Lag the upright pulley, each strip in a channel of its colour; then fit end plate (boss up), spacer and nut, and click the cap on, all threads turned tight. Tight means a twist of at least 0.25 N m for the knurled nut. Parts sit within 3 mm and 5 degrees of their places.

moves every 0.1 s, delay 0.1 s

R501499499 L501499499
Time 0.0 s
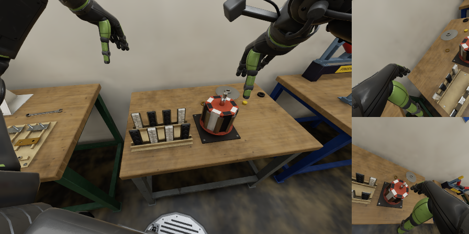C546 R548548330500600501522499598096t515488623i521606624m504606625r487607622l472604602e608525272 L450541362500600499478499402096t515512623i521394624m504394625r487393622l472396602e396537302

R501496499 L501496499
R500490498e500491500 L501489498e501491501
R500482498e500483500 L501481498e500482500
R501475499e499478500 L501475498e501478501
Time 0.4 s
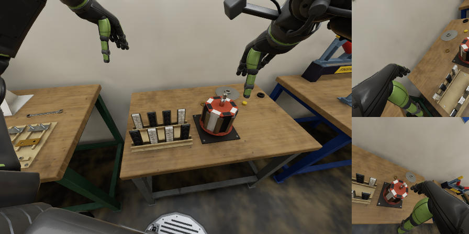C546 R548548330500600501522499598096t515488623i521606624m504606625r487607622l472604602e608526272 L450540362500600499478499402096t515512623i521394624m504394625r487393622l472396602e396538302

R501475499e499479500 L500475499e502479501
R501479498e500481501 L500478499e501481501
R501480498e500481501 L501479498e500480501
R501479499e500480500 L501479498e500479500
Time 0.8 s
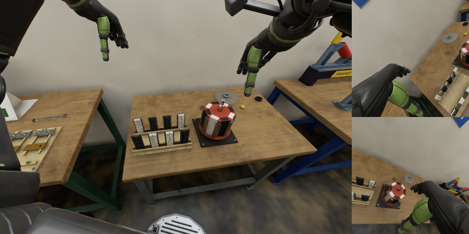C546 R548547330500600501522499598096t515488623i521606624m504606625r487607622l472604602e608525272 L450539362500600499478499402096t515512623i521394624m504394625r487393622l472396602e396537302

R501482499e500482500 L501483499e499482500
R500491498e501488501 L500490498e498488499
hold
L501500499
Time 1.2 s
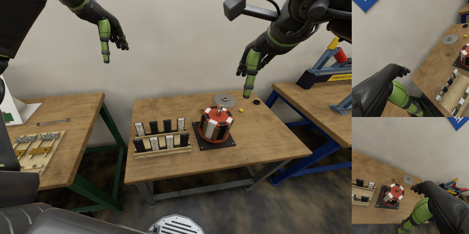C546 R548548330500600501521499598096t515488623i521606624m504606625r487607622l472604602e608525272 L450541362500600499478499402096t515512623i521394624m504394625r487393622l472396602e396537301

hold
hold
hold
B501497502
B503490505
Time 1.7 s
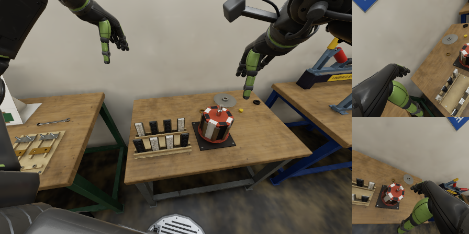C546 R548548330500600501522499598096t515488623i521606624m504606625r487607622l472604602e608525272 L450541362500600499478499402096t515512623i521394624m504394625r487393622l472396602e396537301

B506481510
B509472515
B512464520
R505499499 B515457523
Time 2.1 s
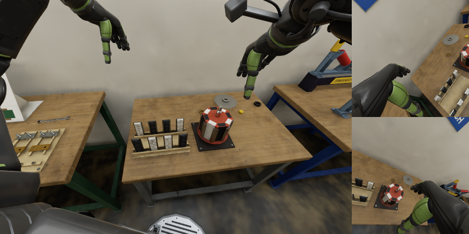C546 R549548330500600501522499598096t515488623i521606624m504606625r487607622l472604602e610525272 L451541362500600499478499402096t515512623i521394624m504394625r487393622l472396602e398536302

B517451527
B519446530
B520443532
B522440533
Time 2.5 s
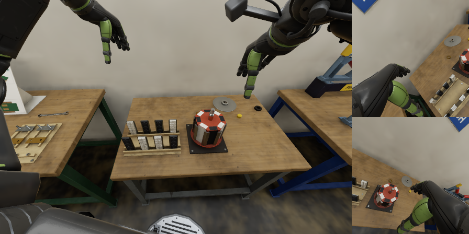C546 R548548330500600501522499598096t515488623i521606624m504606625r487607622l472604602e609525272 L450541362500600499478499402096t515512623i521394624m504394625r487393622l472396602e396536302

B522438535
B522437535
B522438534
R500499498 B521440533
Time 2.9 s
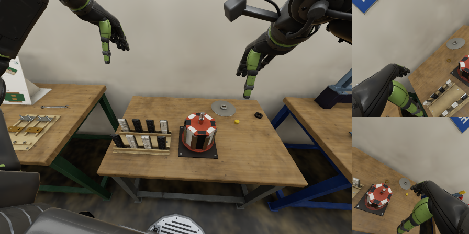C546 R548548330500600501522499598096t515488623i521606624m504606625r487607622l472604602e608525272 L450541362500600499478499402096t515512623i521394624m504394625r487393622l472396602e396537302

B520443531
B518448529
B516454526
B513461522
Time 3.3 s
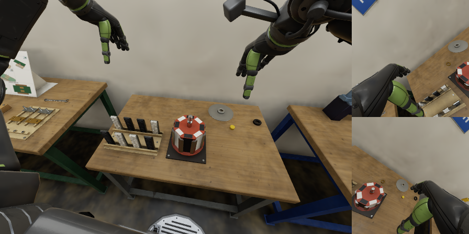C546 R548548330500600501522499598096t515488623i521606624m504606625r487607622l472604602e607525272 L450541362500600499478499402096t515512623i521394624m504394625r487393622l472396602e395537302

B511468518
L496499498 B508475513
B505484509
B502493504
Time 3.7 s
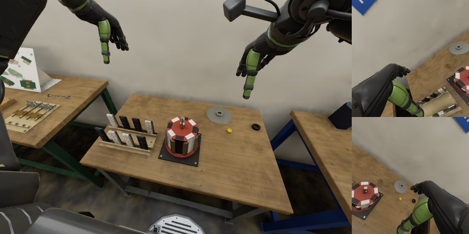C546 R548548330500600501522499598096t515488623i521606624m504606625r487607622l472604602e607525272 L450541361500600499478499402096t515512623i521394624m504394625r487393622l472396602e394537301

hold
hold
hold
hold
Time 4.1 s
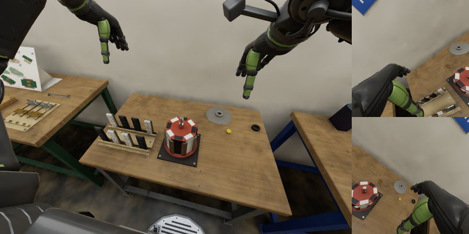C546 R548548330500600501522499598096t515488623i521606624m504606625r487607622l472604602e608525272 L450541361500600499478499402096t515512623i521394624m504394625r487393622l472396602e395537301

hold
hold
hold
hold
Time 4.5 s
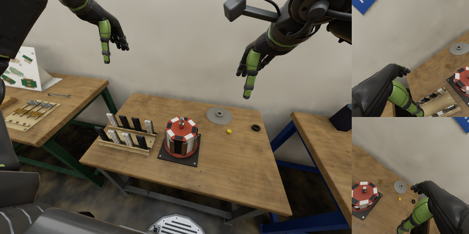C546 R548548330500600501522499598096t515488623i521606624m504606625r487607622l472604602e608525272 L450541362500600499478499402096t515512623i521394624m504394625r487393622l472396602e395537301

hold
hold
Li499500500m500504500
Li498500500m500524497r500516501l500505502
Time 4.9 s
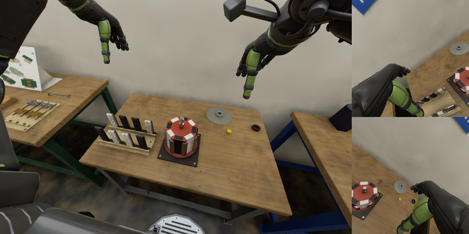C546 R548548330500600501522499598096t515488623i521606624m504606625r487607622l472604602e608525272 L450541362500600499478499402096t515512623i521394624m504394625r487393622l472396602e396537301

Li496500500m501550480r500543492l502529507
Li495500500m502554456r502561465l506557491
Lm502532457r503546448l507557463
Lm501511475l504531455
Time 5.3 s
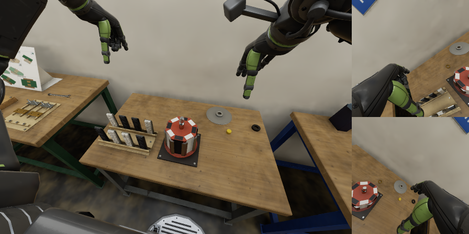C546 R548548330500600501522499598096t515488623i521606624m504606625r487607622l472604602e608525272 L450541362500600499478499402077t515512623i517394624m505445603r488440610l474430608e395537301

Ll500507469
Lm500501495l500500490
R502500498 L501500498500501500500t500497501i500503501r500500496l501499495
R517502495 L494511497500508500500t500488501i500512501l501499497
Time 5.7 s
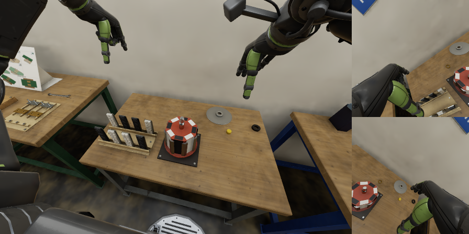C546 R548548330500600501522499598096t515488623i521606624m504606625r487607622l472604602e608525272 L450541362500600499478499402071t515512623i515396624m506456577r490460570l478462562e395537301

R536505491 L486526495500518500500t500489501i500512501
R549508487 L480538492500526500500t500488500i500510499
R557509486 L477543491501530500500t500489500i500510500
R560510485 L476545491500531500500t500494500i500501500
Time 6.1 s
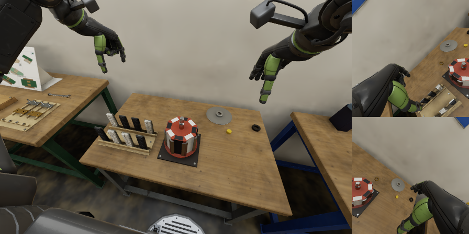C546 R561551327500600501522499598096t515488623i521606624m504606625r487607622l472604602e617530263 L444552360499600499455499411052t515500624i515410626m506456574r490460567l479461559e388544295

R560511485 L476546492500531500500t500484500i500515500m500500498r500499498l500500499
R560510486 L476548493500532500500t500496500i500504500m500501500r500500499l500501500
R559510487 L475549493500532500500t500499500i500500499m500500501l500500501
R549508489 L475550493500531500500t500502500i500496500m500500501r500500501l500500501
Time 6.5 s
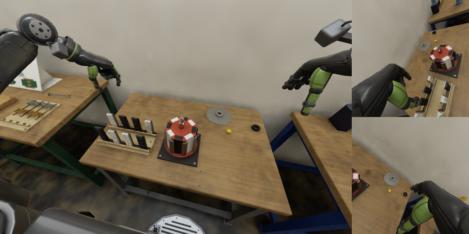C546 R588555321500600501522499598096t515488623i521606624m504606625r487607622l472604602e629540244 L433573357499600499419499442032t515486625i515422626m506456573r490460565l479461559e380553286

R535505491 L475551492500532500500i500499500e499508499
R519503494 L475552492500532500500
R506500498500500500500 L475552493501531500500
L479550493501528501500
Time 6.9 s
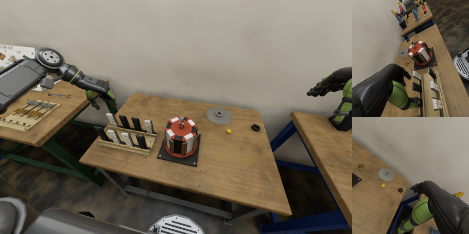C546 R604559318500600501522499598096t515488623i521606624m504606625r487607622l472604602e632544233 L421598354500600499400500492036t515488625i515418626m506456574r490460566l479461560e379559285

L483545494500522501500
L489537495500514500500
L495529497500508500500
L498524498501504501500
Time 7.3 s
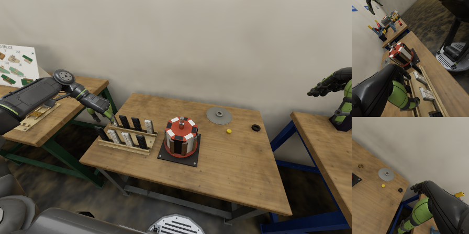C546 R604558318500600501521499598096t515488623i521606624m504606625r487607622l472604602e633544233 L415616352500600499402500519036t515488625i515418626m506456574r490460566l479461560e382563288

L500522498
L500514499
L500505499
hold
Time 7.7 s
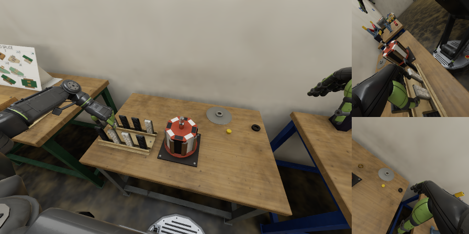C546 R604558318500600501522499598096t515488623i521606624m504606625r487607622l472604602e633544233 L414626352500600500403500522036t515488625i515418626m506456574r490460566l479461560e383566289

hold
L500498499
hold
L500498499
R500498498 L501497499
hold
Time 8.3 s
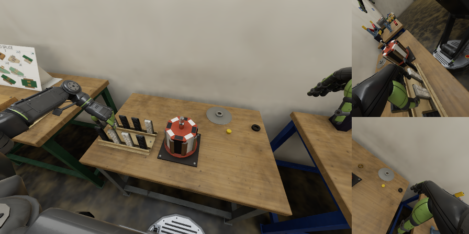C546 R604558318500600501522499598096t515488623i521606624m504606625r487607622l472604602e633544233 L414626352499600500403500522036t515488625i515418626m506456574r490460566l479461560e383566289

R501499498
hold
hold
L500508499t500495500i500505500
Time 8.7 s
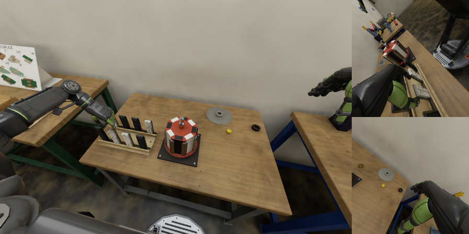C546 R604558317500600501522499598096t515488623i521606624m504606625r487607622l472604602e633544233 L414625352499600500403499522036t515488625i515418626m506456574r490460566l479461560e383566289

L499517499e503503504
L499518499499499499500i500505500
L500513499t500496500i500505500
L500508499500500500500t500496500i500505500
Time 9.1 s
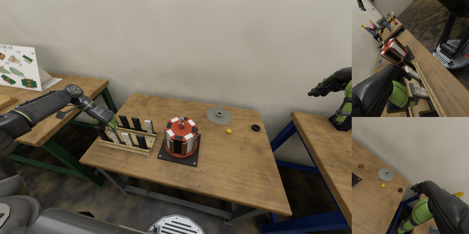C546 R604558317500600501522499598096t515488623i521606624m504606625r487607622l472604602e633544233 L414631352500600499402500522029t515484625i515423626m506456574r490460566l479461560e384567290

R500499498 Lt500496500i500505500
Lt500495500i500506500
Lt500495500i500506500
Lt500495500i500501500
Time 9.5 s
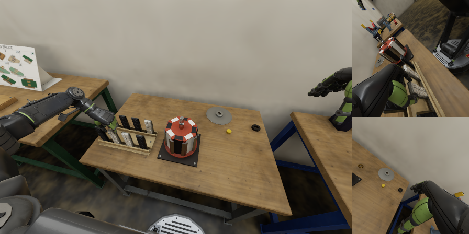C546 R604558317500600501522499598096t515488623i521606624m504606625r487607622l472604602e633544233 L414633352500600499402500522022t515479625i515429626m506456574r490460566l479461560e384568290

L500499499t500497499i500504499
Lt500489498i501513497m500500498r500500498l500500498
Lt501482495i503521494m500500497r500500497l501500497
Lt501479494i503523493m500500497
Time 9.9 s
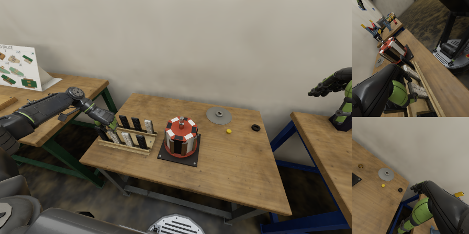C546 R604558317500600501522499598096t515488623i521606624m504606625r487607622l472604602e633544233 L414633352500600499402500522018t515476625i515431626m506456574r490460566l479461559e384568290

L500498499t502478494m500500497r500500497l501499497
L500495499m500500497r500500497
L500489499m500500497r500500497l500500498
L501474499m500500497r500500497l500500498
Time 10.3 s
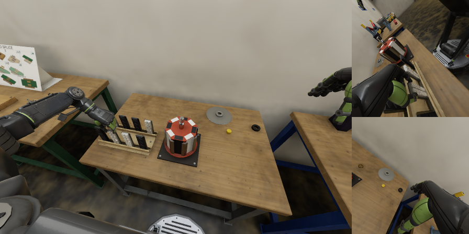C546 R604558317500600501522499598096t515488623i521606624m504606625r487607622l472604602e633544233 L414633351500600499402500522017t515476624i515432625m506456569r490460562l479460556e384568290

L501459499
L501446499m500500497r500499497l500499498
L501438499
L502435500500499500500m500500497l500499498
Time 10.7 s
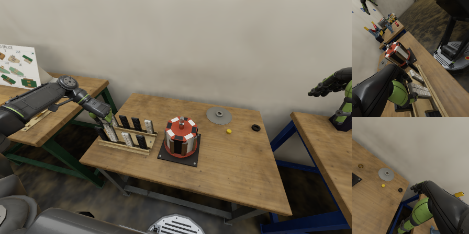C546 R604558317500600501522499598096t515488623i521606624m504606625r487607622l472604602e633544233 L414617352500600499402500522017t515476624i515432625m506456566r491460559l479460553e382564288

L505438501500497500500m500499498r499499499e501482504
L522450504500487500500
L541465507500476500500
L552482510500470500500r500499499l500499499
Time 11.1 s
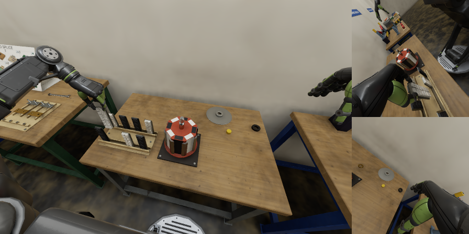C546 R604558317500600501522499598096t515488623i521606624m504606625r487607622l472604602e633544233 L418592353500600500401500513017t515476624i515432625m506455563r490459557l478459552e382557289

L556493511500467500500
L558499511500466499500
L559499512501466499500
L559499512501466499500
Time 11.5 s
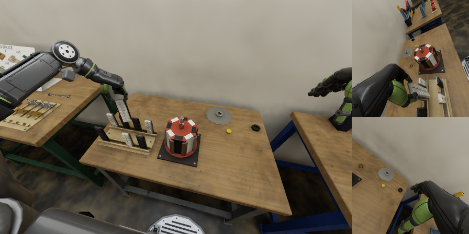C546 R604558317500600501522499598096t515488623i521606624m504606625r487607622l472604602e633544233 L442588358499600499406499465017t515476624i515432625m506455563r490458556l478458551e383556290

L559499511501466499500e521494526
L559498511501466500500e530492531
Re500498499 L558498512501466500500
L558499512501466500500
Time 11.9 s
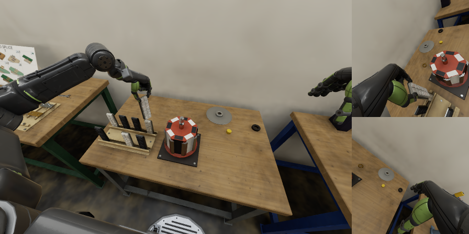C546 R604558317500600501522499598096t515488623i521606624m504606625r487607622l472604602e633544233 L467588364499600499436498423017t515476624i515432625m506455563r490458556l478458551e392554301

L558498511501466500500
L557498510501465500500
L557499508500465500500
L557498501500465500500
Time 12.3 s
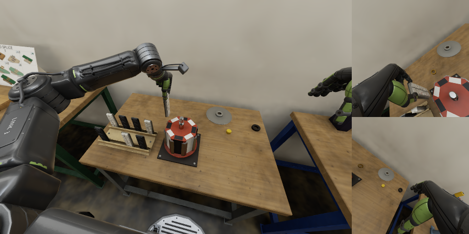C546 R604558317500600501522499598096t515488623i521606624m504606625r487607622l472604602e632544232 L492588369499600499483499401017t515476624i515432625m506455563r490458556l478458551e417551318

L555498494501466500500
L553498488501467500500e581493502
L548500485501470500500e577489494
L531507488501479500500e552493492
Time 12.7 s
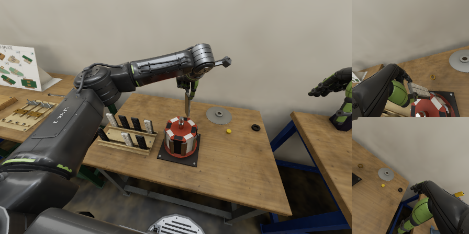C546 R604558317500600501522499598096t515488623i521606624m504606625r487607622l472604602e632544232 L517588368500600499534499406017t515476624i515432625m506455563r490458556l478458551e452548323

L513514492500489500500e527502495
L501514496499496501500e512507498
L496510498499499502500t501478493r500499500e507506499
L495504497496500506500e511501497
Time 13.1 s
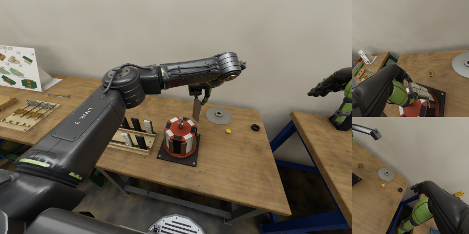C546 R603559317500600501522499598096t515488623i521606624m504606625r487607622l472604602e631544232 L526593364498600499553500415017t515476625i515432625m506455563r490458556l478458551e466549321

L496499496494500509500e517498495
L498496497496500506500e513495496
Le504498498
hold
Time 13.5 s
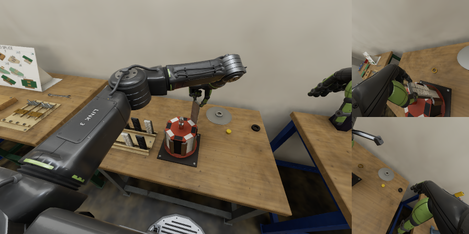C546 R604559317500600501522499598096t515488623i521606624m504606625r487607622l472604602e632544232 L524594363489599492554499416017t515476624i515432625m506455563r490457556l478458551e471548320

hold
hold
hold
L498499499
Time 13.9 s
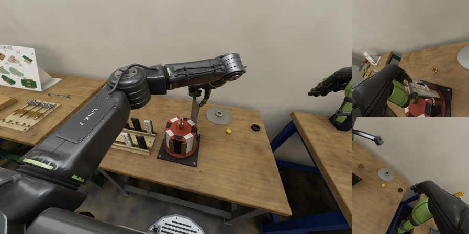C546 R604558317500600501522499598096t515488623i521606624m504606625r487607622l472604602e632544232 L524594363489599492554499416017t515476624i515432625m506455563r490457556l478458551e470548320

L497500499500500501500
hold
hold
hold
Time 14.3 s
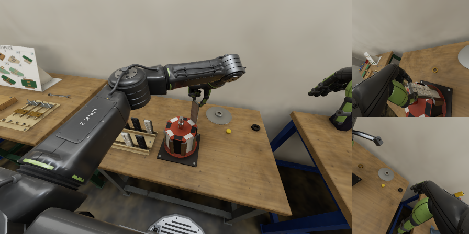C546 R604558317500600501522499598096t515488623i521606624m504606625r487607622l472604602e632544232 L524594363488599492554500416017t515476624i515432625m506455563r490457556l478458551e470548320

L499500498
L500502498499500501500
L500504498
L499504498t500479494i504522493
L498504498
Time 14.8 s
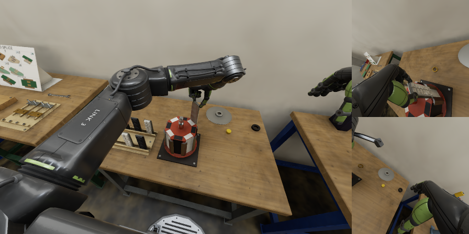C546 R604558317500600501522499598096t515488623i521606624m504606625r487607622l472604602e632544232 L524596363487599491554499416017t515476624i515432625m506455563r490457556l478458551e471549320

L498504499
L498503499
hold
L499499499
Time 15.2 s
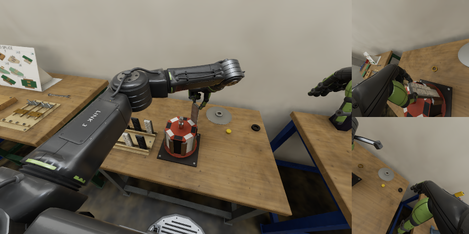C546 R604558317500600501522499598096t515488623i521606624m504606625r487607622l472604602e632544232 L524598363487599491554499416017t515476624i516432625m506455563r490457556l478458551e471550320

hold
L499501499
L498513499500500499500
L497527499500500498500
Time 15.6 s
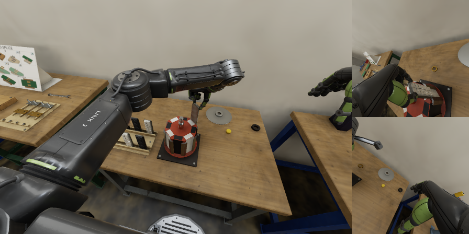C546 R604558317500600501522499598096t515488623i521606624m504606625r487607622l472604602e632544232 L524598363487599491554499416017t515476624i516432625m506455563r490457556l478458551e471550320

L497537499501500497500
L498540499503500495500
L498537498503500495500e493521500
L498531498502500496500e495517499
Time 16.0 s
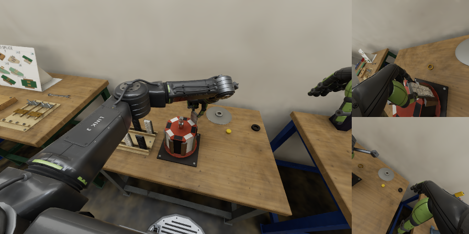C546 R604558317500600501522499598096t515488623i521606624m504606625r487607622l472604602e632544232 L524614363492599493554499416017t515476624i516432625m506455563r490457556l478458551e468559320

L498523498e500511499
L498516498t501479494
L498505499
hold
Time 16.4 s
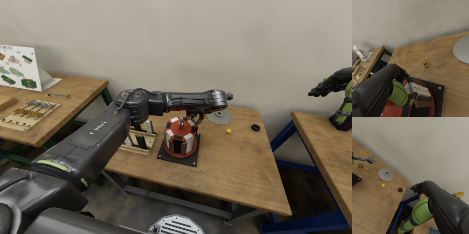C546 R604558317500600501522499598096t515488623i521606624m504606625r487607622l472604602e632544232 L524625363495600495554498416017t515476624i516432626m506455563r490457556l478458551e467565320

hold
L499498499t500489498i500512497
L499499499t499500500i500501500
Lt500502500i501498500
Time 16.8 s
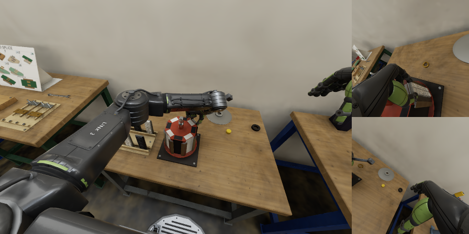C546 R604558317500600501522499598096t515488623i521606624m504606625r487607622l472604602e632544232 L524626363495600495554498416018t516477624i516432625m506455563r490457556l478458551e467565320

L498495499t500503500i501496500
L498481499t500509500i500489500m500501503r500501502l500501501
L498465500t500512500i499488500m500500506r500500504l501503503
L497457500t500508500i499492500m500500506r500501504l500501504
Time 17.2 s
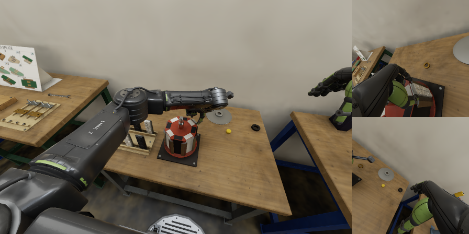C546 R604558317500600501522499598096t515488623i521606624m504606625r487607622l472604602e632544232 L524620363495600495554499416029t515483625i516423626m506456565r490458557l478459551e467564320

L492456500500499500500t500503500m500500506r500503504l500501503
L475464502501495500500m500501505r500502504l500501505e482480505
Re500500500 L458476505501491499500i499500500r500502504e468480506
L446488507501489499500m500500502r500500502l501500504e460481505
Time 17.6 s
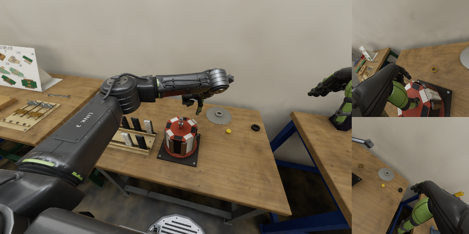C546 R604559317500600501522499598096t515488623i521606624m504606625r487607622l472604602e631544233 L516604364496600496559499419036t515489625i516418626m506457573r490460563l478461557e461555322

L441496507501488499500r500500502e457483502
L440499508501487499500m500500501e457488499
L441501507501487499500r500500502
L442500507501488499500
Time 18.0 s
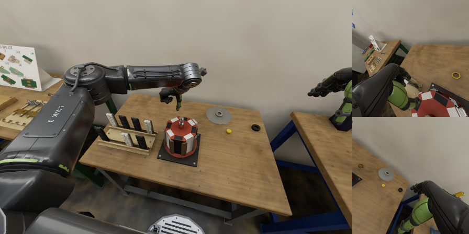C546 R604558317500600501522499598096t515488623i521606624m504606625r487607622l472604602e632544232 L491602368498600498573500431036t516489625i515418626m506457574r490460565l479461560e442548323

L441505507501488499500
L441510508501487499500e463505491
L442515508500488500500e467506490
L444519507500488500500e471510490
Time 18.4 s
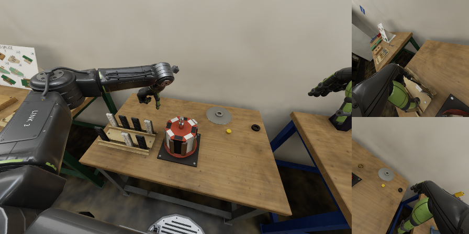C546 R604558317500600501522499598096t515488623i521606624m504606625r487607622l472604602e632544232 L466606372500600499584499446036t516489625i515418626m506457574r490460566l479461560e424549320

L446522507500488500500e475510490
L447523507500489500500
L446524506500489501500
L446523507500489501500
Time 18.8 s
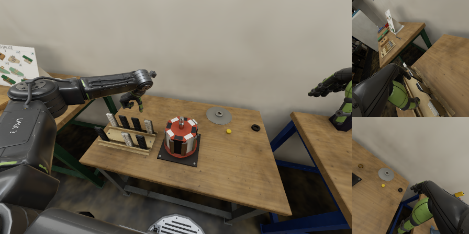C546 R604558317500600501522499598096t515488623i521606624m504606625r487607622l472604602e632544232 L442616375501600499593499462036t516489625i515418626m506457574r490460566l479461560e411554315

L449522507500489500500
L458517505501491500500e491506495
L470512503501494500500
L485505501
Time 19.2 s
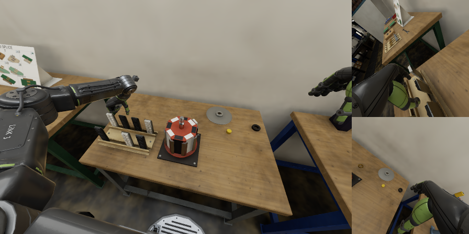C546 R604558317500600501522499598096t515488623i521606624m504606625r487607622l472604602e632543232 L422625378500600499597499476036t516489625i515418626m506457574r490460566l479461560e405557311

L496500499500499500500
hold
hold
hold
hold
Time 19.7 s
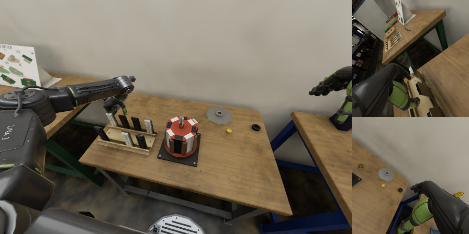C546 R604557317500600501522499598096t515488623i521606624m504606625r487607622l472604602e632543232 L420625378501600499598499478036t516489625i515418626m506457574r490460566l479461560e404558310

L501499499
hold
hold
hold
L500508499t499495500i500505500
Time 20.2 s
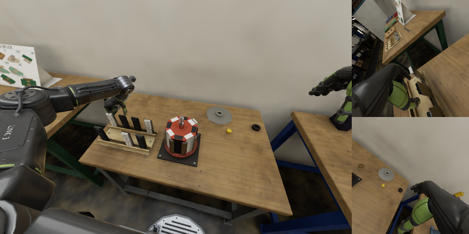C546 R604557317500600501522499598096t515488623i521606624m504606625r487607622l472604602e632543232 L420625378501600499598499478036t516489625i515418626m506457574r490460566l479461560e404558311

L500517500500499500500
L500518500i500505500
L500514500t500496500i500506500
L499508499t500496500i500506500
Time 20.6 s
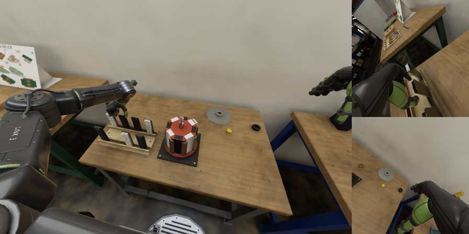C546 R604557317500600501522499598096t515488623i521606624m504606625r487607622l472604602e632543232 L420632378501600499598499479029t515484625i515424626m506457574r490460566l479461560e406561311

Lt500496500i500506500
Lt500495500i500507500
Lt500495500i500507500
Lt500495500i500507500
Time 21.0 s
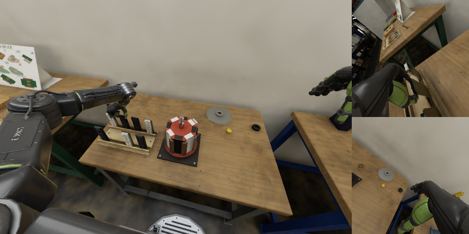C546 R604557317500600501522499598096t515488623i521606624m504606625r487607622l472604602e632543232 L420634378500600499598499479020t515479625i515431626m506457574r490460566l479461560e406562311

Lt501496499i501506498
Lt501488497i502514496m500500498r500500498l500500498
Lt501479494i503521493m500500497r500500497
Lt501477494i503521493m500500497r500500497l501500497
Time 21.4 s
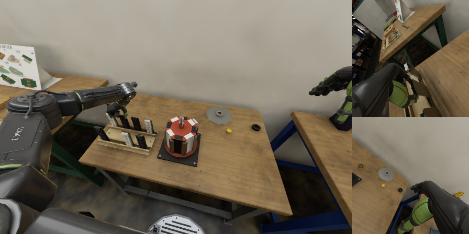C546 R604557317500600501522499598096t515488623i521606624m504606625r487607622l472604602e632543232 L420634378500600499598499479018t515478624i515433626m506457573r490460565l479460559e406562311

L500498499t502477494i504522493m500500497r500500497
L500494499m500500497r500500497l501500498
L500488499m500500497r500500497l500500498
L500474499m500500497r500500497l500500498
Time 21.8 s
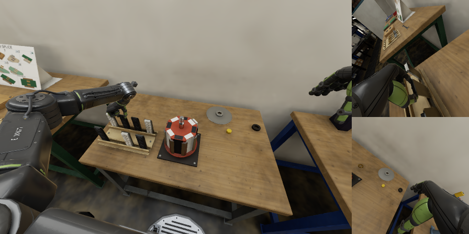C546 R604557317500600501522499598096t515488623i521606624m504606625r487607622l472604602e632543232 L420633378500600499598499479018t515478624i516434626m507456569r491460562l479460556e406561311

L500459499e497482500
L500446500m500500497r500499497l500499498e496475499
L500439499
L500437498500500501500m500500497l500499498
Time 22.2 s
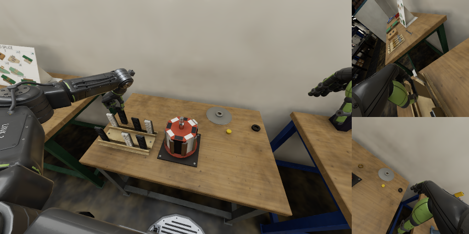C546 R604558317500600501522499598096t515488623i521606624m504606625r487607622l472604602e632544232 L420615378501600499598499479018t515478624i516434626m507456566r491460558l479460553e404555310

L504438498500503501500
L519451492500514500500t503477494m500499498r499499499l500499499
L534466487500525500500e495483494
L542482484500531500500
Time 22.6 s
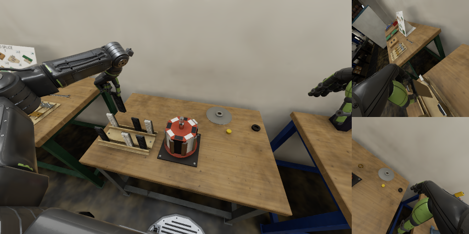C546 R604558317500600501522499598096t515488623i521606624m504606625r487607622l472604602e632544232 L426591376500600499593500464018t515478624i516434626m507456563r490459557l479459552e402546308

L545493482500533500500r500498499l500500499
L546498482500534499500
L546500483499534499500
L545499483500533499500e500499500
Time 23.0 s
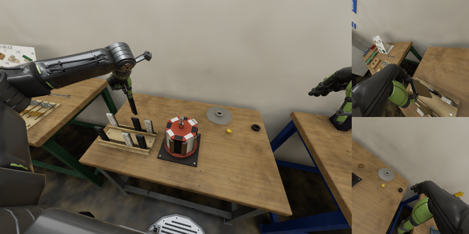C546 R604558317500600501522499598096t515488623i521606624m504606625r487607622l472604602e632543232 L446588369500600499564500423018t515478624i516433626m507455563r490457556l478458551e399543306

L545499482500533499500e502497501
L545498482500534500500e505497503
L545499482500534500500
L544498483500533499500
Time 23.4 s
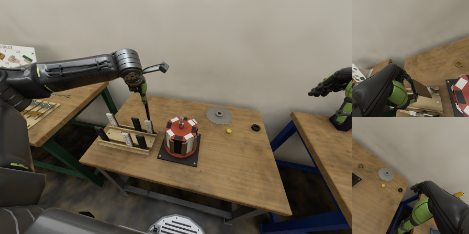C546 R604558317500600501522499598096t515488623i521606624m504606625r487607622l472604602e632544232 L466589362499600499518500402018t515478624i516433626m507455563r490457556l478458551e400542307

L540500485500530499500
L528507489500520499500
L515515494500510499500
L506514497499504498500
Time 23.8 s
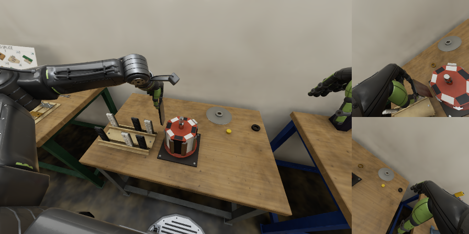C546 R604558317500600501522499598096t515488623i521606624m504606625r487607622l472604602e632544232 L481591357499600499480499402018t515478624i516433626m507455563r490457556l478458551e403544309

L503509498499501496500
L502503498499500492500
L503500498498500489500
L501498498498499492500
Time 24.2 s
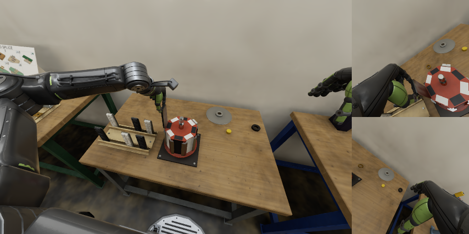C546 R604558317500600501522499598096t515488623i521606624m504606625r487607622l472604602e632544232 L484595356508600498478499403018t515478624i516433626m507455563r490457556l478458551e402547309

L500498499e499498499
L500499499500500499500
Lt504477494
hold
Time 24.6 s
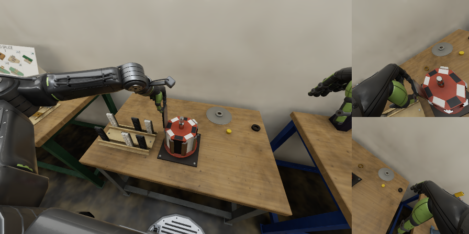C546 R604558317500600501522499598096t515488623i521606624m504606625r487607622l472604602e632544232 L485595356513599496478499402018t515478624i516433626m507455563r490457556l478458551e400548308

hold
L500498501500500499500
L501499502500500498500
L500501501
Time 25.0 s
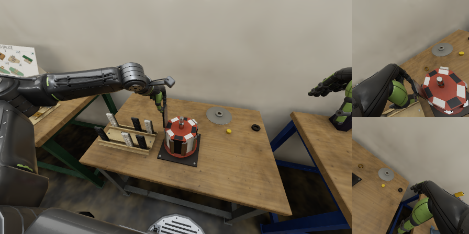C546 R604558317500600501522499598096t515488623i521606624m504606625r487607622l472604602e632544232 L485595357513599496478499402018t516477624i516433626m507455563r490457556l478458551e400548308

L500503499
L500505499
L500505499
L499503499
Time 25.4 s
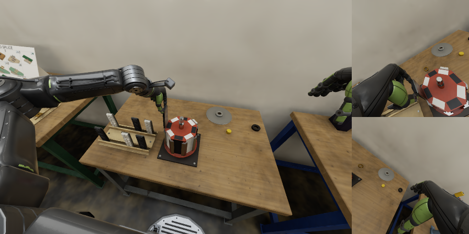C546 R604558317500600501522499598096t515488623i521606624m504606625r487607622l472604602e632544232 L485598357514599496478500402018t516477624i516433626m507455563r490457556l478458551e400549308

hold
hold
hold
L499512499
L498528499500499501500
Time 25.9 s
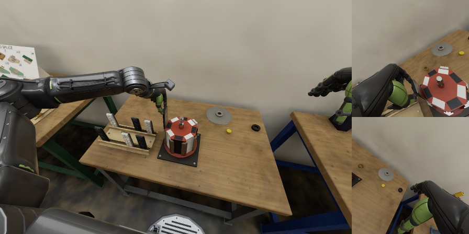C546 R604558317500600501522499598096t515488623i521606624m504606625r487607622l472604602e632544232 L485598357514599496478500402018t516477624i516433626m507455563r490457556l478458551e400550308

L498542499499499503500
L500543499501500505500e508514506
L501540498501500505500e509513506
L501533498501500504500e511514506
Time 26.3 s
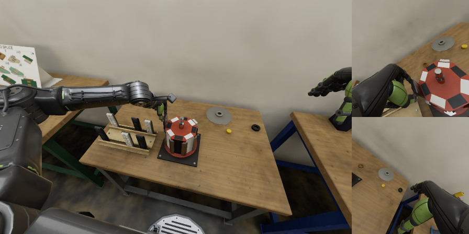C546 R604558317500600501522499598096t515488623i521606624m504606625r487607622l472604602e632544233 L484613357510599497479499402018t516477624i516434626m507455563r490457556l478458551e402555310

L501523498e508510504
L500515498
L500506498
hold
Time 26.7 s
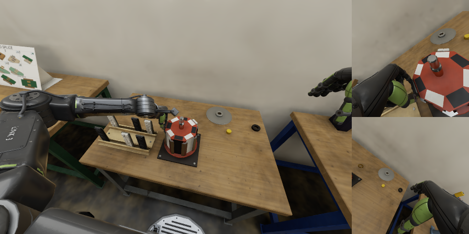C546 R604558317500600501522499598096t515488623i521606624m504606625r487607622l472604602e632544232 L484625357506600498479499402018t516477624i516433626m507455563r490457556l478458551e405560311

hold
L501498499
Lt503483496i502517495
L501499499t501494499i500506499
Lt500501500i500499500
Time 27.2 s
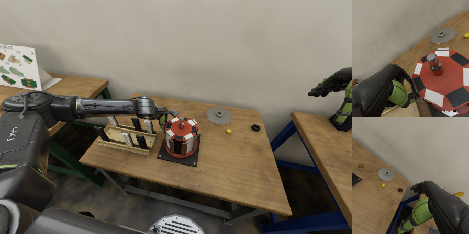C546 R604558317500600501522499598096t515488623i521606624m504606625r487607622l472604602e632544232 L484626357506600498479499402018t516477624i516433626m507455563r490457556l478458551e405560311

Lt500503500i500497500
L500497499t501505500i501496500
L496483500500498501500t501514500i501485499m500501505r500502504l500501504
L489470503501494501500t500512500i500484499m500502507r500501504l500501503
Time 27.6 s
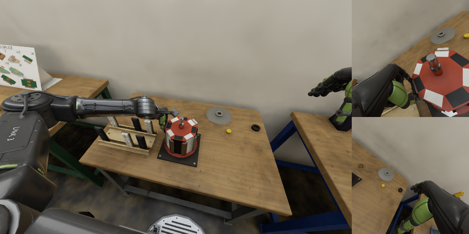C546 R604558317500600501522499598096t515488623i521606624m504606625r487607622l472604602e632544232 L484625357506600497479499402025t516482624i516428626m507455563r490457556l478458551e405560311

L470477509500484501500t499505500i499491499m500502507r500502507l501502505
L451491514500475502500i499500500m500500506l500500503e486495490
L442498517500470503500m500499504r500500503l500500503e486495490
L441499518500469502500t500499500m500499503r500500502l500500502
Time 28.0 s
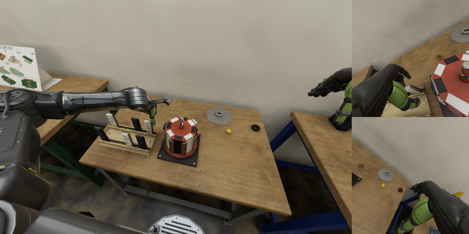C546 R604559317500600501522499598096t515488623i521606624m504606625r487607622l472604602e632544232 L469617362503600499508499400037t515489624i515417625m507457572r490460563l478460556e400557308

L442500518499469502500t500499500r500500502
L443502517499469503500l500500501
L443504517500470502500r500500501l501500501e497501497
L443506517500470502500r500500501e498501498
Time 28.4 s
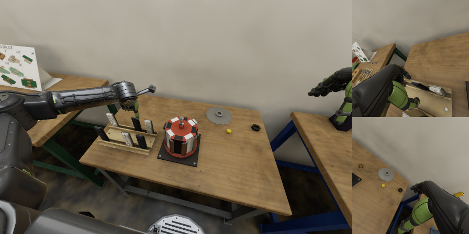C546 R604558317500600501522499598096t515488623i521606624m504606625r487607622l472604602e632544232 L444618370501600499553499415036t515489624i515418626m507457574r490460565l478460558e395557304

L443509517500470501500e501502501
L444511516500470501500l500501501
L444510517501470501500
L446510516501471501500
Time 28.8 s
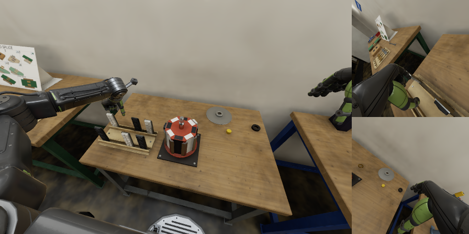C546 R604558317500600501522499598096t515488623i521606624m504606625r487607622l472604602e632544232 L418622377500600499585499448036t515488624i515418626m507457574r490460566l479461559e395558304

L456508513500476500500
L469505509500483500500
L484502504501491501500
L495500500
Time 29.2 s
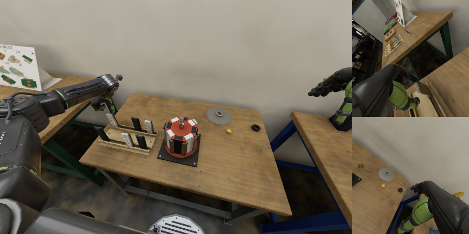C546 R604558317500600501522499598096t515488623i521606624m504606625r487607622l472604602e633544232 L401626382501600499598499478036t515488624i515418626m507457574r490460566l479461559e399561306

hold
hold
L500508499t500496500i500505500e503500502
L500516499
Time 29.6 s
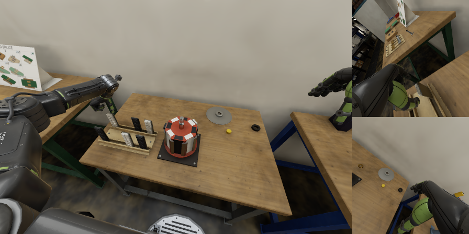C546 R604558317500600501522499598096t515488623i521606624m504606625r487607622l472604602e632544232 L400627383500600500598500479036t515488624i515418626m507457574r490460566l479461559e399561307

L500517500500499500500t500496500i500505500
L500514499t500496500i500505500
L501508499t500496500i500505500
Lt500496500i500505500
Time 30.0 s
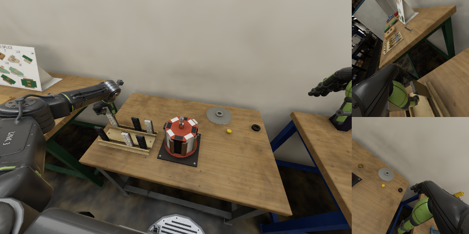C546 R604558317500600501522499598096t515488623i521606624m504606625r487607622l472604602e632544232 L400634383500600499598500480027t515483625i515425626m507457574r490460566l479461559e401563308

Lt500496500i500506500
Lt500496500i500506500
Lt500495500i500506500
Lt500495500i500500499
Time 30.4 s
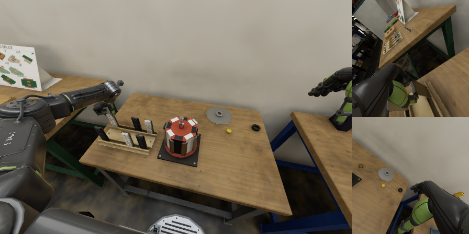C546 R604558317500600501522499598096t515488623i521606624m504606625r487607622l472604602e632544232 L401634383500600499598500480020t515479625i515431626m507457574r490460566l479461559e401564308

Lt501493499i501509498r500500499
Lt501486496i502517495m500500497r500500497l501499498
Lt501480494i503524493
L500498498i503522493m500500497r500500497l501500497
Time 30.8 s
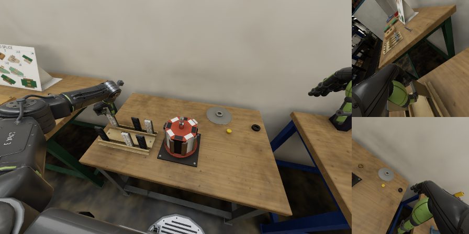C546 R604558317500600501522499598096t515488623i521606624m504606625r487607622l472604602e632544232 L401634383500600499598500480018t515477624i515432625m507457572r490460564l479461558e401564308

L500494498t501478494i503522493m500500497r500500497l500500498
L499488499t502478494m500500497r500500497l500500498
L499474500m500500497r500500497l500500498
L500460499
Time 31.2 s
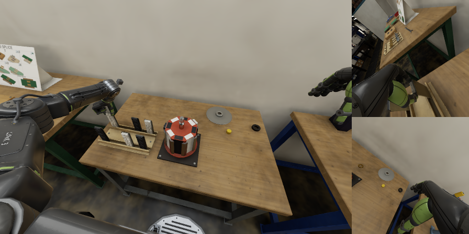C546 R604558317500600501522499598096t515488623i521606624m504606625r487607622l472604602e633544232 L400631382500600499598500480017t515477624i515433625m507456568r490460561l479460555e401563307

L501446499m500500497r500499497l500499498
L500438499e496475499
L502435499500501500500m500500497r500499498l500499498e500473501
L505438498499503500500
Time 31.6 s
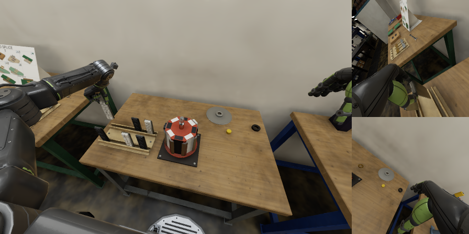C546 R604558317500600501522499598096t515488623i521606624m504606625r487607622l472604602e633544232 L401608383500600500598500479017t515477624i515433625m507456565r490459558l479460553e398555306

L519451496499514500500m500499498r499499498l500499498
L535465495500525500500
L543482494500531500500
L546493494500534499500
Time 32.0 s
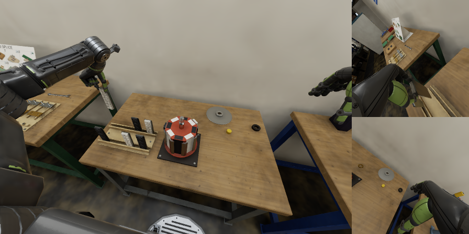C546 R604558317500600501522499598096t515488623i521606624m504606625r487607622l472604602e632543232 L411588382500600499589500454018t515477624i515433625m507455563r490458556l478458551e396546304

L546499494500534499500e495497495
L546499494500534500500
L546498493500534500500
L546498493500533499500
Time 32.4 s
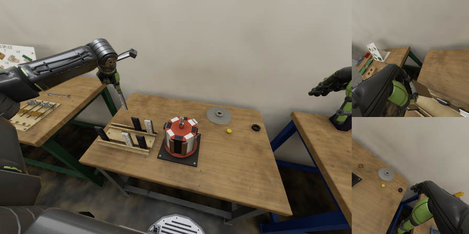C546 R604558317500600501522499598096t515488623i521606624m504606625r487607622l472604602e632543232 L432588379499600499553500415018t515477624i515433625m507455563r490458556l478458551e394545302

L545498493500533499500
L545498494500534499500
L545499494500534499500
L546499493500534499500e509499508
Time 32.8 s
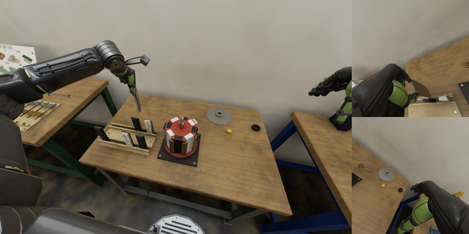C546 R604558317500600501522499598096t515488623i521606624m504606625r487607622l472604602e632543232 L452588377499600499504499400018t515477624i515433625m507455563r490458556l478458551e394547303

L546498493500533499500
L545498494500533499500
L545499493500534500500t501478494r500499500
L545498493501534500500
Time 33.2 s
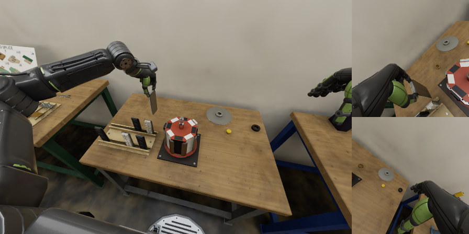C546 R604559317500600501522499598096t515488623i521606624m504606625r487607622l472604602e632544232 L472589375499600499454499411018t515477624i515433625m507455563r490458556l478458551e400548307

L543498494500532499500
L539500494500530499500e527503516
L528508495500521500500
L514514495500511500500
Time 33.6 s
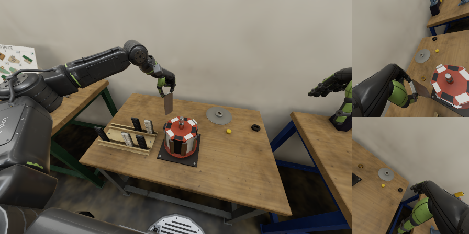C546 R604558317500600501522499598096t515488623i521606624m504606625r487607622l472604602e632544232 L491590373500600499419499442018t515477624i515433625m507455563r490457556l478458551e410549314

L505513495500504499500
L501508496498501498500
L500503496494500495500
L501500496491500493500
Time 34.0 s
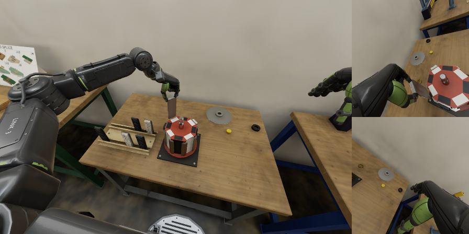C546 R604558317500600501522499598096t515488623i521606624m504606625r487607622l472604602e632544232 L494595371501600496415499447018t515477624i515433625m507455563r490457556l478458551e413552316

L500499497493499496500
hold
hold
hold
hold
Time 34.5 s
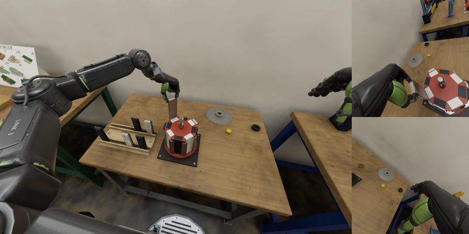C546 R604558317500600501522499598096t515488623i521606624m504606625r487607622l472604602e632544232 L494595370507599488416499446018t514477624i515433625m507455563r490457556l478458551e413554316

hold
L498499499
hold
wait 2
L499499498499500499500
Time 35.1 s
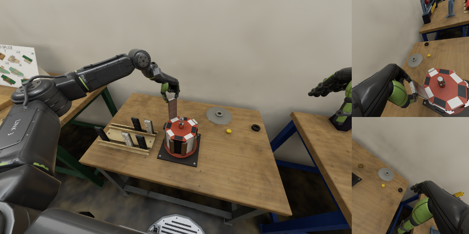C546 R604558317500600501522499598096t515488623i521606624m504606625r487607622l472604602e632544232 L494595370507599488416499446018t514477624i515433625m507455563r490457556l478458551e413554316

L499500498
L499501499
L500503499
L500505499
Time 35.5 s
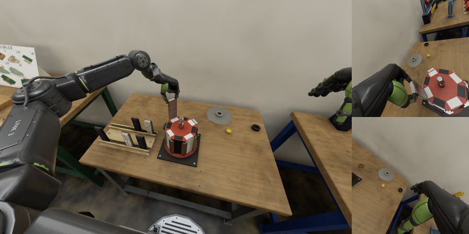C546 R604558317500600501522499598096t515488623i521606624m504606625r487607622l472604602e632544232 L494596370507599488416500446018t514477624i515433625m507455563r490457556l478458551e413555315

L499505499
hold
hold
hold
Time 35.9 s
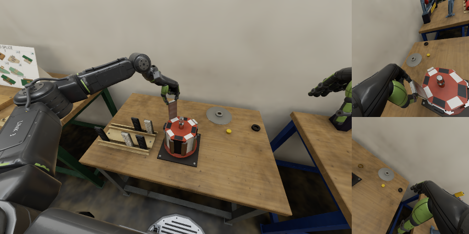C546 R604558317500600501522499598096t515488623i521606624m504606625r487607622l472604602e632544232 L494598370507599488416500446018t514477624i515433625m507455563r490457556l478458551e413556315

L500513498
L500528498501501501500
L500538498503501502500e502514500
L500540498504500503500e501512499
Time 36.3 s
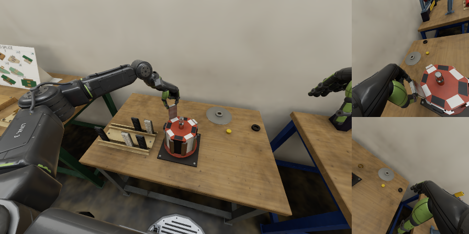C546 R604558317500600501522499598096t515488623i521606624m504606625r487607622l472604602e632544232 L494607370506599489415499447018t514477624i515433625m507455563r490457556l478458551e413559315

L499537498504500503500e503513500
L499531498503500502500e502513499
L499522498502500501500e503511500
L499514498e501507499
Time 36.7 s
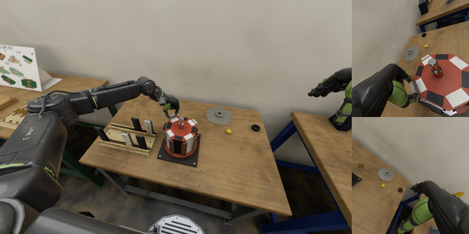C546 R604559317500600501522499598096t515488623i521606624m504606625r487607622l472604602e632544232 L494623370502600494415499447018t514477624i515433625m507455563r490457556l478458551e413564315

L499506498e500503499
Le501501500
hold
L499498499
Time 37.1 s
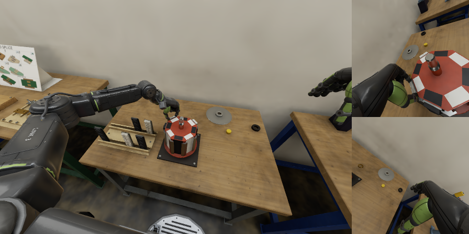C546 R604558317500600501522499598096t515488623i521606624m504606625r487607622l472604602e632544232 L494626370502600494415499447018t514477624i515433625m507455563r490457556l478458551e413566315

hold
L499498499t502484496i503517495
L499499499t500494499i501506499
Lt500501500i500499500
Lt500503500i500497500
L499496499t500505500i500496500
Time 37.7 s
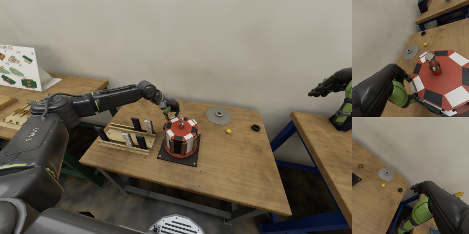C546 R604559317500600501522499598096t515488623i521606624m504606625r487607622l472604602e632544232 L494626370502600494415499447019t514478624i515431626m507455563r490457556l478458551e414567315

L499481499t500513500i500486500m500501505r500500503l500501504
L498465499t501509500i500488500m500502507r500501504l500501503
L497457498501501500500t501505500i500493500m499501508r500502507l501502506
L493456495501503500500m499500506r500501504l500501503e492480498
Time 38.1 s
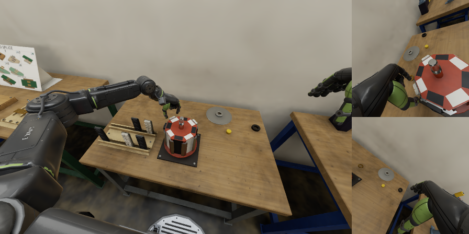C546 R604559317500600501522499598096t515488623i521606624m504606625r487607622l472604602e632544232 L494618370502600494415499447035t514488624i515419626m507457567r490458559l478459554e413564315

L480464486501511500500r500499503l500500503
L465476477502519501500m500499502r500500502l500500502
L455492472502523501500r500500502
L452508469502525501500m500500501
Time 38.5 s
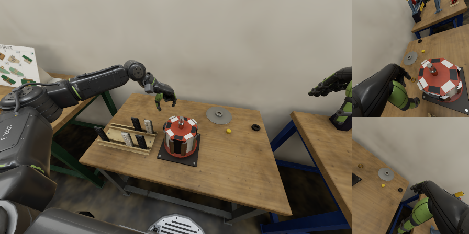C546 R604558317500600501522499598096t515488623i521606624m504606625r487607622l472604602e632543232 L486603364501600497408500461036t515489624i515418626m506457573r490458564l478460558e404557311

L453521470501525500500r500501501l501500501
L457530472500523500500r500501501
L461537474500521500500e482511480
L464539477500520500500r500500501e485508482
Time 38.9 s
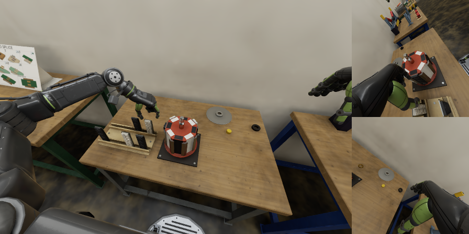C546 R604558317500600501522499598096t515488623i521606624m504606625r487607622l472604602e632544232 L466610352500600499400500497036t515489624i515418626m506457574r490460565l479461559e392562300

L470533481500516500500
L479523486500511500500
L489511492500506500500
hold
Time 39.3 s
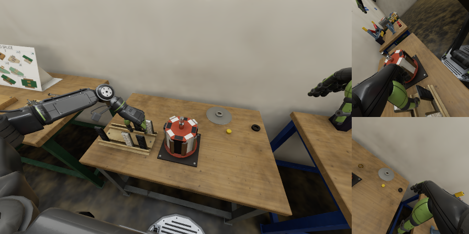C546 R604558317500600501522499598096t515488623i521606624m504606625r487607622l472604602e633544232 L454625344501600500402501521036t515489624i515418626m506457574r490460566l479461559e387565294

hold
hold
hold
hold
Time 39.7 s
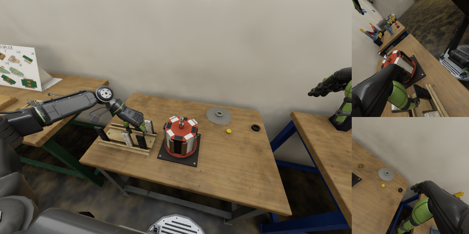C546 R604558317500600501522499598096t515488623i521606624m504606625r487607622l472604602e632544232 L453626343500600499403501522036t515489624i515418626m506457574r490460566l479461559e386565294

L500499499
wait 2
L500508499t500495500i500504500
L500517499
L500518499i500505500
L500514499t500496500i500506500
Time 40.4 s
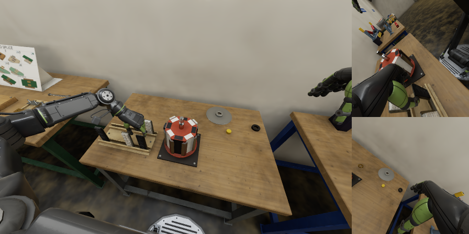C546 R604558317500600501522499598096t515488623i521606624m504606625r487607622l472604602e632544232 L453630343500600499403501522032t515485624i515421626m506457574r490460566l479461559e387567294

L500508499t500496500i500506500
Lt500496500i500507500
Lt500496500i500507500
Lt500496500i500507500
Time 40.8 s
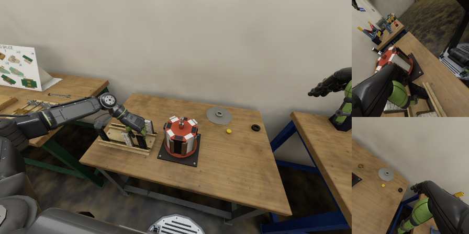C546 R604558317500600501522499598096t515488623i521606624m504606625r487607622l472604602e632544232 L453634343500600499403501522024t515481624i515427626m506457574r490460566l479461559e387568294

Lt500496500i500508500
Lt500499500i500504499
Lt500491498i501510497m500500499r500500499l500500499
Lt501483496i503517494m500500497r500500497l500500497
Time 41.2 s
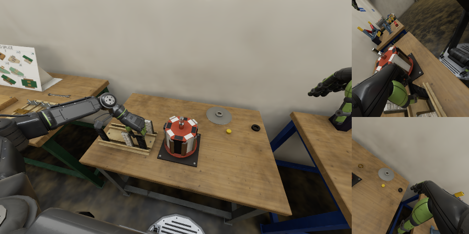C546 R604558317500600501522499598096t515488623i521606624m504606625r487607622l472604602e632544232 L453634343500600499403501522020t515479625i515432626m506457574r490460566l479461559e387568294

Lt502477494i504522493
L500498499i503521493m500500497r500500497l501500497
L500495499t502477494i503521493m500500497r500500497
L500489499m500500497l501499498
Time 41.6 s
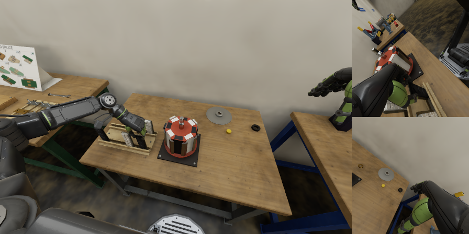C546 R604558317500600501522499598096t515488623i521606624m504606625r487607622l472604602e632544232 L453634343500600499403501522018t515478624i516434625m506457571r490460563l479461556e387568294

L500476499m500500497r500500497l500499498
L500463499
L500450499m500500497r500499497l500500498e497483500
L500442499e497480500
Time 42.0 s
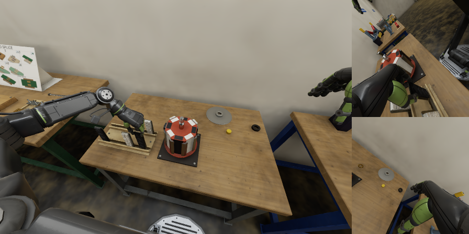C546 R604558317500600501522499598096t515488623i521606624m504606625r487607622l472604602e632544232 L453625343500600500403501522018t515478624i516434626m506457567r490460560l479460554e386566293

L501438499m500500497r500499498l500499498
L503439498
L517448493
L534461488t503477494m500499499r499499499
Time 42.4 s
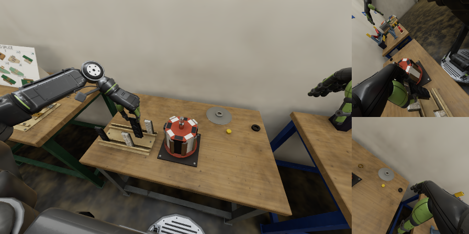C546 R604558317500600501522499598096t515488623i521606624m504606625r487607622l472604602e632544232 L453599343500600500403501522018t515478624i516434626m506456564r490459557l478459552e385558294

L548478484e517492520
L556491481e522496522
L558498479e525498524
L557499479500500500500e529497524
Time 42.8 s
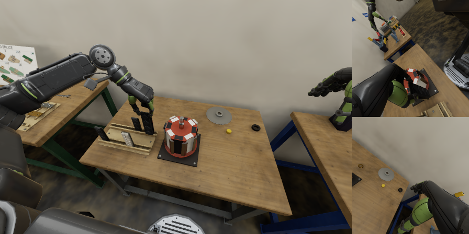C546 R604558317500600501522499598096t515488623i521606624m504606625r487607622l472604602e632544232 L473588337500600499403500522018t516478624i516434626m506456563r490458556l478459551e392555302

L554499480e531497524
L549501482e530498521
L531509489
L513515496
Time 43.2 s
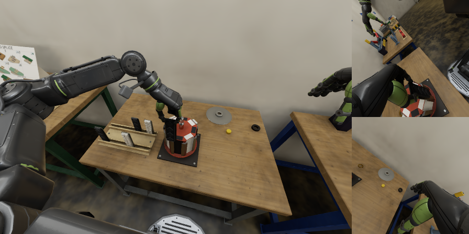C546 R604558317500600501522499598096t515488623i521606624m504606625r487607622l472604602e632544232 L497589328499600499403499522018t516478624i516434626m506456563r490458556l478459551e405553312

L502514500501500499500
L499508502503500498500
L499502504508500498500
L500499503511500497500
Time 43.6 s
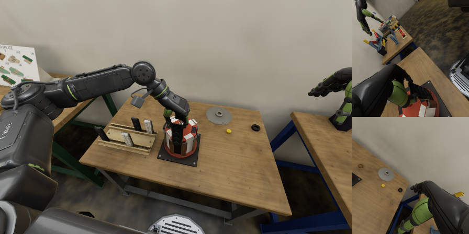C546 R604558317500600501522499598096t515488623i521606624m504606625r487607622l472604602e632544232 L501595328500600501403500522018t516478624i516434626m506456563r490458556l478459551e407556313

L500498501508500498500
hold
hold
hold
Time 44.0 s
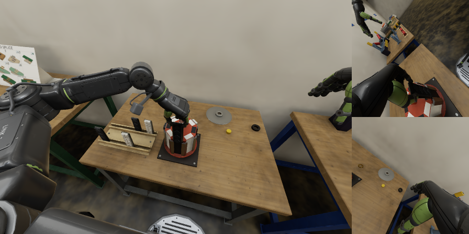C546 R604558317500600501522499598096t515488623i521606624m504606625r487607622l472604602e632544232 L501595330502599512403500522018t516478624i516434626m506456563r490458556l478459551e406556312

hold
hold
L498499499
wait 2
Lt504477494i502521493m500499500r500499499
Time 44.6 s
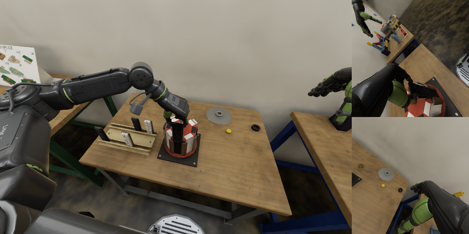C546 R604558317500600501522499598096t515488623i521606624m504606625r487607622l472604602e632544232 L501595330502599512403500522018t516478624i516434626m506456563r490458556l478459551e406556312

hold
hold
L499499499501500500500
L499500498t500477493
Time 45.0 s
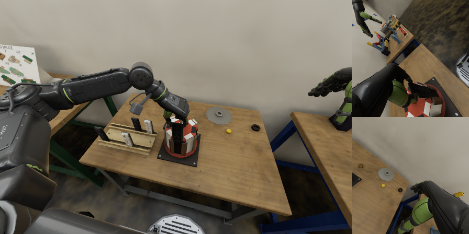C546 R604558317500600501522499598096t515488623i521606624m504606625r487607622l472604602e632544232 L501595330502599512403500522018t519478625i516434625m506455563r490457556l478459551e406556312

L499501498501500499500
L499503499
L499505499t499478494i503522493
L499505499
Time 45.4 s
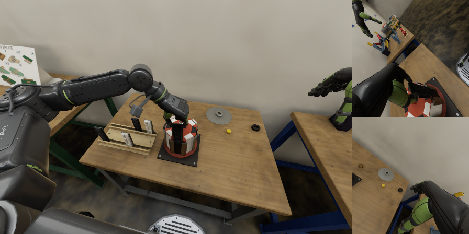C546 R604558317500600501522499598096t515488623i521606624m504606625r487607622l472604602e632544232 L501596330503599513403500522018t519477624i515433626m506455563r490457556l478459551e405556312

L499503499
hold
L498503500
hold
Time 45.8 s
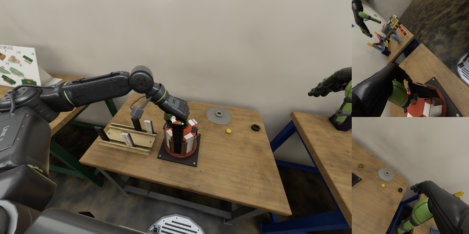C546 R604558317500600501522499598096t515488623i521606624m504606625r487607622l472604602e632544233 L501597330503599513403500522018t517477624i515433626m506455563r490457556l478459551e405557312

L498502500
L498497500
L498492500t499479494
L498492499502500500500
L499495498503500499500
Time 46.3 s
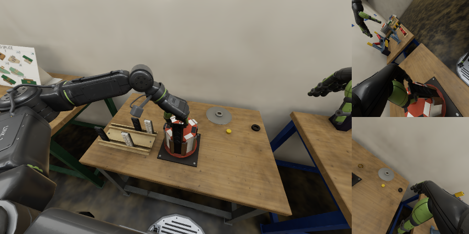C546 R604558317500600501522499598096t515488623i521606624m504606625r487607622l472604602e632544232 L501596330503599513403500522018t517477624i515433626m506455563r490457556l478459551e405557312

L499498498502500499500
L499498498501500500500
hold
hold
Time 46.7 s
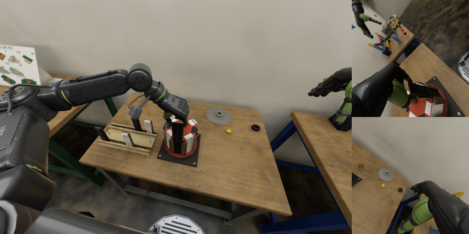C546 R604558317500600501522499598096t515488623i521606624m504606625r487607622l472604602e632544232 L501595330503599516403500522018t516477624i515433626m506455563r490457556l478459551e405556311

L500499499501500500500
L500500498
L499502498501500499500
L499503499
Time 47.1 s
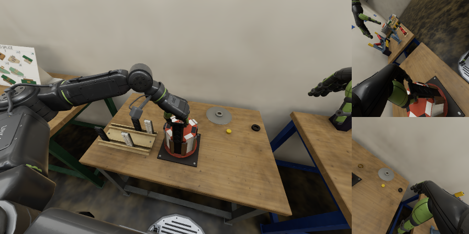C546 R604558317500600501522499598096t515488623i521606624m504606625r487607622l472604602e632544232 L501595330503599517403499522018t516477624i515433626m506455563r490457556l478459551e405556311

L499505499
L499505499
hold
L499500499
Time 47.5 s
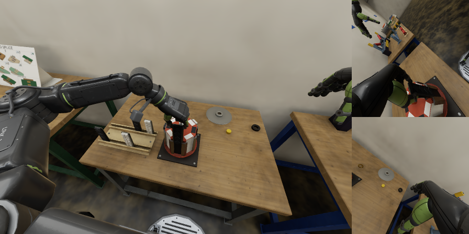C546 R604558317500600501522499598096t515488623i521606624m504606625r487607622l472604602e632544232 L501598330504598517403500522018t516477624i515433626m506455563r490457556l478459551e404557311

hold
hold
L499513500499501501500e502503501
L500528501497501501500e505510502
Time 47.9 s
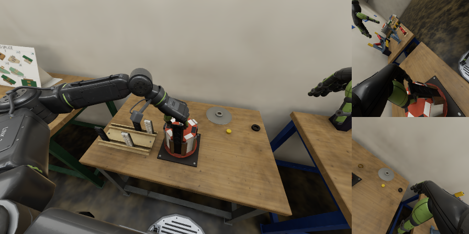C546 R604558317500600501522499598096t515488623i521606624m504606625r487607622l472604602e632544232 L501599330504598517403500523018t516477624i515433626m506455563r490457556l478459551e404558311

L500537502496501501500e506516502
L499541501495500502500e505519501
L499538500495500501500e506517501
L499532499496500501500
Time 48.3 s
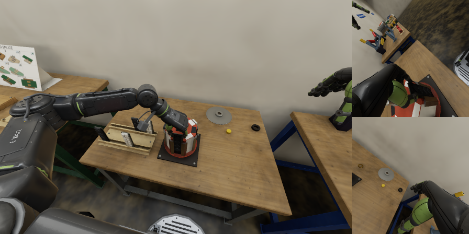C546 R604558317500600501522499598096t515488623i521606624m504606625r487607622l472604602e632544232 L501616330501600509403499524018t516477624i515433626m506455563r490457556l478459551e406564312

L499522499498500500500
L499513499499500500500
L499506499
hold
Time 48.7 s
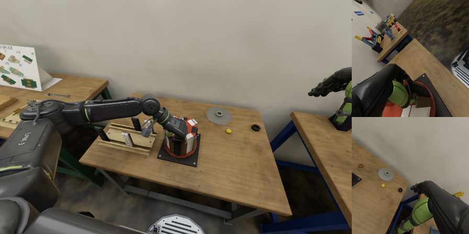C546 R604558317500600501522499598096t515488623i521606624m504606625r487607622l472604602e632544232 L501625330501600506403499524018t515477624i515433626m506455563r490457556l478459551e408569312

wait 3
Lt500479494i504523492
hold
L500497499
hold
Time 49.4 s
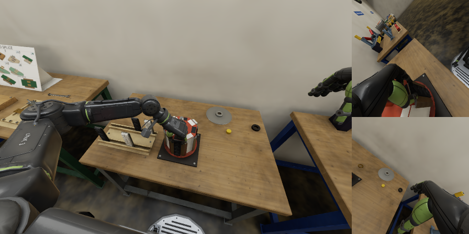C546 R604558317500600501522499598096t515488623i521606624m504606625r487607622l472604602e632544232 L501626330501600506403499524018t515477624i515433626m506455563r490457556l478459551e408569312

L499498499
hold
L499499499t500484496i502518495
Lt500495499i501506499
L499500499t500501500i500499500
Lt500503500i500497500
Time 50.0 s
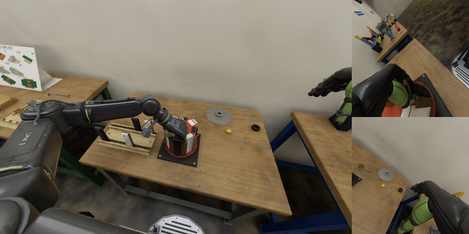C546 R604558317500600501522499598096t515488623i521606624m504606625r487607622l472604602e632544232 L501625330501600506403499524019t515478624i515433626m506455563r490457556l478459551e408569312

L499496499t500504500i500495500
L499480499t500513500i500484499m500501505r500502504l500501502
L499464500t500511500i500487499m500502507r500501504l500502505
L495455500t500505500i500493499m500502508r500502507l500501504
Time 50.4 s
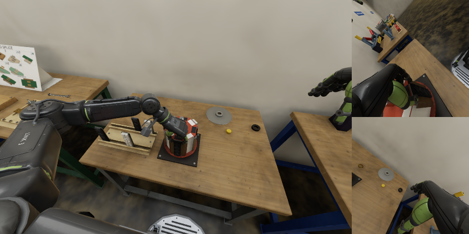C546 R604558317500600501522499598096t515488623i521606624m504606625r487607622l472604602e632544232 L501622330501600506403500524029t515484624i515425626m506455564r490458557l478459552e408568312

L489455502t500499500m500500506e493477499
L472465506498500500500m500500504r500499503l501500502
L454479511497500501500r500500502
L443491515497500501500r500500502l500500502
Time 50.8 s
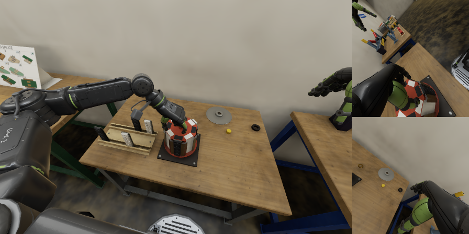C546 R604558317500600501522499598096t515488623i521606624m504606625r487607622l472604602e632544232 L495604332501600505403500524037t515489624i515418625m506456573r490459563l478460556e403559310

L439500516497500500500l500500502
L440509515497499500500r500500501
L442517514497499501500e480502479
L445524514e484501482
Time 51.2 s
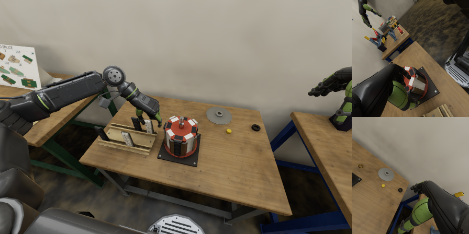C546 R604558317500600501522499598096t515488623i521606624m504606625r487607622l472604602e632544232 L470604338501600501403501523036t515488624i515418625m506457574r490459565l478460559e390560299

L448530513l501501501
L450533512
L452533512
L460527509
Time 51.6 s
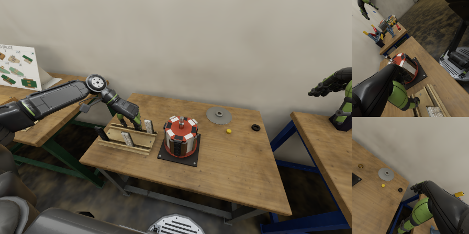C546 R604558317500600501522499598096t515488623i521606624m504606625r487607622l472604602e632544232 L447616344501600499403501523036t515488624i515418625m506457574r490459566l479461560e384562292

L471519506
L484510503
hold
hold
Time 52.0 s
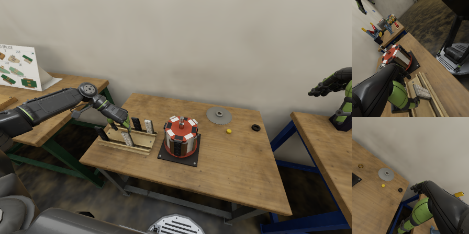C546 R604558317500600501522499598096t515488623i521606624m504606625r487607622l472604602e633544232 L434626348501600499403501523036t515488624i515418625m506457574r490460566l479461560e384564290

hold
hold
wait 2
L501499500
hold
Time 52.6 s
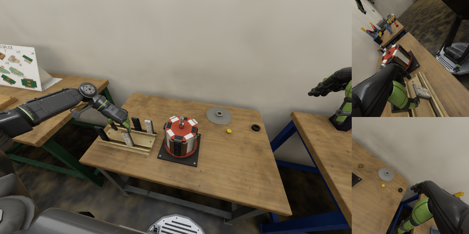C546 R604558317500600501522499598096t515488623i521606624m504606625r487607622l472604602e633544232 L433626348500600499403501523036t515488624i515418625m506457574r490460566l479461560e383564290

hold
hold
L500508498t500495500i500505500
L500517498
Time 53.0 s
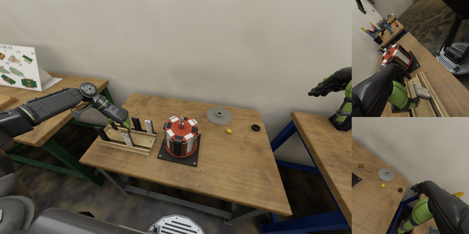C546 R604558317500600501522499598096t515488623i521606624m504606625r487607622l472604602e632544232 L434626348500600499403501523036t515488624i515418625m506457574r490460566l479461560e384564290

L499518498i500505500
L499513499t500496500i500504500
L500507499i500504500
Lt500496500i500504500
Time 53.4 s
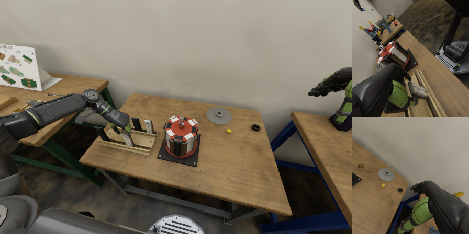C546 R604558317500600501522499598096t515488623i521606624m504606625r487607622l472604602e633544232 L433633348500600499403501523027t515482624i515424625m506457574r490460566l479461560e384567291

Lt500496500i500504500
Lt500496500i500504500
Lt500496500
Lt500496500i500504500
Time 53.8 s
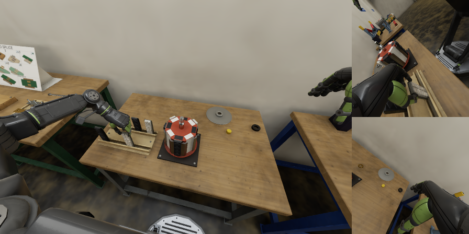C546 R604558317500600501522499598096t515488623i521606624m504606625r487607622l472604602e632544232 L434634348500600499403501523020t515478624i515429625m506457574r490460566l479461560e384567291

Lt500496500i500499500
Lt500497499i500503499
Lt501489497i501512497m500500498r500500498l500499498
Lt501482495i502520495m500500497r500500497l501500497
L500495499t502480495i503520495m500500497l501500497
L500489499i503520495m500500497r500500497l501500497
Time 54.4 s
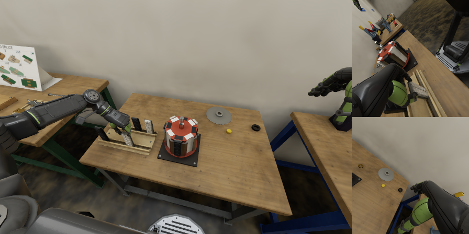C546 R604558317500600501522499598096t515488623i521606624m504606625r487607622l472604602e633544232 L434634348500600499403501523016t515475624i515431625m506457571r490460564l479461557e385567291

L500475499t501480494m500500497r500500497e497489498
L500461499i502520494m500500497l500500498
L501448499m500500497r500500497l500500498
L500440499
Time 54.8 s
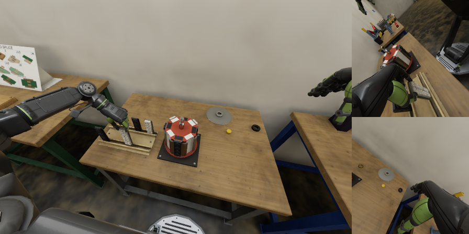C546 R604558317500600501522499598096t515488623i521606624m504606625r487607622l472604602e633544232 L434622347500600499403500523016t515475624i516431625m506457568r490460560l479461554e383563290

L501437499t502480494m500500497r500499497l500499498
L505439498500502500500
L521449495500509500500e511488517
L539463492499517500500m500499498r499499499l500499499e520489527
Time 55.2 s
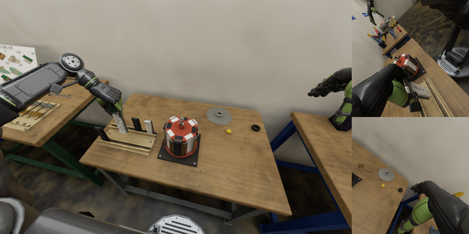C546 R604558317500600501522499598096t515488623i521606624m504606625r487607622l472604602e633544232 L435595347500600500403500526016t515475624i515431625m506457564r490459557l479460552e383558290

L553480490499523500500e528494533
L560493489500526500500
L562498487500526500500m500499500r500499499l500499499
L561498487500526500500
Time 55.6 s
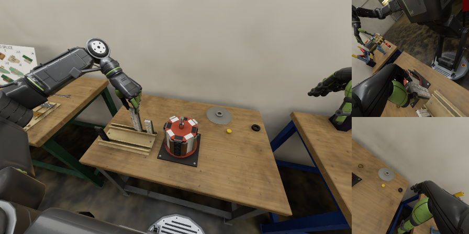C546 R604558317500600501522499598096t515488623i521606624m504606625r487607622l472604602e632544232 L459588343500600499419500558017t515475624i515431625m506456563r490458557l478459551e394555303

L558499487500525499500e547498531
L553501489500523499500
L535508493500515500500
L517515497500507499500
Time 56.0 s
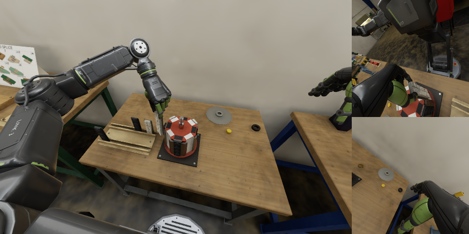C546 R604558317500600501522499598096t515488623i521606624m504606625r487607622l472604602e632544232 L483589339500600499445501583017t515475624i515431625m506455563r490458556l478458551e414554316

L504514500501502498500
L500508500502500497500
L501503501505499493500
L502500501506500490500
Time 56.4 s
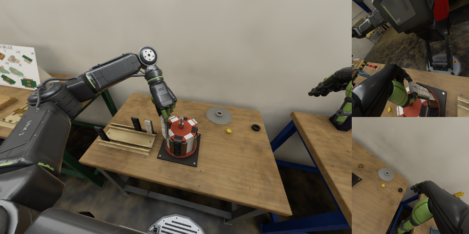C546 R604558317500600501522499598096t515488623i521606624m504606625r487607622l472604602e632543232 L486595339503600501447501585017t515475624i515431625m506455563r490458556l478458551e418558318

L501498500504500493500
L500498500
hold
hold
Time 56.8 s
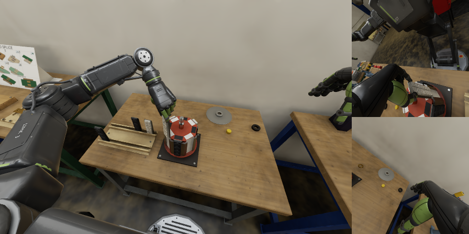C546 R604558317500600501522499598096t515488623i521606624m504606625r487607622l472604602e632544232 L487595340511599506447501585017t515475624i515431625m506455563r490458556l478458551e415559316

hold
hold
L498498498
hold
L498499499
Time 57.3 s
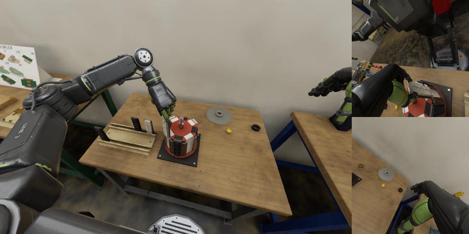C546 R604558317500600501522499598096t515488623i521606624m504606625r487607622l472604602e632544232 L487595340511599506447501585017t515475624i515431625m506455563r490458556l478458551e414559316

hold
hold
hold
L499499498501500499500
L499501498
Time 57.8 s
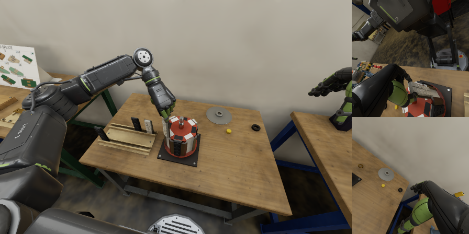C546 R604558317500600501522499598096t515488623i521606624m504606625r487607622l472604602e632544232 L487595340511599506447501585017t515475624i515431625m506455563r490458556l478458551e414559316

L499502499
L499503499
L499505499
L499505498
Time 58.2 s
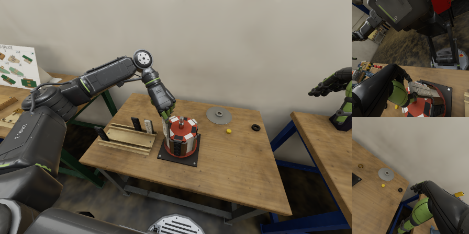C546 R604558317500600501522499598096t515488623i521606624m504606625r487607622l472604602e632544232 L487596340512599507447501585017t515475624i515431625m506455563r490458556l478458551e414560316

L499502498
hold
hold
L500513501499499500500
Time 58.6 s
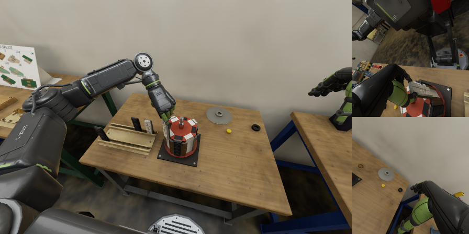C546 R604558317500600501522499598096t515488623i521606624m504606625r487607622l472604602e632544232 L487598339512599507447501585017t515475624i515431625m506455563r490458556l478458551e413561316

L500528502497499501500e505510501
L500537501497499502500e506512501
L500539500498500503500
L500538499498500504500
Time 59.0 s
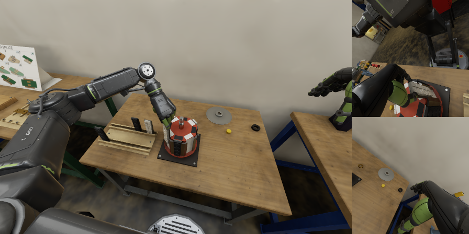C546 R604558317500600501522499598096t515488623i521606624m504606625r487607622l472604602e632544232 L487609340510599503446503584017t515475624i515431625m506455563r490458556l478458551e415565316

L500531499498500503500
L499522499
L499513499
L499505499
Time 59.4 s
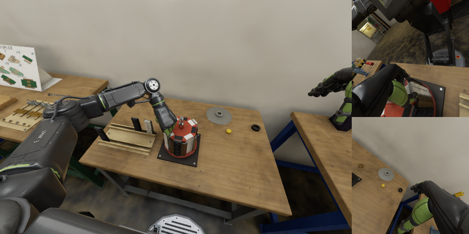C546 R604558317500600501522499598096t515488623i521606624m504606625r487607622l472604602e632544232 L487624340506600500446503584017t515475624i515431625m506455563r490458556l478458551e418571316

hold
hold
hold
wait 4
L499499500500500501500t501490498i501510498
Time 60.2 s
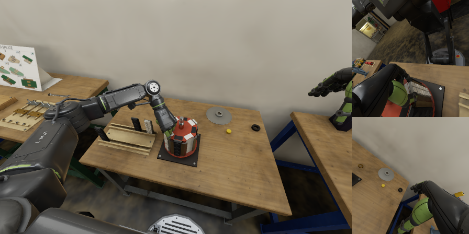C546 R604558317500600501522499598096t515488623i521606624m504606625r487607622l472604602e632544232 L487625340506600500446503584017t515475624i515431625m506455563r490458556l478458551e418572316

Lt499500500i500501500
Lt500502500i500498500
L499497499t500504500i500496500
L498484500500499500500t500511500i500490500m500501503r500501502l500501501
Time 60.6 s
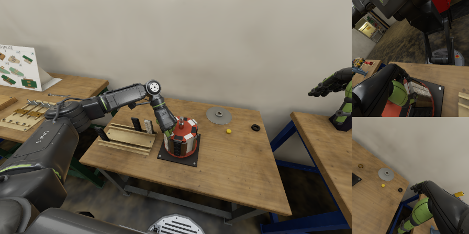C546 R604558317500600501522499598096t515488623i521606624m504606625r487607622l472604602e632544232 L487625340505600500446502584020t515477624i515428625m506455563r490458556l478458551e419572316

L494472504500496500500t500511500i500489500m500501506r500503503l501503503
L482478517499487501500i500494500m500502507r500501506l500501504e489486498
L470491530498477503500m500501507r500501504l500501503
L464502536498472503500m500500505r500500503l501501505
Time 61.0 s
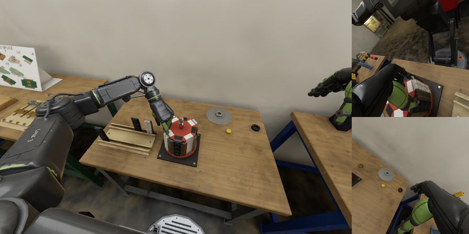C546 R604559317500600501522499598096t515488623i521606624m504606625r487607622l472604602e632544232 L482617346503600500435502576035t515488624i515418625m506457570r490460561l478460554e415568316

L463508537499472502500r500500502
L463513537500472501500r500500502l501500504
L465516534500473501500m500500501r500500502l500500502
L472515527500479501500r500500502
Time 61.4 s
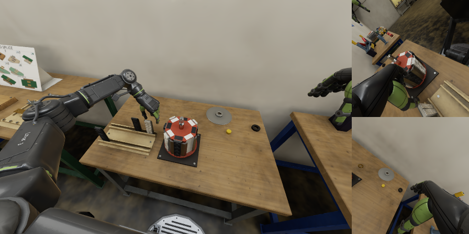C546 R604559317500600501522499598096t515488623i521606624m504606625r487607622l472604602e632544232 L466622362501600499409501541036t515488624i515418625m506456574r490460564l479461559e410568312

L480511520501485500500r500500502e499501500
L490505510501492500500
L497500502
L500499499
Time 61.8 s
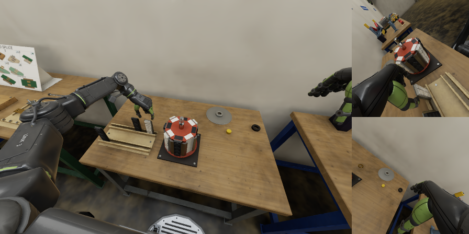C546 R604558317500600501522499598096t515488623i521606624m504606625r487607622l472604602e632544232 L459626370501600499403501523036t515488624i515418625m506457574r490460566l479461560e408569312

hold
L500501498t500495500i500505500
L500508498
L500515499t500495500i500505500
L500517499t500496500i500505500
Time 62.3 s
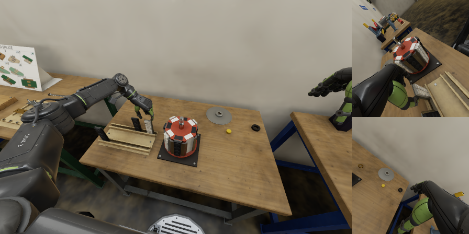C546 R604558317500600501522499598096t515488623i521606624m504606625r487607622l472604602e632544232 L459629370500600499403501523030t515484624i515423626m506457574r490460566l479461560e408570312

L499514499t500496500i500505500
L499508499i500505500
Lt500496500i500505500
Lt500496500i500505500
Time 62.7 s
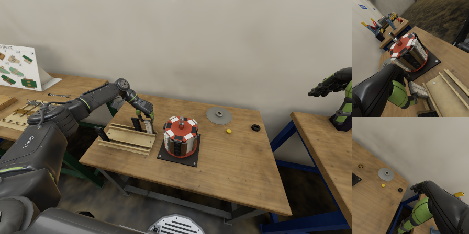C546 R604558317500600501522499598096t515488623i521606624m504606625r487607622l472604602e632544232 L459634370501600499403501523023t515480624i515428626m506457574r490460566l479461560e410573311

Lt500496500i499500500
Lt500496500i500499500
Lt500494499i501509498m500500499r500500499l500500499
Lt501487497i502519495m500500497r500500497l501500497
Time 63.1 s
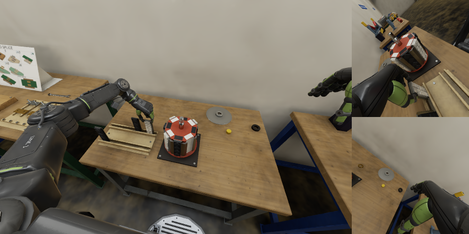C546 R604558317500600501522499598096t515488623i521606624m504606625r487607622l472604602e632544232 L459634370500600499403501523019t515477624i515429626m506457574r490460566l478461560e410573312

Lt501481495i503524493
Lt502480494m500500497r500500497l501499497
L500498499t501478494m500500497r500500497l501499497
L500495499t502478494m500500497
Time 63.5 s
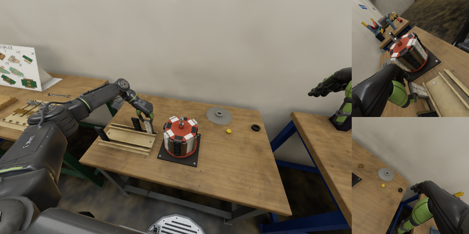C546 R604558317500600501522499598096t515488623i521606624m504606625r487607622l472604602e632544232 L459634370500600499403501523017t515477624i515433625m506456571r490460562l479460556e410573312

L499490499m500500497r500500497l500500498
L499477499
L500463499m500500497r500499497l500500498
L500450499e494479500
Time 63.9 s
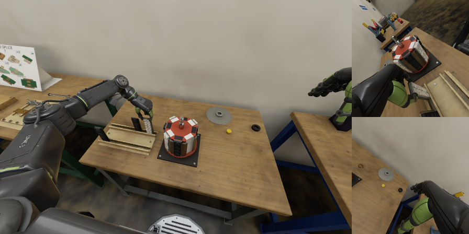C546 R604558317500600501522499598096t515488623i521606624m504606625r487607622l472604602e632544232 L459627370501600499403501523017t515477624i515433625m507456567r490460559l479460554e409571311

L500443499m500500497l500499498e496474502
L500439499e499473503
L502440496500499500500m500499498r500499499l500499499
L511447488500495500500
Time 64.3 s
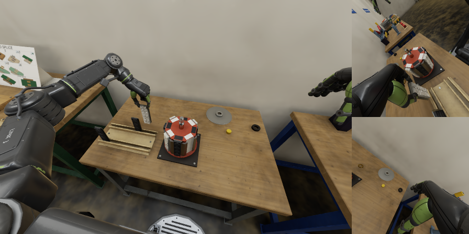C546 R604558317500600501522499598096t515488623i521606624m504606625r487607622l472604602e632544232 L459603370501600499403501523017t515477624i515433625m507456564r490459557l478459551e406561312

L522458477500490500500
L532474466500486500500r499499499l500499500
L539490459500483500500e484495489
L542498456500482500500e488494491
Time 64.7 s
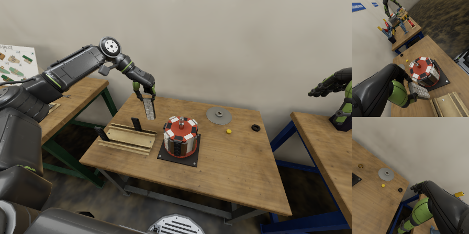C546 R604558317500600501522499598096t515488623i521606624m504606625r487607622l472604602e632544232 L470588359499600500400499506018t515477624i515433625m507455563r490458556l478458551e401555308

L543499456499482499500e495494496
L545499458499482499500
L547498461500481499500
L551497468500481499500
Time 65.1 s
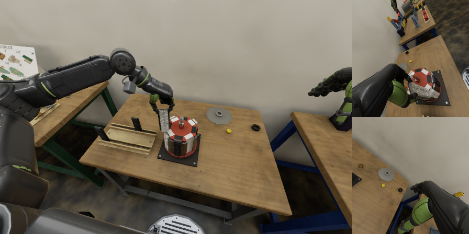C546 R604558317500600501522499598096t515488623i521606624m504606625r487607622l472604602e632544232 L490588341499600500402499478018t515477624i515433625m507455563r490458556l478458551e398552307

L554498476499481499500
L554499484499482499500
L548501490500484500500e546489521
L530509495500490500500e531497513
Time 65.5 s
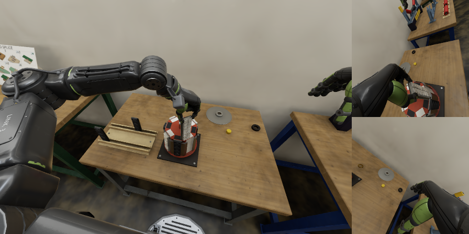C546 R604558317500600501522499598096t515488623i521606624m504606625r487607622l472604602e632544232 L513589332499600499412499453018t515477624i515433625m507455563r490458556l478458551e413548316

L511515498500496499500e512506505
L499514501501498500500
L495507502503499501500
L496501502507500504500
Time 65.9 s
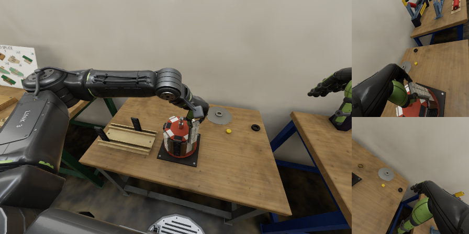C546 R604558317500600501522499598096t515488623i521606624m504606625r487607622l472604602e632544232 L518595332499600501416499446018t515477624i515433625m507455563r490458556l478458551e422548319

L497500502509500506500
L499498501507500504500
hold
hold
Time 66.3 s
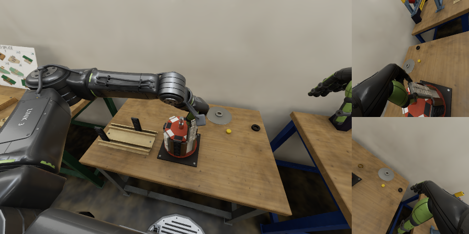C546 R604558317500600501522499598096t515488623i521606624m504606625r487607622l472604602e632544232 L518595333493599511416500446018t515477624i515433625m507455563r490458556l478458551e424547320

hold
hold
hold
L499499499
hold
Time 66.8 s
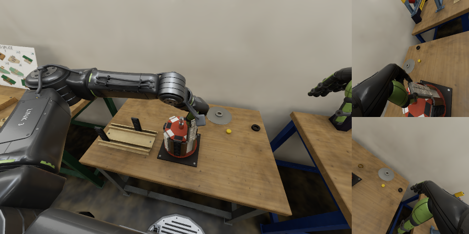C546 R604558317500600501522499598096t515488623i521606624m504606625r487607622l472604602e632544232 L518595333493599511416500446018t515477624i515433625m507455563r490458556l478458551e424547320

L498499499
hold
hold
hold
L499499499501500500500
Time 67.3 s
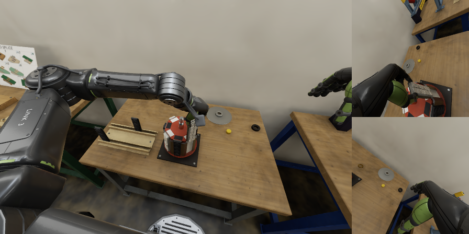C546 R604558317500600501522499598096t515488623i521606624m504606625r487607622l472604602e632544232 L517595333493599511416500446018t515477624i515433625m507455563r490458556l478458551e424547320

L499500499501500501500
L499502498501500501500
L499503499
L499504499
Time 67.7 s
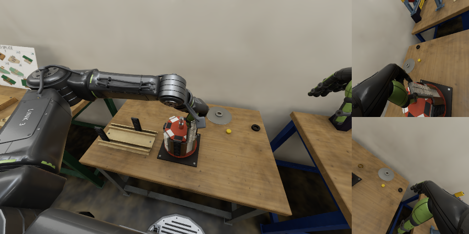C546 R604558317500600501522499598096t515488623i521606624m504606625r487607622l472604602e632544232 L517596333492599512416499446018t515477624i515433625m507455563r490458556l478458551e424547320

L499504499
L499502499
hold
Lt500478494r500499500
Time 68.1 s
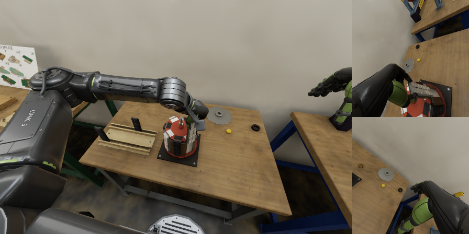C546 R604558317500600501522499598096t515488623i521606624m504606625r487607622l472604602e632544232 L517598333492599512416499446018t515477624i515433625m507455563r490458556l478458551e424548320

hold
L498501499
L498513501498500499500
L499526502497500499500
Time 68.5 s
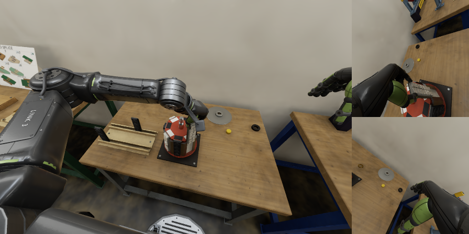C546 R604558317500600501522499598096t515488623i521606624m504606625r487607622l472604602e632544232 L517599333492599512416500446018t514477624i515433625m507455563r490457556l478458551e424549320

L499537502496500499500e498522500
L498541501496500498500e499523499
L498538500497500498500e496523498
L498532499497500498500e498520498
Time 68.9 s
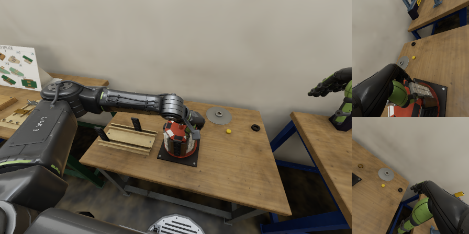C546 R604559317500600501522499598096t515488623i521606624m504606625r487607622l472604602e632544232 L517616334494600505416498446018t515477624i515432625m507455563r490457556l478458551e423558320

L498523499e499512499
L498514500500500499500
L499505500
L499500499
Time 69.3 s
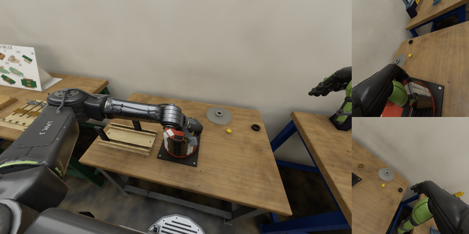C546 R604558317500600501522499598096t515488623i521606624m504606625r487607622l472604602e632543232 L517625334496600503416498446018t515477624i515432625m507455563r490457556l478458551e423563319

hold
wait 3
L499498500
L499497500
L499497500
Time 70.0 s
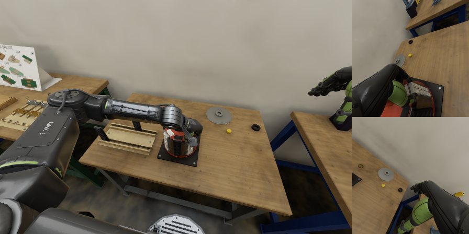C546 R604558317500600501522499598096t515488623i521606624m504606625r487607622l472604602e632543232 L517625334496600503416498446018t515477624i515433625m507455563r490457556l478458551e423564319

hold
hold
L499499500t501489498i502511498
Lt499500500i500500501
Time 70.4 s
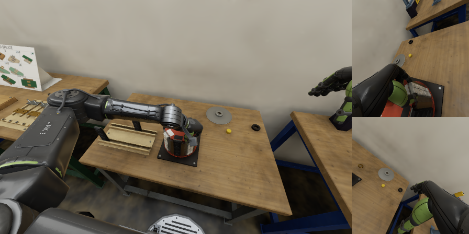C546 R604558317500600501522499598096t515488623i521606624m504606625r487607622l472604602e632543233 L518625334496600503416498446018t515477624i515433625m507455563r490457556l478458551e423564319

Lt500502500i500498500
L499496499t499504500i499496500
L499481499t500509500i500489499m500501503r500501502l500501501
L498464499t500512499i500488499m500500506r500500504l501502505
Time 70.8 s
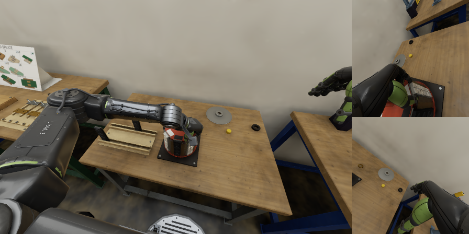C546 R604558317500600501522499598096t515488623i521606624m504606625r487607622l472604602e632543232 L518624334496600503416498446024t515481625i515429626m507455563r490457556l478458551e423563319

L495456499500498500500t500507500m500500506r500501504l500501503
L489455500500495500500t500502500m500500506r500503504l501502503
L472465504499486499500m500501505r500502504l501502503e479480492
L454478508499476499500r500501505e467485486
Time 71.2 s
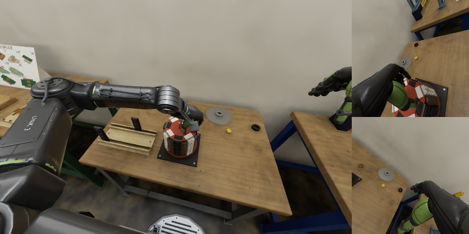C546 R604558317500600501522499598096t515488623i521606624m504606625r487607622l472604602e632543232 L514605335496600503419499441037t515489624i515418625m507456571r490460561l478461556e420554319

L443490510499470499500m500500502r500499503
L440497511500467499500r500500502l500500501
L439500511500467499500r500500501l500500501
L439500511499467499500
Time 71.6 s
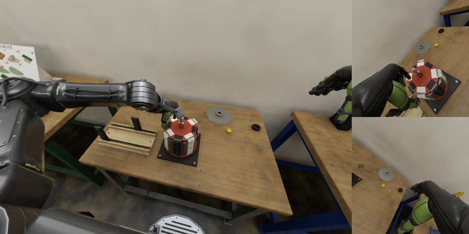C546 R604557317500600501522499598096t515488623i521606624m504606625r487607622l472604602e632543233 L490601339498600501454500411036t515489624i515418625m507456574r490460565l479462558e405551311

L439500511499467499500m500500501l500499501e470500476
L440502511500467499500e473498476
L440506511500467500500
L439510510499467500500
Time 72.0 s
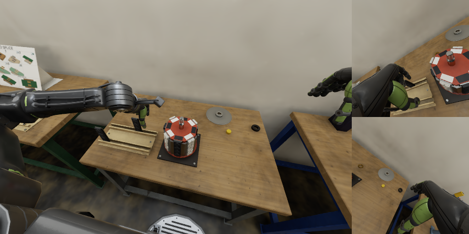C546 R604559317500600501522499598096t515488623i521606624m504606625r487607622l472604602e632544232 L463603344500600500503500400036t515489624i515418625m507456574r490460566l478461559e391552300

L440513511500468500500
L442517511500468500500
L442520510500468501500
L443521510500469501500e492503489
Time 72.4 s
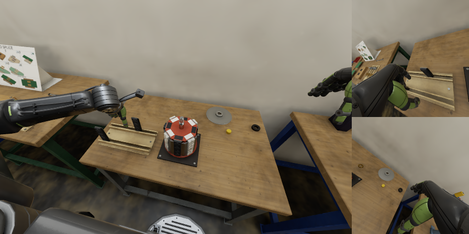C546 R604558317500600501522499598096t515488623i521606624m504606625r487607622l472604602e632544233 L437609349501600499551499414036t515489624i515418625m507456575r490460566l478461559e383555291

L443521510500469501500e495503492
L444521510500469500500e497504495
L444522509500469500500e499504498
L445520509500470501500e500504500
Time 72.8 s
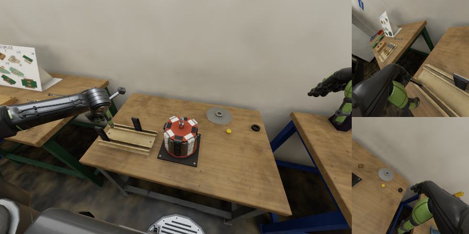C546 R604558317500600501522499598096t515488623i521606624m504606625r487607622l472604602e632544232 L412619353501600499585499447036t515489624i515418625m507456575r490460566l478461559e380557287

L456516508500476501500e502504503
L469511505500483501500e503504504
L484505502501491501500e502502503
hold
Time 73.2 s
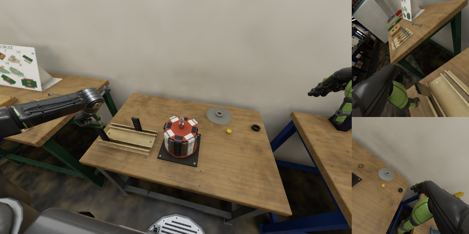C546 R604558317500600501522499598096t515488623i521606624m504606625r487607622l472604602e633544232 L394626356500600499598500478036t515489624i515418625m507456575r490460566l478461559e381558287

L501498499500500500500
hold
hold
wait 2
L501500499
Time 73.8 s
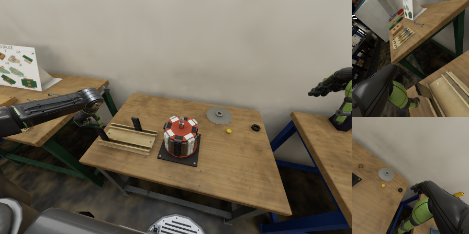C546 R604558317500600501522499598096t515488623i521606624m504606625r487607622l472604602e633544232 L394626357500600499598500478036t515489624i515418625m507456575r490460566l478461559e381558288

hold
L501499499
hold
hold
L501508499t500495500i500505501
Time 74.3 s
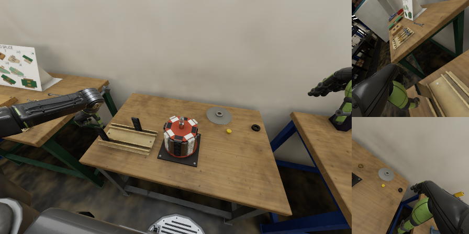C546 R604558317500600501522499598096t515488623i521606624m504606625r487607622l472604602e633544232 L395626357500600499598500478036t515489624i515418625m507456575r490460566l478461559e381558288

L501517498
L500518498500499500500i500505500
L500513499t500496500i500506500
L500507499t500496500i500505500
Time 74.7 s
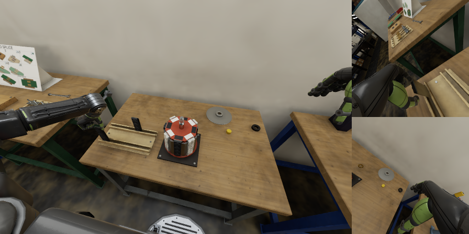C546 R604558317500600501522499598096t515488623i521606624m504606625r487607622l472604602e633544232 L395633356500600499598500479029t515484624i515424625m507456575r490460566l478461559e382560289

Lt500496500i500505500
Lt500496500i500506500
Lt500496500i500506500
Lt500495500i500500499
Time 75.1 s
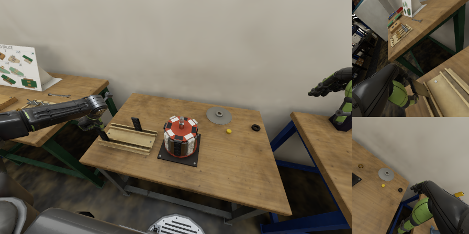C546 R604558317500600501522499598096t515488623i521606624m504606625r487607622l472604602e633544232 L395634356500600499598500479021t515479624i515430626m507456575r490460566l478461559e383561289

Lt500499500i500501500
Lt500493499i501510498m500500499r500500499
Lt501486496i502520495m500500497r500500497l501500497
Lt502479494i503523492
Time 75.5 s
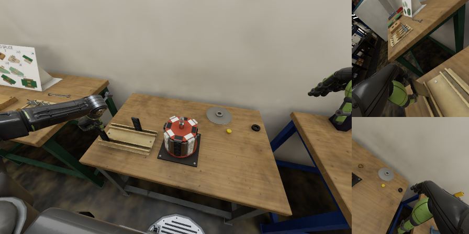C546 R604558317500600501522499598096t515488623i521606624m504606625r487607622l472604602e633544232 L395634356500600499598500479018t515478625i515432625m507456574r490460565l478461559e383561289

L500498499i503521493m500500497r500500497
L500495499t501481495i503518495m500500497r500500497l501499498
L500488499t501488498i502512498m500500497l501499498
L500474499t501490498i502510498m500500497r500500497l500500498
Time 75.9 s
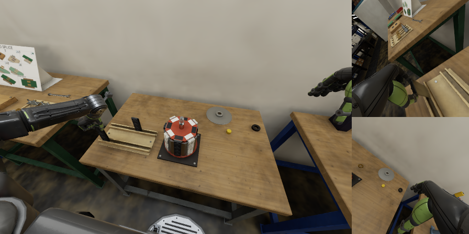C546 R604558317500600501522499598096t515488623i521606624m504606625r487607622l472604602e633544232 L395633356500600499598500479018t515477624i515433625m507456570r490460561l479460555e383561289

L500459499m500500497l500500498
L500446499t501488497i502513496m500500497r500499497l500500498
L501439499t501485497i502515496m500500497l500499498
Re500501501 L502436499500501500500t501483496i502516495m500500497r500499498e499484498
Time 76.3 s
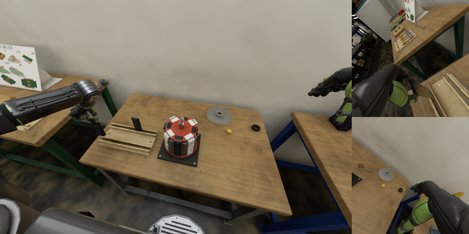C546 R604558317500600501522499598096t515488623i521606624m504606625r487607622l472604602e633544232 L395611357500600500598500479018t515478624i516433625m507456565r490459558l479460553e380556286

L505438499500504500500t501480495i502518494m500499498r500499498l500499499e501483501
L519451502500514500500t502478494i503520493m500499498l500499499
L534467504500525500500i503521493r499499499
L541482506500531501500r499498499
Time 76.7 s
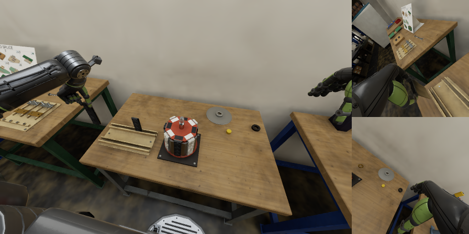C546 R604558317500600501522499598096t515488623i521606624m504606625r487607622l472604602e633544233 L401591357501600499593499464018t515478624i516433625m507455563r490458556l478458551e380551286

L544493507500534500500t502478494
L544499506500534500500
L543499505500534500500
L544498506500534499500
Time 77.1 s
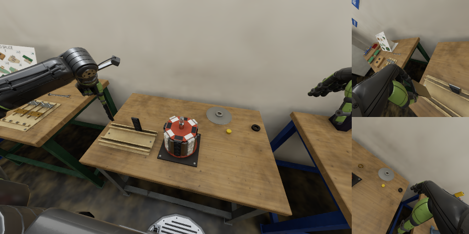C546 R604558317500600501522499598096t515488623i521606624m504606625r487607622l472604602e632544232 L420589361499600499564500423018t515478624i515434625m507455563r490457556l478458551e381550288

L544498506500533499500e505497507
L543499506501533499500
L543498506501534499500
L543498506500534499500
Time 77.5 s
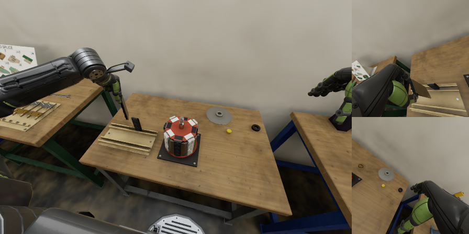C546 R604558317500600501522499598096t515488623i521606624m504606625r487607622l472604602e632544232 L439589364500600499517499401018t515478624i515434625m507455563r490457556l478458551e384549291

L543498506500533499500
L543499506500533499500
L543499506501534499500e517498518
L543498506501534499500
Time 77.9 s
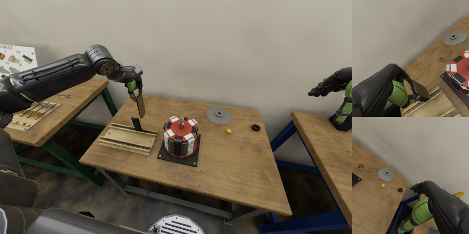C546 R604558317500600501522499598096t515488623i521606624m504606625r487607622l472604602e632544232 L459589367500600499466499406018t515478624i515433625m507455563r490457556l478458551e389550298

L543498506501533500500
L542499506500533500500
L542498506500534499500
L543498506501534499500
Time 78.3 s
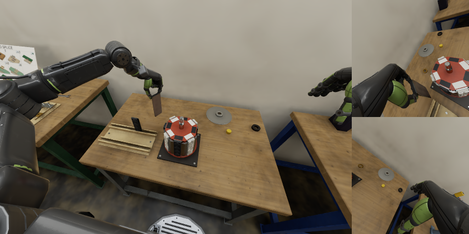C546 R604558317500600501522499598096t515488623i521606624m504606625r487607622l472604602e632544232 L480589371500600499419499441018t515478624i515434625m507455563r490457556l478458551e403551310

L543498506501534500500
L542498506501533500500
L541499506501533500500
L539499505501531500500
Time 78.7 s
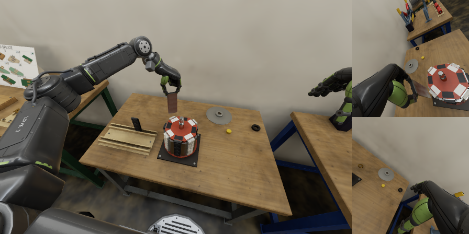C546 R604558317500600501522499598096t515488623i521606624m504606625r487607622l472604602e632544232 L497588374500600499402500482018t515478624i515434625m507455563r490457556l478458551e419553318

L535499504501528500500
L525505502501521500500
L514513499501513500500
L503514498500506500500
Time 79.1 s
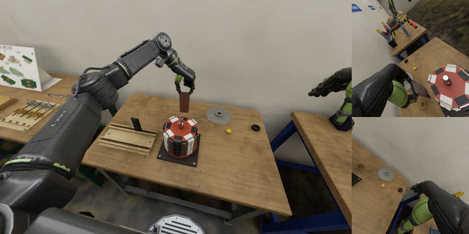C546 R604558317500600501522499598096t515488623i521606624m504606625r487607622l472604602e632544232 L511591375500600499402501520018t515478624i515434625m507455563r490457556l478458551e444553323

L498510497498501500500
L497505496494500502500
L497501495490500503500
L499498495491500502500
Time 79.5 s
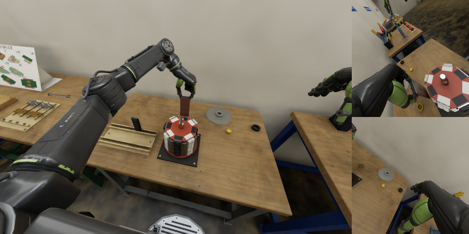C546 R604558317500600501521499598096t515488623i521606624m504606625r487607622l472604602e632544232 L511595374498599490403501523018t515478624i515434625m507455563r490457556l478458551e453554323

hold
hold
hold
hold
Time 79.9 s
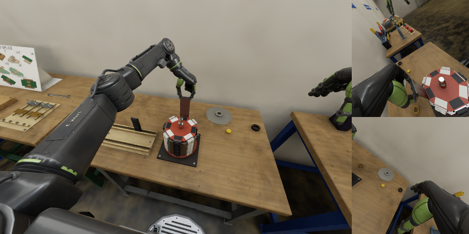C546 R604558317500600501522499598096t515488623i521606624m504606625r487607622l472604602e632544232 L511595373498599486403501523018t515478624i515434625m507455563r490457556l478458551e456554323

hold
L499499497
L498499496
hold
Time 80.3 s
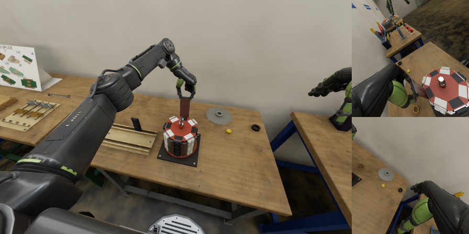C546 R604558317500600501522499598096t515488623i521606624m504606625r487607622l472604602e632544232 L511595373497599487403501523018t515478624i515434625m507455563r490457556l478458551e455554323

L497498498
hold
hold
L499499498499500500500
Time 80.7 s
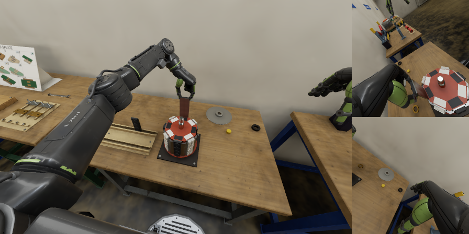C546 R604558317500600501522499598096t515488623i521606624m504606625r487607622l472604602e632544232 L511595373497599487403501523018t515478624i515434625m507455563r490457556l478458551e454554323

L499500498
L498501498
L498503498
L498505498
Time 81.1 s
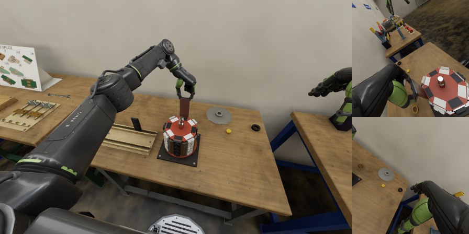C546 R604558317500600501522499598096t515488623i521606624m504606625r487607622l472604602e632544232 L511596373497599486403501523018t515478624i515434625m507455563r490457556l478458551e455554323

L498505498
L498502498
L498499498500500500500
hold
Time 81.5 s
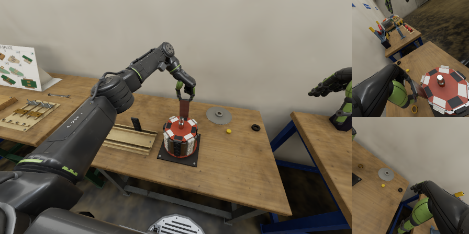C546 R604558317500600501522499598096t515488623i521606624m504606625r487607622l472604602e632544232 L511598373497599485403501523018t515478624i515434625m507455563r490457556l478458551e455556323

hold
L500512496502500501500e495504500
L501527495503500501500
L499538496504500500500
L498541497505500499500
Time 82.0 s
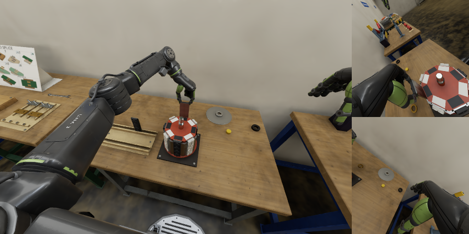C546 R604558317500600501522499598096t515488623i521606624m504606625r487607622l472604602e632544232 L511604372496599488403499523018t515478624i515433625m507455563r490457556l478458551e453558323

L498538497504500499500
L499531498503500499500
L499522498502500499500
L499513498
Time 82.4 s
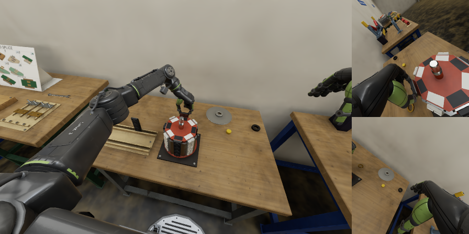C546 R604559317500600501522499598096t515488623i521606624m504606625r487607622l472604602e632544232 L511622372497600494403498523018t514478624i515433625m507455563r490457556l478458551e449568322

L499505499
L499500499
hold
hold
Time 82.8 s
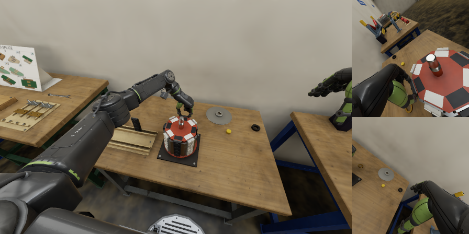C546 R604559317500600501522499598096t515488623i521606624m504606625r487607622l472604602e632544232 L511626372497600494403499523018t514478624i515433625m507455563r490457556l478458551e449570322

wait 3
L499497499
hold
L499498499
hold
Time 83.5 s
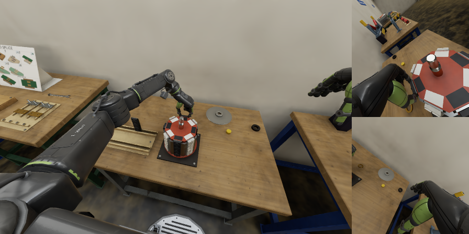C546 R604559317500600501522499598096t515488623i521606624m504606625r487607622l472604602e632544232 L511625372497600494403499523018t514478624i515433625m507455563r490457556l478458551e449570322

Lt502483496i502516496
L498499499t501494499i501505499
Lt500501500i500499500
L499499499t500503500i500497500
L499496498t500505500i500496500
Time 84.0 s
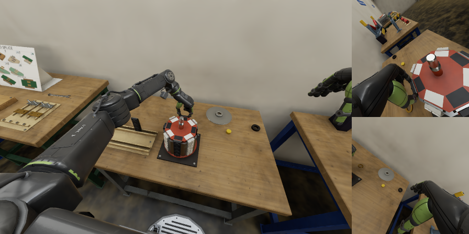C546 R604559317500600501522499598096t515488623i521606624m504606625r487607622l472604602e632544232 L511626372498600494403499523021t515479624i515431626m507455563r490457556l478458551e450570322

L499480498t500513500i500486500m500501505r500502504l501502502
L498463499t500510500i500488500m500501506r500501503l501503503e495480503
L494454499t500504500m500500506r500502507l500502505e492475503
L488454498501500500500m499500506r500500504
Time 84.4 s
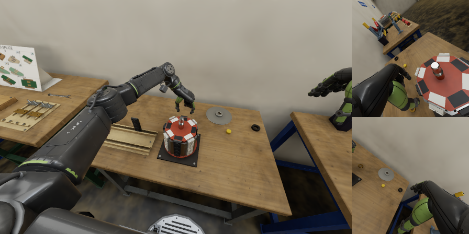C546 R604559317500600501522499598096t515488623i521606624m504606625r487607622l472604602e632544232 L511615372497600495403499523037t514490624i515419626m507456568r490458559l479461554e448566322

L469466499501500499500m499500505r500500502l500500502
L450480500501500499500m500500504r500500502l501500502
L439491500502500498500m500500502
L436500500r500500502l501500502e454502488
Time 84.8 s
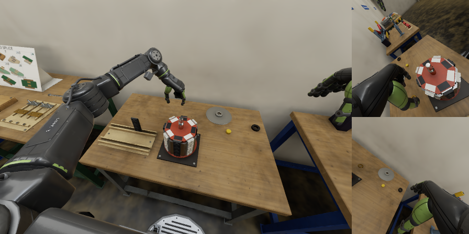C546 R604559317500600501522499598096t515488623i521606624m504606625r487607622l472604602e632544232 L495602373498600497403499523036t515488624i515418626m506456574r490459563l478461557e434560322

L437509500501500499500r500500502l500500502e461504488
L440516500e467507486
L443524501r500501501e474509486
L445530501500500500500r500501501
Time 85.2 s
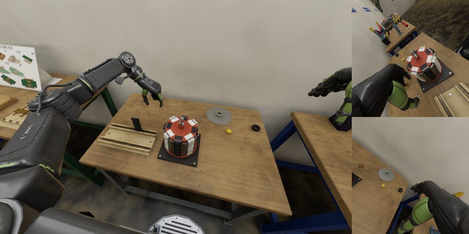C546 R604558317500600501522499598096t515488623i521606624m504606625r487607622l472604602e632544232 L469607373500600499403500523036t515488624i515418626m506456574r490459565l478461559e416562317

L446533501
L448533500
L457527499
L470519500
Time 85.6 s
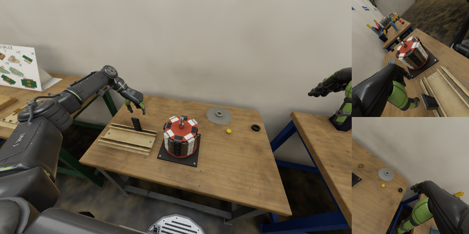C546 R604558317500600501522499598096t515488623i521606624m504606625r487607622l472604602e632544232 L445622374501600499403501522036t515488624i515418626m506456574r490460566l478461560e408568312

L485509500
L496502499
hold
hold
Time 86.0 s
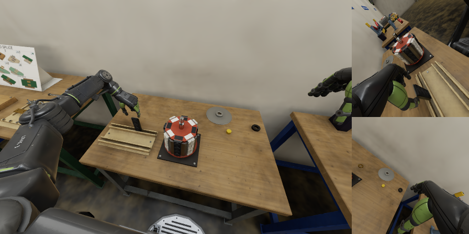C546 R604558317500600501522499598096t515488623i521606624m504606625r487607622l472604602e632544232 L440626374501600499403501523036t515488624i515418626m506456574r490460566l478461560e408570311

hold
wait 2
L501499499
hold
hold
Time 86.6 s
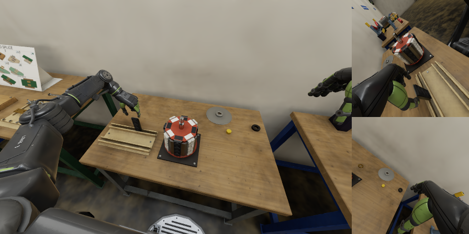C546 R604558317500600501522499598096t515488623i521606624m504606625r487607622l472604602e632544232 L440626374500600499403501523036t515488624i515418626m506456574r490460566l478461560e408570311

hold
L500508499t500495500i500504500
L499517499
L499518499i500505500
L499514499t500496500i500505500
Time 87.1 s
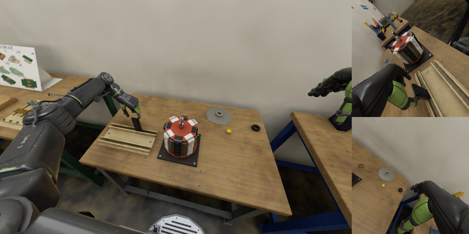C546 R604558317500600501522499598096t515488623i521606624m504606625r487607622l472604602e632544232 L440630374501600499403501523032t515485624i515421626m506456574r490460566l478461560e409571312

L500507498t500496500i500506500
Lt500496500i500506500
Lt500496500i500506500
L500499499t500496500i500506500
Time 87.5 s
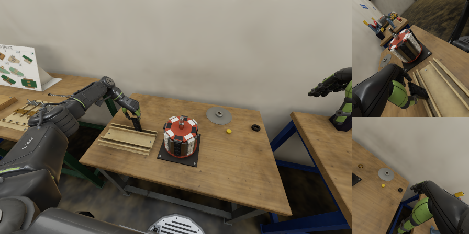C546 R604558317500600501522499598096t515488623i521606624m504606625r487607622l472604602e632544232 L440634374500600499403501522024t515481624i515427626m506456574r490460566l478461560e410573311

Lt500496500i500507500
Lt500496500i500502500
Lt501495499i501507498
Lt501487497i502514496m500500497r500500497l501499498
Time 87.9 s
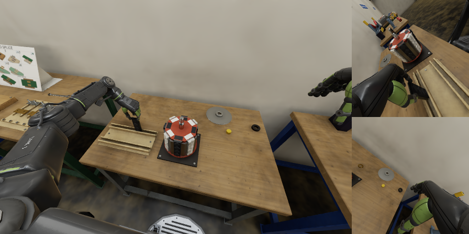C546 R604558317500600501522499598096t515488623i521606624m504606625r487607622l472604602e632544232 L440634374500600499403501522019t515478625i515431626m506456574r490460566l478461560e410573312

Lt502480494i503522493
L500498499t502478494i503522493m500500497r500500497l501499497
L500495499i503523493m500500497r500500497
L500489499m500500497r500500497l500500498
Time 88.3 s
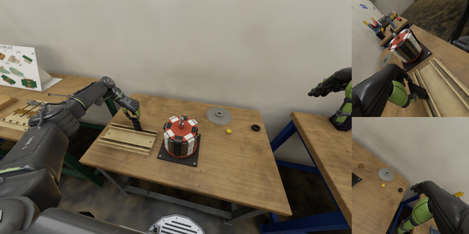C546 R604558317500600501522499598096t515488623i521606624m504606625r487607622l472604602e632544232 L440634374500600499403501522017t515476624i515432625m506456571r490460563l479460557e410573312

L500476498m500500497r500500497l500500498e494487501
L499462498i504522493m500500497r500500497l500500498
L499449499
L500441499t501478494m500500497r500499497l500499498
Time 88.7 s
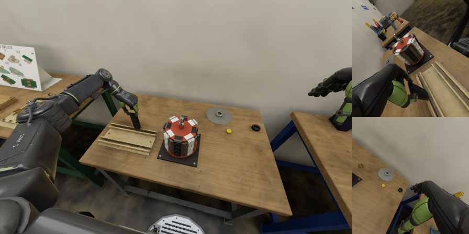C546 R604558317500600501522499598096t515488623i521606624m504606625r487607622l472604602e632544232 L440622374500600499403501523017t515477624i515433626m506456567r490460559l479460554e407568311

L500438498
L503439496500499500500e498474502
L515448489500492500500m500499498r500499499l500499498e488480494
L529461479500485500500e478489485
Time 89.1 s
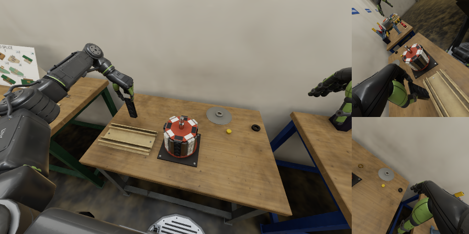C546 R604558317500600501522499598096t515488623i521606624m504606625r487607622l472604602e632544232 L441596373500600500402500520017t514477624i516433626m506456564r490459557l478459552e405558311

L539478471500480500500e475497481
L544491467500477499500t503478494r500499499e478500482
L548499465499476499500e482502483
L550499464500475499500e489497490
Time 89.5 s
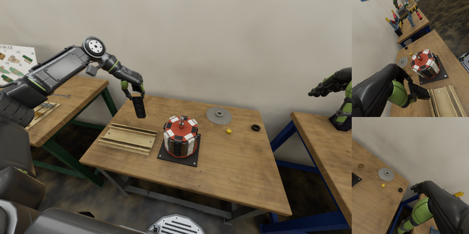C546 R604558317500600501522499598096t515488623i521606624m504606625r487607622l472604602e633544232 L458588361499600500401499489018t515477624i516433626m506455563r490458556l478458551e394555303

L551499464500474499500
L551498463500473499500
L552498462500473499500
L551499463499473499500
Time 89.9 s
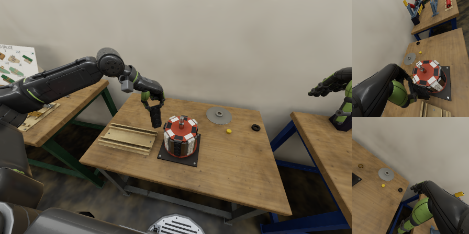C546 R604558317500600501522499598096t515488623i521606624m504606625r487607622l472604602e632544232 L481588346499600500413499451018t515477624i516433626m506455563r490458556l478458551e392553302

L553498472499473499500
L557498484500471499500
L558499500500471499500e572488535
L557498514500472499500e574488527
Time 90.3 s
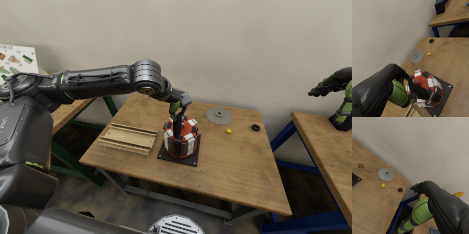C546 R604558317500600501522499598096t515488623i521606624m504606625r487607622l472604602e632544233 L505589336499600500440499420018t515477624i516433626m506455563r490458556l478458551e410550315

L553498521500474500500e572490518
L548500521500476500500
L532505515501483499500
L513514507500492499500
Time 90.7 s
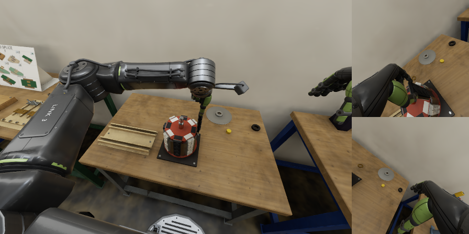C546 R604558317500600501522499598096t515488623i521606624m504606625r487607622l472604602e632544232 L528589345500600499474499404018t515477624i516433626m506455563r490458556l478458551e441545323

L500515503500497500500
L495509501501499502500
L494504500502500506500
L495501500503500511500
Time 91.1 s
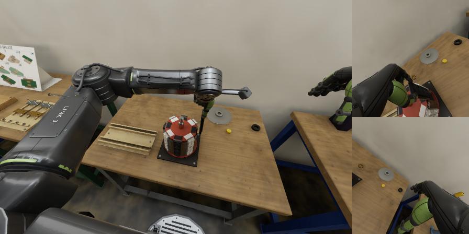C546 R604558317500600501521499598096t515488623i521606624m504606625r487607622l472604602e632544232 L529595347497600500478500402018t515477624i516433626m506455563r490458556l478458551e447548323

L497498500502500509500
hold
hold
hold
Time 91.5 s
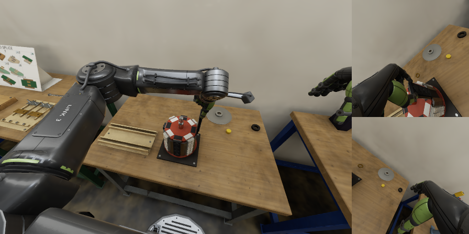C546 R604558317499600501522499598096t515488623i521606624m504606625r487607622l472604602e631544232 L527595347487599502478500402018t515477624i516433626m506455563r490458556l478458551e451546323

hold
hold
hold
L499499498
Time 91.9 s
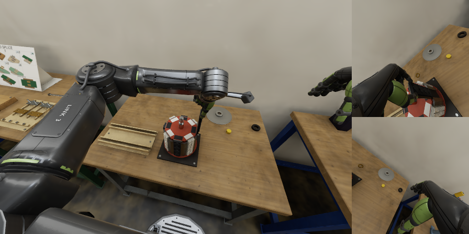C546 R604558317500600501522499598096t515488623i521606624m504606625r487607622l472604602e632544232 L527595347487599502478500402018t515477624i516433626m506455563r490458556l478458551e451546323

hold
L498499499
hold
hold
L499499500500500501500
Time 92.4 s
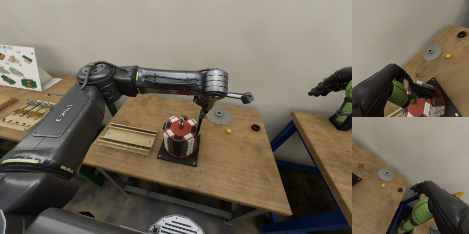C546 R604558317500600501522499598096t515488623i521606624m504606625r487607622l472604602e632544232 L527595347487599502478499402018t515477624i516433626m506455563r490458556l478458551e451546323

L500499500
L500501500
L499503500
L499504499
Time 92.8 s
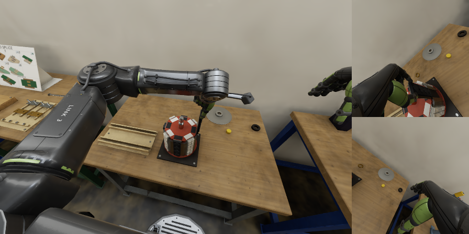C546 R604558317500600501522499598096t515488623i521606624m504606625r487607622l472604602e632544232 L527596347486599502478499402018t515477624i516433626m506455563r490458556l478458551e451546323

L499504499501500500500
L499502499t503478494r499499500
hold
hold
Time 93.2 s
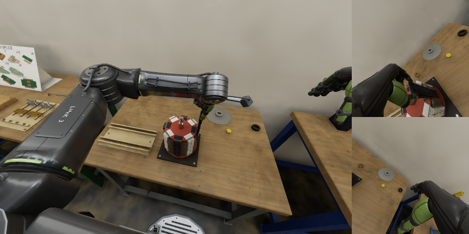C546 R604558317500600501522499598096t515488623i521606624m504606625r487607622l472604602e632544232 L528598347486599503478500402018t516477624i516433626m506455563r490457556l478458551e452548323

L496513499499500498500e495507501
L495528499499500496500e492515501
Re500504502 L495540500499500495500e492523501
L497542500499500496500e494526500
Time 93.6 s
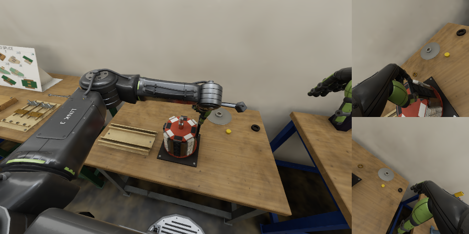C546 R604558317500600501522499598096t515488623i521606624m504606625r487607622l472604602e632543232 L527606347490599502478500402018t516477624i516433626m506455563r489457556l478458551e450550324

L499537500499500496500e496524499
L498533499499500497500e497520499
Re500497498 L499524499500500498500
L499514499
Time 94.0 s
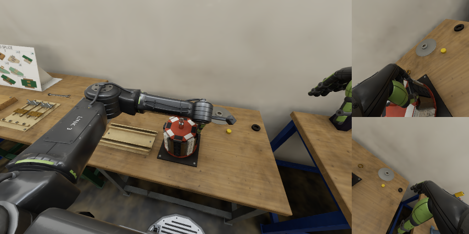C546 R604558317500600501522499598096t515488623i521606624m504606625r487607622l472604602e632544233 L527622347495600500478499402018t516477624i516433626m506455563r489457556l478458551e447560323

L499505499
hold
hold
hold
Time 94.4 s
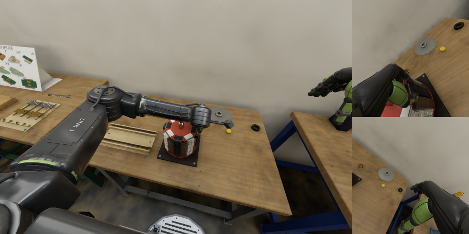C546 R604558317500600501522499598096t515488623i521606624m504606625r487607622l472604602e632543232 L527626347495600501478500402018t516477624i516433626m506455563r489457556l478458551e447563323

hold
hold
L499497499
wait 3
Lt501489497i501511497
L500499500t500501500i500501500
Lt500502500i500498500
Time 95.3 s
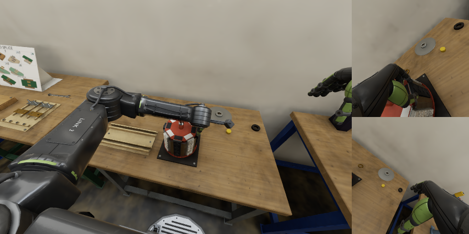C546 R604558317500600501522499598096t515488623i521606624m504606625r487607622l472604602e632543232 L527626347495600501478500402018t516477624i516433626m506455563r489457556l478458551e447563323

L499496499t500503500i500496500
L498482499t500509500i500488500m500501503r500501502l500501501
L498466499t500511500i500487500m500501507r500500504l501503503
L498456499t500507500i500491500m500502507r500501505l500501504
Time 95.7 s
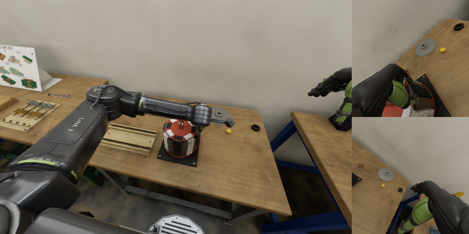C546 R604558317500600501522499598096t515488623i521606624m504606625r487607622l472604602e632543232 L527623348495600501478500402026t516482624i516427626m506456563r490457556l478458551e447562323

L499454499t500502500m500500506r501503505l501501503
L499460499m500500505r501502504l501501505
L499470498i499500500r500502503e501483500
Re500501502 L498484499r500500502l500500504e501489499
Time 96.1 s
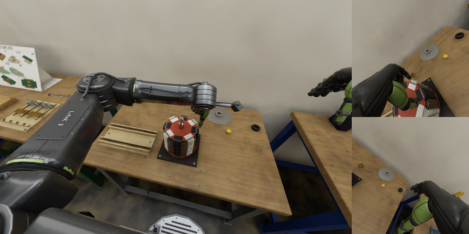C546 R604558317500600501522499598096t515488623i521606624m504606625r487607622l472604602e632543232 L527604348495600501478500402036t516489624i516418626m506457572r490460563l479461556e446553324

L499494500r500500502
hold
hold
hold
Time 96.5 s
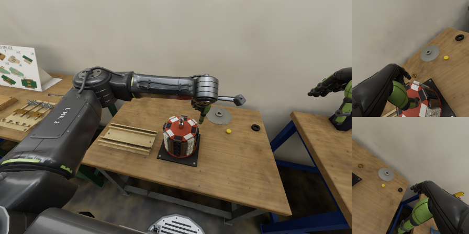C546 R604558317500600501522499598096t515488623i521606624m504606625r487607622l472604602e632544232 L527600348495600501478500402036t516489625i515418626m506457574r490460565l478461560e446550324

Rr500499500
Ri501500500m501500500r500480501l501492504
Ri502500500m502500500r501448487l503463506
Ri502500500r502438457l507439486
Rr502460448l506448460
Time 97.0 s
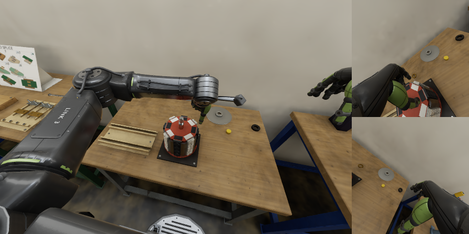C546 R604559317500600501522499598096t515488623i522605624m505606625r488580621l473590608e632544232 L527600348495600501478500402036t516489625i515418626m506457574r490460566l478461560e446550324

Rr502488462l504475456
Rr501499488l500497475
Rr500500498l500500492
Rr500500498l501500498
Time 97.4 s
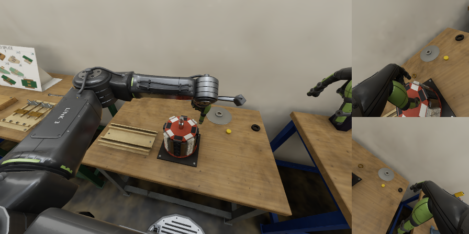C546 R604558317500600501522499598096t515488623i523606624m506606625r490540569l479538565e632544232 L527600348495600501478500402036t516489625i515418626m506457574r490460566l478461560e446550324

Rr500500497l500500496 B500499505
Rl500501497 B499498515
Rl500500498 B499497527
Rl500500499 B499496537
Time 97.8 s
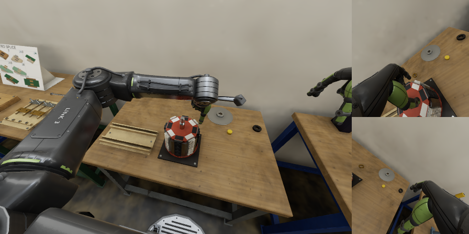C546 R604559317500600501522499598096t515488623i523606624m506606625r490540567l479539560e632544234 L527600348495600501478500402036t516489625i515418626m506457574r490460566l478461560e445550323

B498494545
B498493553
B498493561
B498492568
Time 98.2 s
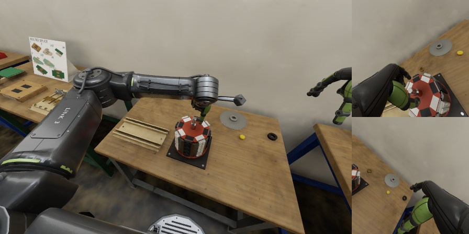C546 R604558317500600501522499598096t515488623i523606624m506606625r490540567l478539560e632544232 L527600348495600501478500402036t516489625i515418626m506457574r490460566l478461560e446550324

B497491572
B497491575
B497491577
B498490578
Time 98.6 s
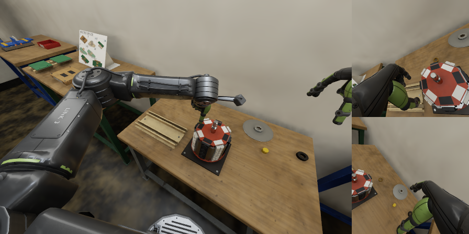C546 R604559317500600501522499598096t515488623i523606624m506606625r490540567l478539560e632544232 L527600348495600501478500402036t516489625i515418626m506457574r490460566l478461560e446550324

B498490576
B498491573
B497492569
B497492564
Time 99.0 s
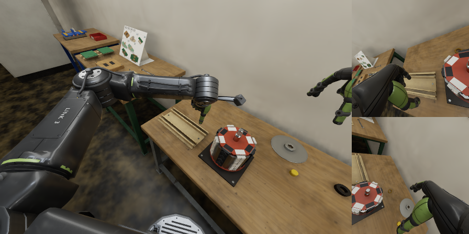C546 R604559317500600501522499598096t515488623i523606624m506606625r490540567l478539560e632544232 L527600348495600501478500402036t516489625i515418626m506457574r490460566l478461560e446550324

B498493557
B499494549
B499495540
B499496531
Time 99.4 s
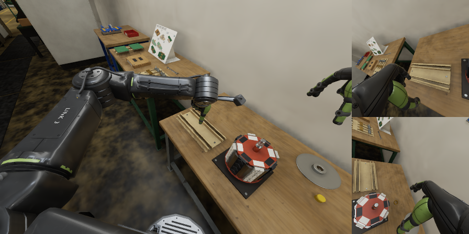C546 R604558317500600501522499598096t515488623i523606624m506606625r490540567l478539560e632544233 L527600348495600501478500402036t516489625i515418626m506457574r490460566l478461560e446550324

B499498521
B499499510
hold
hold
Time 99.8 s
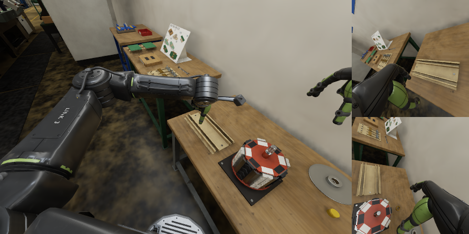C546 R604559317500600501522499598096t515488623i523606624m506606625r490540567l478539560e632544232 L527600347495600501478499402036t516489625i515418626m506457574r490460566l478461560e446550323

hold
hold
hold
hold
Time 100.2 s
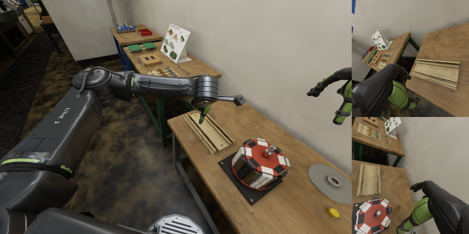C546 R604558317500600501522499598096t515488623i523606624m506606625r490540567l478539560e632544232 L527600348495600501478500402036t516489625i515418626m506457574r490460566l478461560e446550324

R513513496500504500500t500502501i500497501m500498500 L481499501
R528529493500509500500t500512501i500485501m500488500 L463499504
R536538491500512500500t500511501 L453499506500500499500
R540541490501512499500t500511500m500488500 L450499506e451500491
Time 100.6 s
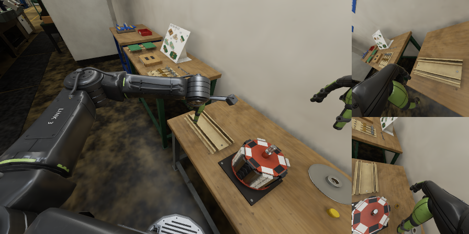C546 R610565316499600501528500596094t515492624i523599626m506602625r490540567l478539560e633547227 L519600349495600501478500402036t516489625i515418626m506457574r490460566l478461560e438551323

R542542490501513499500t500511501i500498500m500495500r500501499 L448499506499500499500e451498487
R543542490500513500500t500503500m500497500 L449499506
R543543491500513500500 L449499507
R542544491500513499500 L449500507500500499500
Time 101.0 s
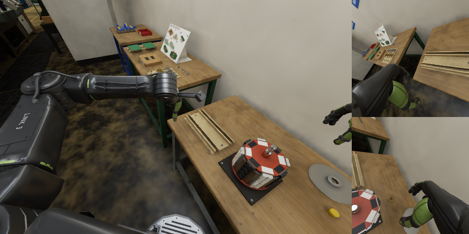C546 R630584312500600501546499589070t515505625i523590626m506591625r490540566l478539559e633552216 L497600352497600500478500402036t516489625i515418626m506457574r490460566l478461560e417551318

R541544491500513499500 L449500506
R541543491501513499500 L448499506
R541543491501512499500 L449499506e463498470
R540544491500512500500 L449499506500500499500
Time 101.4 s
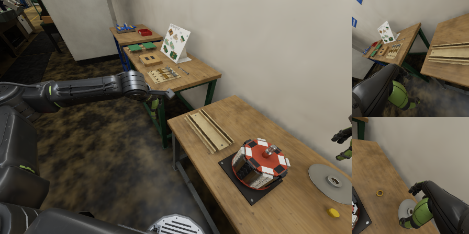C546 R649604309500600501563499578072t515503624i523590626m506591625r490541566l478539559e633554212 L475600355498600500478500402036t516489625i515418626m506457574r490460566l478461560e397553306

R540545491500513500500i501500500 L449499506
R540545492500513499500 L449500507
R540545492501512499500 L449500507499500499500
R540545492501512499500 L451499506
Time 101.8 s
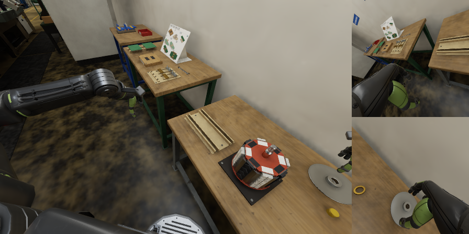C546 R667625305500600500576500565072t515503624i524590626m506591625r490541566l478539559e634557216 L453600358499600500478500402036t516489625i515418626m506457574r490460566l478461560e383553292

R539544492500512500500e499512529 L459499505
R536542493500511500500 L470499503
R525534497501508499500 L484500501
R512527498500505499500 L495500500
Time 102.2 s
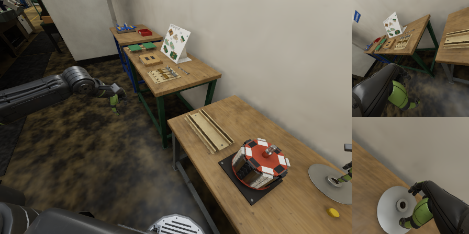C546 R685645301500600501586500550072t515503624i524590626m506591625r490541566l478539559e633563227 L435600360500600499478499403036t516489625i515418626m506457574r490460566l478461560e377554281

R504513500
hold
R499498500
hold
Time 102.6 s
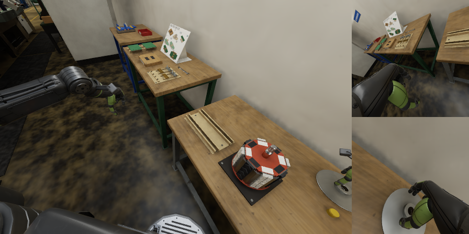C546 R689653301500600500588500547072t515503624i524590626m506591625r490541566l478539559e632566232 L434600360500600499478499403036t516489625i515418626m506457574r490460566l478461560e376554280

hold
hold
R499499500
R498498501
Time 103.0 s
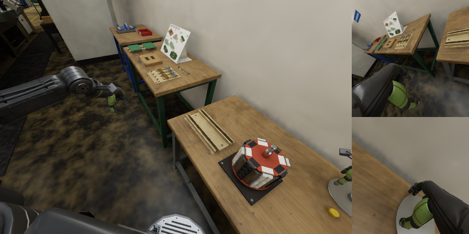C546 R689653301501600500588499547072t515503624i524590626m506591625r490541566l478539559e632567232 L434600360500600499478499403036t516489625i515418626m506457574r490460566l478461560e377554281

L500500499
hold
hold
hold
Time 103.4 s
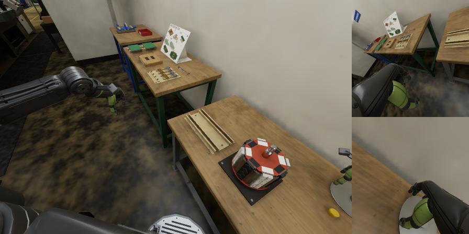C546 R688653301501600500588499547072t515503624i524590626m506591625r490541566l478539559e632567232 L434601360500600499478499403036t516489625i515418626m506457574r490460566l478461560e377554281

R506500487501503500500t500505500i500496500m500495500
R512501476500505500500
R515502470500506500500t500505500m500495500
R515502470500507500500t500504500m500498500
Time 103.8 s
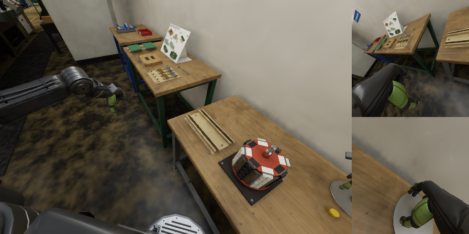C546 R692653295500600501591499542064t515507624i524587626m506587625r490541566l478539559e632566230 L434601360500600499478499403036t516489625i515418626m506457574r490460566l478461560e377554281

R516502469500507500500t500514499i499494500m500493499r500500498l501500498
R514504472500507500500t500505500i500498500m500497500r500499500l501500500
R510510479500505500500t500497500m501501500r500500501
R505516488500503500500l500500501
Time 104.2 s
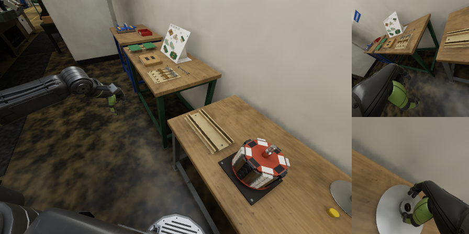C546 R699657282500600501595500532054t515514624i524584626m506583625r490540565l479539559e633567226 L434601360500600499478499403036t516489625i515418626m506457574r490460566l478461560e377554281

R501516495
R500512498
R499506499
R499501499 L498499499
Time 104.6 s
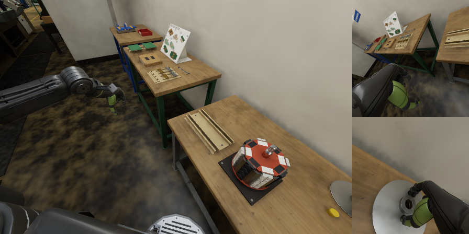C546 R700662280500600501595500531059t515510624i524584626m507585625r490540566l479539559e632570228 L434601360500600499478499403036t516489625i515418626m506457574r490460566l478461560e377554281

hold
hold
Rt500506500i500496500m500495500
R499499500
Rt500506500i500495500m500495500
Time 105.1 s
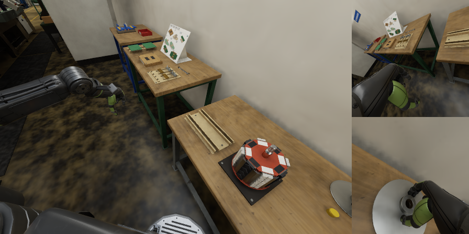C546 R700663280500600501595500531058t515511624i524583626m507584625r490540566l479539559e632570229 L434601360500600499478499403036t516489625i515418626m506457574r490460566l478461560e377554281

Rt500504500i500495500m500495500
R500499499t500504500i500495500m500495500
Rt500499500i500494500m499500500
Rt500507499i499496499m499497499
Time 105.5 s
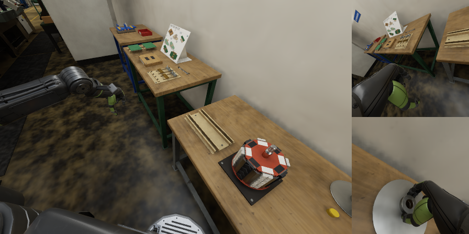C546 R700663281500600501595500531047t516516624i524577626m507578625r490540566l479539559e631571229 L434601360500600499478499403036t516489625i515418626m506457574r490460566l478461560e377554281

Rt501524495i499489498m499489497r500500497l500501498
Rt503539488i498482495m500482494l501500497
Rt504541486i498480495m500481494r500500497l501500497
Rt504542485i497478494m500479493r500500497l501500498
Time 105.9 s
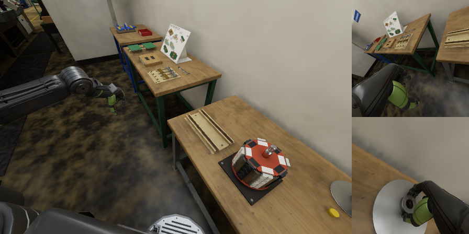C546 R700663281500600501595500531043t516518624i524576625m506576625r490540563l479539557e631571229 L434601360500600499478499403036t516489625i515418626m506457574r490460566l478461560e377554281

Rr500500497l500500498
Rr500500497l500500498
R499498499r500500497l500500498
R499494499
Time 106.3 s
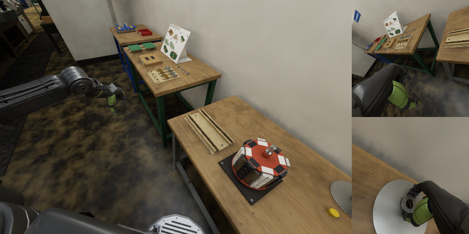C546 R700663280500600501595500531042t516518624i524576625m506576625r490540560l479539554e631571229 L434601360500600499478499403036t516489625i515418626m506457574r490460566l478461560e377554281

R499489500t503541485r500501497l500501498
R498477500 L499499499
R493467501
R480456505r499501499l500501499
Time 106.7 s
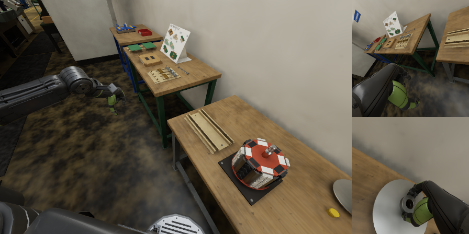C546 R699657280500600500595500531042t515518624i524575625m506576625r491541557l479540552e632568226 L434601360500600499478499403036t516489625i515418626m506457574r490460566l478461560e376554281

R467451510500499500500
R461450512
R458450513i498478495r500502499l500501499
R458450513
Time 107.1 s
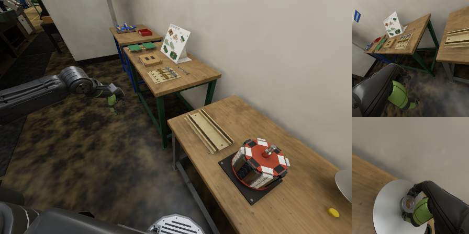C546 R685637285501600501595499531042t515518624i524575625m506576625r490542556l478541551e633558213 L434600360500600499478499403036t516489625i515418626m506457574r490460566l478461560e376554281

R458450513500499500500
R457450513
R457450513
R456451513500499501500
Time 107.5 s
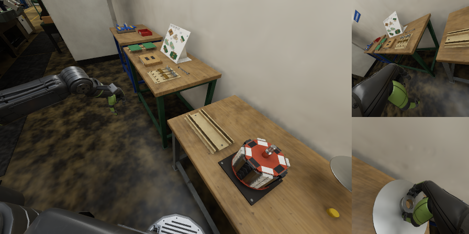C546 R667616290502600501595498532042t515518624i525575626m506576625r490543556l478542551e632554207 L434601360500600499478499403036t516489625i515418626m506457574r490460566l478461560e377554281

R454454514
R449465516
R444478517
R440489519499499501500e503500533 Le500501500
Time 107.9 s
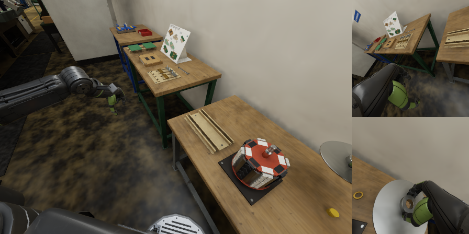C546 R647599297501600501595498532042t515518624i525575626m506576625r490544556l478542551e633554210 L434601360500600499478499403036t516489625i515418626m506457574r490460566l478461560e377554281

R438496519499498501500e502500540
R438498520e500501545
R438499519500499500500t505542484e496502551 Le499498500
R438498518e492500555
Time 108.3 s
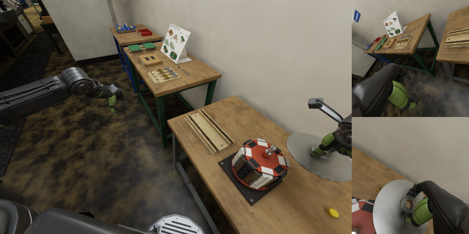C546 R620599305501600501594499534042t515518624i525575626m506576625r490544556l478542551e634555226 L434601360500600499478499403036t516489625i515418626m506457574r490460566l478461560e377555281

R440499517500499501500
R450501514e486497547
R463504510e487492535 Le500499501
R481503505500499500500e492494519
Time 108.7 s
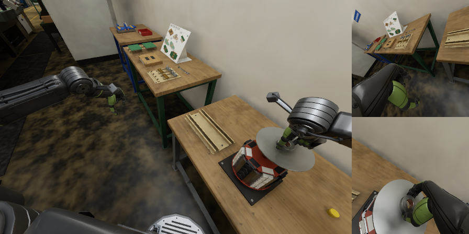C546 R596600312501600501594499535042t515518624i525575626m506576625r490544556l478542551e629554249 L434601360500600499478499403036t516489625i515418626m506457574r490460566l478461560e377554280

Re497498506
hold
hold
hold
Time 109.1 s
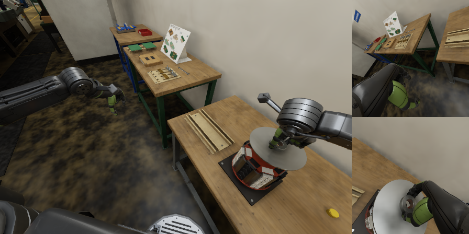C546 R593601313501600501594499535042t515518624i525575626m506576625r490544556l478542551e627553254 L434601360500600499478499403036t516489625i515418626m506457574r490460566l478461560e377554280

hold
hold
R501498499
hold
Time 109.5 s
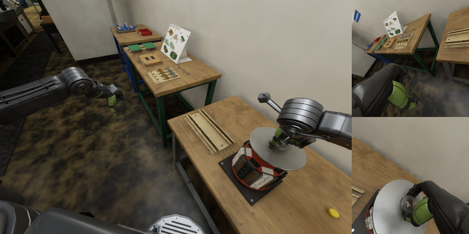C546 R593601314501600501594499535042t515518624i525575626m506576625r490544556l478542551e627553253 L434601360500600499478499403036t516489625i515418626m506457574r490460566l478461560e377554280

hold
hold
R500502499e499498501
R499506500e499496502
R499506500e499496502
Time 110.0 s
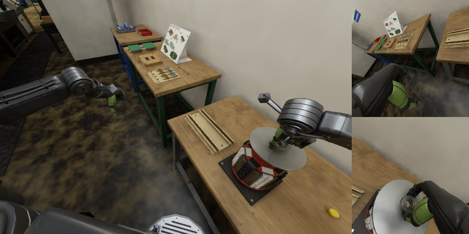C546 R594601314501600501594499535042t515518624i525575626m506576625r490544556l478542551e627552253 L434601360500600499478499403036t516489625i515418626m506457574r490460566l478461560e377554280

R500505499e499498501 Le500497501
Re499499501
hold
hold
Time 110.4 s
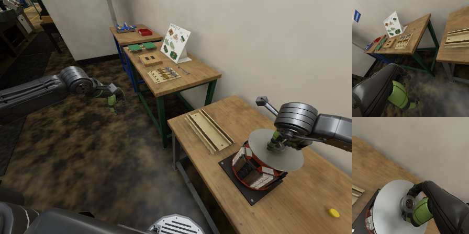C546 R594604314501600501594499535042t515518624i525575626m506576625r490544556l478542551e627551254 L434600360500600499478499403036t516489625i515418626m506457574r490460566l478461560e377554280

hold
R500498499
hold
R500503499
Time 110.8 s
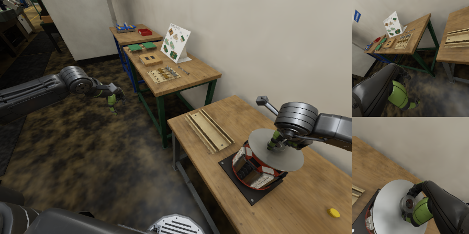C546 R594604314501600501594499535042t515518624i525575626m506576625r490544556l478542551e627551254 L434600360500600499478499403036t516489625i515418626m506457574r490460566l478461560e377554280

R500512499
R500516499
R500514498
R500515498
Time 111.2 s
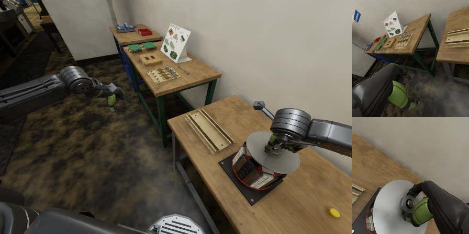C546 R594610314501600501594499535042t515518624i525575626m506576625r490544556l478542551e627553254 L434600360500600499478499403036t516489625i515418626m506457574r490460566l478461560e377554280

R500520499
R500520499
R500515499
R500508499
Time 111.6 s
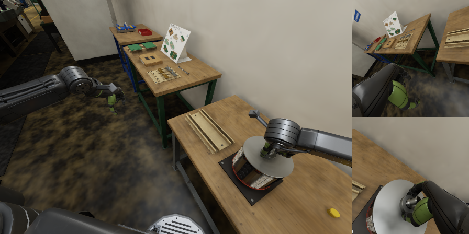C546 R594619314501600501594499535042t515518624i525575626m506576625r490544556l478542551e626557255 L434600360500600499478499403036t516489625i515418626m506457574r490460566l478461560e377554280

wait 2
R500500498t504532491i497483496m500484496
R500501499t501511498i499494499m500494499
Rt500499500i500501500m500501500
R500498499t500497500i500503500m500503500
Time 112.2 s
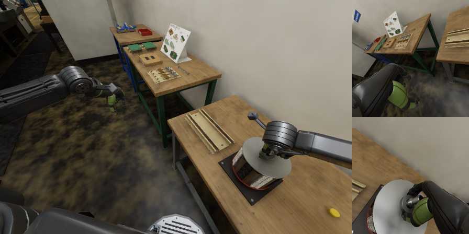C546 R594620314500600501594499535043t516518624i524576626m507577625r490544556l478542551e626558255 L434600360500600499478499403036t516489625i515418626m506457574r490460566l478461560e377554281

R500486498t500496500i500505500m500505500
R500472499t500487500i500512500m500513500r500498504l500498504
R500463499t500490500i500508500m500509500r500499503l500499503
R500461498t500495500m500502500r500498506l501498506
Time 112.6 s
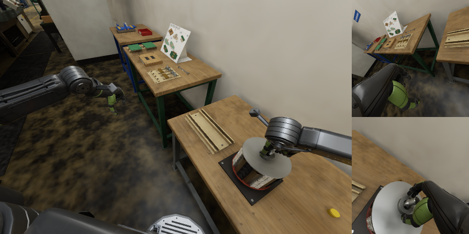C546 R593612314501600501594499535063t515508624i525586626m507587625r490542558l478541553e627554254 L434600360500600499478499403036t516489625i515418626m506457574r490460566l478461560e377554280

R501467499i499499500r500499503l501500503
R501476499t500501500l500500503e500483499
R501487499t500501500r500500502l500500502
hold
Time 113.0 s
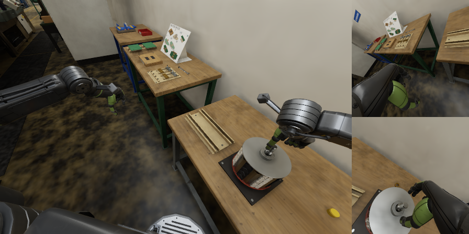C546 R594601314501600501594499535065t515506624i524587626m507586625r490541562l478540557e627549254 L434600360500600499478499403036t516489625i515418626m506457574r490460566l478461560e377554281

Rr500500502
Rr500500502l501500501
B501501500
Rr500500502 B506505500
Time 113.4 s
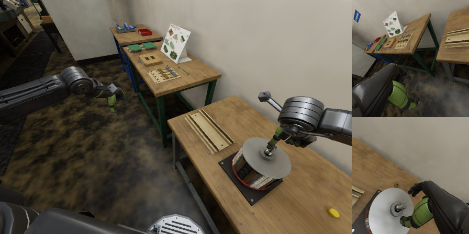C546 R594600314501600501594499535064t515507624i524586626m507586625r490541564l479540559e627548254 L434601360500600499478499403036t516489625i515418626m506457574r490460566l478461560e377554281

Rr500499501l500499501 B515513500
B525522499
B534530499
B541536500
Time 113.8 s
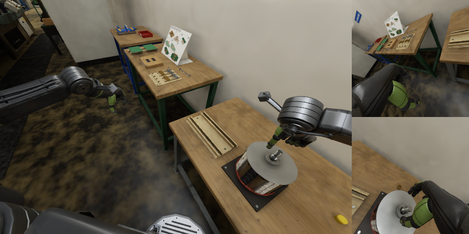C546 R593600315500600502594499535064t515507624i524586626m507586625r490540566l479539560e627549254 L434600361500600500478500403036t516489625i515418626m506457574r490460566l478461560e377554281

B544539500
B544539499
B542536499
B537532499
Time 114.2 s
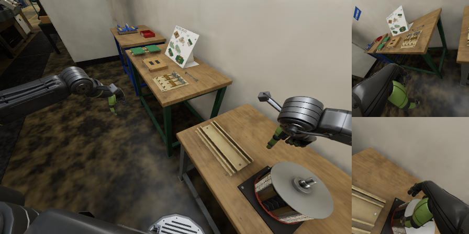C546 R594600314501600501594499535064t515507624i524586626m507586625r490540566l479539560e629548250 L435601360500600499478499403036t516489625i515418626m506457574r490460566l478461560e379554277

B529526499
B520517500
B509508500
hold
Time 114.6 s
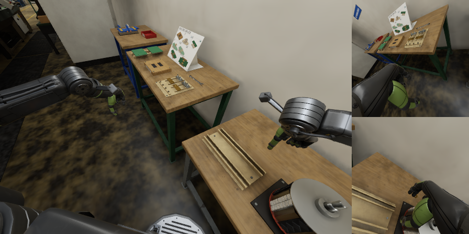C546 R594600313501600501594499535064t515507624i524586626m507586625r490540566l479539560e629548250 L435601359500600499478499403036t516489625i515418626m506457574r490460566l478461560e378553278

hold
hold
hold
hold
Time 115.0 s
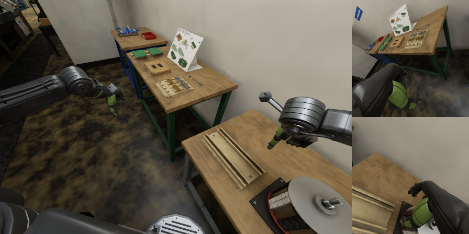C546 R593600314500600501594499535064t515507624i524586626m507586625r490540566l479539560e626548254 L434600360500600500478500403036t516489625i515418626m506457574r490460566l478461560e376554281

hold
hold
hold
hold
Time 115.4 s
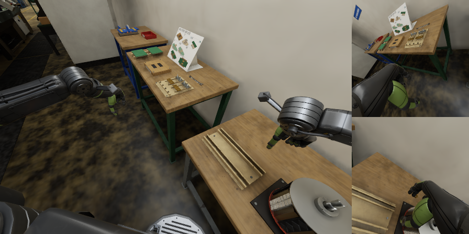C546 R594600314501600501594499535064t515507624i524586626m507586625r490540566l479539560e627548253 L434601360500600499478499403036t516489625i515418626m506457574r490460566l478461560e377554280

R516510494500507500500
R533521491500514500500
R543527488500518500500
R546529485500519501500
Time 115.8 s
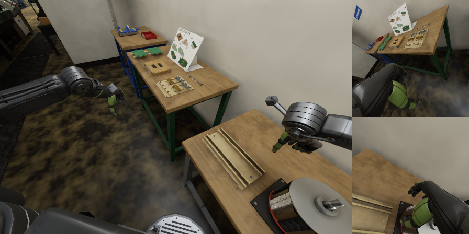C546 R603606311501600501598499522064t515507624i524586626m507586625r490540566l479539560e629551250 L434601360500600499478499403036t516489625i515418626m506457574r490460566l478461560e377554280

R547530485500520500500
R547531485500520500500
R546531486501520500500
R546532486500520499500
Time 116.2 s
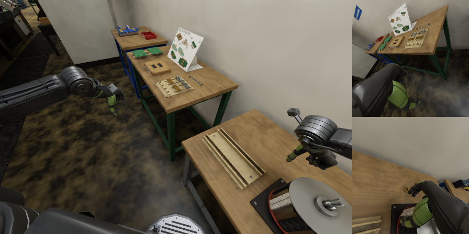C546 R624620305500600500600501491064t515507624i524586626m507586625r490540566l479539560e631556241 L434601360500600499478499403036t516489625i515418626m506457574r490460566l478461560e377554281

R545533486500520499500
R545533486500519500500
R545533486500519500500
R544533487500519499500e497508509
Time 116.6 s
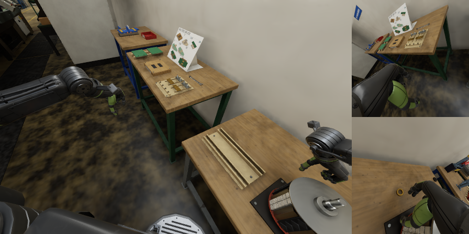C546 R644635300499600500592501462064t515507624i524586626m507586625r490540566l479539560e632560238 L434601360500600499478499403036t516489625i515418626m506457574r490460566l478461560e377554281

R542532487500519499500
R539530489501517499500
R526527491500511499500
R512521495500505499500
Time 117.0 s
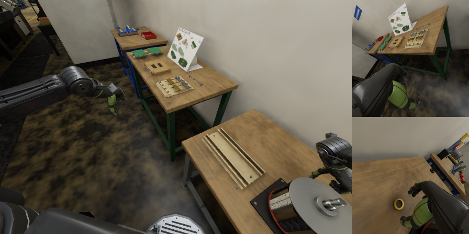C546 R662650295500600500579500439064t515507624i524586626m507586625r490540566l479539560e630565243 L434601360500600499478499403036t516489625i515418626m506457574r490460566l478461560e377554281

R503511498
R500502499
R499499499500500500500
hold
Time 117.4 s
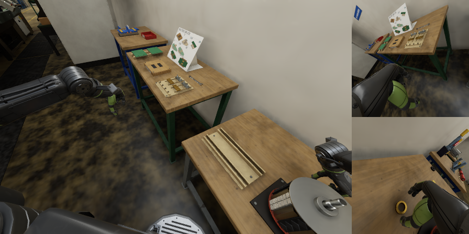C546 R664655294500600500577500437064t515507624i524586626m507586625r490540566l479539560e629568245 L434601360500600499478499403036t516489625i515418626m506457574r490460566l478461560e377554281

R500501500t500505500i500497500m500495500
R499511500
R498522500500501500500t500505500i500497500m500495500
R498523500t499500500i500501500m500499500
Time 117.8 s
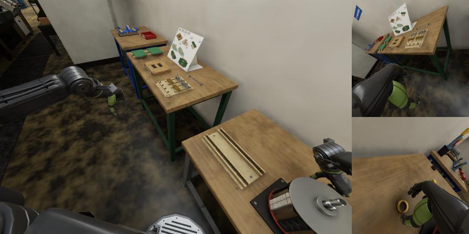C546 R664659294500600500577500436057t515511624i524584626m507582625r490540566l479539560e628569246 L434601360500600499478499403036t516489625i515418626m506457574r490460566l478461560e377554281

R499517500t500508499i500496499m500496499r500500499l500500499
R499508499t500502500i500497500m500499500r500500501l501500500
Rt500509499i500496499m500495499r500500499l500500499
R500501498t500499500i500499500m500501500r500500501l500500501
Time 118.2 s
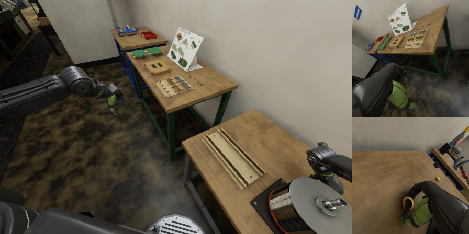C546 R663665295500600500577500436051t515514624i524581625m507579625r490540566l479539559e626574250 L434601360500600499478499403036t516489625i515418626m506457574r490460566l478461560e377554281

Ri500499500
Rt500504501i500495501m500496501
Ri500495500m500496500
R499500499500501500500i500495500m500495500l500500499
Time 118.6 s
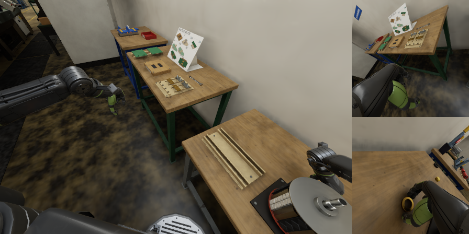C546 R664665295500600500577500436046t515516624i524578626m507577625r490540566l478539560e626574250 L434601360500600499478499403036t516489625i515418626m506457574r490460566l478461560e377554281

Rt500505500i500494500m500495500
Rt500506500i500495500m500495500
Ri500495500m500495500
Rt501503500i500494500m500495500
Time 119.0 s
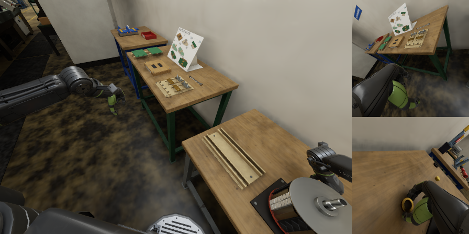C546 R663664295500600501576500435037t514518625i524571626m506571625r490540566l478539559e626574250 L434601360500600499478499403036t516489625i515418626m506457574r490460566l478461560e377554281

Rt501505499i500498500m500499500
Rt501511498i499497499m500497499r500501498l501501499
Rt501518496i499495498m500495498r500500497l501501497
Ri499494498r500500497
Rt501517496i499492498m499493497r500500497l501500498 L500499499
Rt501516497r500500497l500500498
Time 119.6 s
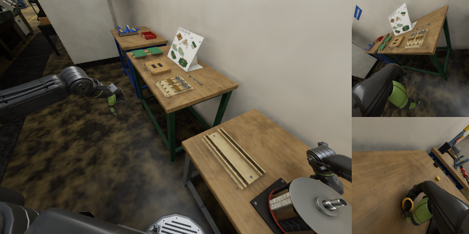C546 R663665295500600501576500435034t515520624i524571625m507570625r490540564l479540557e626574250 L434601360500600499478499403036t516489625i515418626m506457574r490460566l478461560e377554281

R501496498r500500497l500500498
R500490498500499500500
R497479500500498500500t501514498m500494499r500500497l500501498
R493468502500498500500t501512498i500494499m500495499l500501498
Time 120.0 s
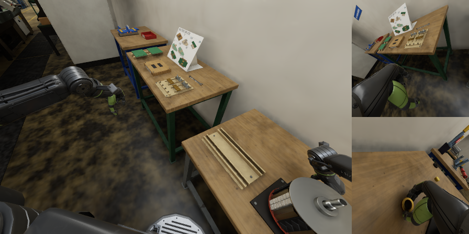C546 R663663294500600500577500436034t514520624i523570625m506569625r490540560l479540555e626573249 L434601360500600499478499403036t516489625i515418626m506457574r490460566l478461560e377554280

R481458507500496500500i500493499r500501497l500501498
R469453512500493500500t501514497m500494498l500501498
R463451514500492500500t501516497i499492499m500493498
R462450515500492500500i499491498r499501499
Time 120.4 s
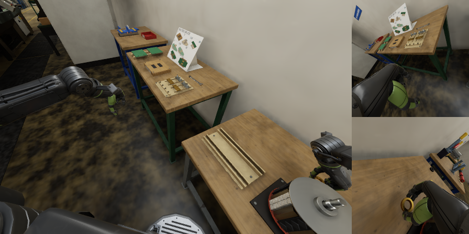C546 R655646298500600501581500441034t514520625i524571626m506570625r491541557l478541552e630565244 L434601360500600499478499403036t516489625i515418626m506457574r490460566l478461560e377554281

R462450515500492500500
R462450515500491501500r499501499
R461451515499491501500t502516497r500502499e497483513
R461451515499492500500e496481517
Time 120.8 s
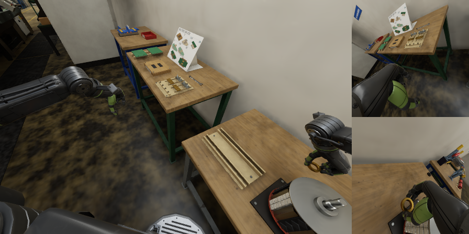C546 R639624304500600501588500452034t514520624i524570626m506569625r490542556l478542551e630558243 L434601360500600499478499403036t516489625i515418626m506457574r490460566l478461560e377554281

R461452516500492500500e492474520
R459455517500491501500e489466523
R454466518500490501500e483461528
R449478519500489500500e476460533
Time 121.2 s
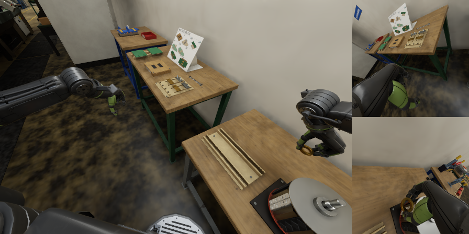C546 R621604312500600501593500464034t514520625i524570626m506569625r490543556l478542551e627547252 L434601360500600499478499403036t516489625i515418626m506457574r490460566l478461560e377554280

R445488521500488500500e471465536
R443495522500487500500e469478537
R442499523500487501500e466486537
R442500523500487501500e461486536
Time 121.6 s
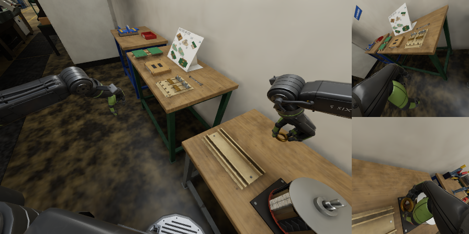C546 R597598321501600501598499482034t514520625i524570626m506569625r490543556l478542551e616532267 L434601360500600499478499403036t516489625i515418626m506457574r490460566l478461560e377554280

R442499523500487500500e459490534
R444498522500487500500e461497531
R455499517500489501500e469501523
R469499512501492501500
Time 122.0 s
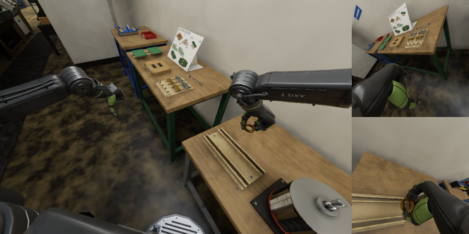C546 R571598332501600500600499502034t514520625i524570626m506569625r490543556l478542551e598528282 L434601360500600499478499403036t516489625i515418626m506457574r490460566l478461560e377554280

R485500505
R496499501
hold
hold
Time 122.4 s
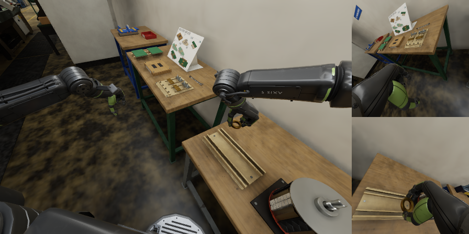C546 R562598336500600500600499509034t514520625i524570626m506569625r490543556l478542551e592528286 L435601360500600499478499403036t516489625i515418626m506457574r490460566l478461560e377554280

R501499498
hold
B498497496
B492489484
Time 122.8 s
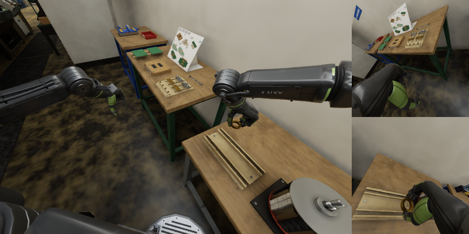C546 R562598335500600501600500509034t514520625i524570626m506569625r490543556l478542551e592528286 L434601360500600499478499403036t516489625i515418626m506457574r490460566l478461560e377554280

B482477469
B473467454
B467460444
B464456438
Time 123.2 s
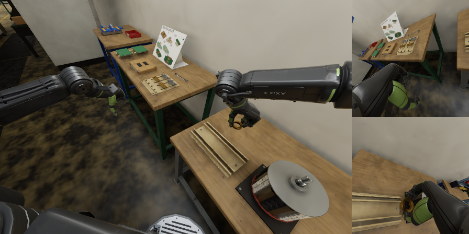C546 R563598334500600500600500509034t514520625i524570626m506569625r490543556l478542551e591528287 L436601358500600499478499403036t516489625i515418626m506457574r490460566l478461560e376553278

B464456438
B467460443
B473467453
B481476466
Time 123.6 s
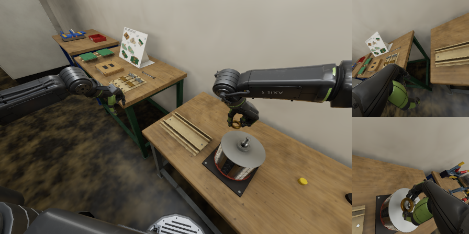C546 R561598336500600501600500509034t514520625i524570626m506569625r490543556l478542551e588528290 L434600360499600499478499402036t516489625i515418626m506457574r490460566l478461560e373554280

B490487481
hold
Rt503516497i498491498m500493497
hold
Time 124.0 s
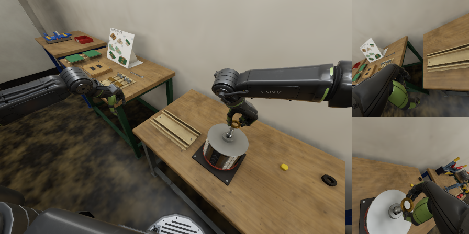C546 R561598336500600501600500509034t514520625i524570626m506569625r490543556l478542551e591528287 L434601361500600499478499403036t516489625i515418626m506457574r490460566l478461560e376554281

hold
R504497495500500500500
R504498496
hold
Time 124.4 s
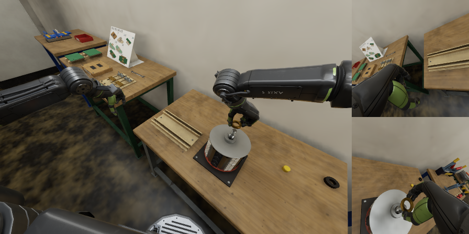C546 R562598335500600500600500509034t516520625i523570626m506569625r490543556l478542551e592528285 L435601360500600499478499403036t516489625i515418626m506457574r490460566l478461560e377554280

hold
R499499500
hold
R501503497t500516497
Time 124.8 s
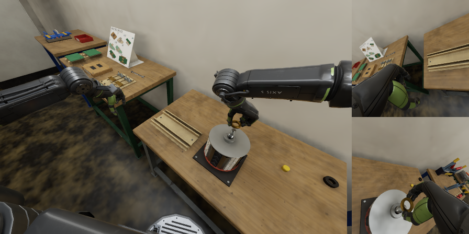C546 R562598336501600500600499509034t516520625i523570626m506569625r490543556l478542551e592528286 L434601360500600499478499403036t516489625i515418626m506457574r490460566l478461560e377554280

R501511495
R500515494
R500512496
R500512498
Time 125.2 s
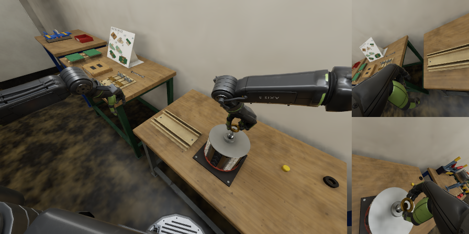C546 R562603334500600500600500509034t515520625i523570626m506569625r490543556l478542551e592530287 L434601360500600499478499403036t516489625i515418626m506457574r490460566l478461560e377554280

R500518499
R501520499
R501515499
R501513499
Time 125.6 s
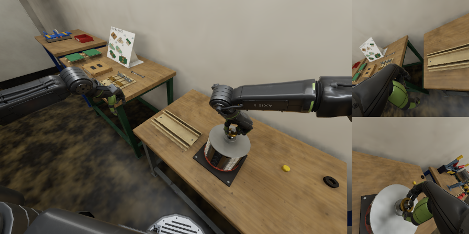C546 R562611334501600500600499509034t515520625i523570626m506569625r490543556l478542551e592534288 L434601360500600499478499403036t516489625i515418626m506457574r490460566l478461560e377554280

R501515498
R500513498
R500505499
hold
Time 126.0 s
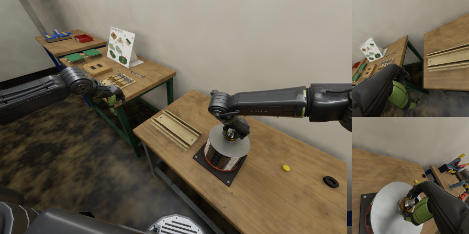C546 R562617334501600500600499509034t514520625i523570626m506569625r490543556l478542551e591538289 L434601360500600499478499403036t516489625i515418626m506457574r490460566l478461560e377554280

R500499499
hold
R500500499t501508499i499495499m500496499
Rt501500500i500499500m500499500
R500500499t500498500i500502500m500502500
Rt500496500i500504500m500504500
R500491499t500490500i500511500m500511500r500499502l500499501
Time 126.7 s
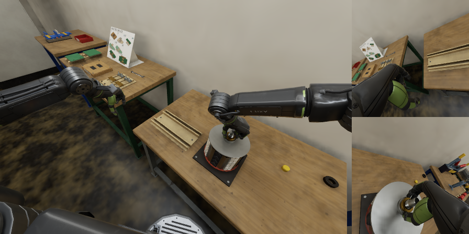C546 R562617335500600500600500509037t514519625i524572626m506571625r490543556l478542551e591538290 L434601360500600499478499403036t516489625i515418626m506457574r490460566l478461560e377554280

R501472499t501486500i500517500m500520500r500496503l500499504
R507461497i500513500m500514500r500499505l500499503
R516462494500498500500t501495500r500499503l501499505
R531472490500496500500i500501500m501500500r500501505l500500503
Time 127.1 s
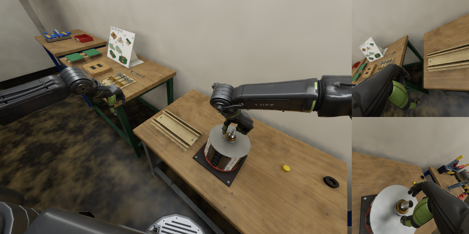C546 R562607334500600500600500509066t514506625i524588626m506588625r490540559l478540554e593533287 L435601360500600499478499403036t516489625i515418626m506457574r490460566l478461560e377554280

R549487486500494500500m500499500l500500503
R560497483500493500500
R563500482500493500500r500500502e542500457
R561499483500493500500l501500501e538502454
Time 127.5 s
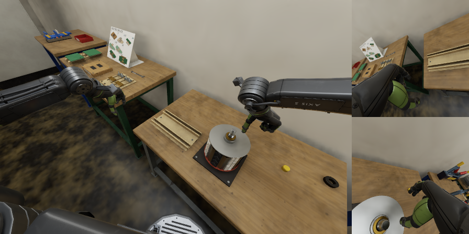C546 R582600329501600500598499517068t515505625i524589626m506588625r490541564l478540558e609529273 L435601360500600499478499403036t516489625i515418626m506457574r490460566l478461560e377554280

R560499483500493500500r500499501e535507452
R560499483500493500500r500499501e532514450
R560499483500493500500l500499501e529522449
R560503483500493500500
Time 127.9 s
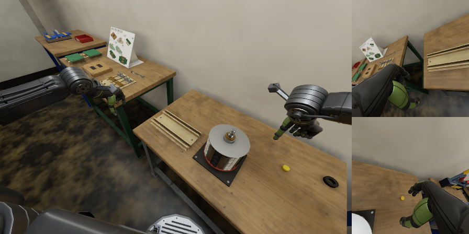C546 R608600322500600501596500528068t515505625i524589626m506588625r490540565l479540559e625532252 L434601360500600499478499403036t516489625i515418626m506457574r490460566l478461560e377554280

R559510484500493500500e517525456
R555520484501493499500e512525461
R550530485501494499500e508524468
R547537486500494499500e505523476
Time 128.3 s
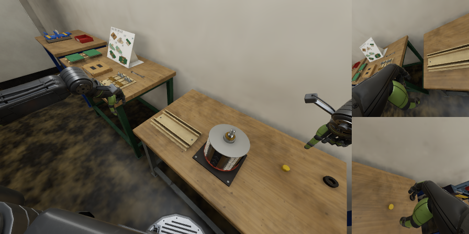C546 R634605315500600501592500538068t515505625i524589626m506588625r490540566l478539560e632543232 L434601360500600499478499403036t516489625i515418626m506457574r490460566l478461560e377554281

R546540487500494499500
R545540487501494499500
R544540487501495499500
R545540487501495500500
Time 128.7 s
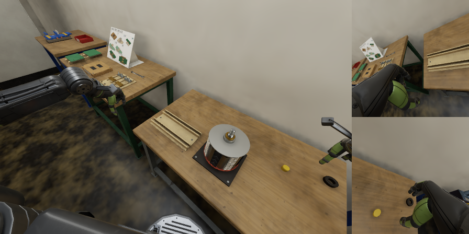C546 R655622310501600500588499547068t515505625i524589626m506588625r490540566l478539560e634552223 L434601360500600499478499403036t516489625i515418626m506457574r490460566l478461560e377554281

R545540488501494500500
R544540488501494499500
R543540489501495499500e497517517
R535536491501496499500
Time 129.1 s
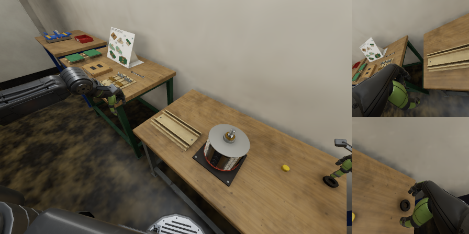C546 R676640304501600501584498555068t515505625i524589626m506588625r490540566l478539560e634556226 L434601360500600499478499403036t516489625i515418626m506457574r490460566l478461560e377554281

R520530494
R508519499501499500500
hold
hold
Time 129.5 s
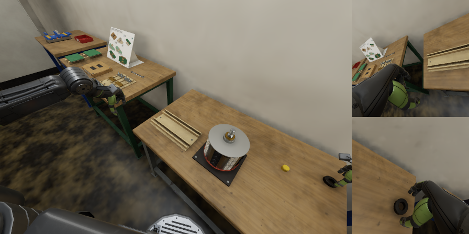C546 R687654301502600501581498558068t515505625i524589626m506588625r490540566l478539560e632562233 L434601360500600499478499403036t516489625i515418626m506457574r490460566l478461560e376554281

hold
hold
hold
hold
R499500500
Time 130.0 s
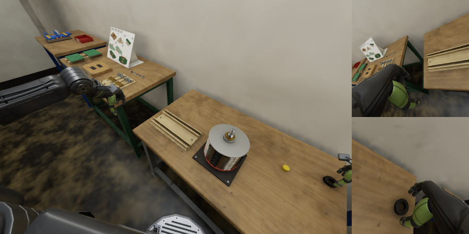C546 R687654301502600502581498558068t515505625i524589626m506588625r490540566l478539560e632563233 L434601360500600499478499403036t516489625i515418626m506457574r490460566l478461560e377554281

L499499499
R498499499
hold
hold
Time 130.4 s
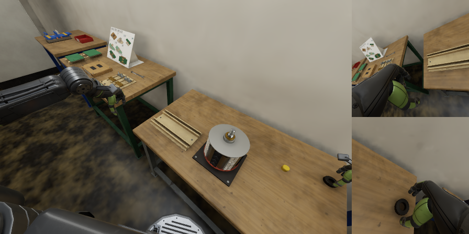C546 R686654301502600502581498558068t515505625i524589626m506588625r490540566l478539560e632563234 L434601360500600499478499403036t516489625i515418626m506457574r490460566l478461560e377554281

R500510499t500503499i500497499m500495500
R500521499
R499522500t500504500i500496500m500495500
R500515499t500503500m500499500
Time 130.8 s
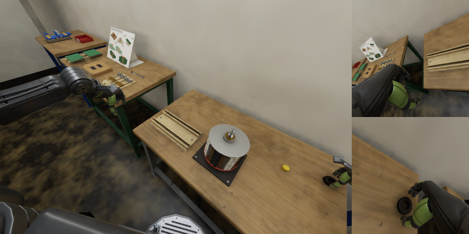C546 R687661301502600501581498558062t515508624i523586625m506584625r490540566l478539560e631566236 L434601360500600499478499403036t516489625i515418626m506457574r490460566l478461560e377554281

R500507499t500508500i500495500m500497499r500500499l501500499
Rt500503500i500499500m500499500r499500500l501500500
Rt500508500i500496500m500496500r500500498l500500499
Rt500498500i500501500m500501501r500500501l500500501
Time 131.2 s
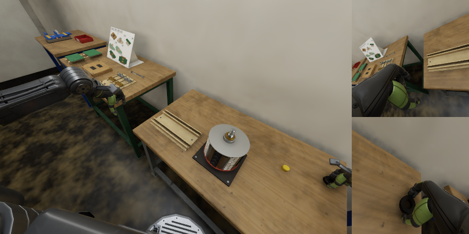C546 R687664301502600502581498558053t515514624i523582625m506581625r490540565l479539559e630569239 L434601360500600499478499403036t516489625i515418626m506457574r490460566l478461560e377554281

R499499499
Ri500501500r500500501
Rt500505500i500495500m500495500
Rt500505500
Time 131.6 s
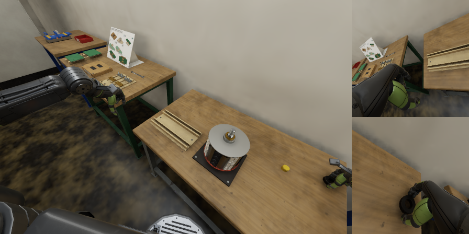C546 R687664301502600502581498558055t515512624i523582625m506582626r490540566l479539560e630569239 L434601360500600499478499403036t516489625i515418626m506457574r490460566l478461560e377554281

R499499499t500505500i500495500m500495500
Rt500504500i500495500m500494500
Rt500499500i501500500
Rt500505500i500498500m500497499l500500499
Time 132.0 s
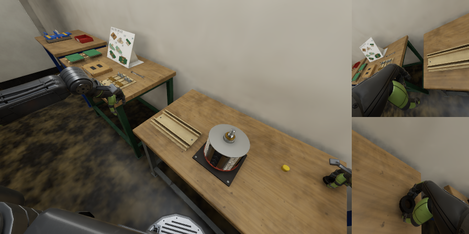C546 R687664301502600502581498558044t515517624i524577626m506576626r490540566l479539560e630569239 L434601360500600499478499403036t516489625i515418626m506457574r490460566l478461560e377554281

Rt501517497i499493499m500494498r500500497l500500497
Rt502528494i498487498m500489496l501500497
Rt502528493i499487498m500487496r500500497
Rt502529492i499484497m500485495r500500497l501501497
Rr500500497
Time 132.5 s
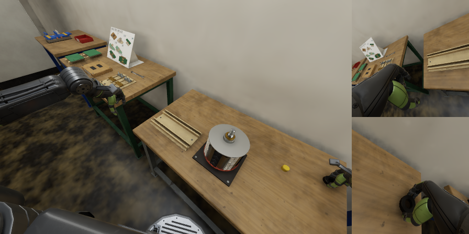C546 R687664301502600502581498558041t515519624i524576625m506575625r490540563l479539557e630569239 L434601360500600499478499403036t516489625i515418626m506457574r490460566l478461560e377554281

Rr500500497l500500498
R499497500t503529492r500500497l500500498
R499493500
R499485499r500501498l500501498
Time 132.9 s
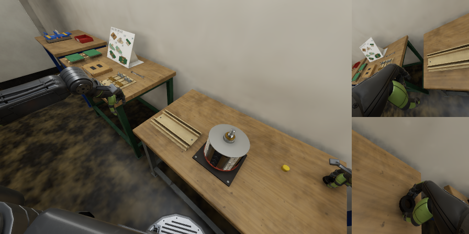C546 R687664301502600502581498558041t515519624i524576625m507575625r490540560l479540554e630569239 L434601360500600499478499403036t516489625i515418626m506457574r490460566l478461560e377554281

R498476499
R489467502500497500500
R476461506500493500500r500501499l500501499
R465459508500490500500
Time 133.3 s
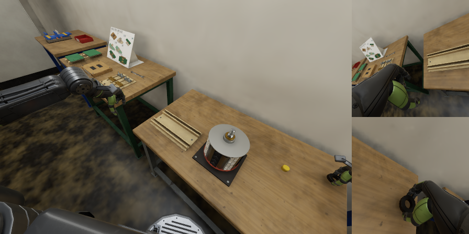C546 R685655302502600502580498559041t515519624i524576626m507575625r490541558l479541552e632563233 L434601360500600499478499403036t516489625i515418626m506457574r490460566l478461560e376554280

R460458510500488500500
R457458511499487500500r499501499
R457457511499487501500
R457457511500487501500
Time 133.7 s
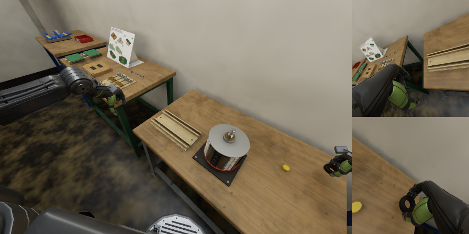C546 R669637306502600501569497572041t515519624i524575626m507575625r490542557l478542551e634556220 L434601360500600499478499403036t516489625i515418626m506457574r490460566l478461560e377554281

R457458511500487501500
R457458511499487501500
R457458511499487501500
R456459511499487501500
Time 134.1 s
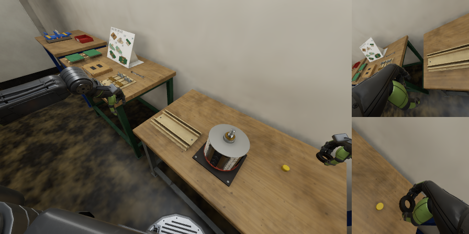C546 R650619311502600501554498584041t515519624i524575626m507575625r490542556l478542551e634554215 L434601360500600499478499403036t516489625i515418626m506457574r490460566l478461560e377554281

R456459511500487501500
R453466512500486501500
R449478513500485501500
R445488514500483500500
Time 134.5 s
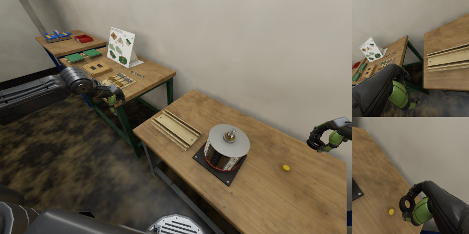C546 R631602316501600501536499593041t515519624i524575625m507575625r490542556l478542551e634552217 L434601360500600499478499403036t516489625i515418626m506457574r490460566l478461560e377554281

R443495514500483500500
R442498514500483500500e498494529
R442499514501483501500e497493530
R443498515501483501500t504529492r500501499e495491533
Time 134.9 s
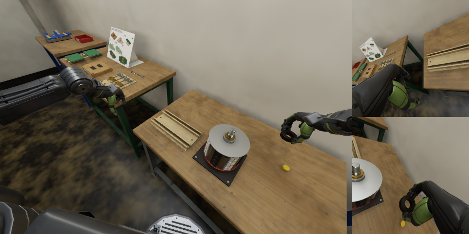C546 R606600323501600501511499599041t515519624i524575626m507575625r490542556l478542551e634550228 L434601360500600499478499403036t516489625i515418626m506457574r490460566l478461560e377554281

R443499514500483501500
R443498514501483500500
R443499514501483500500
R449500513501484501500
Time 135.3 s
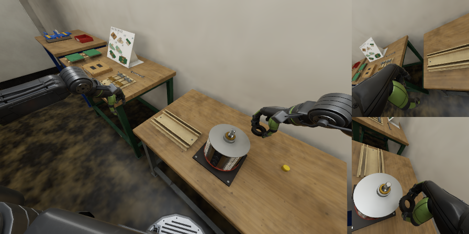C546 R580599330501600502484498599041t516519624i524576626m507574625r490543556l478542551e630547244 L434600360500600499478499403036t516489625i515418626m506457574r490460566l478461560e377554281

R460504510501487501500
R475505505500492500500
hold
hold
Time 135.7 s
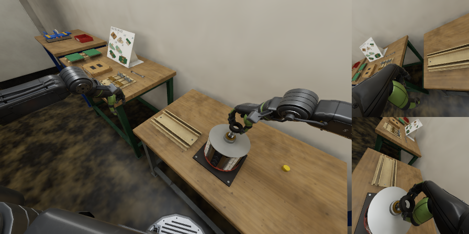C546 R562601334500600502465498594041t516519624i524576626m507574625r490543556l478542551e625547256 L434601360500600499478499403036t516489625i515418626m506457574r490460566l478461560e377554280

R502498498
hold
hold
hold
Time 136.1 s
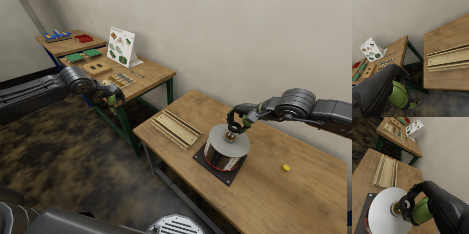C546 R562601335500600502465498594041t516519624i524576626m507574625r490543556l478542551e625547257 L434600360500600499478499403036t516489625i515418626m506457574r490460566l478461560e377554280

R501499499
R502499498
hold
hold
R500498499
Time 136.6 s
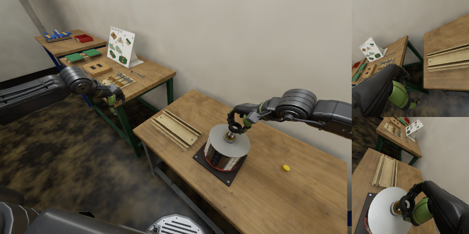C546 R562601334500600502465498594041t516519624i524576626m507574625r490543556l478542551e625547256 L434600360500600499478499403036t516489625i515418626m506457574r490460566l478461560e377554280

R500499499
R501506499
R501514498t502529492m499486497
R501518498
R501518499
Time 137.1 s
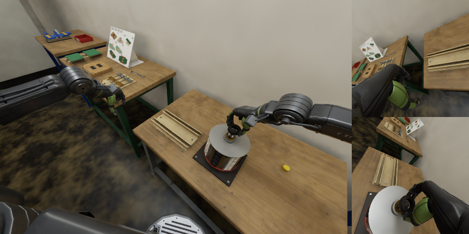C546 R562606334500600502465498594041t516519624i524576626m506574626r490543556l478542551e625548257 L434601360500600499478499403036t516489625i515418626m506457574r490460566l478461560e377554280

R501514499e499504502
R500510499e499501502
R500504499
hold
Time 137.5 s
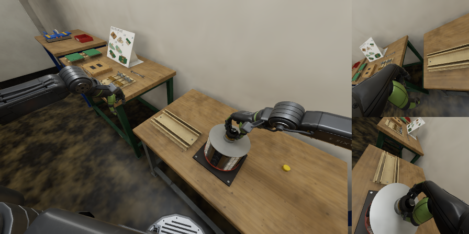C546 R562611335500600502465498594041t516519624i524576626m506574626r490543556l478542551e625550257 L434600360500600499478499403036t516489625i515418626m506457574r490460566l478461560e377553280

hold
hold
R501500498500511500500
R501500498500524500500
R501500498500536500500e491510517
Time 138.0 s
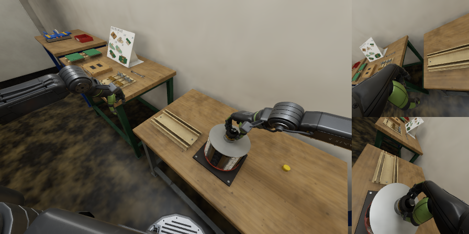C546 R562611335500600503471498596041t516519624i524576626m506574626r490543556l478542551e625550258 L434600360500600499478499403036t516489625i515418626m506457574r490460566l478461560e377553280

R500500498500546500500
R500500499500551500500
R500500499500552500500t501529492
R500500499500553500500
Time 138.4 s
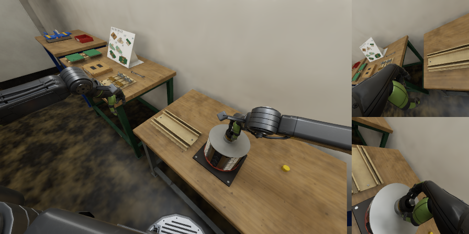C546 R562612334501600502535498594041t516519624i524575626m506574626r490543556l478542551e618555269 L434601360500600499478499403036t516489625i515418626m506457574r490460566l478461560e377554281

R500501499500553500500e461495538
R500501499499553500500e459479535 Le500500501
R501501499499553500500e457470530
R501501500499553500500e457471525
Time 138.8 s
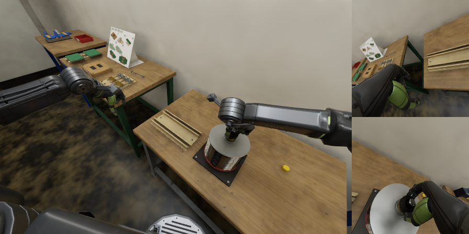C546 R562613334501600502592498540041t514519624i524575626m506574626r490543556l478542551e603552284 L434601360500600499478499403036t516489625i515418626m506457574r490460566l478461560e377554281

R501501499499553500500e460475519
R502501499500554500500e463480515
R502500500500554500500e472494511
R501500500500553501500
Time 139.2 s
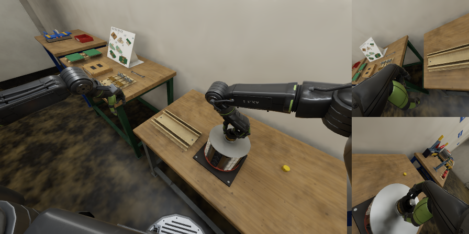C546 R562612334502600500592498461041t513518624i524575625m506574626r490543556l478542551e586540292 L435601360500600499478499403036t516489625i515418626m506457574r490460566l478461560e378554280

R502501500500553501500t506530492m500486495
R502501500501553501500
R502501500501553500500
R502501500500553500500
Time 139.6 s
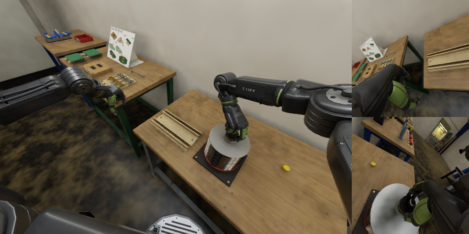C546 R562613334500600499535499406041t513519624i524575626m506575626r490543556l478542551e583546294 L435601360500600499478499403036t516489625i515418626m506457574r490460566l478461560e378554280

R503500500500553501500
R503500500501553501500
R503501500501554500500e536500480
R503501500501554500500
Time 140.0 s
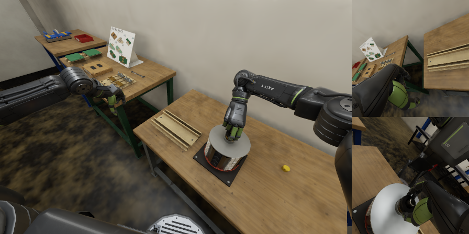C546 R562613334499600499458499409041t514519624i524575626m506575626r490543556l478542551e592550291 L435601360500600499478499403036t516489625i515418626m506457574r490460566l478461560e378554280

R504500499501554501500
R504500499501554501500
R504500499501554500500t506529492i497485497
R504500499501554500500
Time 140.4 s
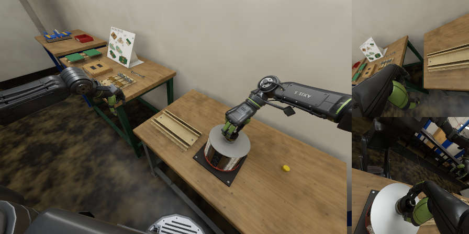C546 R562613335499600500402499478041t514519624i524575626m506575626r490543556l478542551e613547274 L434601360500600499478499403036t516489625i515418626m506457574r490460566l478461560e377554280

R503500499502552500500
R503500498502543501500
R503500498501532501500
R502500498501518500500
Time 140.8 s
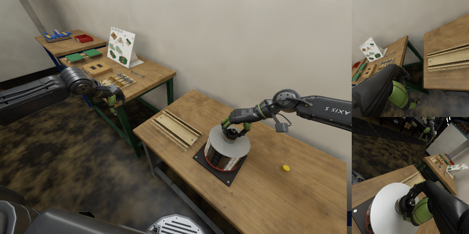C546 R562613335499600502409498541041t516519624i523576626m506575625r490543556l478542551e620541264 L434601360500600499478499403036t516489625i515418626m506457574r490460566l478461560e377554280

hold
hold
hold
R502500499500501500500t501516497i499490499m500492498
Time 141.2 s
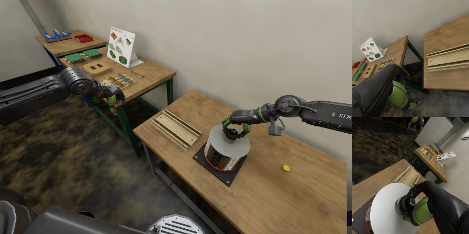C546 R562613335499600502417498555041t516519624i523576626m506575625r490543556l478542551e621538262 L434601360500600499478499403036t516489625i515418626m506457574r490460566l478461560e377554280

Rt500501500i500499500m500499500
Rt500498500i500502500m500502500
R502500499501498500500t500496500i500504500m500503500
R501500499501488499500t500497500
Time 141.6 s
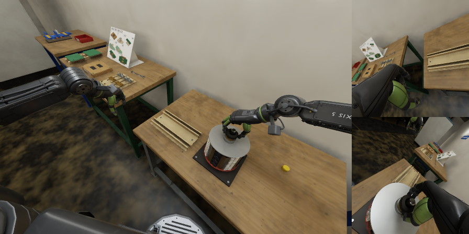C546 R563613335499600502417498556045t516518624i524579626m506577626r490543556l478542551e621538262 L434601360500600499478499403036t516489625i515418626m506457574r490460566l478461560e377554280

R499499499500476498500m500501500
R499499499500462499500
R500499499500452500500i500499500
R500499499500448500500i500497500
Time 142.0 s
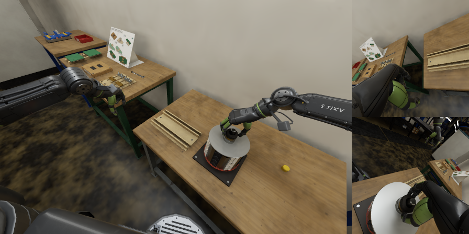C546 R562613335500600501401500515050t516515624i524581626m506579626r490543556l478542551e618544267 L434601360500600499478499403036t516489625i515418626m506457574r490460566l478461560e377554280

R500499499500447500500
R500499498500447500500
R500499498500447500500
R501499498500447500500
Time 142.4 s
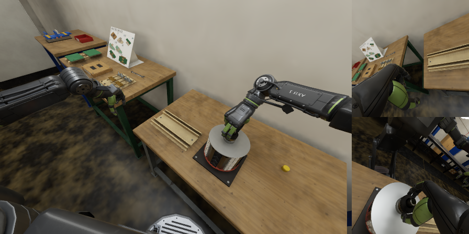C546 R562613335499600502427500431049t516515624i524579626m506579626r490543556l478542551e601550285 L434601360500600499478499403036t516489625i515418626m506457574r490460566l478461560e377554280

R501499498500447499500
R501499498500447499500e464494518
R501499498500447499500
R502499498501447499500m500499500r500499504l500499502
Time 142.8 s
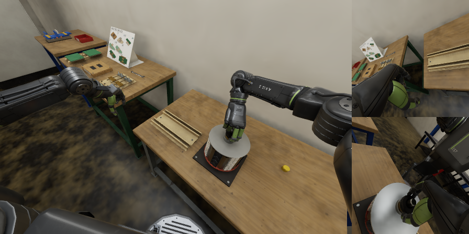C546 R562613334499600501490501401048t516515624i524578626m506579626r490543556l478542551e589550292 L434601360500600499478499403036t516489625i515418626m506457574r490460566l478461560e377554280

R502499499501448500500
R502499499500448500500t499500500l501497503
R501499499500447500500r500500503l501498503
R500499499500447500500m501500500e501478496
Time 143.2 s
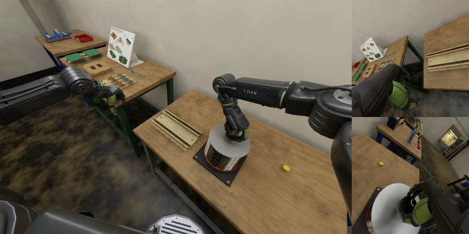C546 R562613334499600501565501424048t516515624i524578626m506578626r490542560l478539554e584545294 L435601360500600499478499403036t516489625i515418626m506457574r490460566l478461560e377554280

R500499498500448500500e503471493
R501499498500448500500t500501500r500500502l500500502
R501499498500448500500
R501499498500448500500r500500502
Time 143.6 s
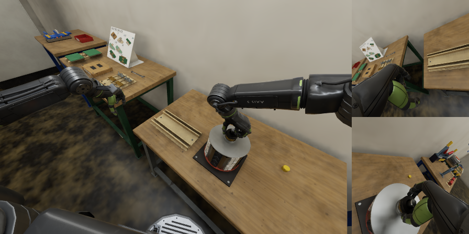C546 R562613335500600500600500495048t516515624i524578626m506578626r490542563l478539557e588535290 L435601360500600499478499403036t516489625i515418626m506457574r490460566l478461560e378554280

R501499499500448500500r500499501l500500501
R501499499500448500500t499501500r500499501
R501498498500448501500r500499501
R501498498500448501500
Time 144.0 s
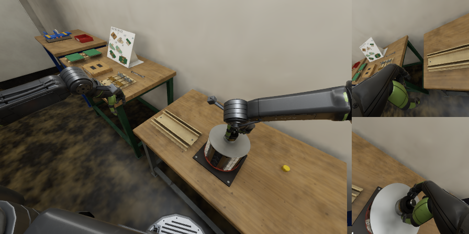C546 R562613335500600500573500569048t516515625i524578626m507578626r490541564l478539558e599530282 L435601360500600499478499403036t516489625i515418626m506457574r490460566l478461560e377554280

R501499499501448501500e538508466
R502499500501449501500r500500501l501501501
R502499499500451500500
R501499500500459500500e516504481
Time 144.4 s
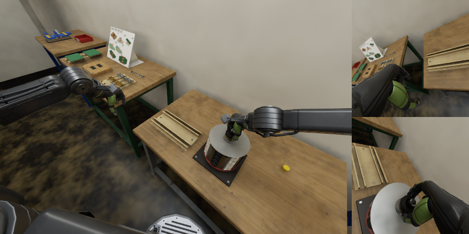C546 R562613334501600500493500600048t515516625i524579626m507578626r490540565l479539559e616531265 L434601360500600499478499403036t516489625i515418626m506457574r490460566l478461560e377554280

R500499500501470501500e512509487
R501499500501483501500
hold
hold
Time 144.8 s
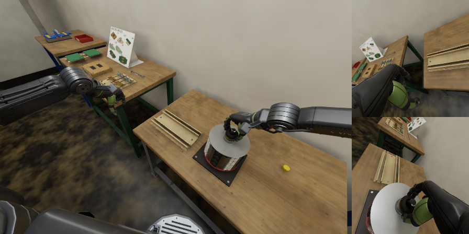C546 R562612335501600501464499593048t515515625i523578626m507578626r490540565l479540559e619533262 L434601360500600499478499403036t516489625i515418626m506457574r490460566l478461560e377554280

hold
Ri500494500m500494500r500500501e502506500
R501499499500501500500
Ri500493500m500494500
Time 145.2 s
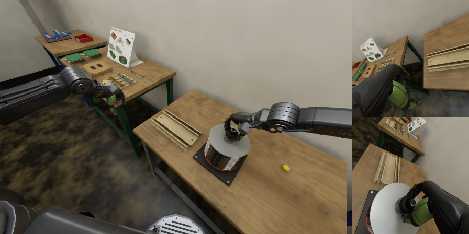C546 R562613335500600501465499594045t515515625i524576626m507576626r490540566l479540559e620534261 L434601360500600499478499403036t516489625i515418626m506457574r490460566l478461560e377554280

R501500498500502500500t500507499i500496499m500497499
R501500498500511500500t501519497i499492498m499493497r500500497l500500498e501509502
R501500498500523500500t503529493i498487496m499488495
R501499498500537500500t504530492i498485496m499487495r500500497l501500497e495517514
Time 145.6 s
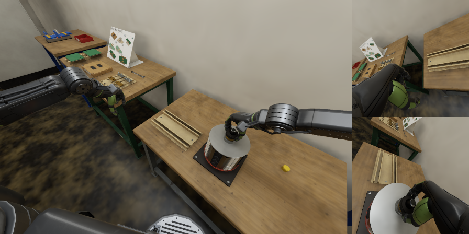C546 R562613335500600501477499597042t514517624i524575626m506574625r490540565l479540558e621536261 L434601360500600499478499403036t516489625i515418626m506457574r490460566l478461560e377554280

R501499499500547500500t503530492i498484496m500485495r500500497
R500499500500552500500t503529493r500500497l501500498
R500499500500554500500m500486496r500500497l500500498
R500499499500554500500r500500497l500500498e464499536
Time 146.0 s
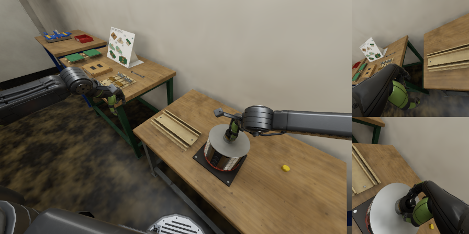C546 R562613335500600500546500589041t514518624i524574625m506574625r490540561l479540555e615541271 L434601360500600499478499403036t516489625i515418626m506457574r490460566l478461560e377554280

R501499499500554499500
R501499500500554499500r500501497l500501498e463502529
R501499499499554500500e463499525
R501500499499554500500e461489521
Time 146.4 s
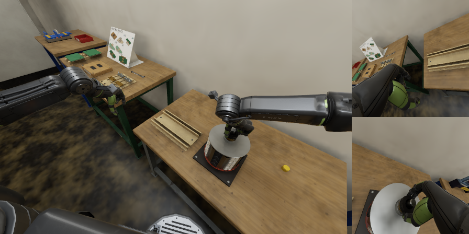C546 R562613334499600501596500527041t513517624i524574625m506574625r490541558l479540553e600542285 L434601360500600499478499403036t516489625i515418626m506457574r490460566l478461560e377554280

R502500499500553499500t505530492r499501499l500501499e464490517
R502499499500553499500e471497513
R502499500500554500500
R502499500500554500500t505530492r500501499
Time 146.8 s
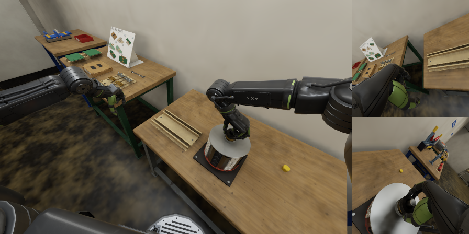C546 R562613334500600500586500449041t514518624i524574625m506574625r490542557l478542551e586539292 L435601360500600499478499403036t516489625i515418626m506457574r490460566l478461560e378554280

R502499500500554500500
R502499500501554500500
R502499500501554500500
R502499500500554501500e514508494
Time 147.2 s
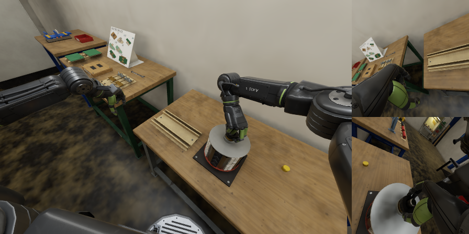C546 R562613334500600501521501402041t513518624i524574625m506574625r490542556l478542551e584546294 L435601360500600499478499403036t516489625i515418626m506457574r490460566l478461560e378554280

R503499500500554501500
R503499499501554500500
R503499499501555500500
R503499499500555501500
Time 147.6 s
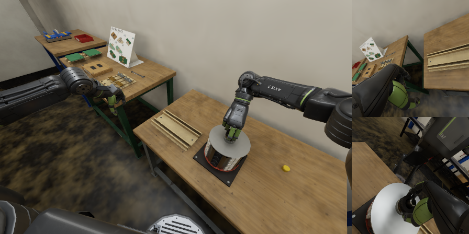C546 R562614334500600501444501417041t514518624i524574625m506574625r490542556l478542551e594549289 L435601360500600499478499403036t516489625i515418626m506457574r490460566l478461560e377554280

R503499499500552501500
R503499499501543501500t506529492r500501500
R503499499501531501500
R502499499501517500500
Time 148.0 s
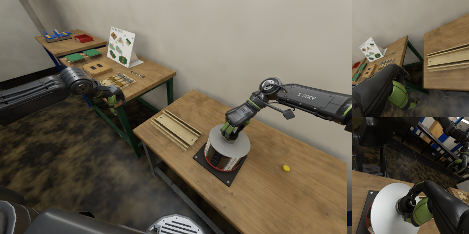C546 R562614334500600501403500477041t514518624i524575625m506574625r490543556l478542551e611547276 L434601360500600499478499403036t516489625i515418626m506457574r490460566l478461560e377554280

hold
R502499499500502501500
hold
hold
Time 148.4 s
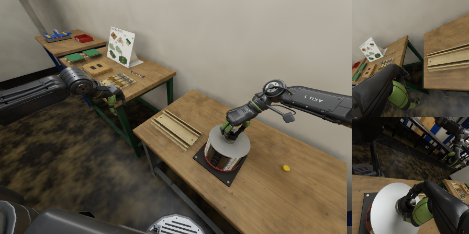C546 R562614334500600501402500482041t515518624i524575625m506574625r490543556l478542551e612547275 L434601360500600499478499403036t516489625i515418626m506457574r490460566l478461560e377554280

R503499498501501500500t504522495i499487498m500489497
Rt501508499i500496499m500496499
Rt500499500i500501500m500501500
R502499499501499500500t500497500i500503500m500503500
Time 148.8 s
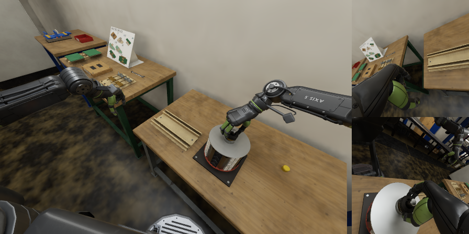C546 R562613334500600501401500483043t515517624i524576625m506575626r490543556l478542551e612547275 L434601360500600499478499403036t516489625i515418626m506457574r490460566l478461560e377554280

R502499499501489500500t501497500i500503500
R502499499501475501500
R501500500500462500500
R500500500500452500500t500499500
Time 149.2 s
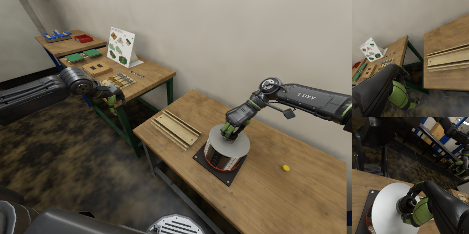C546 R562614335500600502409500458049t515514624i524579625m506579626r490543556l478542551e609548278 L434601360500600499478499403036t516489625i515418626m506457574r490460566l478461560e377554280

R500499499500448500500i500498500
R500499498500447500500
R501499498500446500500
R501499498500447500500
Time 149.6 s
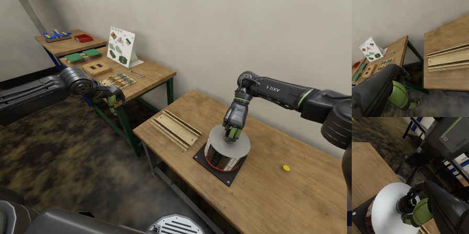C546 R562614334499600501466501406049t515514624i524578625m506578626r490543556l478542551e593550290 L434601360500600499478499403036t516489625i515418626m506457574r490460566l478461560e377554280

R501498498500447499500e477488508
R501499498500447499500
R501499499500447500500r500500503l500499503
R501499499500447501500t500501500l500498504
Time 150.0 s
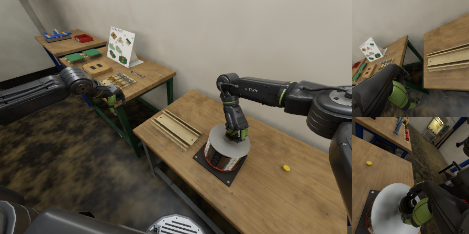C546 R562614334500600501546501411049t515514624i524577625m506578626r490543556l478542551e584546294 L434601360500600499478499403036t516489625i515418626m506457574r490460566l478461560e377554280

R501499498500447500500r500498505l500499502
R501499498500447500500t500502500r500499504l501498503
R500499499500447500500r500500502l501499503
R501499499500448500500r500500502e516482488
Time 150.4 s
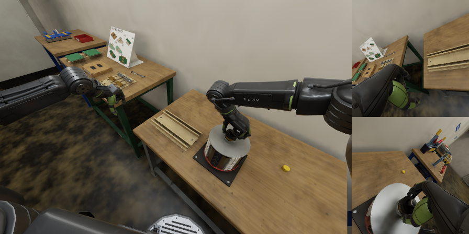C546 R562613334500600500596500473048t515514624i524577625m506578626r490542562l479539556e587539292 L435601360500600499478499403036t516489625i515418626m506457574r490460566l478461560e377554280

R501499499500448501500l500500502
R501499498500447501500
R501499498500447500500r500499501
R501498499501448500500
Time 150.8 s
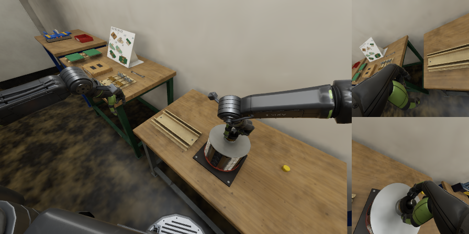C546 R562613334500600500586500552048t516515624i524577625m506578626r490542563l478539558e597532285 L435601360500600499478499403036t516489625i515418626m506457574r490460566l478461560e377554280

R501499499500448501500r500499501
R501499499500447501500t499502500e539509465
R501499499501448500500t499501500
R502499499501450500500
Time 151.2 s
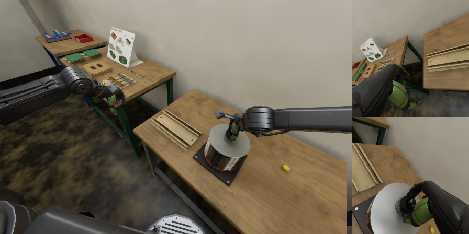C546 R562613334501600500522500598047t515516624i524577625m506578626r490540565l478539558e612532271 L434601360500600499478499403036t516489625i515418626m506457574r490460566l478461560e377554280

R501499499500459501500e517505479
R501499500500470501500e512510487
R501499500500483501500i499500500
R501499500
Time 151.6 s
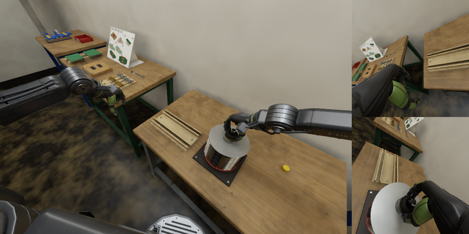C546 R562613335501600501467500594047t515516624i524578625m506578626r490540565l478539558e620535262 L434601360500600499478499403036t516489625i515418626m506457574r490460566l478461560e377554280

hold
hold
Rt501500500i500495500m500495500r500500502l501500501
R501499499501501500500
Ri501500500m500494500r500500501
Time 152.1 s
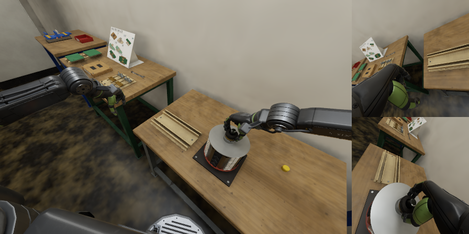C546 R562613335500600501465499594046t515516624i523577625m506577626r490540565l479539559e620536261 L434601360500600499478499403036t516489625i515418626m506457574r490460566l478461560e377554280

R501499498500503500500t500511498i500496499m500496498r500500499
R501499498499511500500t501523496i499491498m500492497r500500497l500500498
R501500498499522500500t502530492i498486497m500487495
R501499499500536500500t503528493r500500497l501500497e494515514
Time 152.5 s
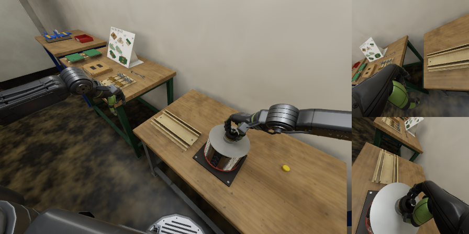C546 R562613335500600501472500596042t514518624i524576625m506575625r490540565l479539559e620536262 L434601360500600499478499403036t516489625i515418626m506457574r490460566l478461560e377554280

R501499499500548500500t503528493i498484497m499485496r500500497
R501499500501553500500r500500497l501501497
R501499500500554499500r500500497
R501499499500554499500
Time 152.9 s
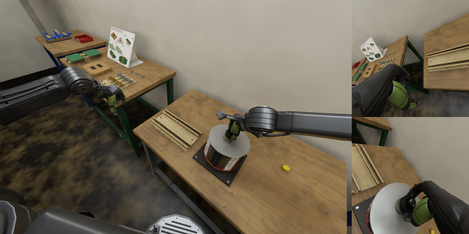C546 R562613335500600501537500593041t514518624i523575625m506574625r490540561l480539555e615541271 L434601360500600499478499403036t516489625i515418626m506457574r490460566l478461560e377554281

R501499499500554499500t504529492i499486497m500487496r500501497l500500498e462500533
R501499500500554500500
R501500499500554500500e465501524
R502500499499553500500r499501498l500501499e464492520
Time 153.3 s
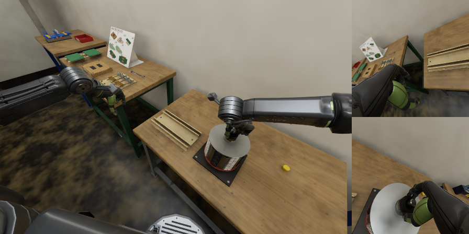C546 R562613334500600501596500527041t513518624i524575625m506574625r491541558l479540553e596542288 L434601360500600499478499403036t516489625i515418626m506457574r490460566l478461560e377554280

R502500500499553500500e465491517
R502500499500554500500e469495514
R502499500500554500500t506529492r500501499l500501499
R502499500500554500500
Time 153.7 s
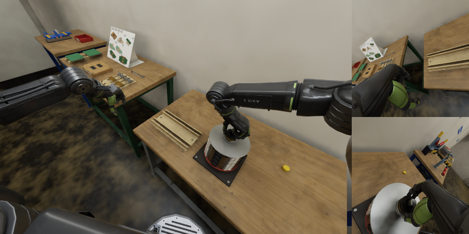C546 R562614334500600500591500458041t513518624i524575625m506574625r490542557l479541552e586539292 L435601360500600499478499403036t516489625i515418626m506457574r490460566l478461560e378554280

R502500500500554500500
R503500500501554500500
R503499499501554500500e507510499
R503500499500555501500
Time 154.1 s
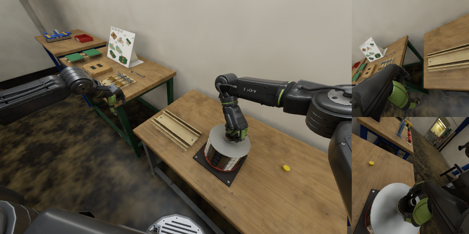C546 R562614334500600500531500405041t514519624i524575625m506574626r490542556l478541551e584546294 L435601360500600499478499403036t516489625i515418626m506457574r490460566l478461560e378554280

R503500500501555501500
R503499499501554500500
R503500499500554500500
R503500499501554501500
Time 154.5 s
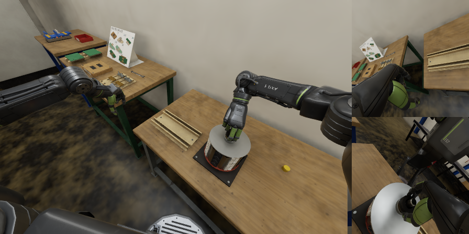C546 R562613334500600501452501412041t514518624i524575625m506574626r490542556l478541551e594548290 L435601360500600499478499403036t516489625i515418626m506457574r490460566l478461560e377554280

R503499499501553501500
R503499499501544501500
R503499499501531501500
R503499499501517501500t507529493i498484497m500486495r500501500
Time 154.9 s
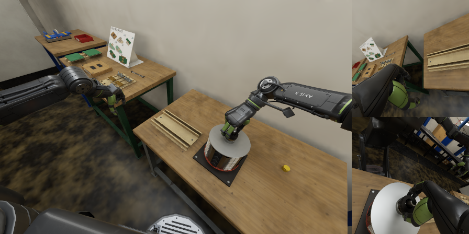C546 R562613334500600501405501468041t514519624i524575625m506574626r490542556l478541551e609547278 L434600360500600499478499403036t516489625i515418626m506457574r490460566l478461560e377554280

hold
hold
R502499498500501500500
R503499498
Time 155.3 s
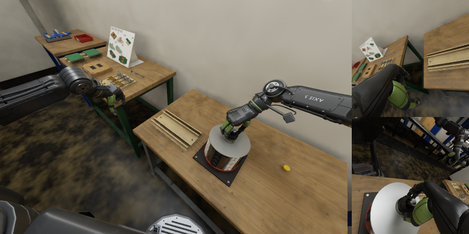C546 R562613334500600501402500482041t515519624i524576625m506574625r490543556l478541551e612546275 L434601360500600499478499403036t516489625i515418626m506457574r490460566l478461560e377554280

hold
Rt504522495i498488498m500489497
Rt501507499i499496499m500496499
R503499498501502500500t500499500i500501500m500501500
Rt500497500i501503500m500503500
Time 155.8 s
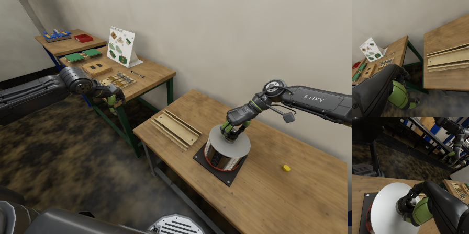C546 R562613334500600501402500483043t515518624i523576625m505575626r490543556l478541551e612546275 L434601360500600499478499403036t516489625i515418626m506457574r490460566l478461560e377554280

R502499499501498500500t501497500i501503500m500503500
R502499499501488501500i500502500
R501499500500476501500
R501500500500462500500i500498500
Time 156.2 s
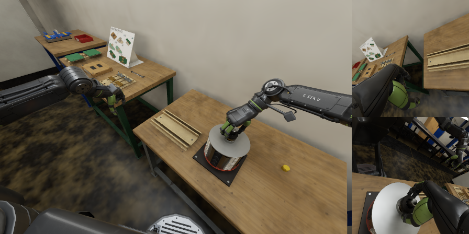C546 R562613334500600501404500471049t515515624i524580625m505579626r490543556l478541551e611546276 L434600360500600499478499403036t516489625i515418626m506457574r490460566l478461560e377554280

R500500500501452500500i500498500
R500499499500448500500
R501499498500447499500
R501499498500447500500m500499500
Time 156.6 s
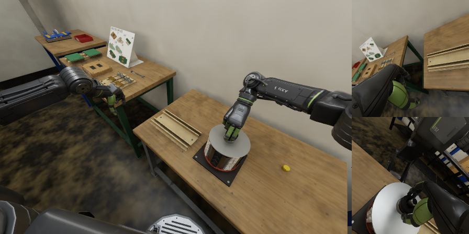C546 R562614334499600501448501415049t515515624i524578626m505579626r490543556l478541551e597549287 L434601360500600499478499403036t516489625i515418626m506457574r490460566l478461560e377554280

R501499498500447500500e470495514
R501499499500447500500
R501498499500446500500m501500500r500500503l501498502
R501499498500447500500r500500504l500498505
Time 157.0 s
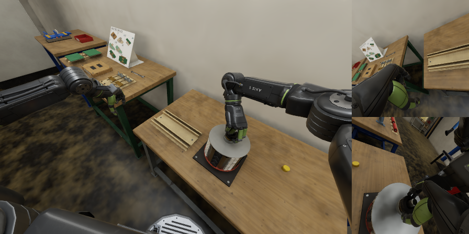C546 R562614334499600500527501404048t515515624i523578625m505578626r490543556l478541551e585548294 L434601360500600499478499403036t516489625i515418626m506457574r490460566l478461560e377554280

R501499498501447500500e498482499
R500499498501447500500t500501500r500497504
R500499499500447500500r500498503l500500503
R501499499500447500500r500498503l501500502
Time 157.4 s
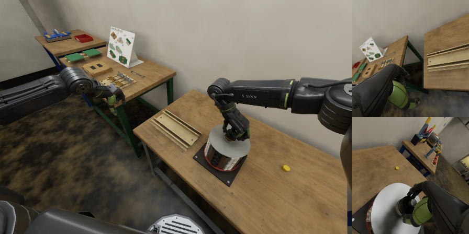C546 R562614334499600501589501454048t515515624i523578625m506578626r490541562l478539556e585540293 L434601360500600499478499403036t516489625i515418626m506457574r490460566l478461560e377554280

R501499499500448500500r500500502l501500502
R501499498500448500500
R501499498500447500500
R501499499500447500500t499501500e529488477
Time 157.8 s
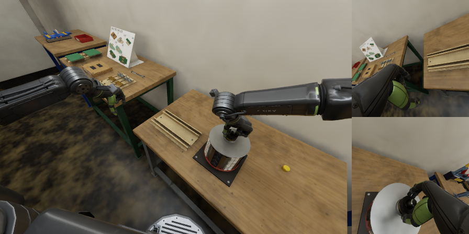C546 R562614334500600500594500533048t516515624i523578625m506578626r490541564l479539558e593534287 L435601360500600499478499403036t516489625i515418626m506457574r490460566l478461560e377554280

R501499499500447501500
R501499499500448501500
R501499499501448501500e539510466
R501499499501448500500
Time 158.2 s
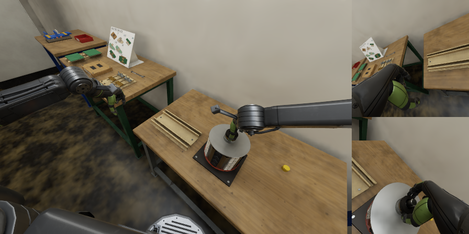C546 R562613335500600500541500591048t515515624i523578625m506578626r490541564l479539558e607530275 L434601360500600499478499403036t516489625i515418626m506457574r490460566l478461560e377554280

R502499499500450500500r500500501
R502499500500459501500e517505479
R501498500501470501500e513511486
R501499500501483501500
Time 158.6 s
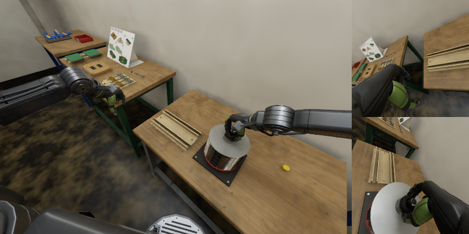C546 R562614335501600501474500597048t515515624i523578626m506578626r490541565l479539558e618533263 L434601360500600499478499403036t516489625i515418626m506457574r490460566l478461560e377554280

hold
hold
hold
Rt500505500i500495500m500494500r500499501l500500501e501504500
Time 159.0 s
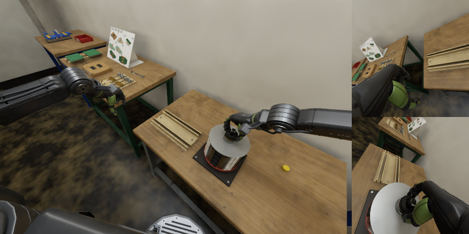C546 R562614335500600501464499593048t515515624i523578625m506578626r490541565l479539558e620535261 L434601360500600499478499403036t516489625i515418626m506457574r490460566l478461560e377554280

R501499499500501500500t500501500
Ri500499500m500494500
R501499498500502500500t501516498i499493499m500493498r500500499l500500499e500505501
R501499498500511500500t503532492i499486497m500486495r500500497l500500497e501510502
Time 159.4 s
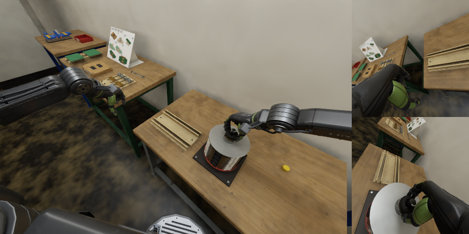C546 R562613335500600501466499594045t515515625i524576626m506575626r490540566l479539559e621536261 L434601360500600499478499403036t516489625i515418626m506457574r490460566l478461560e377554280

R501499498500521500500t504544484i498479494m499480491l501500497
R501499499500534500500t504542485r500500497e496516512
R500499499500545500500t505542484i497477494m499478491r500500497l501501498
R501499499500550500500t505542484m500478492r500500497l500500498
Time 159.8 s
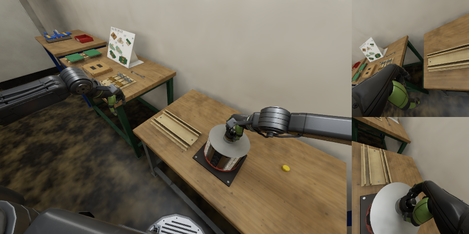C546 R562614335500600501505499600041t515519624i524575625m506575625r490540562l479539556e620542264 L434601360500600499478499403036t516489625i515418626m506457574r490460566l478461560e377554280

R501499500500550500500r500500497l500500498
R501499500500550499500r500500497l500500498
R501499499500550499500e464497533
R501499500500551500500i497479494r499501498l500501498
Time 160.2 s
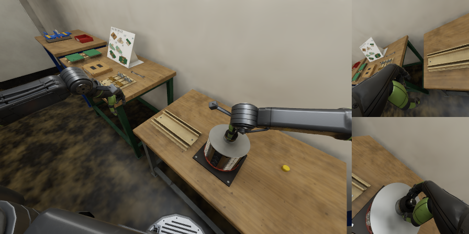C546 R562614335500600501573500569041t514518624i524574625m506574625r491540559l479540553e610544277 L434601360500600499478499403036t516489625i515418626m506457574r490460566l478461560e377554280

R501500499499551500500e464499526
R502500499499550500500e462490523
R502500499499550499500r500502499l500501499e464486518
R502499499500551499500e467490515
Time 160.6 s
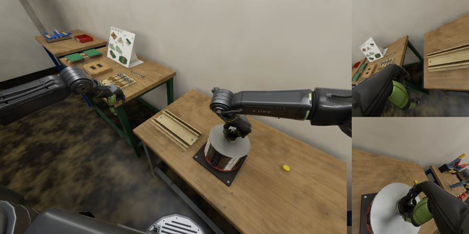C546 R562614334499600500600501499041t513518624i524574625m506574625r490541557l478541552e595542288 L434601360500600499478499403036t516489625i515418626m506457574r490460566l478461560e377554280

R502499499500551500500
R502499500500551500500
R502500500500551500500t508543484r500501499
R502500499500550500500
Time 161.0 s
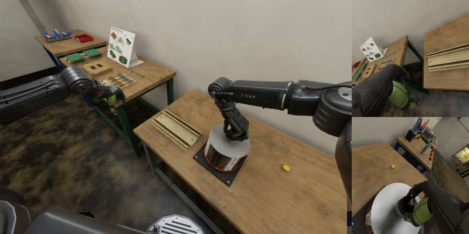C546 R562614334500600500571500430041t513518624i524574625m506575625r490542556l478542551e585543293 L435601360500600499478499403036t516489625i515418626m506457574r490460566l478461560e378554280

R502499499500550500500
R503500500500551500500
R503500500501551500500
R503499499501551500500e520504491
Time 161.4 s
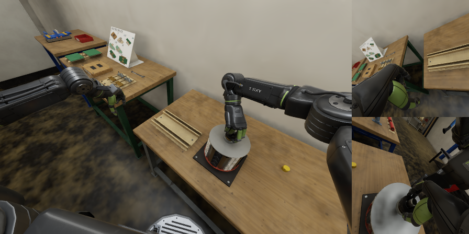C546 R562614334500600500503500400041t514518624i524574625m506575625r490543556l478542551e586549294 L435601360500600499478499403036t516489625i515418626m506457574r490460566l478461560e378554280

R503499499500549501500
R503499500500541501500
R502499500501530501500t512543484i497478494
R501499500501517501500t516542484m498476491
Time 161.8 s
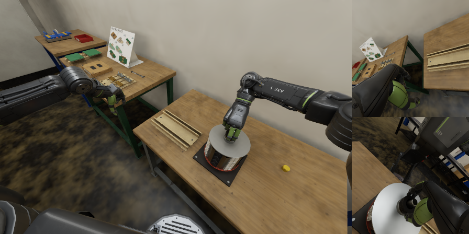C546 R562614334500600500442500418040t508519624i525574625m507576626r490543556l478542551e595550289 L434601360500600499478499403036t516489625i515418626m506457574r490460566l478461560e377554280

hold
hold
hold
R503499499501520500500m501478492
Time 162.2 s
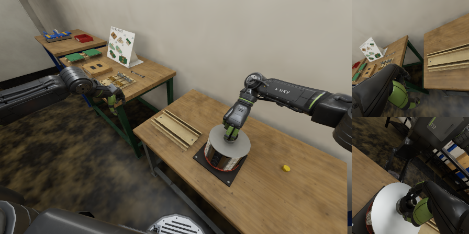C546 R562614334500600501435500424040t513519624i525574625m505574625r490543556l478542551e598550287 L434601360500600499478499403036t516489625i515418626m506457574r490460566l478461560e377554280

R503499499501537500500
R503499499500527501500
R502499499500511501500t514543484i495477494
hold
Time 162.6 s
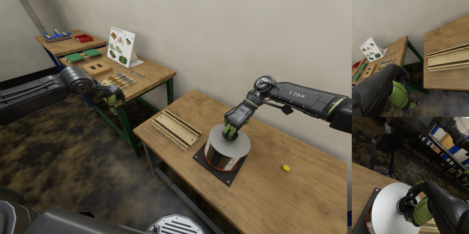C546 R562614334500600501414500450040t509520624i526574625m506575626r490543556l478542551e605550282 L434601360500600499478499403036t516489625i515418626m506457574r490460566l478461560e377554280

Rt518543483
R502499500501504500500
R502499500501515500500
R502499500500525500500t518543483i495477493
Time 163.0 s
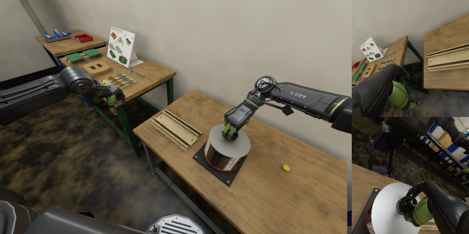C546 R562614334500600501411500453040t510519624i525574625m506575626r490543556l478542551e606550281 L434601360500600499478499403036t516489625i515418626m506457574r490460566l478461560e377554280

R502499500500520500500e511493489
R502499500t520543482
hold
hold
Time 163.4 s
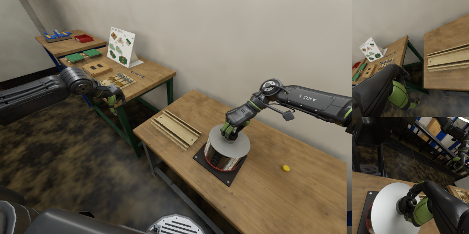C546 R562614334500600501404500472040t509520624i524574625m507575626r490543556l478542551e610548277 L434601360500600499478499403036t516489625i515418626m506457574r490460566l478461560e377554280

Rt515533490i497482496m498482494
R502500499t506512499i499494499m499494499
R502500499501503500500t500499500i500501500m500501500
R502497499t501497500i500503500m501503500
R502482499t501495500i500505500m501505500
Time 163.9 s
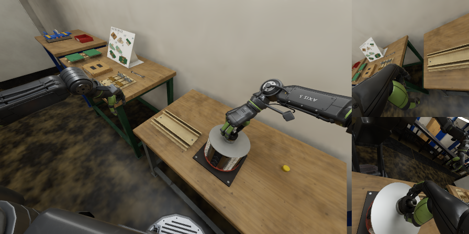C546 R562614335500600501404500473042t508518624i525575626m507576626r490543556l478542551e611548277 L434601360500600499478499403036t516489625i515418626m506457574r490460566l478461560e377554280

R504466499500502500500t504490500i499509500m500508500r500498504l500499504
R516465495500507500500t504494500m499506499r500499504l500499503
R531474491500513500500t504498500i499501499m499501499r500498507l501498506
R546486488500520500500i500497500m499498500l500499503
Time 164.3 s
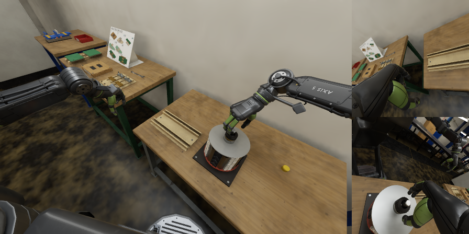C546 R565603334500600501402500478059t512510624i524584626m507584626r490541559l478541554e613543273 L434601360500600499478499403036t516489625i515418626m506457574r490460566l478461560e377554280

R557495486500525500500t502502500i500497500m500497500r500500503l500500503
R561499486500526500500r500500502l500500502
R560501486500526500500r500500502
R557508486500525500500
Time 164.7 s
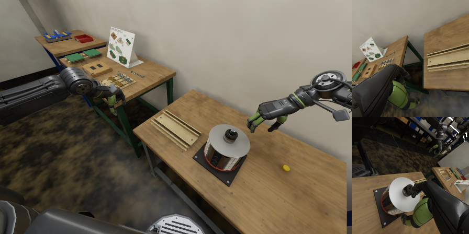C546 R588600329500600501401500513055t515512624i524582625m506581625r490541564l478540558e625542256 L434601360500600499478499403036t516489625i515418626m506457574r490460566l478461560e377554280

R553517487501523500500r500500501l501500501
R546530489500520500500r500500501
R540542491500518500500
R537548491501516499500
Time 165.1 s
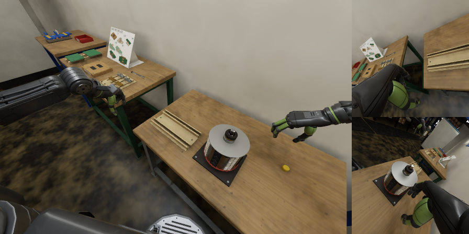C546 R612608324500600501412499547054t515512624i524582625m506581625r490540566l479539559e631547241 L434601360500600499478499403036t516489625i515418626m506457574r490460566l478461560e377554281

R536549491501515499500e501514494
R536548491500516500500
R535547491501516500500
R535547491501515500500
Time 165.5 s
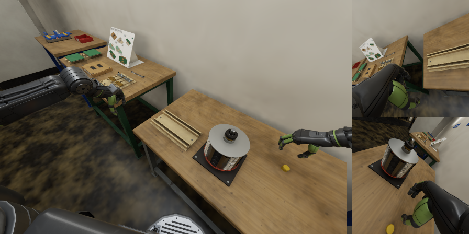C546 R628630320500600502426499567054t515512624i524582625m506581625r490540566l479539559e632554238 L434601360500600499478499403036t516489625i515418626m506457574r490460566l478461560e377554281

R533545492501514500500
R522537494501510500500
R510527496500505499500
R503513498500502499500
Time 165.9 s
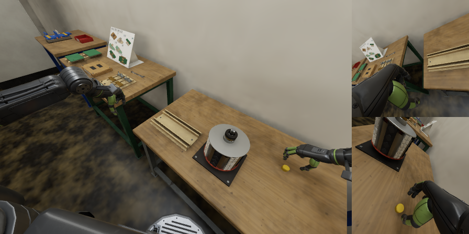C546 R642649317499600503441497581054t515512624i524582625m506581625r490540566l479539559e630564241 L434601360500600499478499403036t516489625i515418626m506457574r490460566l478461560e377554281

hold
R499498500
hold
R499501499t500505500i500495500m500495500
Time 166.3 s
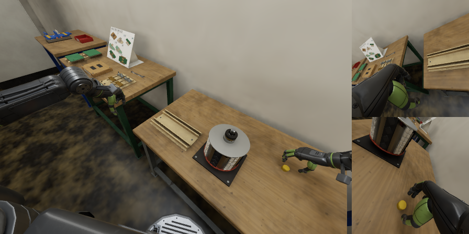C546 R643653317500600502443498582054t515512624i524582625m506581625r490540566l479539559e630566242 L434601360500600499478499403036t516489625i515418626m506457574r490460566l478461560e377554281

R499511500
R498521502t500505500i500495500m500495500
R497521502t501509499i499496499m500496499r500500499
R498516500t500502500i500499500m500499500r499500500
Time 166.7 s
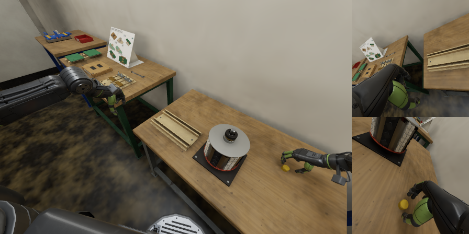C546 R643658317500600502442498582044t515517624i524577625m506576625r490540566l479539559e629570244 L434601360500600499478499403036t516489625i515418626m506457574r490460566l478461560e377554281

R499508499t500508499i499495499m500495499r500500499l500500499
Rt500497501i500500501m500501501r500500501l500499500
Rt500497501l500500501
Rl500500501
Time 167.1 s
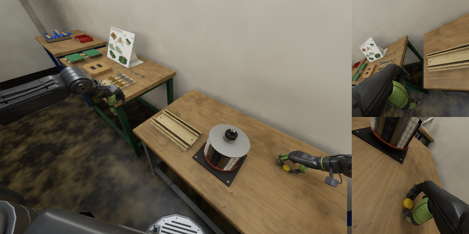C546 R642663318500600502443498582035t515523624i523573625m506573625r490540565l479539559e627573246 L434601360500600499478499403036t516489625i515418626m506457574r490460566l478461560e377554280

R500499499i500501500m500501500
hold
Rt500506500i500493500m500494500
Ri500494500m500495500
R499500499i500493500m500494500
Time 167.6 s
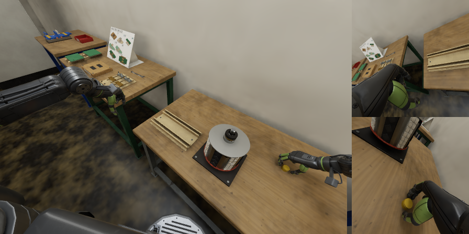C546 R642663318500600502442498582038t515520625i523574626m506574626r490540566l479539560e627573246 L434601360500600499478499403036t516489625i515418626m506457574r490460566l478461560e377554280

Rt500505500i500493500m500494500
Rt500504500i500493500m500494500
Rt499500500i500498500m500494500
Rt500499500i500499499m500494500
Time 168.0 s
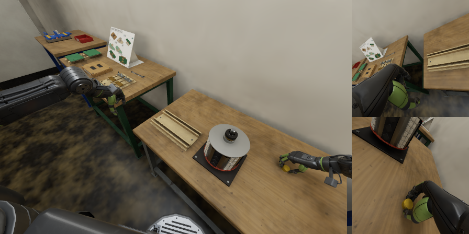C546 R642663318500600502442498582025t515525625i524566626m506566626r490540566l479539560e627573246 L434601360500600499478499403036t516489625i515418626m506457574r490460566l478461560e377554281

Rt500504499i500496499m500499499
Rt502518495i499490497m500495497r500500498l500500498
Rt503531490i498485496m499490495r500500497
Rt504537485i497480493m499484493r500500497l501500497
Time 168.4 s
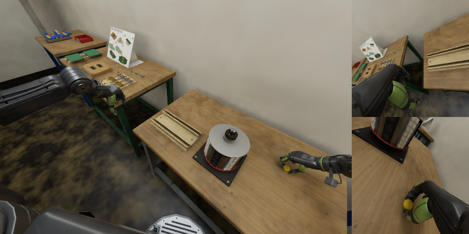C546 R642663318500600502442498582023t515525624i524564626m507563625r490540566l478539559e627573246 L434601360500600499478499403036t516489625i515418626m506457574r490460566l478461560e377554281

Rr500500497
R500497499i496479492r500500497l501501497
R500493499t506534486r500500497
R499486500t507534486m499484492r500500497l500500498
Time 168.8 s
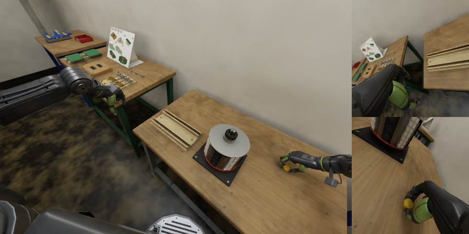C546 R642663317500600502442498582020t513528624i525564626m506563625r490540562l479540556e627573246 L434601360500600499478499403036t516489625i515418626m506457574r490460566l478461560e377554281

R498477500r500500497l500500498
R492467501500499500500
R482459503500497500500m500485493r500501498l500501498
R474453504500496500500
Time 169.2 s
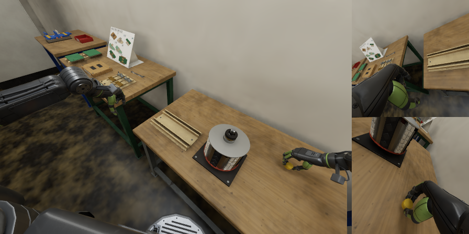C546 R641654318500600503442498581020t514528624i524564626m506562625r490540559l479540553e630566242 L434601360500600499478499403036t516489625i515418626m506457574r490460566l478461560e377554280

R470450505499496500500e505470488
R468450506499496500500r499501499l500501499
R467450507500495500500
R467450506499495500500
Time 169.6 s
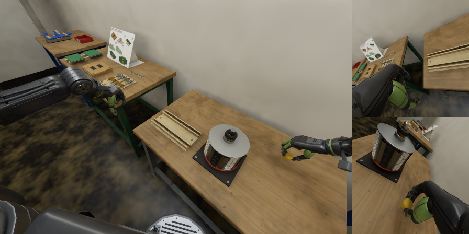C546 R628633321501600502437499578020t515528624i524564626m507563625r490541557l478541552e632554236 L434601360500600499478499403036t516489625i515418626m506457574r490460566l478461560e377554281

R467449506499495501500r500501499
R467450506500496501500
R466451507500496500500
R461460508499494500500e495481512
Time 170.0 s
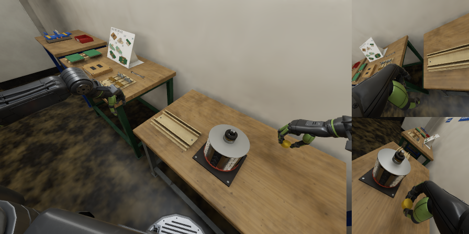C546 R614611324500600502432499573020t515528624i524564626m507563625r490542556l478542551e632547234 L434601360500600499478499403036t516489625i515418626m506457574r490460566l478461560e377554281

R453475509500493500500
R447487511500493500500
R444495512500492501500
R442499511501491501500
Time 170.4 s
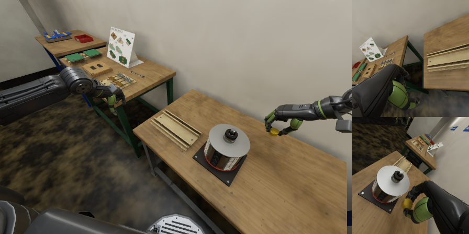C546 R594598328501600502425500566020t515528624i524564626m507563625r490542556l478542551e630539241 L434601360500600499478499403036t516489625i515418626m506457574r490460566l478461560e377554281

R442500511501492501500
R449501510501493501500t506535485i496478491
R460504507500494501500
R475505503500496501500
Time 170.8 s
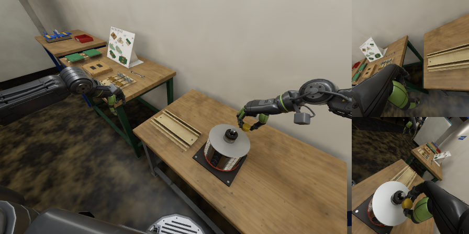C546 R569599333500600502417499556020t515528624i524564626m507563625r490542556l478542551e624536255 L434601360500600499478499403036t516489625i515418626m506457574r490460566l478461560e377554280

R490502501
R499499499501500501500
hold
hold
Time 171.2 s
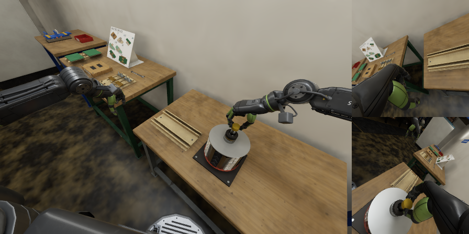C546 R562600335499600502415498553021t516527624i523564626m507562625r490542556l478542551e622536260 L434601360500600499478499403036t516489625i515418626m506457574r490460566l478461560e377554280

hold
R501503500m498486494
R501507501
R500508500
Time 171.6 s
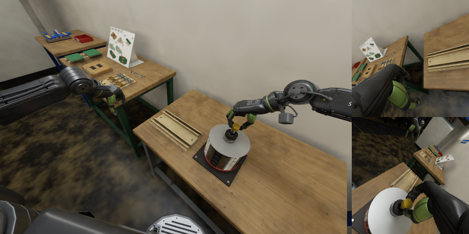C546 R562601335499600502415497553020t516528624i523564626m506562625r490542556l478542551e622537260 L434601360500600499478499403036t516489625i515418626m506457574r490460566l478461560e377554280

R500507499
Rt504535486
hold
R501499499
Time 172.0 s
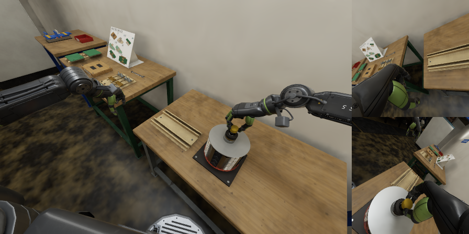C546 R562604335498600502415497553020t516528624i523564626m505561625r490542556l478542551e621538261 L434601360500600499478499403036t516489625i515418626m506457574r490460566l478461560e377554280

Re498496502
Rt503535486m501488495
hold
R501500499t503537484i497476490m500486494
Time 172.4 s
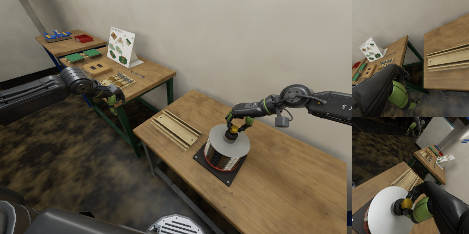C546 R562604335499600502415498553020t516528624i523564626m505562625r490542556l478542551e621537261 L434601360500600499478499403036t516489625i515418626m506457574r490460566l478461560e377554280

R501502499t504540481i497475489m499484492
R501504499i497474489
R501506499
R500507499
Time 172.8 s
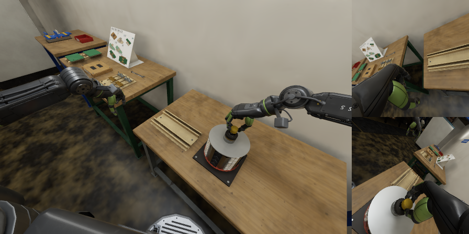C546 R562606335499600502415497553014t509531623i533560625m505561624r490542556l478542551e621538261 L434601360500600499478499403036t516489625i515418626m506457574r490460566l478461560e377554280

R500508498t514535484i487477490m500484493
R500510498t515531486i487479490m500486493r500501499
R501513498t516535484i490474488m500484493
R500514497t515536483i500472488m500490496
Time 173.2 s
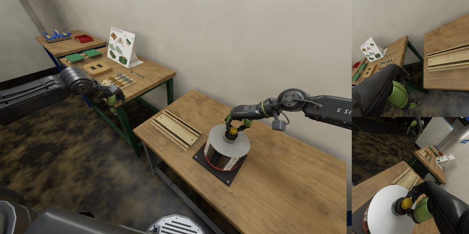C546 R562608336498600504416497554014t509532623i519565626m505557623r490543556l478542551e621539262 L434601360500600499478499403036t516489625i515418626m506457574r490460566l478461560e377554281

R498512494t515535483i500470487m500497500
Rt514529486m500495497
Rt510532484i494476491m500492496
R499508490
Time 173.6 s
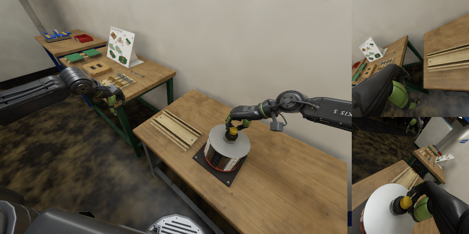C546 R562610337498600504416496554001t509539621i526561625m505549620r490543556l478542551e621539261 L434601360500600499478499403036t516489625i515418626m506457574r490460566l478461560e377554279

Rt512533483i494475490m499492496
R499506491
R500502491t512533483i494474490m498490496
R500500491
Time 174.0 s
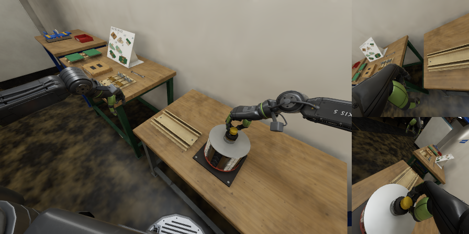C546 R562609337498600504416496554001t507540621i524561626m506549620r490543556l478542551e621539261 L434601360500600499478499403036t516489625i515418626m506457574r490460566l478461560e377554280

R499498491t513533483i495472489m499489495
Rt512534482i495472488m497488494
Rm498487493
Ri495471488
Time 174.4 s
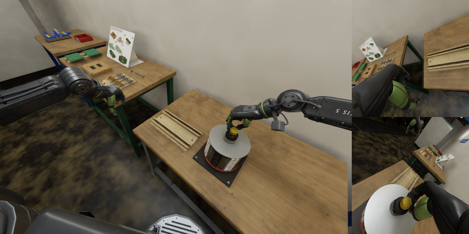C546 R562609336498600504416496554000t506540621i524561627m504550622r490543556l478542551e621539260 L434601359500600499478499403036t516489625i515418626m506457574r490460566l478461560e377554279

Rt513534482
hold
R500500491t513535481
Rm499486492
R500499491i494470487
hold
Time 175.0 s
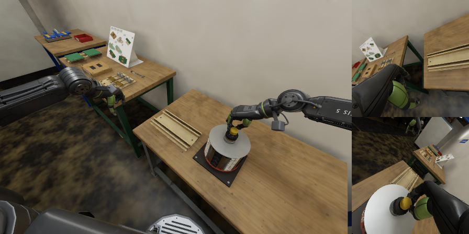C546 R562608336498600504416496554000t506541622i524561628m506550622r490543556l478542551e621539260 L434601359500600499478499403036t516489625i515418626m506457574r490460566l478461560e377554278

hold
Rm499485492
R501500490t514534481
R501495490m499484491
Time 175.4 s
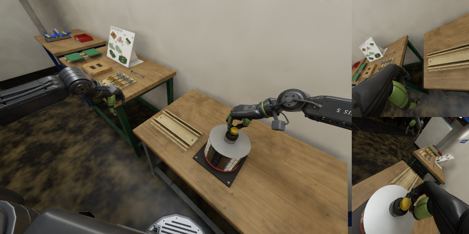C546 R562608336498600504416496554000t506542621i527559628m506551623r490543556l478542551e621539260 L434601359500600499478499403036t516489625i515418626m506457574r490460566l478461560e377554278

R501489490
R501490490
hold
R502497491m499482490
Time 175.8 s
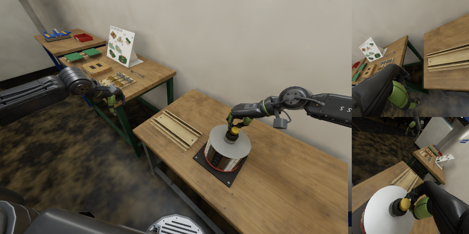C546 R562605335498600503416497554000t507544621i527559628m505552624r490543556l478542551e622537259 L434601359500600499478499403036t516489625i515418626m506457574r490460566l478461560e377554278

hold
Rt513532482
R502499492
R502500492
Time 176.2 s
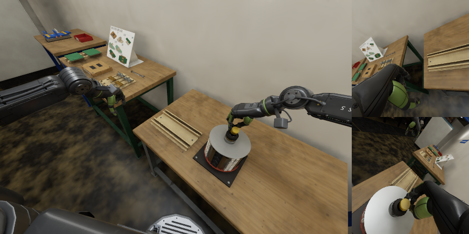C546 R562605335498600504416497554000t506544621i527559628m506553624r490543556l478542551e622537259 L434601359500600499478499403036t516489625i515418626m506457574r490460566l478461560e377554278

R502503492t513532482
R502507492i491471487
R502511492m498481489
R502515492
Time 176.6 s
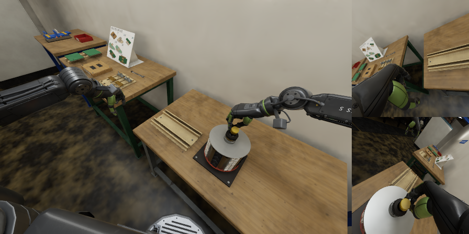C546 R562606336498600504416496554000t506545621i526559628m506553624r490543556l478542551e622538260 L434601359500600499478499403036t516489625i515418626m506457574r490460566l478461560e377554279

R503519492t514532482
R504521491
R504518490
hold
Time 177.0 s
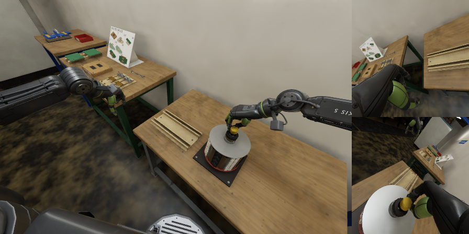C546 R562609337498600505416495554000t506546620i525556627m507554625r490543556l478542551e622539261 L435601360500600499478499403036t516489625i515418626m506457574r490460566l478461560e378554280

hold
hold
R502508488
R503503488
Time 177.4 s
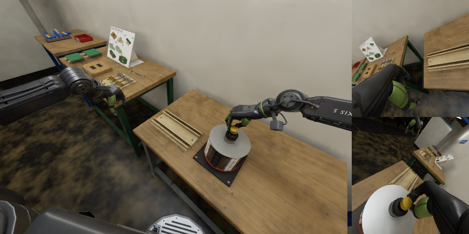C546 R562609337498600504416496554000t506546620i524556627m507554625r490543556l478542551e621540261 L435601359500600499478499403036t516489625i515418626m506457574r490460566l478461560e377554280

R503500488
R502499488
R502499488
hold
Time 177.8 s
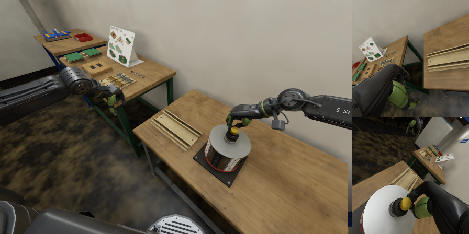C546 R562608336498600503416496554000t506546621i525557627m507554625r490543556l478542551e622539260 L435601359500600499478499403036t516489625i515418626m506457574r490460566l478461560e377554278

Ri493472487
hold
hold
R502500489
R502499489
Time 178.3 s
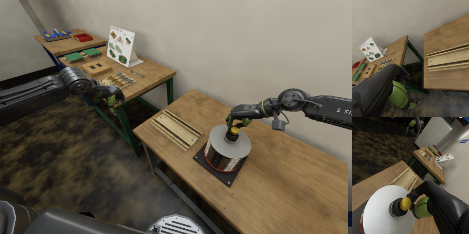C546 R562608336498600504416496554000t506546621i525558627m507554625r490543556l478542551e622539259 L434601359500600499478499403036t516489625i515418626m506457574r490460566l478461560e377554278

hold
hold
R502494489
R502490489
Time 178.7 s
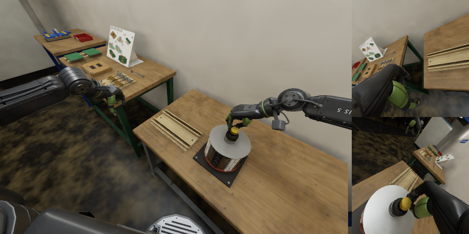C546 R562607336498600504416496554000t506546621i525558628m507554625r490543556l478542551e622538259 L434601359500600499478499403036t516489625i515418626m506457574r490460566l478461560e377554278

R502491489
hold
Rt509527483i495484491
Rt508523487i498492496m498480489r500500501
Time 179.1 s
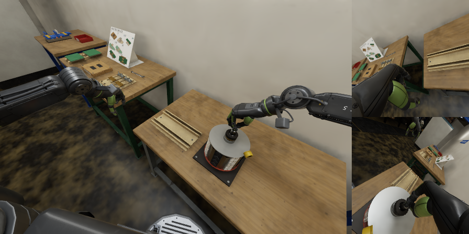C546 R562604335498600504416497554000t511549620i521541621m507556626r490543556l478542551e622537261 L435600360500600499478500403036t516489625i515418626m506457574r490460566l478461560e377554280

Rt507518491i498495498m498482491
Rt506514494i499497499m499485493r500499501l501500501
R500502498i500496498r500499501l501499501
R500505498t508516493m498484492r500499502l500499501
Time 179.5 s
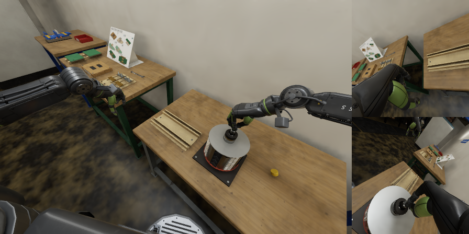C546 R562605336499600503416497553000t510548621i520542622m508555626r490542557l478542552e621537260 L434601360500600499478499403036t516489625i515418626m506457574r490460566l478461560e377554280

R499508496t507518491i499495497
R500512496t507519490m496483491l500500501
R500516496t508520490
R501521496t509521490i500496498m498482490
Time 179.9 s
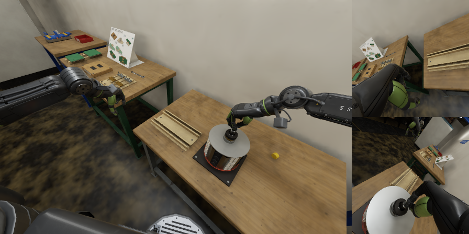C546 R562605337498600504416496554000t509548621i520540621m506555627r490542558l478541553e621538262 L434601360500600499478499403036t516489625i515418626m506457574r490460566l478461560e377554281

R502526496t509522489i500497498r500500499
R504528494m499481490
Rt509523488i501503503m499481489r500501499l500500499
Rt509523487i501503503m499480488
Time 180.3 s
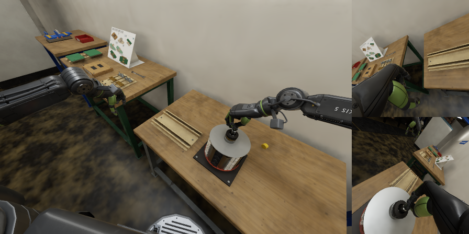C546 R562606338498600505416496554000t510549620i518533615m507555627r490542558l478541553e622539263 L435601361500600499478499403036t516489625i515418626m506457574r490460566l478461560e379554282

R508525493t509524487i501502503m497479488
Rt509525486
R507524492t509525485i499502502m498479487r500500499
R507516492t510526484m498478487l501501499
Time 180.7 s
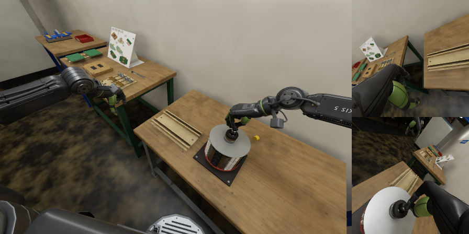C546 R562606338498600504416497554000t510549620i520532615m507555627r490543557l478541552e622539263 L435601360500600499478499403036t516489625i515418626m506457574r490460566l478461560e379554282

R507505492t510527483i499501501m498478486
R506500493t510527484i499499500m498477486
R504499495i499496499
R500497495t510526484i499496498r499501499
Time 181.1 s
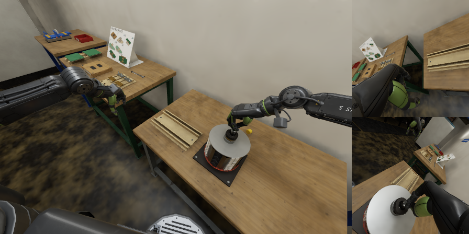C546 R563606336499600502415498553000t510551619i520536619m506556627r490543557l479542551e621538261 L435601360500600499478499403036t516489625i515418626m506457574r490460566l478461560e377554280

hold
hold
hold
hold
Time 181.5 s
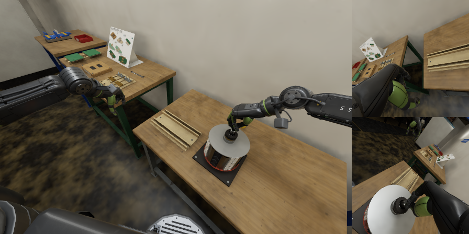C546 R563606335499600503416498553000t510551620i520536619m506555627r490543556l478542551e621538260 L434601360500600499478499403036t516489625i515418626m506457574r490460566l478461560e377554280

hold
Rt510525485i499497498m498478486
R497499497t508509495i502509504m499491493r500499502l500499501
Rt505480504i505532508m500513498r500498506l501498505
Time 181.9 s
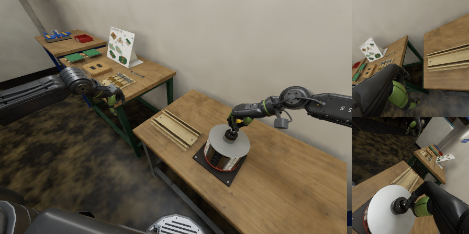C546 R563606335499600503416497553000t510551620i520537619m506556627r490543556l478542551e621538260 L434601360500600499478499403036t516489625i515418626m506457574r490460566l478461560e377554280

R497496497t503460505i506542507m500524500l500499505
R498483496t503458505i505545506m500521501l500499504
R502473496t504472501i502537501m500518500r500500502
R517470491t502490499i499513498m500509499r500500502l500500502
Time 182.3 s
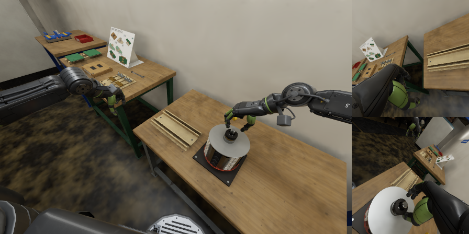C546 R562601335499600503415497553050t513514625i525579626m506578626r490541562l478540556e621537260 L434601360500600499478499403036t516489625i515418626m506457574r490460566l478461560e377554280

R534475482t502498500i499502500m500504499r500500502
R545481475i499497501r500500502l501500502
R547486474
R539490478r500499501
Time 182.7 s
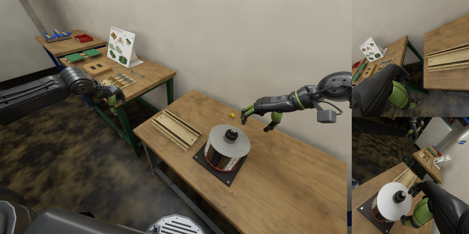C546 R578591327498600503416497553061t515509624i524585625m506584625r490541564l478540559e627536248 L434601360500600499478499403036t516489625i515418626m506457574r490460566l478461560e377554280

R527493485r500499501l500499501
R513496493
hold
hold
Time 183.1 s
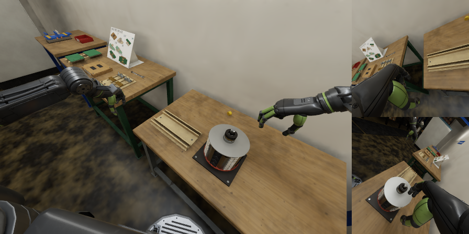C546 R587589322498600503415497553060t515509624i524584625m506584625r490540566l478539560e630539238 L434601360500600499478499403036t516489625i515418626m506457574r490460566l478461560e377554281

hold
hold
hold
R500499498
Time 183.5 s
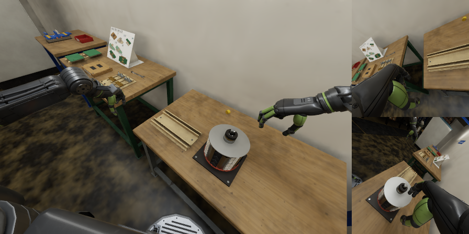C546 R587589322499600502415498553060t515509624i524584625m506584625r490540566l478539560e631539238 L434601360500600499478499403036t516489625i515418626m506457574r490460566l478461560e377554281

hold
hold
hold
hold
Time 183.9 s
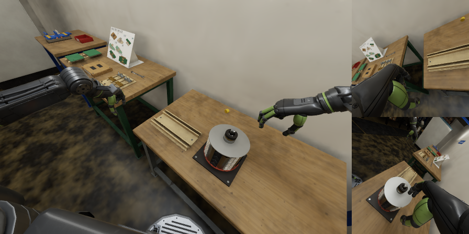C546 R587589322499600502415498553060t515509624i524584625m506584625r490540566l478539560e631539238 L434601360500600499478499403036t516489625i515418626m506457574r490460566l478461560e377554280

hold
hold
hold
hold
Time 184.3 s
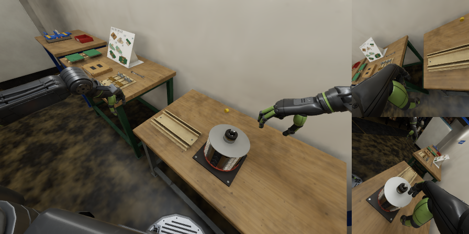C546 R587589322499600502415498553060t515509624i524584625m506584625r490540566l478539560e631539238 L434601360500600499478499403036t516489625i515418626m506457574r490460566l478461560e377554281

Lt499501500i500499500
Lt499513500i500487500
Lt500523499i501476498
Lt500520498
hold
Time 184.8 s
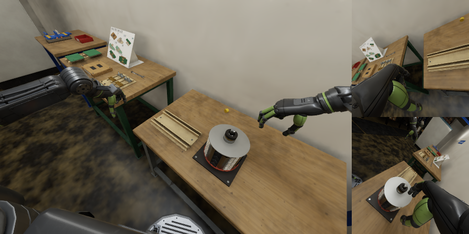C546 R587589322499600502415498553060t515509624i524584625m506584625r490540566l478539560e631539238 L434601360500600499478499403063t515506625i515399625m506457574r490460566l478461560e377554281

Li500498499
hold
hold
hold
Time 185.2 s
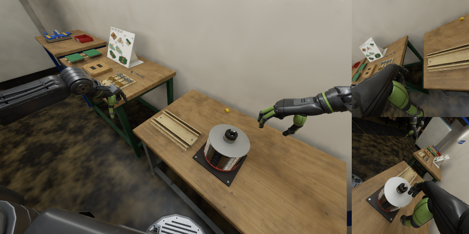C546 R587589322499600502415498553060t515509624i524584625m506584625r490540566l478539560e631539238 L434601360500600499478499403071t515512623i515394623m506457574r490460566l478461560e377554281

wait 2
L484495496503503506500t500483502i499519502
L467490494506507512500
L456487492508509515500t500485501i500515501
L452487491509509517500t500490500i500511500
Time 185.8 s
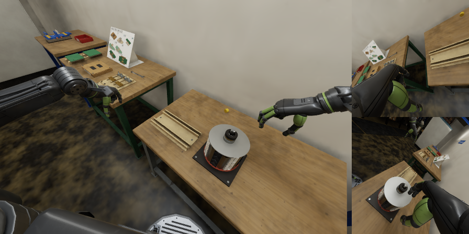C546 R587589322499600502415498553060t515509624i524584625m506584625r490540566l478539560e630539238 L427599359491600504473501404051t515499625i515410625m506457574r490460566l478461560e375554276

L451488491508510518500t500489500i500505500
L450488491508510518500t500495500i500504500
L450488491509510517500t500497500i500503500
L451488491509510517500t500498500e494503465
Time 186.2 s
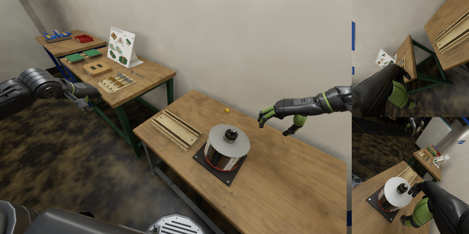C546 R587589322499600502415498553060t515509624i524584625m506584625r490540566l478539560e631539238 L404593356467592519458504409035t515487625i515418625m506457574r490460566l478461560e370553261

Re499496500 L451489491508510518500e497504467
L452489491508509517500t501496499i501506499e498502468
L461490493507507514500t500499500i500501500e499499474
L473495494504505510500i500499500e500500483
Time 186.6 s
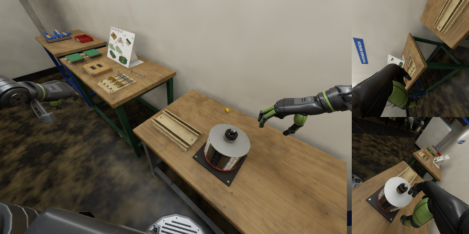C546 R587588322499600503415497553060t515509624i524584625m506584625r490540566l478539560e631538239 L382588354449578537444503417030t515485625i515423625m506457574r490460566l478461560e368554246

L487496497502503505500
L497498499501501502500
L501498499
hold
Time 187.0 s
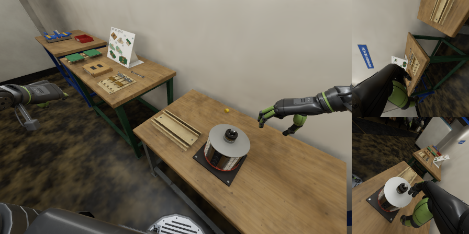C546 R587589322499600502415498553060t515509624i524584625m506584625r490540566l478539560e631538239 L374586353444571543439500420031t515485625i515422625m506457574r490460566l478461560e368554241

hold
B500501497
B499503491
B498505484
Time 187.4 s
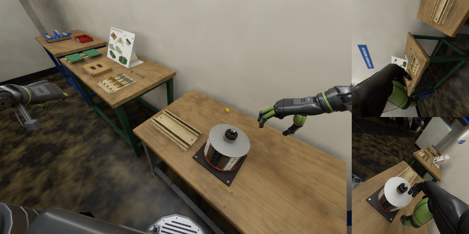C546 R587589322499600502415498553060t515509624i524584625m506584625r490540566l478539560e630538239 L374586353444571543440500420031t515485625i515422625m506457574r490460566l478461560e368554241

B498508478
B497510472
B496512466
B496513460
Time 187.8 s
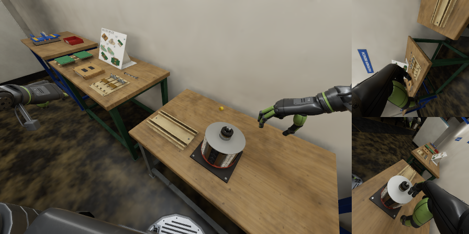C546 R587589322499600502415498553060t515509624i524584625m506584625r490540566l478539560e630538239 L374586352444571543440500420031t515485625i515422625m506457574r490460566l478461560e368554241

B496515455
B496517450
B495519445
B494521440
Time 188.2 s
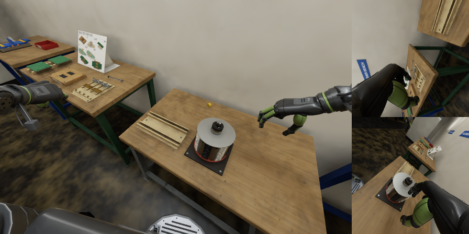C546 R587589322499600502415497553060t515509624i524584625m506584625r490540566l478539560e630538239 L374586353444571543440500420031t515485625i515422625m506457574r490460566l478461560e368554241

B494523435
B494524432
B494525429
B494526425
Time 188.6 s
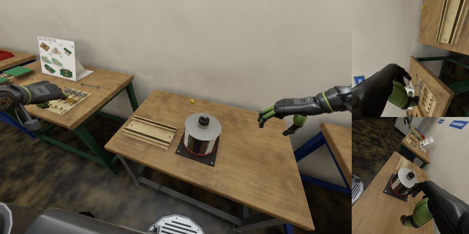C546 R587589322499600502415497553060t515509624i524584625m506584625r490540566l478539560e630538239 L374586353444571543440500420031t515485625i515422625m506457574r490460566l478461560e368554241

B494526422
B494527421
B493528419
B493529418
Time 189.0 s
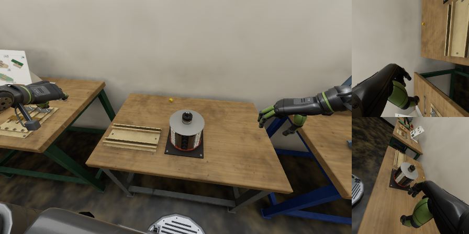C546 R587589322499600502415497553060t515509624i524584625m506584625r490540566l478539560e630538239 L374586353444571543440500420031t515485625i515422625m506457574r490460566l478461560e368554241

B493529417
B493529417
L500500500 B493529417
B493528418
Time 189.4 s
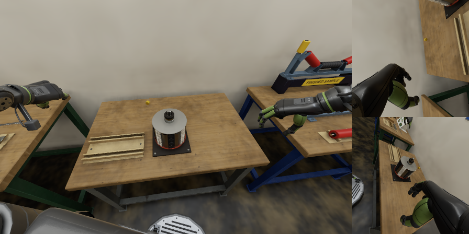C546 R587589322499600503415497553060t515509624i524584625m506584625r490540566l478539560e631538239 L374586353444571543440500420031t515485625i515422625m506457574r490460566l478461560e368554242

B494528419
B494527421
B494527423
B493526426
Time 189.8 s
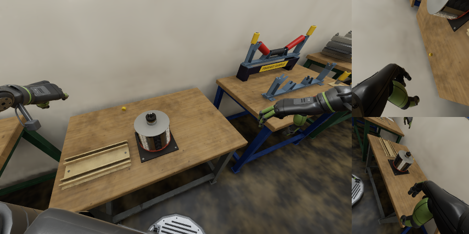C546 R587589322499600503415497553060t515509624i524584625m506584625r490540566l478539560e631538239 L374586353444571543440500420031t515485625i515422625m506457574r490460566l478461560e368554241

B494524429
B494523432
B494522436
B495520441
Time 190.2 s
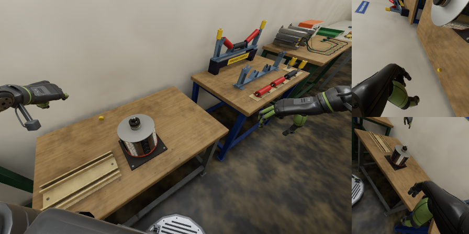C546 R587589322499600503415498553060t515509624i524584625m506584625r490540566l478539560e631538239 L374586353444571543440500420031t515485625i515422625m506457574r490460566l478461560e369554242

B495519446
B495517451
B496515456
B497513461
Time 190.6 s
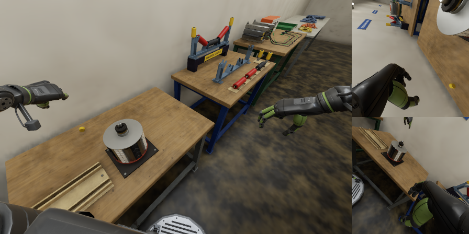C546 R587589322499600502415498553060t515509624i524584625m506584625r490540566l478539560e630538237 L374587353444571543440500420031t515485625i515422625m506457574r490460566l478461560e368554243

B497512467
B497509473
B498507479
B498505485
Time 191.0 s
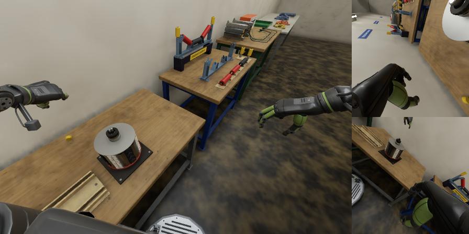C546 R587589322499600502415498553060t515509624i524584625m506584625r490540566l478539560e631538239 L374587353444571543440500420031t515485625i515422625m506457574r490460566l478461560e369554241

B499503492
hold
hold
hold
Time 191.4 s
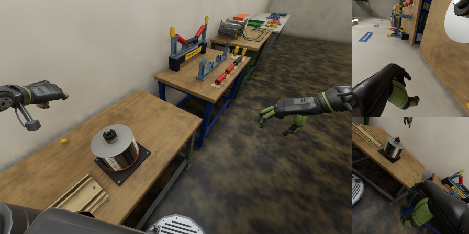C546 R587589322499600502415498553060t515509624i524584625m506584625r490540566l478539560e631538239 L374586353444571543440500420031t515485625i515422625m506457574r490460566l478461560e369554241

Le501496500
Le501490499
Le501485500
Le501485500
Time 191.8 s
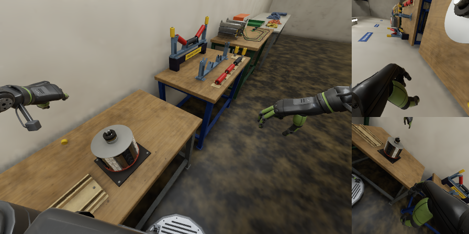C546 R587589322499600502415498553060t515509624i524584625m506584625r490540566l478539560e631538239 L374587353444571543440500420031t515485625i515422625m506457574r490460566l478461560e368552241

L501499498e501487499
Le501486499
Le502484501
L500499499e502484500
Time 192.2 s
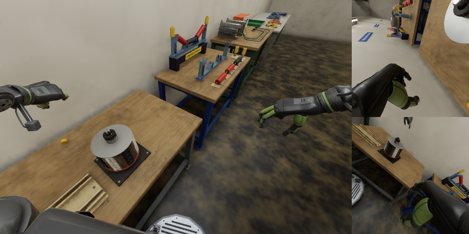C546 R587589322499600502415498553060t515509624i524584625m506584625r490540566l478539560e630538239 L374587352444571543440500420031t515485625i515422625m506457574r490460566l478461560e369545241

Le503484503
Le503482501
Le504481503
Le504482503
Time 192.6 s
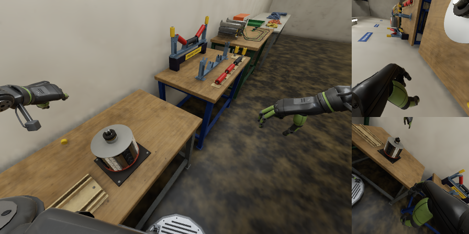C546 R587589322499600502415498553060t515509624i524584625m506584625r490540566l478539560e631538239 L374586353444571543440500420031t515485625i515422625m506457574r490460566l478461560e370538242

L500500498e505482503
L493511497500502499500e505484504
L483526497500504499500e503490506
L476535496500506500500e501497509
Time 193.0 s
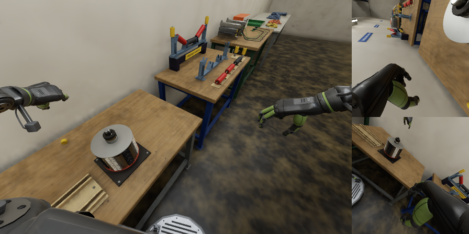C546 R587589322499600502415498553060t515509624i524584625m506584625r490540566l478539560e630538239 L373588352444571543439500421031t515485625i515422625m506457574r490460566l478461560e372530243

L474539496500507500500e501497515
L473540496501506500500e503494524
L471542495501506501500e504497532
L472546495500508500500e500512532
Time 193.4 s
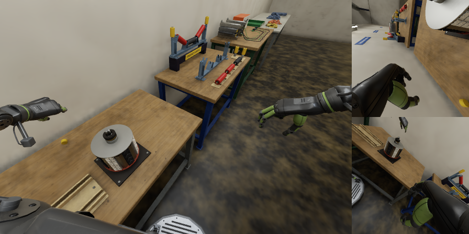C546 R587589322499600503415498553060t515509624i524584625m506584625r490540566l478539560e631538239 L362605352449571549432500427031t515485625i515422625m506457574r490460566l478461560e373528250

L470547495500508500500
L469548495500508500500
L470549496500508500500
L472547497500507500500
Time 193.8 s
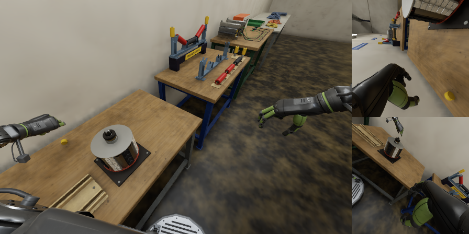C546 R587589322499600502415498553060t515509624i524584625m506584625r490540566l478539560e631538238 L347630350456571555422500437031t515485625i515422625m506457574r490460566l478461560e371545264

L477542500500504501500
L483536504500502501500
L489530507
L493524507
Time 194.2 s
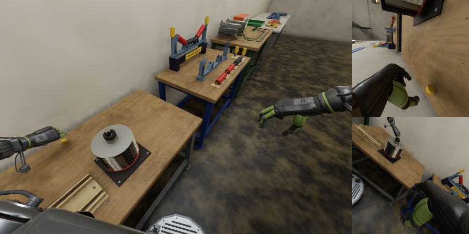C546 R588589322499600502415498553060t515509624i524584625m506584625r490540566l478539560e631538239 L339646351460571558418501442031t515485625i515422625m506457574r490460566l478461560e372564265

L497512504
hold
hold
hold
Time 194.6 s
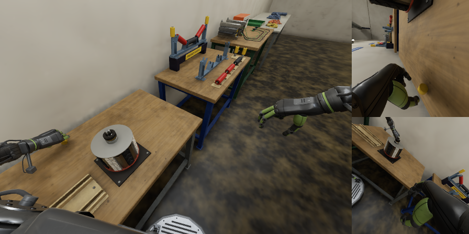C546 R588589322499600502415498553060t515509624i524584625m506584625r490540566l478539560e631538238 L336653353459571558419500442031t515485625i515422625m506457574r490460566l478461560e375575267

hold
hold
L501497499
hold
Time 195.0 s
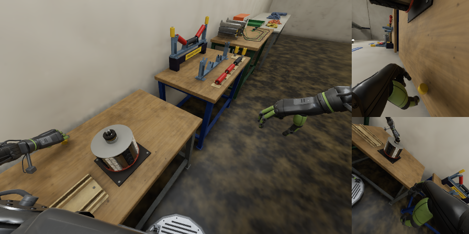C546 R587589322499600502415498553060t515509624i524584625m506584625r490540566l478539560e631538239 L336653353459571558419500442031t515485625i515422625m506457574r490460566l478461560e375575267

hold
hold
L496507502503500502500
L493515505505501504500
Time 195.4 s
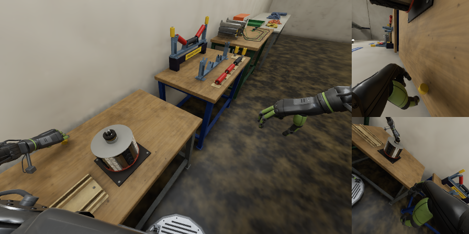C546 R587589322499600502415498553060t515509624i524584625m506584625r490540566l478539560e631538239 L336653353459570558419500442031t515485625i515422625m506457574r490460566l478461560e375574267

L494517505505501504500
L495514503504500503500
L498511501502500502500
L501507500e522519523
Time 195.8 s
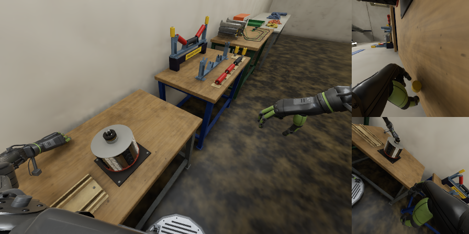C546 R587589322499600502415498553060t515509624i524584625m506584625r490540566l478539560e631538239 L333661355456564563418500443031t515485625i515422625m506457574r490460566l478461560e383588274

L502502499e514510514
Le505503505
hold
hold
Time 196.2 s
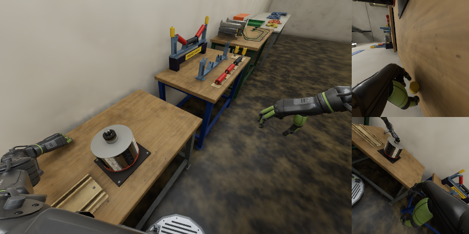C546 R587589322499600502415498553060t515509624i524584625m506584625r490540566l478539560e631538238 L333662355456564563418499443031t515485625i515422625m506457574r490460566l478461560e389593280

hold
R501500499 Le505503506
R501501499 Le505504508
R501502499 L501499500e502504505
R501502499 Le499502501
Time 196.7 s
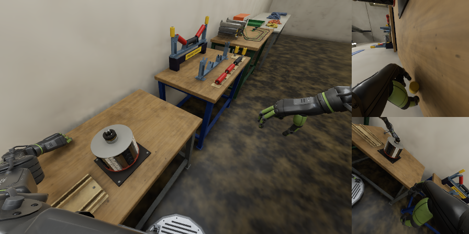C546 R587589322499600502415498553060t515509624i524584625m506584625r490540566l478539560e631538238 L333662355456564563418500443031t515485625i515422625m506457574r490460566l478461560e390594282

Le499502500
Le499500501
Le499500501
Le499501500
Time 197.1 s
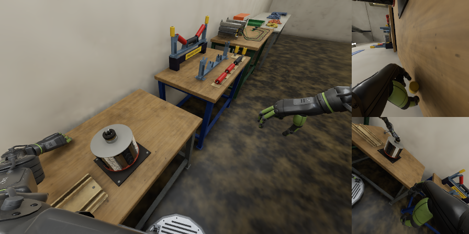C546 R587589322499600502415498553060t515509624i524584625m506584625r490540566l478539560e631538239 L333661355456564563418500443031t515485625i515422625m506457574r490460566l478461560e390594282

Le499501500
Le499500501
Le499500501
hold
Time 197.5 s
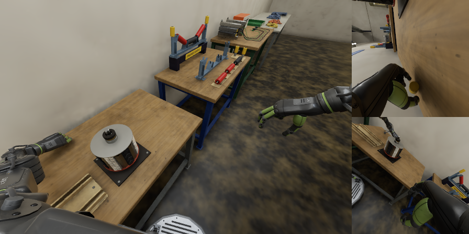C546 R587589322499600502415498553060t515509624i524584625m506584625r490540566l478539560e631538239 L333662355456564563418500443031t515485625i515422625m506457574r490460566l478461560e390594282

R501501499 L501500499e500502500
R501502499 L501501499e500503500
Le500502500
hold
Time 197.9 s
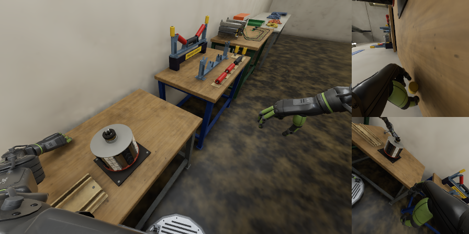C546 R588589322499600502415498553060t515509624i524584625m506584625r490540566l478539560e631538239 L333662355456564563418500443031t515485625i515422625m506457574r490460566l478461560e390594282

hold
hold
L500499499t500494500i500505500
L500500499
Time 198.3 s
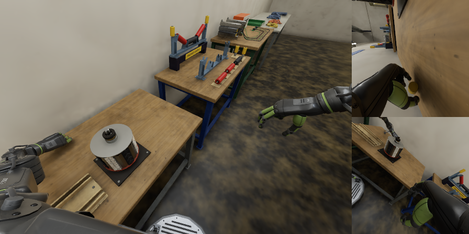C546 R588589322499600502415498553060t515509624i524584625m506584625r490540566l478539560e631538239 L333662355455564563418500442030t515485625i515422625m506457574r490460566l478461560e390594282

Li500505500
Lt500495500i500505500
Lt500495500i500505500
Lt500495500i500505500
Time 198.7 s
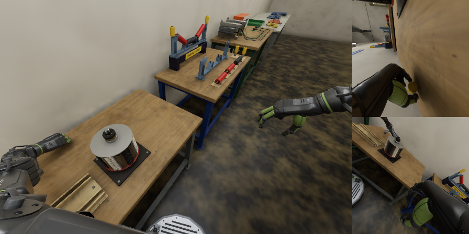C546 R588589322499600502415498553060t515509624i524584625m506584625r490540566l478539560e631538239 L333662355455564563418499442020t515478625i515429625m506457574r490460566l478461560e389593280

Lt500494500i500505500
Lt500494500i500505500
Lt500498500i500501500
L500498499t501494498i501507498l501500499e495498496
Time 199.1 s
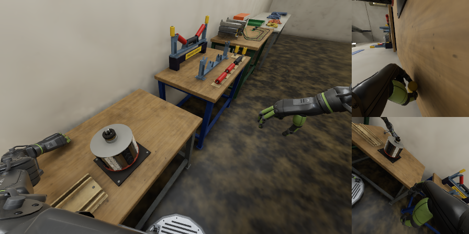C546 R588589322499600502415498553060t515509624i524584625m506584625r490540566l478539560e631538239 L333662355455564563418499442014t515473625i515432626m506457574r490460566l478461560e389593280

L500495497t501489496i502512496m500500497r500500497l501500497e481488481
L501491496t501485496i502515496e474479472
L503487495t501485496m500500497r500500497l501500497e478477476
L506484492499497497500m500500497r500500497l500500498
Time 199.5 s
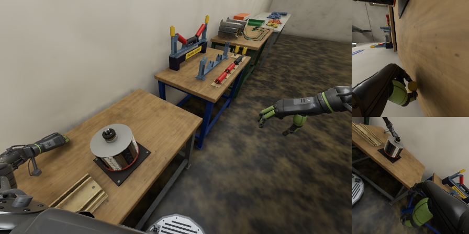C546 R588589322499600502415498553060t515509624i524584625m506584625r490540566l478539560e631538239 L333660355455564563418499442012t515472624i515433625m506457571r490460563l479461557e382588273

L509479490496494494500t501486496m500500497l500500498
L514481488491488487500m500500497r500500497l500500498
L517485488487483481500
L516488488485480479500m500500497r500499497l500499498
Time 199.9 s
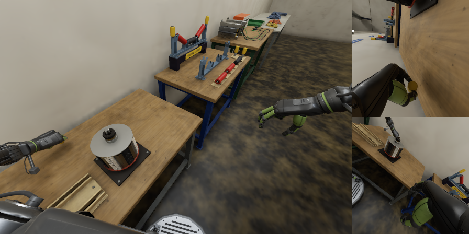C546 R588589322499600502415498553060t515509624i524584625m506584625r490540566l478539560e631538239 L338653350457576550427504431012t515472624i515433625m506457567r491460560l479461554e373572265

L515489488485479479500
L514490487486479478500m500500497l500499498
L513491486487479477500m500499498r499499499
L512494485489479477500
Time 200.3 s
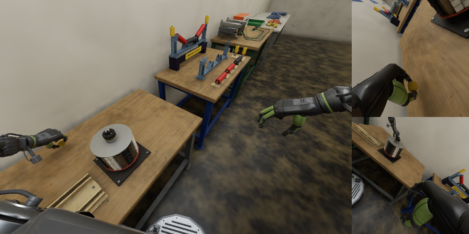C546 R588589322499600502415498553060t515509624i524584625m506584625r490540566l478539560e631538239 L344650344475595520455507411012t515472624i515433625m507457564r491459557l479459552e371558265

L512497485491479476500
L511501484494479474500m500499499r500499499l500499499
L510504484497479474500
L509507483499479475500
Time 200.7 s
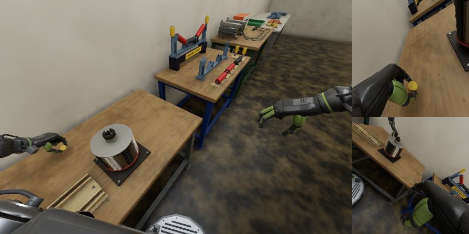C546 R588589322499600502415498553060t515509624i524584625m506584625r490540566l478539560e631538239 L350650337508599506488507401013t515472624i515433625m506455563r490458556l478459551e371554265

L509509482501479475500
L509511481502479475500
L508511481502479475500
L507510483501481477500
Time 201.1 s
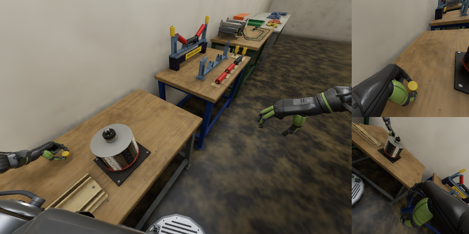C546 R588589322499600502415498553060t515509624i524584625m506584625r490540566l478539560e631538239 L356655330542589516523506403013t515472624i515433625m506455563r490458556l478458551e371557264

L507509486501484481500
L505504491501490489500
hold
hold
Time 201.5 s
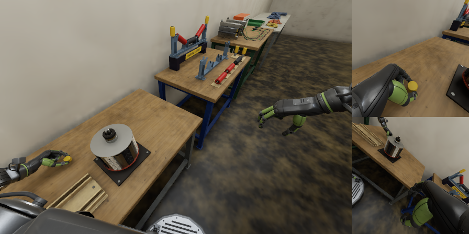C546 R588589322499600502415498553060t515509624i524584625m506584625r490540566l478539560e631538239 L358658326558577527542500409013t515472624i515433625m506455563r490458556l478458551e371562263

hold
L501506501
L502513502500501500500
L502512501
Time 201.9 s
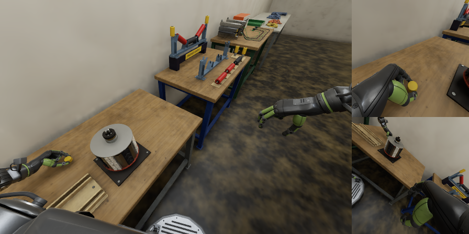C546 R588589322499600502415498553060t515509624i524584625m506584625r490540566l478539560e631538239 L358660326558577527542500409013t515472624i515433625m506455563r490458556l478458551e371563262

L501507500
hold
hold
hold
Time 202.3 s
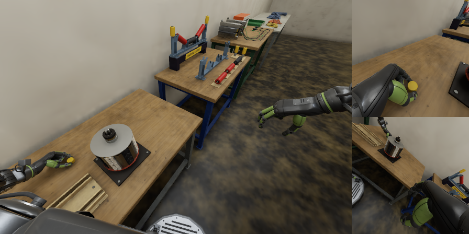C546 R588589322499600502415498553060t515509624i524584625m506584625r490540566l478539560e631538239 L359663326558577526541500409013t515472624i515433625m506455563r490458556l478458551e372568262

L501499499t501493498i501507498r500499500
L500500499t499500500i500501500r500500499
Lt500502500i500498500r500501500
Lt500504500i500496500r500501500
Lt500511500i500490500m500501503r500501502l500501501
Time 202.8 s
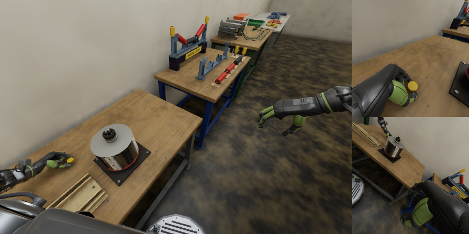C546 R588589322499600502415498553060t515509624i524584625m506584625r490540566l478539560e631538239 L359663326558577526542500409016t515474624i515431625m506455563r490459556l478458551e372568262

Lt500514500i500487500m500501506r500499504l501503503
Lt500510500i500491500r500501505l501502505
L501497499m500500506
L501488499m500500506r500501506l500500502
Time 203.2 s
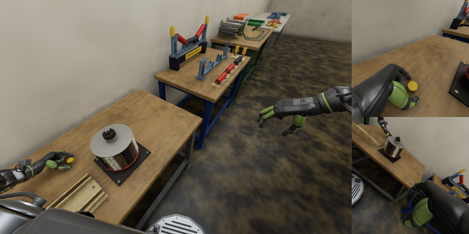C546 R588589322499600502415498553060t515509624i524584625m506584625r490540566l478539560e631538239 L359663326558577526542500409034t515487624i515419625m506456568r490459560l479461555e372568262

L501479499500501503500l500500502
L502478500499507511500
L504483500497512518500l500500502
L505487500497515523500l500500502
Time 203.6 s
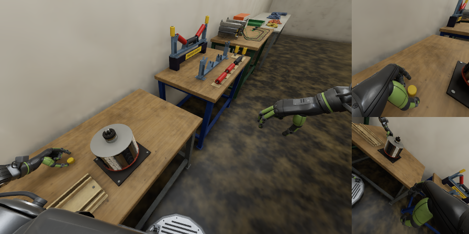C546 R588589322499600502415498553060t515509624i524584625m506584625r490540566l478539560e631538239 L359656326551584521535503406035t515488624i515419625m506456574r490460565l479461557e371559263

L506490501496516525500
L506491501496516526500
L506492500496516525500
L506494499497514520500
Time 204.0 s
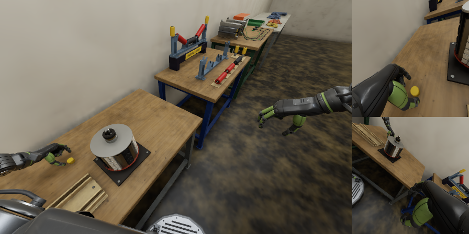C546 R588589322499600502415498553060t515509624i524584625m506584625r490540566l478539560e631538239 L360653326519598507510505401035t515488624i515419625m506456574r490460566l478461559e371547264

L505495499498510515500
L502497499499505508500
hold
L500499499500501500500
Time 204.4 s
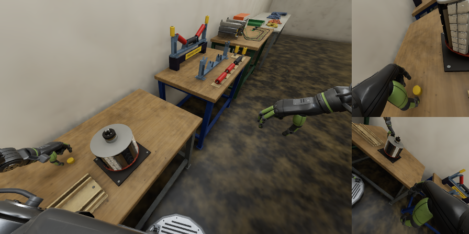C546 R588589322499600502415498553060t515509624i524584625m506584625r490540566l478539560e630538239 L361652326501600502497502400035t515488624i515419625m506456574r490460566l478461559e371542263

hold
hold
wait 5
Lt500501500i500499500m500501501
Lt500506501i502493501m499500512
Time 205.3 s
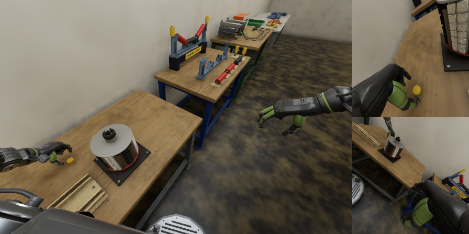C546 R588589322499600502415498553060t515509624i524584625m506584625r490540566l478539560e631538239 L361652326501600502496502400035t515488624i515419625m506456574r490460566l478461559e372542263

Lt500514501i505484501m498486535
Lt500520499i506479499m499463546
Lt500518498i506487499m501443536
Li504492498m502454516
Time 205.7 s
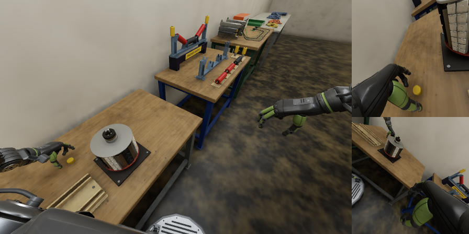C546 R588589322499600502415498553060t515509624i524584625m506584625r490540566l478539560e631538239 L361652326501600502496502400074t515505625i520399626m505433618r490460566l478461559e372542264

Lm501472502
hold
Lm500496499
L500503499500500501500t500484501i500512501m500511499
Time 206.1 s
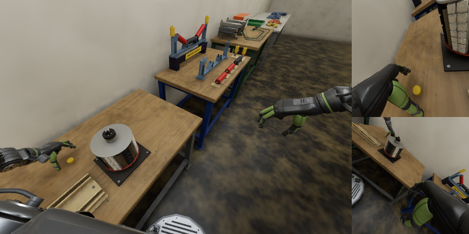C546 R588589322499600502415498553060t515509624i524584625m506584625r490540566l478539560e631538239 L361652326501600502496502400096t515512623i523394624m506394626r490460566l478461559e372542263

L499509499m500512500
L499514500500500501500t500486501i500512500m500512500
L500515500500500501500t500488500i500511500m500512500
L500514500500500501500t500486500i500512500m500512500
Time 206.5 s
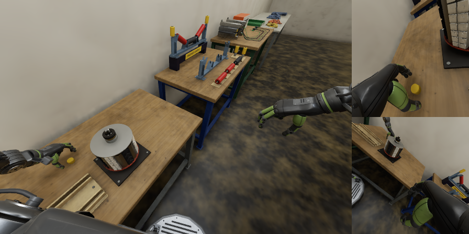C546 R588589322499600502415498553060t515509624i524584625m506584625r490540566l478539560e631538239 L360657326500600502496502400073t515496624i523409625m506407625r490460566l478461559e371546264

L500512500t500488500i500512500m500512500
L500507500t500496500i500509500m500511500
L500502499t500498500m500505500
Lt500501500i500501500m500501500
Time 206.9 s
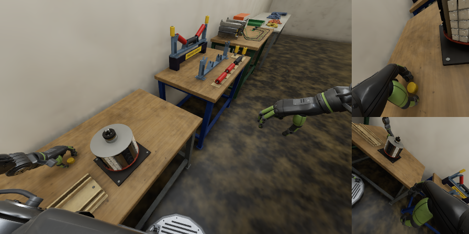C546 R588589322499600502415498553060t515509624i524584625m506584625r490540566l478539560e631538239 L360662326500600502496502400046t515484625i523423626m506423625r490460566l478461559e371551264

Lt501494499i500503499m500502499r500500499
Lt500499500i500502500m500502500r499500500
Lt500497500i500504500m500505500r500500501
L501499499t500496500i500504500r500500501
L501500499i500505500m500505500
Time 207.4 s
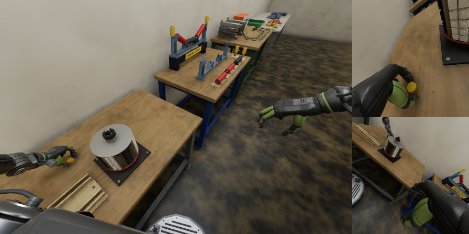C546 R588589322499600502415498553060t515509624i524584625m506584625r490540566l478539560e631538239 L360662326499600502496502400040t515481624i523426625m506425625r490460566l478461559e371552264

Lt500496500i500505500m500505500
Lt500497500i500504500m500505500
L500498499t500497500i500505500m500505500
Lt500496500i500505500m500505500
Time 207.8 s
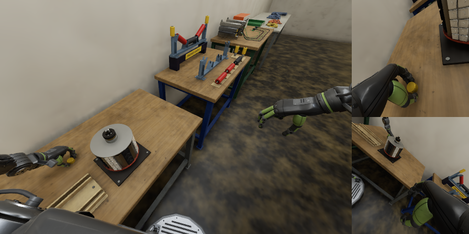C546 R588589322499600502415498553060t515509624i524584625m506584625r490540566l478539560e631538239 L360662326499600502496502400028t515476624i523433625m506433625r490460566l478461559e371552264

Lt500496500i500505500m500505500
Lt500501500i500505500m501500500
Lt500490498i500504499m500504498r500500499
Lt502478494i499508497m500509496r500500497l501499498
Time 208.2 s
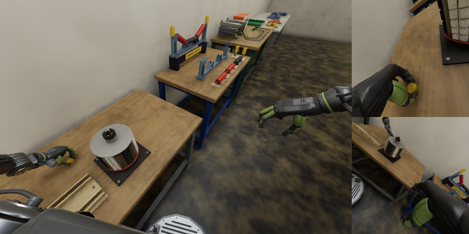C546 R588589322499600502415498553060t515509624i524584625m506584625r490540566l478539560e631538239 L360662326499600502496502400025t515476625i524437626m506435626r490460566l478461559e371552264

Lt502477493m499510496
L501497499t502480494r500500497l501499497
L501493499t502480494i498510497m499511496r500500497
L501485499i498511497r500500497l500500498
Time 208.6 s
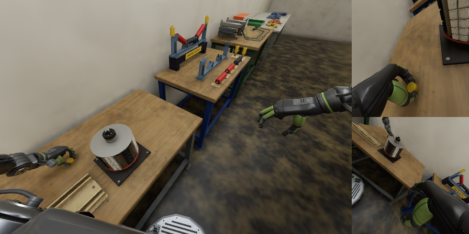C546 R588589322499600502415498553060t515509624i524584625m506584625r490540566l478539560e631538239 L360662326499600502496502400021t515472624i524437625m506435625r490460563l479460557e371552264

L502476499t502479494r500500497l500500498
L507467500
L516458501500499500500t502478493i498511496m500511496r500499497l500499498
L524451501l500499498
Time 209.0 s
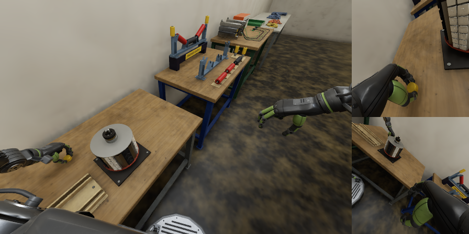C546 R588589322499600502415498553060t515509624i524584625m506584625r490540566l478539560e631538239 L361653327499600502496502400021t516473624i524437626m505436625r490460560l479460554e372543263

L528448501499499500500t502477493i498512496m500512496l500499498
L529447501499499499500t502474491i498513495m500513494r499499498l500499498
L530447501t502472490i498514495m500514494
L530447502500499499500r500499499
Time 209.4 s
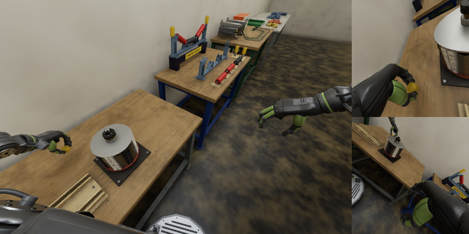C546 R588589322499600502415498553060t515509624i524584625m506584625r490540566l478539560e631538239 L374628328499600501498501400021t516473624i523437625m505436625r490459557l478458551e378518257

L530447502r500498499
L532449502499499499500
L535452502499499499500
L539465503500499499500
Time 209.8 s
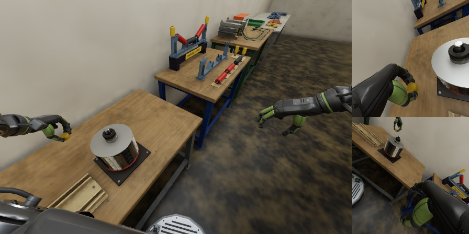C546 R588589322499600502415498553060t515509624i524584625m506584625r490540566l478539560e631538239 L386607329500600501500501400021t515473624i523437625m505436625r490457556l478458551e390501259

L543484503500498499500e488507475
L545496503500498500500e461534471
L549499505
L553499507501499501500
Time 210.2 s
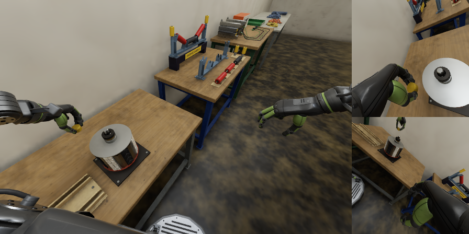C546 R587589322498600502415497553060t515509624i524584625m506584625r490540566l478539560e630538239 L404598330500600500502500400021t515473624i523437625m505436625r490457555l478458551e389500251

L548501506501498501500
L538504505
R501500499 L521503502
L506501499
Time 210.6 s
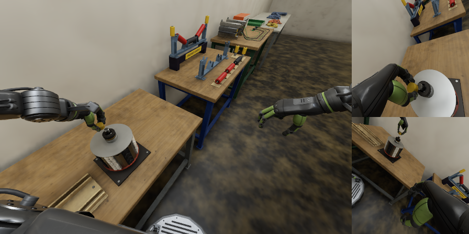C546 R587589322499600502415498553060t515509624i524584625m506584625r490540566l478539560e630538239 L425599333499600501504501400021t515473624i523437625m505436625r490457555l478458551e381513259

L500499498
hold
hold
L500504500
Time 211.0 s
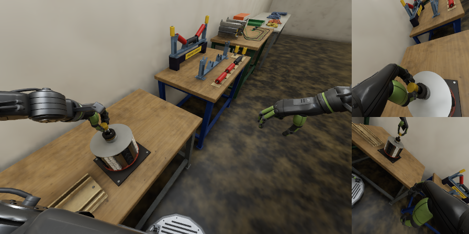C546 R587589322499600503415498553060t515509624i524584625m506584625r490540566l478539560e630538239 L427600333499600501504501400021t515473624i523437625m505436625r490457555l478458551e380515260

L500508500
L500509499
L500509498e498507505
L500505498
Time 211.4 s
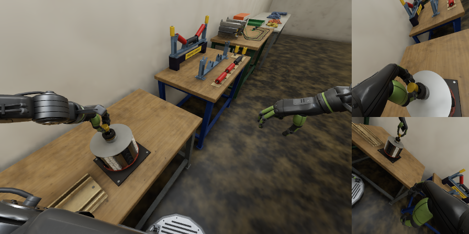C546 R587589322499600502415498553060t515509624i524584625m506584625r490540566l478539560e630538239 L427603333499600501504501400021t515473624i523437625m505436625r490457555l478458551e379518262

hold
L500499498
hold
Lt502469487i498516494m500515493
L500502498t503461482i498520492m500519491
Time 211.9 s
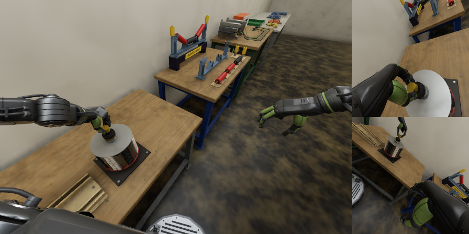C546 R587589322499600502415498553060t515509624i524584625m506584625r490540566l478539560e630538238 L427604333499600502504502400021t515472624i523437625m505436625r490457555l478458551e379518262

L500504498m500520491
L500505499t504461482i496520492
L500505499m498521490
L500505498
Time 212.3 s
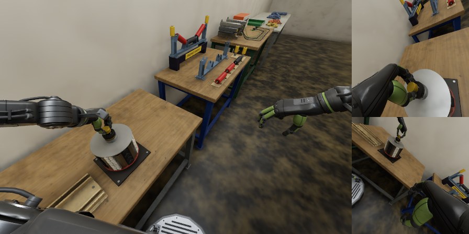C546 R587589322499600502415498553060t515509624i524584625m506584625r490540566l478539560e630538239 L427606334499600502504502400020t513472624i524438625m507435626r490457555l478458551e378520263

L499507498
hold
hold
L498509499
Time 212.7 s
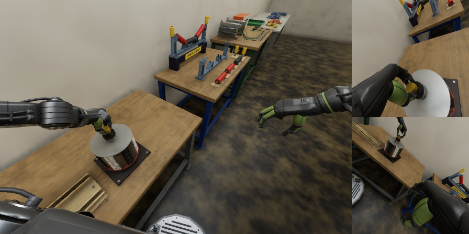C546 R587589322499600503415497553060t515509624i524584625m506584625r490540566l478539560e630538239 L427606334499600502504502400020t513472624i522438625m503436625r490457555l478458551e377521264

L498511499
hold
hold
L498506498
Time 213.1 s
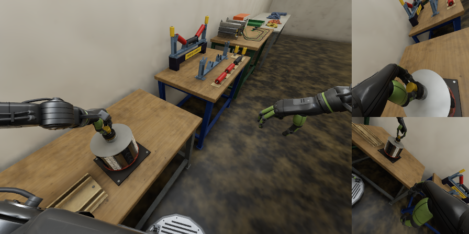C546 R587589322499600503415497553060t515509624i524584625m506584625r490540566l478539560e630538240 L427607334499600503504503400019t513472624i522438625m503437625r490457555l478458551e377522265

L498503498
L498500498
L498498498
L498498498
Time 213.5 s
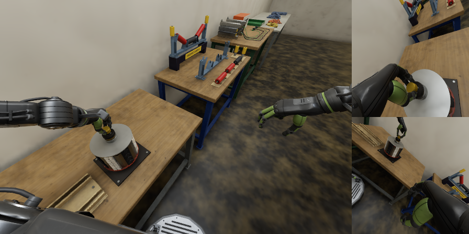C546 R587589322499600502415498553060t515509624i524584625m506584625r490540566l478539560e630538239 L427606333499600502504502400020t513472624i522437625m503436625r490457555l478458551e377521263

hold
hold
L499497498
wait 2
L498496498
hold
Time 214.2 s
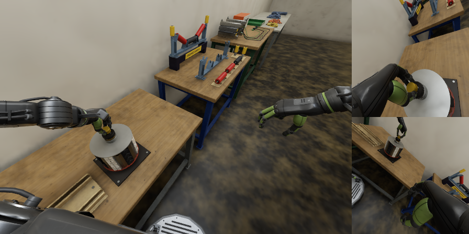C546 R587589322499600502415498553060t515509624i524584625m506584625r490540566l478539560e630538238 L427606333499600501504501400020t514471624i522437625m503436625r490457555l478458551e378521263

hold
L499497499t503479493i499511497m502511496
Lt499500500i500501500m500501500
L498498498t500502500i500498500m499498500
Lt500504500i499496500m499496500
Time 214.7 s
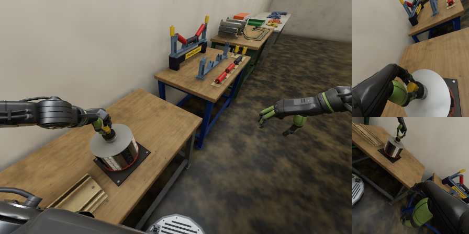C546 R587589322499600502415498553060t515509624i524584625m506584625r490540566l478539560e630538238 L427606333499600501504502400022t514472624i523436626m503435626r490457555l478458551e378521263

L499498499t500510499i499491499m500490499r500501502l500501501
Lt501518500i500480499m502481500r500504503l501503503
Lt501514500i501483499m503486500r500501505l500501504
L500499499500499500500t501507500i501492500r500501504l500501503
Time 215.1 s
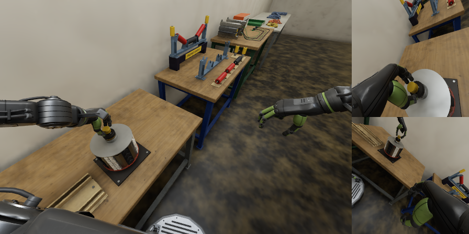C546 R587589322499600502415498553060t515509624i524584625m506584625r490540566l478539560e630538239 L426606333499600501504501400051t514486624i522420625m503420626r490459558l478460553e378520263

L500500499500495500500i501500500m502499500r500500506l501501505
L499500499500492500500
L499500499499490500500r500500504l501500504e500505508
L499501499499489500500l500500502
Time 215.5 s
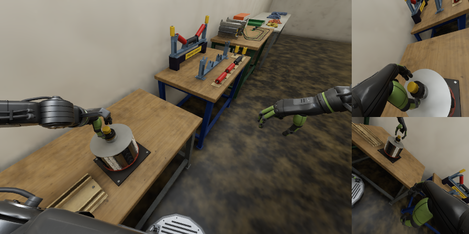C546 R587589322499600502415498553060t515509624i524584625m506584625r490540566l478539560e630538239 L426606333499600501511501401058t515490624i523417625m506416626r490460564l479461558e377522264

L499501499499490500500
L499502499500490500500
L500503499500490500500
L500503498500490500500
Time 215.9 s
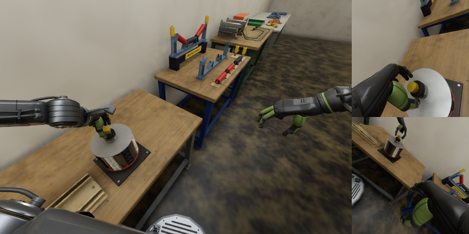C546 R587589322499600502415498553060t515509624i524584625m506584625r490540566l478539560e630538239 L426607333499600500527500404058t515490624i524417625m506417626r490460566l479461560e377525268

L499505499500492500500
L500508499500494500500
L500510499
L499510499
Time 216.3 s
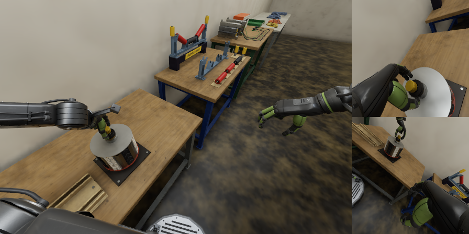C546 R587589322499600502415498553060t515509624i524584625m506584625r490540566l478539560e630538239 L426610333499600500539500408058t515490624i524417625m506417626r490460566l479461560e377529272

L499506499
hold
hold
Lt500494500i500505500m500505499
L501499499500501500500
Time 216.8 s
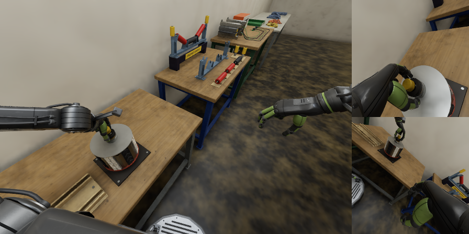C546 R587589322499600502415498553060t515509624i524584625m506584625r490540566l478539560e630538239 L426613333499600500539500408058t515490624i524417625m506417626r490460566l479461560e377531273

Li500505500m500505500
Lt500496500i500505500m500504500
Lt500496500i500505500m500504500
Lt500501500i500499500m500505500
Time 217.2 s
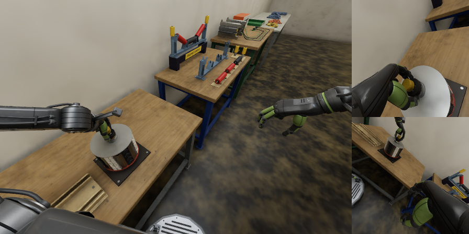C546 R587589322499600502415498553060t515509624i524584625m506584625r490540566l478539560e630538239 L426613333499600500538500408046t515484624i524423625m506423625r490460566l479461560e377531273

Lt500499500i500501500m501500500
Lt501483498i499508499m500506499r500500499l500500499
Lt503467492i499516497m500514496r500500497l501500497
L500499499501502500500t504458486i498521495m499520493
L500499499501508500500r500500497l501499497e498498493
L501499499500514500500t505458484i498523494m499521492r500500497l501500497
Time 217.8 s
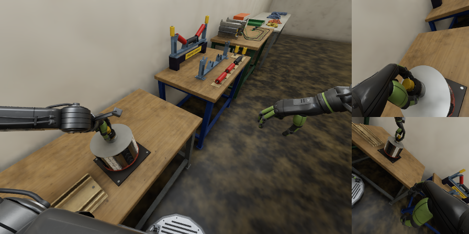C546 R587589322499600502415498553060t515509624i524584625m506584625r490540566l478539560e630538239 L426613333499600500537500407041t515481624i524424625m506425625r490460563l479461557e377531273

L501499499500521500500l500500498
L502499499500526500500t501459485m500520493r500500497l500500498
L503499499500528500500
L504498498500527499500t493459484i499524494m501517494r500499497l500499498
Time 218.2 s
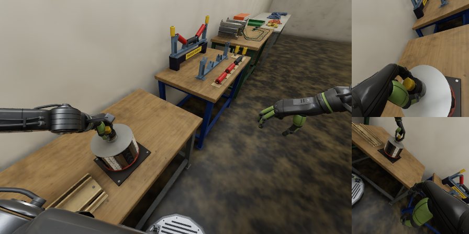C546 R588589322499600502415498553060t515509624i524584625m506584625r490540566l478539560e631538239 L426613333498600500510500401039t524481624i523424625m504428625r490460560l479461554e377526267

L506498498500518499500
L507498497500509499500t487459484m502514494l500499498
Lt486459484i500525494r499499498
hold
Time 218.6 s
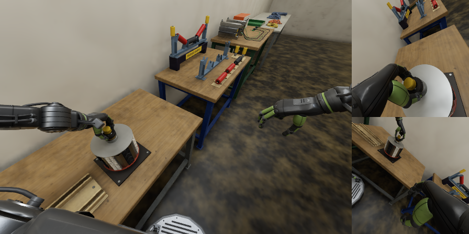C546 R588589322499600502415498553060t515509624i524584625m506584625r490540566l478539560e631538239 L425613333498600500487499401038t527480624i522423625m504430624r490459557l479460552e380520265

Lt490467489i500519496m502511496r500499499l500499500
L508499497t495489498i500507499m501504499r500500501l500500501
Lt500501500i500499500m500499500r501501501
Lt500503500i500497500m500497500l500501500
L506500497t501505500i500496500m500496500
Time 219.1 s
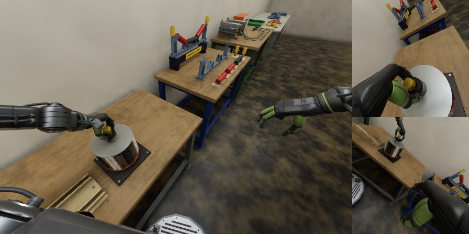C546 R588589322499600502415498553060t515509624i524584625m506584625r490540566l478539560e631538238 L426613333499600500485500401044t526483624i522421625m503427625r491459557l478459552e379520265

Lt496514500i501487500m501486500r500501502l500500502
Lt492511500i501491500m502486499r499499505l501502503
Lt491506500i502498500m503490500r499500505l501501505
Lt494500500m502498500r500501504
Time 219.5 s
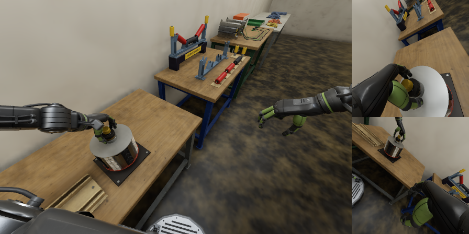C546 R587589322499600502415497553060t515509624i524584625m506584625r490540566l478539560e630538239 L426613333499600499484499401067t521494624i523411626m505413625r490459561l478461554e378520265

Lt496499500r500501503l500500503
L500497500m500502500
L500488499r500500502l500500502
L500479499r500500502
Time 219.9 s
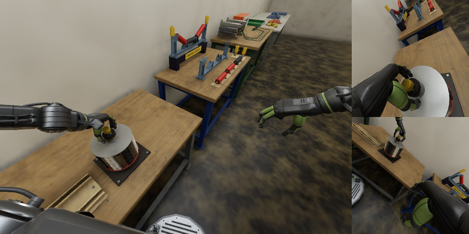C546 R587589322499600502415498553060t515509624i524584625m506584625r490540566l478539560e630538239 L426612333499600499484499401064t516493624i524414626m506413625r490460564l478461558e379520265

L500471499e521463493
L499466498
L491467492e529458480
L481471487e530462474
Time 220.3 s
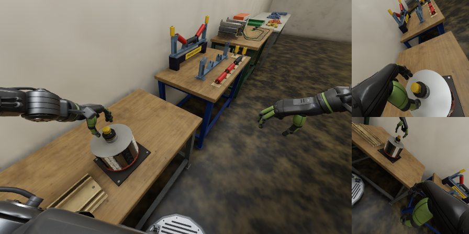C546 R587589322499600502415498553060t515509624i524584625m506584625r490540566l478539560e630538239 L426600333499600499484499401064t515493624i524414626m506414625r490460566l478461559e388505262

L475479486e527471477
L473488487501500500500
L473493487501499501500
L471493485
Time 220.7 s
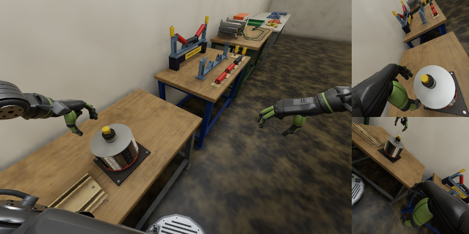C546 R587589322498600502415497553060t515509624i524584625m506584625r490540566l478539560e630538239 L415592327499600500484500401064t515493624i524414626m506414625r490460566l478461559e396493250

L464491480
L461491477
L468492480
L477494486499501501500
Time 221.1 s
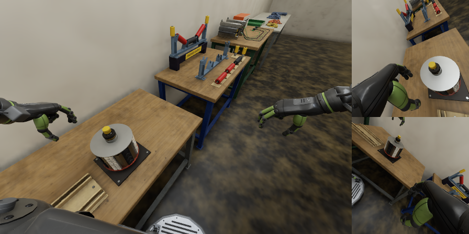C546 R588589322499600503415497553060t515509624i524584625m506584625r490540566l478539560e631538239 L400588319500600500485500401064t515493624i524414626m506414625r490460566l478461559e386507229

L488496493
L497498498
hold
hold
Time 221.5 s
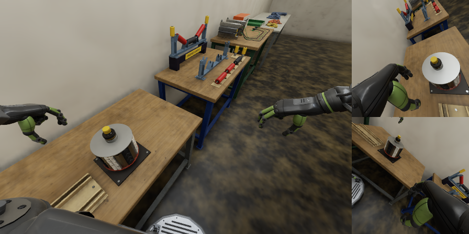C546 R587589322499600502415498553060t515509624i524584625m506584625r490540566l478539560e630538239 L395587316499600500484500401064t515493624i524414626m506414625r490460566l478461559e384512223

hold
hold
hold
hold
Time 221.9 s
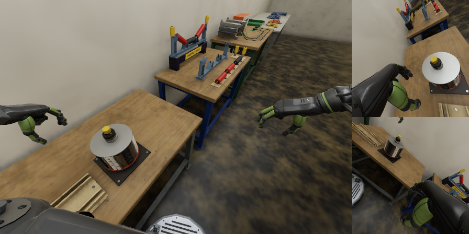C546 R587589322499600502415498553060t515509624i524584625m506584625r490540566l478539560e630538239 L395587316499600500484499401064t515493624i524414626m506414625r490460566l478461559e384512223

hold
hold
hold
hold
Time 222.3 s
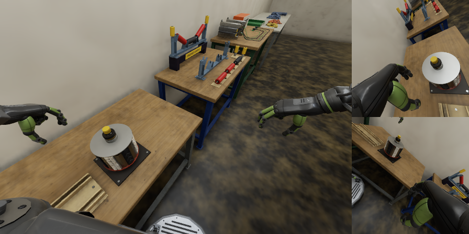C546 R587589322499600502415498553060t515509624i524584625m506584625r490540566l478539560e630538239 L395587316499600500484499401064t515493624i524414626m506414625r490460566l478461559e384512223

done
